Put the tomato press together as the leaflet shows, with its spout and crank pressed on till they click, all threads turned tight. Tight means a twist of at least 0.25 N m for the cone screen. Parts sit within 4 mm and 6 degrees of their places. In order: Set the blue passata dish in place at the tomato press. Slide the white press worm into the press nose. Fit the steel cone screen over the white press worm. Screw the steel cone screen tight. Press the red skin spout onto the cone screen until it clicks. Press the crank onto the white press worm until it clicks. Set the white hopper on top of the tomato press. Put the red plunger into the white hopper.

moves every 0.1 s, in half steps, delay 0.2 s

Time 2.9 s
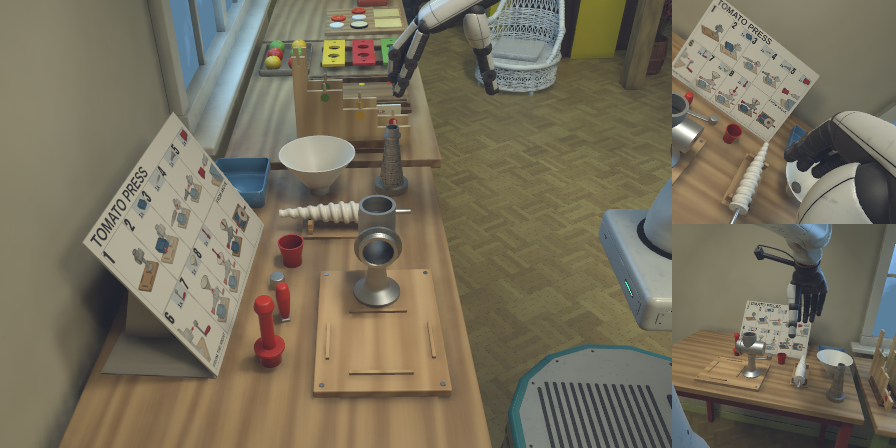C534 R546606511501600500400501510136t521485675i530648677m506649678r482650673l460647646e679549488

hold
Rt500498500i500503499m500501500
Rt500488495i500514493m500508495r500504498l500501499
Rt497477488i500526483m500518488r500515491l499508495
Rt500471481i500529476m500527479r500525483l497520485
Rt499477481i500521478m500525479r500525480l496529474
Rt501486486i500511486m500513487r500521481l498520480
R502500501i500505494m500508492r500510488
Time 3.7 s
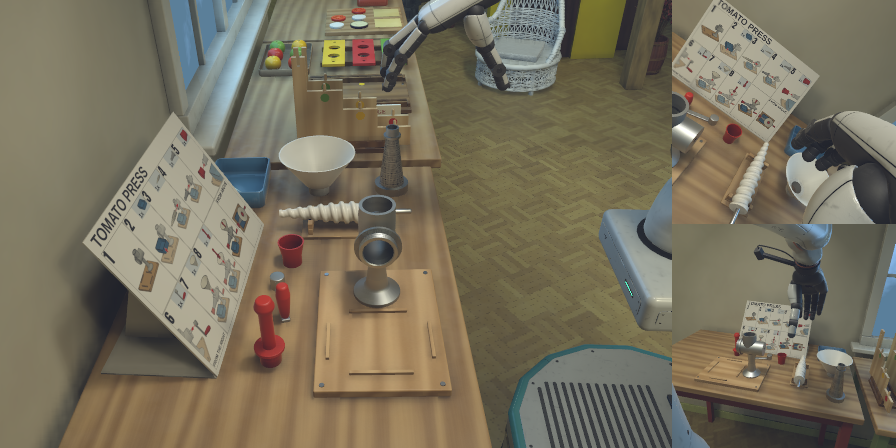C534 R546606511501600500400501510136t520461663i530673662m506668665r482666663l459656640e679549488

Rt501498497r500505494l499505493
Rm500503497l498505493
R500498500r500501499 B504501500
Rl498505494 B515504500
Rl499505494 B530509500
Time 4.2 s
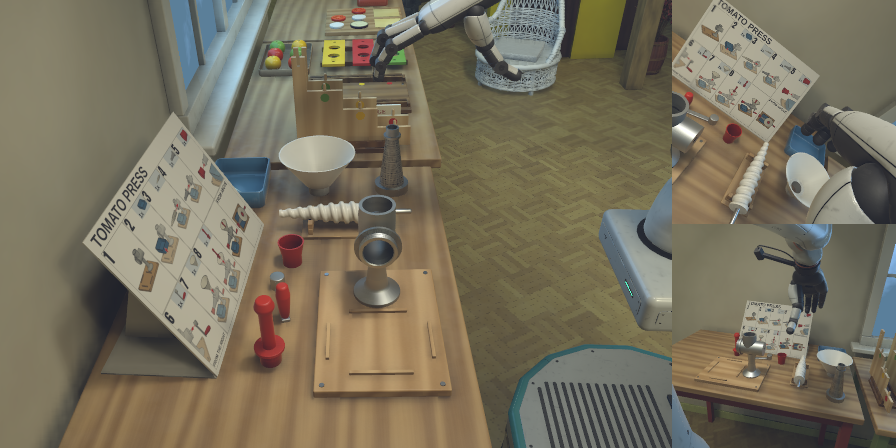C534 R546606511501600500400501510136t521447649i530685648m505685649r482686644l457675622e679549488

Rl499504495 B543512500
B552514500
B555515500
B553515500
B548514500
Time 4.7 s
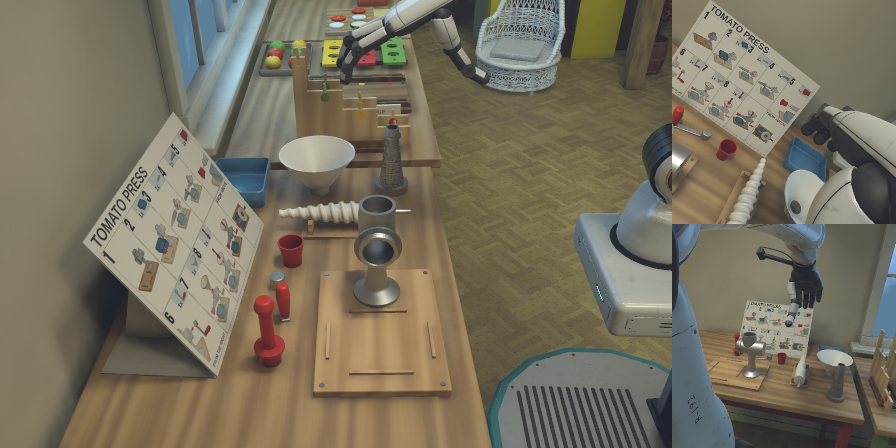C534 R528606508500600500400500510136t521447649i530685648m505685648r482686643l456680616e661549484

B538511500
B524507500
B510503500
hold
hold
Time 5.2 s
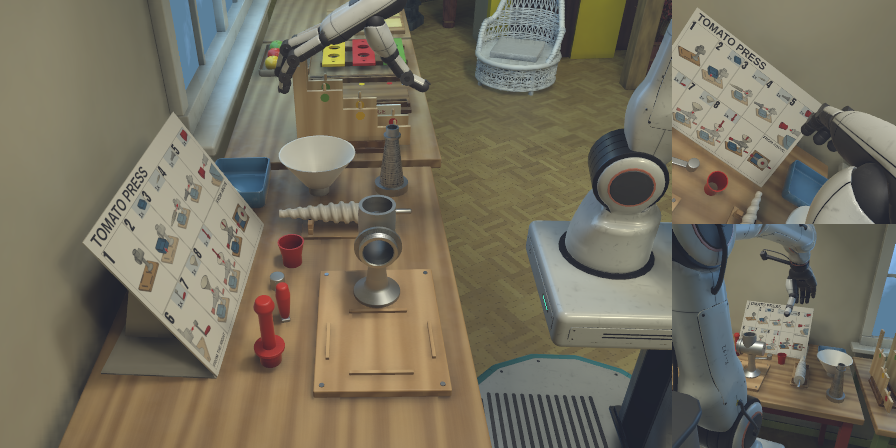C534 R504607503501600500400501510136t521447649i530685647m505685648r482686643l456679616e638549480

R491522504497504498500t500506503i500494506m500494506r500494506l502494507 B501500500
R475548506494508494500t500510509i500488512m500489512r500489512l504489513
R461574513493512493500t500512512i500488512m500488512r500488512l502493508
R456586522492518495500i500499500m500499499r500495505
R450594535493526493500t501515509i500492504m500495501r500495504l500499501
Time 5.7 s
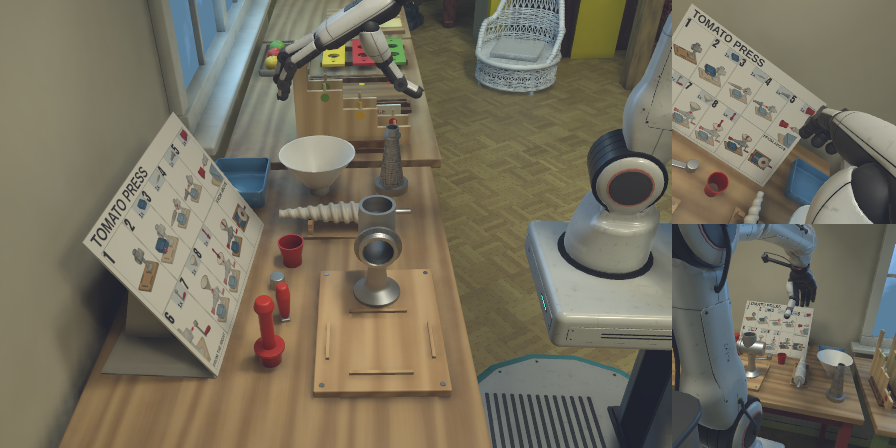C534 R502611504503600498401503512136t521453653i530679654m505680655r482680650l459671626e634548481

R445590546493530493500t500501501i500496504m500496505
R444580559497536493500t500499499i500498503m500498504
R445566569500540496500t500496498
R450548577505542496500t500512506i500493503m500496500
R453534586508544495500t499498499i500499501m500498502
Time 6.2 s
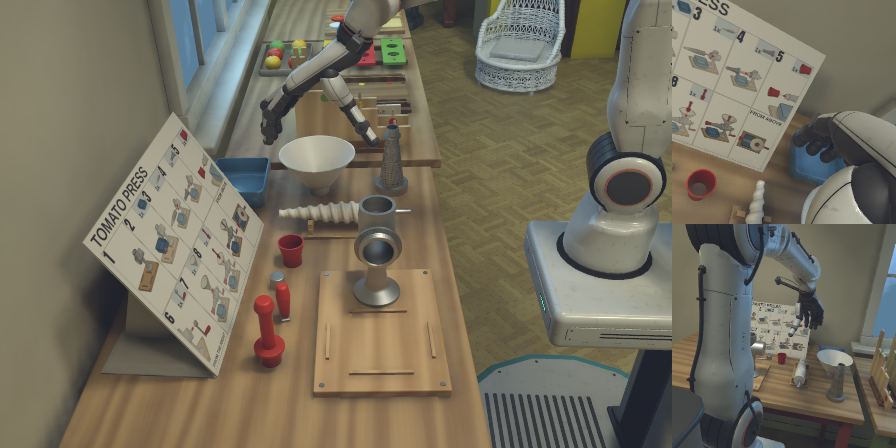C534 R488635514510599489408513536136t522464663i530670662m505672662r482671658l460666632e613548487

R454520592511546497500t500501500i500498501m500498501
R457510596513548499500t500512504i500493503m500495502
R453508593512550500500t500497498i500502499m500500501
R447512589511550505500m500502500
R442520577510546511500
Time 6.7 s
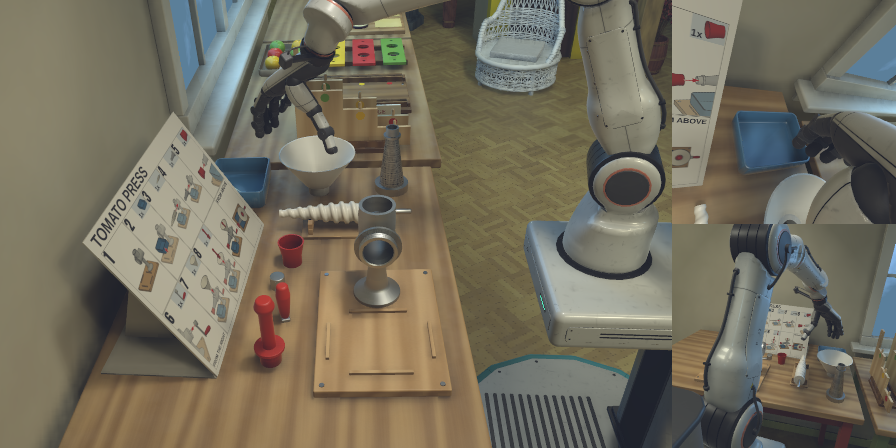C534 R475644537510599490431514571136t521470666i530665664m506668663r482671658l460666632e592553493

R437524567508546514500
R434528553504544519500
R433532539504540524500
R436532524504536528500
R437534515503532530500
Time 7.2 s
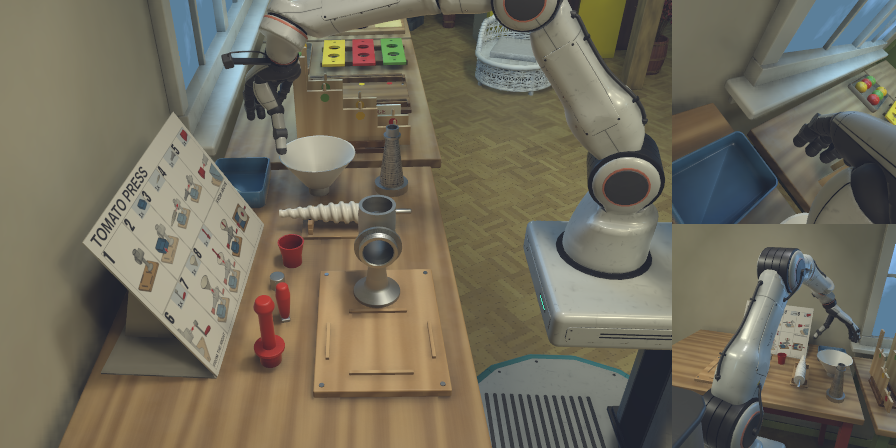C534 R458650557498600493468506595136t521463663i530670662m505670663r482671658l460666632e572565500

R439534507503528530500
R442534502503526530500
R452528498502520527500
R465520499502514520500
R480508502500508512500
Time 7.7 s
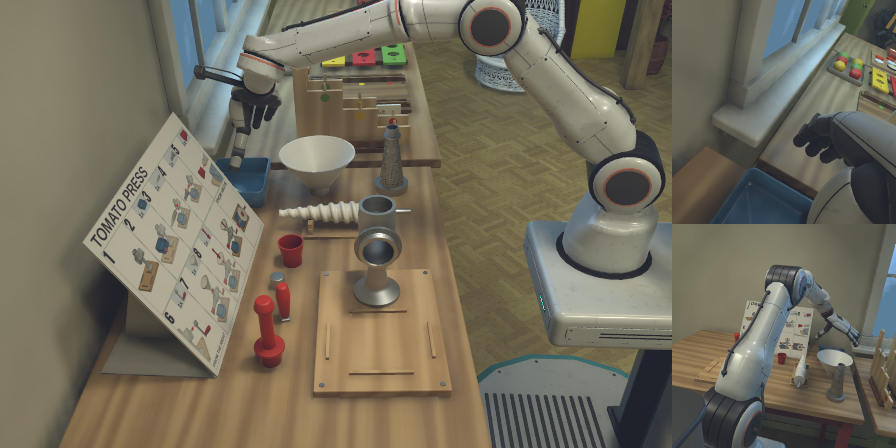C534 R440660561472596498497501600136t521463663i530670662m505670663r482671658l460666632e561574501

hold
hold
R503498499
hold
hold
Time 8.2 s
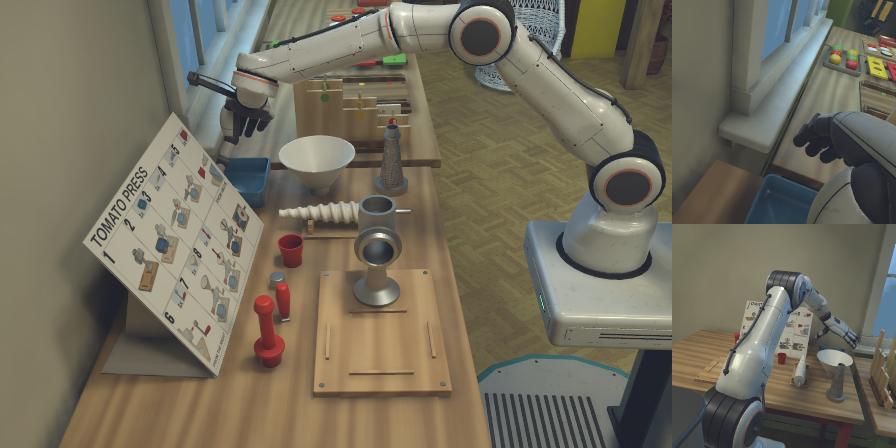C534 R434662561463593501503501600136t521463663i530670662m505670663r482671658l460666632e558577501

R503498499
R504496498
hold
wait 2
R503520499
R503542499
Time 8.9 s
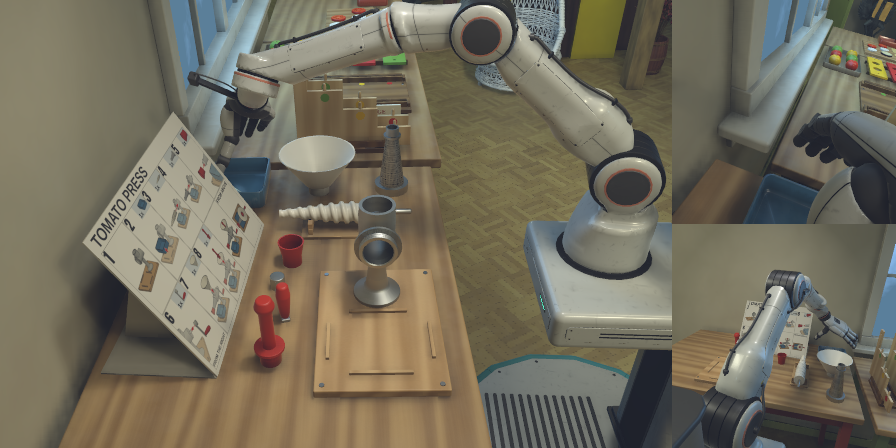C534 R434662561463593501503501600136t521463663i530670662m505670663r482671658l460666632e558577501

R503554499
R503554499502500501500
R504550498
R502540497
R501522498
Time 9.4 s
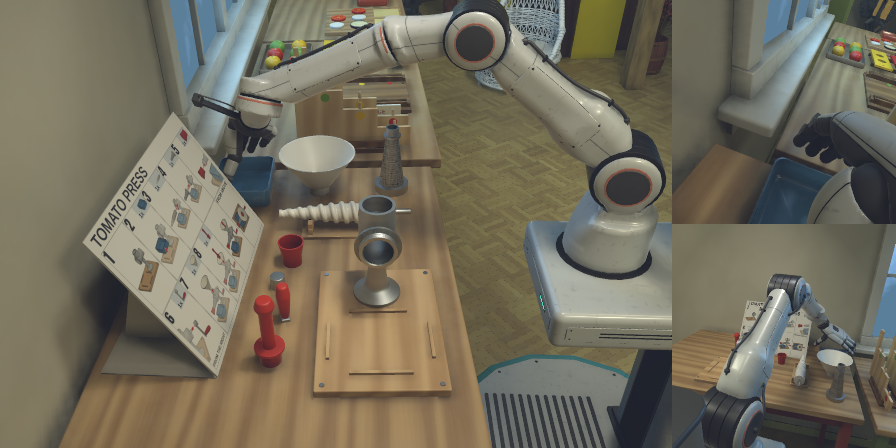C534 R435674561463593501503500600136t521463663i530670662m505670663r482671658l460666632e556579502

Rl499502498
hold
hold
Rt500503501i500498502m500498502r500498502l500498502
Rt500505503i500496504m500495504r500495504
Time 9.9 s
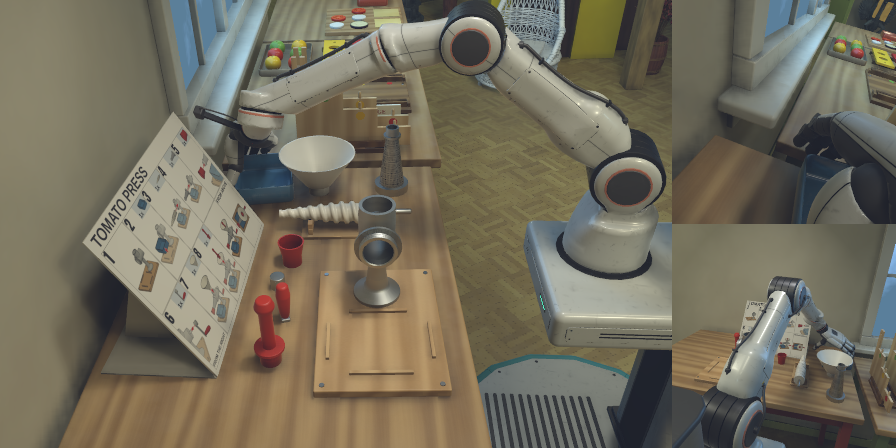C534 R435678561464593502503499600136t521463663i530670662m505670663r482671658l460668630e555581502

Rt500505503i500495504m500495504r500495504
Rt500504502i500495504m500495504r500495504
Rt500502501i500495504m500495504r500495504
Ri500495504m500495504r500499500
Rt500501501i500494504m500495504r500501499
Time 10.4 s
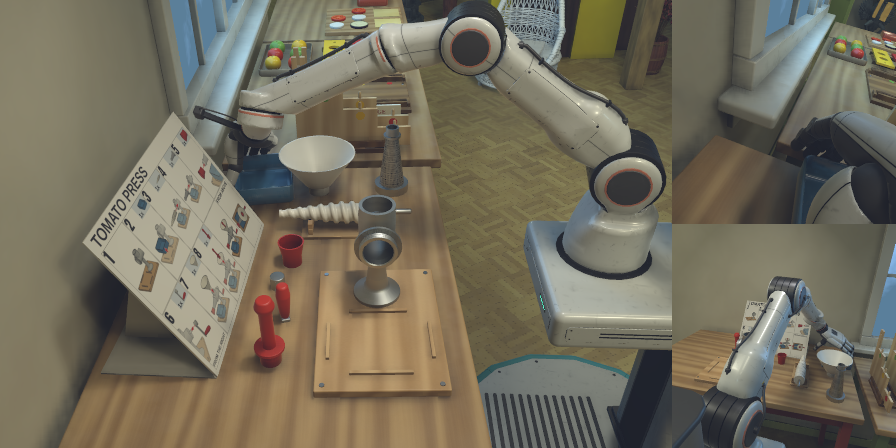C534 R435678561464593502503499600136t521469666i530664667m506664669r482665663l460667631e555581502

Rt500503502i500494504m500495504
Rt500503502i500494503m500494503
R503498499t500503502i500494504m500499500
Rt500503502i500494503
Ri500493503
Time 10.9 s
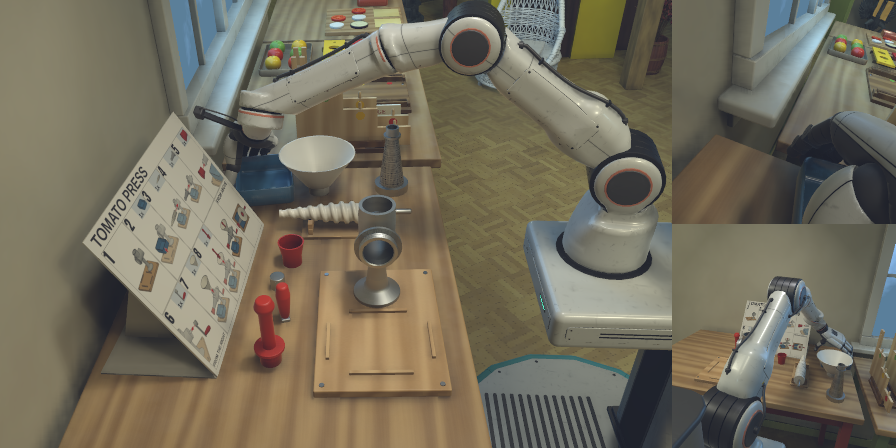C534 R435679561464593502503499600136t521472668i530655674m506657674r482665663l460666631e555581502

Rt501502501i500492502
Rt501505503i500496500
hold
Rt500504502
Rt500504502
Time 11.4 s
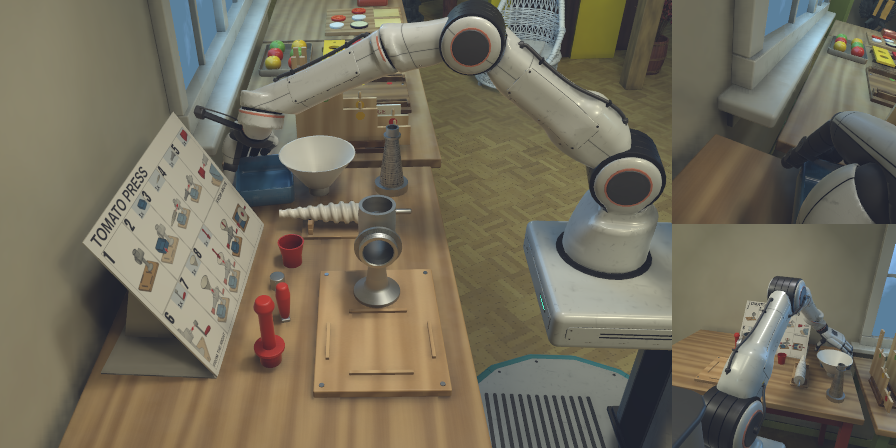C534 R435679561463593502503500600136t522477671i529637680m506658673r482665663l460666631e555581502

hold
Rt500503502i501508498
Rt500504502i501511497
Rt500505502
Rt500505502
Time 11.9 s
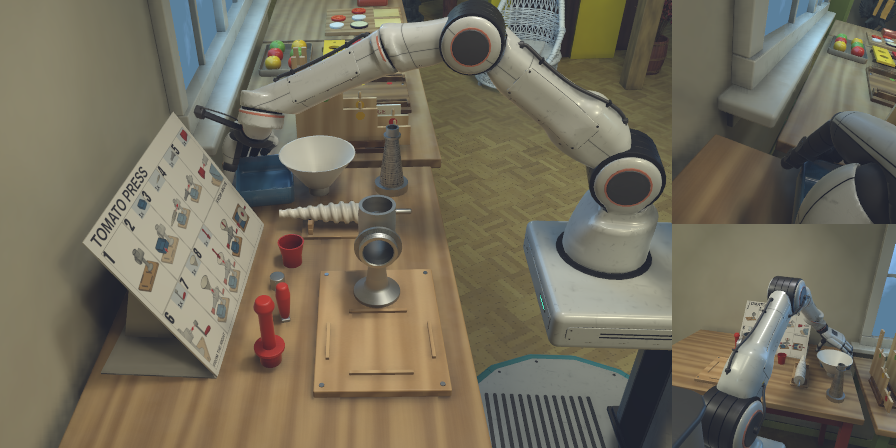C534 R435679561463593501503500600136t521482674i530640680m506658673r482665663l460666632e555581502

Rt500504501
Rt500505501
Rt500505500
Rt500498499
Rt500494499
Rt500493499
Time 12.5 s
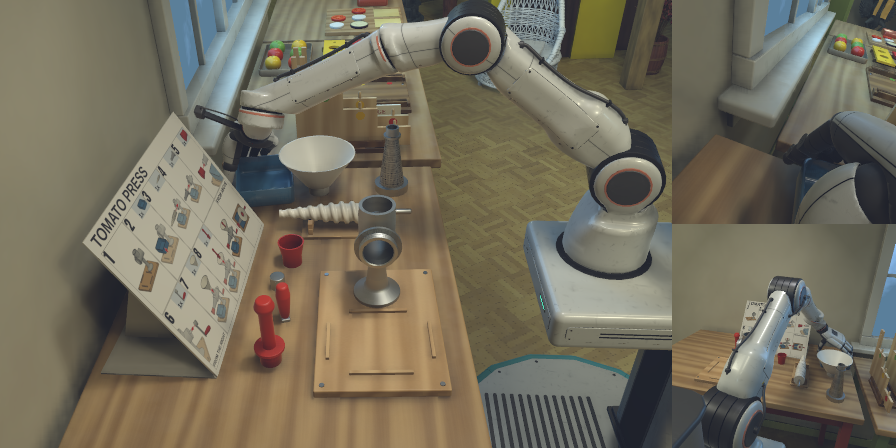C534 R435679561463593501503500600136t522492677i530645678m506658673r482665663l460666632e555581502

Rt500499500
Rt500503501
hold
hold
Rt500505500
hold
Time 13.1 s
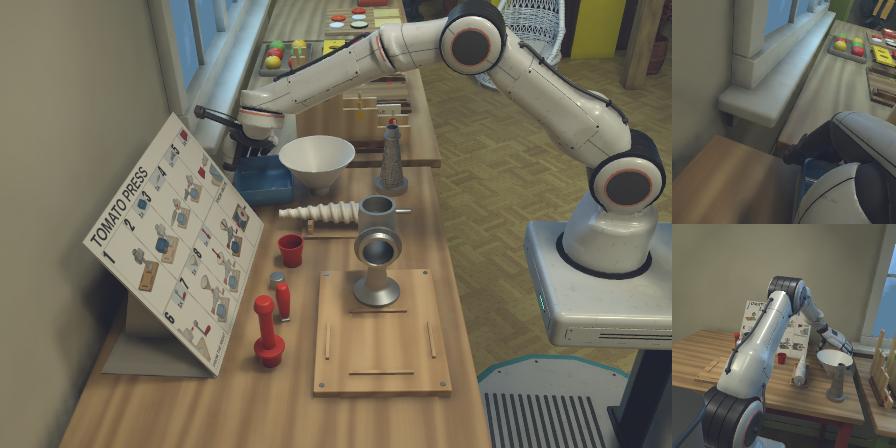C534 R435679561463593501503500600136t522488676i530645678m506658673r482665663l460666632e555581502

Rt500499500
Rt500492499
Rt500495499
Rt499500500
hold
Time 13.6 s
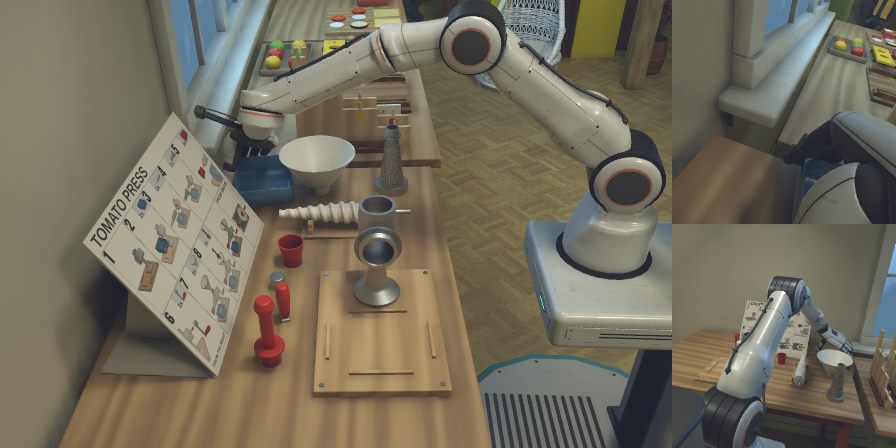C534 R435679561463593501503500600136t522487676i530645678m506658673r482665663l460666632e555581502

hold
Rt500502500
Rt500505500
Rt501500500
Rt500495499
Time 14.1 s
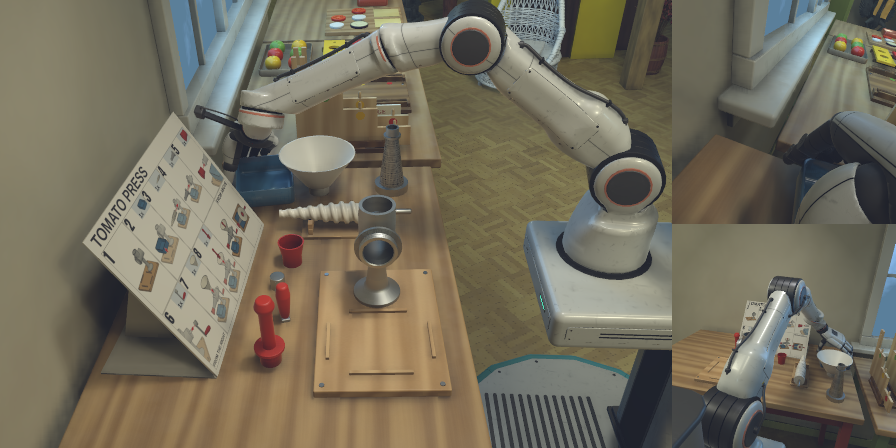C534 R435679561463593501503500600136t521490676i530645678m506658673r482665663l460666632e555581502

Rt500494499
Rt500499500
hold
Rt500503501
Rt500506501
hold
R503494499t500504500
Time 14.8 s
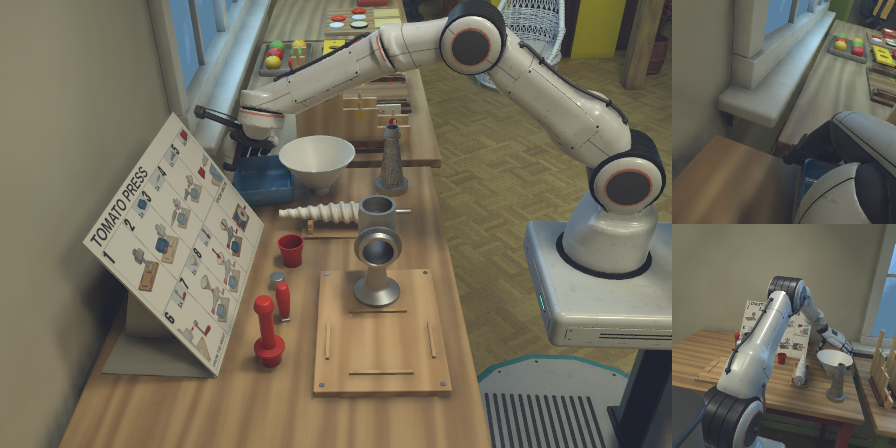C534 R435679561463593501503500600136t521490677i530645678m506658673r482665663l460666632e555581502

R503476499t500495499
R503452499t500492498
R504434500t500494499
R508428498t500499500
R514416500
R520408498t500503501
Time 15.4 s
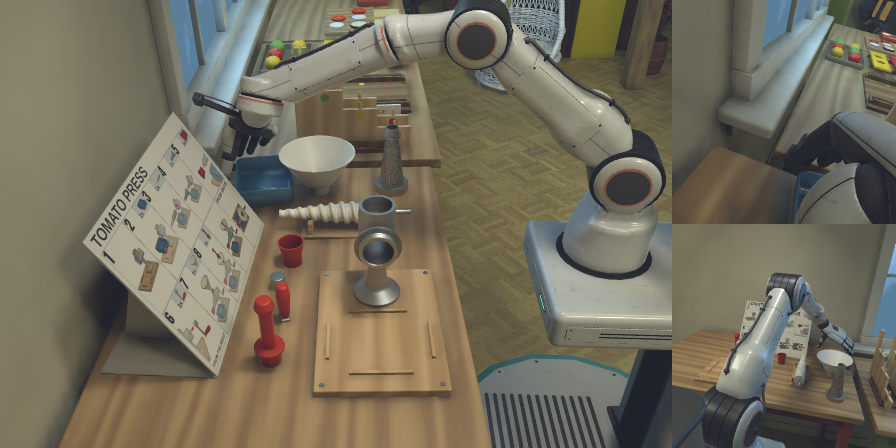C534 R435670561463593501503500600136t521486675i530645678m506658673r482665663l460666632e557578501

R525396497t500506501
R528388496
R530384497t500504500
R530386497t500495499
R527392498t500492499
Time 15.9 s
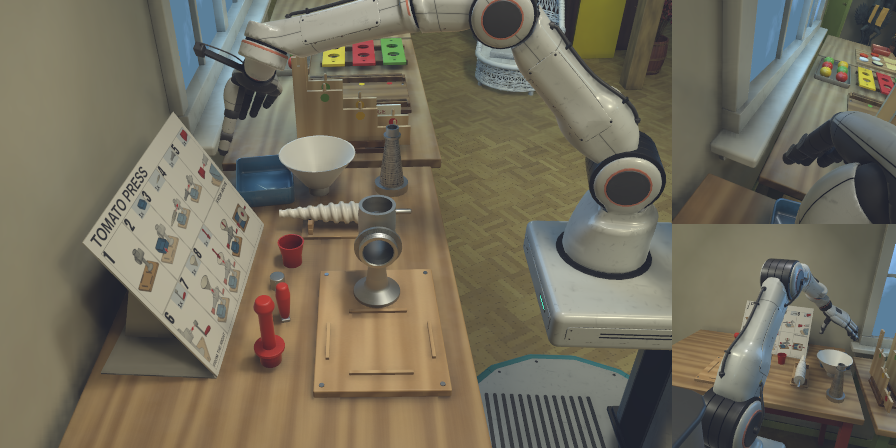C534 R440644560463593502503500600136t521492677i530645678m506658673r482665663l460666632e566569499

R524406499t500494499
R519428500t500500501
R514450500
R507476500t500503501
R503492499t500506501
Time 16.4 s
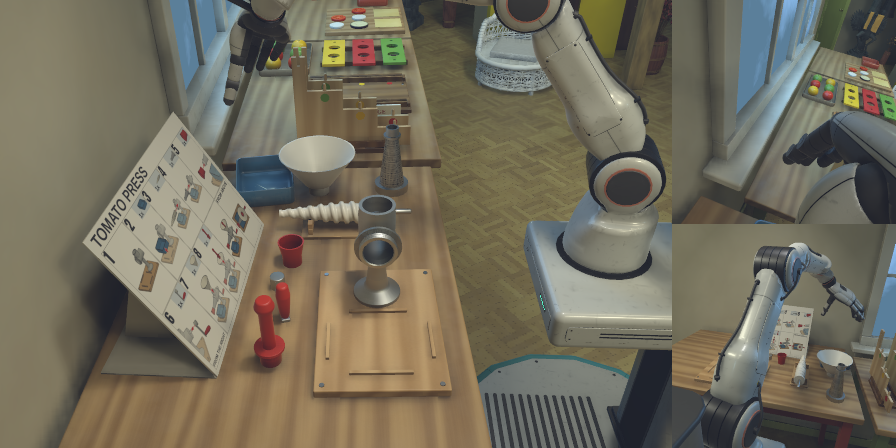C534 R446618559463593502503500600136t521486676i530645678m506658673r482665663l460666632e574563497

hold
Rt500504500
Rt500494499
Rt500492498
Rt500495499
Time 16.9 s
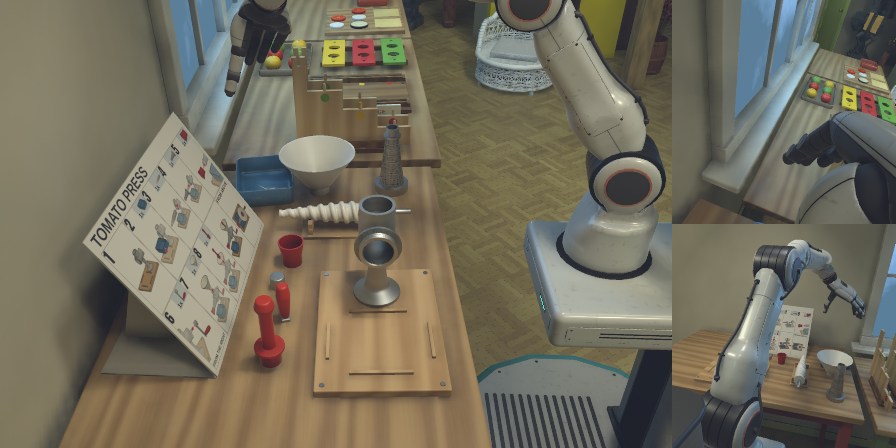C534 R447615559463593501503500600136t522493677i530645678m506658673r482665663l460666632e574563497

Rt500501500
Rt500507501
Rt500501500
Rt500497500
Rt500494499
Rt500498500
Rt500501500
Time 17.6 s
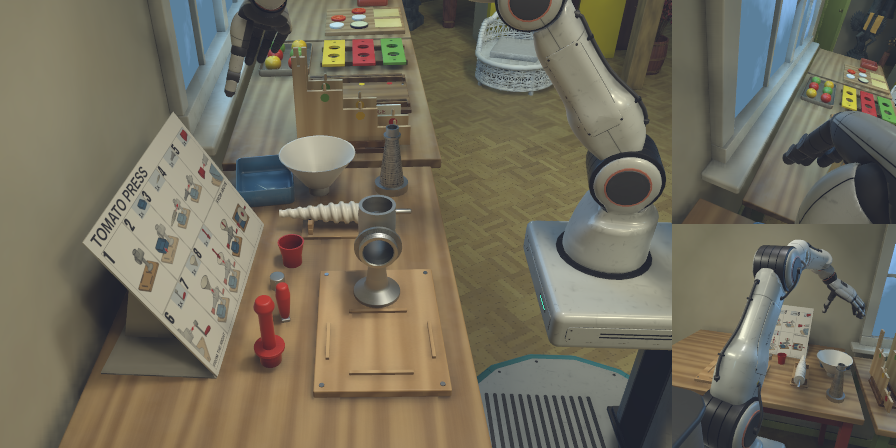C534 R447615559463593501503500600136t522488676i530645678m506658673r482665663l460666632e574563497

Rt500503501
hold
Rt500501500
Rt500503500
Rt500502500
Rt500497500
Rt500495499
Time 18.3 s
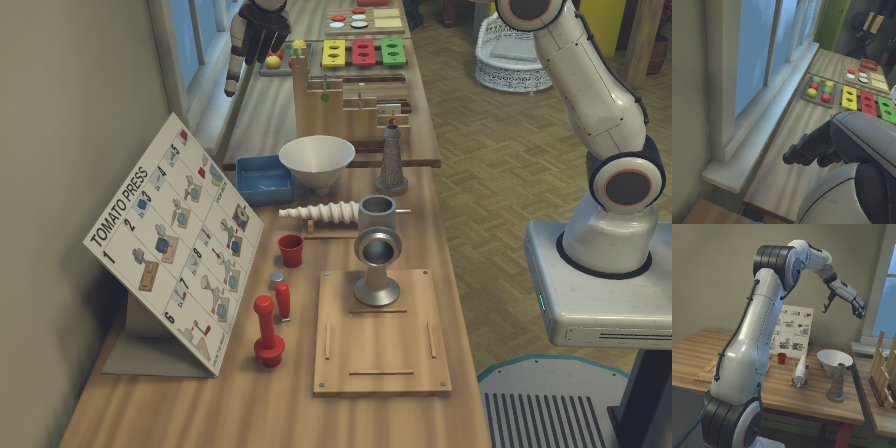C534 R447615559463593501503500600136t522490676i530645678m506658673r482665663l460666632e574563497

Rt500497500
Rt499500500
Rt500502501
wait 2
Rt500505500
Rt500500501
Rt500497499
Rt500498499
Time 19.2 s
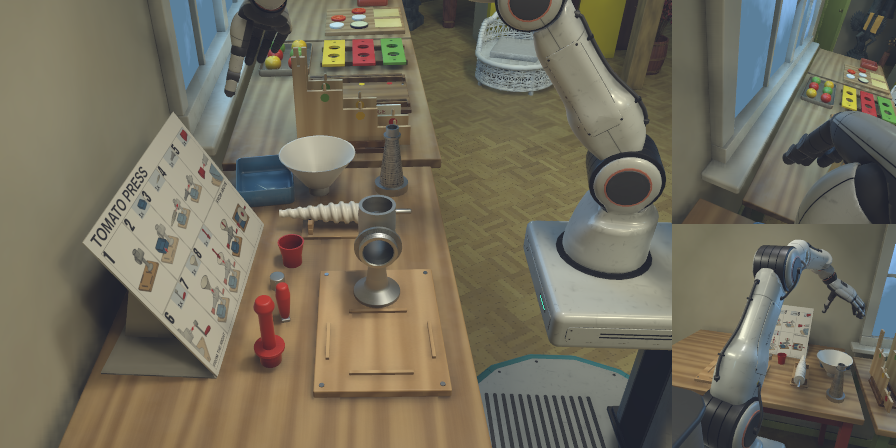C534 R447615559463593501503500600136t522490677i530645678m506658673r482665663l460666632e574563497

Rt500505500
Rt500499500
Rt500495499
Rt500495499
Rt500501500
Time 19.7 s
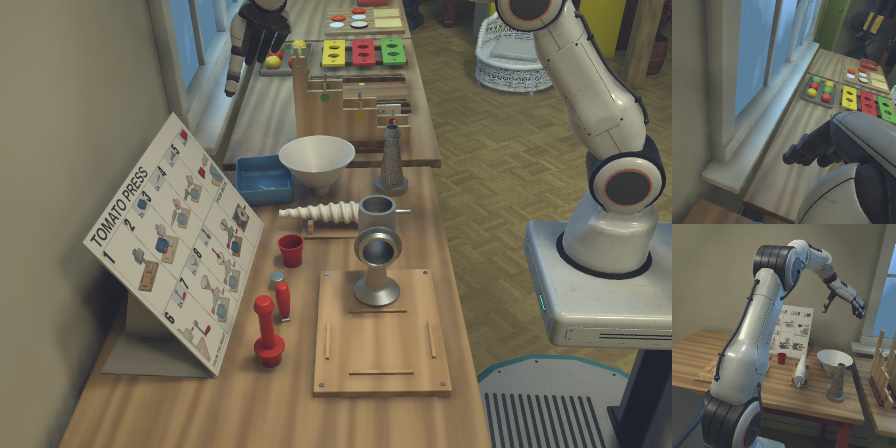C534 R447615559463593501503500600136t521488676i530645678m506658673r482665663l460666632e574563497

Rt500502501
Rt500501501
hold
Rt500501500
Rt500507501
Rt500499500
hold
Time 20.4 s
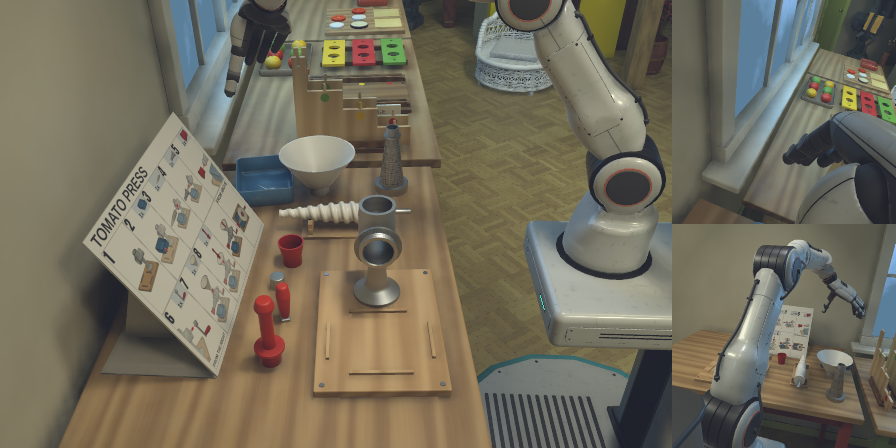C534 R447615559463593501503500600136t521488676i530645678m506658673r482665663l460666632e574563497

hold
Rt500501500
Rt500505501
Rt500501500
Rt500498500
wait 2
Rt500501500
hold
Rt500500501
Rt500498500
Rt500499500
Rt500505500
Rt500506501
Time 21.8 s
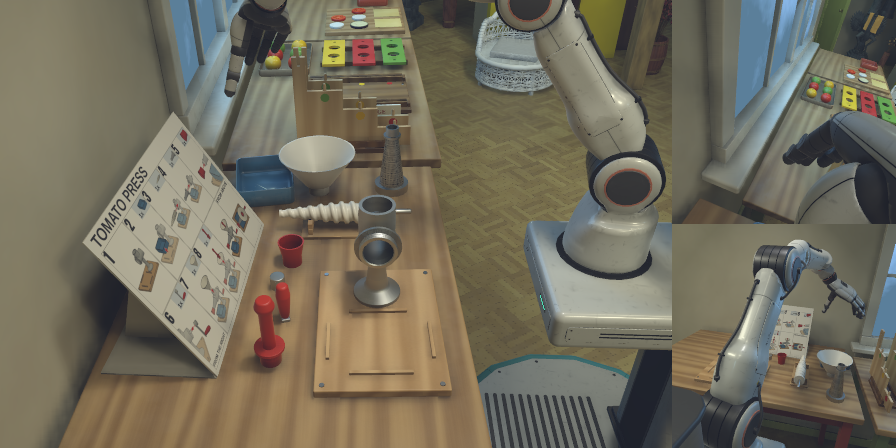C534 R447615559463593501503500600136t521487676i530645678m506658673r482665663l460666632e574563497

Rt500499500
Rt500493499
Rt500496499
Rt500502500
Rt500502500
Rt500499500
hold
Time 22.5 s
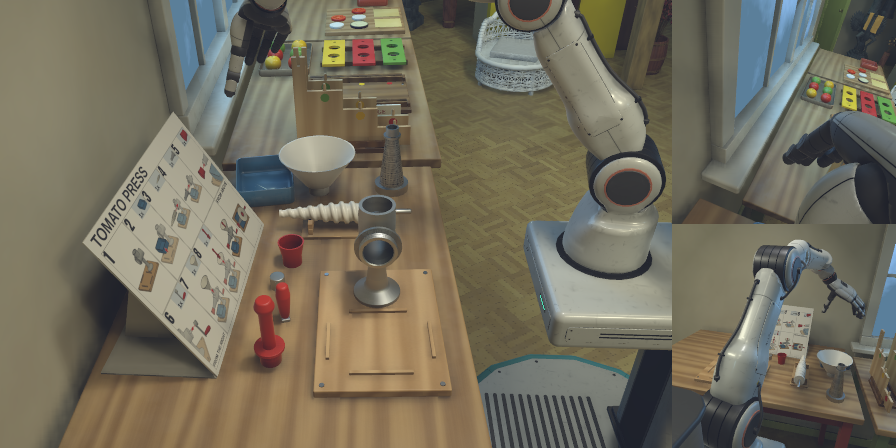C534 R447615559463593501503500600136t521489676i530645678m506658673r482665663l460666632e574563497

hold
Rt500502500
Rt500506501
Rt500501500
Rt500497500
Rt500495499
Rt500498500
Rt500501500
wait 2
Rt500499500
hold
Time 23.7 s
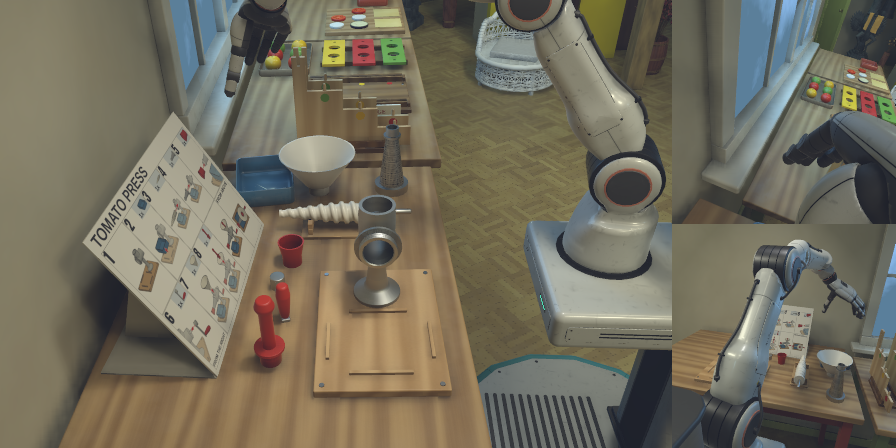C534 R447615559463593501503500600136t521488676i530645678m506658673r482665663l460666632e574563497

hold
Rt500501500
hold
R503504499t500491496i500511495m500497501r500491507l500487510
R504522500500498496500t500483492i500513493m500503498r500496503l500492506
R506546501499496490500t500483490i500519489m500509493r500504497l500502498
R507570504501496484500t499484491i500517487m500513490r500508493l500510493
R507586504502494482500t498490494r500509493
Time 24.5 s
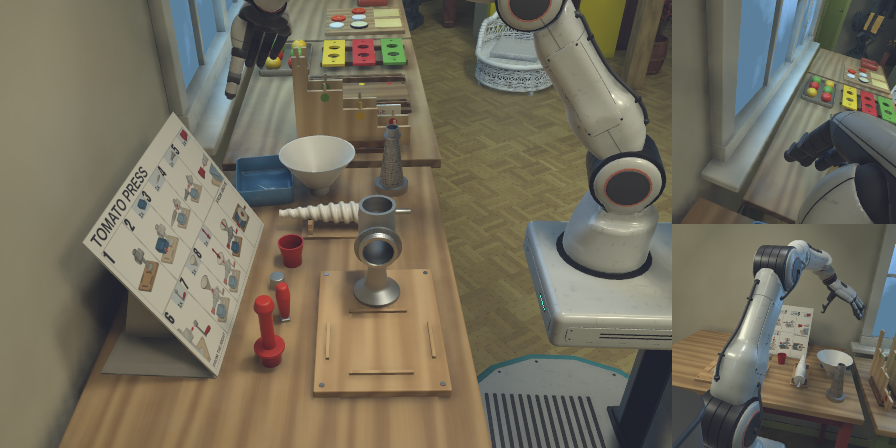C534 R447617559464593501503500600136t521479672i530653675m506657673r482660668l461653642e574563497

R508598503501492479500t500495497l499507494
R511604505500492477500
R508602505502492478500
R508602505501492479500
R508592503500492481500
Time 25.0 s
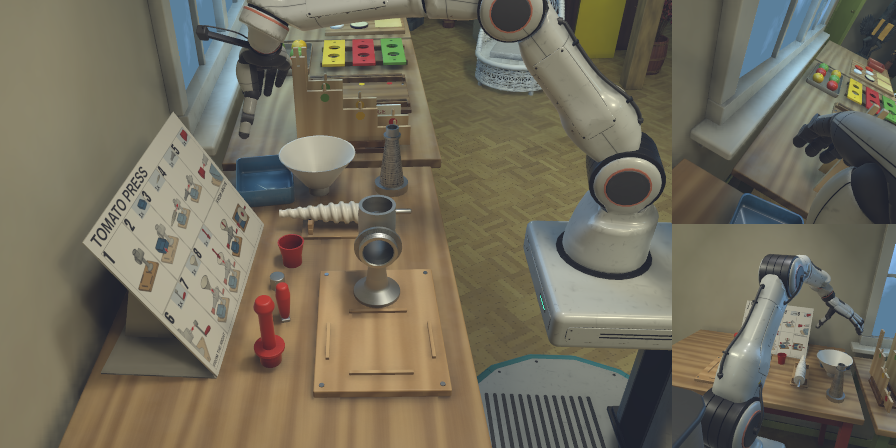C534 R450641560482598500496499600136t521463663i530669663m506670663r482671659l460666631e567568499

R510580504501494484500
R506556501500496488500
R504534500501498491500
R503516499
hold
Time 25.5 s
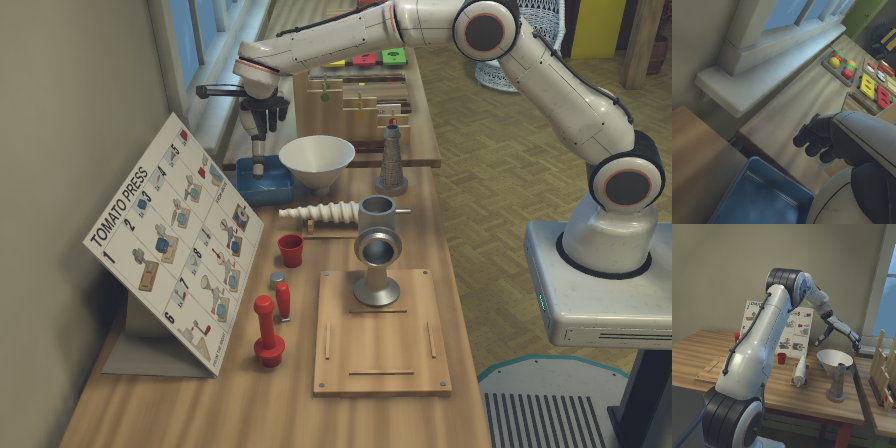C534 R453665561499600499490500599136t521463663i530669662m506670663r482671659l460667630e559576502

hold
hold
R503514499
R501532498
R501544498
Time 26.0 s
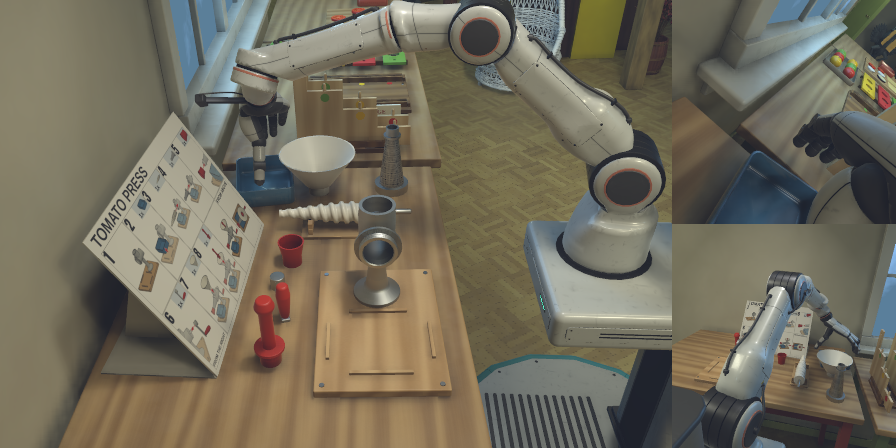C534 R453667561500600500489500599136t521463663i530669662m506670663r482671658l460667630e558577502

R501544498
R501538498
R501530498
R501516498
hold
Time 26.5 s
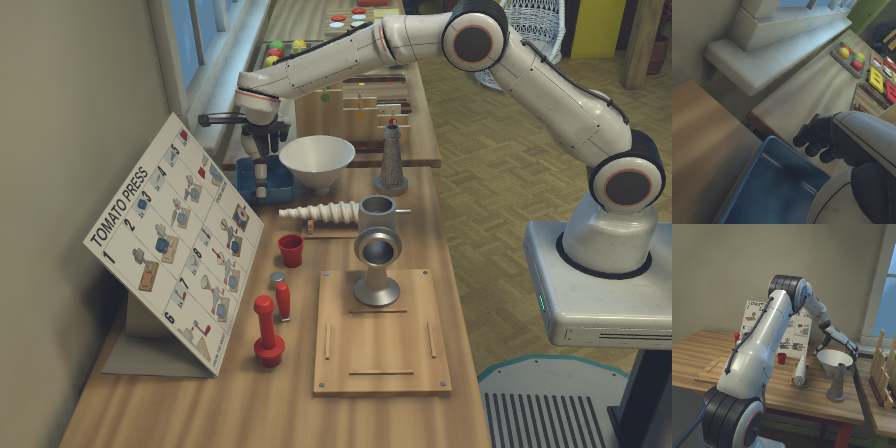C534 R453679561501600500489500599136t521463663i530669662m506670663r482671658l460667630e556580502

hold
R502498501
hold
hold
hold
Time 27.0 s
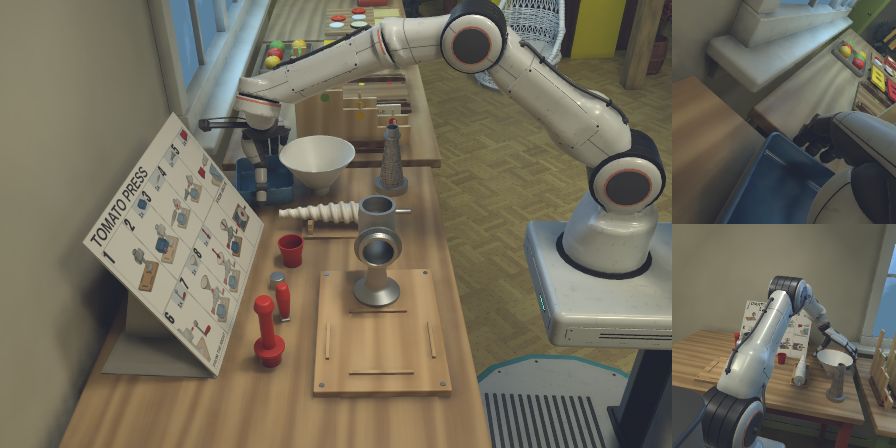C534 R453680561501600500490500599136t521463663i530669662m506670663r482671658l460667630e555581503

hold
Rt500505502i500495504m500495504r500494504l500495505
hold
Rt500505502i500495504m500495504r500495504l500495505
Rt500503502i500495504m500496504r500496504l500495504
Ri500495504m500496504r500496504l500494505
Rt500502502i500495504m500495504r500494504l500495504
Rt500503502m500494503r500493504l500492505
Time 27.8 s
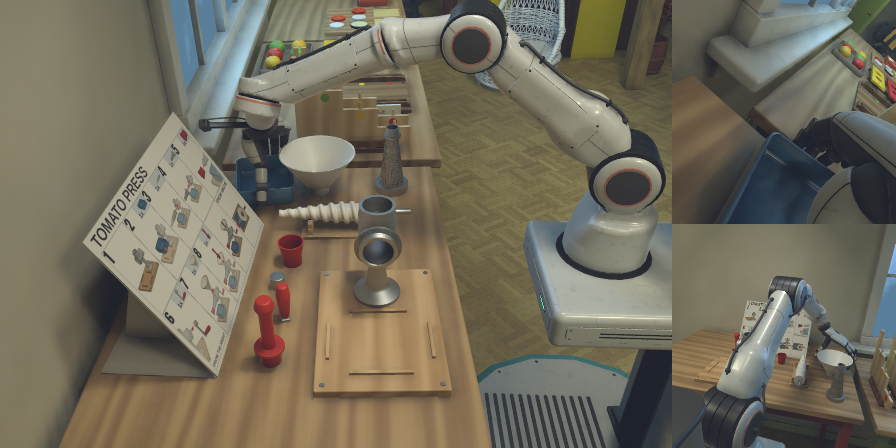C534 R453680561501600500490500599136t521469666i530663668m506664669r482664664l460659638e555581503

Rt500504502i500499500m500494503r500494504l500489507
Rt500504502m500494503r500495503l500493504
Rt500504502m500495503r500494503l500497502
Rt500499499m500495503r500494502
Rt500504501i500497501m500499500r500499500l500502499
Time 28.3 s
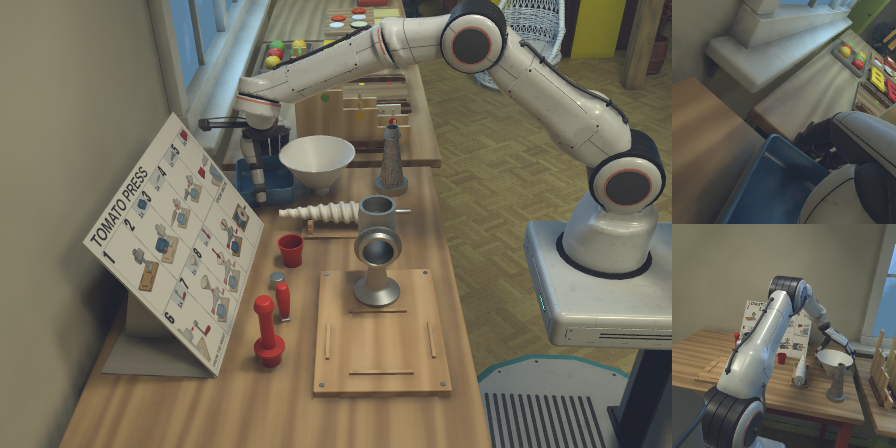C534 R453680561501600500489500599136t521474669i530660670m506655675r482655670l460647646e555581503

R502502501499500502500t499514504i500492503m500497499r500498500
Rt499523506i500488504m500495499r500498501
Rt499522506i500489504m500492501r500496501l500499500
Rt498519504i500488504m500490502r500493502l500498501
hold
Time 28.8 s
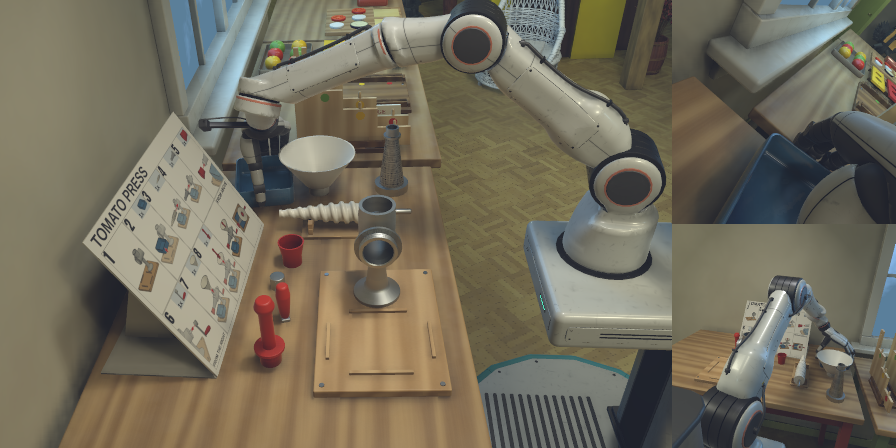C534 R453680561500600500489500599136t522479671i530658671m505655675r482655671l460649644e555581503

Rr501493502
hold
R495494504
R483480508t497518503
R472464511
R468452510
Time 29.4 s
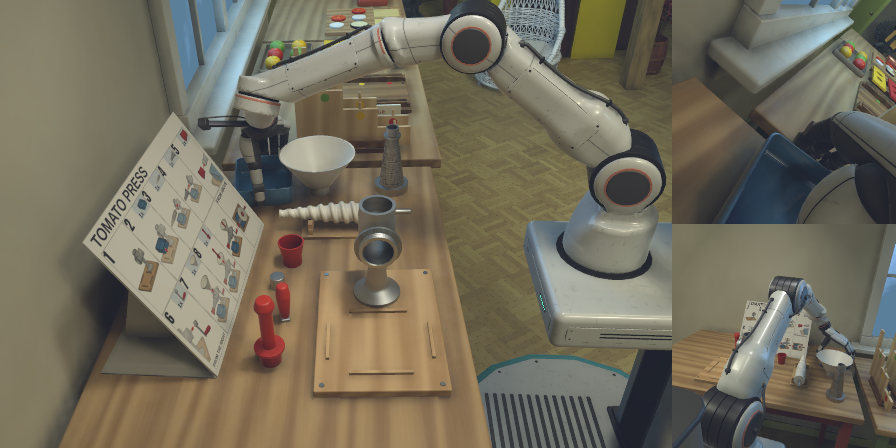C534 R452679561500600499489501599136t523480672i530658671m505656675r482655671l460648645e555581503

R468452510t495516503m501489501r501492502
R471460508
R482474506
R492486502
hold
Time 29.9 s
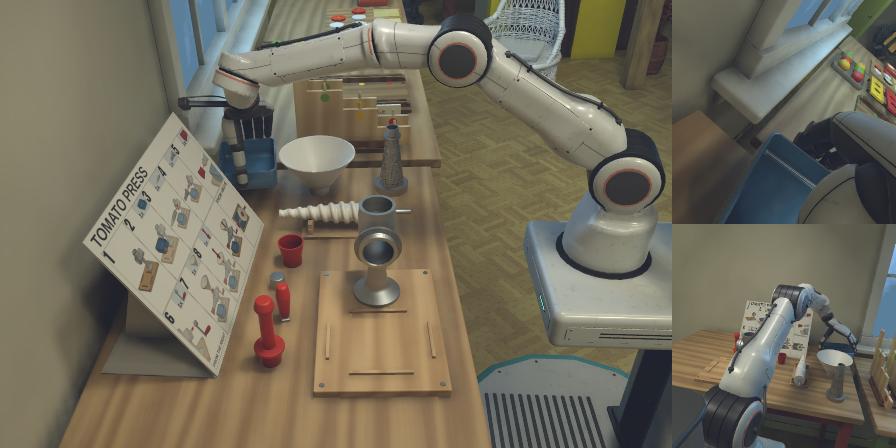C534 R443669564500600500490500599136t523480672i530658671m506656675r482655670l460648645e551587504

Rt494516503l501498501
hold
R503496499
hold
R503494499
hold
Rt495515503m501489502l499498501
hold
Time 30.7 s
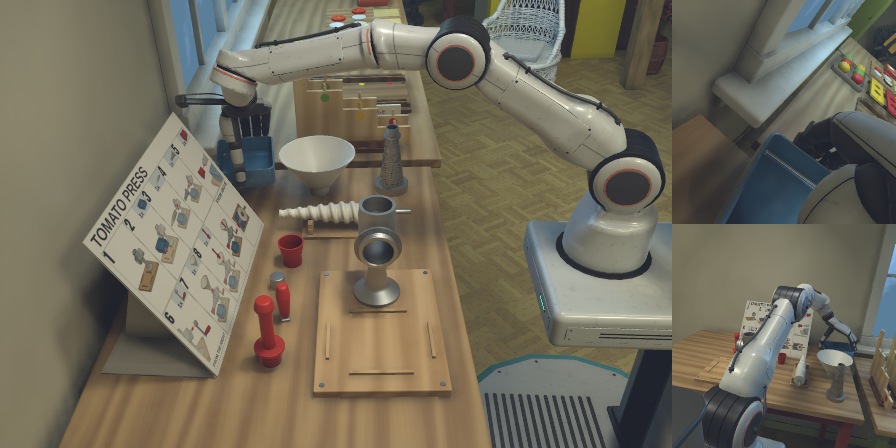C534 R442669564500600500489500599136t521480672i530658671m506656675r482655670l461648645e550588504

hold
R500474496499508506500
R499448490496516514500
R500418481494522520500t495514502i500487504r501491502
R508406472492524524500
R522402462494516525500
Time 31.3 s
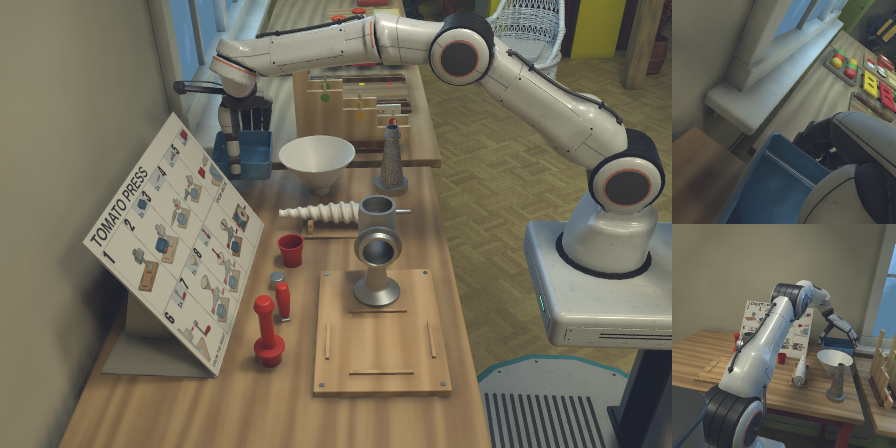C534 R442661563493600498497502600136t521479672i530658671m506656675r482655670l460647645e551586504

R539414456496504518500
R555438450497490508500
R563462448502480497500
R560488450506478480500
R548506457507482469500
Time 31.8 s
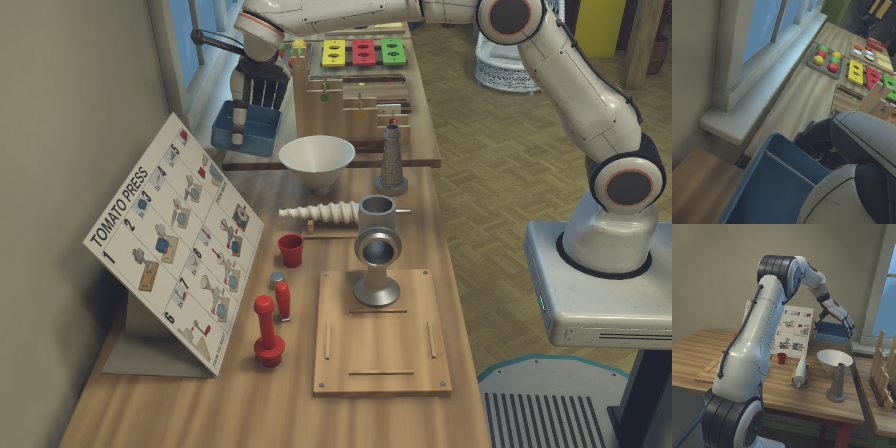C534 R450641551477597495501505600136t521480672i530658671m506656675r483655670l460647645e567568498

R528518470507488469500
R516516482506492475500t496513502m500488502l501498502
R507508493504496486500
hold
R502498501499500497500
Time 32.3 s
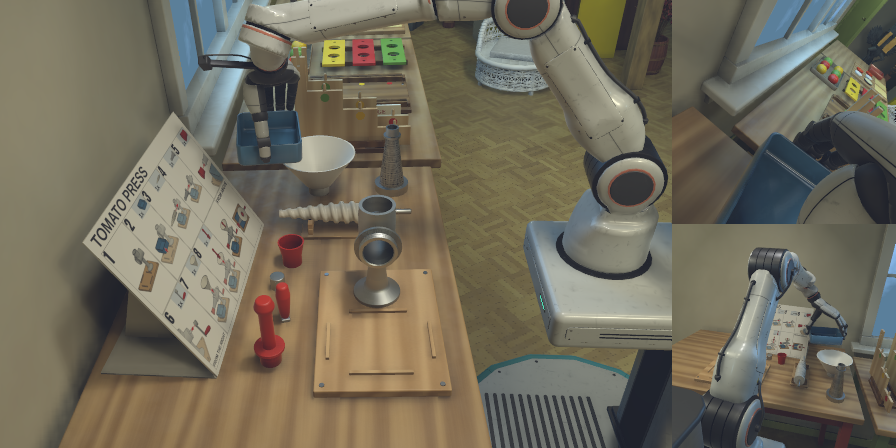C534 R460643543499600500489500599136t521480672i530658671m506656675r483655670l461647645e571564493

hold
hold
R503496499 B500501500
B500506500
B499515500
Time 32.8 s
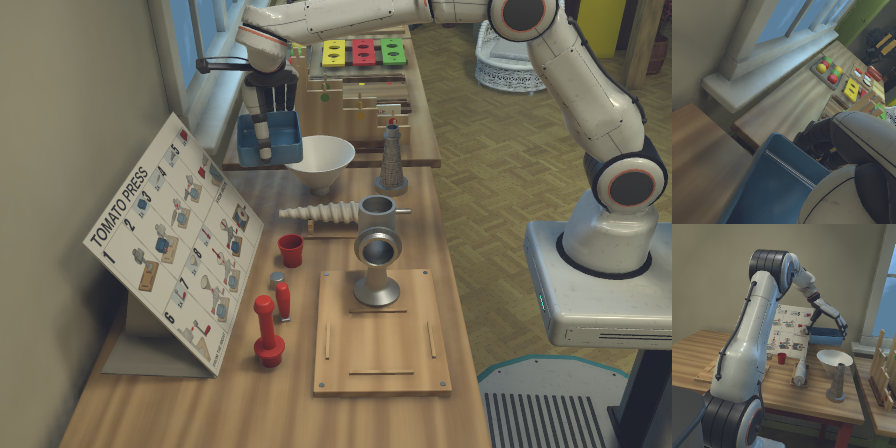C534 R460643543500600500489500599136t521480672i530658671m506656675r483655670l461647646e570565493

B498526500
B497536500
B496545500
B495552500
B495559500
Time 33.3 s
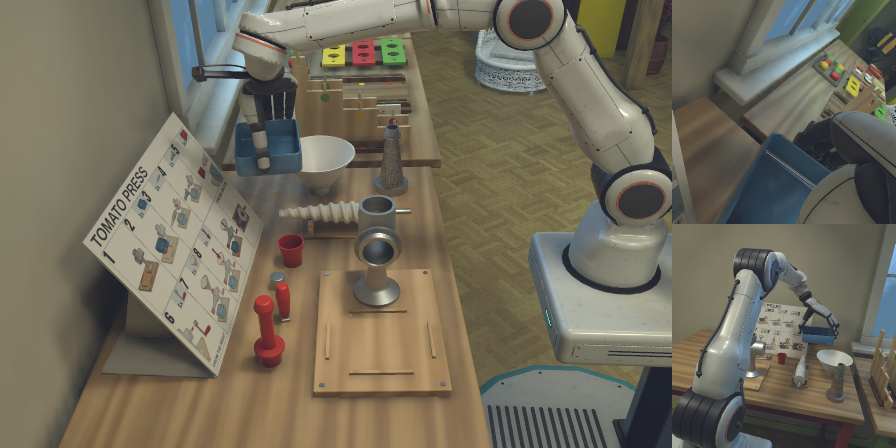C534 R460643530500600500489501599136t521480672i530658671m506656675r483655670l461647646e570565483

B495563500
B495566500
B494567500
Rt497513503r501490503l499498501 B494567500
B494564500
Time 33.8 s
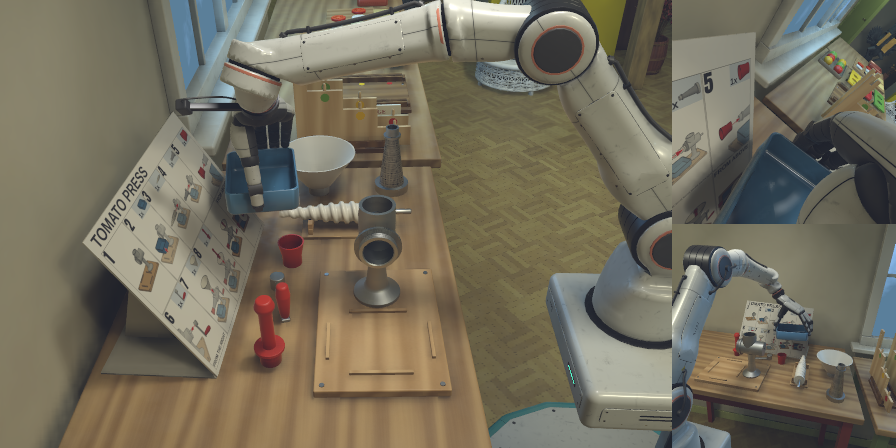C534 R459643497500600500489500599136t521480672i530658671m506656675r483655670l461647646e569565451

B495560501
B496553501
B496546500
B497537500
B498528500
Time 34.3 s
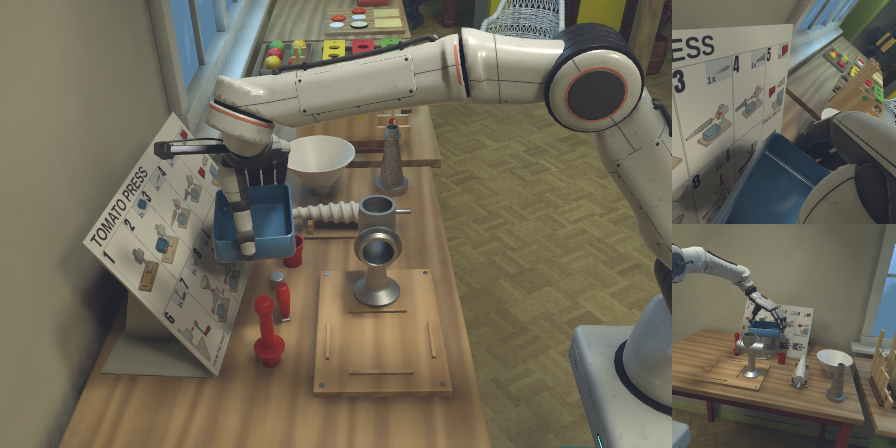C534 R459643463500600500489500599136t522478672i530657671m506655675r483654671l460646646e569565417

B499518500
hold
hold
hold
R513478487498512503500 B500501500
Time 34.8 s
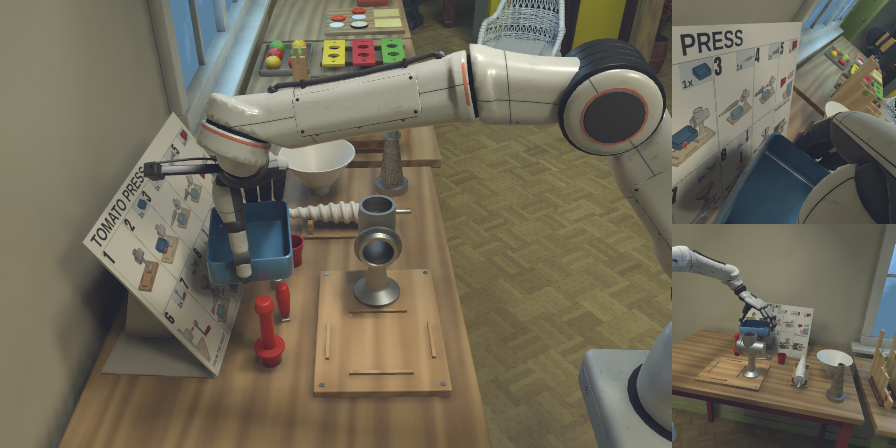C534 R459643453500600500489500599136t522478672i530657671m506655675r483654671l460646646e569565403

R527456472497526508500
R538438458498538511500
R546436453497548512500
R552444447497552512500t495515502m501490501l500499501
R555456442496552510500
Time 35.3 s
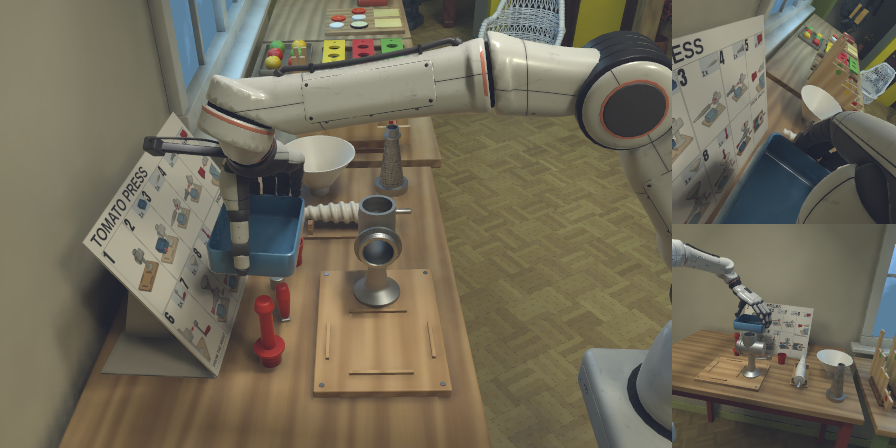C534 R464634447494600499511501599136t522478672i530657671m506655675r483654671l460646646e572562401

R556476441497550505500
R560494438496550502500
R566518435497552501500
R569534435497552501500
R570552437497552498500
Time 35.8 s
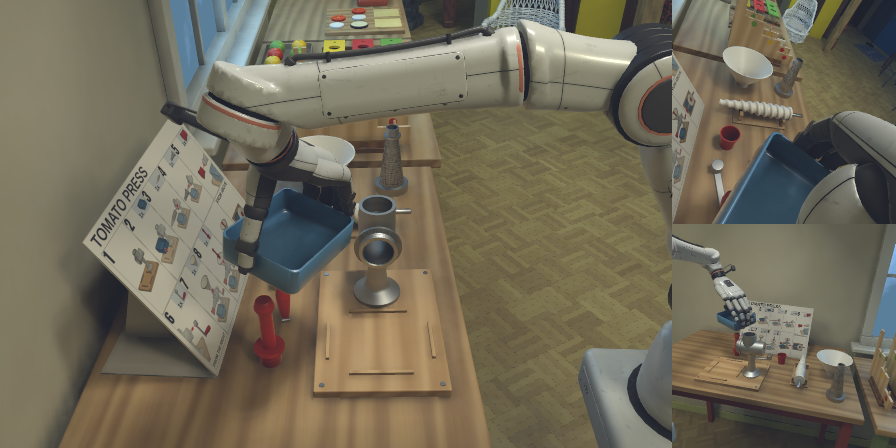C534 R478627431485599504556506583136t522480672i530657670m506656675r483655671l460647646e577559396

R571566443496552495500
R567568464494552494500
R568570481494554494500
R562564503493552496500
R557562522493552496500
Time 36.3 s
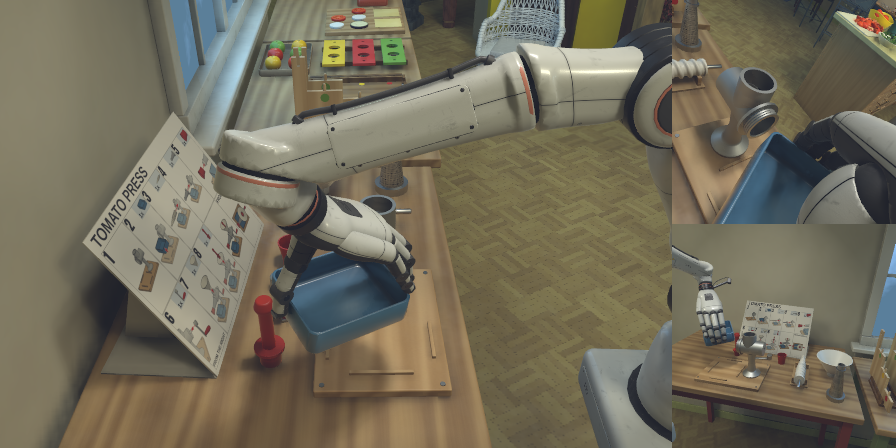C534 R496643418488599509589506546136t522480672i530657670m506656675r483655671l460647646e578558394

R551556539493548496500
R545554552495544497500
R533548556497530498500
R519542552497516498500
R508532543498506499500i500487505r501489503l501499500
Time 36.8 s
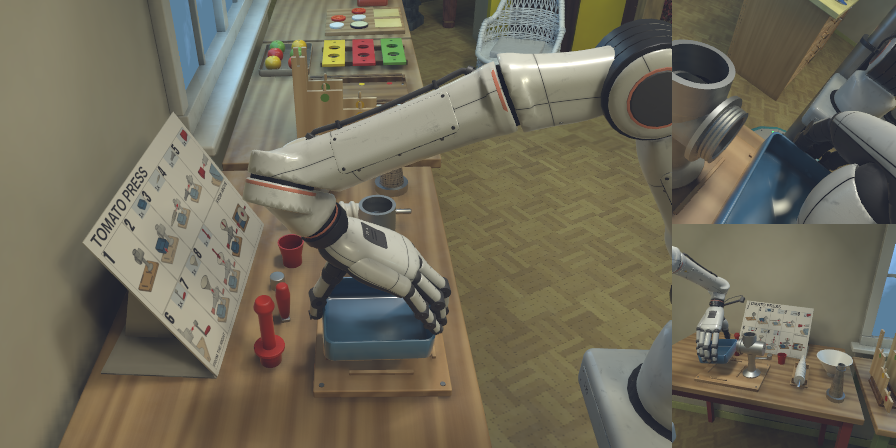C534 R510660426494599509600505502136t522480672i530658670m506656675r483655671l460647646e577559400

R505526536
R503512521
hold
Ri500486505m500489502l499503499
hold
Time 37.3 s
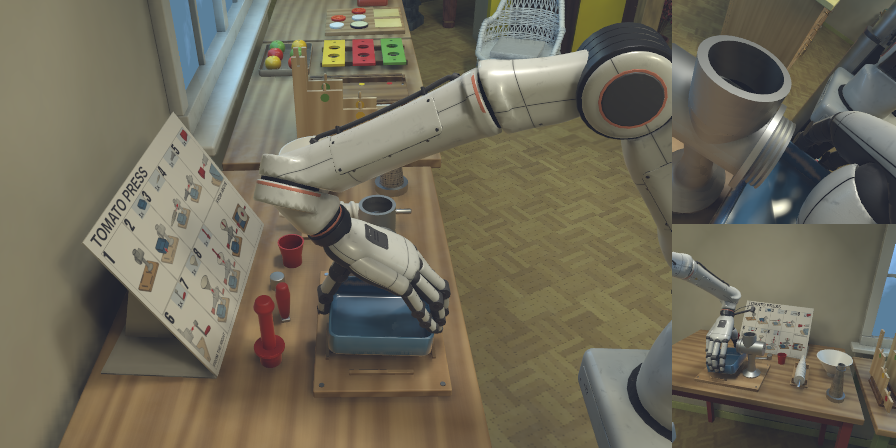C534 R512668435496600508600505498136t522480672i530658671m506656675r483655671l462644647e574562405

R501500498
R497512498
R495522497500498500500
R497522498
R501516498
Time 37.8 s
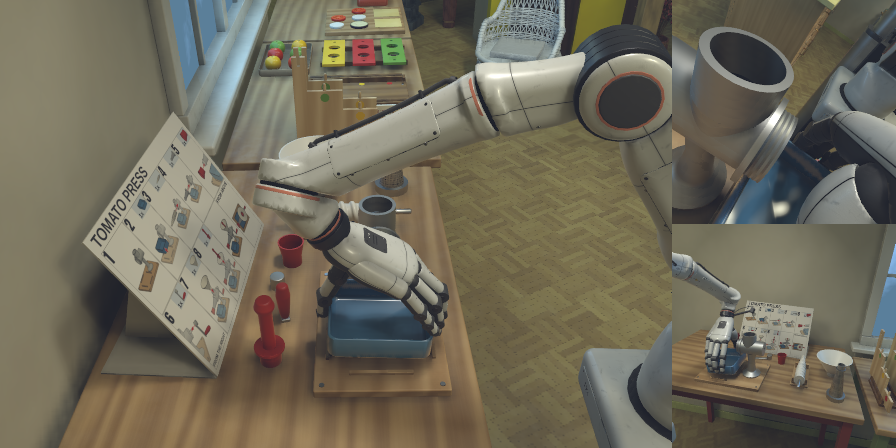C534 R511670435496600508600505498136t522480672i530658671m506656675r483655671l461647646e573562405

R504508498499500502500
R506502494
R512500489
R516500482l499498501
R516500486499500502500
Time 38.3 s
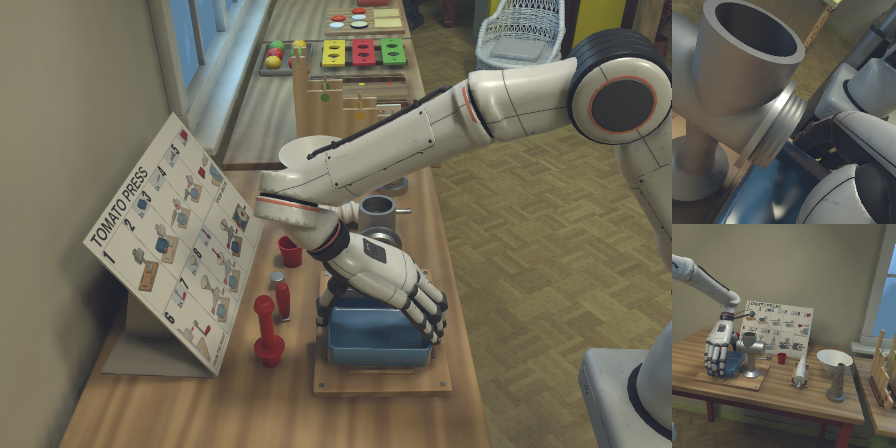C534 R511673434496600507600504499136t522480672i530658671m506656675r483655671l461647645e572563405

R514504492494500501500
R511510497491500499500
R509512501489502495500
R506512501493502493500t491516503m500491501r500492502l501500500
R504510500497500493500
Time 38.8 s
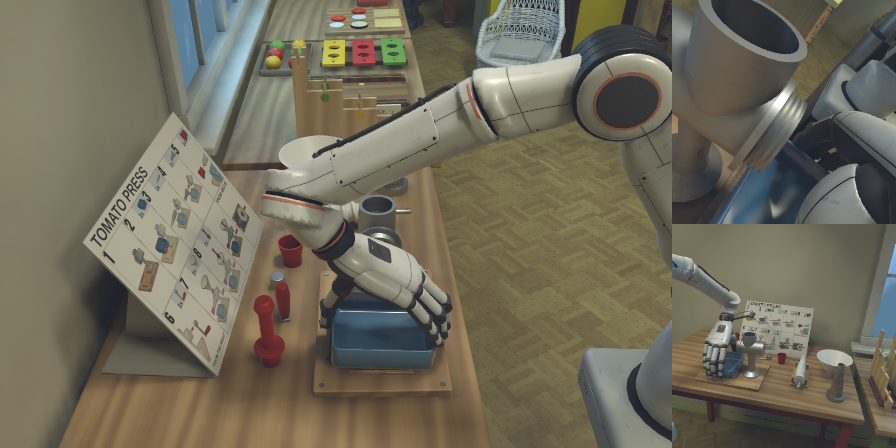C534 R512674433496600503600504499136t525478671i531657671m507654676r483653671l461646646e573562405

R502506501498500496500
R502502501
R502500501
hold
hold
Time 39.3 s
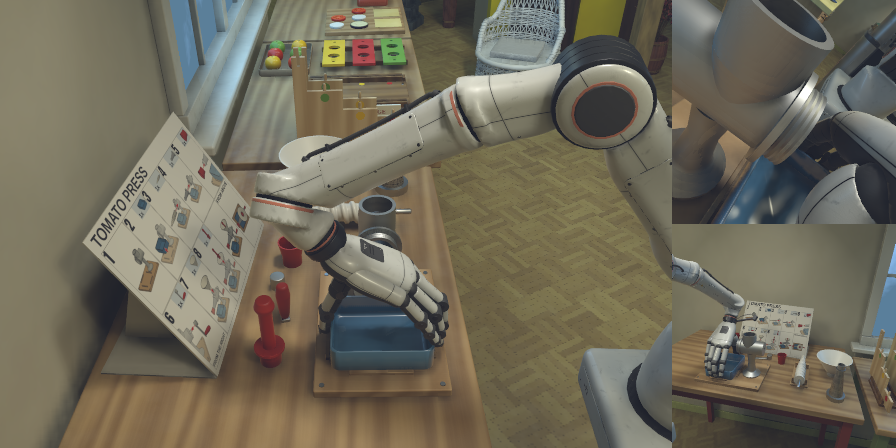C534 R512675433500600499600500499136t523478672i530657671m506655676r483654671l461646646e569565407

R504502500t496508502i500493503m500495501r501495501
Rt501500500i500499500m500499500r500499500
Rt500499499i500500499m500501499r500501500l500501499
Rt500499499i500501499m500502499r500502499l500502499
Rt499499499i500502499m500502499r500502498l500503498
Rt499498498i500503498m500503498r500503498l500503498
Rt499493495i500509493m500510492r500510493l501510493
Rt501490494i500507495m500508493r500510493l499513490
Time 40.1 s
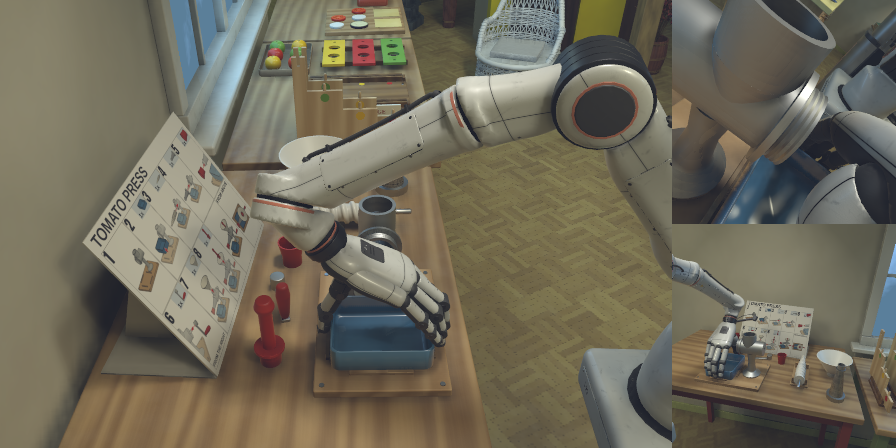C534 R512675434500600499600500499136t524475670i530660670m506657674r483656670l461649645e569565407

Rt495495496i500503498r500507494l499510492
Rt498499499i499499502
hold
hold
Rl500501500
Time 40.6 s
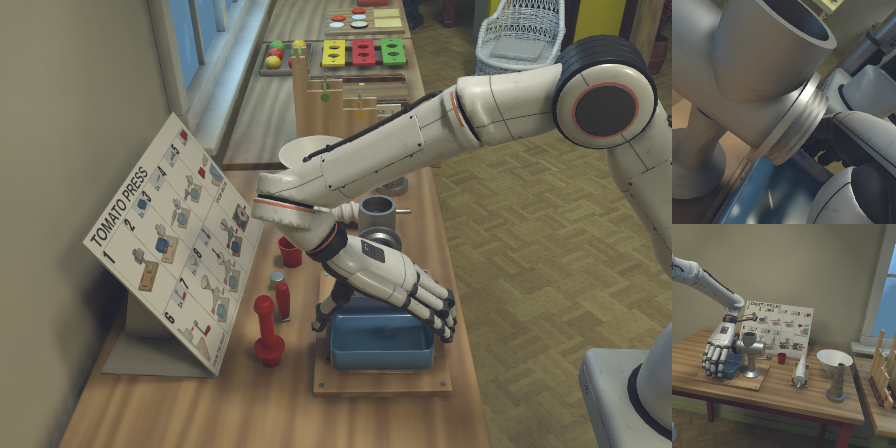C534 R512676434500600499600500499136t520467664i530667665m506666667r483667661l460662634e569565407

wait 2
R504480498
R506458494
R507442493
R508440495
R505446496
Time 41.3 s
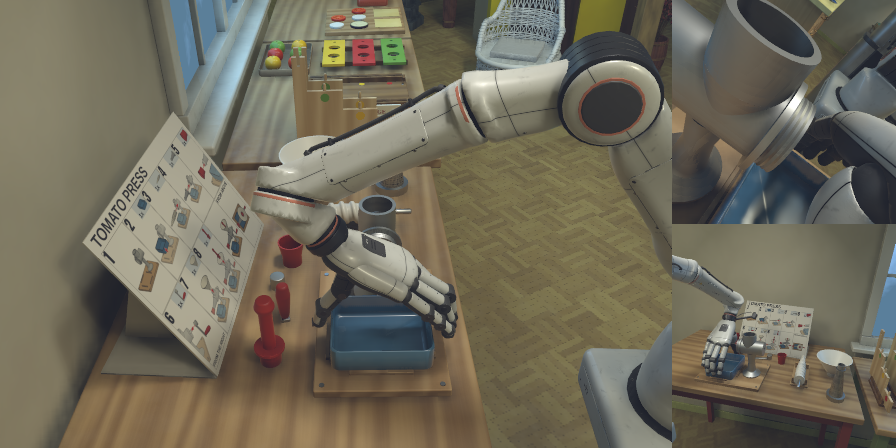C534 R513671433500600499600500499136t521467665i530666666m506666667r483667661l460663634e571564406

R504460498
R503480499
R502494501
hold
hold
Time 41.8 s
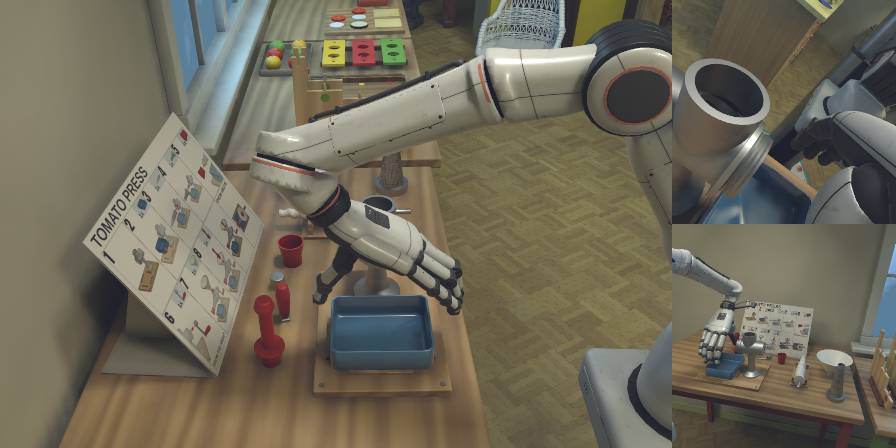C534 R513659432500600499600500499136t521467665i530666666m506666667r483667661l460663634e575561405

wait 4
R502500501
hold
hold
hold
Rt500501500i501499500
Rt500504503i502495504m500497502r499487504l500498502
Rt501509507i503488508m501492506r499440502l501474514
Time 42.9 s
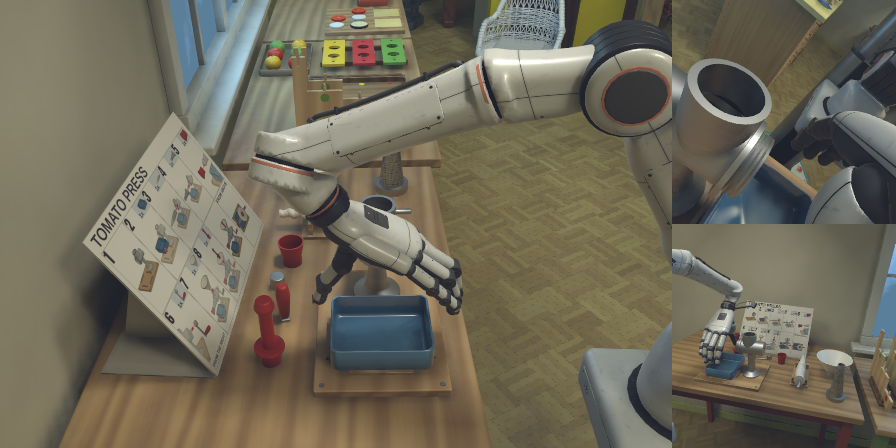C534 R513660432500600499600500499136t521467665i530666666m506666667r483667661l460663634e575561405

Rt499514509i503484510m502487509r502401468l506419510
Rt504513507m503487508r504415434l510400469
Rt500508504i501494503m502491505r504460437l507433438
Rl504478450
Rl500499478
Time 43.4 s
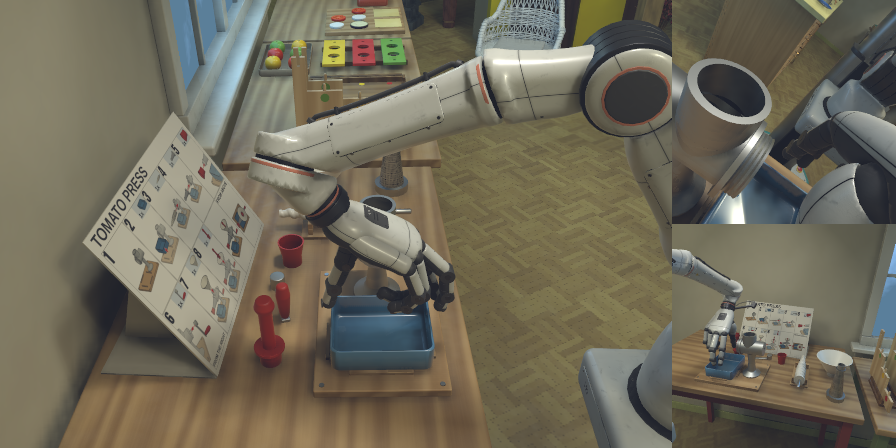C534 R513660432500600499600500499136t523482675i534649677m509652677r485559613l468562623e575561405

Rr500500497l501500494
hold
Rl501500498
Rl501500498
hold
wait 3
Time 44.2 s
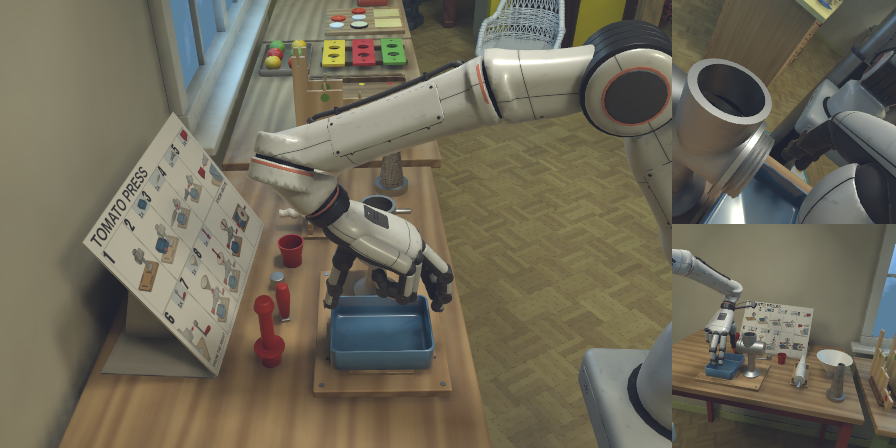C534 R513660432500600499600500499136t521484675i534649677m509649678r486557593l470555585e575561405

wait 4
R506478513506492501500t500509502i500494501m500497500
R508454529512484503500t500515502i500489501m500491500
R511430542518474504500t500516501i500487500m500488500
R513416555524466503500t500511500i500489500m500488500
R509410565527460503500t500510500i500488500m500488500
R503414575525456501500t500513500i500488500m500488500
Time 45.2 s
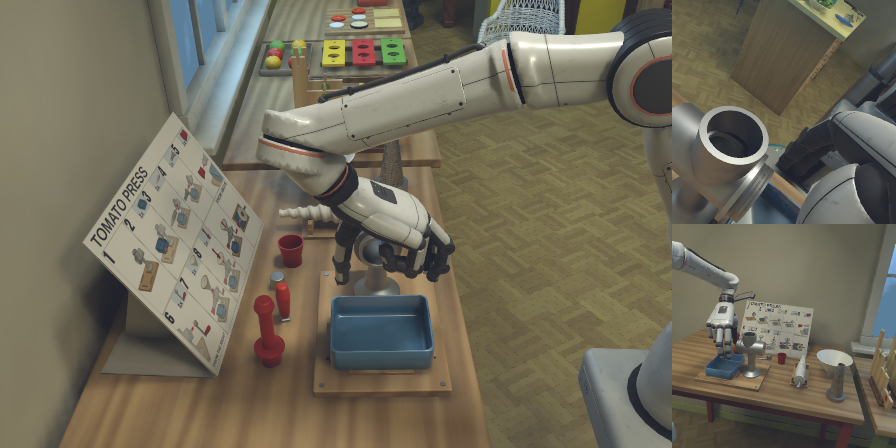C534 R515649440497600509599502514114t522501677i534634678m509638678r486557593l470555585e580558403

R493428583523454498500t500512500i500488500m500488500
R482446590521454492500t500510500i500488500m500488500
R463476590514454485500t500509500i500488500m500488500
R446504594508454479500t500508500i500495500m500488500
R439532594506458475500t500502500i500496500m500495500
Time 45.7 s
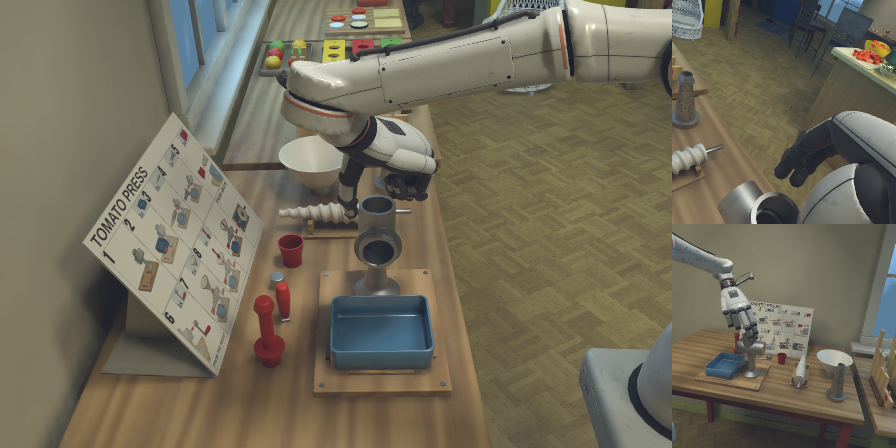C534 R512630462491597525584494554077t522518677i534615678m509618678r486557593l470555585e592553401

R439550594505458473500t500502500m500496500
R445562591504456472500
R453568591503456473500t500510499i500495500m500494499r500501497l500501497
R463570590505456477500t500502500i500498500m500499500r500501500l500500499
R470574590504454479500t500499500i500501500m500501500r500500501l500500501
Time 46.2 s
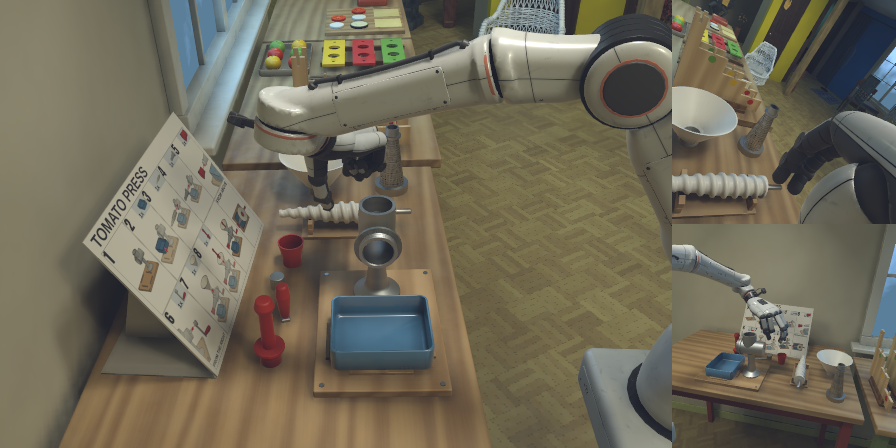C534 R497642487507597525551475582063t522524677i534609678m509608678r486557593l470555585e577561409

R476574587506456480500i500502500
R480568577506460483500r500500501
R487552555505468489500t500499500l501500500
R493534538504478493500
R497516520
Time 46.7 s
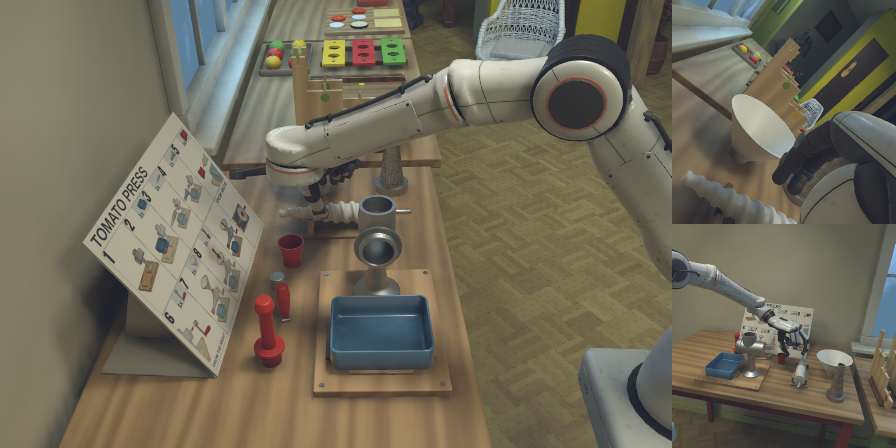C534 R490660510516594531511467594061t521525677i534608678m509608678r486557594l469555585e568569418

R500506504502496501500
R503500499
hold
R503502499
R502514504
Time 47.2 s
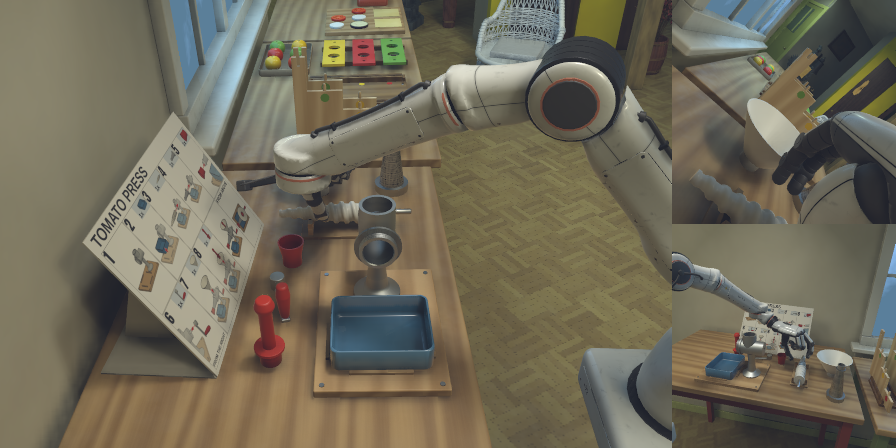C534 R489664514516593534503466594062t521525677i534608678m509608678r486557594l470555585e568570420

R502528508
R501538513
R503538514
R504534512
R502526508
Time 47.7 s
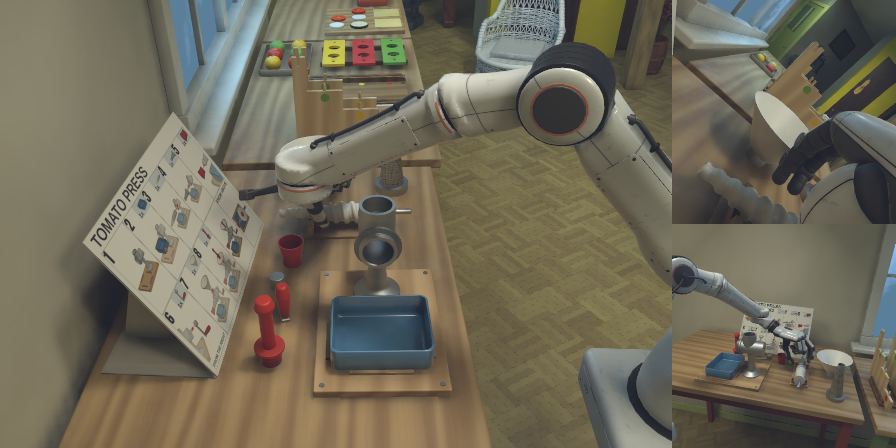C534 R489670516516593534503466594062t521525677i534608678m509608678r486557594l470555585e566572422

R501514503
hold
R503496499
R503496499500502500500
hold
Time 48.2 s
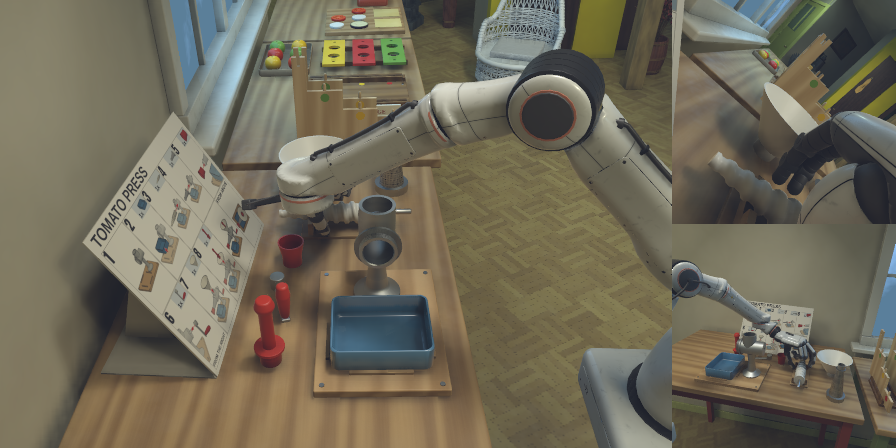C534 R490676518516593534503465594062t521525677i534608678m509608678r486557594l470555585e564575424

R501498498500500500500
Rt500503500i500497500m500497500
Rt500505500i500495500m500495500
Rt500505500i500495500m500495500
Rt500505500i500495500m500495500
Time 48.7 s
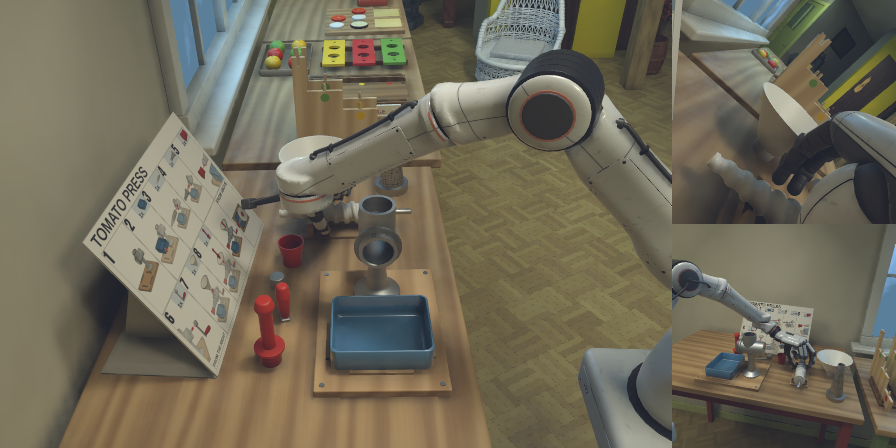C534 R490675518516593533504466594058t521526677i534606678m509606678r486557594l470555585e564575424

Rt500504500i500495500m500495500
Rt500504500i500495500m500495500
Rt500504500i500495500m500495500
Rt500504500i500495500m500495500
Rt500505500i500495500m500495500
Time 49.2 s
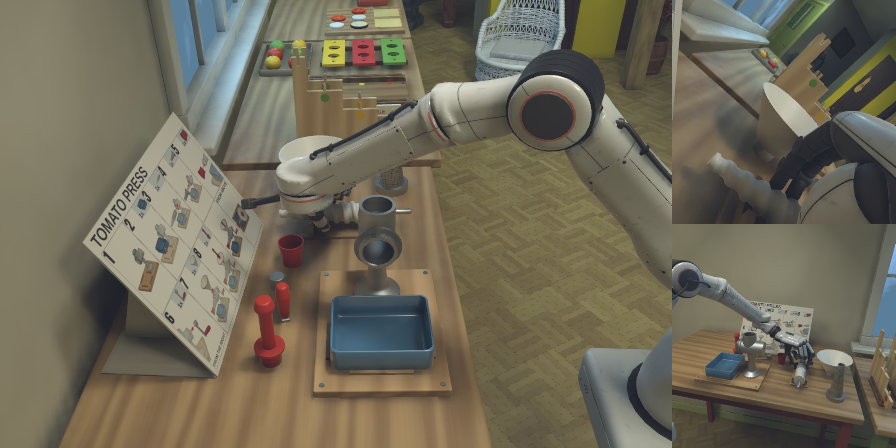C534 R490675518516593534504466594043t522533677i534598678m509598678r486557594l470555585e564575424

Rt499500500i500495500m500499500
Ri500495500
Rt500503499i500499499m500498499
Rt502519496i499494498m500492497r500500498l500500498
Rt503534490i498487495m499485494r500500496l501500496
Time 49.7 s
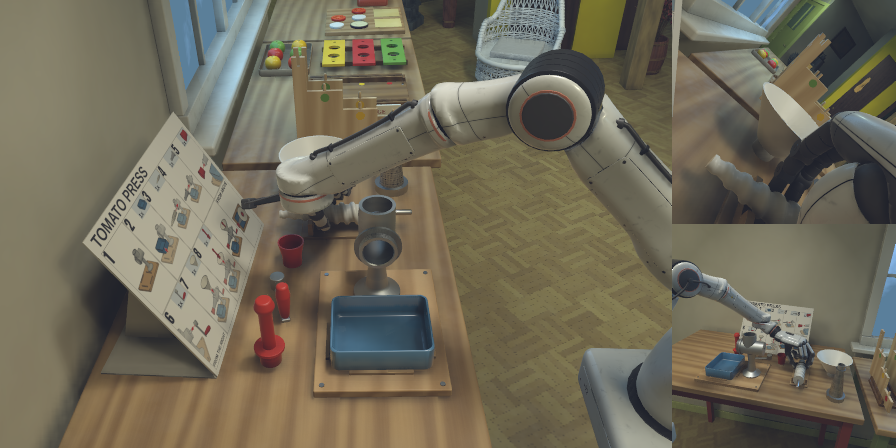C534 R490675518516593534504465594037t521535677i534591678m509595678r486557594l470555585e564575424

R501494498t504543485i497480494m499480492r500500496
R501472498r500500496l501501496
R501450498m499480492r500500496l501501496
R503442499i497481493r500501496
R503450499r500501496l500501497
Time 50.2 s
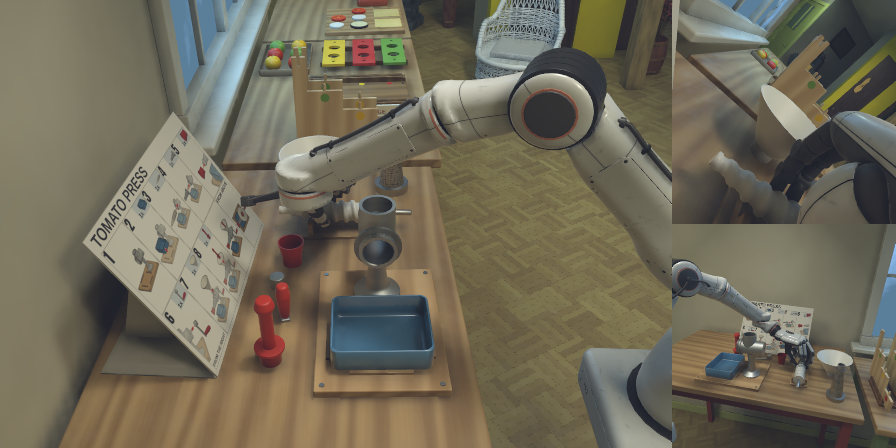C534 R490672518516593534504465594032t522538677i533590678m509593678r486557588l470556580e564574424

R500468500r500501496l500501497
R501488498
Rr500501497l500501497
hold
Ri498481494r499502498l500501498
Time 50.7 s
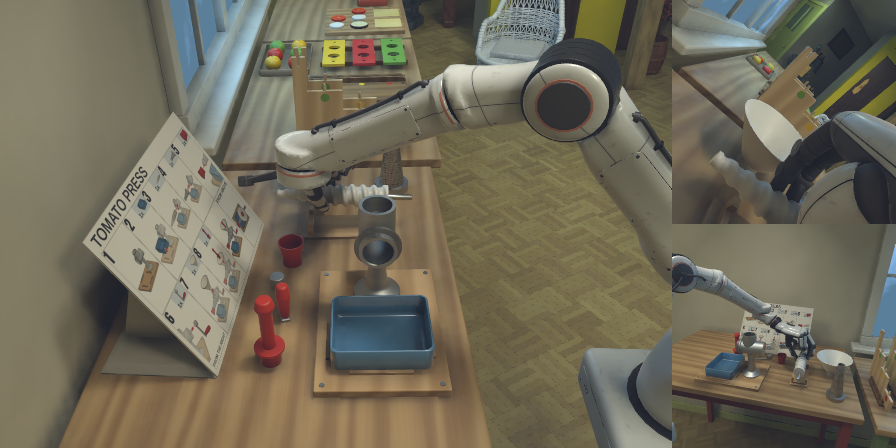C534 R490664518516593533504466594032t522538677i533590677m508593677r486558583l470558575e567571422

hold
R501496498
Rr500502499
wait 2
R504478479498492496500
R505460458496484495500
R506436433493474493500
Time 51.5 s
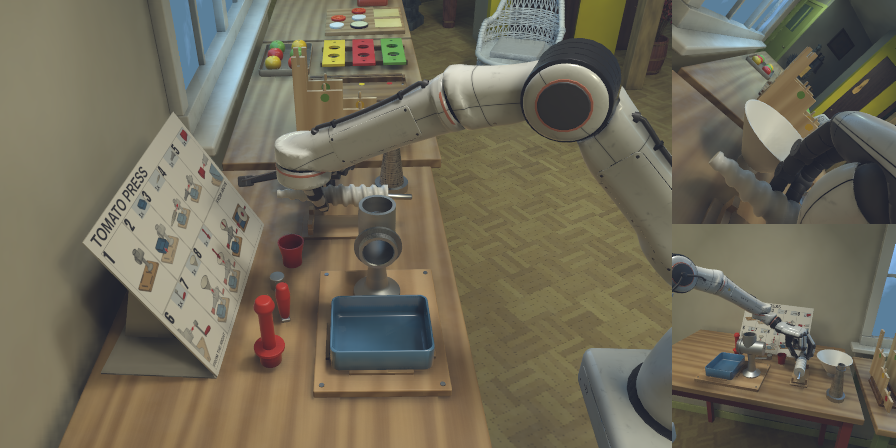C534 R490664518516593533503466594032t522538677i534590678m508593678r486561580l469559572e567571422

R509428421489468491500
R509418411489464491500
R509416407489462488500
R510416409487462487500
R508416408486460489500
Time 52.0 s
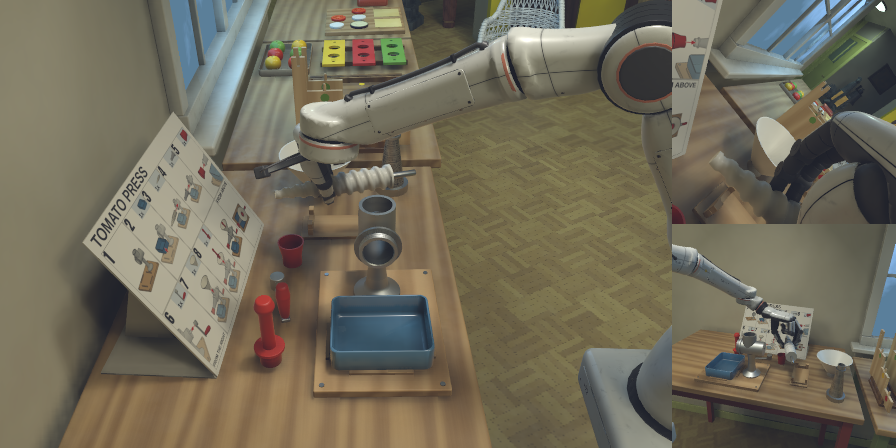C534 R491646498513594531474473593032t522538677i534590678m508593678r486561580l469559572e583558411

R510420405486460489500
R514424402487460487500
R515430396487460487500
R520440392487460487500
R526454387490458486500
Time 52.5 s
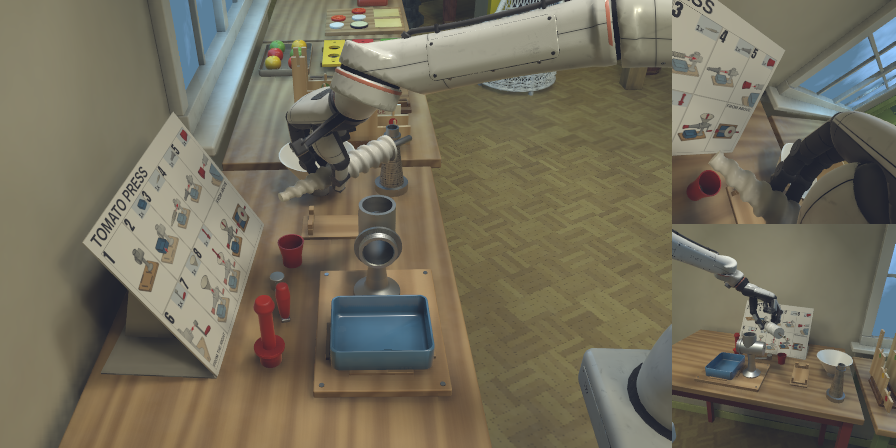C534 R493626472513596526439487578032t522538677i534590678m508593678r486561580l469559572e604549400

R531466383491458485500t502541485l500501500
R534486385492462483500
R538498382493462484500
R542514384493464484500
R544526384493464484500
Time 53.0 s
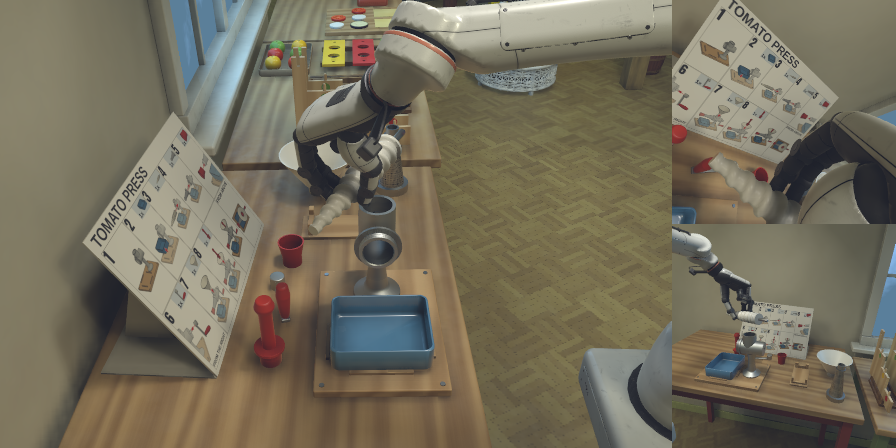C534 R501617441516595526414501551032t522538677i534590678m508593678r486561580l468560572e622548394

R539538388488466481500
R532544393483466478500
R517552405474468474500
R505560416467472470500
R492558441463480472500
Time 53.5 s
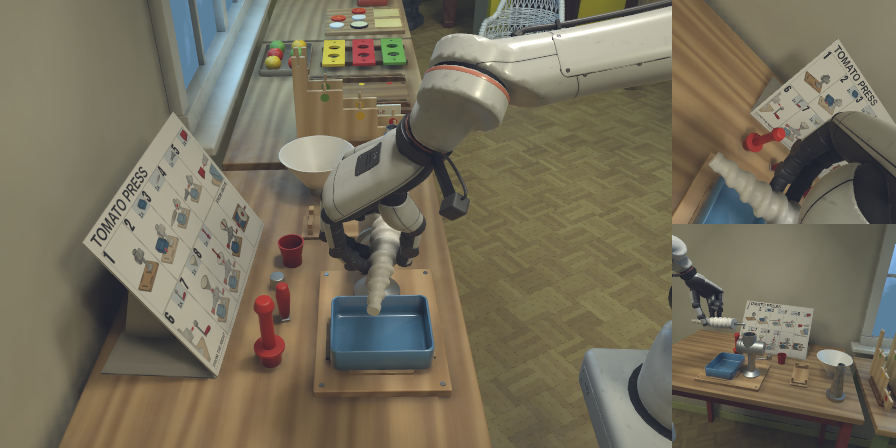C534 R511626411523594524404519519032t521538677i534590678m508593678r486562580l468560572e632548394

R486552463465486476500
R485546493478492482500
R490542520493496489500
R495536542506498494500
R500530552515500498500
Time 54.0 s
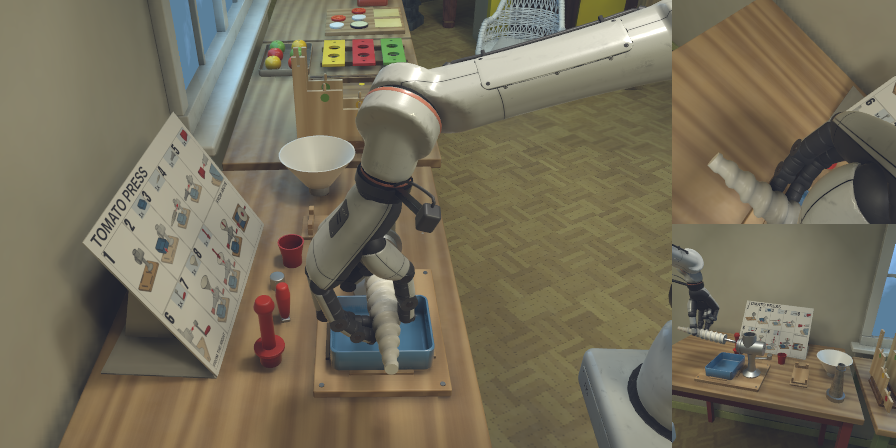C534 R510640400541591507409541497032t521538676i534590678m508594678r486562580l468560572e616548395

R503524549516502501500
R502518539514500500500
R503508521
R502502508504500500500
R502498501
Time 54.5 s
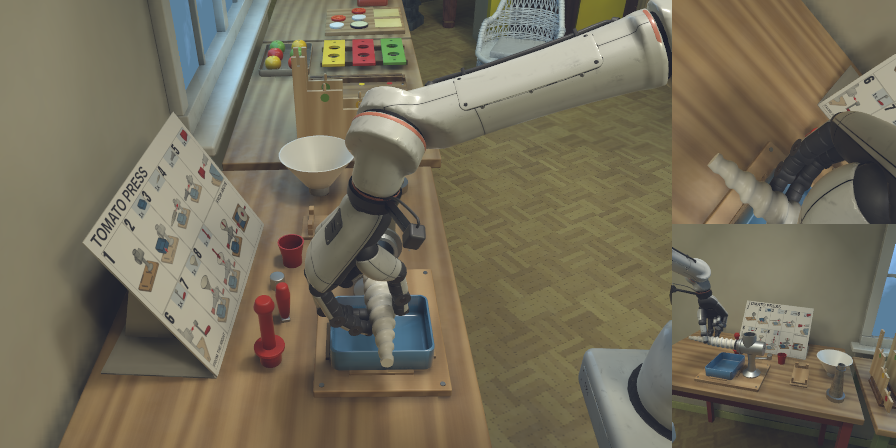C534 R510648412543589516410544501032t521538676i534590678m508594678r486562580l468560572e611548395

hold
R502496501502500501500
R501498510502502501500
R503498518502504501500
R502498523
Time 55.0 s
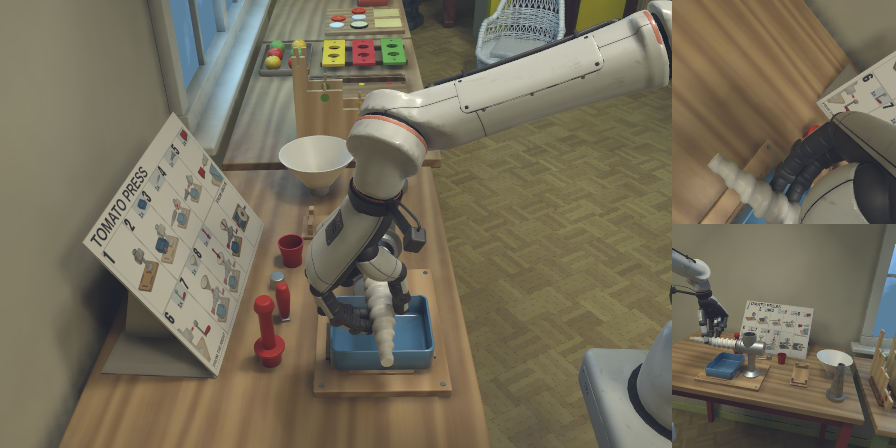C534 R510648412543589517410543502032t521538676i534590678m508594678r486562580l468560572e611548395

R502496520
R503498511
R502498504
hold
Rt504541484
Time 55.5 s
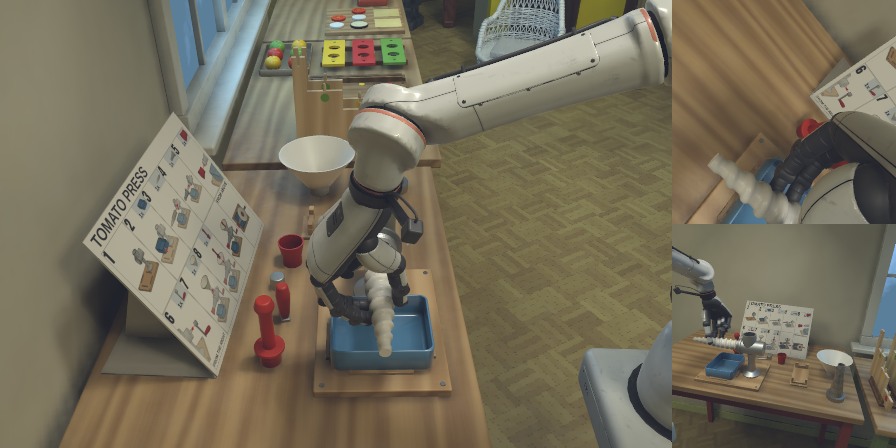C534 R510648416543589516410543503032t521538676i534590678m508594678r486562580l468560572e611548396

hold
hold
hold
R501498503
hold
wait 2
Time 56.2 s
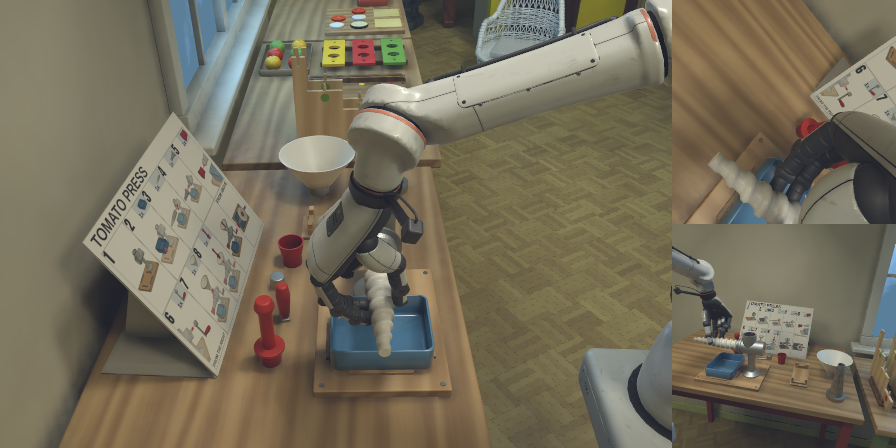C534 R510648417543589517410543503032t521539676i534590678m508594678r486562580l468560572e611548396

R502498523
R503498549
R503498563
R503496563
R502496560
R503498556
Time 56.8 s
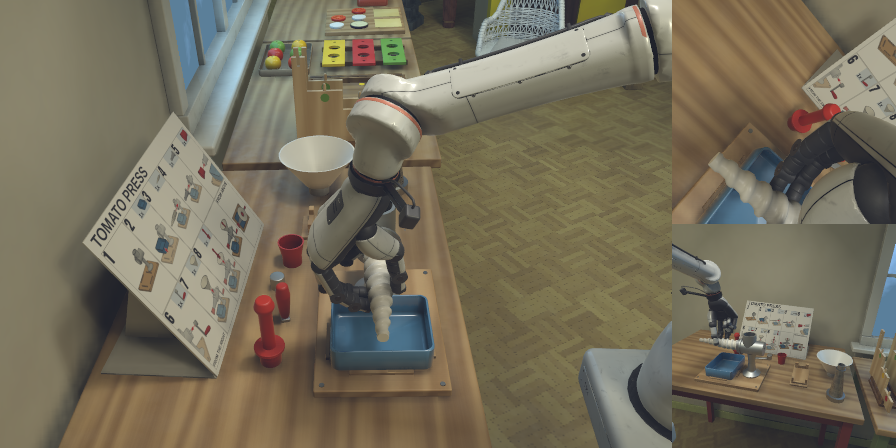C534 R510648425543589516410543503032t521539676i534590678m508594678r486562580l468560572e610548397

R504498547
R502498534
R501498517
hold
hold
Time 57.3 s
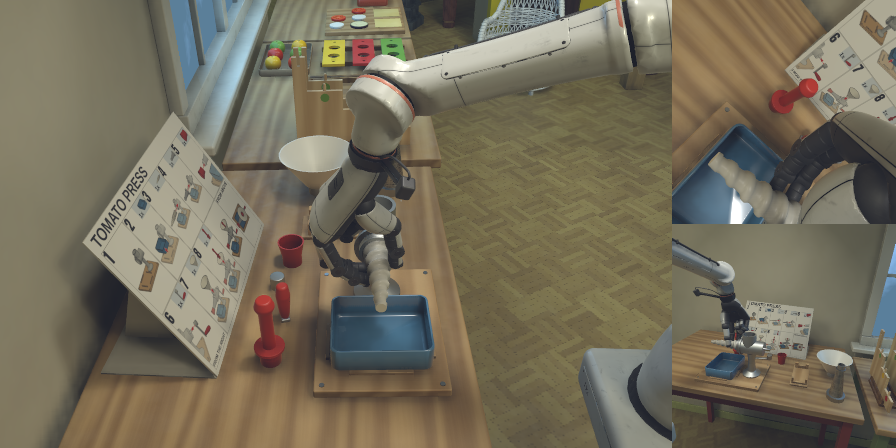C534 R511648439543589516410543503032t521539676i534590678m509594678r486562580l468560572e607549399

R503496499
R502498501t503531490i498485495m500485494
Rt501511498i499495499m500495499
Rt500499500i500501500m499500500
Rt500499500i500501500m499501500
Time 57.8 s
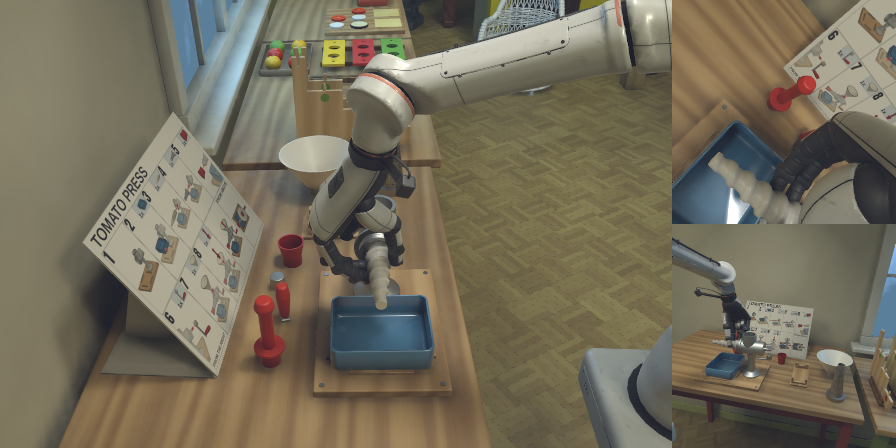C534 R511648440543589517410543503032t521539676i534590678m509594678r486562580l468560572e607549399

Rt500499500i500502500m500502500
Rt500499500i500502500m500502500
Rt500495500i500506500m500505500r500499502l500499502
Rt500492500i500509500m500508500r500500505l500500504
Rt500495500m501505500r500499506l501498505
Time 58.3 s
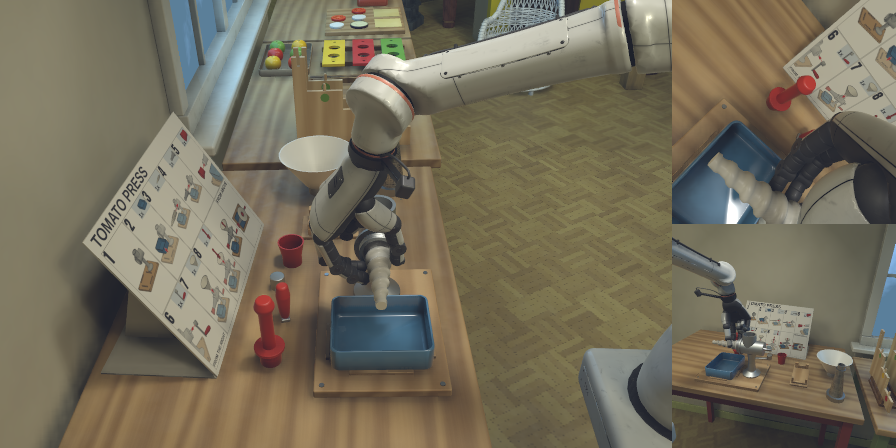C534 R511648440543589517410543503039t521535677i534594678m508597678r486561580l468560572e607549399

Ri500504500r500495506l502497508
Rr500496506
Rr500499506l500500502
Rt500501500l500500502
Rr500500503
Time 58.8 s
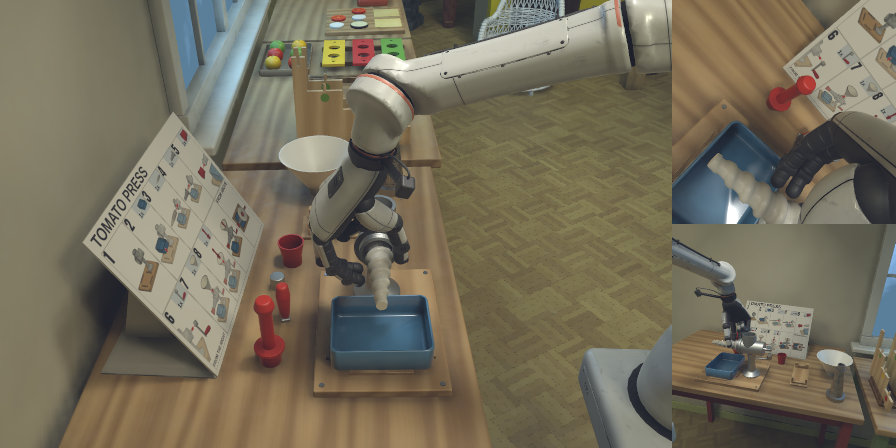C534 R511648440543589517410543503053t521529677i534603678m509603678r486557590l470556582e607549399

hold
R501494498t500498500i500503500m500502499l501499501
R492476497t500497500m500503499l501499501
R482456498
R479442511499504502500
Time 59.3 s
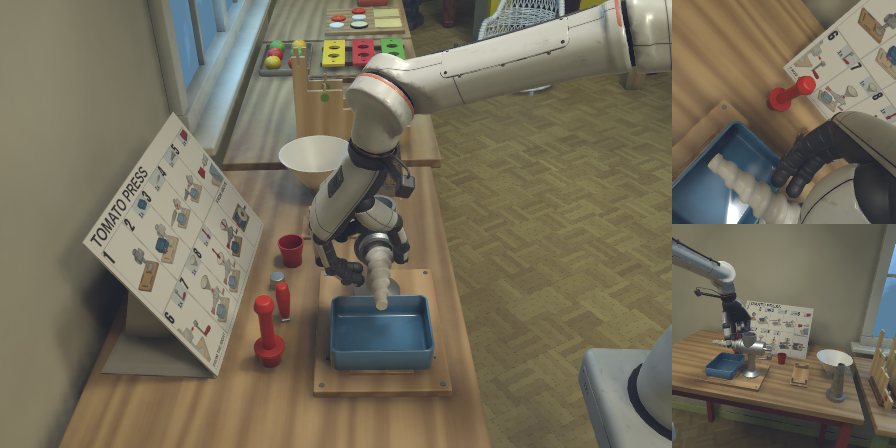C534 R511647439543589517410543503054t521529677i534604678m509604678r486557593l470556584e607549399

R482434529500506504500
R483424553499510506500
R485418573497514508500
R487418589496518510500
R489424597494518510500
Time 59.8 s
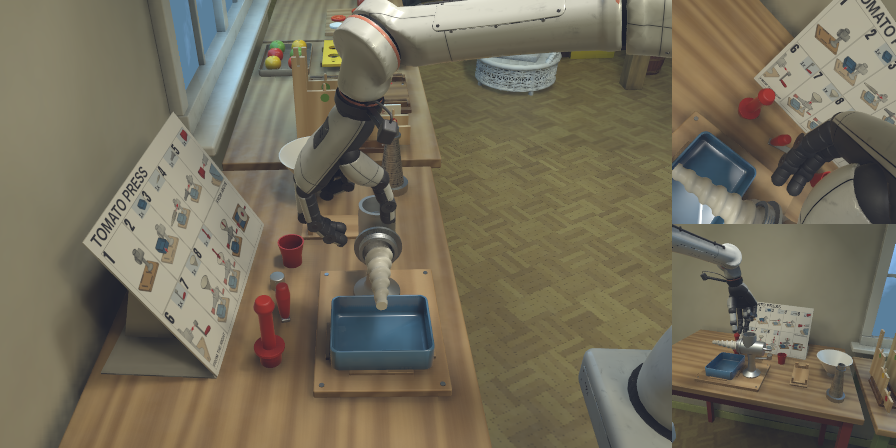C534 R505630447540590514409539508058t521527677i534606678m509606677r486557594l470555584e605549401

R493436606493520512500
R496450613490522515500
R500468618488524516500
R503482627485526517500
R510504624483526515500
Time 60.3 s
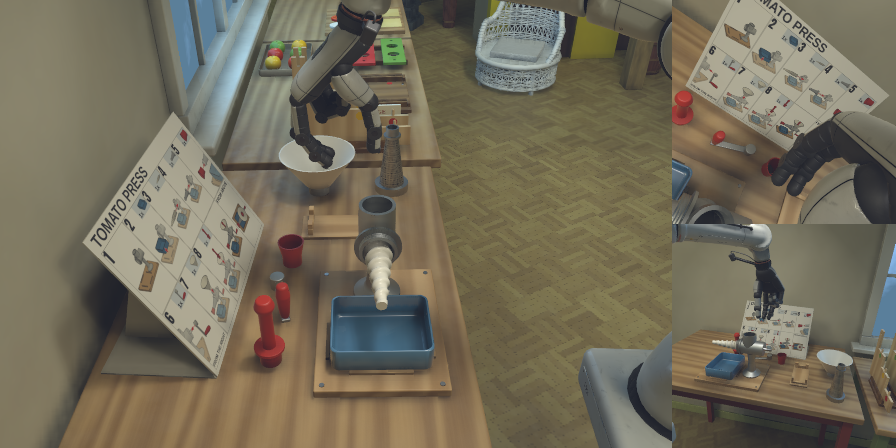C534 R501613474530595499407530523058t521527677i534606678m509606677r486557594l470555584e598552410

R516518621484524514500
R522528620489522514500
R528534617493520512500
R535538609496518507500
R539542607501516503500
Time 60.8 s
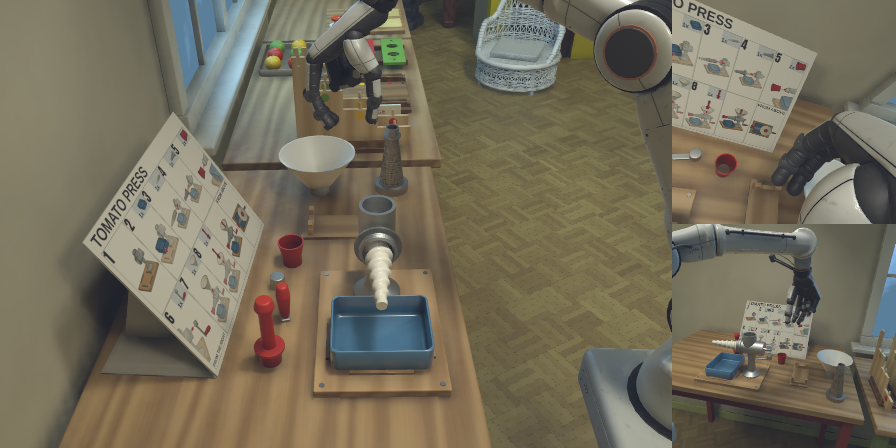C534 R504616507515597480411522540058t521527677i534606678m509606677r486557594l470555584e591560430

R544548603504512500500
R546550597508510498500
R548552596510508495500
R550550590511508493500
R549550585511506493500
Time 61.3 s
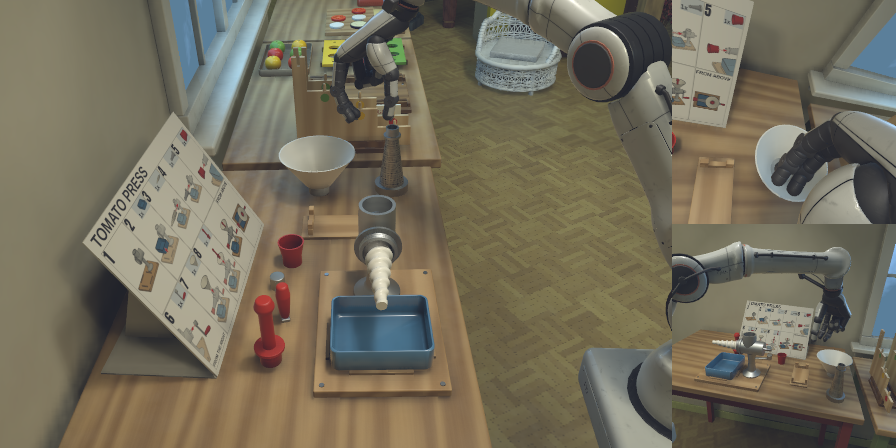C534 R515628535512597479416521551058t521527677i534606678m509606677r486557594l470555584e590571446

R545546575511504493500
R535536557510504495500
R524522536508502495500
R511508516
R502502504503500499500
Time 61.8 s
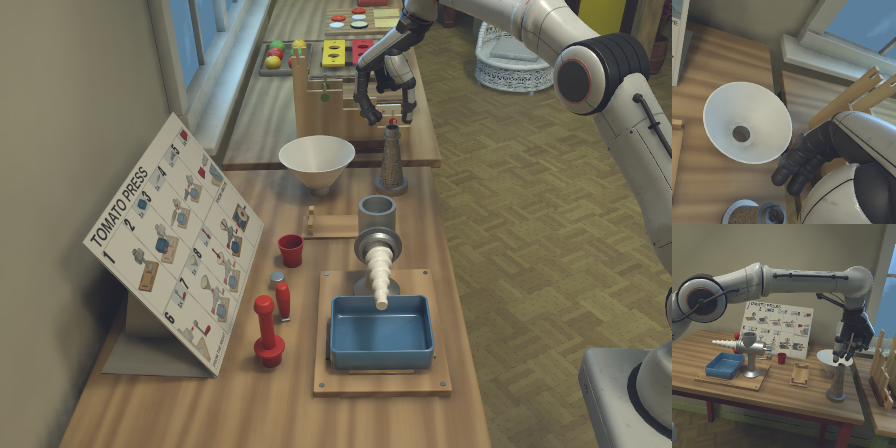C534 R526640556516598486420521556058t521527677i534606678m509606677r486557594l470555584e590581457

hold
hold
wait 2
R502498497
R501498494
hold
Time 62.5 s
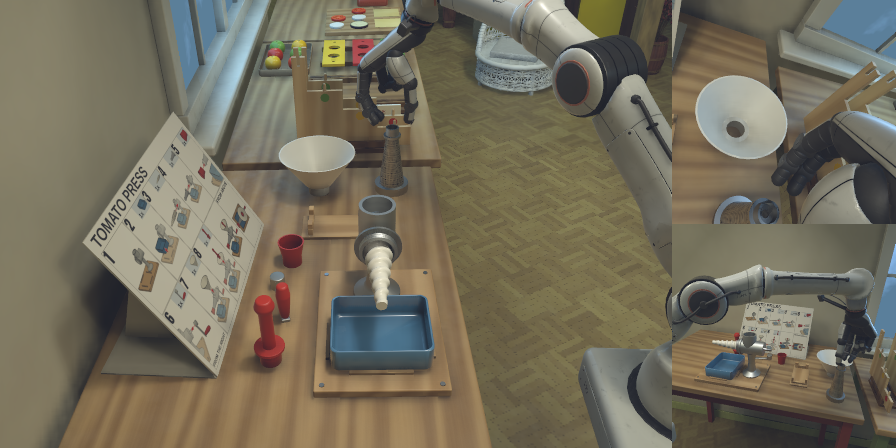C534 R527641557517598488420521556058t521527677i534606678m509606677r486557594l470555584e590582458

hold
hold
R501520498
R501546498
R501564498
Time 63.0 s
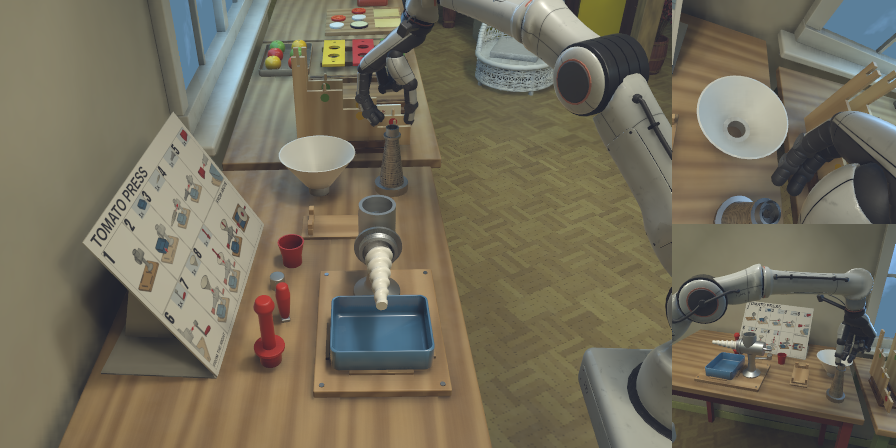C534 R527641557517598488420521556058t521527677i534606678m509606677r486557594l470555584e590581457

R501560498
R502554497
R502544497
R501524498
R501506498
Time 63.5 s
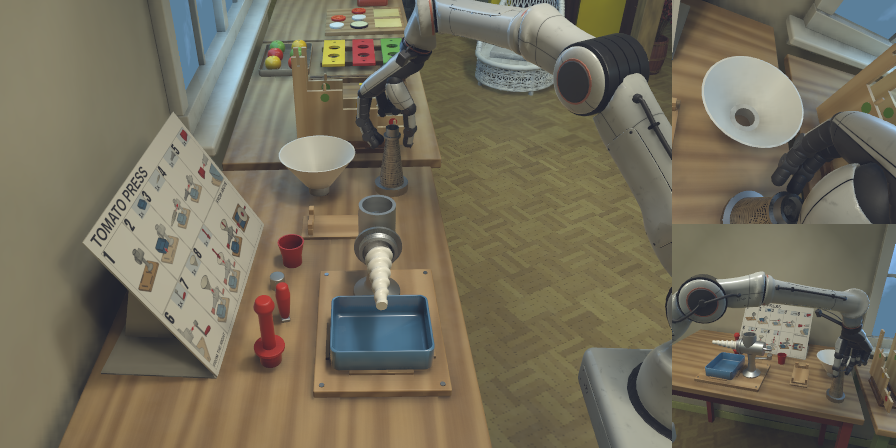C534 R527656557517598487420522556058t521527677i534606678m509606677r486557594l470555584e590581457

hold
hold
Rt500504500i500497500m500498500
Rt500506500i500495500m500496500
Ri500495500m500496500
Rt500504500i500495500m500496500
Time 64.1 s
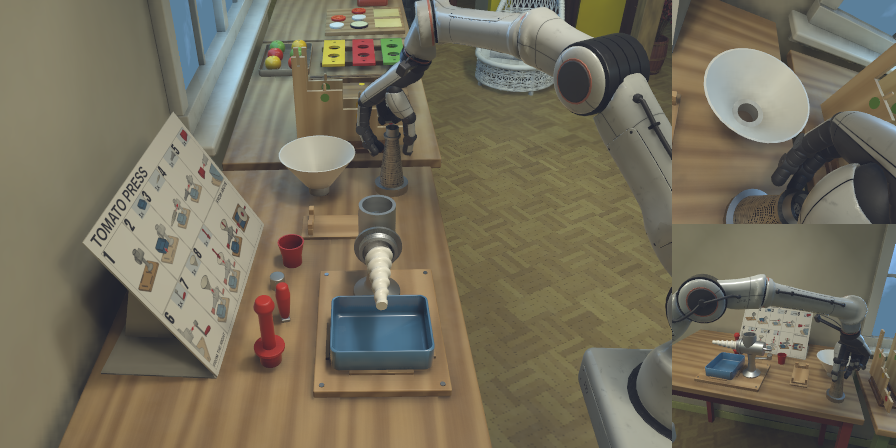C534 R527660557517598488420521556056t521528677i534605678m509606677r486557594l470555584e591581457

Rt500504500i500495500m500496500
Rt500504500i500495500m500496500
Rt500504500i500495500m500496500
Rt500504500i500495500m500496500
Rt500504500i500495500m500496501
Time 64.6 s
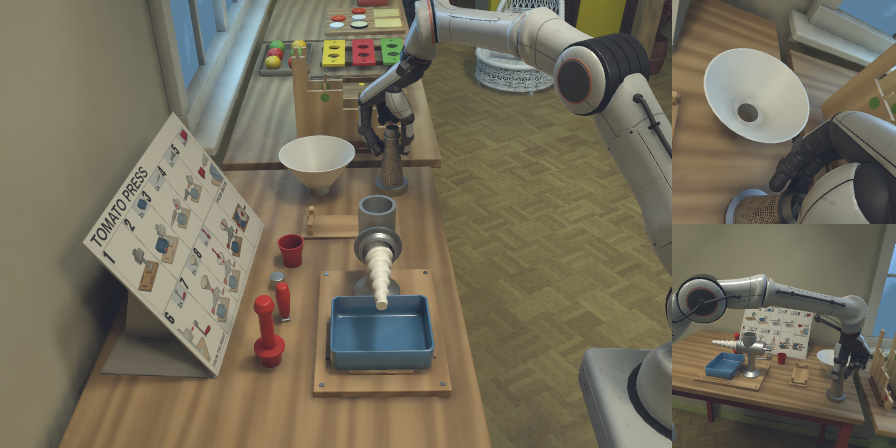C534 R527660557517598488420521556041t521536677i534596678m509599677r486557594l470555584e591581457

Rt500504500i500495500m500496501
Rt500499500i500499500m500495500
Rt500499500m500494500
Rm500494500
Rt501516496i499492498m499495497r500500498l500500499
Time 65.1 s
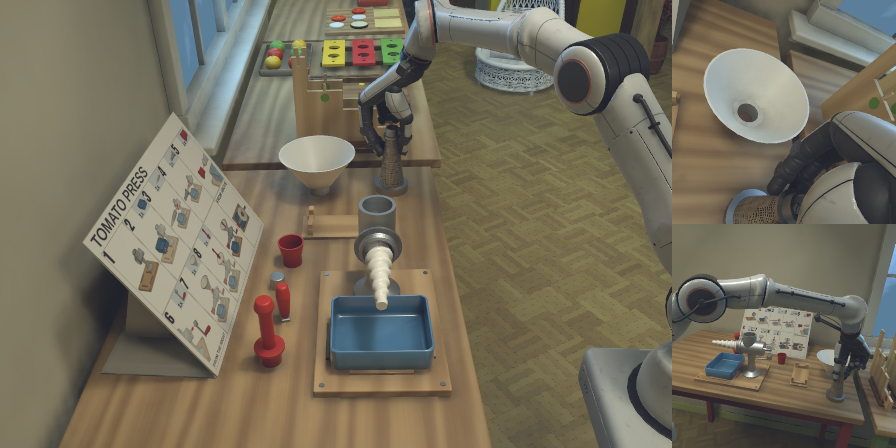C534 R527660557517598488420521556032t522539677i534591679m509592678r486557594l470555584e591581457

Rt502526493i498488497m499492496r500500496l501500496
Rt501521495i499491498m500493497r500500496l501501496
R501496498t502523494i498489497m500490496r500500496l501501496
R501476498t502526493i498487496m500488495r500500496l501501496
R501454498t503527491i497485495m499487494r500501496
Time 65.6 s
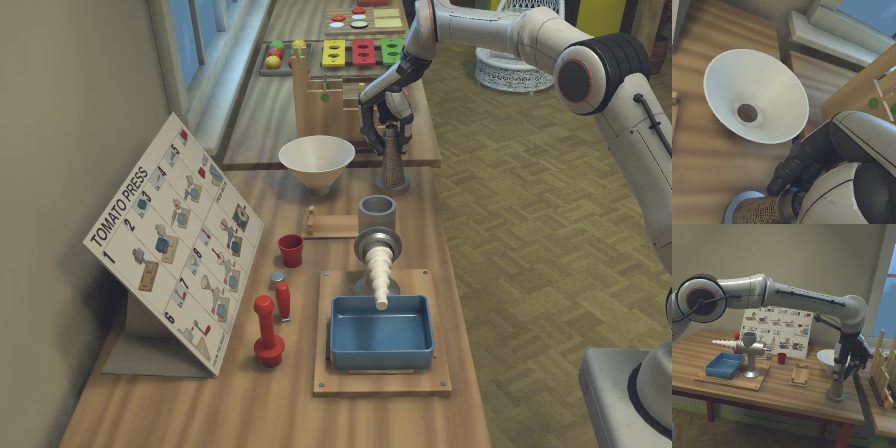C534 R527660557517598488420521556028t521541676i534589678m509591678r486557590l470556581e591581457

R502442497t504528491i497484495m499486494r500501496l500501497
R502450497t504529490i497483494m499485493r499501496l500501497
R501470498t504533488i497481493m500483492r499501496l500501497
R501488498t505536486i496479492m500481491
Rr500502498l500501498
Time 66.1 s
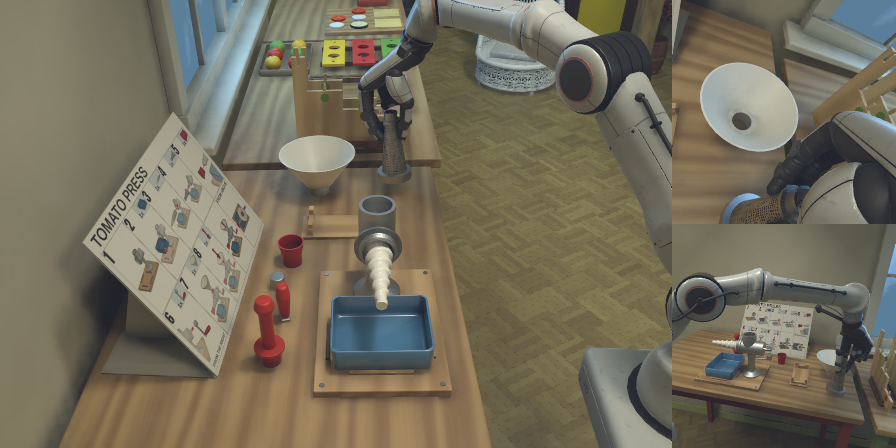C534 R527650557517598488420521557026t521543676i534590678m508591678r486557584l470557575e591580457

hold
R501496494498500499500t505535487r500502498l500501499
R506490475497494493500
R511482453496484488500
R516472425493474481500
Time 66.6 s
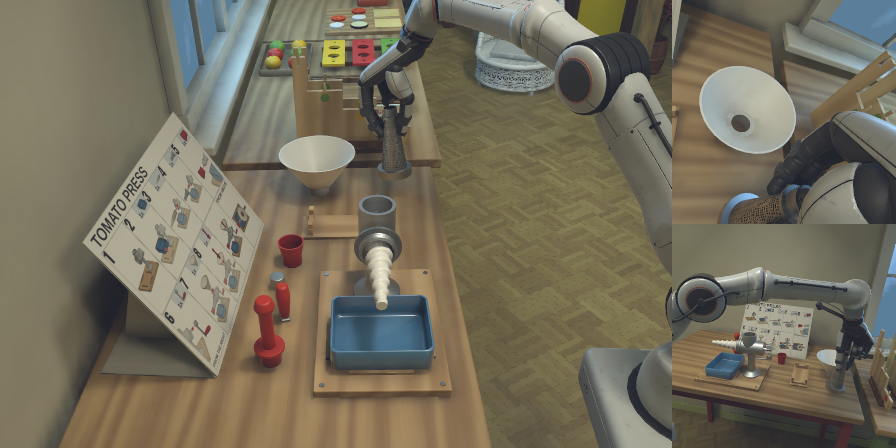C534 R527648557517598487420522556026t521543676i534590678m509591678r486560580l469559572e591581457

R521468407489468476500
R522464393489464472500
R523462387487460468500
R523462384485460467500
R523464387484460469500
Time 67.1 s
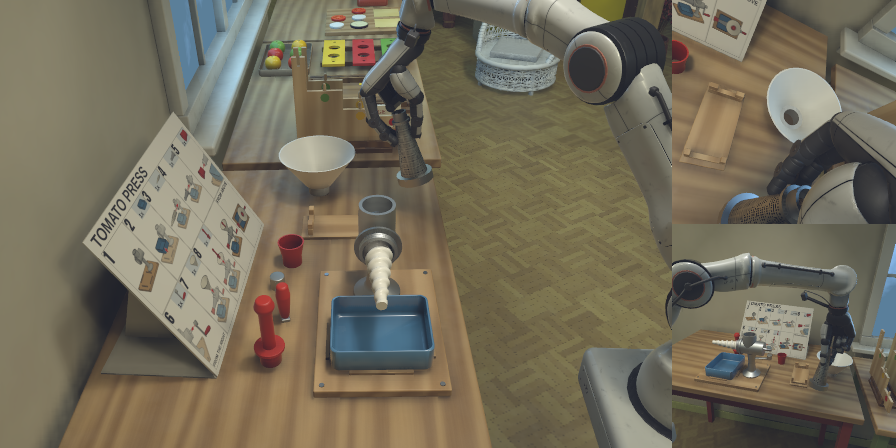C534 R533642537537592488415539534026t521543676i534590678m509591678r486560580l469559572e590572448

R523464387486462470500
R523464384485460467500
R521466379485460467500
R517468379489460469500
R512472375490458470500
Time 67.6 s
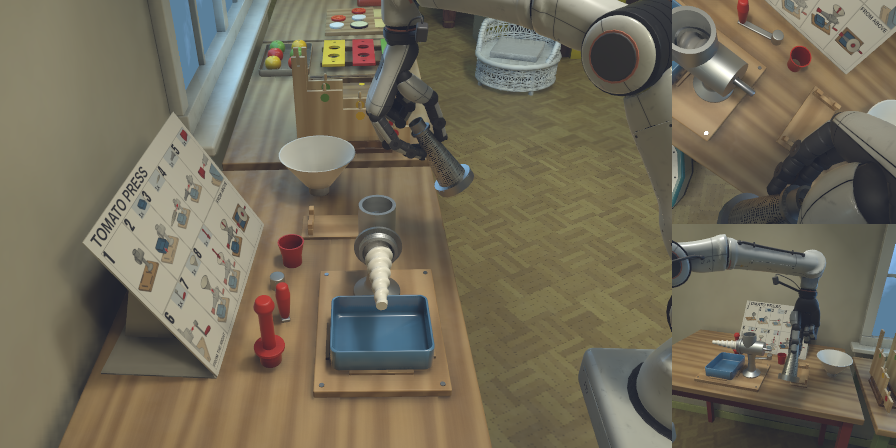C534 R540632507564577499423564497026t521543676i534590678m509591678r486560579l469559572e589563433

R506476374491458473500
R502480372493458474500
R498484371496458476500
R490490369497456479500
R485494370497454482500
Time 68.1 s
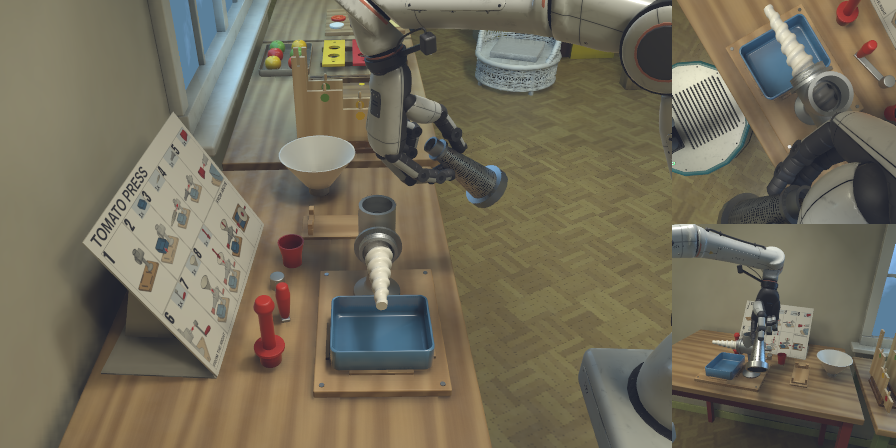C534 R544624476577559524449579466026t521543676i534590678m509591678r486560579l469559572e592555415

R482496371499452483500
R481498375500454486500
R479502376501452487500
R480502377501452487500t506535487i496478492r499501500
R482500378501454487500
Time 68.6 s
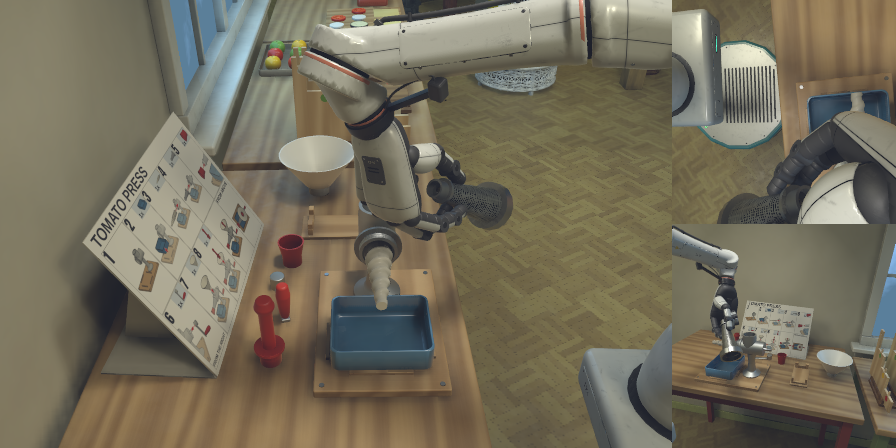C534 R539622443567547557482585451026t521543676i534590678m509591678r486560579l469559572e597551401

R481502380501452487500
R481506384501452487500
R477510386502454485500
R471518395502456482500
R465528405504456479500
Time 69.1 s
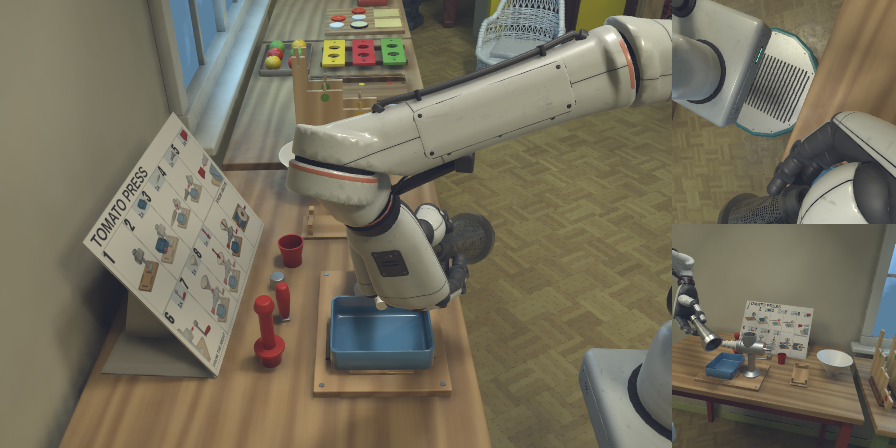C534 R531622412539538584516587453026t521543676i534590678m509591678r485561580l469559572e597551391

R458542417506456475500
R454554431508458476500
R449562449508462476500
R451560472509470478500
R465550504512480484500
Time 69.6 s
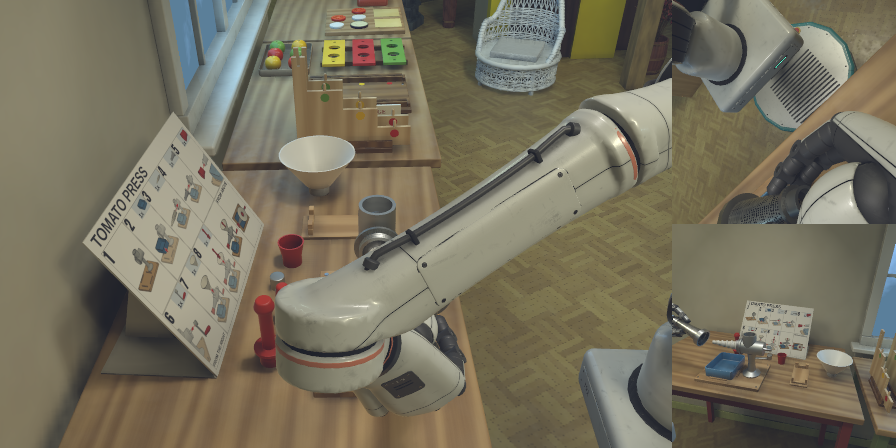C534 R519631388508529595549582471026t521543676i534590678m509591678r485561580l469559572e583558377

R479540529514488490500
R491530551515494495500
R501522562517498499500
R504518566517498499500
R504518566517500499500
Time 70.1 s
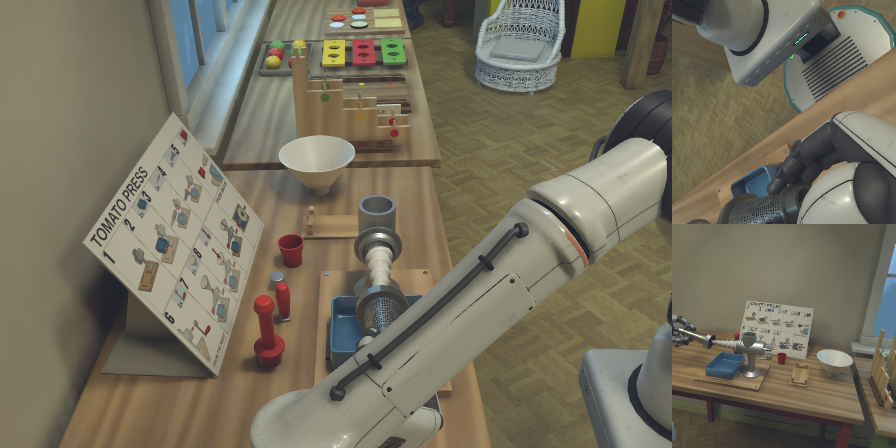C534 R510643390495517598564576490026t521543676i534590678m509591678r485561580l469559572e572566371

R504518566516500501500
R505516564516500501500
R504514557513500501500
R505510545510500499500
R503504525
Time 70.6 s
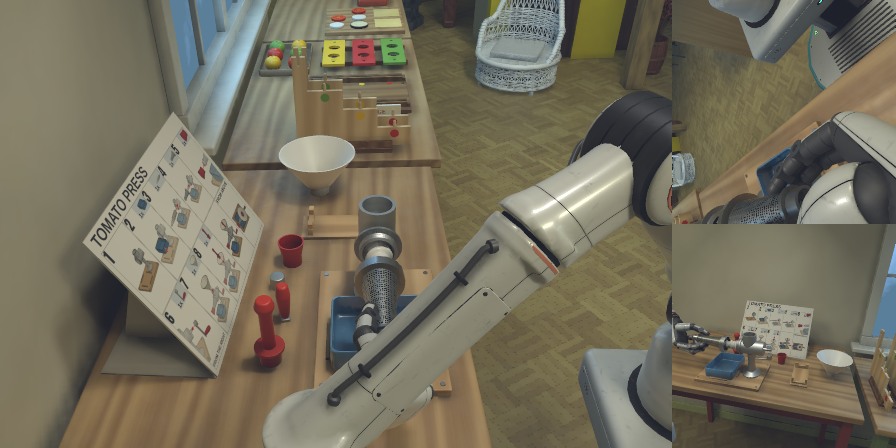C534 R511648407494501600565576503026t521543676i534590678m509591678r485561580l469559572e569567374

hold
hold
hold
hold
hold
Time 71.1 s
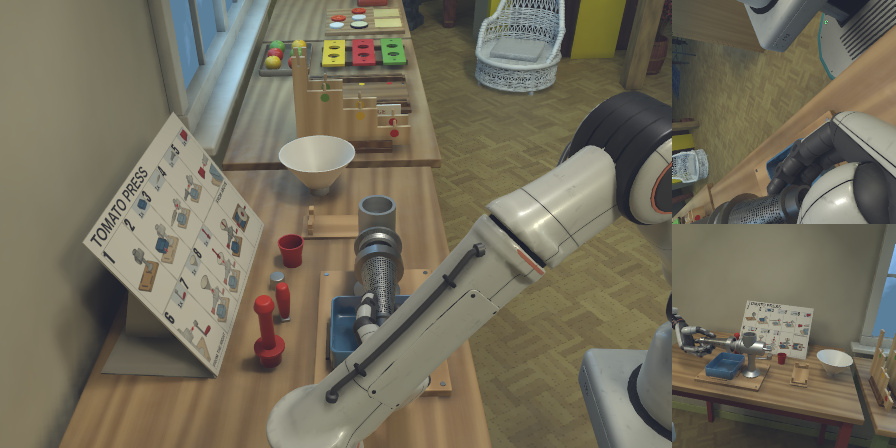C534 R511649413494496600565576506026t521543676i534590678m509591678r485561580l469559572e567568375

R502498504502500501500
R504498505
R504498505
Rt506534488i496477492
hold
hold
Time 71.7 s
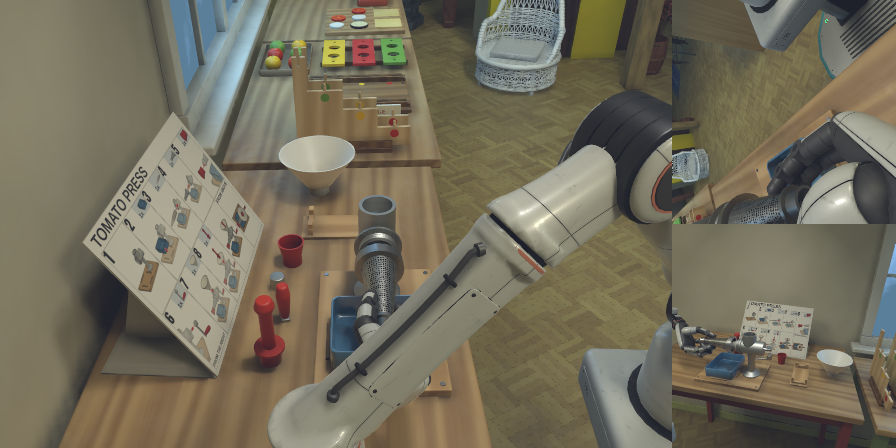C534 R511649414494496600565576507026t521543676i534590678m509591678r485561580l469559572e567568376

R503500514
R503500525
R504498531
R504498531
R504498528
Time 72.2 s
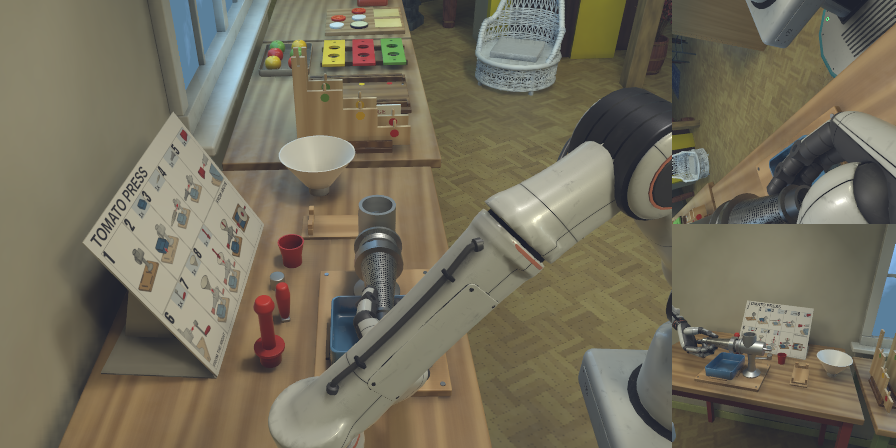C534 R511649417494496600565576507026t522543676i534590678m509591678r485561580l469559572e567568377

R501498524
R504498517
hold
hold
R501500506501500513500t507543483i496473489m499477489
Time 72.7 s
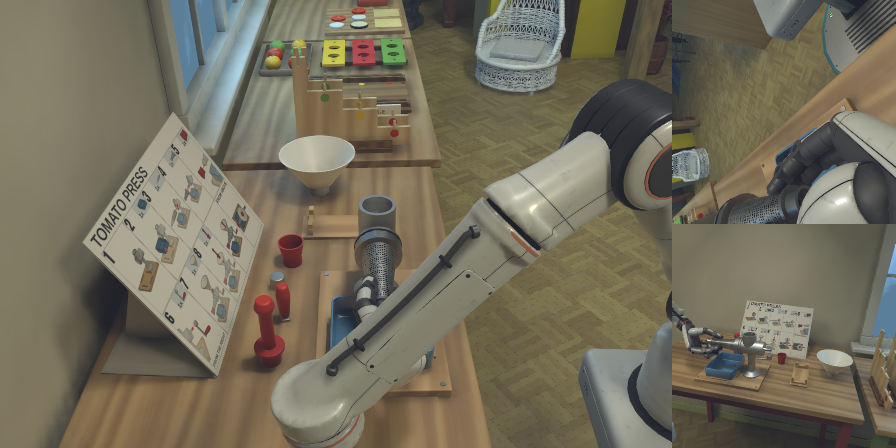C534 R511649422494496600565576507026t522543676i534590678m509590678r485561580l469559572e568566379

R501500506502500527500t507545481i495472488m499476488
R501498506502500539500i495472488
R501498506501498548500t507546481
R503498507500498549500
R503498507501498550500
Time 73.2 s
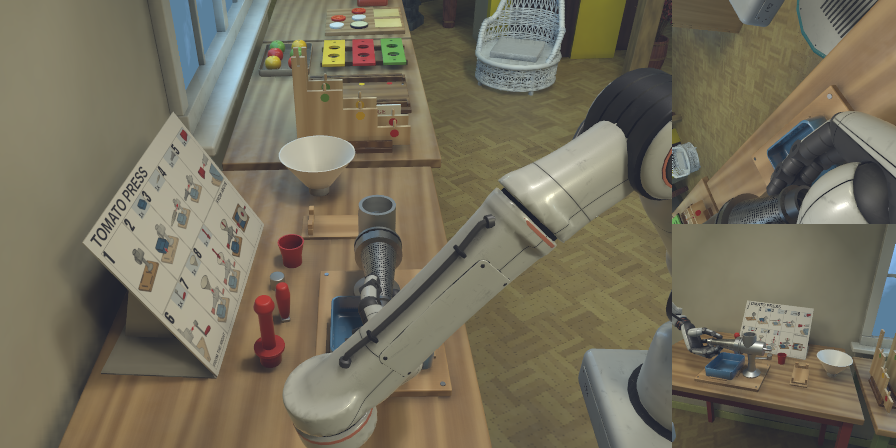C534 R511649422496493600547588508025t522543676i535589678m509590678r485561580l469559572e571564380

R501498506501500550500
R501498506500500549500
R501498506500498552500
R503498507501498550500
R503498507501498548500
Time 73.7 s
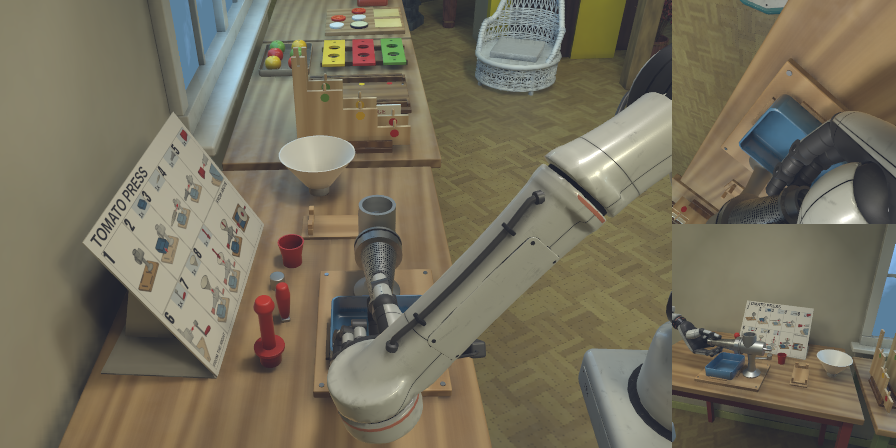C534 R511649423500490600502600510025t521543676i535588678m509590678r485561580l469559572e581558381

R501498506501500548500
R501498506501500548500
R503498507501500548500
R503498507501498550500
R503498507501500550500
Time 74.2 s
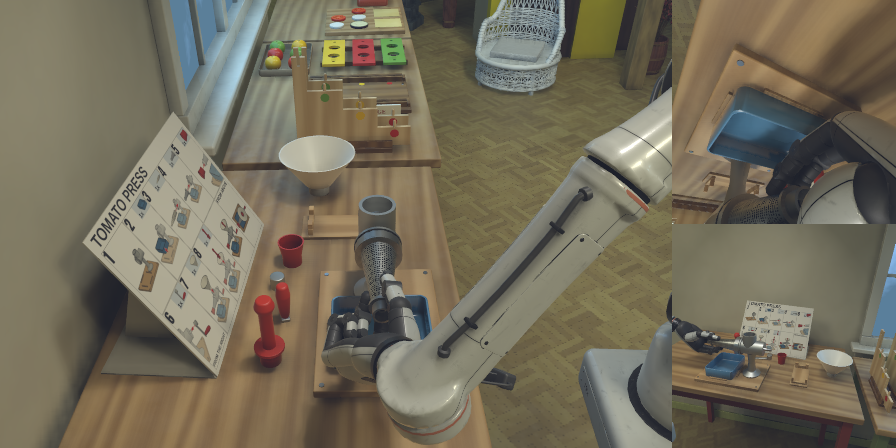C534 R511649423504490599458590511025t521543676i535588678m509590678r485561580l469559572e589554383

R503498507501500550500
R503498507501500550500t510546481i494472489
R503498507503500552500
R503498507502500553500
R503498507502500558500
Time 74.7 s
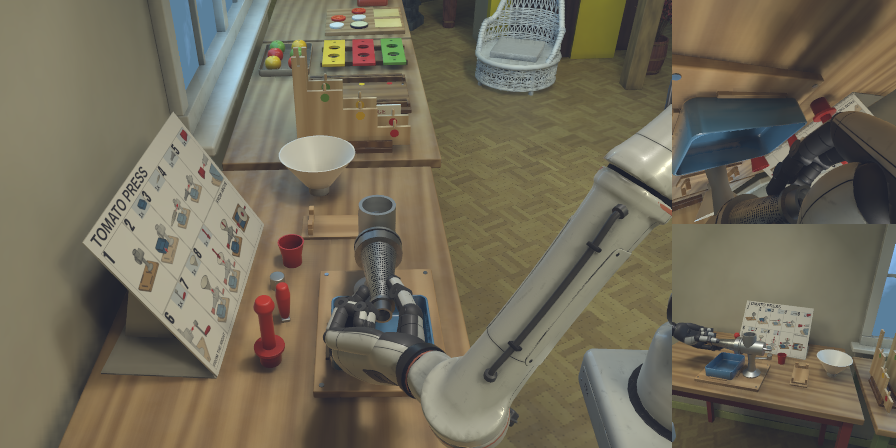C534 R511649423508491599422561512025t521543676i535589678m509590678r485561580l469559572e592553383

R503498507502500560500
R503500507503500559500
R503500507504500554500
R503500507504500543500
R503500507503500530500
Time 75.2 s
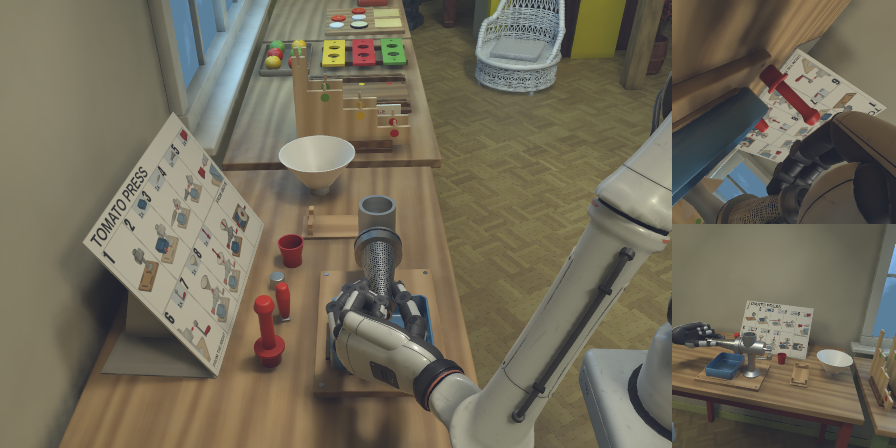C534 R511649423512495599402513512025t522543676i534589678m509590678r485561580l469559572e588555379

hold
hold
hold
Rt504524493i497485495m499487495
Rt499500500i500499500m500499500
R503500507499500502500t500499500i500501500m500501500
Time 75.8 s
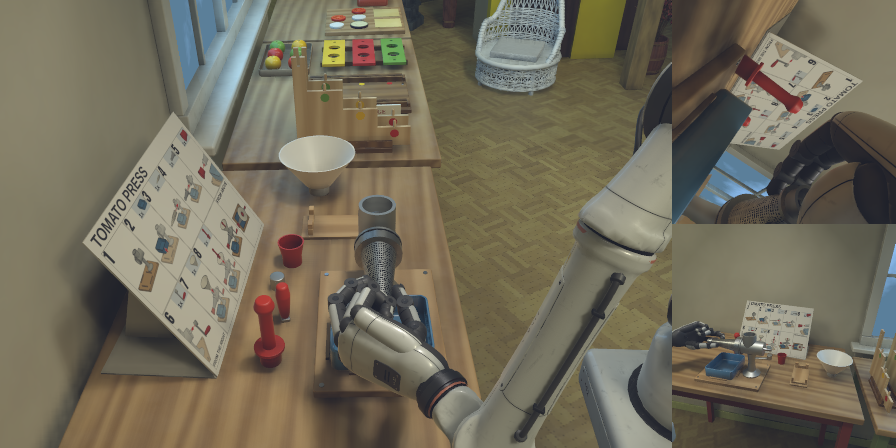C534 R511649423512496599401495512025t522543676i534589678m509590678r485561580l469559572e583558377

Rt501499500i500501500m500502500
Rt501499500i500502500m500503500
Rt501498500i500502500m500503500
Rt500492500i499508500m500509500r500499502l501498504
R502498501t500493500i499509499r500497509l500498504
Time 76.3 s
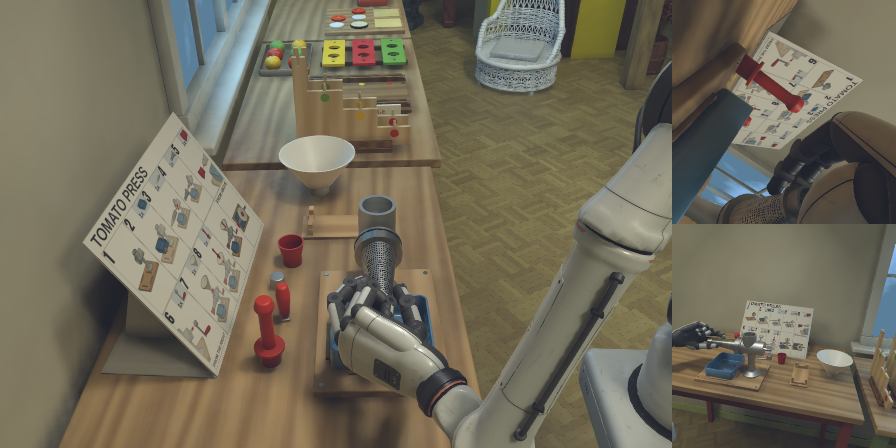C534 R511649424513496599401495512032t522540677i535592678m509593678r485561580l469559572e583558377

Rt500496500i499505500m500503500r500499507l501497508
Rr500499503l500499505
R502498501500502493500t500501500i500499500r500500503l500500504
R502498501500502481500l501500502
R502500501499502468500r500500503l501500502
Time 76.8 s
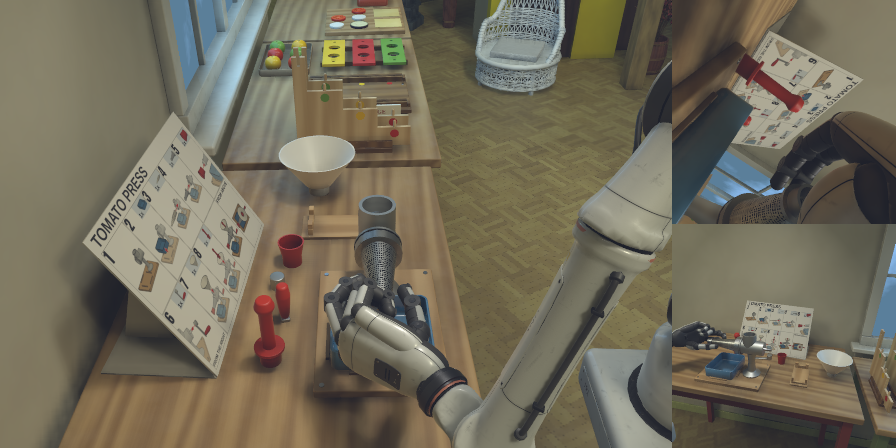C534 R512649424513496599401495513045t521533677i533600678m509600678r486558587l469556580e583558377

R501500503497504456500r500500503l501500502
R501500503496506446500r500500503l501500502
R501500503497506444500
R502500501496504446500r500499502l501499501
R500500500496504450500
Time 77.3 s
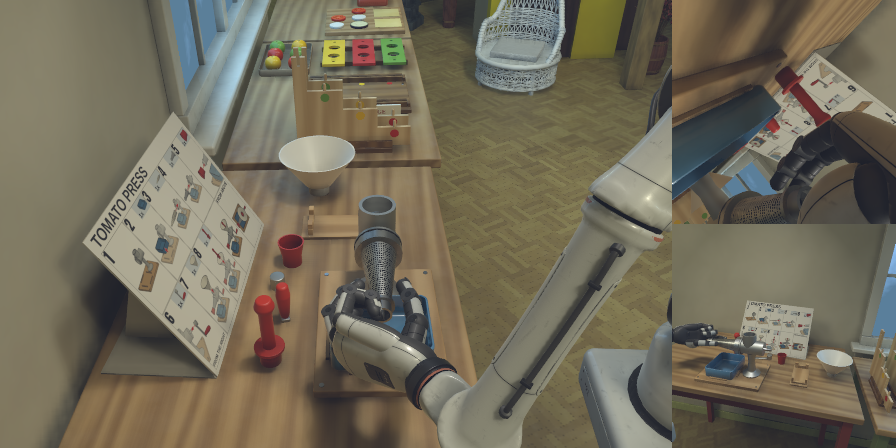C534 R511649424515491599407534517044t522534677i534599678m509599678r486558592l470556584e587556379

R502500501497504451500
R501500503497504451500
R501500503497504451500
R502500501499502452500
R503500502499502452500
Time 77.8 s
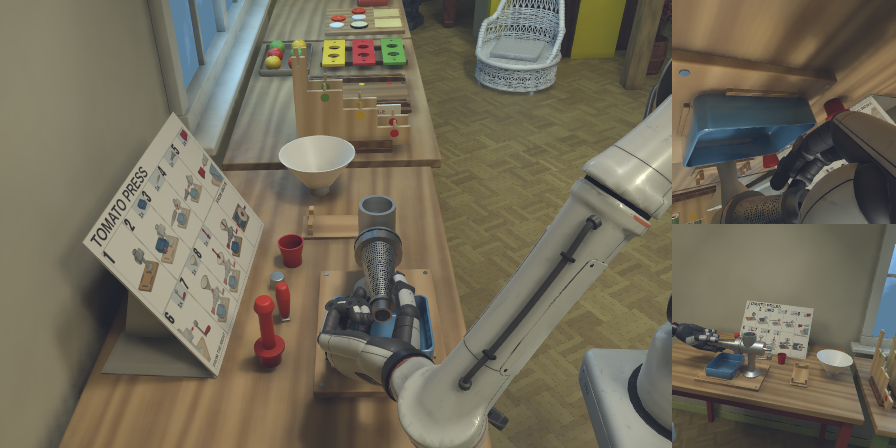C534 R511649424513486598435573519044t522534677i534599678m509599678r486557594l470555585e587555381

R503500502499502452500
R503500502499502452500
R503498502500502451500
R503498502500502451500
R503500502500502451500
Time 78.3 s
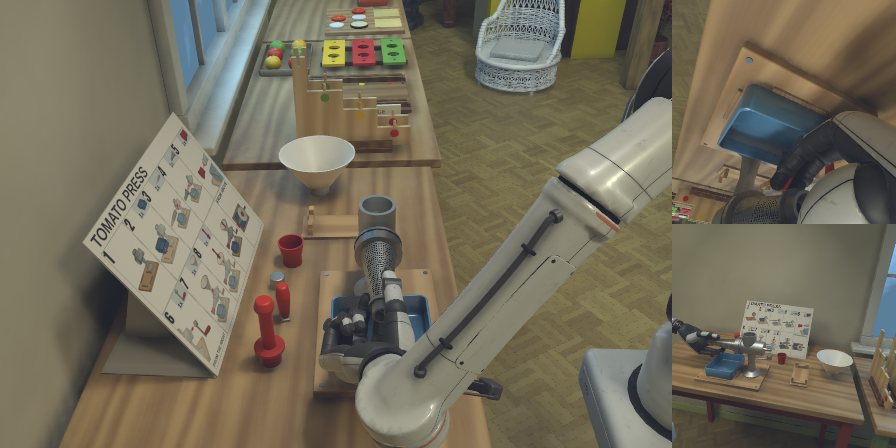C534 R511650423507482598475595519044t522534677i534599678m509599678r486557594l470555585e582558380

R504500500500502451500
R504500500500502451500
R506500501501500449500
R506502501501500449500m501503500
R505500503500500451500
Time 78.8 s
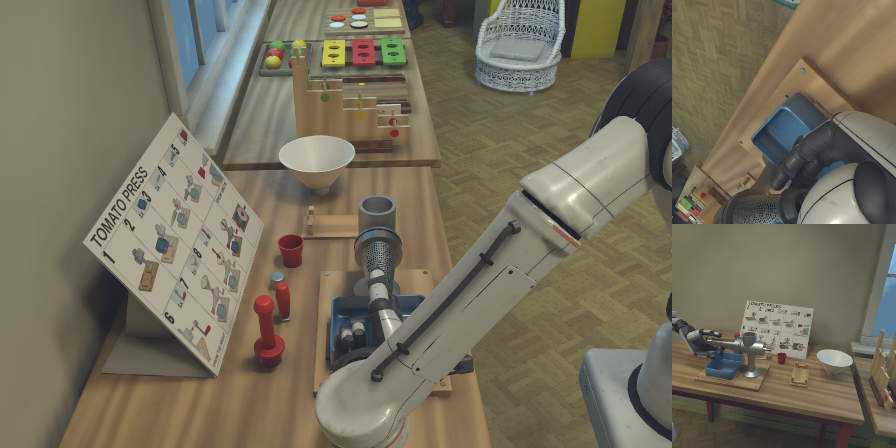C534 R511649423498481598521596519043t522534677i534599678m508597678r486557594l470555585e575562379

R505498503502502452500
R503498502502500459500
R502498501502500471500m500499500
R504498500502500482500
R503498502501502491500
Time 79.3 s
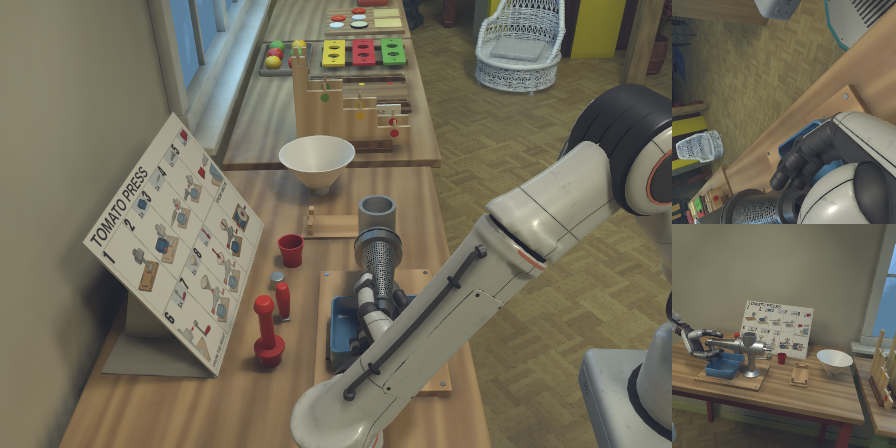C534 R512650424490484598559578519045t522534677i534599678m509600678r486557594l470555585e568567378

hold
hold
hold
Rt500505500i500496500m500495500
hold
Rt500504500i500496500m500495500
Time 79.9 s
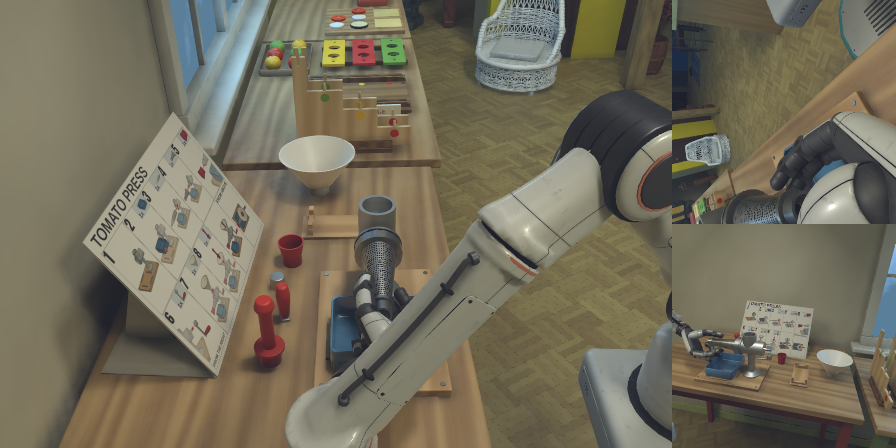C534 R512649424490484598564574518044t522534677i534599678m509599678r486557594l470555585e566569377

Rt500499500i500496500m500495500
Ri500496500m500495500
Ri500495500m499500500
Ri500495500
R502498501t500501500i500499500m500499500
Rt501518496i499492498m500490497r500500498l500501498
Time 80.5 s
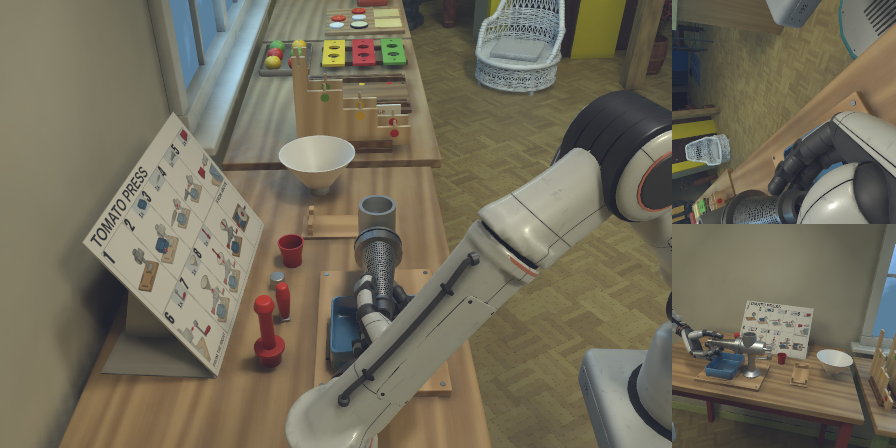C534 R512650424490484598564574518034t522536677i534591678m509592678r486557594l470555585e566569377

Rt503534489i498484494m499483493r500500496l501500496
Rt504538486i497481493m499481491r500500496l501501496
Rt503534488i497484494m499482492r500500496l501501496
R502500501500498507500t503534488i497484494m500481492r500500496l501501496
R502500501503498518500r500501496
R499500502503498530500t504539486i497481494m499479491r500501496l500501497
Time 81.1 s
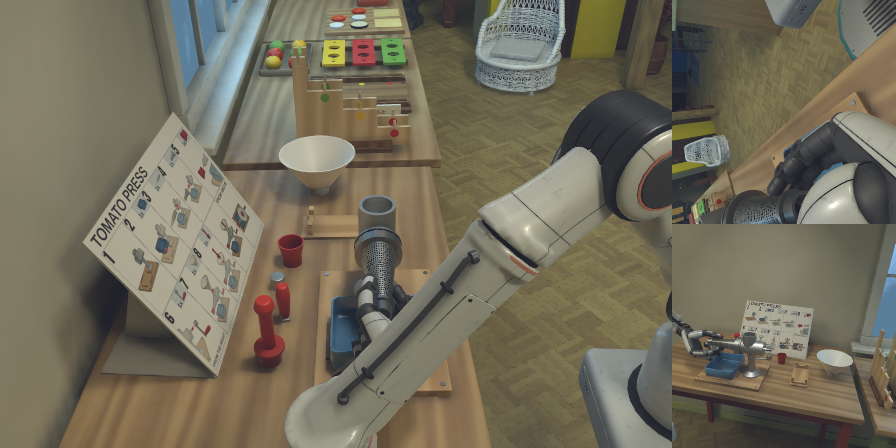C534 R512649424491485598564575518029t522540676i533589677m508591678r486557588l470557579e566568378

R499500502502498542500t504535488i498484495m499481492r500501496l500501497
R499500502501498548500r500501496l500501497
R499500502503498549500t505535488r500501497l500501497
R499498502503498549500t506537487m498479492r499501497
R499498502501498550500r499502498l500501498
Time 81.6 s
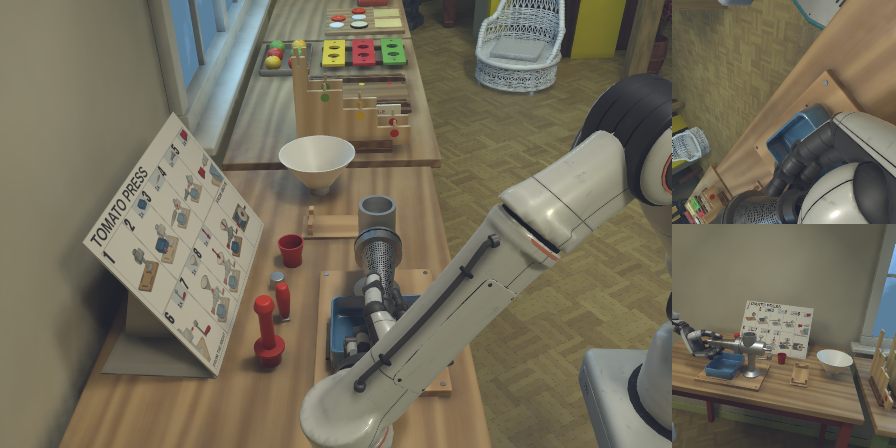C534 R512650424497481598534592519029t520540676i534588677m510591678r486558582l470558574e570565378

R499498502503498549500t506535488i497485495m499480492l500501499
R498498503503498549500r500502499
R499498502503498549500
R499496502503500549500t505538487i497484495m499479491
R499496502504500550500t506542484i496481494m498477490
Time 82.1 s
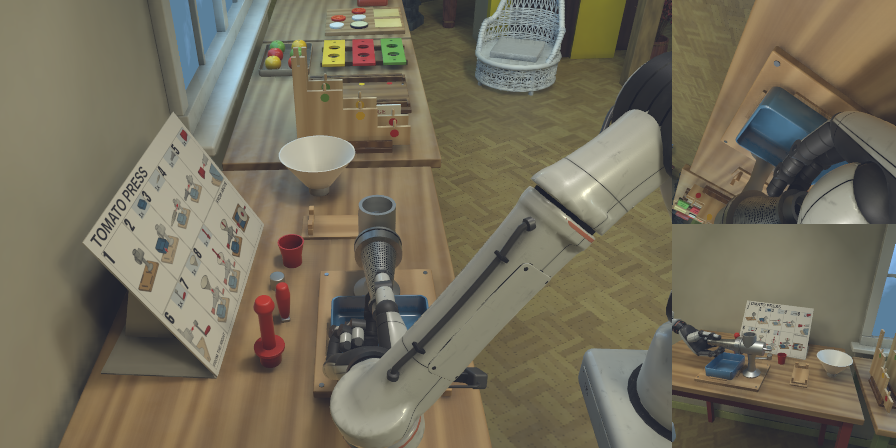C534 R511650424506480598489597520029t521540676i534588677m509591678r486561579l469560572e577560380

R501496503504500550500t507546481i496479492m498474488
R501496503504498550500t506542484i497481493m499476489
R499496502504500550500t507546481i497478492m499474488
R501496503504500550500t506540485i497482494m499477490r499501499
R501496503504500550500
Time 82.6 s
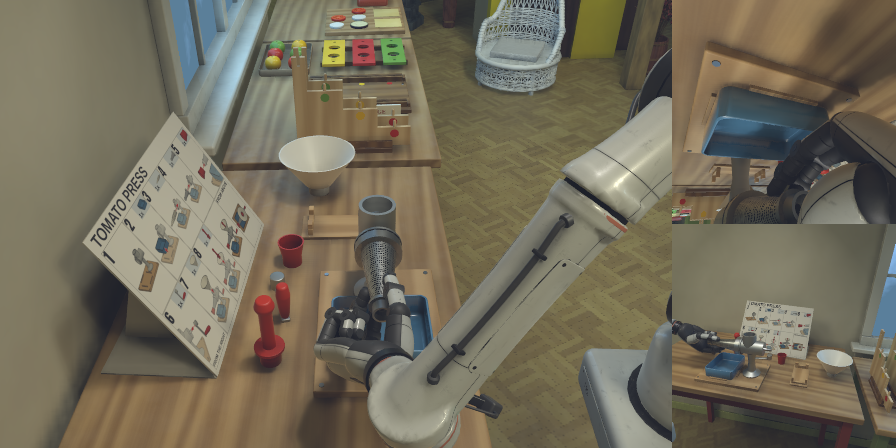C534 R511650424514484598446582522028t520540676i534588678m509591678r486561579l469560572e583557380

R501496503505502553500t507544482i496480492m499475488
R501496503505502553500t508548479i496478491m498473486
R502496501504502554500
R503496502504502557500i496478492m498473487
R502496501504502557500
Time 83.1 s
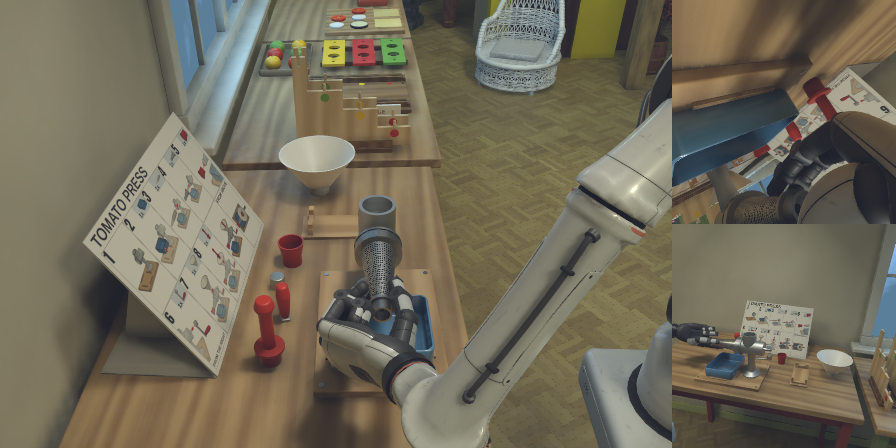C534 R511649424521491597414546522028t521541676i534588677m509591678r485561579l469560572e585556380

R503496502505502553500
R503496502504504543500
R503498502503504533500
R503498502502504520500
R503498502503504507500t508543483i497480493m499474488
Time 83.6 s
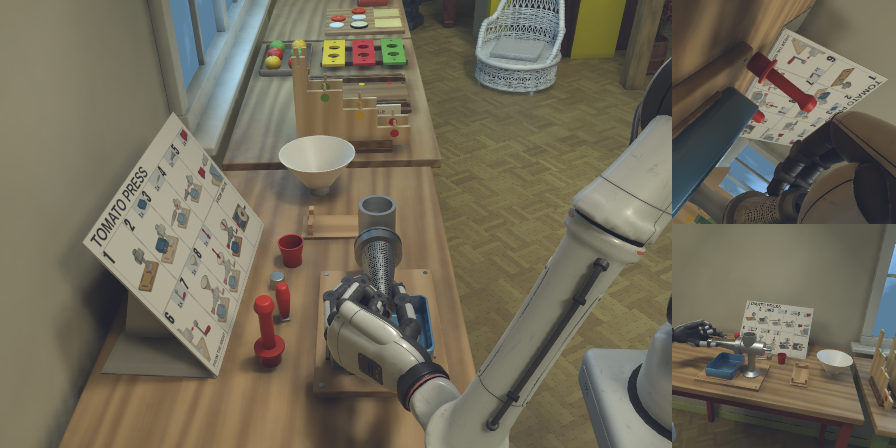C534 R511649424522500597403501522028t521541676i534589678m509592678r485561579l469560572e583558378

Rt508547479i496477491m499472486
hold
Rt508548480
Rt503525492i498488496m498485494
Rt499500500i500499500m499500500
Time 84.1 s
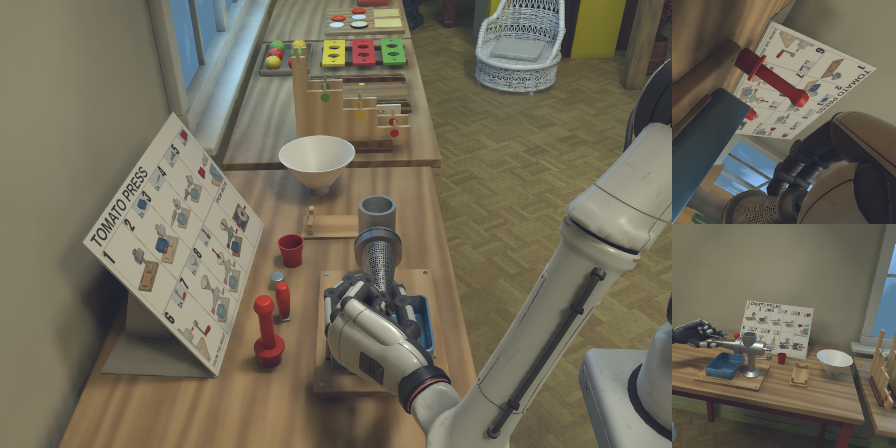C534 R511649424522500597403495522028t522541676i534589678m510592678r485561579l469560572e581559377

Rt500499500i500501500m500501500
Rt501499500i500501500m501502500
Rt501499500i500501500m500502500
Rt500498500i500502500m500502500
Rt500494500i499508500m500507500r500498505l501498505
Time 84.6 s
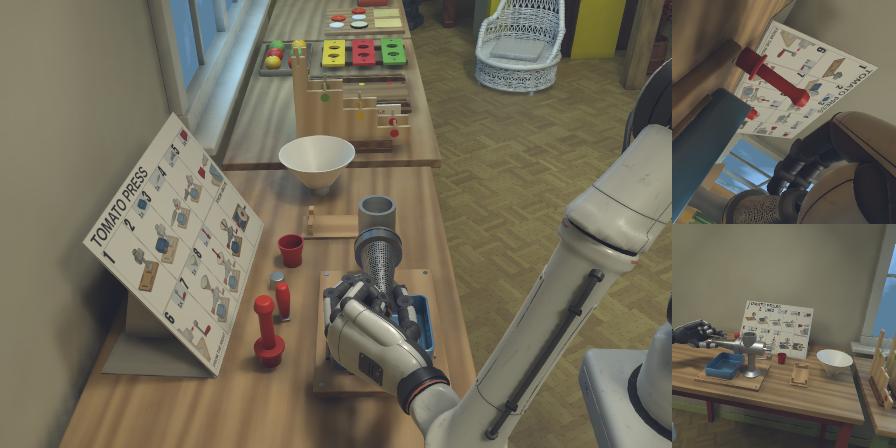C534 R511649424523500597403495523033t522539676i535592678m510594679r485561579l469560572e581559377

Ri499509500m499507499l500498504
Rt500497500i499505500m499503499r500497509l501497508
Rr500499506l500499505
R502500501499500494500i500499500r500500505l500501504
R502500501499500483500t500501500i500499500m500499500r500500503l501500502
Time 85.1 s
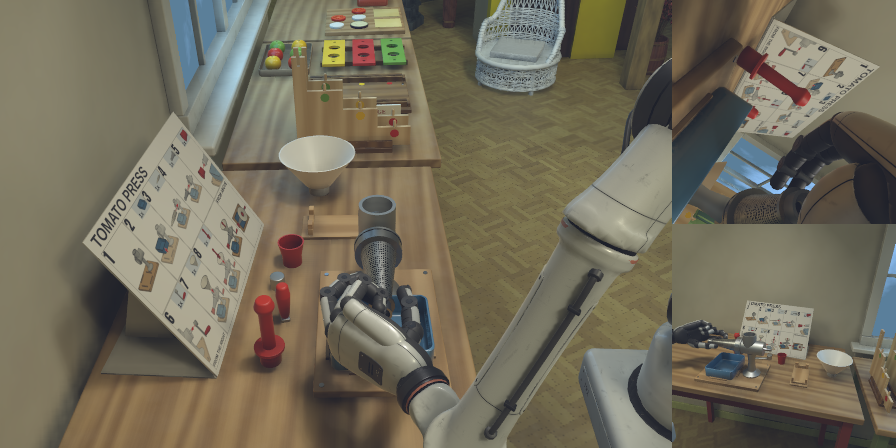C534 R511649424524500597403495524046t522533676i534600678m509601678r486558587l469556579e581559377

R502500501499500468500r500500503l501500502
R501502503498500454500r500500503
R502502501498500447500r500499502l501499502
R502500501497500444500
R503500502496500443500r500499501
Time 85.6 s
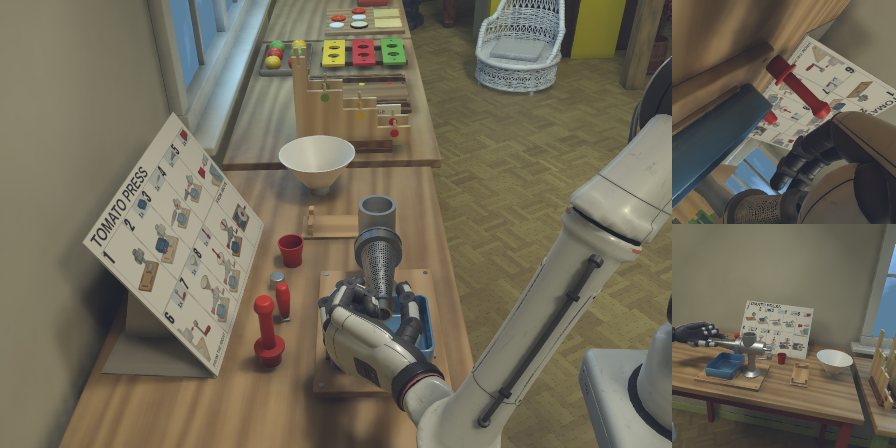C534 R511649424524494597406522524044t522534676i534599678m509600678r486558593l469557583e583558378

R503500502496500446500
R503500502497500448500l500500501
R503500502497500448500
R503500502496500450500
R504500500497500451500
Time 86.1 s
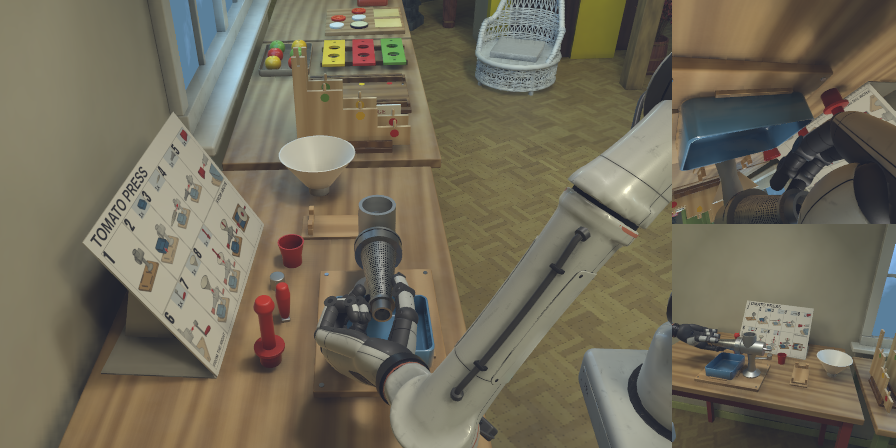C534 R511650424518484597430567524044t522534676i534599678m509599678r486557594l469556584e584557380

R504500500497500451500l501500500
R503500502497502451500
R503498502499502452500
R503498502499500452500
R506500501497500451500
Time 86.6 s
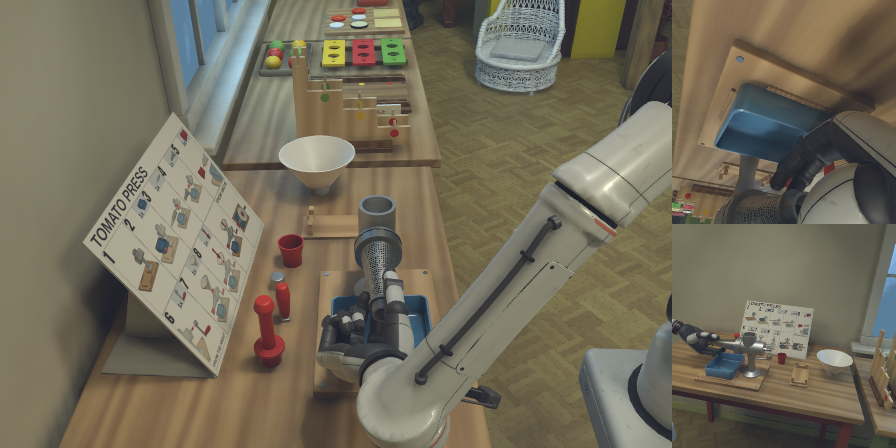C534 R511650424510480597469592522044t522534676i534599678m509599678r486557594l470556585e581558380

R503500502497502451500
R503498502497502451500
R506500501499500452500
R506500501500500451500
R506500501500502451500m501503500
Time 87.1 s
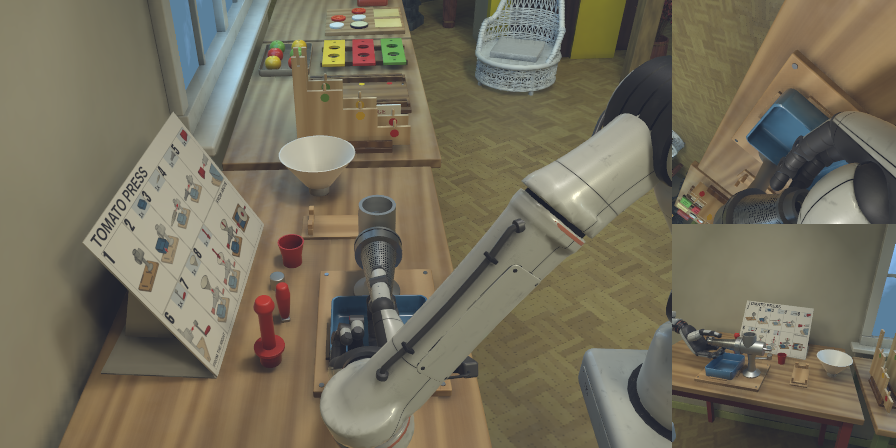C534 R511649424500480598513597520043t522534676i534599678m509597677r486557594l470556585e576561379

R504500500502502452500m501503501
R504498500502500452500m500503501
R503498502499500460500m499500500
R503498502499500471500
R503498502502500482500
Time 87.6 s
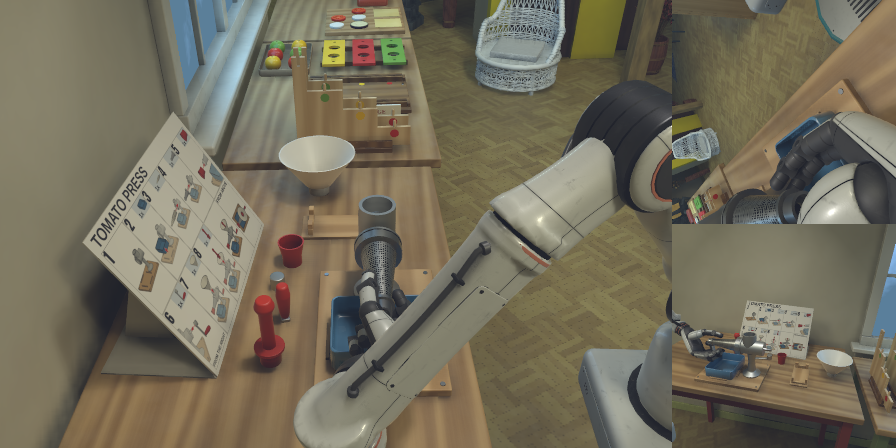C534 R512649424491483598555581519045t522534676i534599678m509601678r486557594l470556585e569566378

hold
hold
Rt500502500i500497500m500497500
Rt500504500i500495500m500495500
Ri500495500m500495500
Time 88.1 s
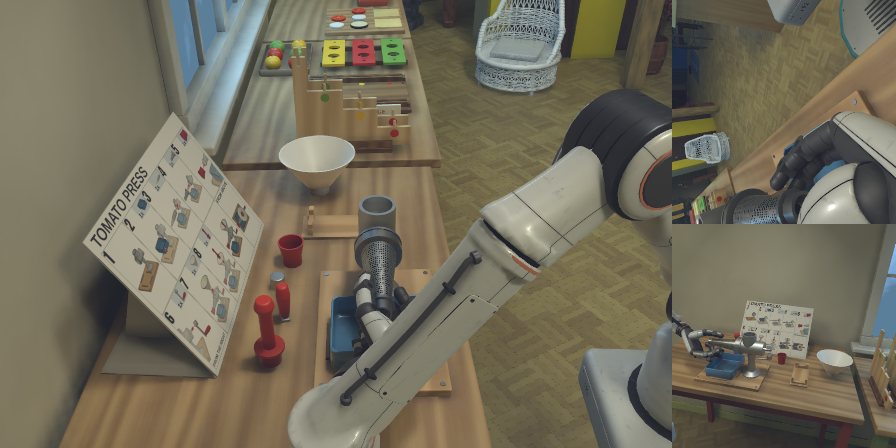C534 R512649424489484598564574519044t522534676i534599678m508600678r486557594l470556585e566568378

Rt500503500i500495500m500495500
Rt500503500i500495500m501495500
Rt499503500i500495500m501495500
Rt499498500i500500499m500499500
Rt501517495i499491497m499492496r500501498l500500498
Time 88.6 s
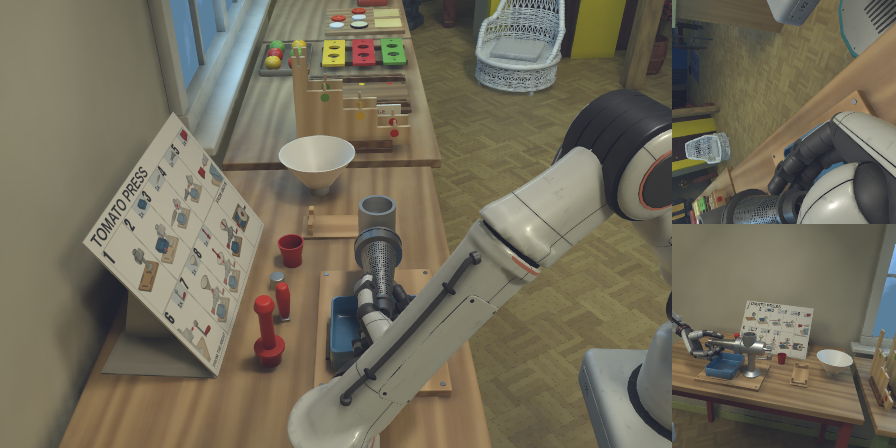C534 R512649424489484598564575519033t522538676i534592678m509592678r486557594l470556585e566568378

Rt504536488i497482494m499483492r500500496l501500496
Rt505542484i497479493m499480491r500500496
Rt506546482i496478493m499477490r500500496l501501496
R502500501500500512500t506547480i496477492m499476489r500500496l501501496
R502500501501500524500r500501496
R501500503503500537500r500501496l500501497
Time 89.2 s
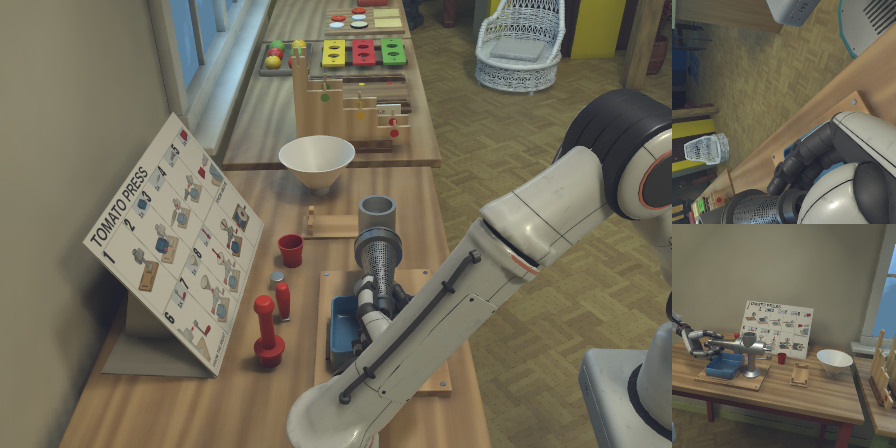C534 R512649424490485598563575518028t521541676i534589678m509591678r486557589l470556579e566568378

R499500502502498546500
R499500502503498549500m499475488r500501496l500501497
R499500502503498549500
R499500502501498550500r500501497l500501497
R499500502503498549500
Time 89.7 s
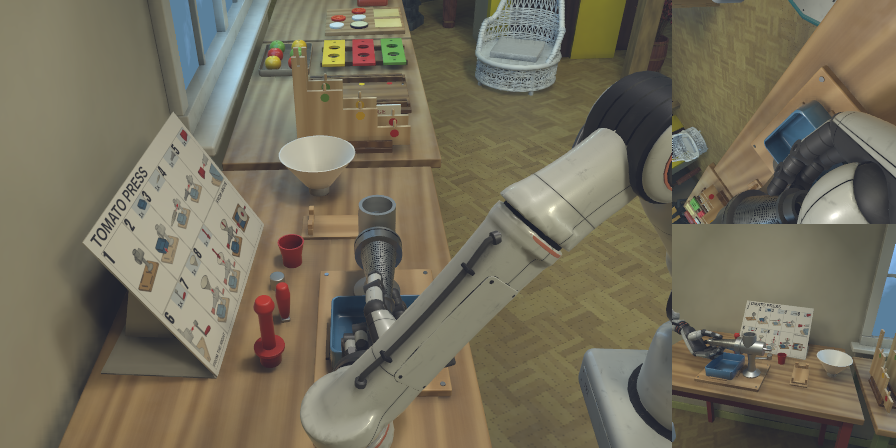C534 R511650424498480598530593519028t522541676i534589678m508591678r486558583l470558575e571564379

R499500502504498550500r499502498l500501499
R499500502504498550500
R499498502503498549500
R499498502503498549500
R499498502503500549500
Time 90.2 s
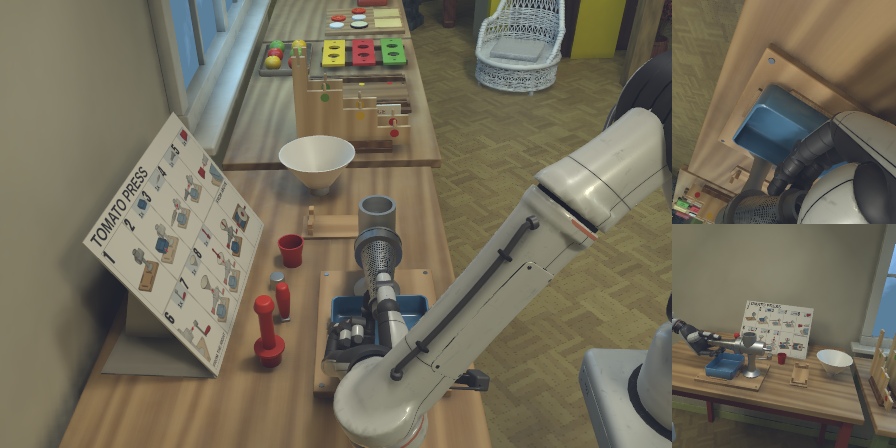C534 R511650424507480598485597521028t521541676i533589678m508591678r486560580l469559572e578560380

R499498502504500550500
R499498502504500550500
R499498502504500550500
R499498502503500552500
R499496502503500552500
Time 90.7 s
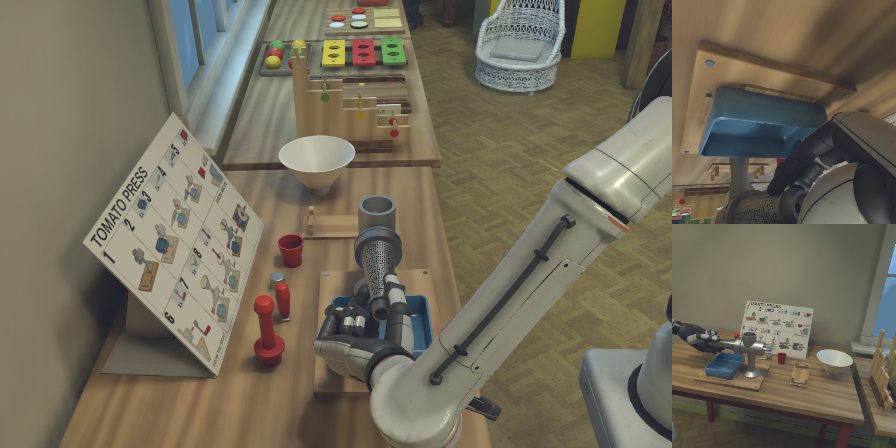C534 R511650424516484597443579522028t521541676i533589678m508591678r486560580l469559572e583557380

R499496502505500553500
R499496502505500555500
R499494502506502558500
R499492502505502560500t514546481i496479492m499473487r500501499
R499492502504502557500
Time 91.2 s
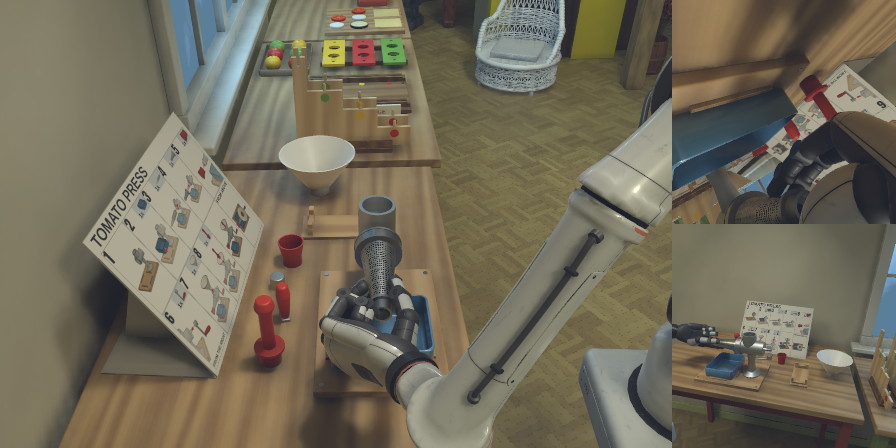C534 R511650424521492598412542522027t515542675i534588677m509593678r486560580l469559572e586556380

R499492502505504553500t517546481
R501494503507504542500t519546480
R502494501507504530500
R503494502506504518500t523547480m496472486
Rt524546480m496471486
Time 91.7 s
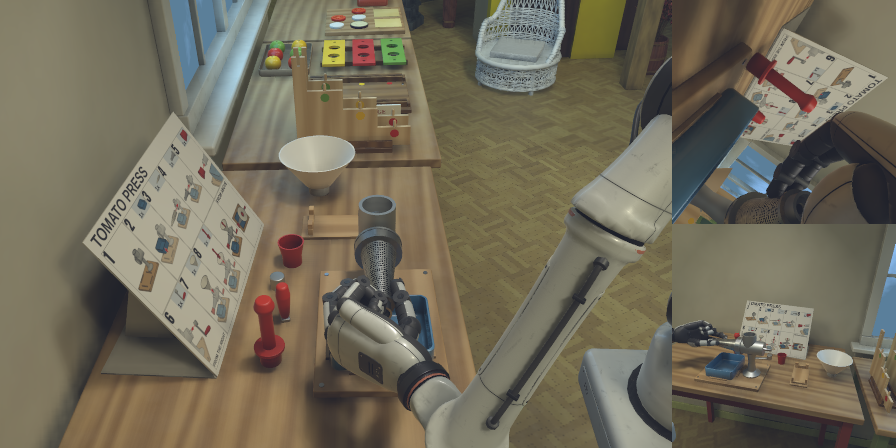C534 R511650424522501598402500522026t510542675i534586677m511593678r486561579l469559572e583558378

Rt525547480
hold
Rt520536488i497486495m499479491
Rt507513497i499495498m500493497
Rt499500500i500501500m500501500
Rt499499500i499501500m500502500
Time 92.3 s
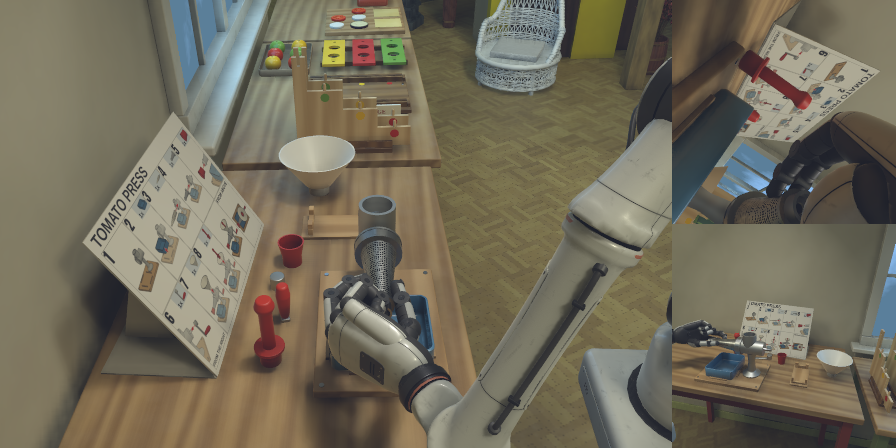C534 R511649424522501598402497522025t511542675i535586677m508592678r486561579l469559572e582558378

Rt500498500i499501500m500502500
Rt500498500i499501500m500503500
Rt502494500i499505500m500505500r500499502l500499502
Rt506493501i499509500m500506500r500496504l500500504
Rt508496501i499510500m500503500r500498508l500499505
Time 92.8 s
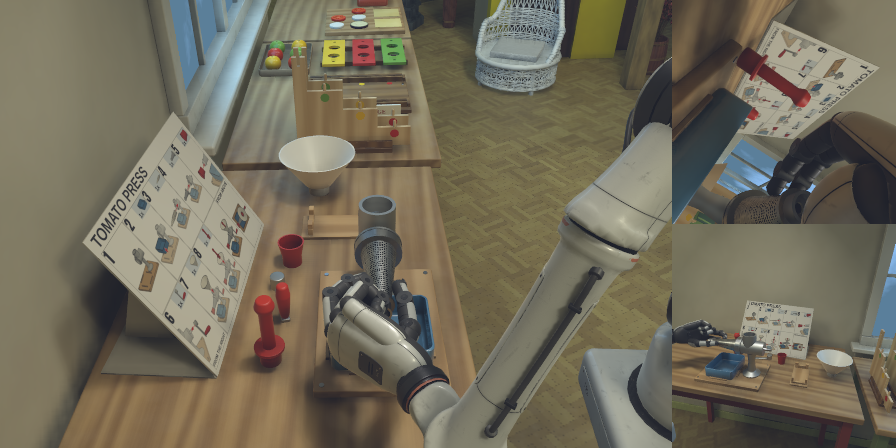C534 R511649424523501597403495523031t511539675i535590677m509594678r486561579l469559572e581559377

Rt507499501i499505501r500499506l501497508
Ri500501501r500500504
Rr500500503l501500503
Rt501500500i500499500r500500503l501500502
Rr500500503l501500502
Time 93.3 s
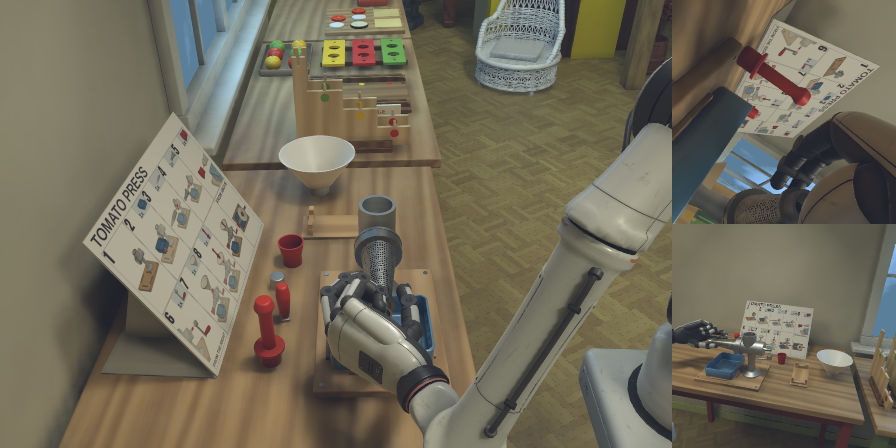C534 R511649424524501597403495524045t520534676i534600678m509599678r486558588l469556581e581559377

Rr500500503
R500496500t501497500i500503500m500503500r500500503l500499501
R496476495t501491500i500509500m500509500
R490454494499500502500t500490500i500510500m500510500
R483442501494502506500t500493500
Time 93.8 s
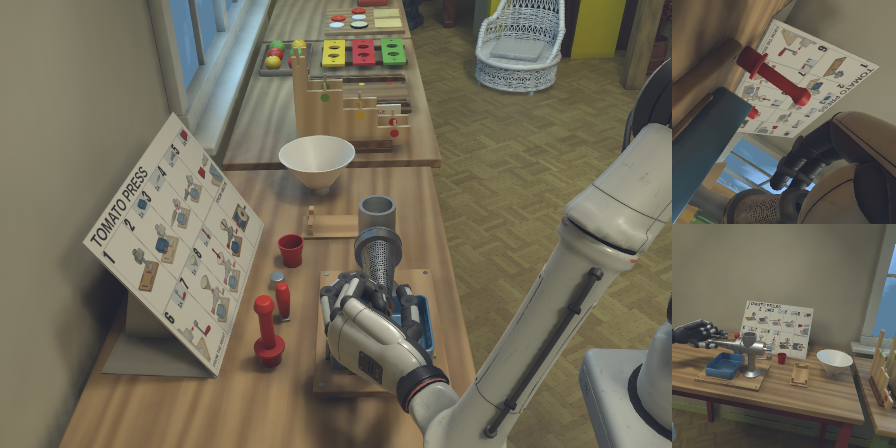C534 R511649424524500597403495524046t521533676i534600678m509600678r486557593l470556584e581559377

R475440513489504510500
R462446535478504519500
R448456557470506526500
R440464573464508532500
R436476576461510532500
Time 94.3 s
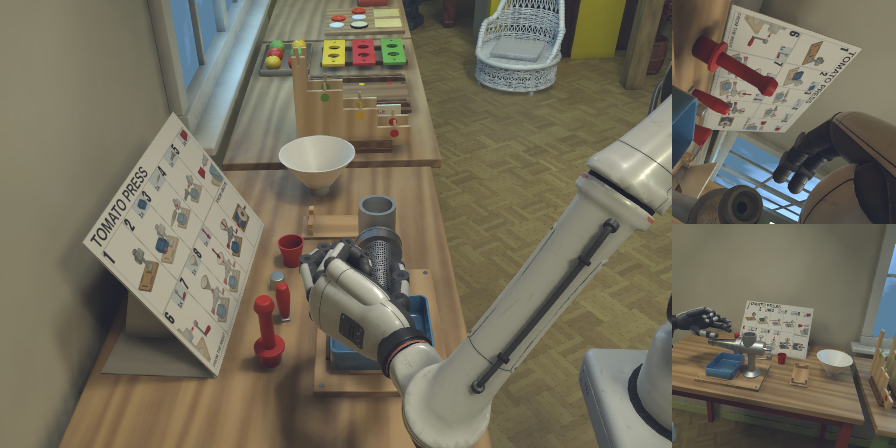C534 R504636426526511596404490527066t521523676i534610678m509610678r486557594l469555584e589554383

R434494579459510528500
R435514582457510523500
R438534588454512521500
R446550594454514521500
R458560601455514519500
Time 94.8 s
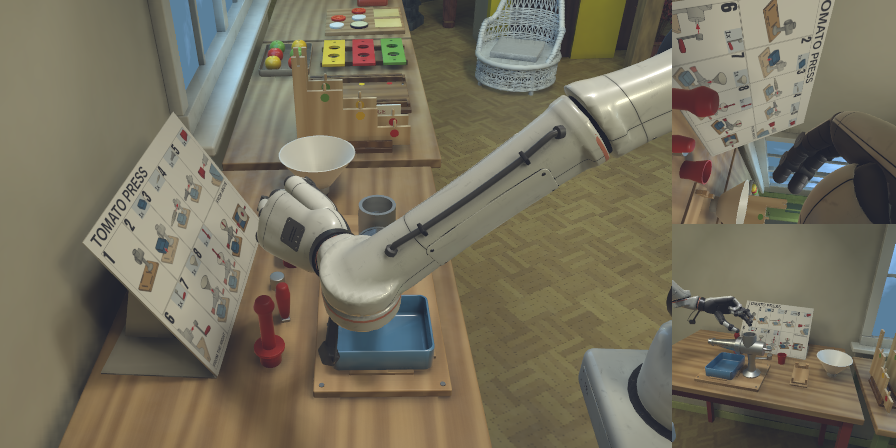C534 R487635446529551581413480544066t521523676i534610678m509610678r486557594l469555584e589553391

R470562604457516520500
R477562608457518523500
R483564607457518523500
R490560600461518521500
R494554593467518519500
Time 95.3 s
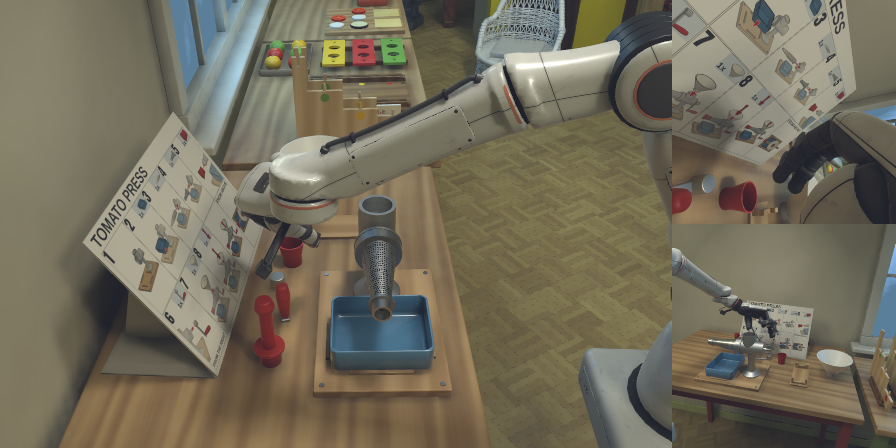C534 R476652471529583547425489565066t521523676i534610678m509610678r486557594l469555584e579559403

R494540570476512516500
R497530550484508511500
R500516523491504506500
hold
hold
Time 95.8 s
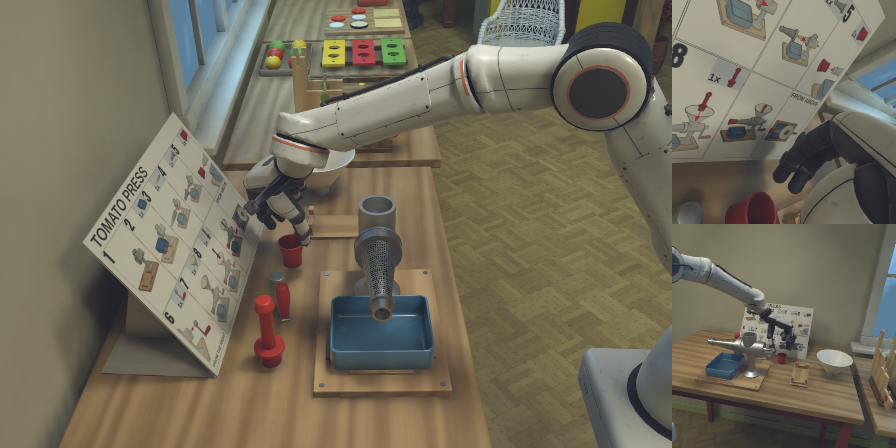C534 R473666491522596517436500577066t521523676i534610678m509610678r486557594l469555584e572565417

hold
hold
hold
R502498497
hold
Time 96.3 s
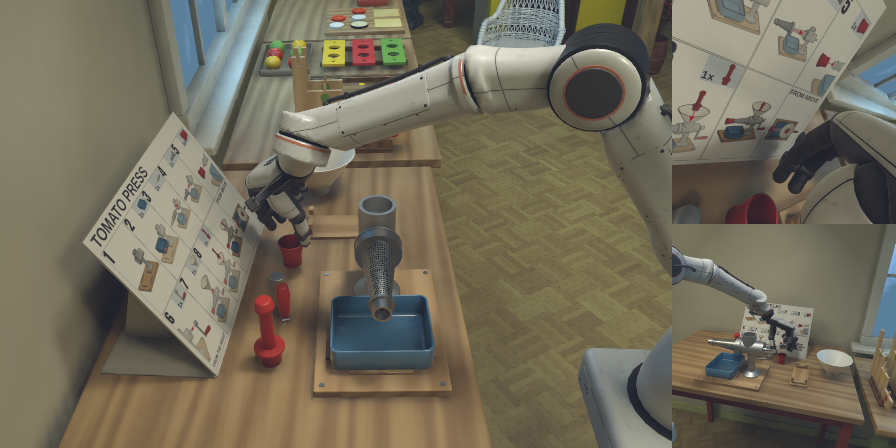C534 R473667492521597516436501577066t521523676i534610678m509610678r486557594l469555584e572565417

hold
hold
R501514498
R501532498
R502544497
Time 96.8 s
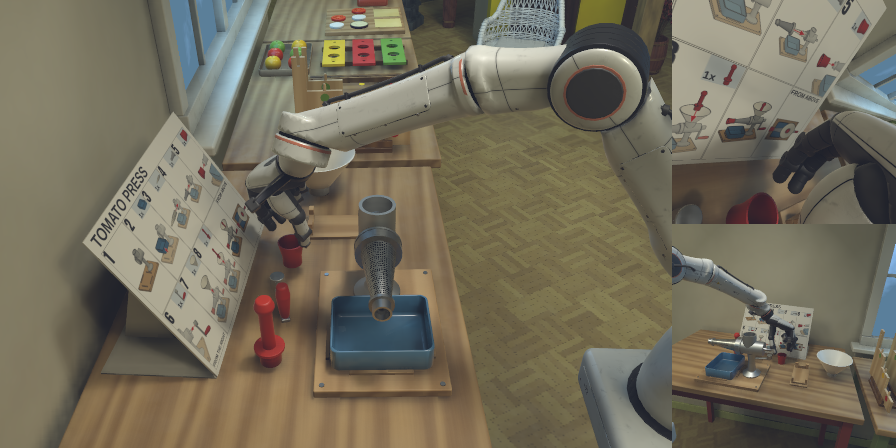C534 R473667491520597516436500577066t521523676i534610678m509610678r486557594l469555584e572565417

R504544498
R504540498
R501528498
R501516498
hold
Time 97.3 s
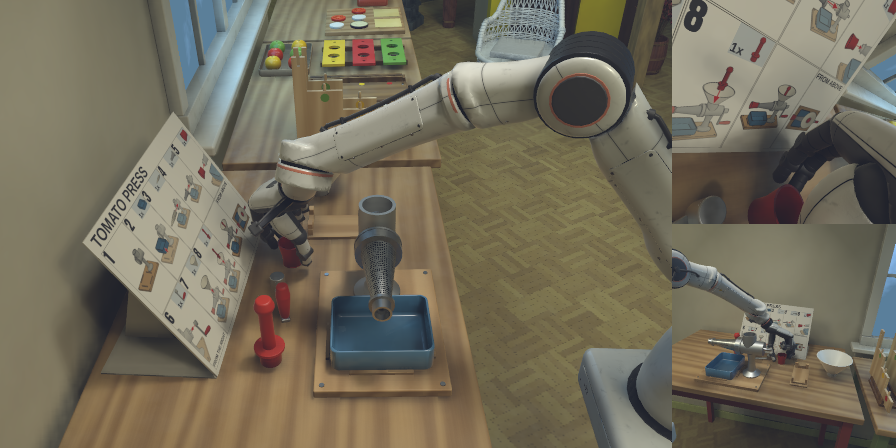C534 R473678491521596516436501577066t521523676i534610678m509610678r486557594l469555584e569568419

hold
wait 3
Rt500507500i500495500m500495500
hold
Ri500495500m500496500
Rt500504500i500495500m500496500
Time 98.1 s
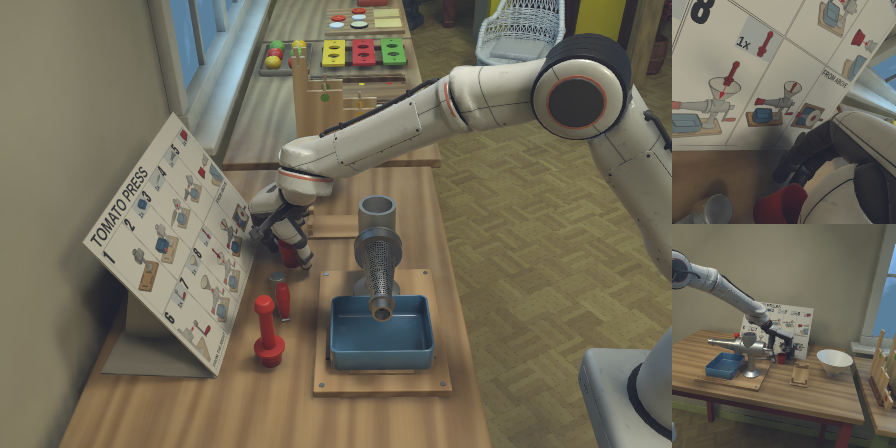C534 R473680491521596516436501577063t521525676i534609678m509609678r486557594l469555584e569569419

Ri500495500m500496500
Rt500503500i500494500m500496500
Rt500503500i500494500m500496500
Rt500503500i500494500m500496500
Rt500504500i500494500m500496500
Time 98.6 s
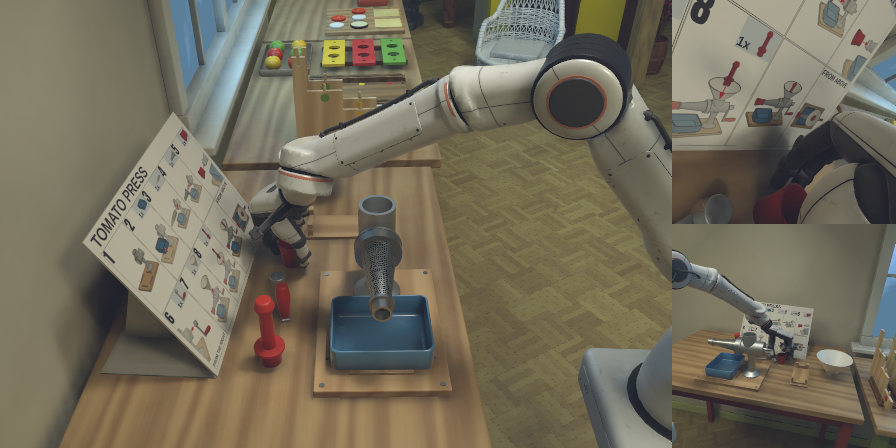C534 R473680491521596516436501577047t522532676i534600678m509601678r486557594l469555584e569569419

Rt500504500i500494500m500496500
Rt500504500i500494500m500496500
Rt500504500i500494500m500496500
Rt500499500i500500499m500496500
Rm500496500
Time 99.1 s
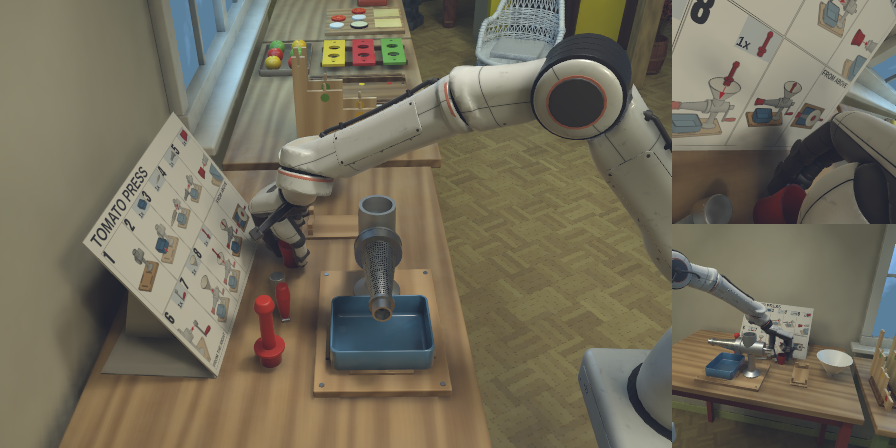C534 R473680491521596516436501577035t522537677i534591679m509595678r486557594l469555584e569569419

Rt500503499i499497499m500501500
Rt501516497i499491499m500497499r500500498l501501498
Rt502524494i498487497m500492496r500500496l501501496
Rt502523494i498487496m500490496r500500496
R503486499i498487496r500500496l501501496
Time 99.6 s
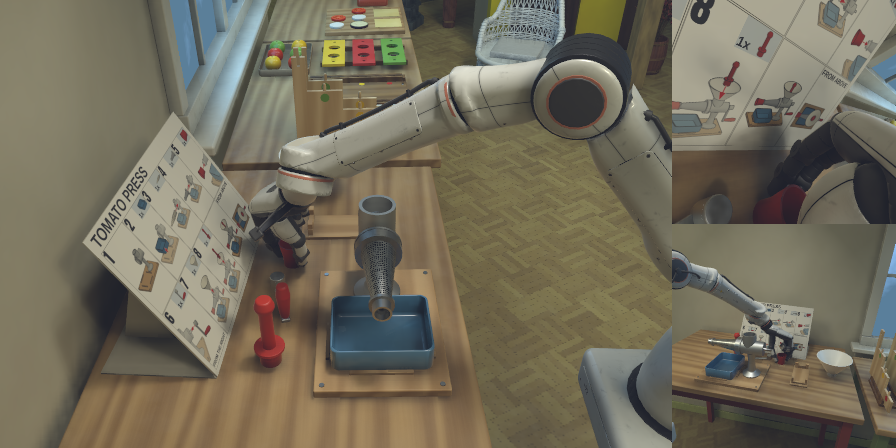C534 R473680491521596516436500577032t521537676i534589678m509592678r486557593l470556584e569569419

R503462499t503522494i498487496r500500496l501501497
R501446498t503524493i498486496m499489496r500501496l501501497
R501446498t503525493r500501496l500501497
R500460500r500501496l500501497
R502480501t504526493i497485495r499501496l500501497
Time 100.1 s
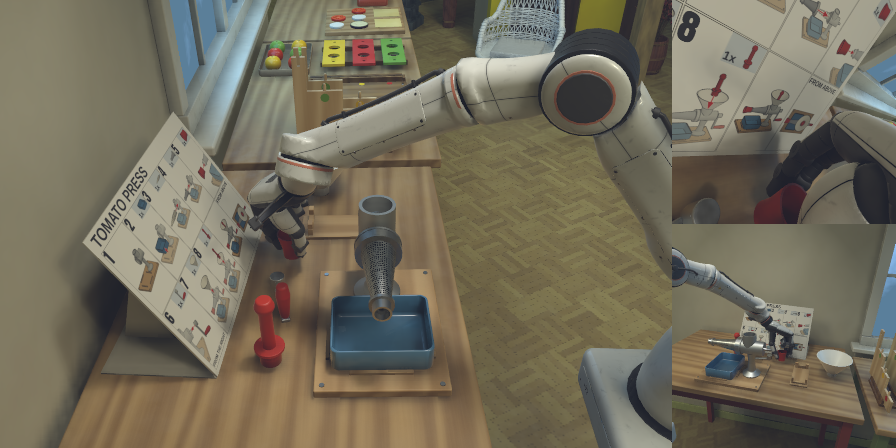C534 R473673491520597516436500577029t521539676i534588678m509592677r486558586l470557578e571567418

Rt504528492i497484495m500488496r499501496l500501497
Rr499501497
Rt504529491m500487495r500502498l500501499
R506488490504498498500t504530491i497483494
R511472474511492490500r500502499
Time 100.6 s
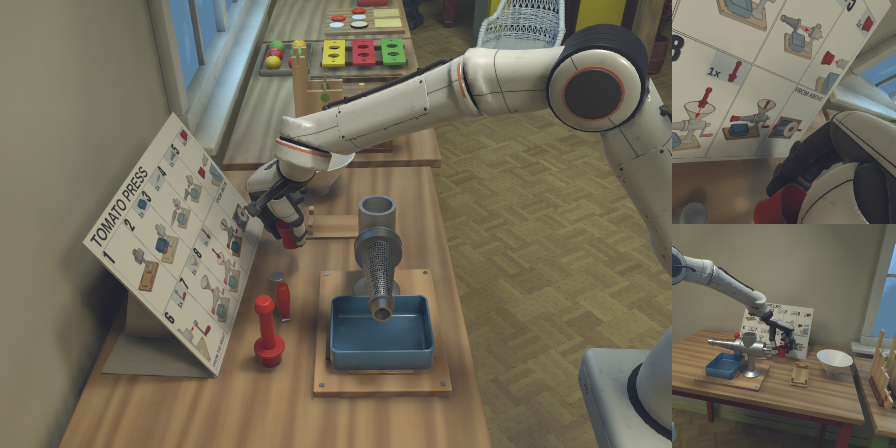C534 R473668491521597516436501577029t521539676i534588678m509591678r486559580l469559573e572566417

R519452455518484483500
R527434439525476475500t505531490i497483494
R533424429528474470500
R535422425529472469500
R536428423530472467500
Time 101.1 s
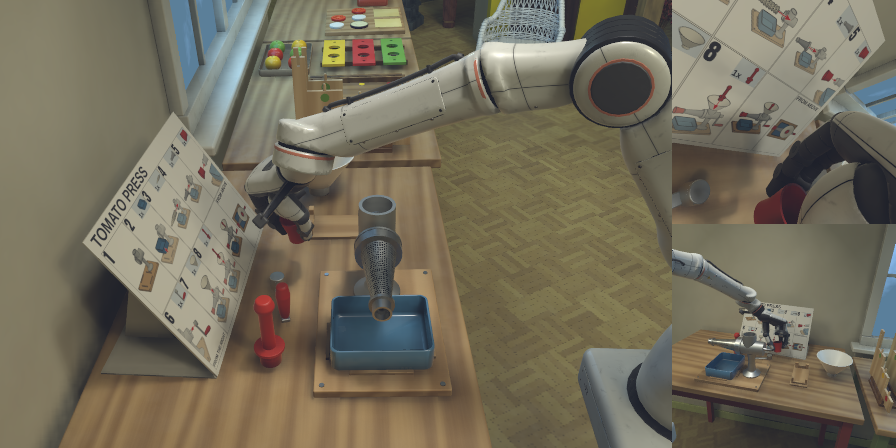C534 R477659483528591531428499569029t521539676i534588678m509591677r486561579l469560572e577561410

R535432421530472467500
R535440414529472469500
R536444405529470469500
R537456400528470466500
R536464393528470466500
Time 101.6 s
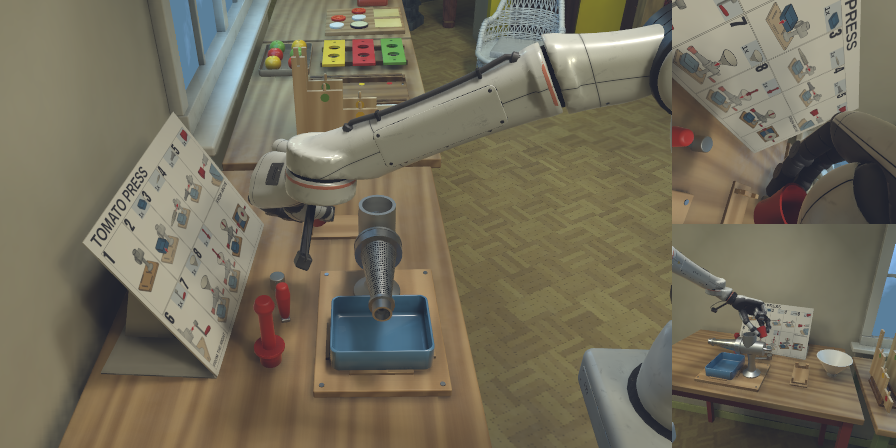C534 R486639463537568563412504547029t521540676i534588678m509591677r486561579l469560572e589553398

R537474389527470468500
R535482383527470468500
R535492383527470468500
R534502382527470468500
R536514386526472467500
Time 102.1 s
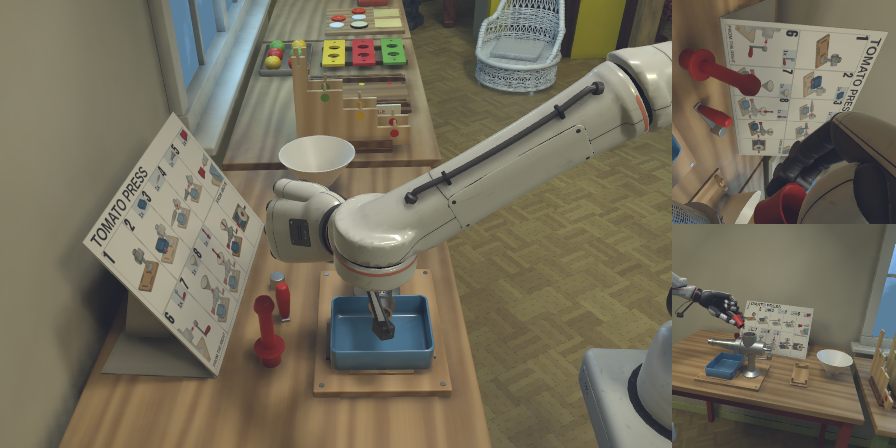C534 R495628436529537588405521523029t521540676i534588678m509591677r486561579l469560572e600550391

R537526396526472467500
R537538410525472464500
R538548425525476464500t505530491i497482494
R540560436525476464500
R536568450524478465500
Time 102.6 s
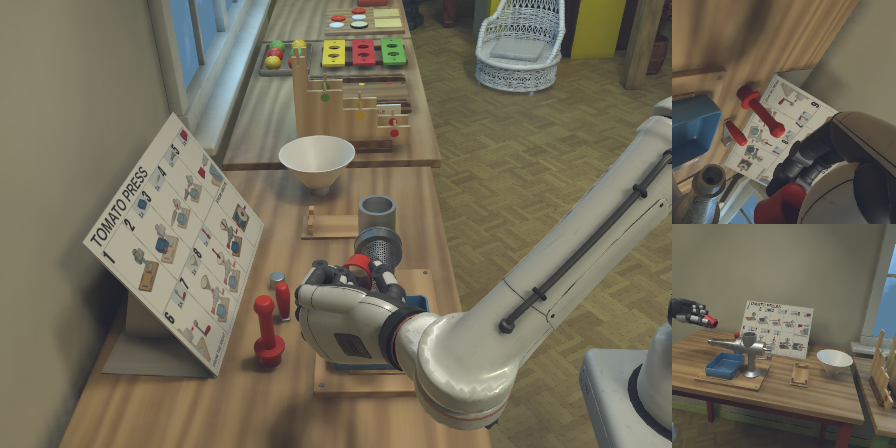C534 R503631407508507599411546504029t521540676i534588678m509591677r486561579l469560572e602550384

R533566474519484469500
R523556500512490477500
R517542522507494485500
R508526536503498492500
R505514534
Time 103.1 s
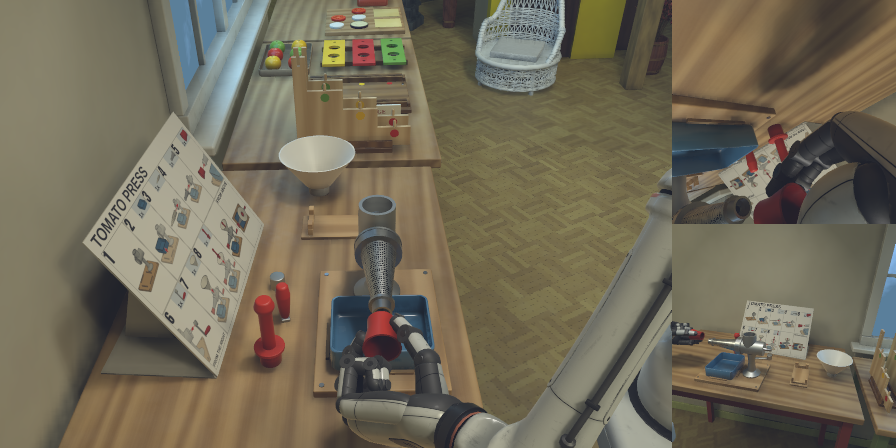C534 R510646396488487598427569500029t522539676i535588678m509591677r486561579l469560572e596553376

hold
R502500504
hold
hold
hold
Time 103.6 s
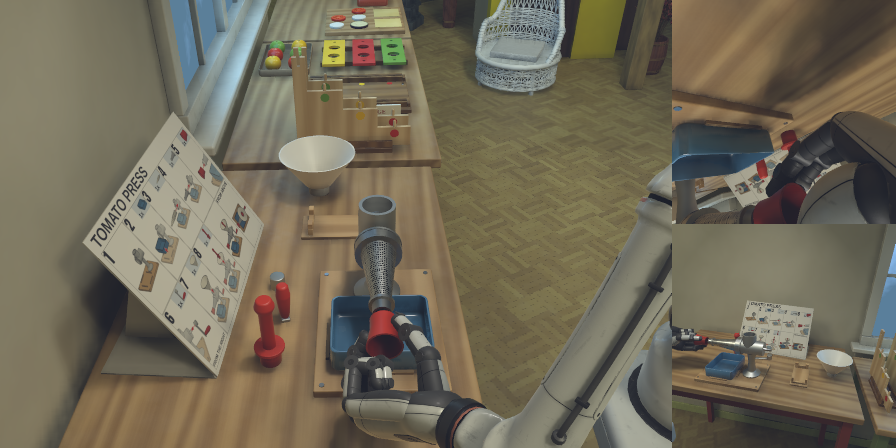C534 R511650402487486598430571500029t522539676i535588678m509591677r486561579l469560572e595553377

hold
R501498506
hold
Rt506530491i496481493
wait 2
R500500512
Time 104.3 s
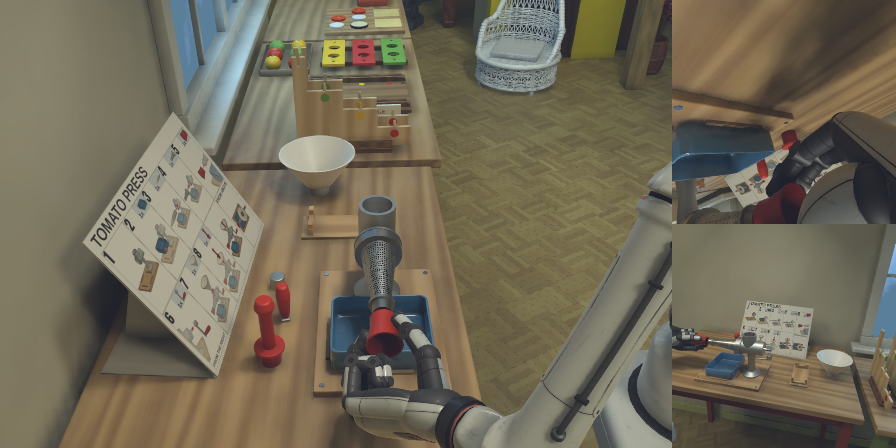C534 R511650402487487598430571500029t522539676i535588678m509591677r486561579l469560572e595553377

R499500521499498502500
R500498523
R502498520
hold
hold
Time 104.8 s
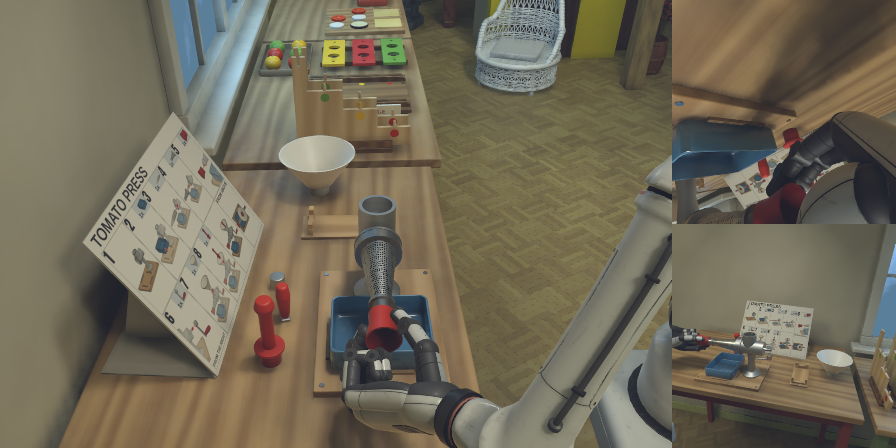C534 R511650405486487598429571499029t523539677i534588678m509590677r486561579l469560572e596553378

R501498503t503531490
hold
Rt504536488i496478492m499486494
R500500512t506547481i495473489m499480491
R501498522t506549480i495472488m499479491
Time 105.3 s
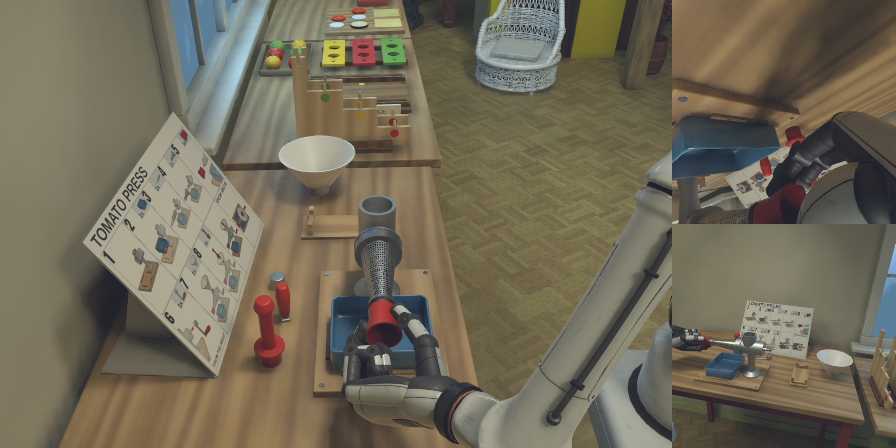C534 R511650407486487598429571499029t523539676i534588678m509590677r486561579l469560572e597552379

R501498529t506550479i494471488m499478490
R499498528i494471488
R499498535t505551478i495473490m499477490
R500498542
R498498541
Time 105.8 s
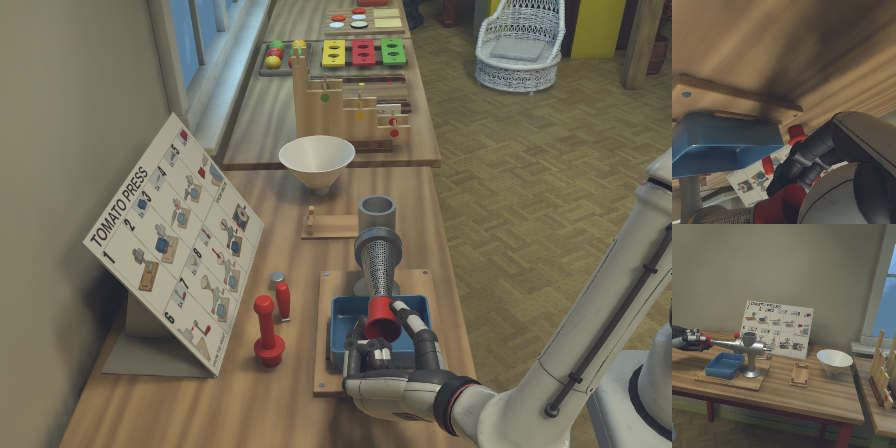C534 R511650409486487598429571499027t522540676i534587678m508590677r486561579l469560572e597552380

hold
hold
R495494535
R494494539
hold
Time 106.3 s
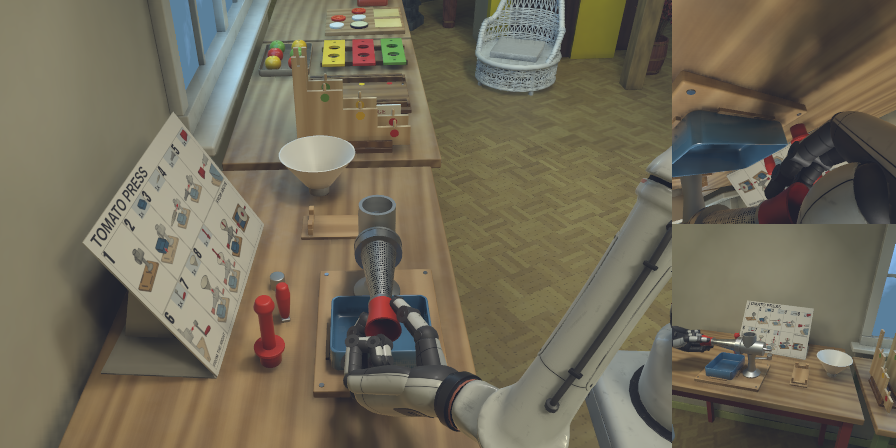C534 R511650411485487598429571499025t523540676i535584677m508589676r486561579l469560572e598552381

R494494539
hold
hold
R496496518
R499498509
R499498502
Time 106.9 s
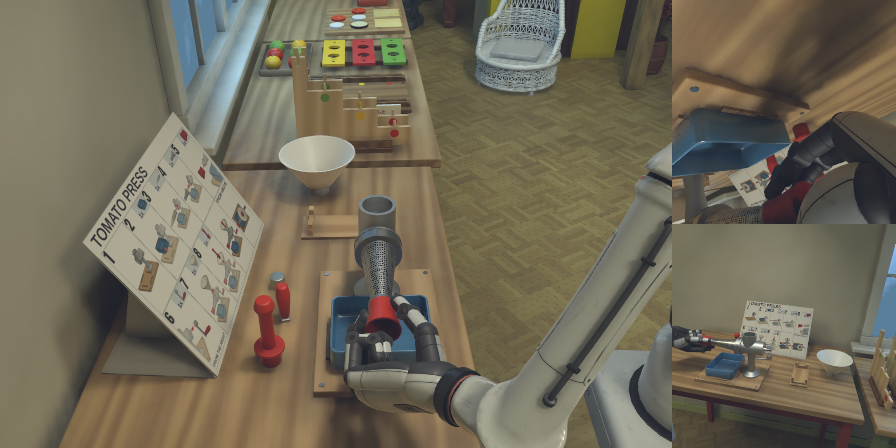C534 R512650412486487598430571499024t523541676i535583677m508589676r486561579l469560572e598551382

R499500497
R499500497
hold
hold
Rt502527492i497489496m500488496
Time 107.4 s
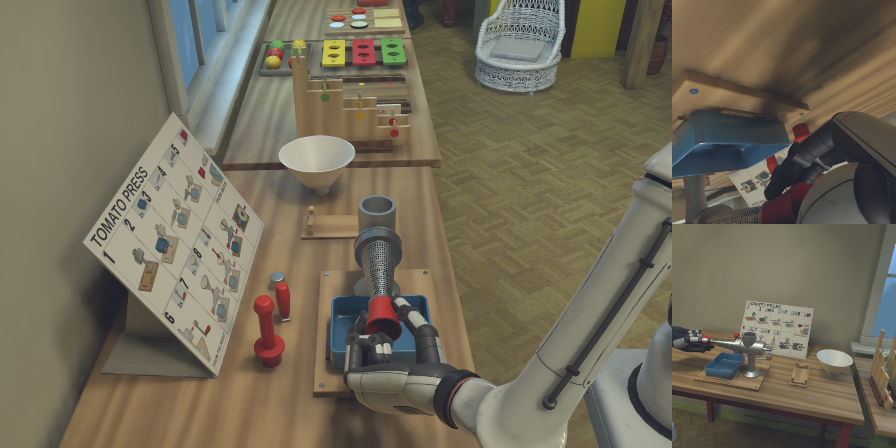C534 R512650412486487598429571499024t523541676i535583677m508590677r486561579l469560572e597552381

Rt500501500i500499500m500499500
Rt500499500i500501500m500501500
Rt500499500i500501500m500502500
R501498498t500500499i500502499m500502499
Rt500499499i500502499m500502499
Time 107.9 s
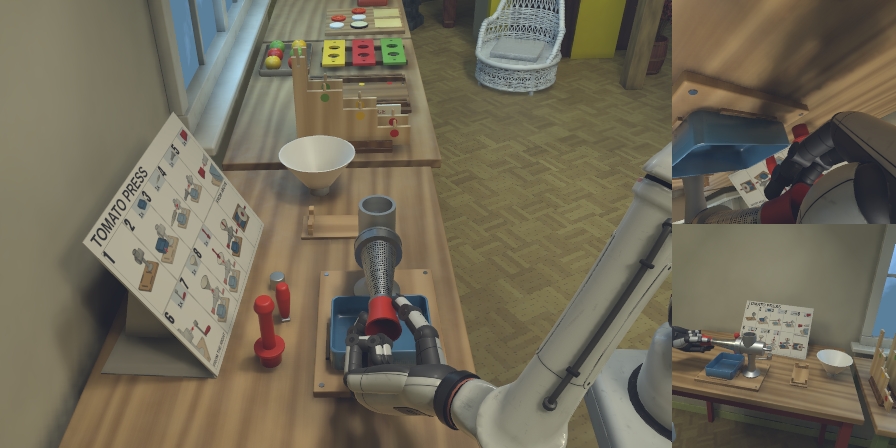C534 R512650412486487598429571499029t523537677i536585678m508591677r486561579l469560572e597552381

Rt499494499i500513500m500508500r500498505l501497503
Rt498488500i499519501m501514501l500498504
Rt498487501i498519501m501516501r500498509l501497507
Rt499492500m501510500r500498507l500499505
Rt500498500m500503500r500500505
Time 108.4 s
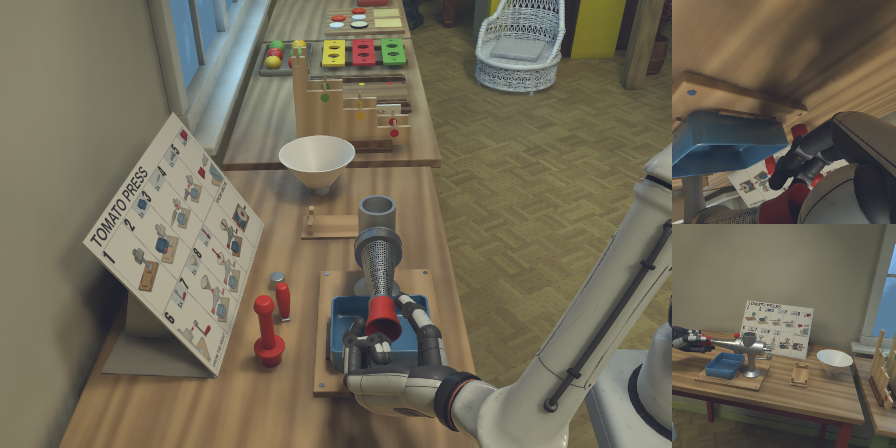C534 R512650411486487598429571499053t522528676i535602678m508604677r486559584l469557576e597552381

Rm500499500r500500503l501500502
Rr500500503l501500502
Rl501500502
Rr500499502l500500502
hold
Rl500499502
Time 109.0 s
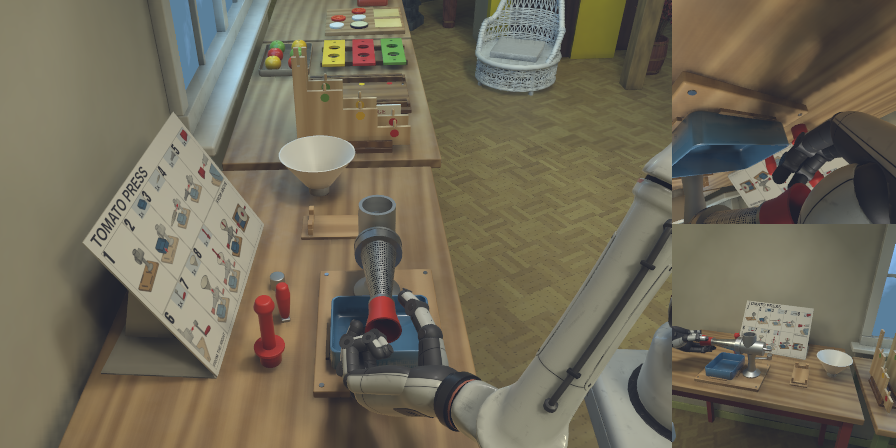C534 R512650411486487598429571499064t522524676i534609678m509609678r486557593l470556583e597552381

R492490502l501499501
R474474500
R452468501
R433472505
R429482508
R444492507
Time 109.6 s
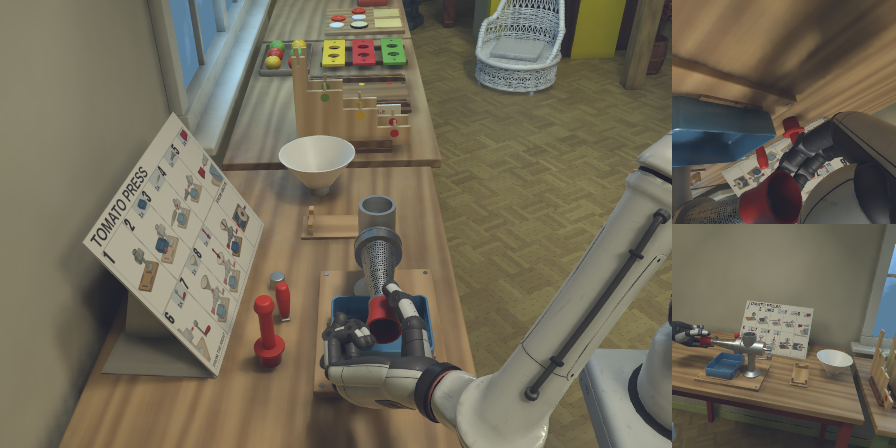C534 R504646411486487598429571499064t522524676i534609678m509609678r486557594l470555584e597552381

R465498504
R486500503500498500500
hold
hold
hold
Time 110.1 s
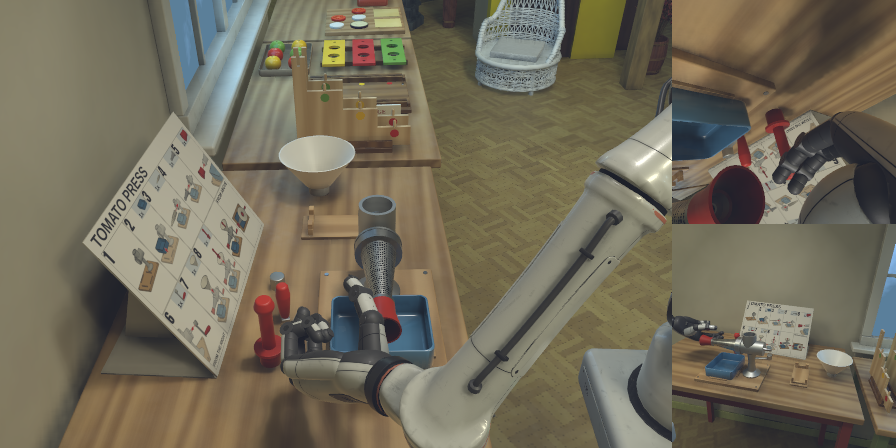C534 R493644412487487598430571500064t522524676i534609678m509609678r486557594l470555584e590554380

hold
hold
Rt500496501i499506501m500494498
Rt499484502i495519502m499472482
Rt499471501i493528501m499461460
Rt500469498i492525498m500465442
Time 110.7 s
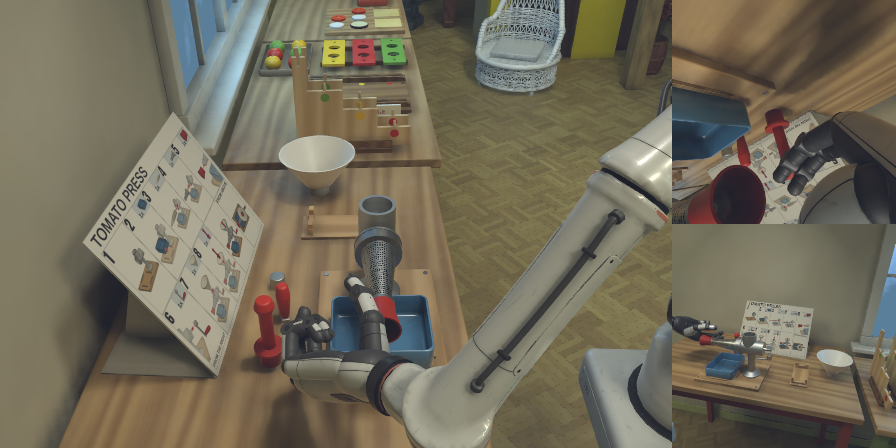C534 R493644412486487598430571499066t522521677i533614679m508604675r486557594l470555584e590554380

R502498501t501478497i493518496m502484452
Ri495510497m501495478
Rt500497499m500499491
Rm500500496
R501494503498502499500t500507501i500497501
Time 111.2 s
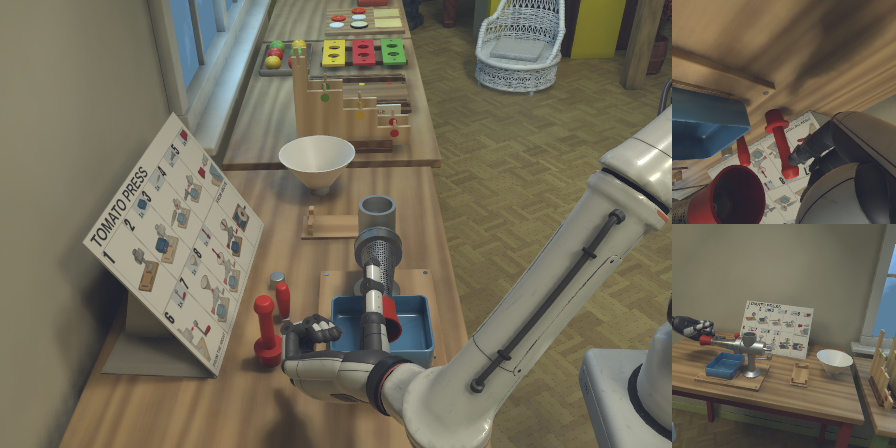C534 R493644412486487598430571499099t522485675i522648676m509562610r486557594l470555584e590554380

R494476506492506495500t500512502i500492502
R485454512480510490500t500515501i500488501
R476440520471516486500t500512500i500490500
R470434529465518485500t500510500i500493499
R466440540462518486500t500511500i500492500
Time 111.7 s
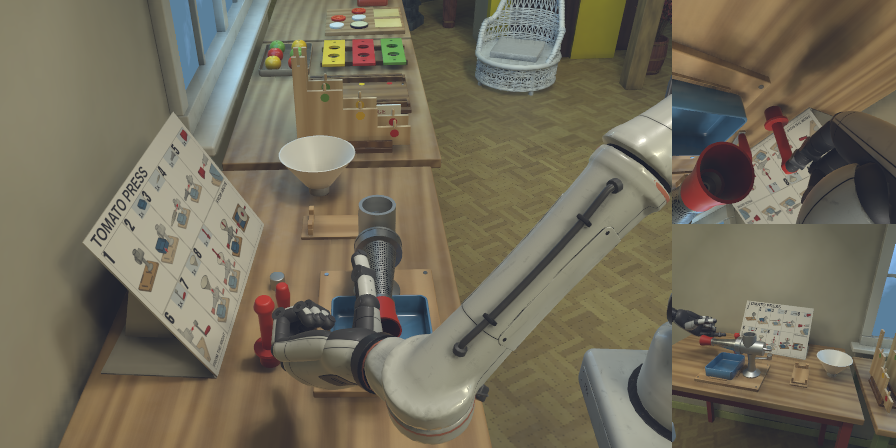C534 R491638414491497600434575496078t522500677i521635679m509562606r486557594l470555584e593553382

R464448550458520488500t500512500i500489500
R462466564455520489500t500510500i500490500
R462482573454518490500t500509500i500491500
R461498584455516493500t500509500i500489500
R463512590455514496500t500509500i500489500
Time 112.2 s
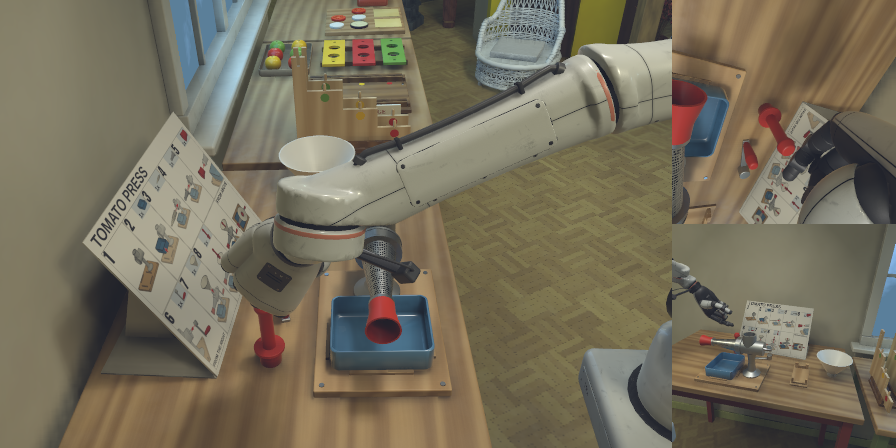C534 R482628426511535593442578478054t522516677i522620678m509562606r486557594l470555584e591553389

R467524590455510500500t500509500i500489500
R473532585454504502500t500509500i500489500
R480540582453500504500t501510498i501487498m500500498r500501499l500500499
R484546575454498506500t500499500i500497500m500499500r499500500l500500501
R490550569454496509500t499499500i499499500m500500501l500500501
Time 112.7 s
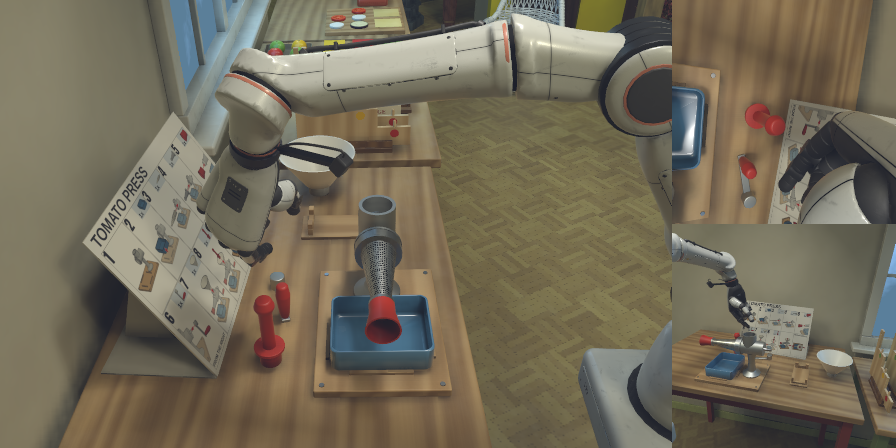C534 R473635448521570568441564451030t522531677i522602678m509562605r486557594l470555584e577559402

R492556566453494511500t500515497i501484496m500500498r500500498l500501498
R494560562452492512500t500501500i499500500m500501500r501500500l501500500
R497564562452490512500t500497501i499505501r500500501
R500562557454490514500m500500502l500500501
R499560551457492513500
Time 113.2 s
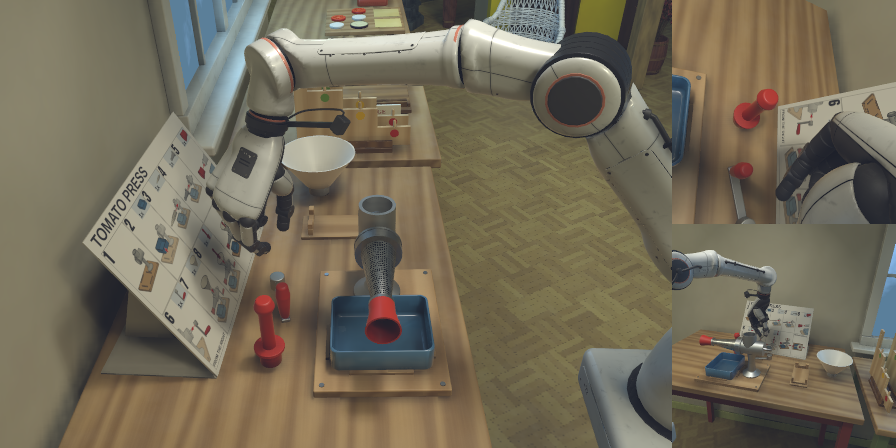C534 R468651464510594531440531426020t522537676i522595677m509562604r486557593l470555584e569569420

R500552542466494509500
R500538526475494506500
R501520510486496503500
hold
hold
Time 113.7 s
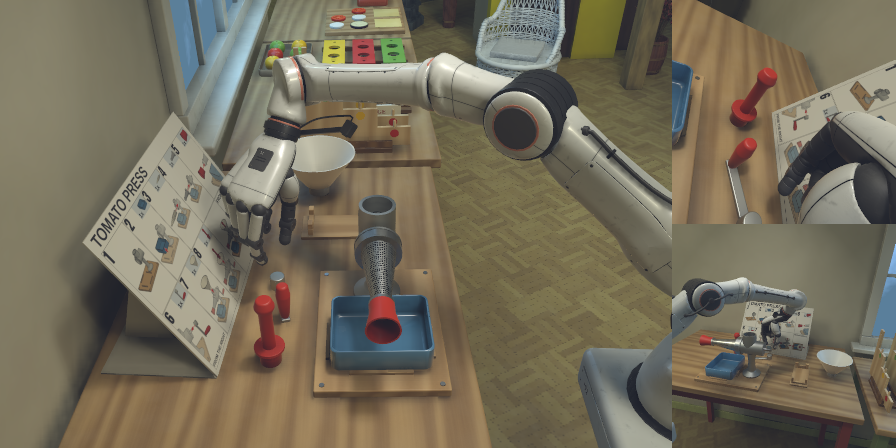C534 R467664474500600500444500417027t521533677i521599678m509562606r486557594l469556584e562587440

hold
hold
hold
R503498495
hold
hold
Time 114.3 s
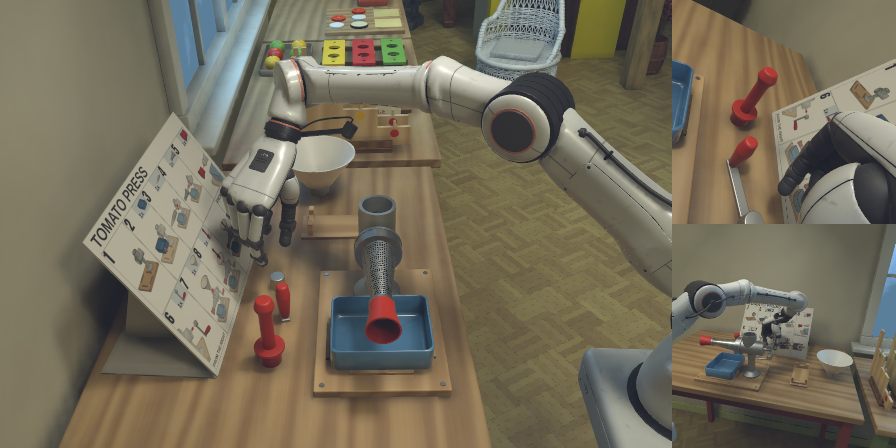C534 R467664474500600499444500417027t521533677i521599678m509562606r486557594l469556584e562589441

R502498497
hold
hold
R503518499
R503540499
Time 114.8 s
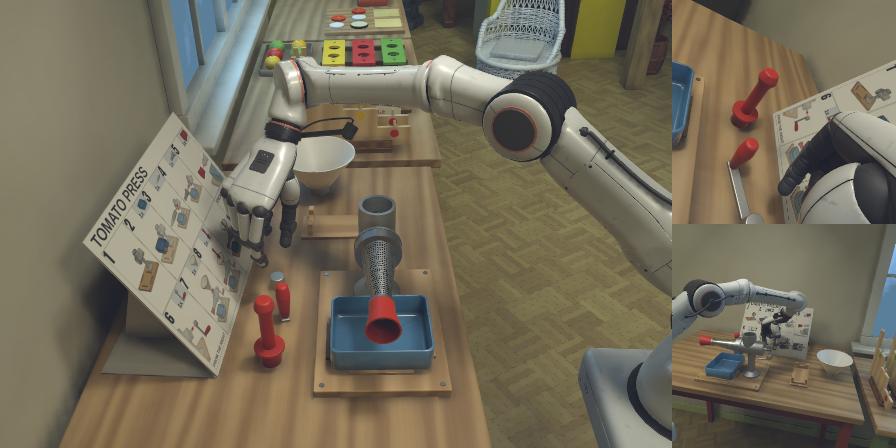C534 R467664473500600499444500417027t521533677i521599678m509562606r486557594l469556584e562588441

R501556498
R501554498
R504548498501500498500
R504536498
R501520498
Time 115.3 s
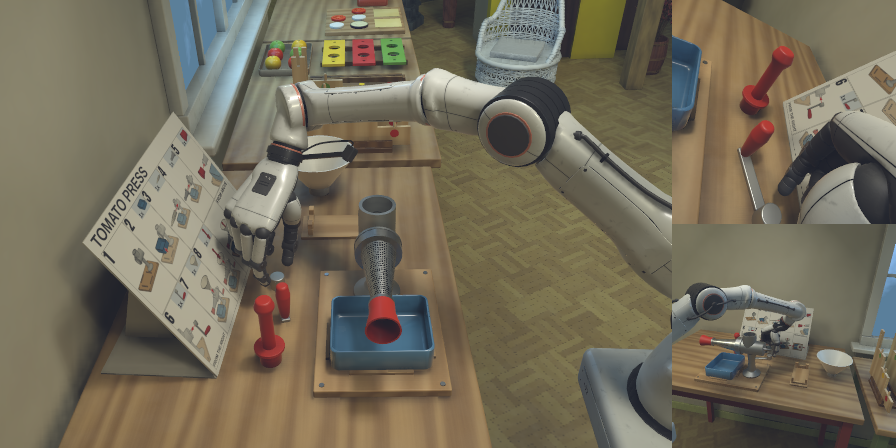C534 R467677473501600499444500417027t521533677i521599678m509562606r486557594l469556584e561590441

R501506498
hold
hold
hold
Rt500504500i500497500
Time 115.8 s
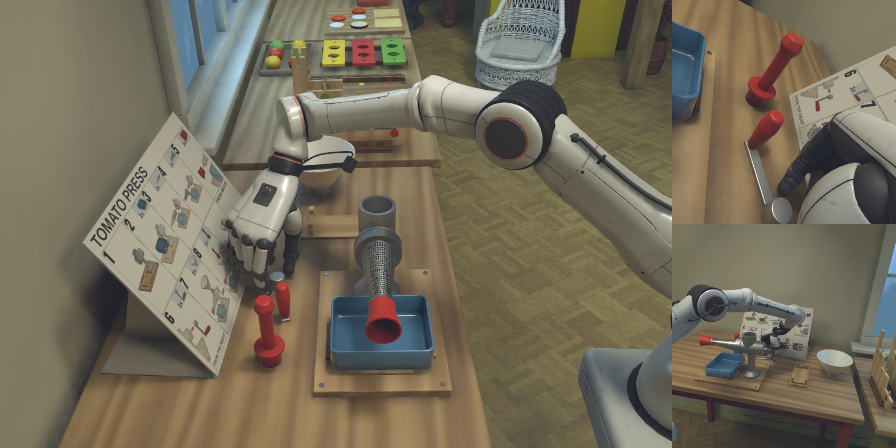C534 R467680473501600500444500417027t521533677i521599678m509562606r486557594l469556584e560592442

Rt500506500i500495500
Rt500506500i500495500
Rt500505500i500495500
Rt500504500i500495500
Rt500504500i500495500
Rt500504500i500494500
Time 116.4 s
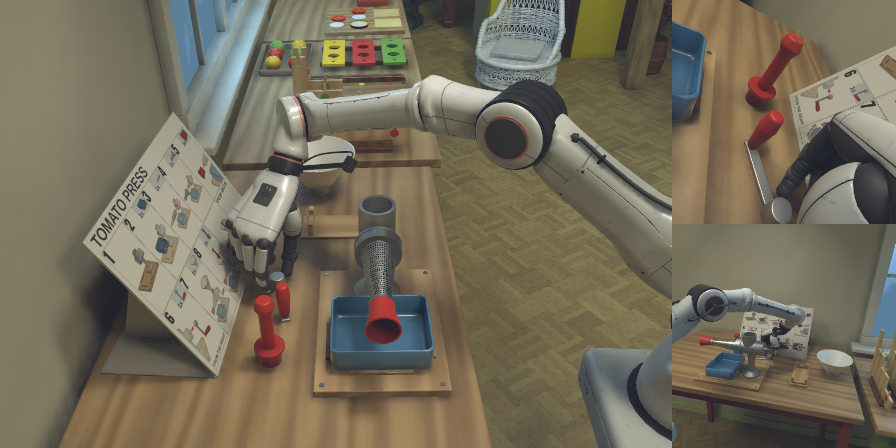C534 R467680473501600500444500417017t521540677i522594678m509562606r486557594l469556584e560592442

Rt500504500i500494500
Rt500504499i500495499r500500499
Rt501514496i502487496m500500496r500501496l501500497
Rt502523492i504479492m500499495r500500496l501501496
Rt502525491i504477491m500500495r500500496
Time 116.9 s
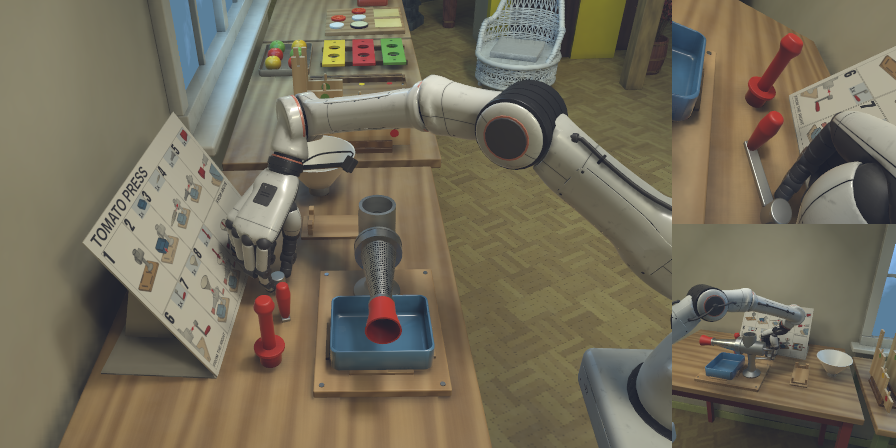C534 R467680473501600500444500417011t521543677i522588679m509562605r486557593l469556584e560592442

R501494498t502526492i504476491m500500495r500500496l501501496
R501472498t502525492m500500495r500500496
R504448498m500500496r500501496l501501497
R508430491t502522493i502478492m500500496r500501496l500501497
R516424482t503520495i502480494m500500496r500501496l500501497
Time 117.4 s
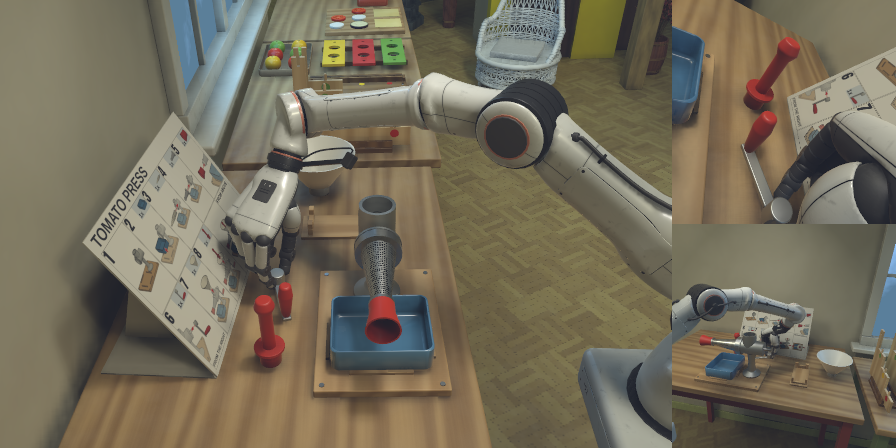C534 R467677473501600500444500417008t521545676i523587678m509562597r486557586l470557578e560591442

R528416466t503522494i503478493m500500496r500501496l500501497
R539412453t503525492i504475491m500501496l500501497
R544404445r499502498
R547402444m500502498
R547402444r499502499
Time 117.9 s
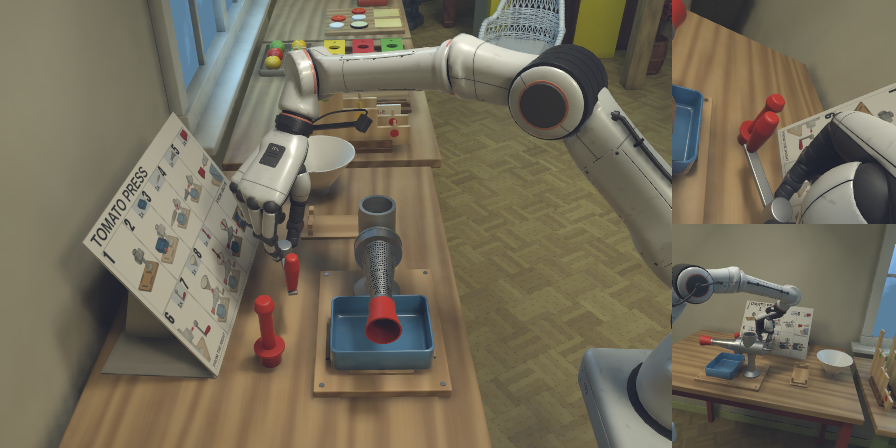C534 R474655465500600501444500417009t521545676i522588678m509563590r486559581l469559573e568577435

R542412451
R533430462
R524452473
R511478486
hold
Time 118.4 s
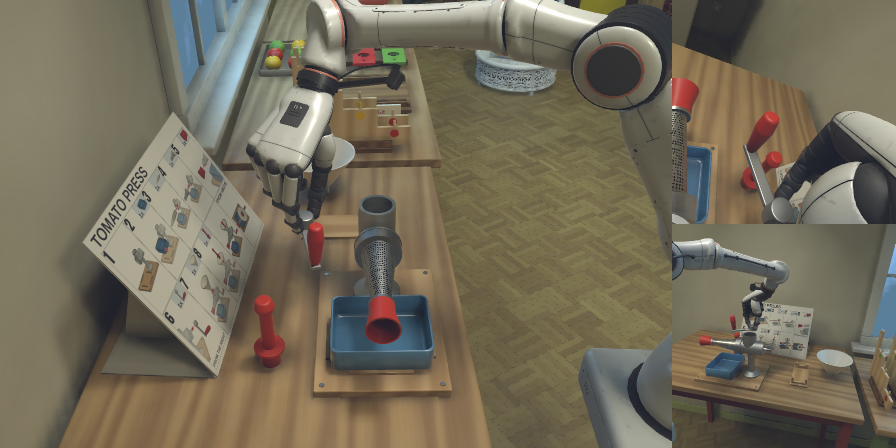C534 R484633453500600501444501417009t521545676i522588678m509564589r485560580l469559572e581562423

hold
R503498499
hold
B500495500
B501487500
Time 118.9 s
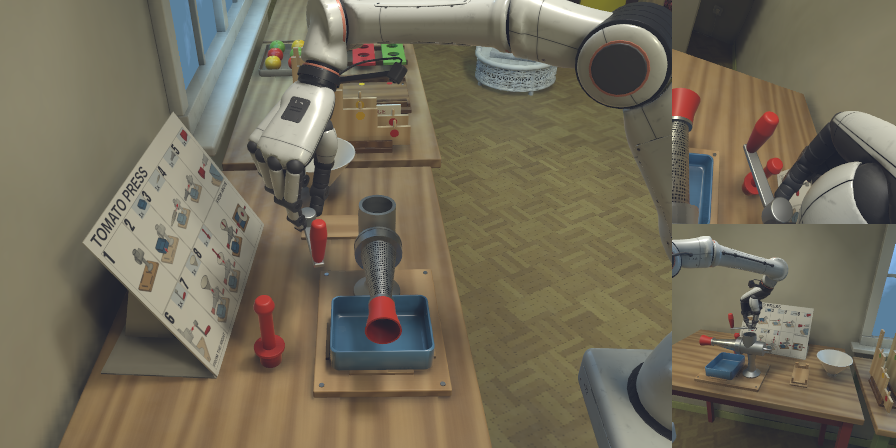C534 R485632452501600500444501417009t521545676i522588678m509564589r485561580l469559572e582561422

B502476500
B502467500
B502459499
R503498502497500501500 B503452499
B504445500
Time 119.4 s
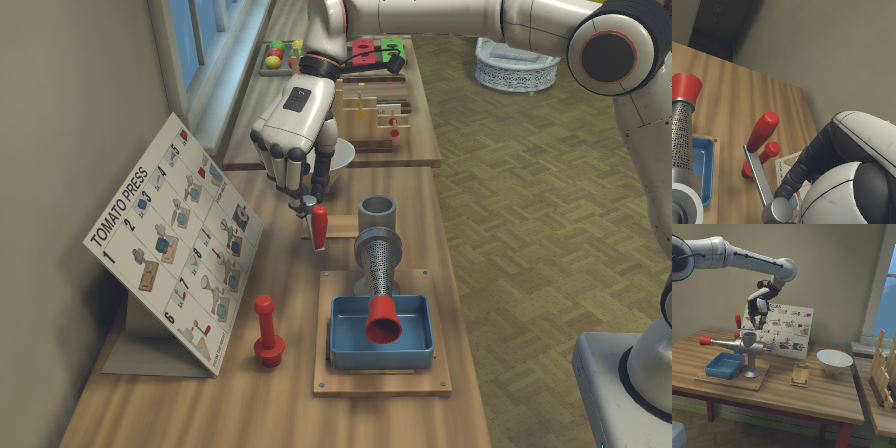C534 R485632463501600500444501417009t521545676i522588678m509564589r485561580l469559572e583561431

B504439500
B504435499
B504432499
B504432500
B504431500
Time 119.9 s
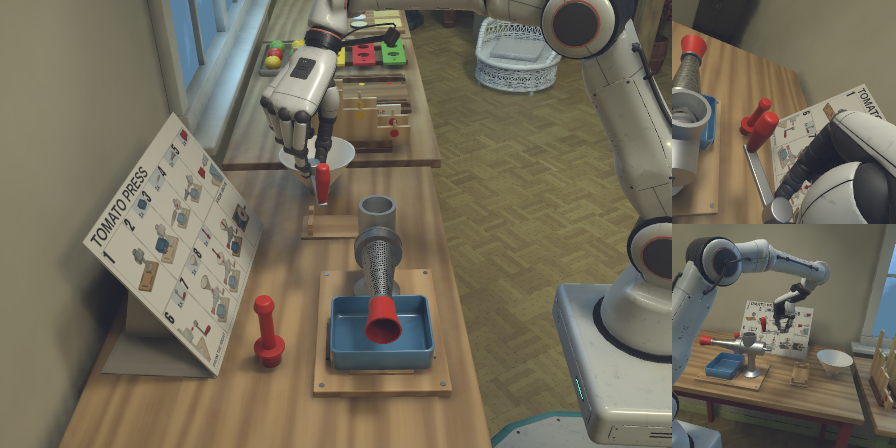C534 R486632496501600500444500417009t521545676i522588678m509564589r485561580l469559572e584561462

B504432499
B504435499
B504439499
B504444500
B503450500
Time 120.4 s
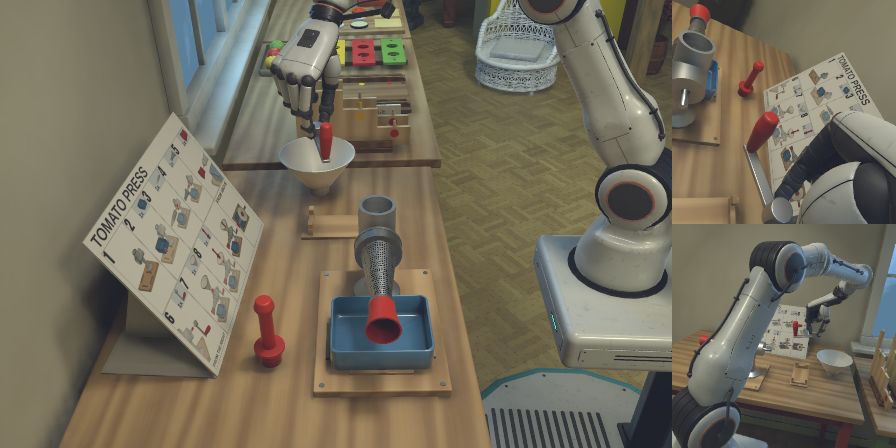C534 R488632533501600499444500417009t521545676i522588678m509564589r485561580l469559572e585561499

B503458500
R503496495502500501500 B502466499
B502475499
R502498497 B501485500
hold
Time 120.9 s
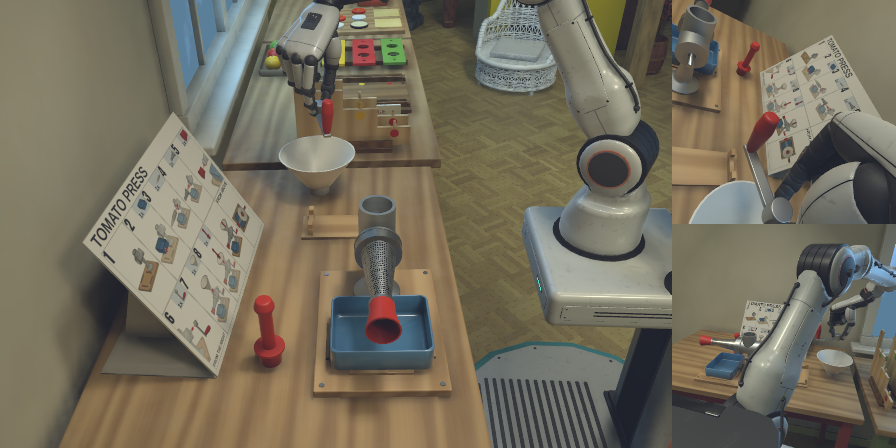C534 R489632557501600500444500417009t521545676i522588678m509564589r485561580l469559572e586561525

hold
hold
hold
hold
R505498492500510493500
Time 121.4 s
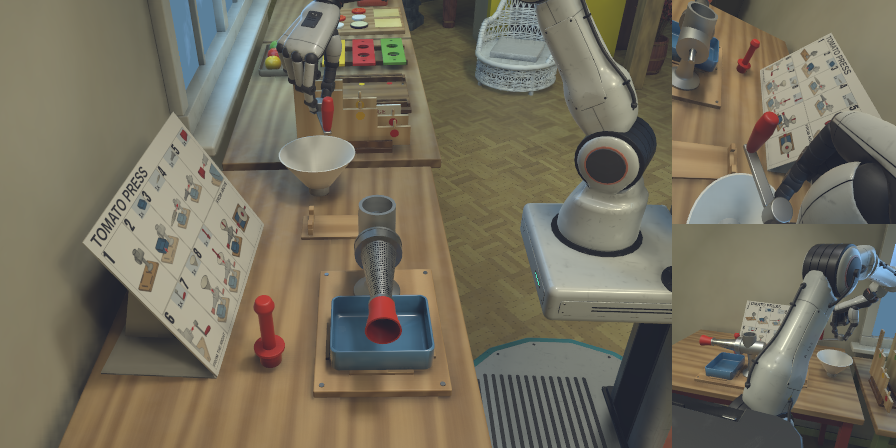C534 R489632558500600500444500417009t521545676i522588678m509564589r485561580l469559572e586561528

R511500483499520483500
R513500475500530474500
R517502473500536469500
R516502470501538468500
R517504473501538468500
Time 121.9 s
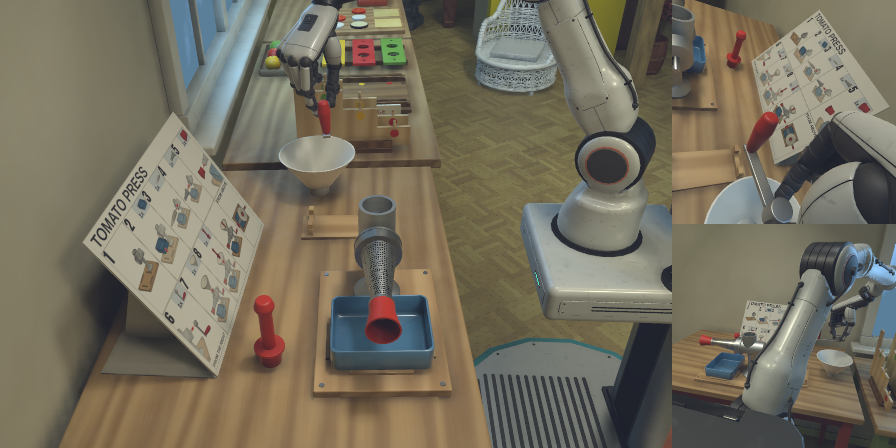C534 R491632555515599498431509428009t521545676i522588678m509564589r485561580l469559572e587560526

R517504473500540467500
R518504476500540467500
R516504475499540468500
R517506473500538469500
R521508471501538468500
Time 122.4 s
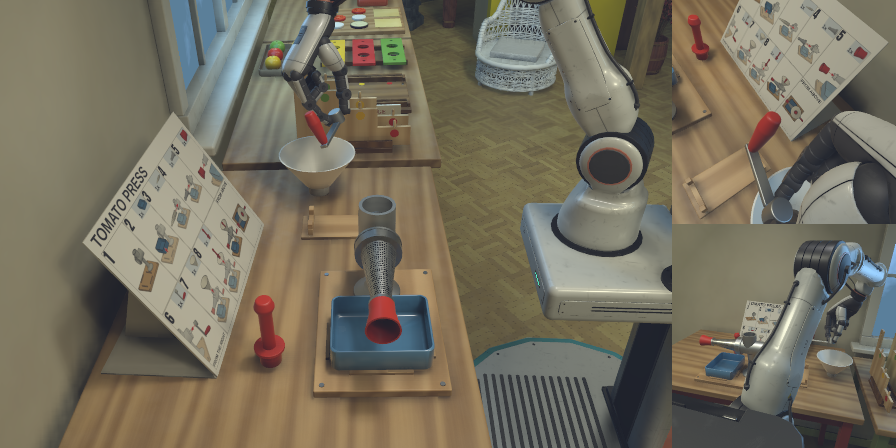C534 R497633547543589487416535458009t522546676i522588678m509564589r485561580l469559572e586560523

R523510467500540467500
R524512465499540468500
R523514463499540468500
R525514459499540468500
R528516459499540468500
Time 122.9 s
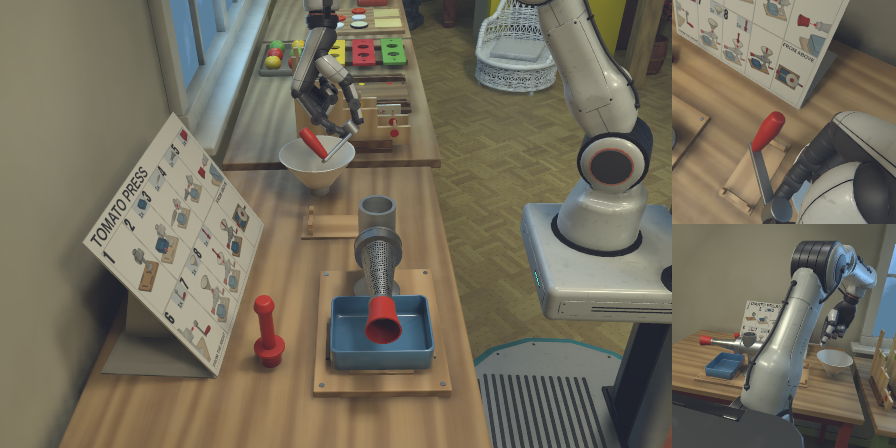C534 R504636537560573467421560489009t523546676i522588678m509564589r485561580l469559572e584560521

R529518457499540468500
R528520456500538469500t500523493r500501499
R529520454500540469500
R531520454499542468500
R529520457499540468500
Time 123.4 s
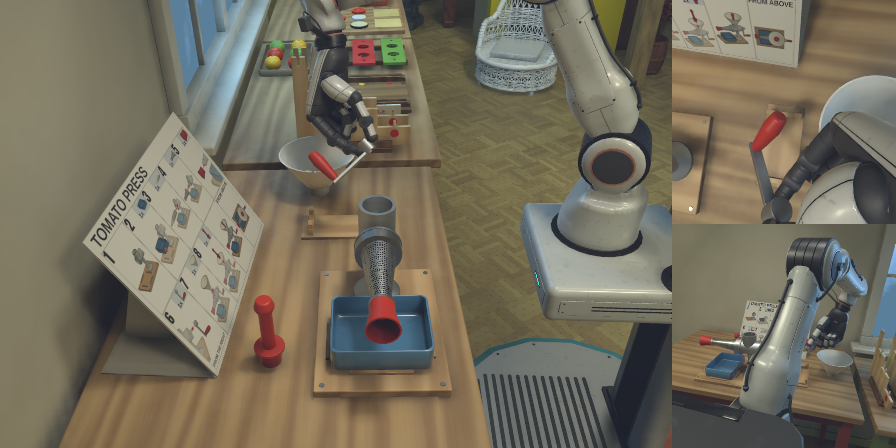C534 R511640524561554442444581516009t523546676i522588678m509564589r485561580l469559572e585559519

R529520457499540468500
R525518459499538468500
R522516464500538467500
R516514470499538464500
R513512475497536463500
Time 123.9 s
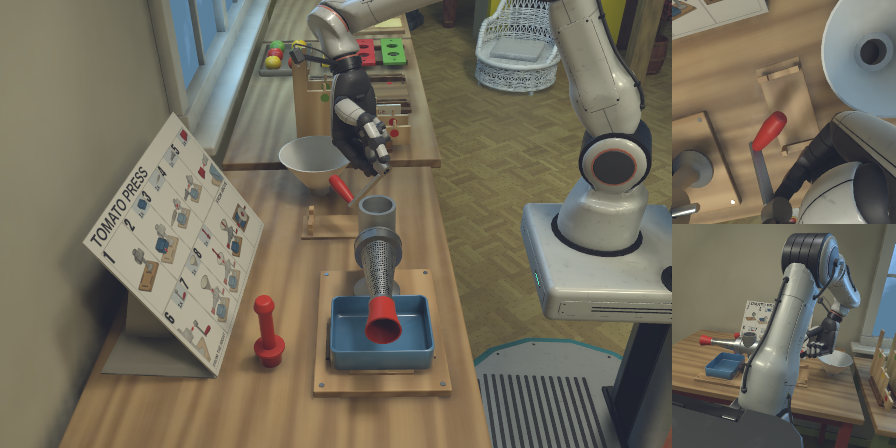C534 R517645511548536420480593530009t523546676i522588678m509564589r486561579l469559572e588557516

R508510479496534465500
R505508484495534464500
R502504489496534462500
R497504493494532461500
R494502494494532461500
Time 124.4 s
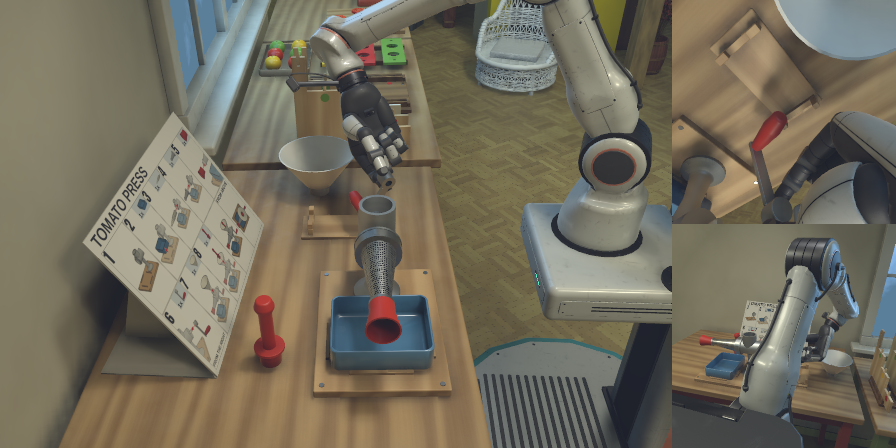C534 R519647505527520406523594527009t523546676i522588678m509564589r486561579l469559572e585559518

R495502497494532461500
R495500497493532462500
R495502492493528465500
R497504479495522471500
R499506468496516481500
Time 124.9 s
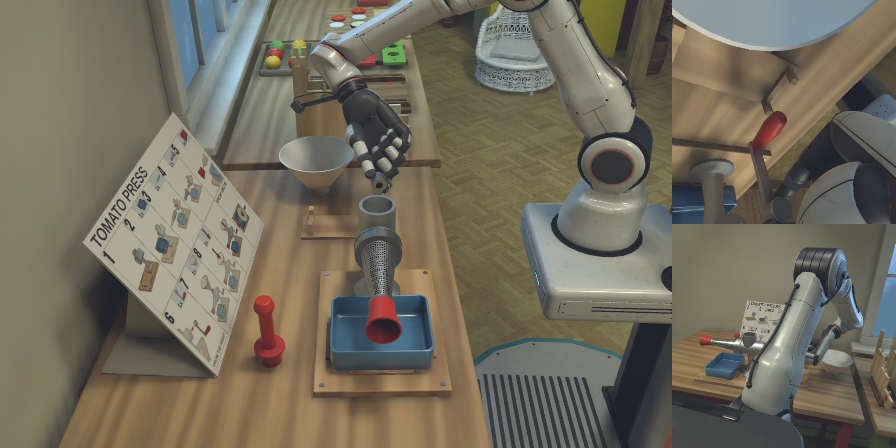C534 R515647503502509400561578509009t522546676i522588678m509564589r486561579l469559572e580563522

R499506460498508492500t499523492i504474490
R501504461499502497500
R501502475
hold
hold
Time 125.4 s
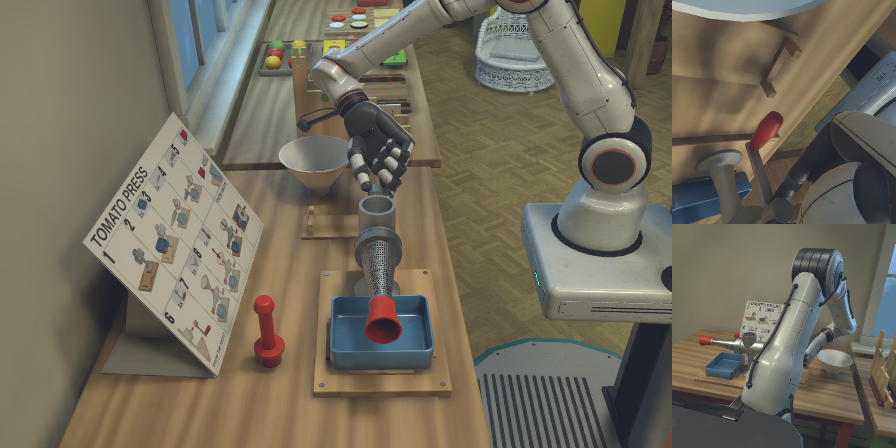C534 R514649494493507401572570500009t520545676i522587678m509564589r486561579l469559572e579563521

hold
Rt503524492
R501500494
R499502483494498499500
R499500476492498497500
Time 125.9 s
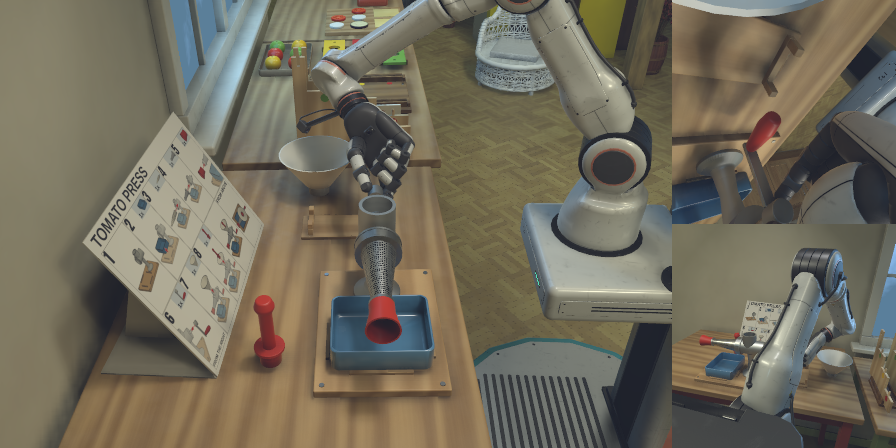C534 R514649494493507401571570500010t520545676i522587678m509564589r486561579l469559572e579563521

R499500476
R502498482
hold
hold
hold
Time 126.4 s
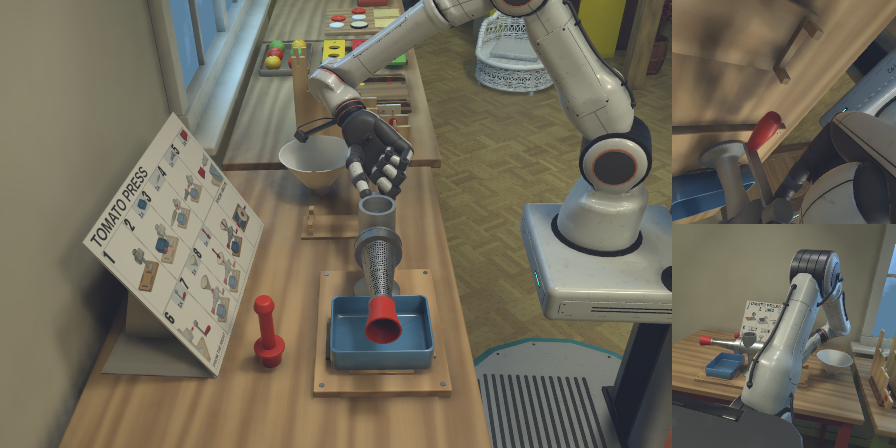C534 R513649488494504400572569499010t520545676i522587678m509564589r486561579l469559572e577564520

R503498499
R502498497t504530490i505470489
R501498487t506545481i508456479m500500501r500500501
R501498479t507549478i510453476r499500500
R501498475i510452475
R501498475r500500499
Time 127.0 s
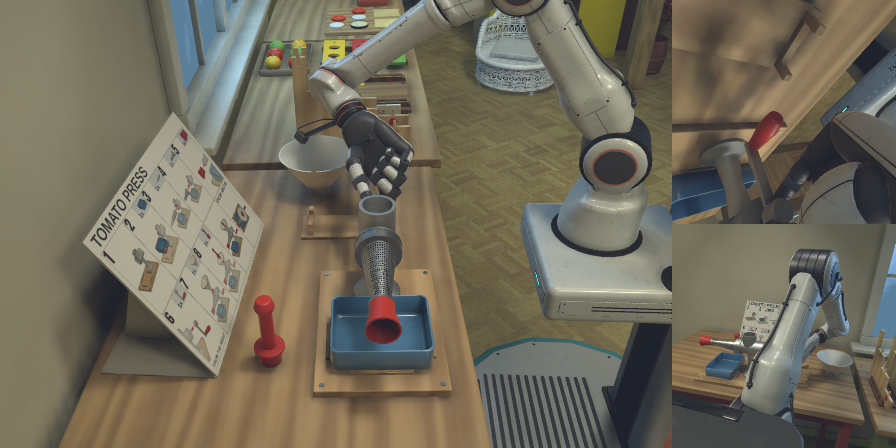C534 R513649486494504400572569499008t520546676i523587678m509564589r486561580l469559572e577563519

R501498472m500500499
R501498468
R501498468
Rt505548478i509454477
hold
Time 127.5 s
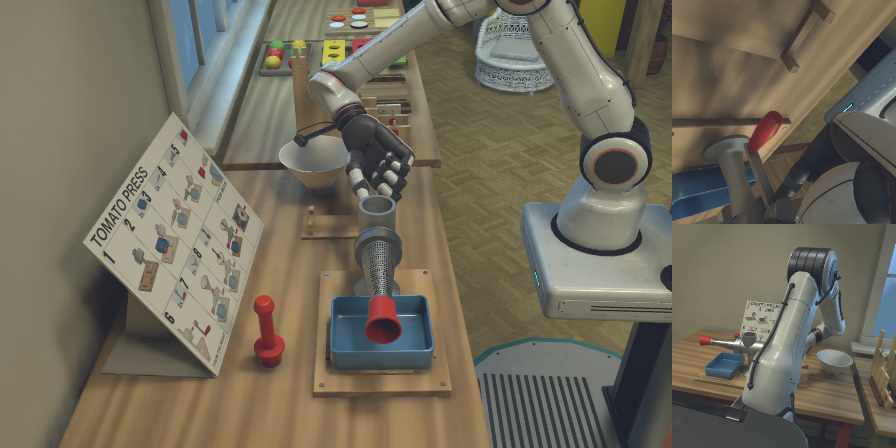C534 R513650484494505400572569499007t523547676i522586677m510564589r486561580l469559572e578563518

hold
R502498482
R501498494
R502500504
R503500511
R503500511
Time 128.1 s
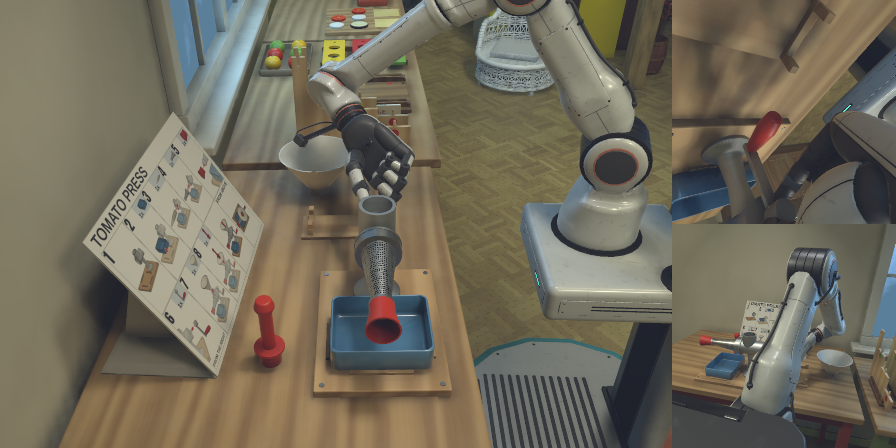C534 R513650484495505400572569499007t523547676i523585677m510564589r486561580l469559572e578563518

hold
hold
hold
R503498499t504542481i507459481r500501499
R503500495t503536485i506465485
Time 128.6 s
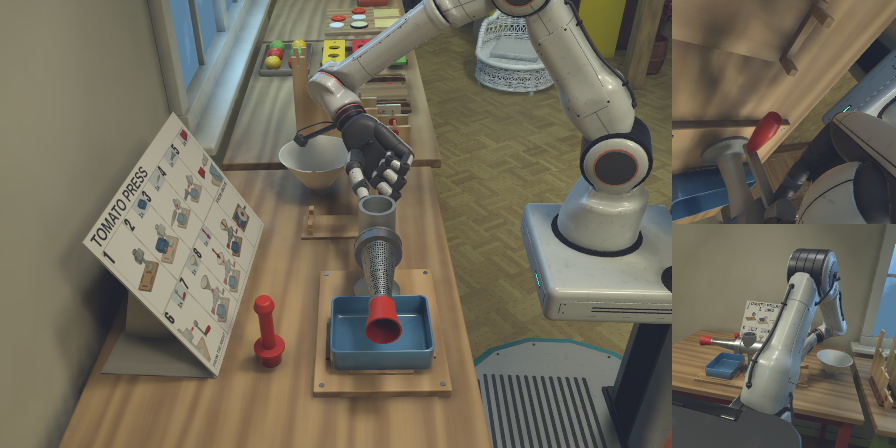C534 R513650485494504400572569499006t523547676i523585677m510564589r486561580l469559572e577563518

R501500494t503533487i505468487
R502498497498500499500t502531489i504471489
Rt502529490i504473490
R503498499t502528490i505474490
Rt501521493i503480493
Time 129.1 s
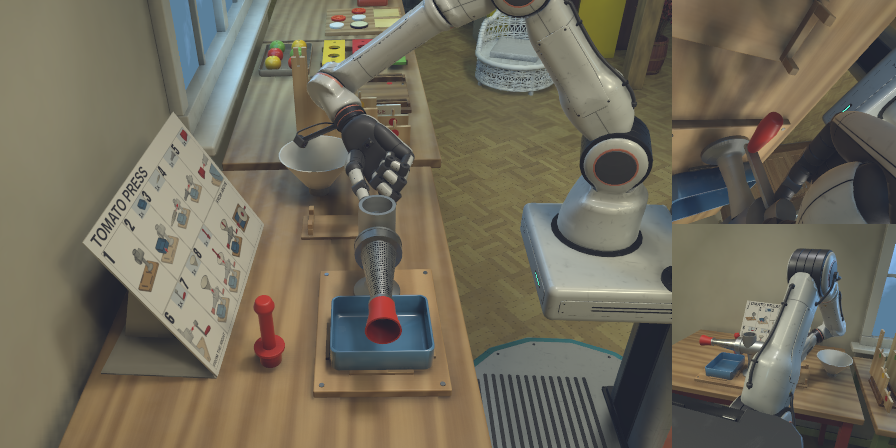C534 R513650484495504400573569499007t523546676i522585677m510564589r486561579l469559572e577563518

Rt500507498i501493498
Rt500499500i499500500
Ri500501500
Rt500499500i500502500
Rt500499500i500502500
Rt500494500i500506500m500499502r500499502l500499502
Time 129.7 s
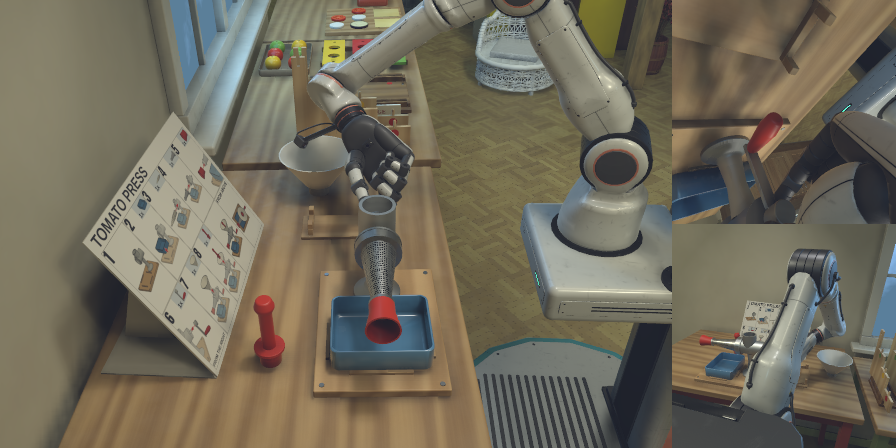C534 R513650484495504400573569499011t523543677i522588678m510564589r486561579l469559572e577563518

Rt499491500i499511500m500500503
Rt499494500m500498510r500497508l501497507
Ri499503500m499499508r500498505l501498505
Ri500499500m499500509r500496506l502497505
Rm499502505r500497505l501498504
Rm500500503
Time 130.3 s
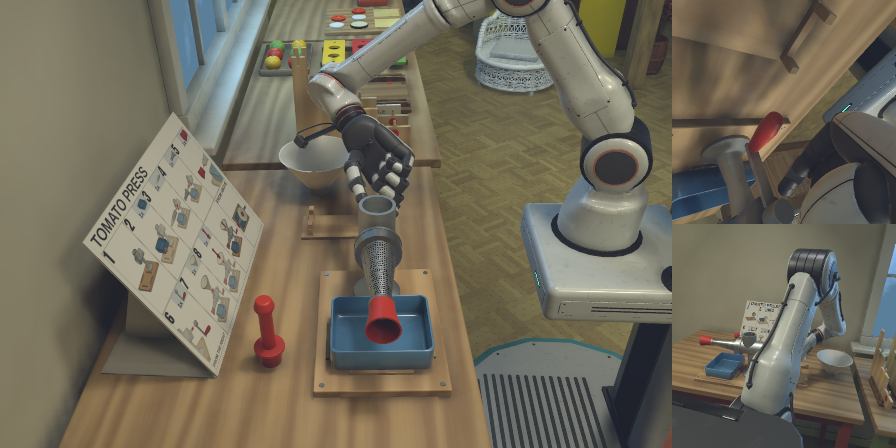C534 R513650484494504400573569498024t522535677i521599678m509562597r486558586l469556578e577563518

Rm500500503r500500503l500500502
Rr500501502l501501502
R504496500m500500503r500501502
R513480506r500501502l500501502
R522464509
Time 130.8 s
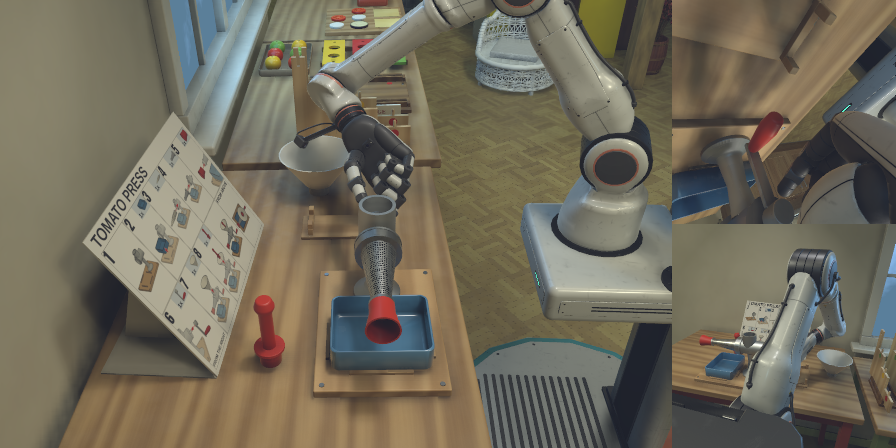C534 R513650484494504400573569498023t522535677i522598678m509562604r486556592l470555583e577563518

R526460511
R521466508
R513480506
hold
hold
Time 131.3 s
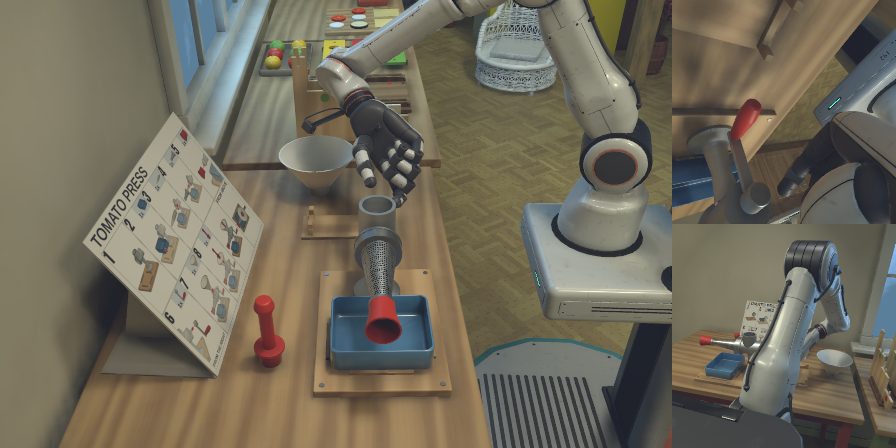C534 R518642486494504400573569498023t522535677i522598678m509562605r486557594l470555585e583559517

hold
Rt500499500i500502501m500500501
Rt499488502i501514503m499501514
Rt499470503i504531503m497520549
Rt500461500i509540499m496560566
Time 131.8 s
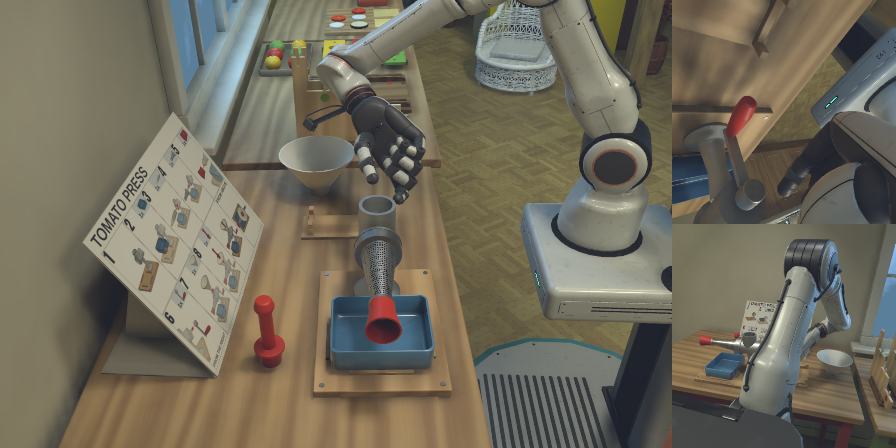C534 R518642486494504400573569498024t522535677i522599678m509562605r486557594l470555585e584559517

Rt501464496i506530497m498579550
Ri507518496m503559519
Rm504530501
hold
hold
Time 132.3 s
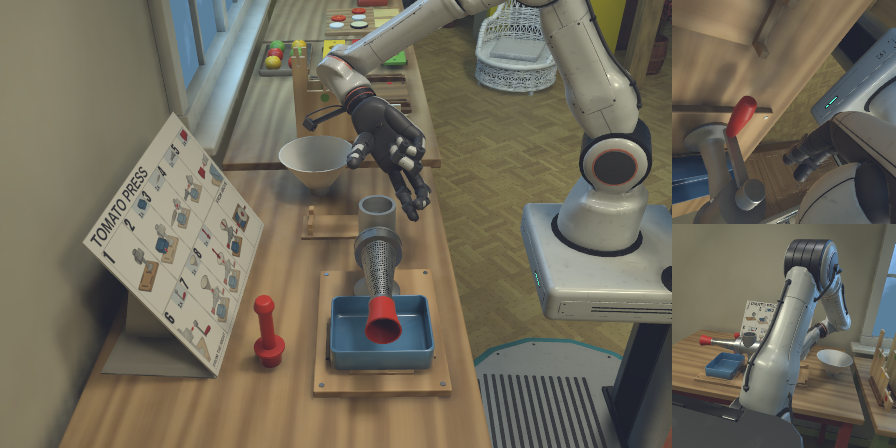C534 R518642486494504400573569498134t522487676i530646678m506639679r486557594l470555585e583559517

Rm500501500
R501500513506502501500t500509501i500495501m500493500
R499502535513508501500t500515501i500489501m500487500
R498502563524512503500t500514500i501487500m500487500
R495506587536516503500t499512500i501489500m500487501
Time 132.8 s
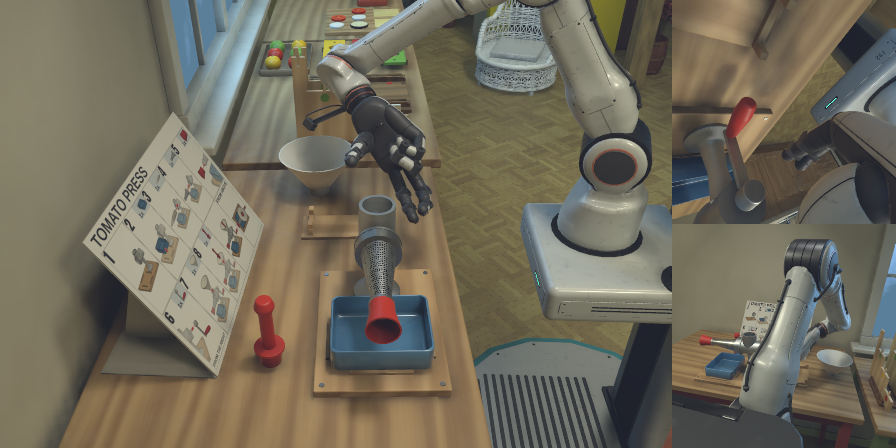C534 R518642487494505400572569499136t522487676i533647678m509647677r486557594l470555585e584559517

R494506600542520505500t500512500i500489500m500487500
R495506603545522504500t500514500i500488500m500488500
R495508606546524505500t500513500i500488500m500488500
R494510605546524505500t500511500i500488500m500488500
R495508603547524504500t500510500i500488500m500488500
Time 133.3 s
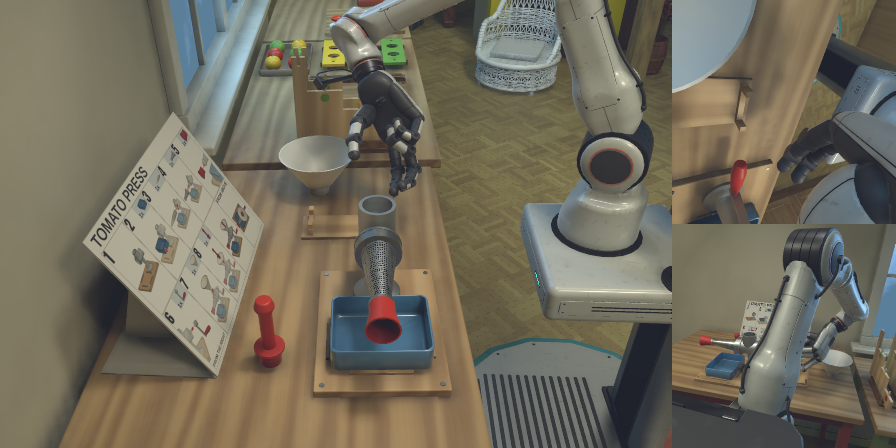C534 R516645511478535409571570510092t522511676i534625678m509624678r486557594l470555585e593555518

R493508602549524505500t500509500i500488500m500488500
R492510599548524506500t500509500i500488500m500488500
R493512602549524505500t500509500i500490500m500495500
R494512600547524504500t500502500i500495500m500495500
R493512595545522504500t500502500i500497500
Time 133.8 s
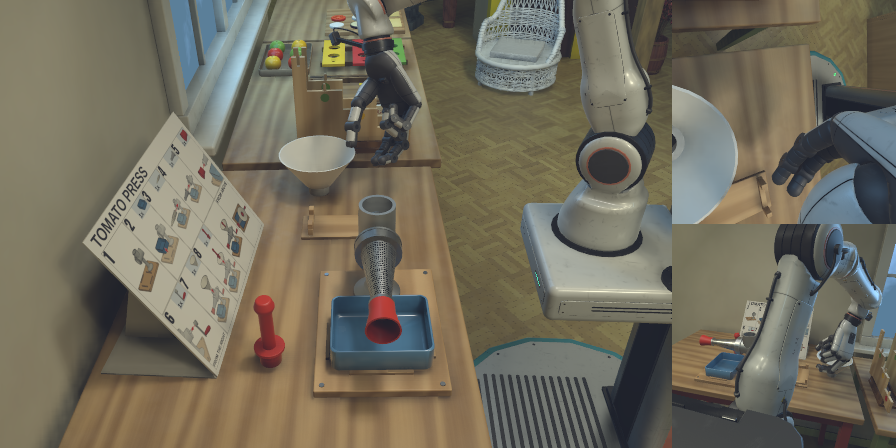C534 R513650540459567438571566524056t521528677i534605678m509604678r486557594l470555585e601552515

R493510578537518504500m500499500
R494508558528514504500t500509499i499494499m500496499r500501497l501500498
R497506531518510502500t500501500i500499500m500499500r499500500l501500500
R500502512t500499500i500502500r500500501
Rl500500501
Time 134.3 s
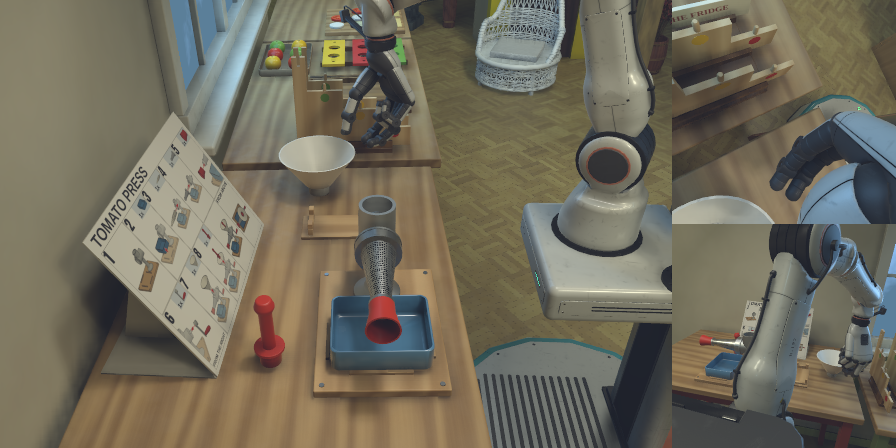C534 R510654565449581472574558533043t521534676i533598678m509599678r486557593l470555584e604551514

Rt500499500i500501500m500501500
R501500498
hold
R498502499
R488518493
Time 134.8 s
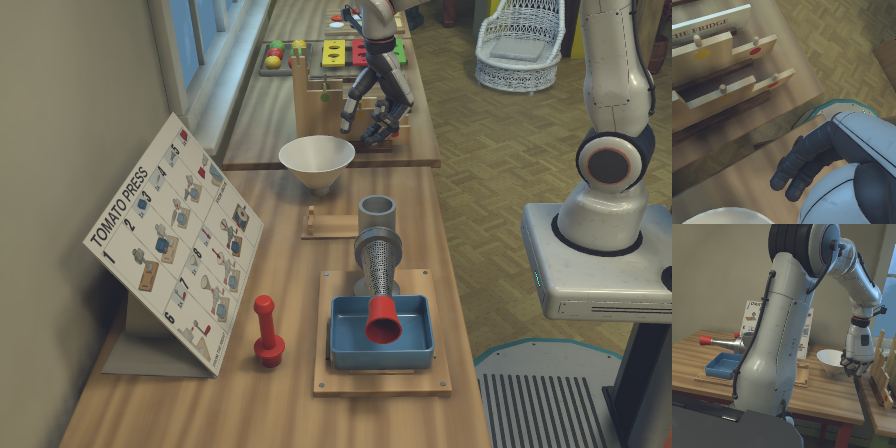C534 R510655567448582476575557534044t521533676i533599678m509599678r486557594l470555585e604551514

R477536488
R472544487
R476536490
R488520493499500502500
hold
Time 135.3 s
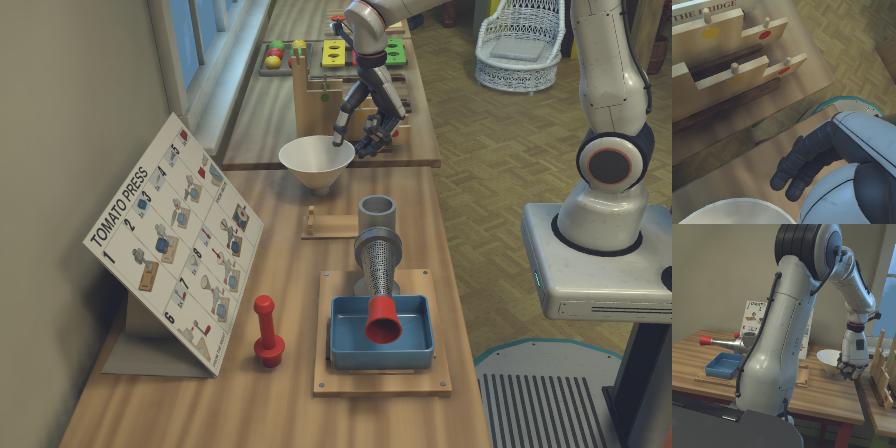C534 R505663565448582476575557534044t521533676i533599678m509599678r486557594l470555585e599553515

R503498499
hold
Rt500502500i500498500m500498500
Rt500504500i500496500m500495500
Rt500504500i500496500
Rt500504500i500496500m500495500
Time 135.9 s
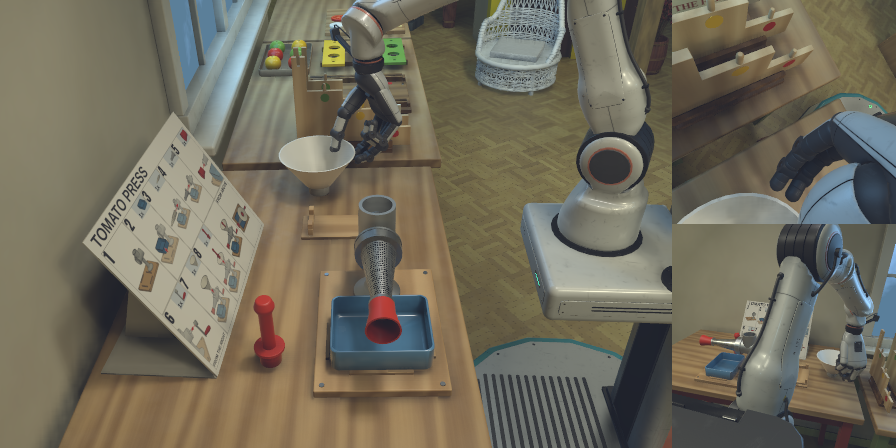C534 R504664564448582475575558534042t521534676i533598678m509598678r486557594l470555585e598553516

Rt500503500i500496500m500495500
Rt500503500i500496500m500495500
Rt500503500i500495500m500495500
Rt500504500i500495500m500495500
Rt500504500i500495500m500495500
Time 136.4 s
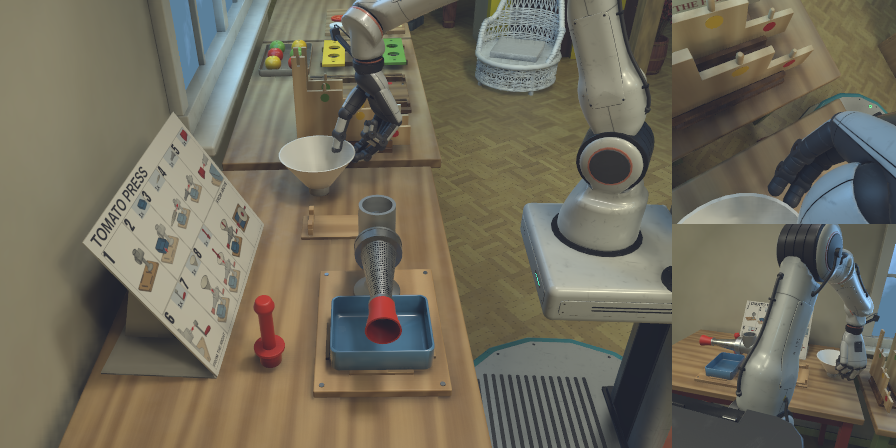C534 R504664564448582475574558534029t522540676i533591678m509589678r486557594l470555585e598553516

Rt500504500i500495500m500495500
Rt500504500i500495500m500495500
Rt499504500i500495500m500495500
Rt499504500i500495500m500495500
Rt500504500i500495500m500495500
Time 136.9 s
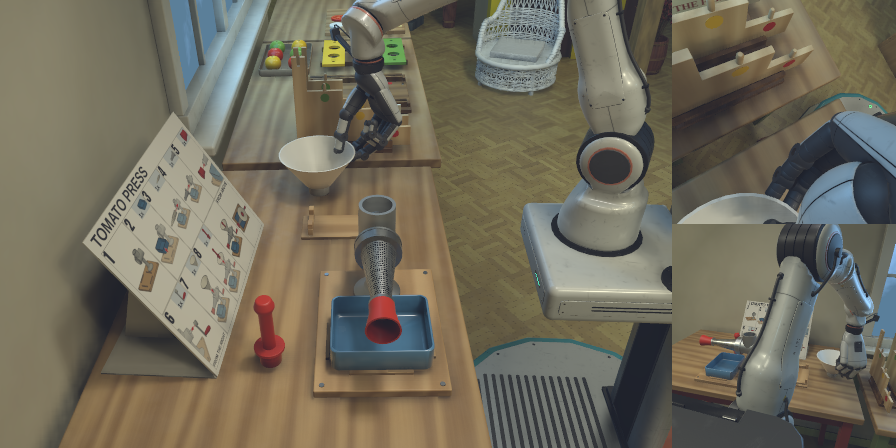C534 R504664564448582475574558534014t522546676i533583678m509581678r486557594l470555585e598553516

Rt500504500i500495500m500495500
Rt500504500i500495500
Rt500504500i500496500
Rt500504500
Rt500506498i499496498m500496498r500500499
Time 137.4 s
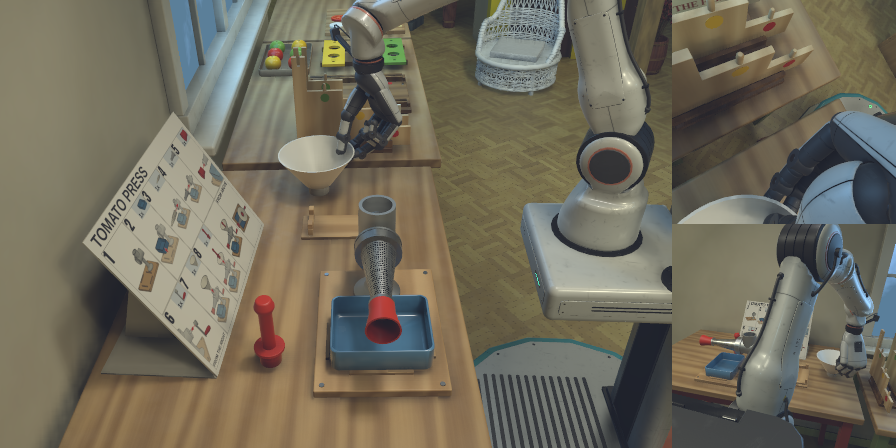C534 R504664564448582475574558534001t521552676i534575678m509574678r486557594l470555585e598553516

Rt502521492i497489495m499489494r500500496l500501497
Rt504534485i495483492m498483490l501500496
Rt505538482i495481491m498481489r500500496l501501496
R502494501r500500496l501501496
R502474501497500505500i496480491r500500496
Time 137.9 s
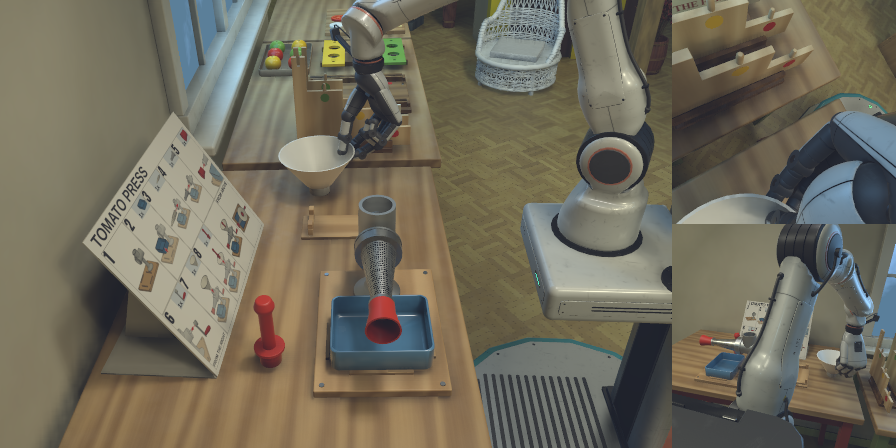C534 R504664564448582476575558534000t520556676i532573678m505572677r486557590l470556581e598553516

R503452499496500510500m497483490r500501496l500501497
R504446500495500511500r499501496l500501497
R504454500496498510500
R503472499r500501496l500501497
R501490498499500502500
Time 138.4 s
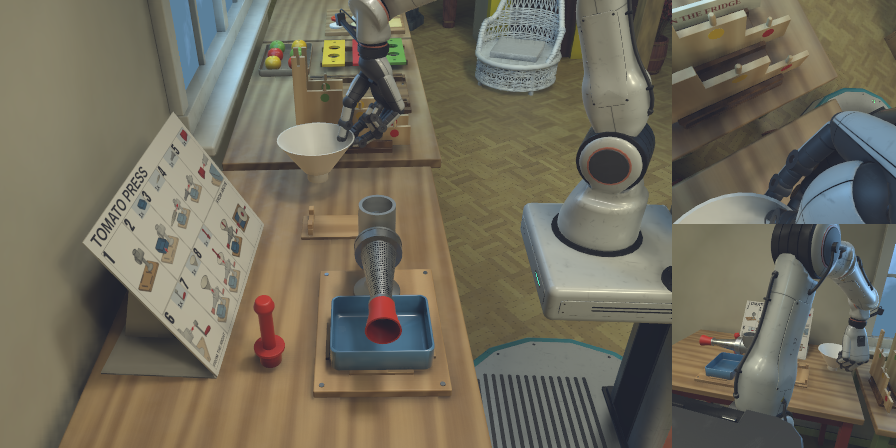C534 R504655564443578473571563532000t522556676i534573678m504571676r486558584l470558576e602552514

Rt504537483m503484491r500502498l500501497
hold
R502496497500498500500t503537483r499502499
R499484483503490499500m496485492r499502499
R493468465506478499500
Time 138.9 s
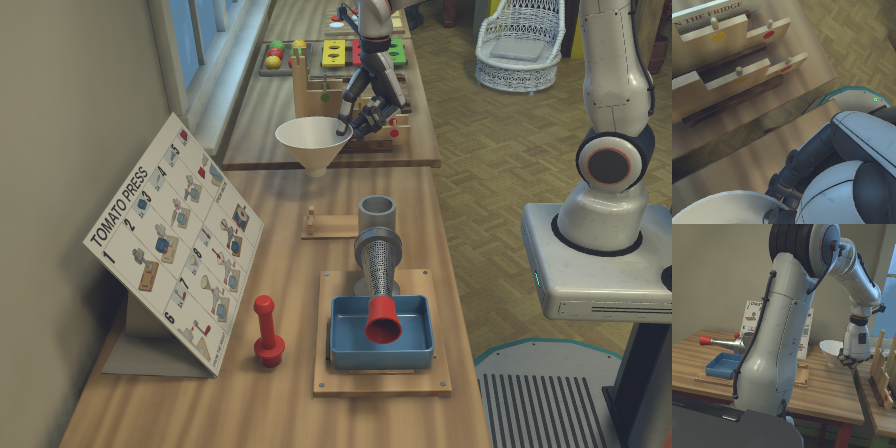C534 R504653564442577473570564532000t524556676i535573678m512571677r486560580l469559572e603551514

R488450443508466498500
R487440430511456497500m500484491
R488434422511454497500
R490432418509452496500
R495430414509450496500
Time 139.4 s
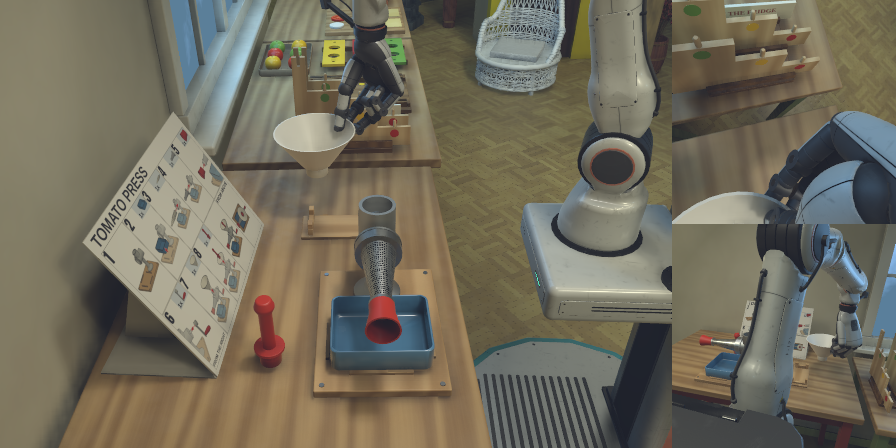C534 R502642551453581464559559555000t523556676i534573678m507571677r486561580l469559572e607550509

R498430416508452498500t501537482
R501428411507452497500
R506428412505452496500
R508430408504450498500
R509434407503450499500
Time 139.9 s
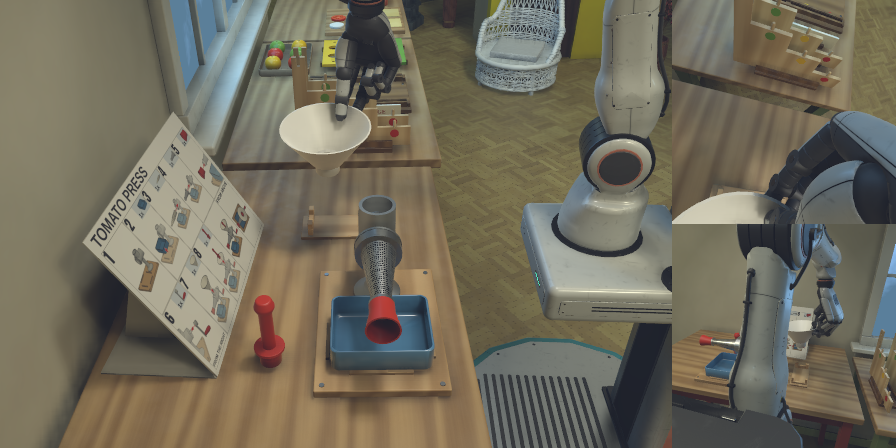C534 R502623526476586455529551581000t523556676i534573678m507571677r486561580l469559572e613548503

R506440404503452499500
R503442401504450498500
R503450398504450498500
R501456397501450498500
R500462401501454498500
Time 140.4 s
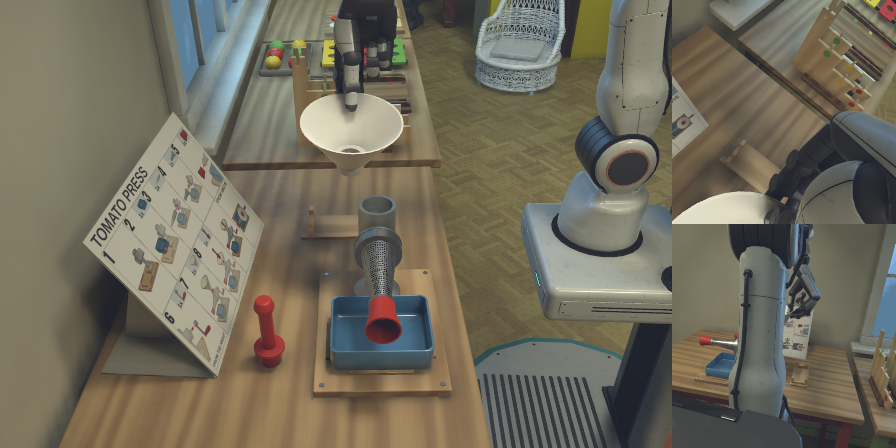C534 R504607500500589455490545589000t523556676i534573678m507571677r486561580l469559572e616548501

R500470410501458498500
R499486426500466500500
R499504450498476499500t500537482i493479490m500485491
R501520472498486499500
R502530489497494501500
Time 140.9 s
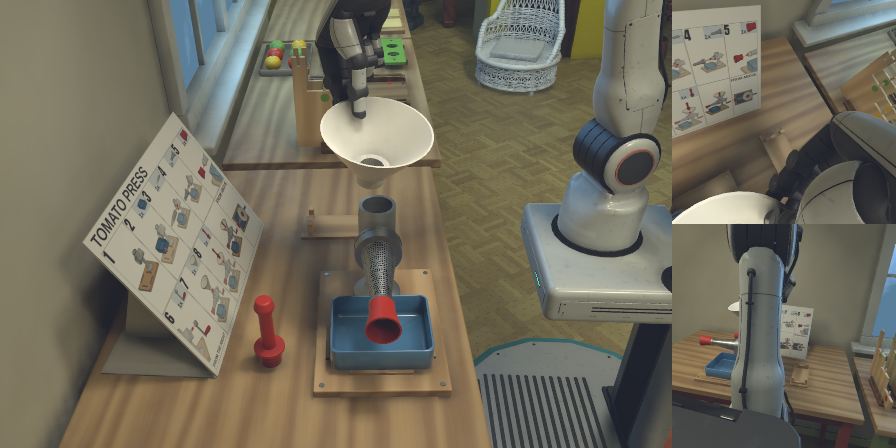C534 R505600476518591461458542580000t522556676i534573678m507571677r486561580l469559572e612548498

R503522499t501536483i504477490m500488494
hold
hold
Rt499536483i503476489
hold
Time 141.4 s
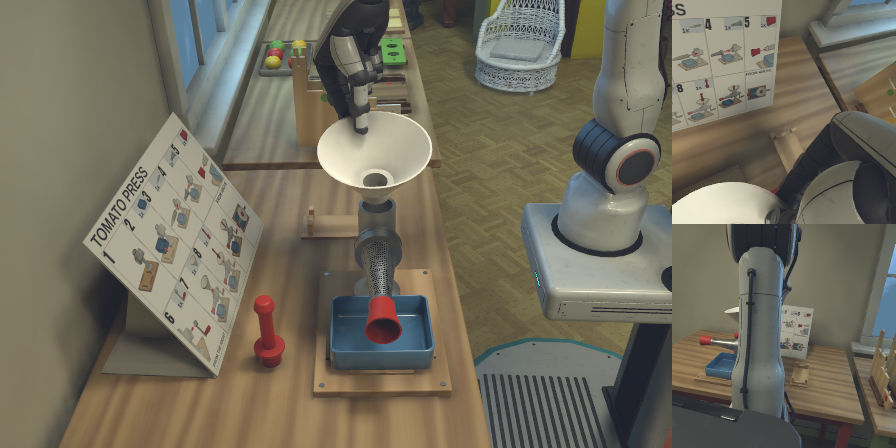C534 R505604474520590462454543578000t522556675i524574678m508570676r486561580l469559572e612548498

hold
R502498504t497536483i496480491m499486492
R501498506
Ri494482492
hold
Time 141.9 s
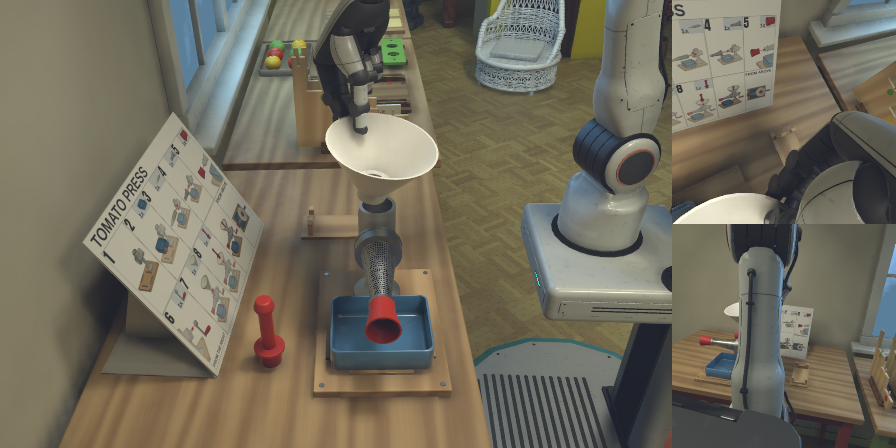C534 R505604474519590461454543578000t522556676i536572677m509572677r486561580l469559572e612548498

hold
R498508499507502488500
R498516496515504479500
R496518495511504483500
R502512497
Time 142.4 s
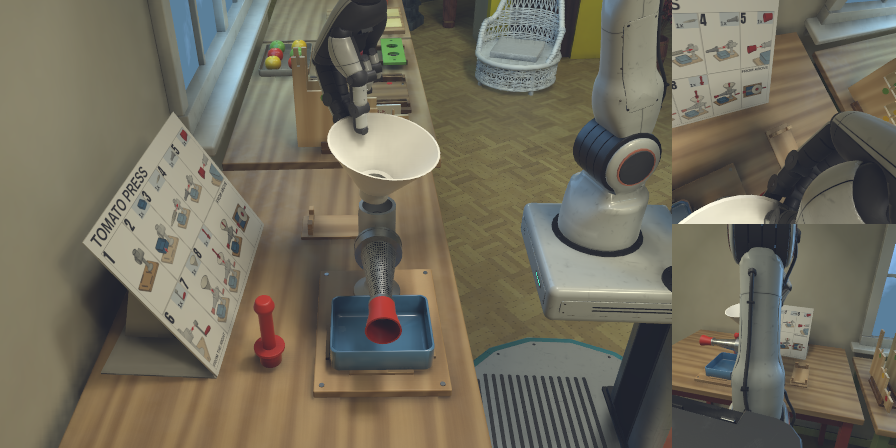C534 R505606474524590465457542580000t522556676i536572678m509572678r486561580l469559572e610549497

R507506497
R509502494
R507502493498500499500
R505504496497500498500
R500510504492500495500
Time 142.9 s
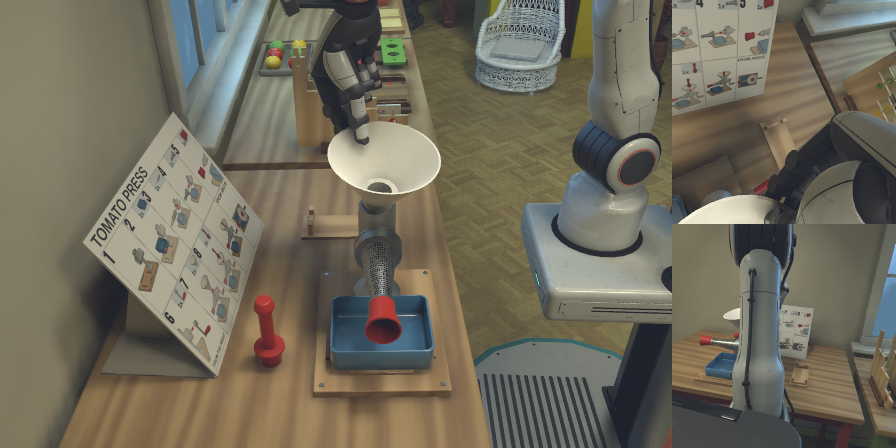C534 R506608472528590467460542582000t522556676i536572678m509572678r486561580l469559572e605550495

R496516514485500493500
R493522519484500492500
R492524521484500492500
R494526517485500493500
R495526516487500494500
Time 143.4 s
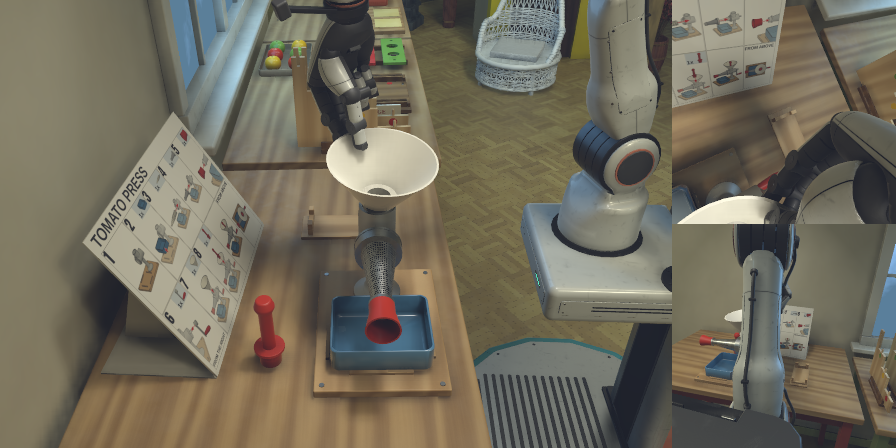C534 R505613474533585458463552577000t522556676i536572678m509572678r486561580l469559572e602550496

R497522512493500496500
R498518511497500498500
R501508506
hold
R503500499500500500500
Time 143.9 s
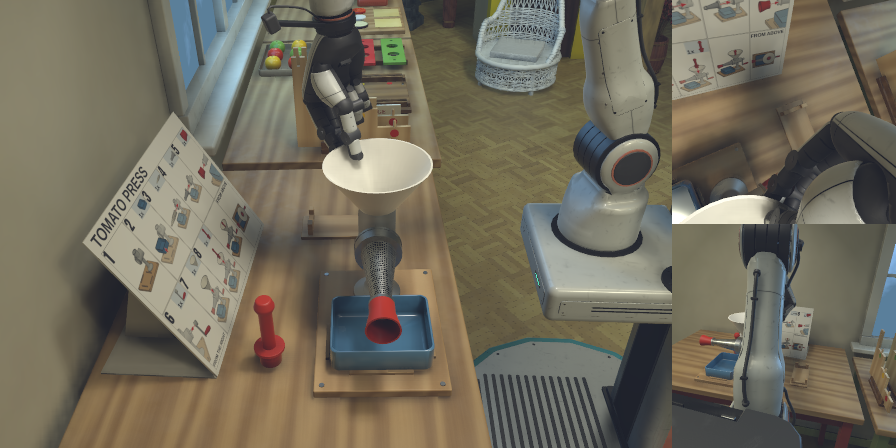C534 R503619477537580452465560572000t522556676i536571677m509573678r486561580l469559572e599551498

hold
Rt498528488i494487494m498488493
Rt499510497i498496498m499496498
Rt500499500i501500500m501500500
Rt501499500i501501500m501501500
Rt500499500i501502500m501502500
Rt500499500i500503500m500503500
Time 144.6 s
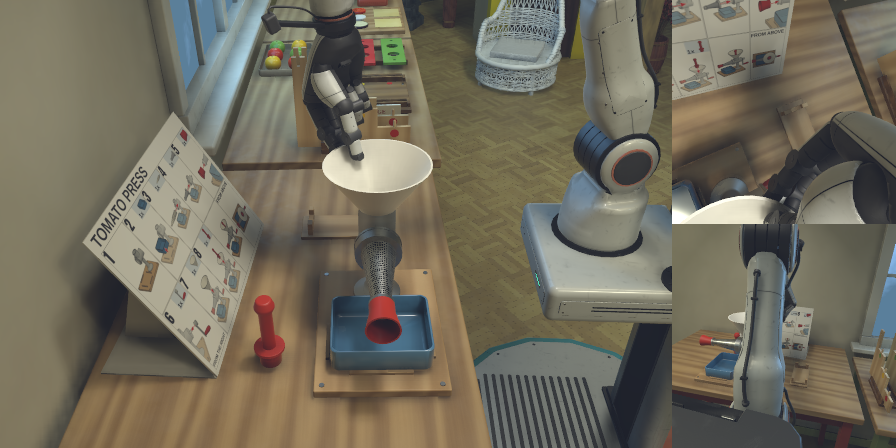C534 R503619477537579452465560572000t522553676i536572678m509573678r486561580l469559572e599551498

Rt500496499i500507500m500507500r500499502l500499502
Rt500488499i500513500m500513500r500500505
Rt500483500i500517500m500517500r500499506l501497507
Rt499488501i499514501m500513500r500499504l501499504
Rt500497501i498508501r500495506l501498507
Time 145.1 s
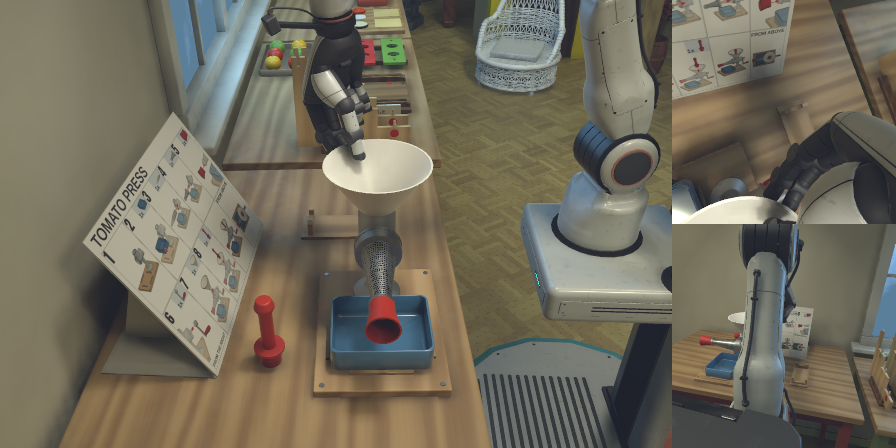C534 R503619477537579452465560572019t522544675i536584677m509585678r486561583l468558574e599551498

Rr500497507l501499506
Rt500502500r500499506l501499505
hold
hold
R497480512t500497500i500503500m500503500
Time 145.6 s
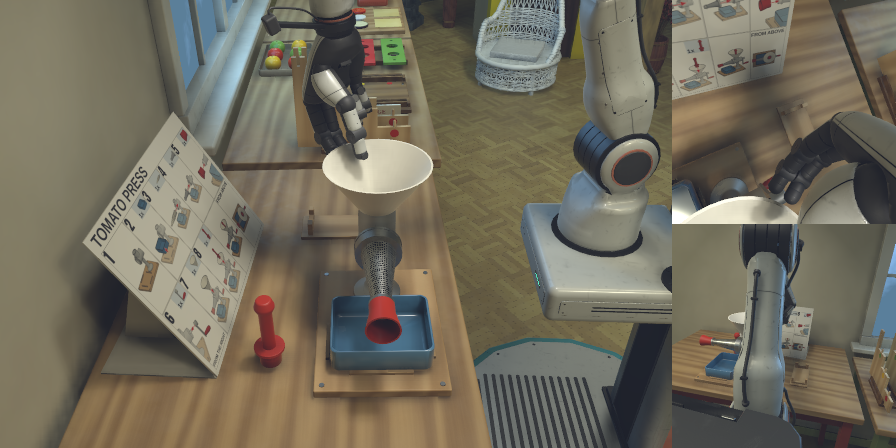C534 R503619477537580452465560572036t522538677i534595678m509595678r486557593l470555584e599551498

R489460521501500503500t500493500i500507500m500507500
R474454519503496507500
R458460507508492510500i500504500
R435468487514488518500
R420474469519484526500
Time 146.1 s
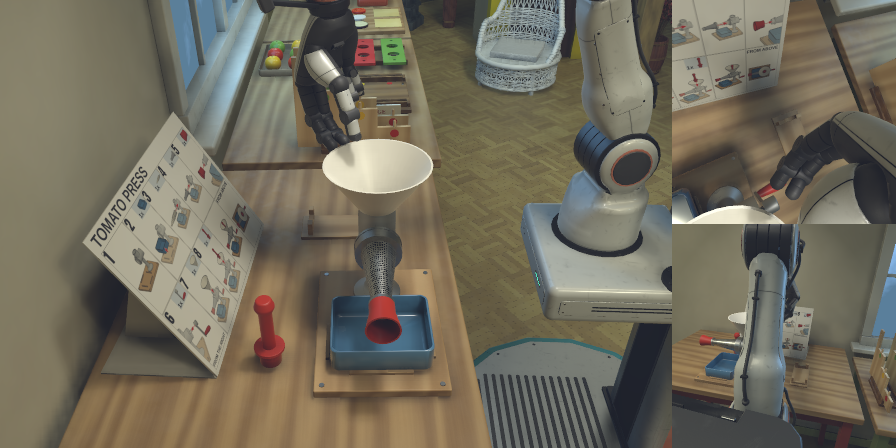C534 R499611480535582454462557573048t521532676i534601678m509601678r486557593l470555584e597552498

R415478444524484534500
R426486423527488536500
R450498403527494536500
R468508388524498536500
R489518385520502532500
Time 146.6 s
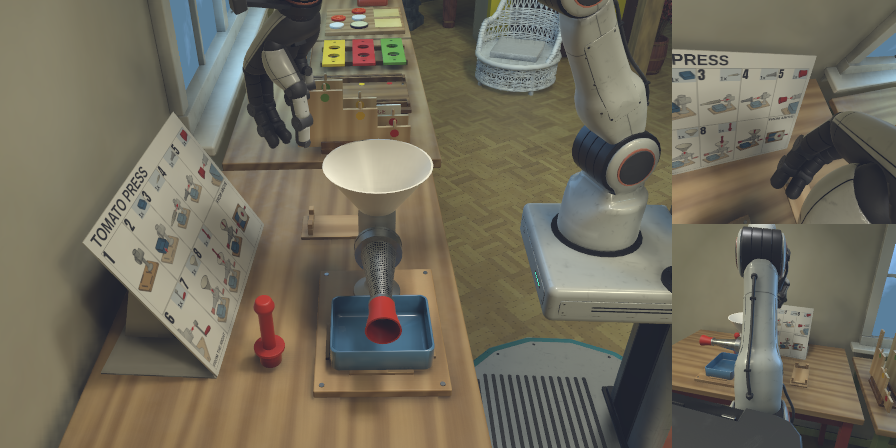C534 R477607468517596477441528576049t521531676i534602678m509602678r486557593l470555584e588556491

R501530385519504526500
R501548392518504521500
R497566404513502513500
R489582427508500505500
R485592446504498498500
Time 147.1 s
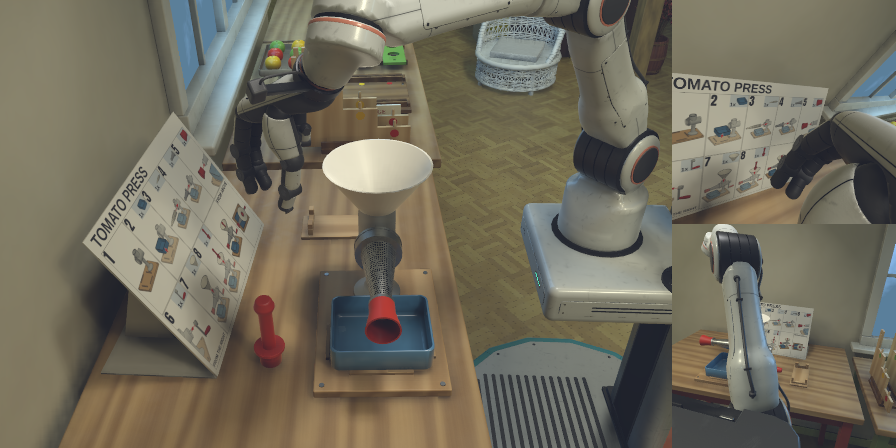C534 R473616439493600497440498580049t521531676i534602678m509602678r486557593l470555584e588559477

R482594465501496491500
R479588480499494490500
R484568492499494490500
R491544499497496493500
R496520502
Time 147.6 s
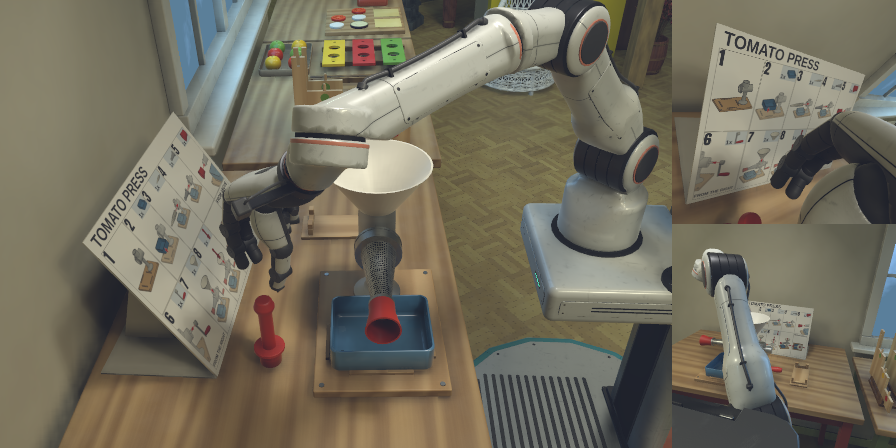C534 R468640427498600502437497578050t521531676i534602678m509602678r486557593l470555584e578569466

R500504504498500499500
hold
R503498502
R503502502
R503522502
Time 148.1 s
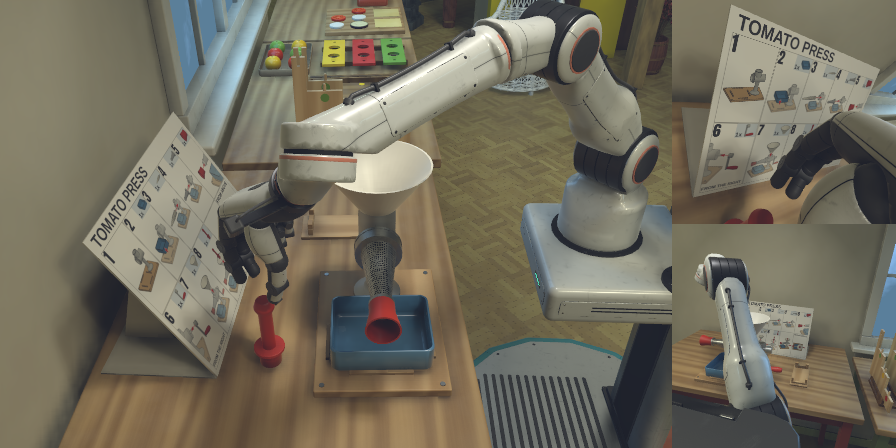C534 R467644427501600501436500577050t521531676i534602678m509602678r486557593l470555584e575571465

R503544502
R503552502
R503544502
R503524502
hold
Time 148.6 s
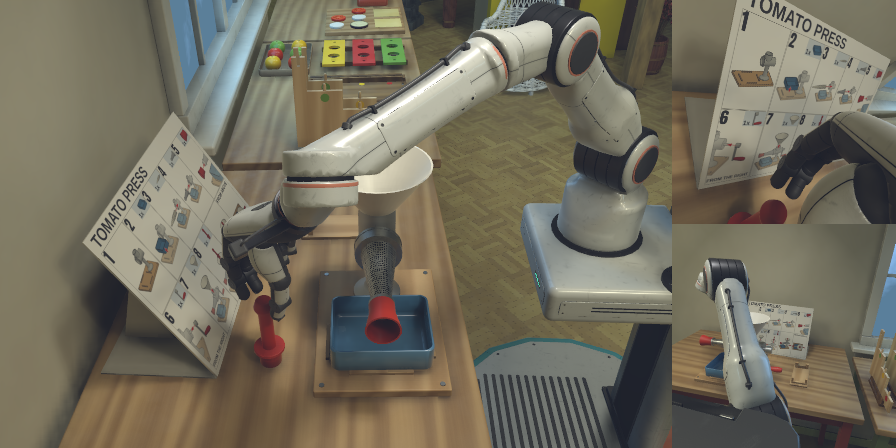C534 R467654427501600501436500577050t521531676i534602678m509602678r486557593l470555584e575572465

hold
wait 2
Rt500506500i500494500m500495500
hold
Rt500505500i500494500m500495500
Rt500504500i500494500m500495500
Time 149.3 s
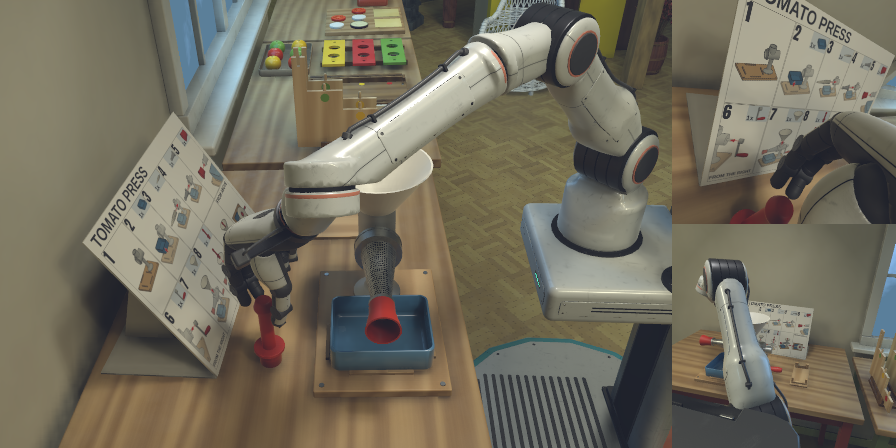C534 R467656427501600501436500577047t521532676i534600678m509601678r486557593l470555584e575572465

Rt500503500i500494500m500495500
Rt500503500i500494500m500495500
Rt500504500i500494500m500495500
Rt500504500i500494500m500495500
Rt500499500i500498499m500495500
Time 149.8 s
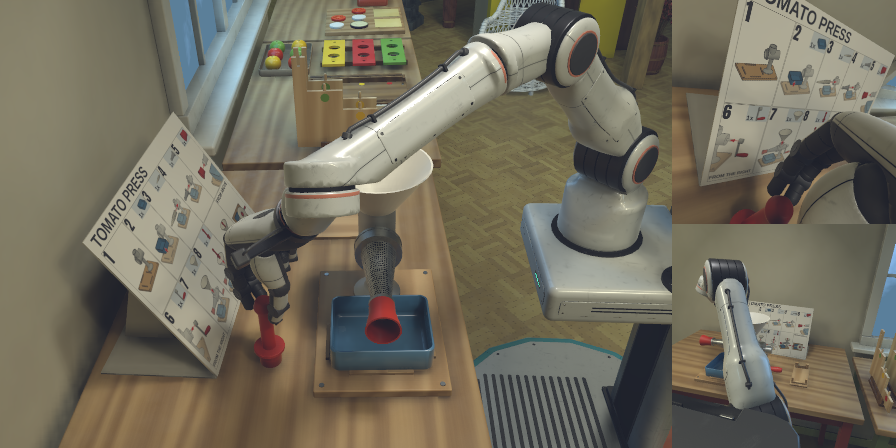C534 R467656428501600501436500577030t522540677i534590678m509592678r486557593l470555584e575572465

Rt500501500i500497499m499500500
Rt501510498i499494499m499498499r500500499l501500499
Rt501519495i498491498m499494497r500500496l501501496
Rt502524493i498488496m500490496r500500496
Rr500500496l501501496
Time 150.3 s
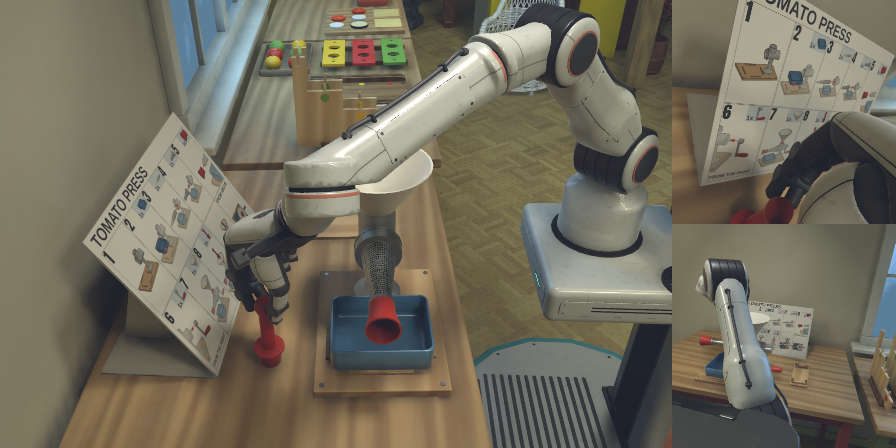C534 R467656427501600501436500577025t521541677i534586678m509588678r486557593l470555584e575572465

R502484501i498487496m500490496r500500496l501501497
R502460501t503519495i498489497m500492497r500501496l501501497
R503444502t503515496i498490497m500493497r500501496l500501497
R503446502r500501496l500501497
R502462501t503516496r500501496l500501497
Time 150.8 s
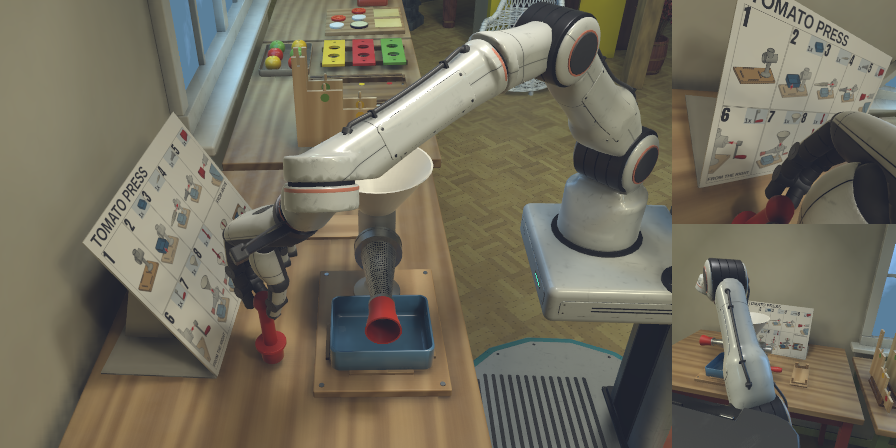C534 R467653427501600501437500577021t521543676i535585679m509587677r486557586l470557578e575572465

R502480501t503519495i497489496m499492497l500501497
Rt503521494i497488496m499491497r499502498
Rt503522493i497487495m499491496r499502498
Ri498487496
R504484505499500502500r500502499
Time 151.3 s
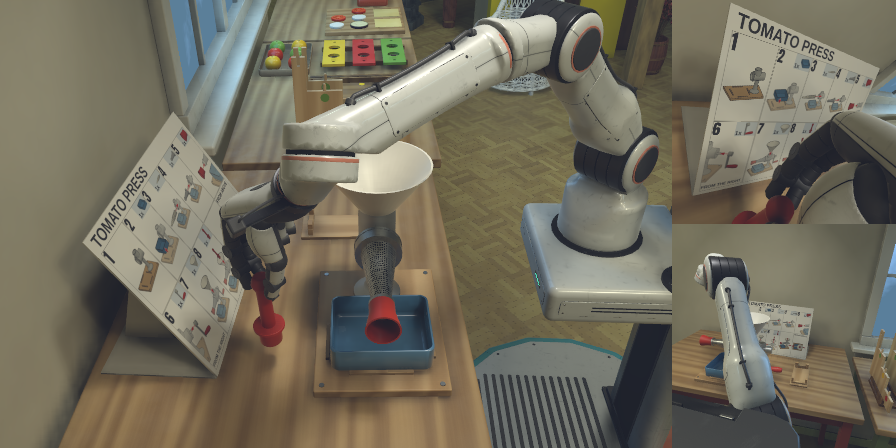C534 R467645427501600501436500577021t521543676i534585678m509586677r486559581l469559573e576571465

R511464509497500505500
R518434516496500507500
R527412521496502510500
R532396525495502511500
R536390525495500511500
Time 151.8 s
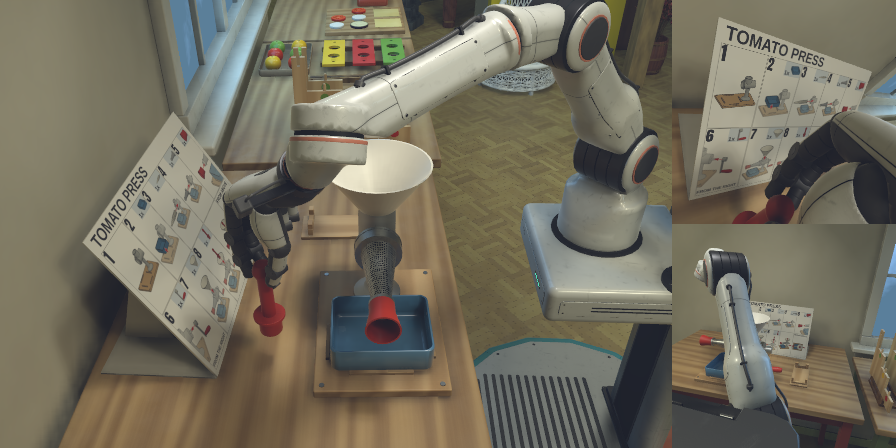C534 R469637429498600499436500577021t521544676i535586679m508586677r486561580l469559573e580567468

R538390526498498511500
R541392525498498511500
R548394525498496511500
R554392527501492510500
R562396525502488508500
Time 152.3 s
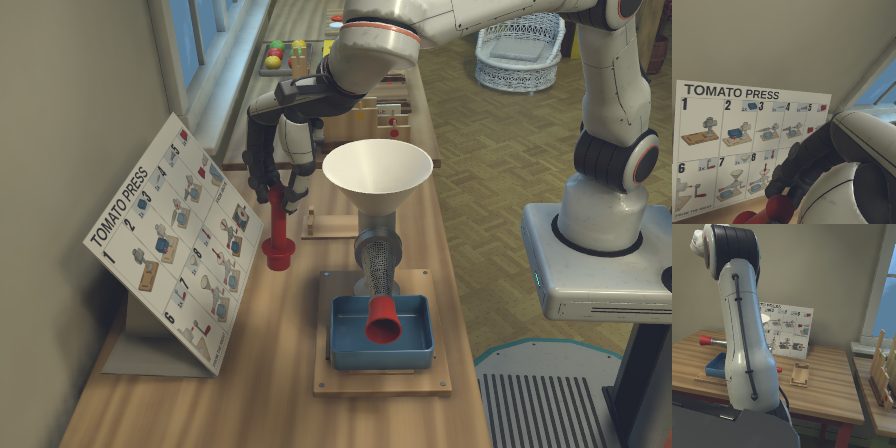C534 R478609435487599495436495577021t521544676i535586679m508586677r486561580l469559573e594556478

R565404524505484508500
R571418530507486504500
R574436539506488499500
R571468552506494490500t503521494i497486495
R566504565504504482500
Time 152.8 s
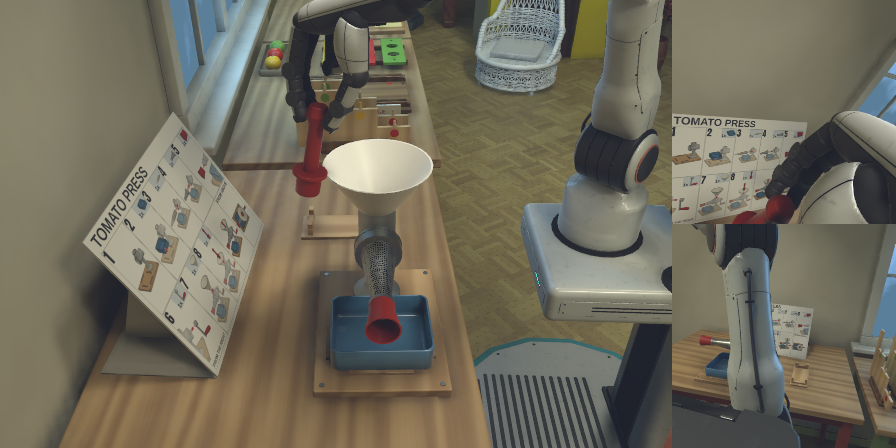C534 R493582441479598495429488569021t521544676i535586679m508586677r486561580l469559573e612549490

R554534564502510478500
R541550559503512476500
R527560543503510480500
R513566525503508488500
R504560512501504494500
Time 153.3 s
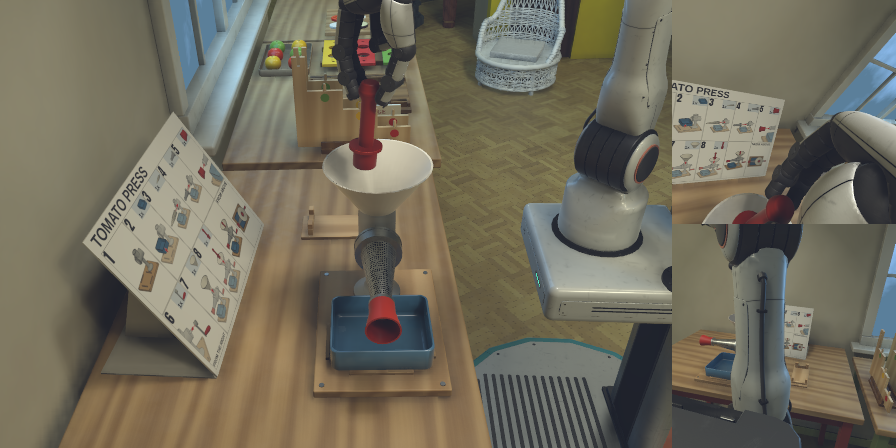C534 R510584457492600498429496571020t521544676i535585678m508586677r486561580l469559573e622548499

R501550506
R501532503
R502514501
hold
Rt503515496i497489496m500495498l500501499
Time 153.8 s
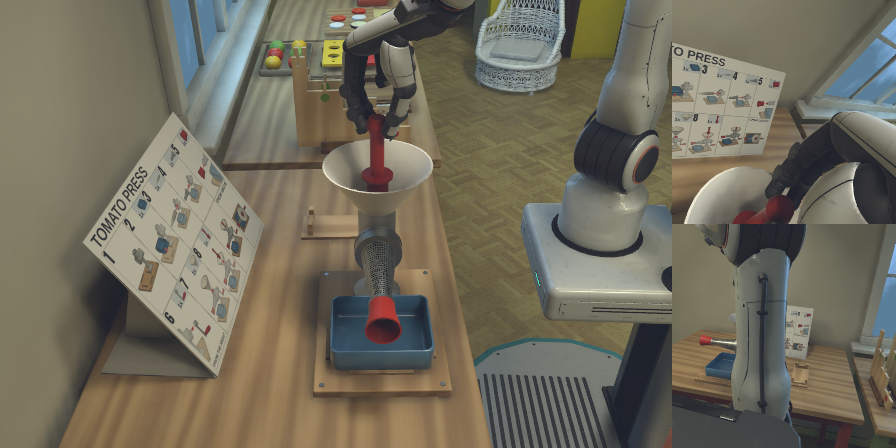C534 R512599460498600499431499573020t521544676i535585678m508586677r486561580l469559573e624548500

hold
R502504504
R501516506498500499500
R501522506
R501522503
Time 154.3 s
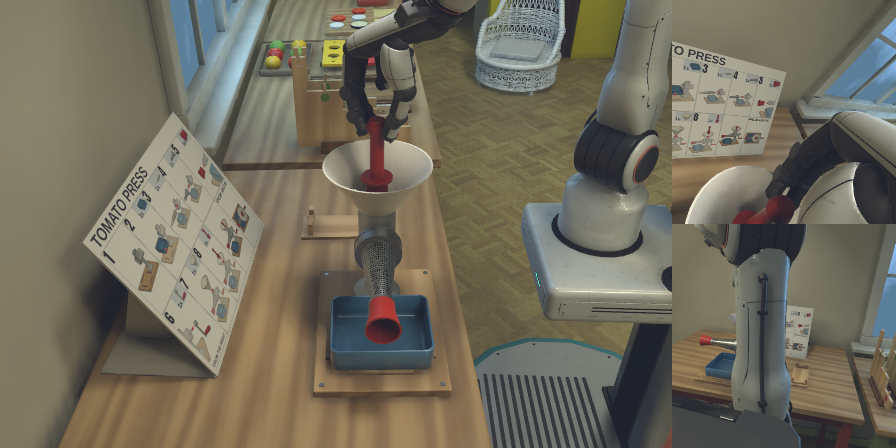C534 R513599460498600499432499573021t522543676i534586678m508586677r486562579l469560572e624548500

R502516501t503517495i498488496m500494498
hold
R501500503
hold
hold
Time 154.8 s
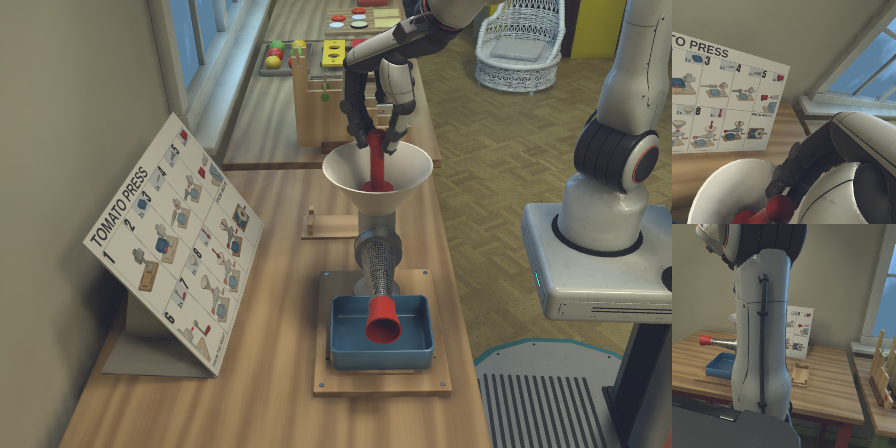C534 R513604460499600498432500573021t522544676i534586678m508586677r486562579l469560572e624548500

R501512503
R503524502
R502526501
R502522501t503518495i497487496m500493497
R501514503
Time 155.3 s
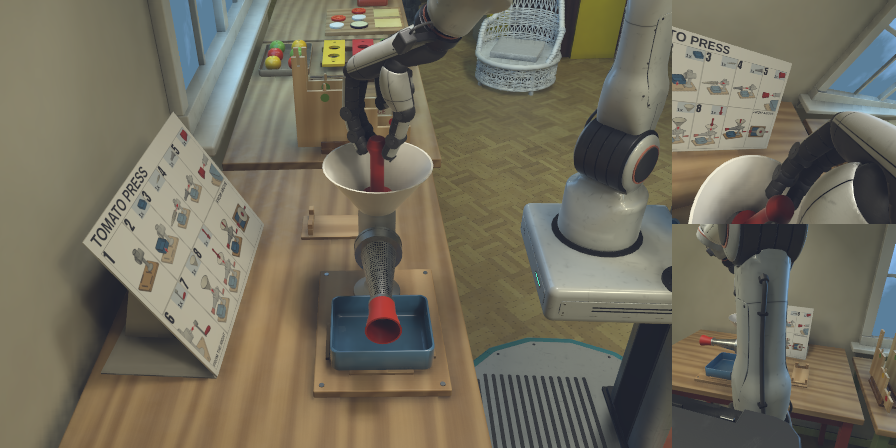C534 R513608460499600499432500573021t522544676i534586678m508586677r486562579l469560572e624548500

hold
Rt502515496i498490497m500495498
Rt501511497i499493498m500496499
Rt500508498i499495498m500497499
Rt500503499i499498499m500499499
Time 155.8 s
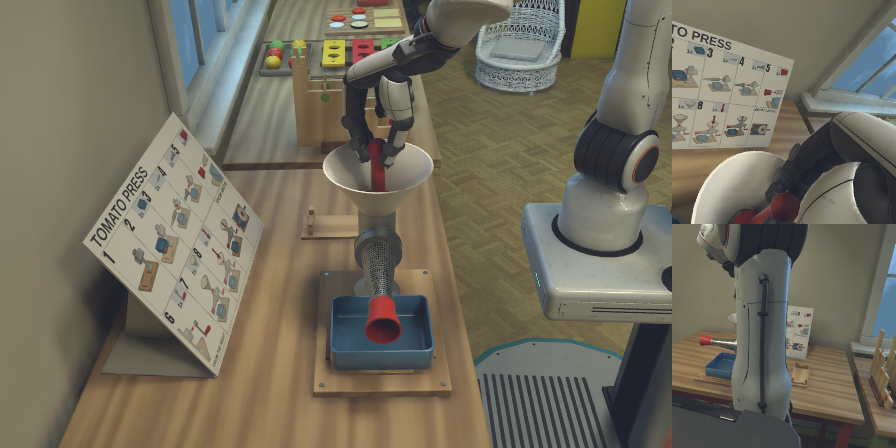C534 R512610460499600499432500573015t523547676i533582678m508585676r486562579l469560572e625548501

Rt500499500i499500500m500501500
Ri500501500m500501500
Rt500499500i500502500m500502500
Rt500498500i500502500m500502500
Rt500494500i500508500m500506500r500499502l500499502
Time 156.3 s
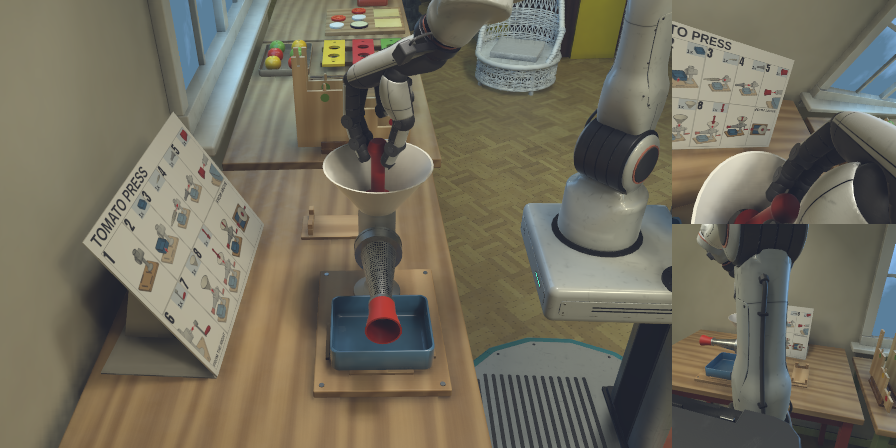C534 R513610460499600498432500573019t522545676i533584678m508586677r486562579l469560572e625548501

Rt500488501i500515500m500512501r500500505l501496504
Rt499489501r500499506l501496508
Rr500495507l501499504
Rt499499500r500496506l501500503
Rm500501500r500499506l501500502
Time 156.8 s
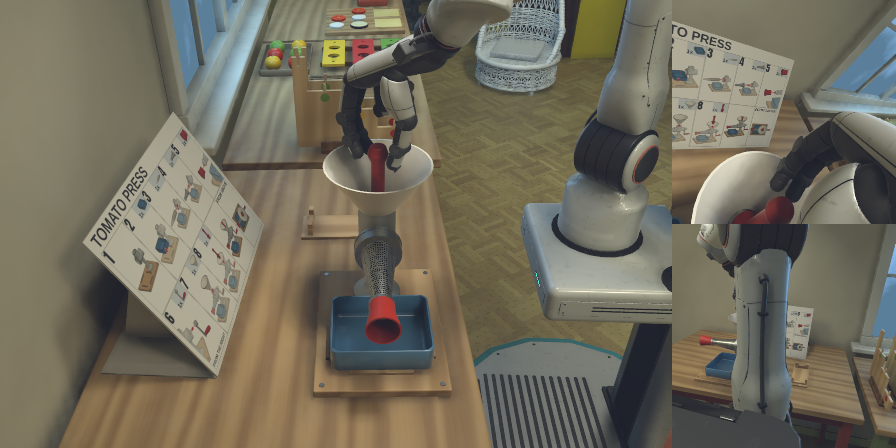C534 R512610460499600499432500573045t522532677i533599678m508599678r486560585l469556578e625548501

hold
Rr500500503l500500502
Rl500500502
Rl500500503
hold
R502496501
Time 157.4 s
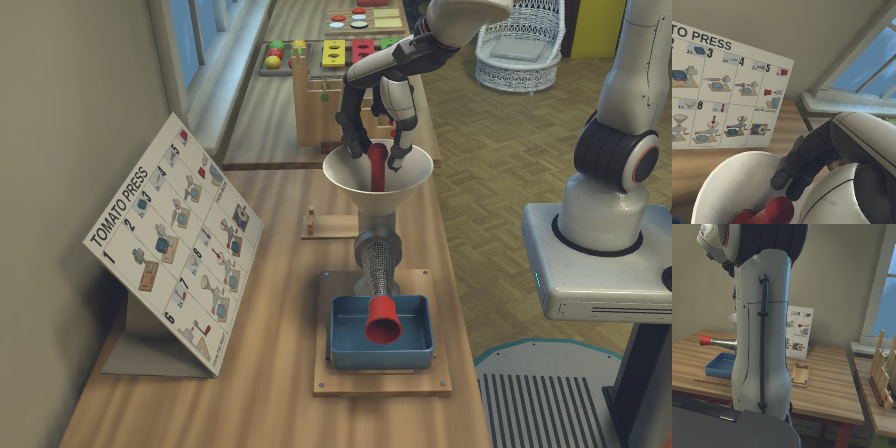C534 R513610460499600498432500573046t521532677i533600678m508600678r486557593l469556583e625548501

R503478502l501499501
R506460506
R517450515
R531452529
R551454543
R567462556
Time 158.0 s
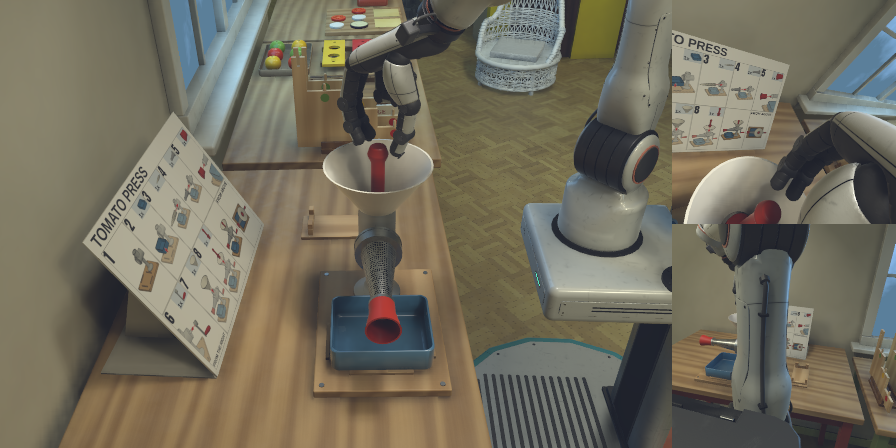C534 R514604461499600498432500573046t521532677i533600678m508600678r486557593l470555585e626548502

R568466557
R561472553
R546478540
R530486528
R513494513
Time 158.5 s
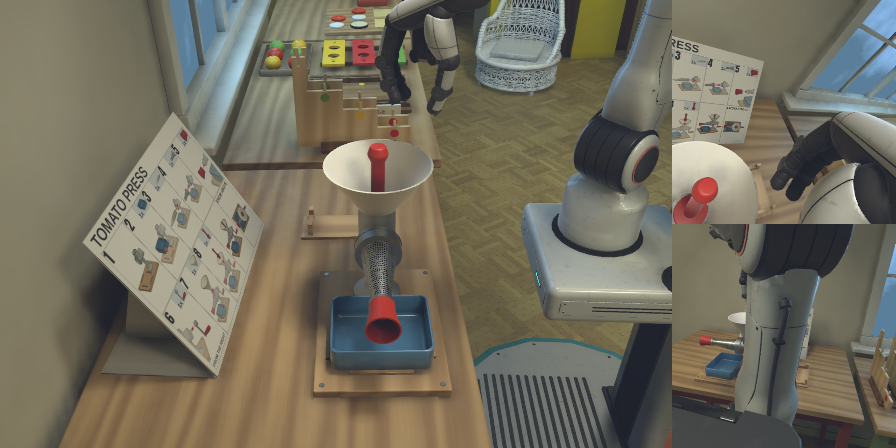C534 R530593474498600498431500573046t521532677i533600678m508600678r486557593l470555585e642550512

R504498505
hold
hold
hold
hold
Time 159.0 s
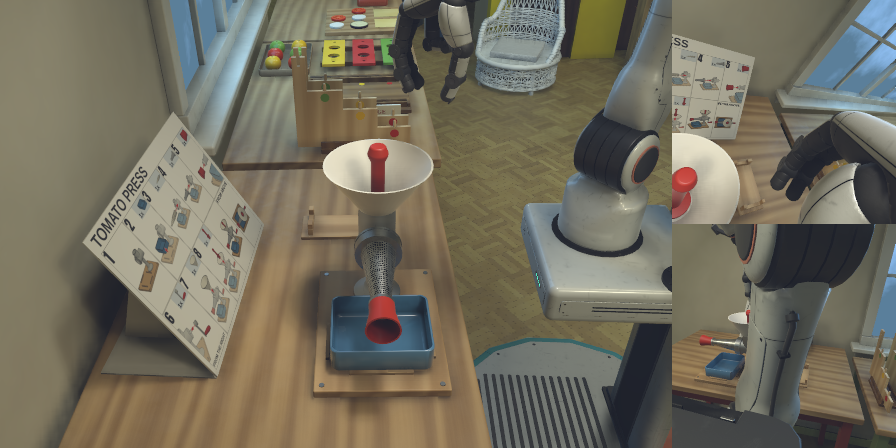C534 R534591478498600498432500573046t521532677i533600678m508600678r486557593l470555585e645551514

R499500502
hold
hold
hold
hold
hold
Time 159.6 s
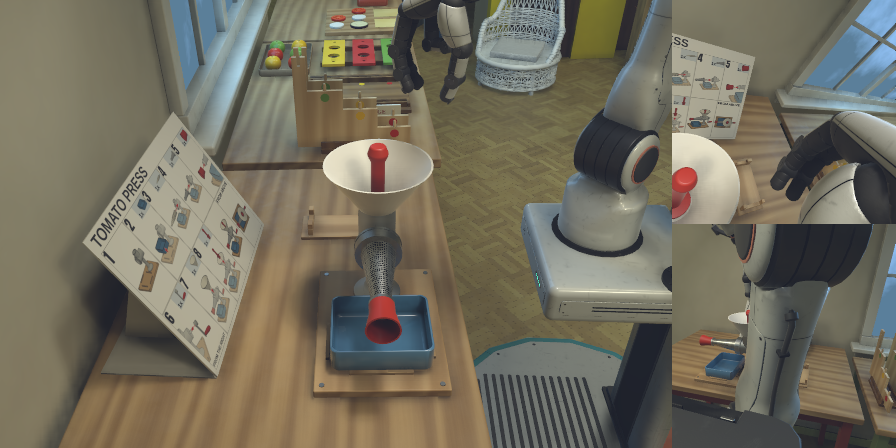C534 R534591478499600498432500573046t521532677i533600678m508600678r486557593l470555585e645551514

hold
hold
hold
hold
hold
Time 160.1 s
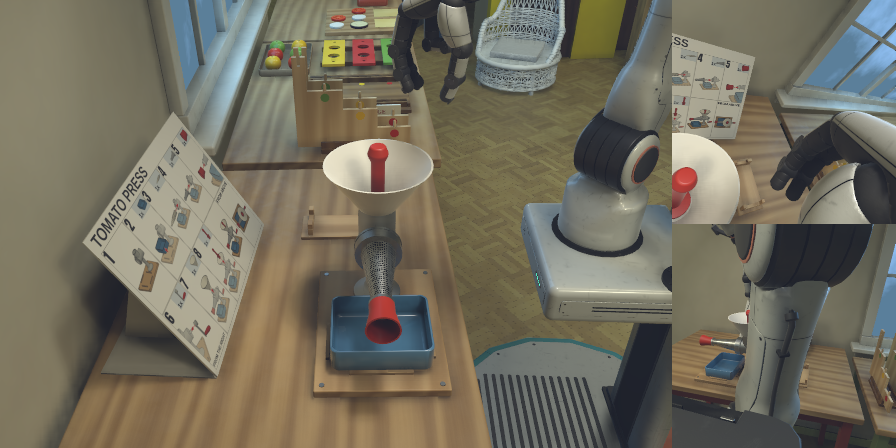C534 R534591478499600498432500573046t521532677i533600678m508600678r486557593l470555585e645551514

done
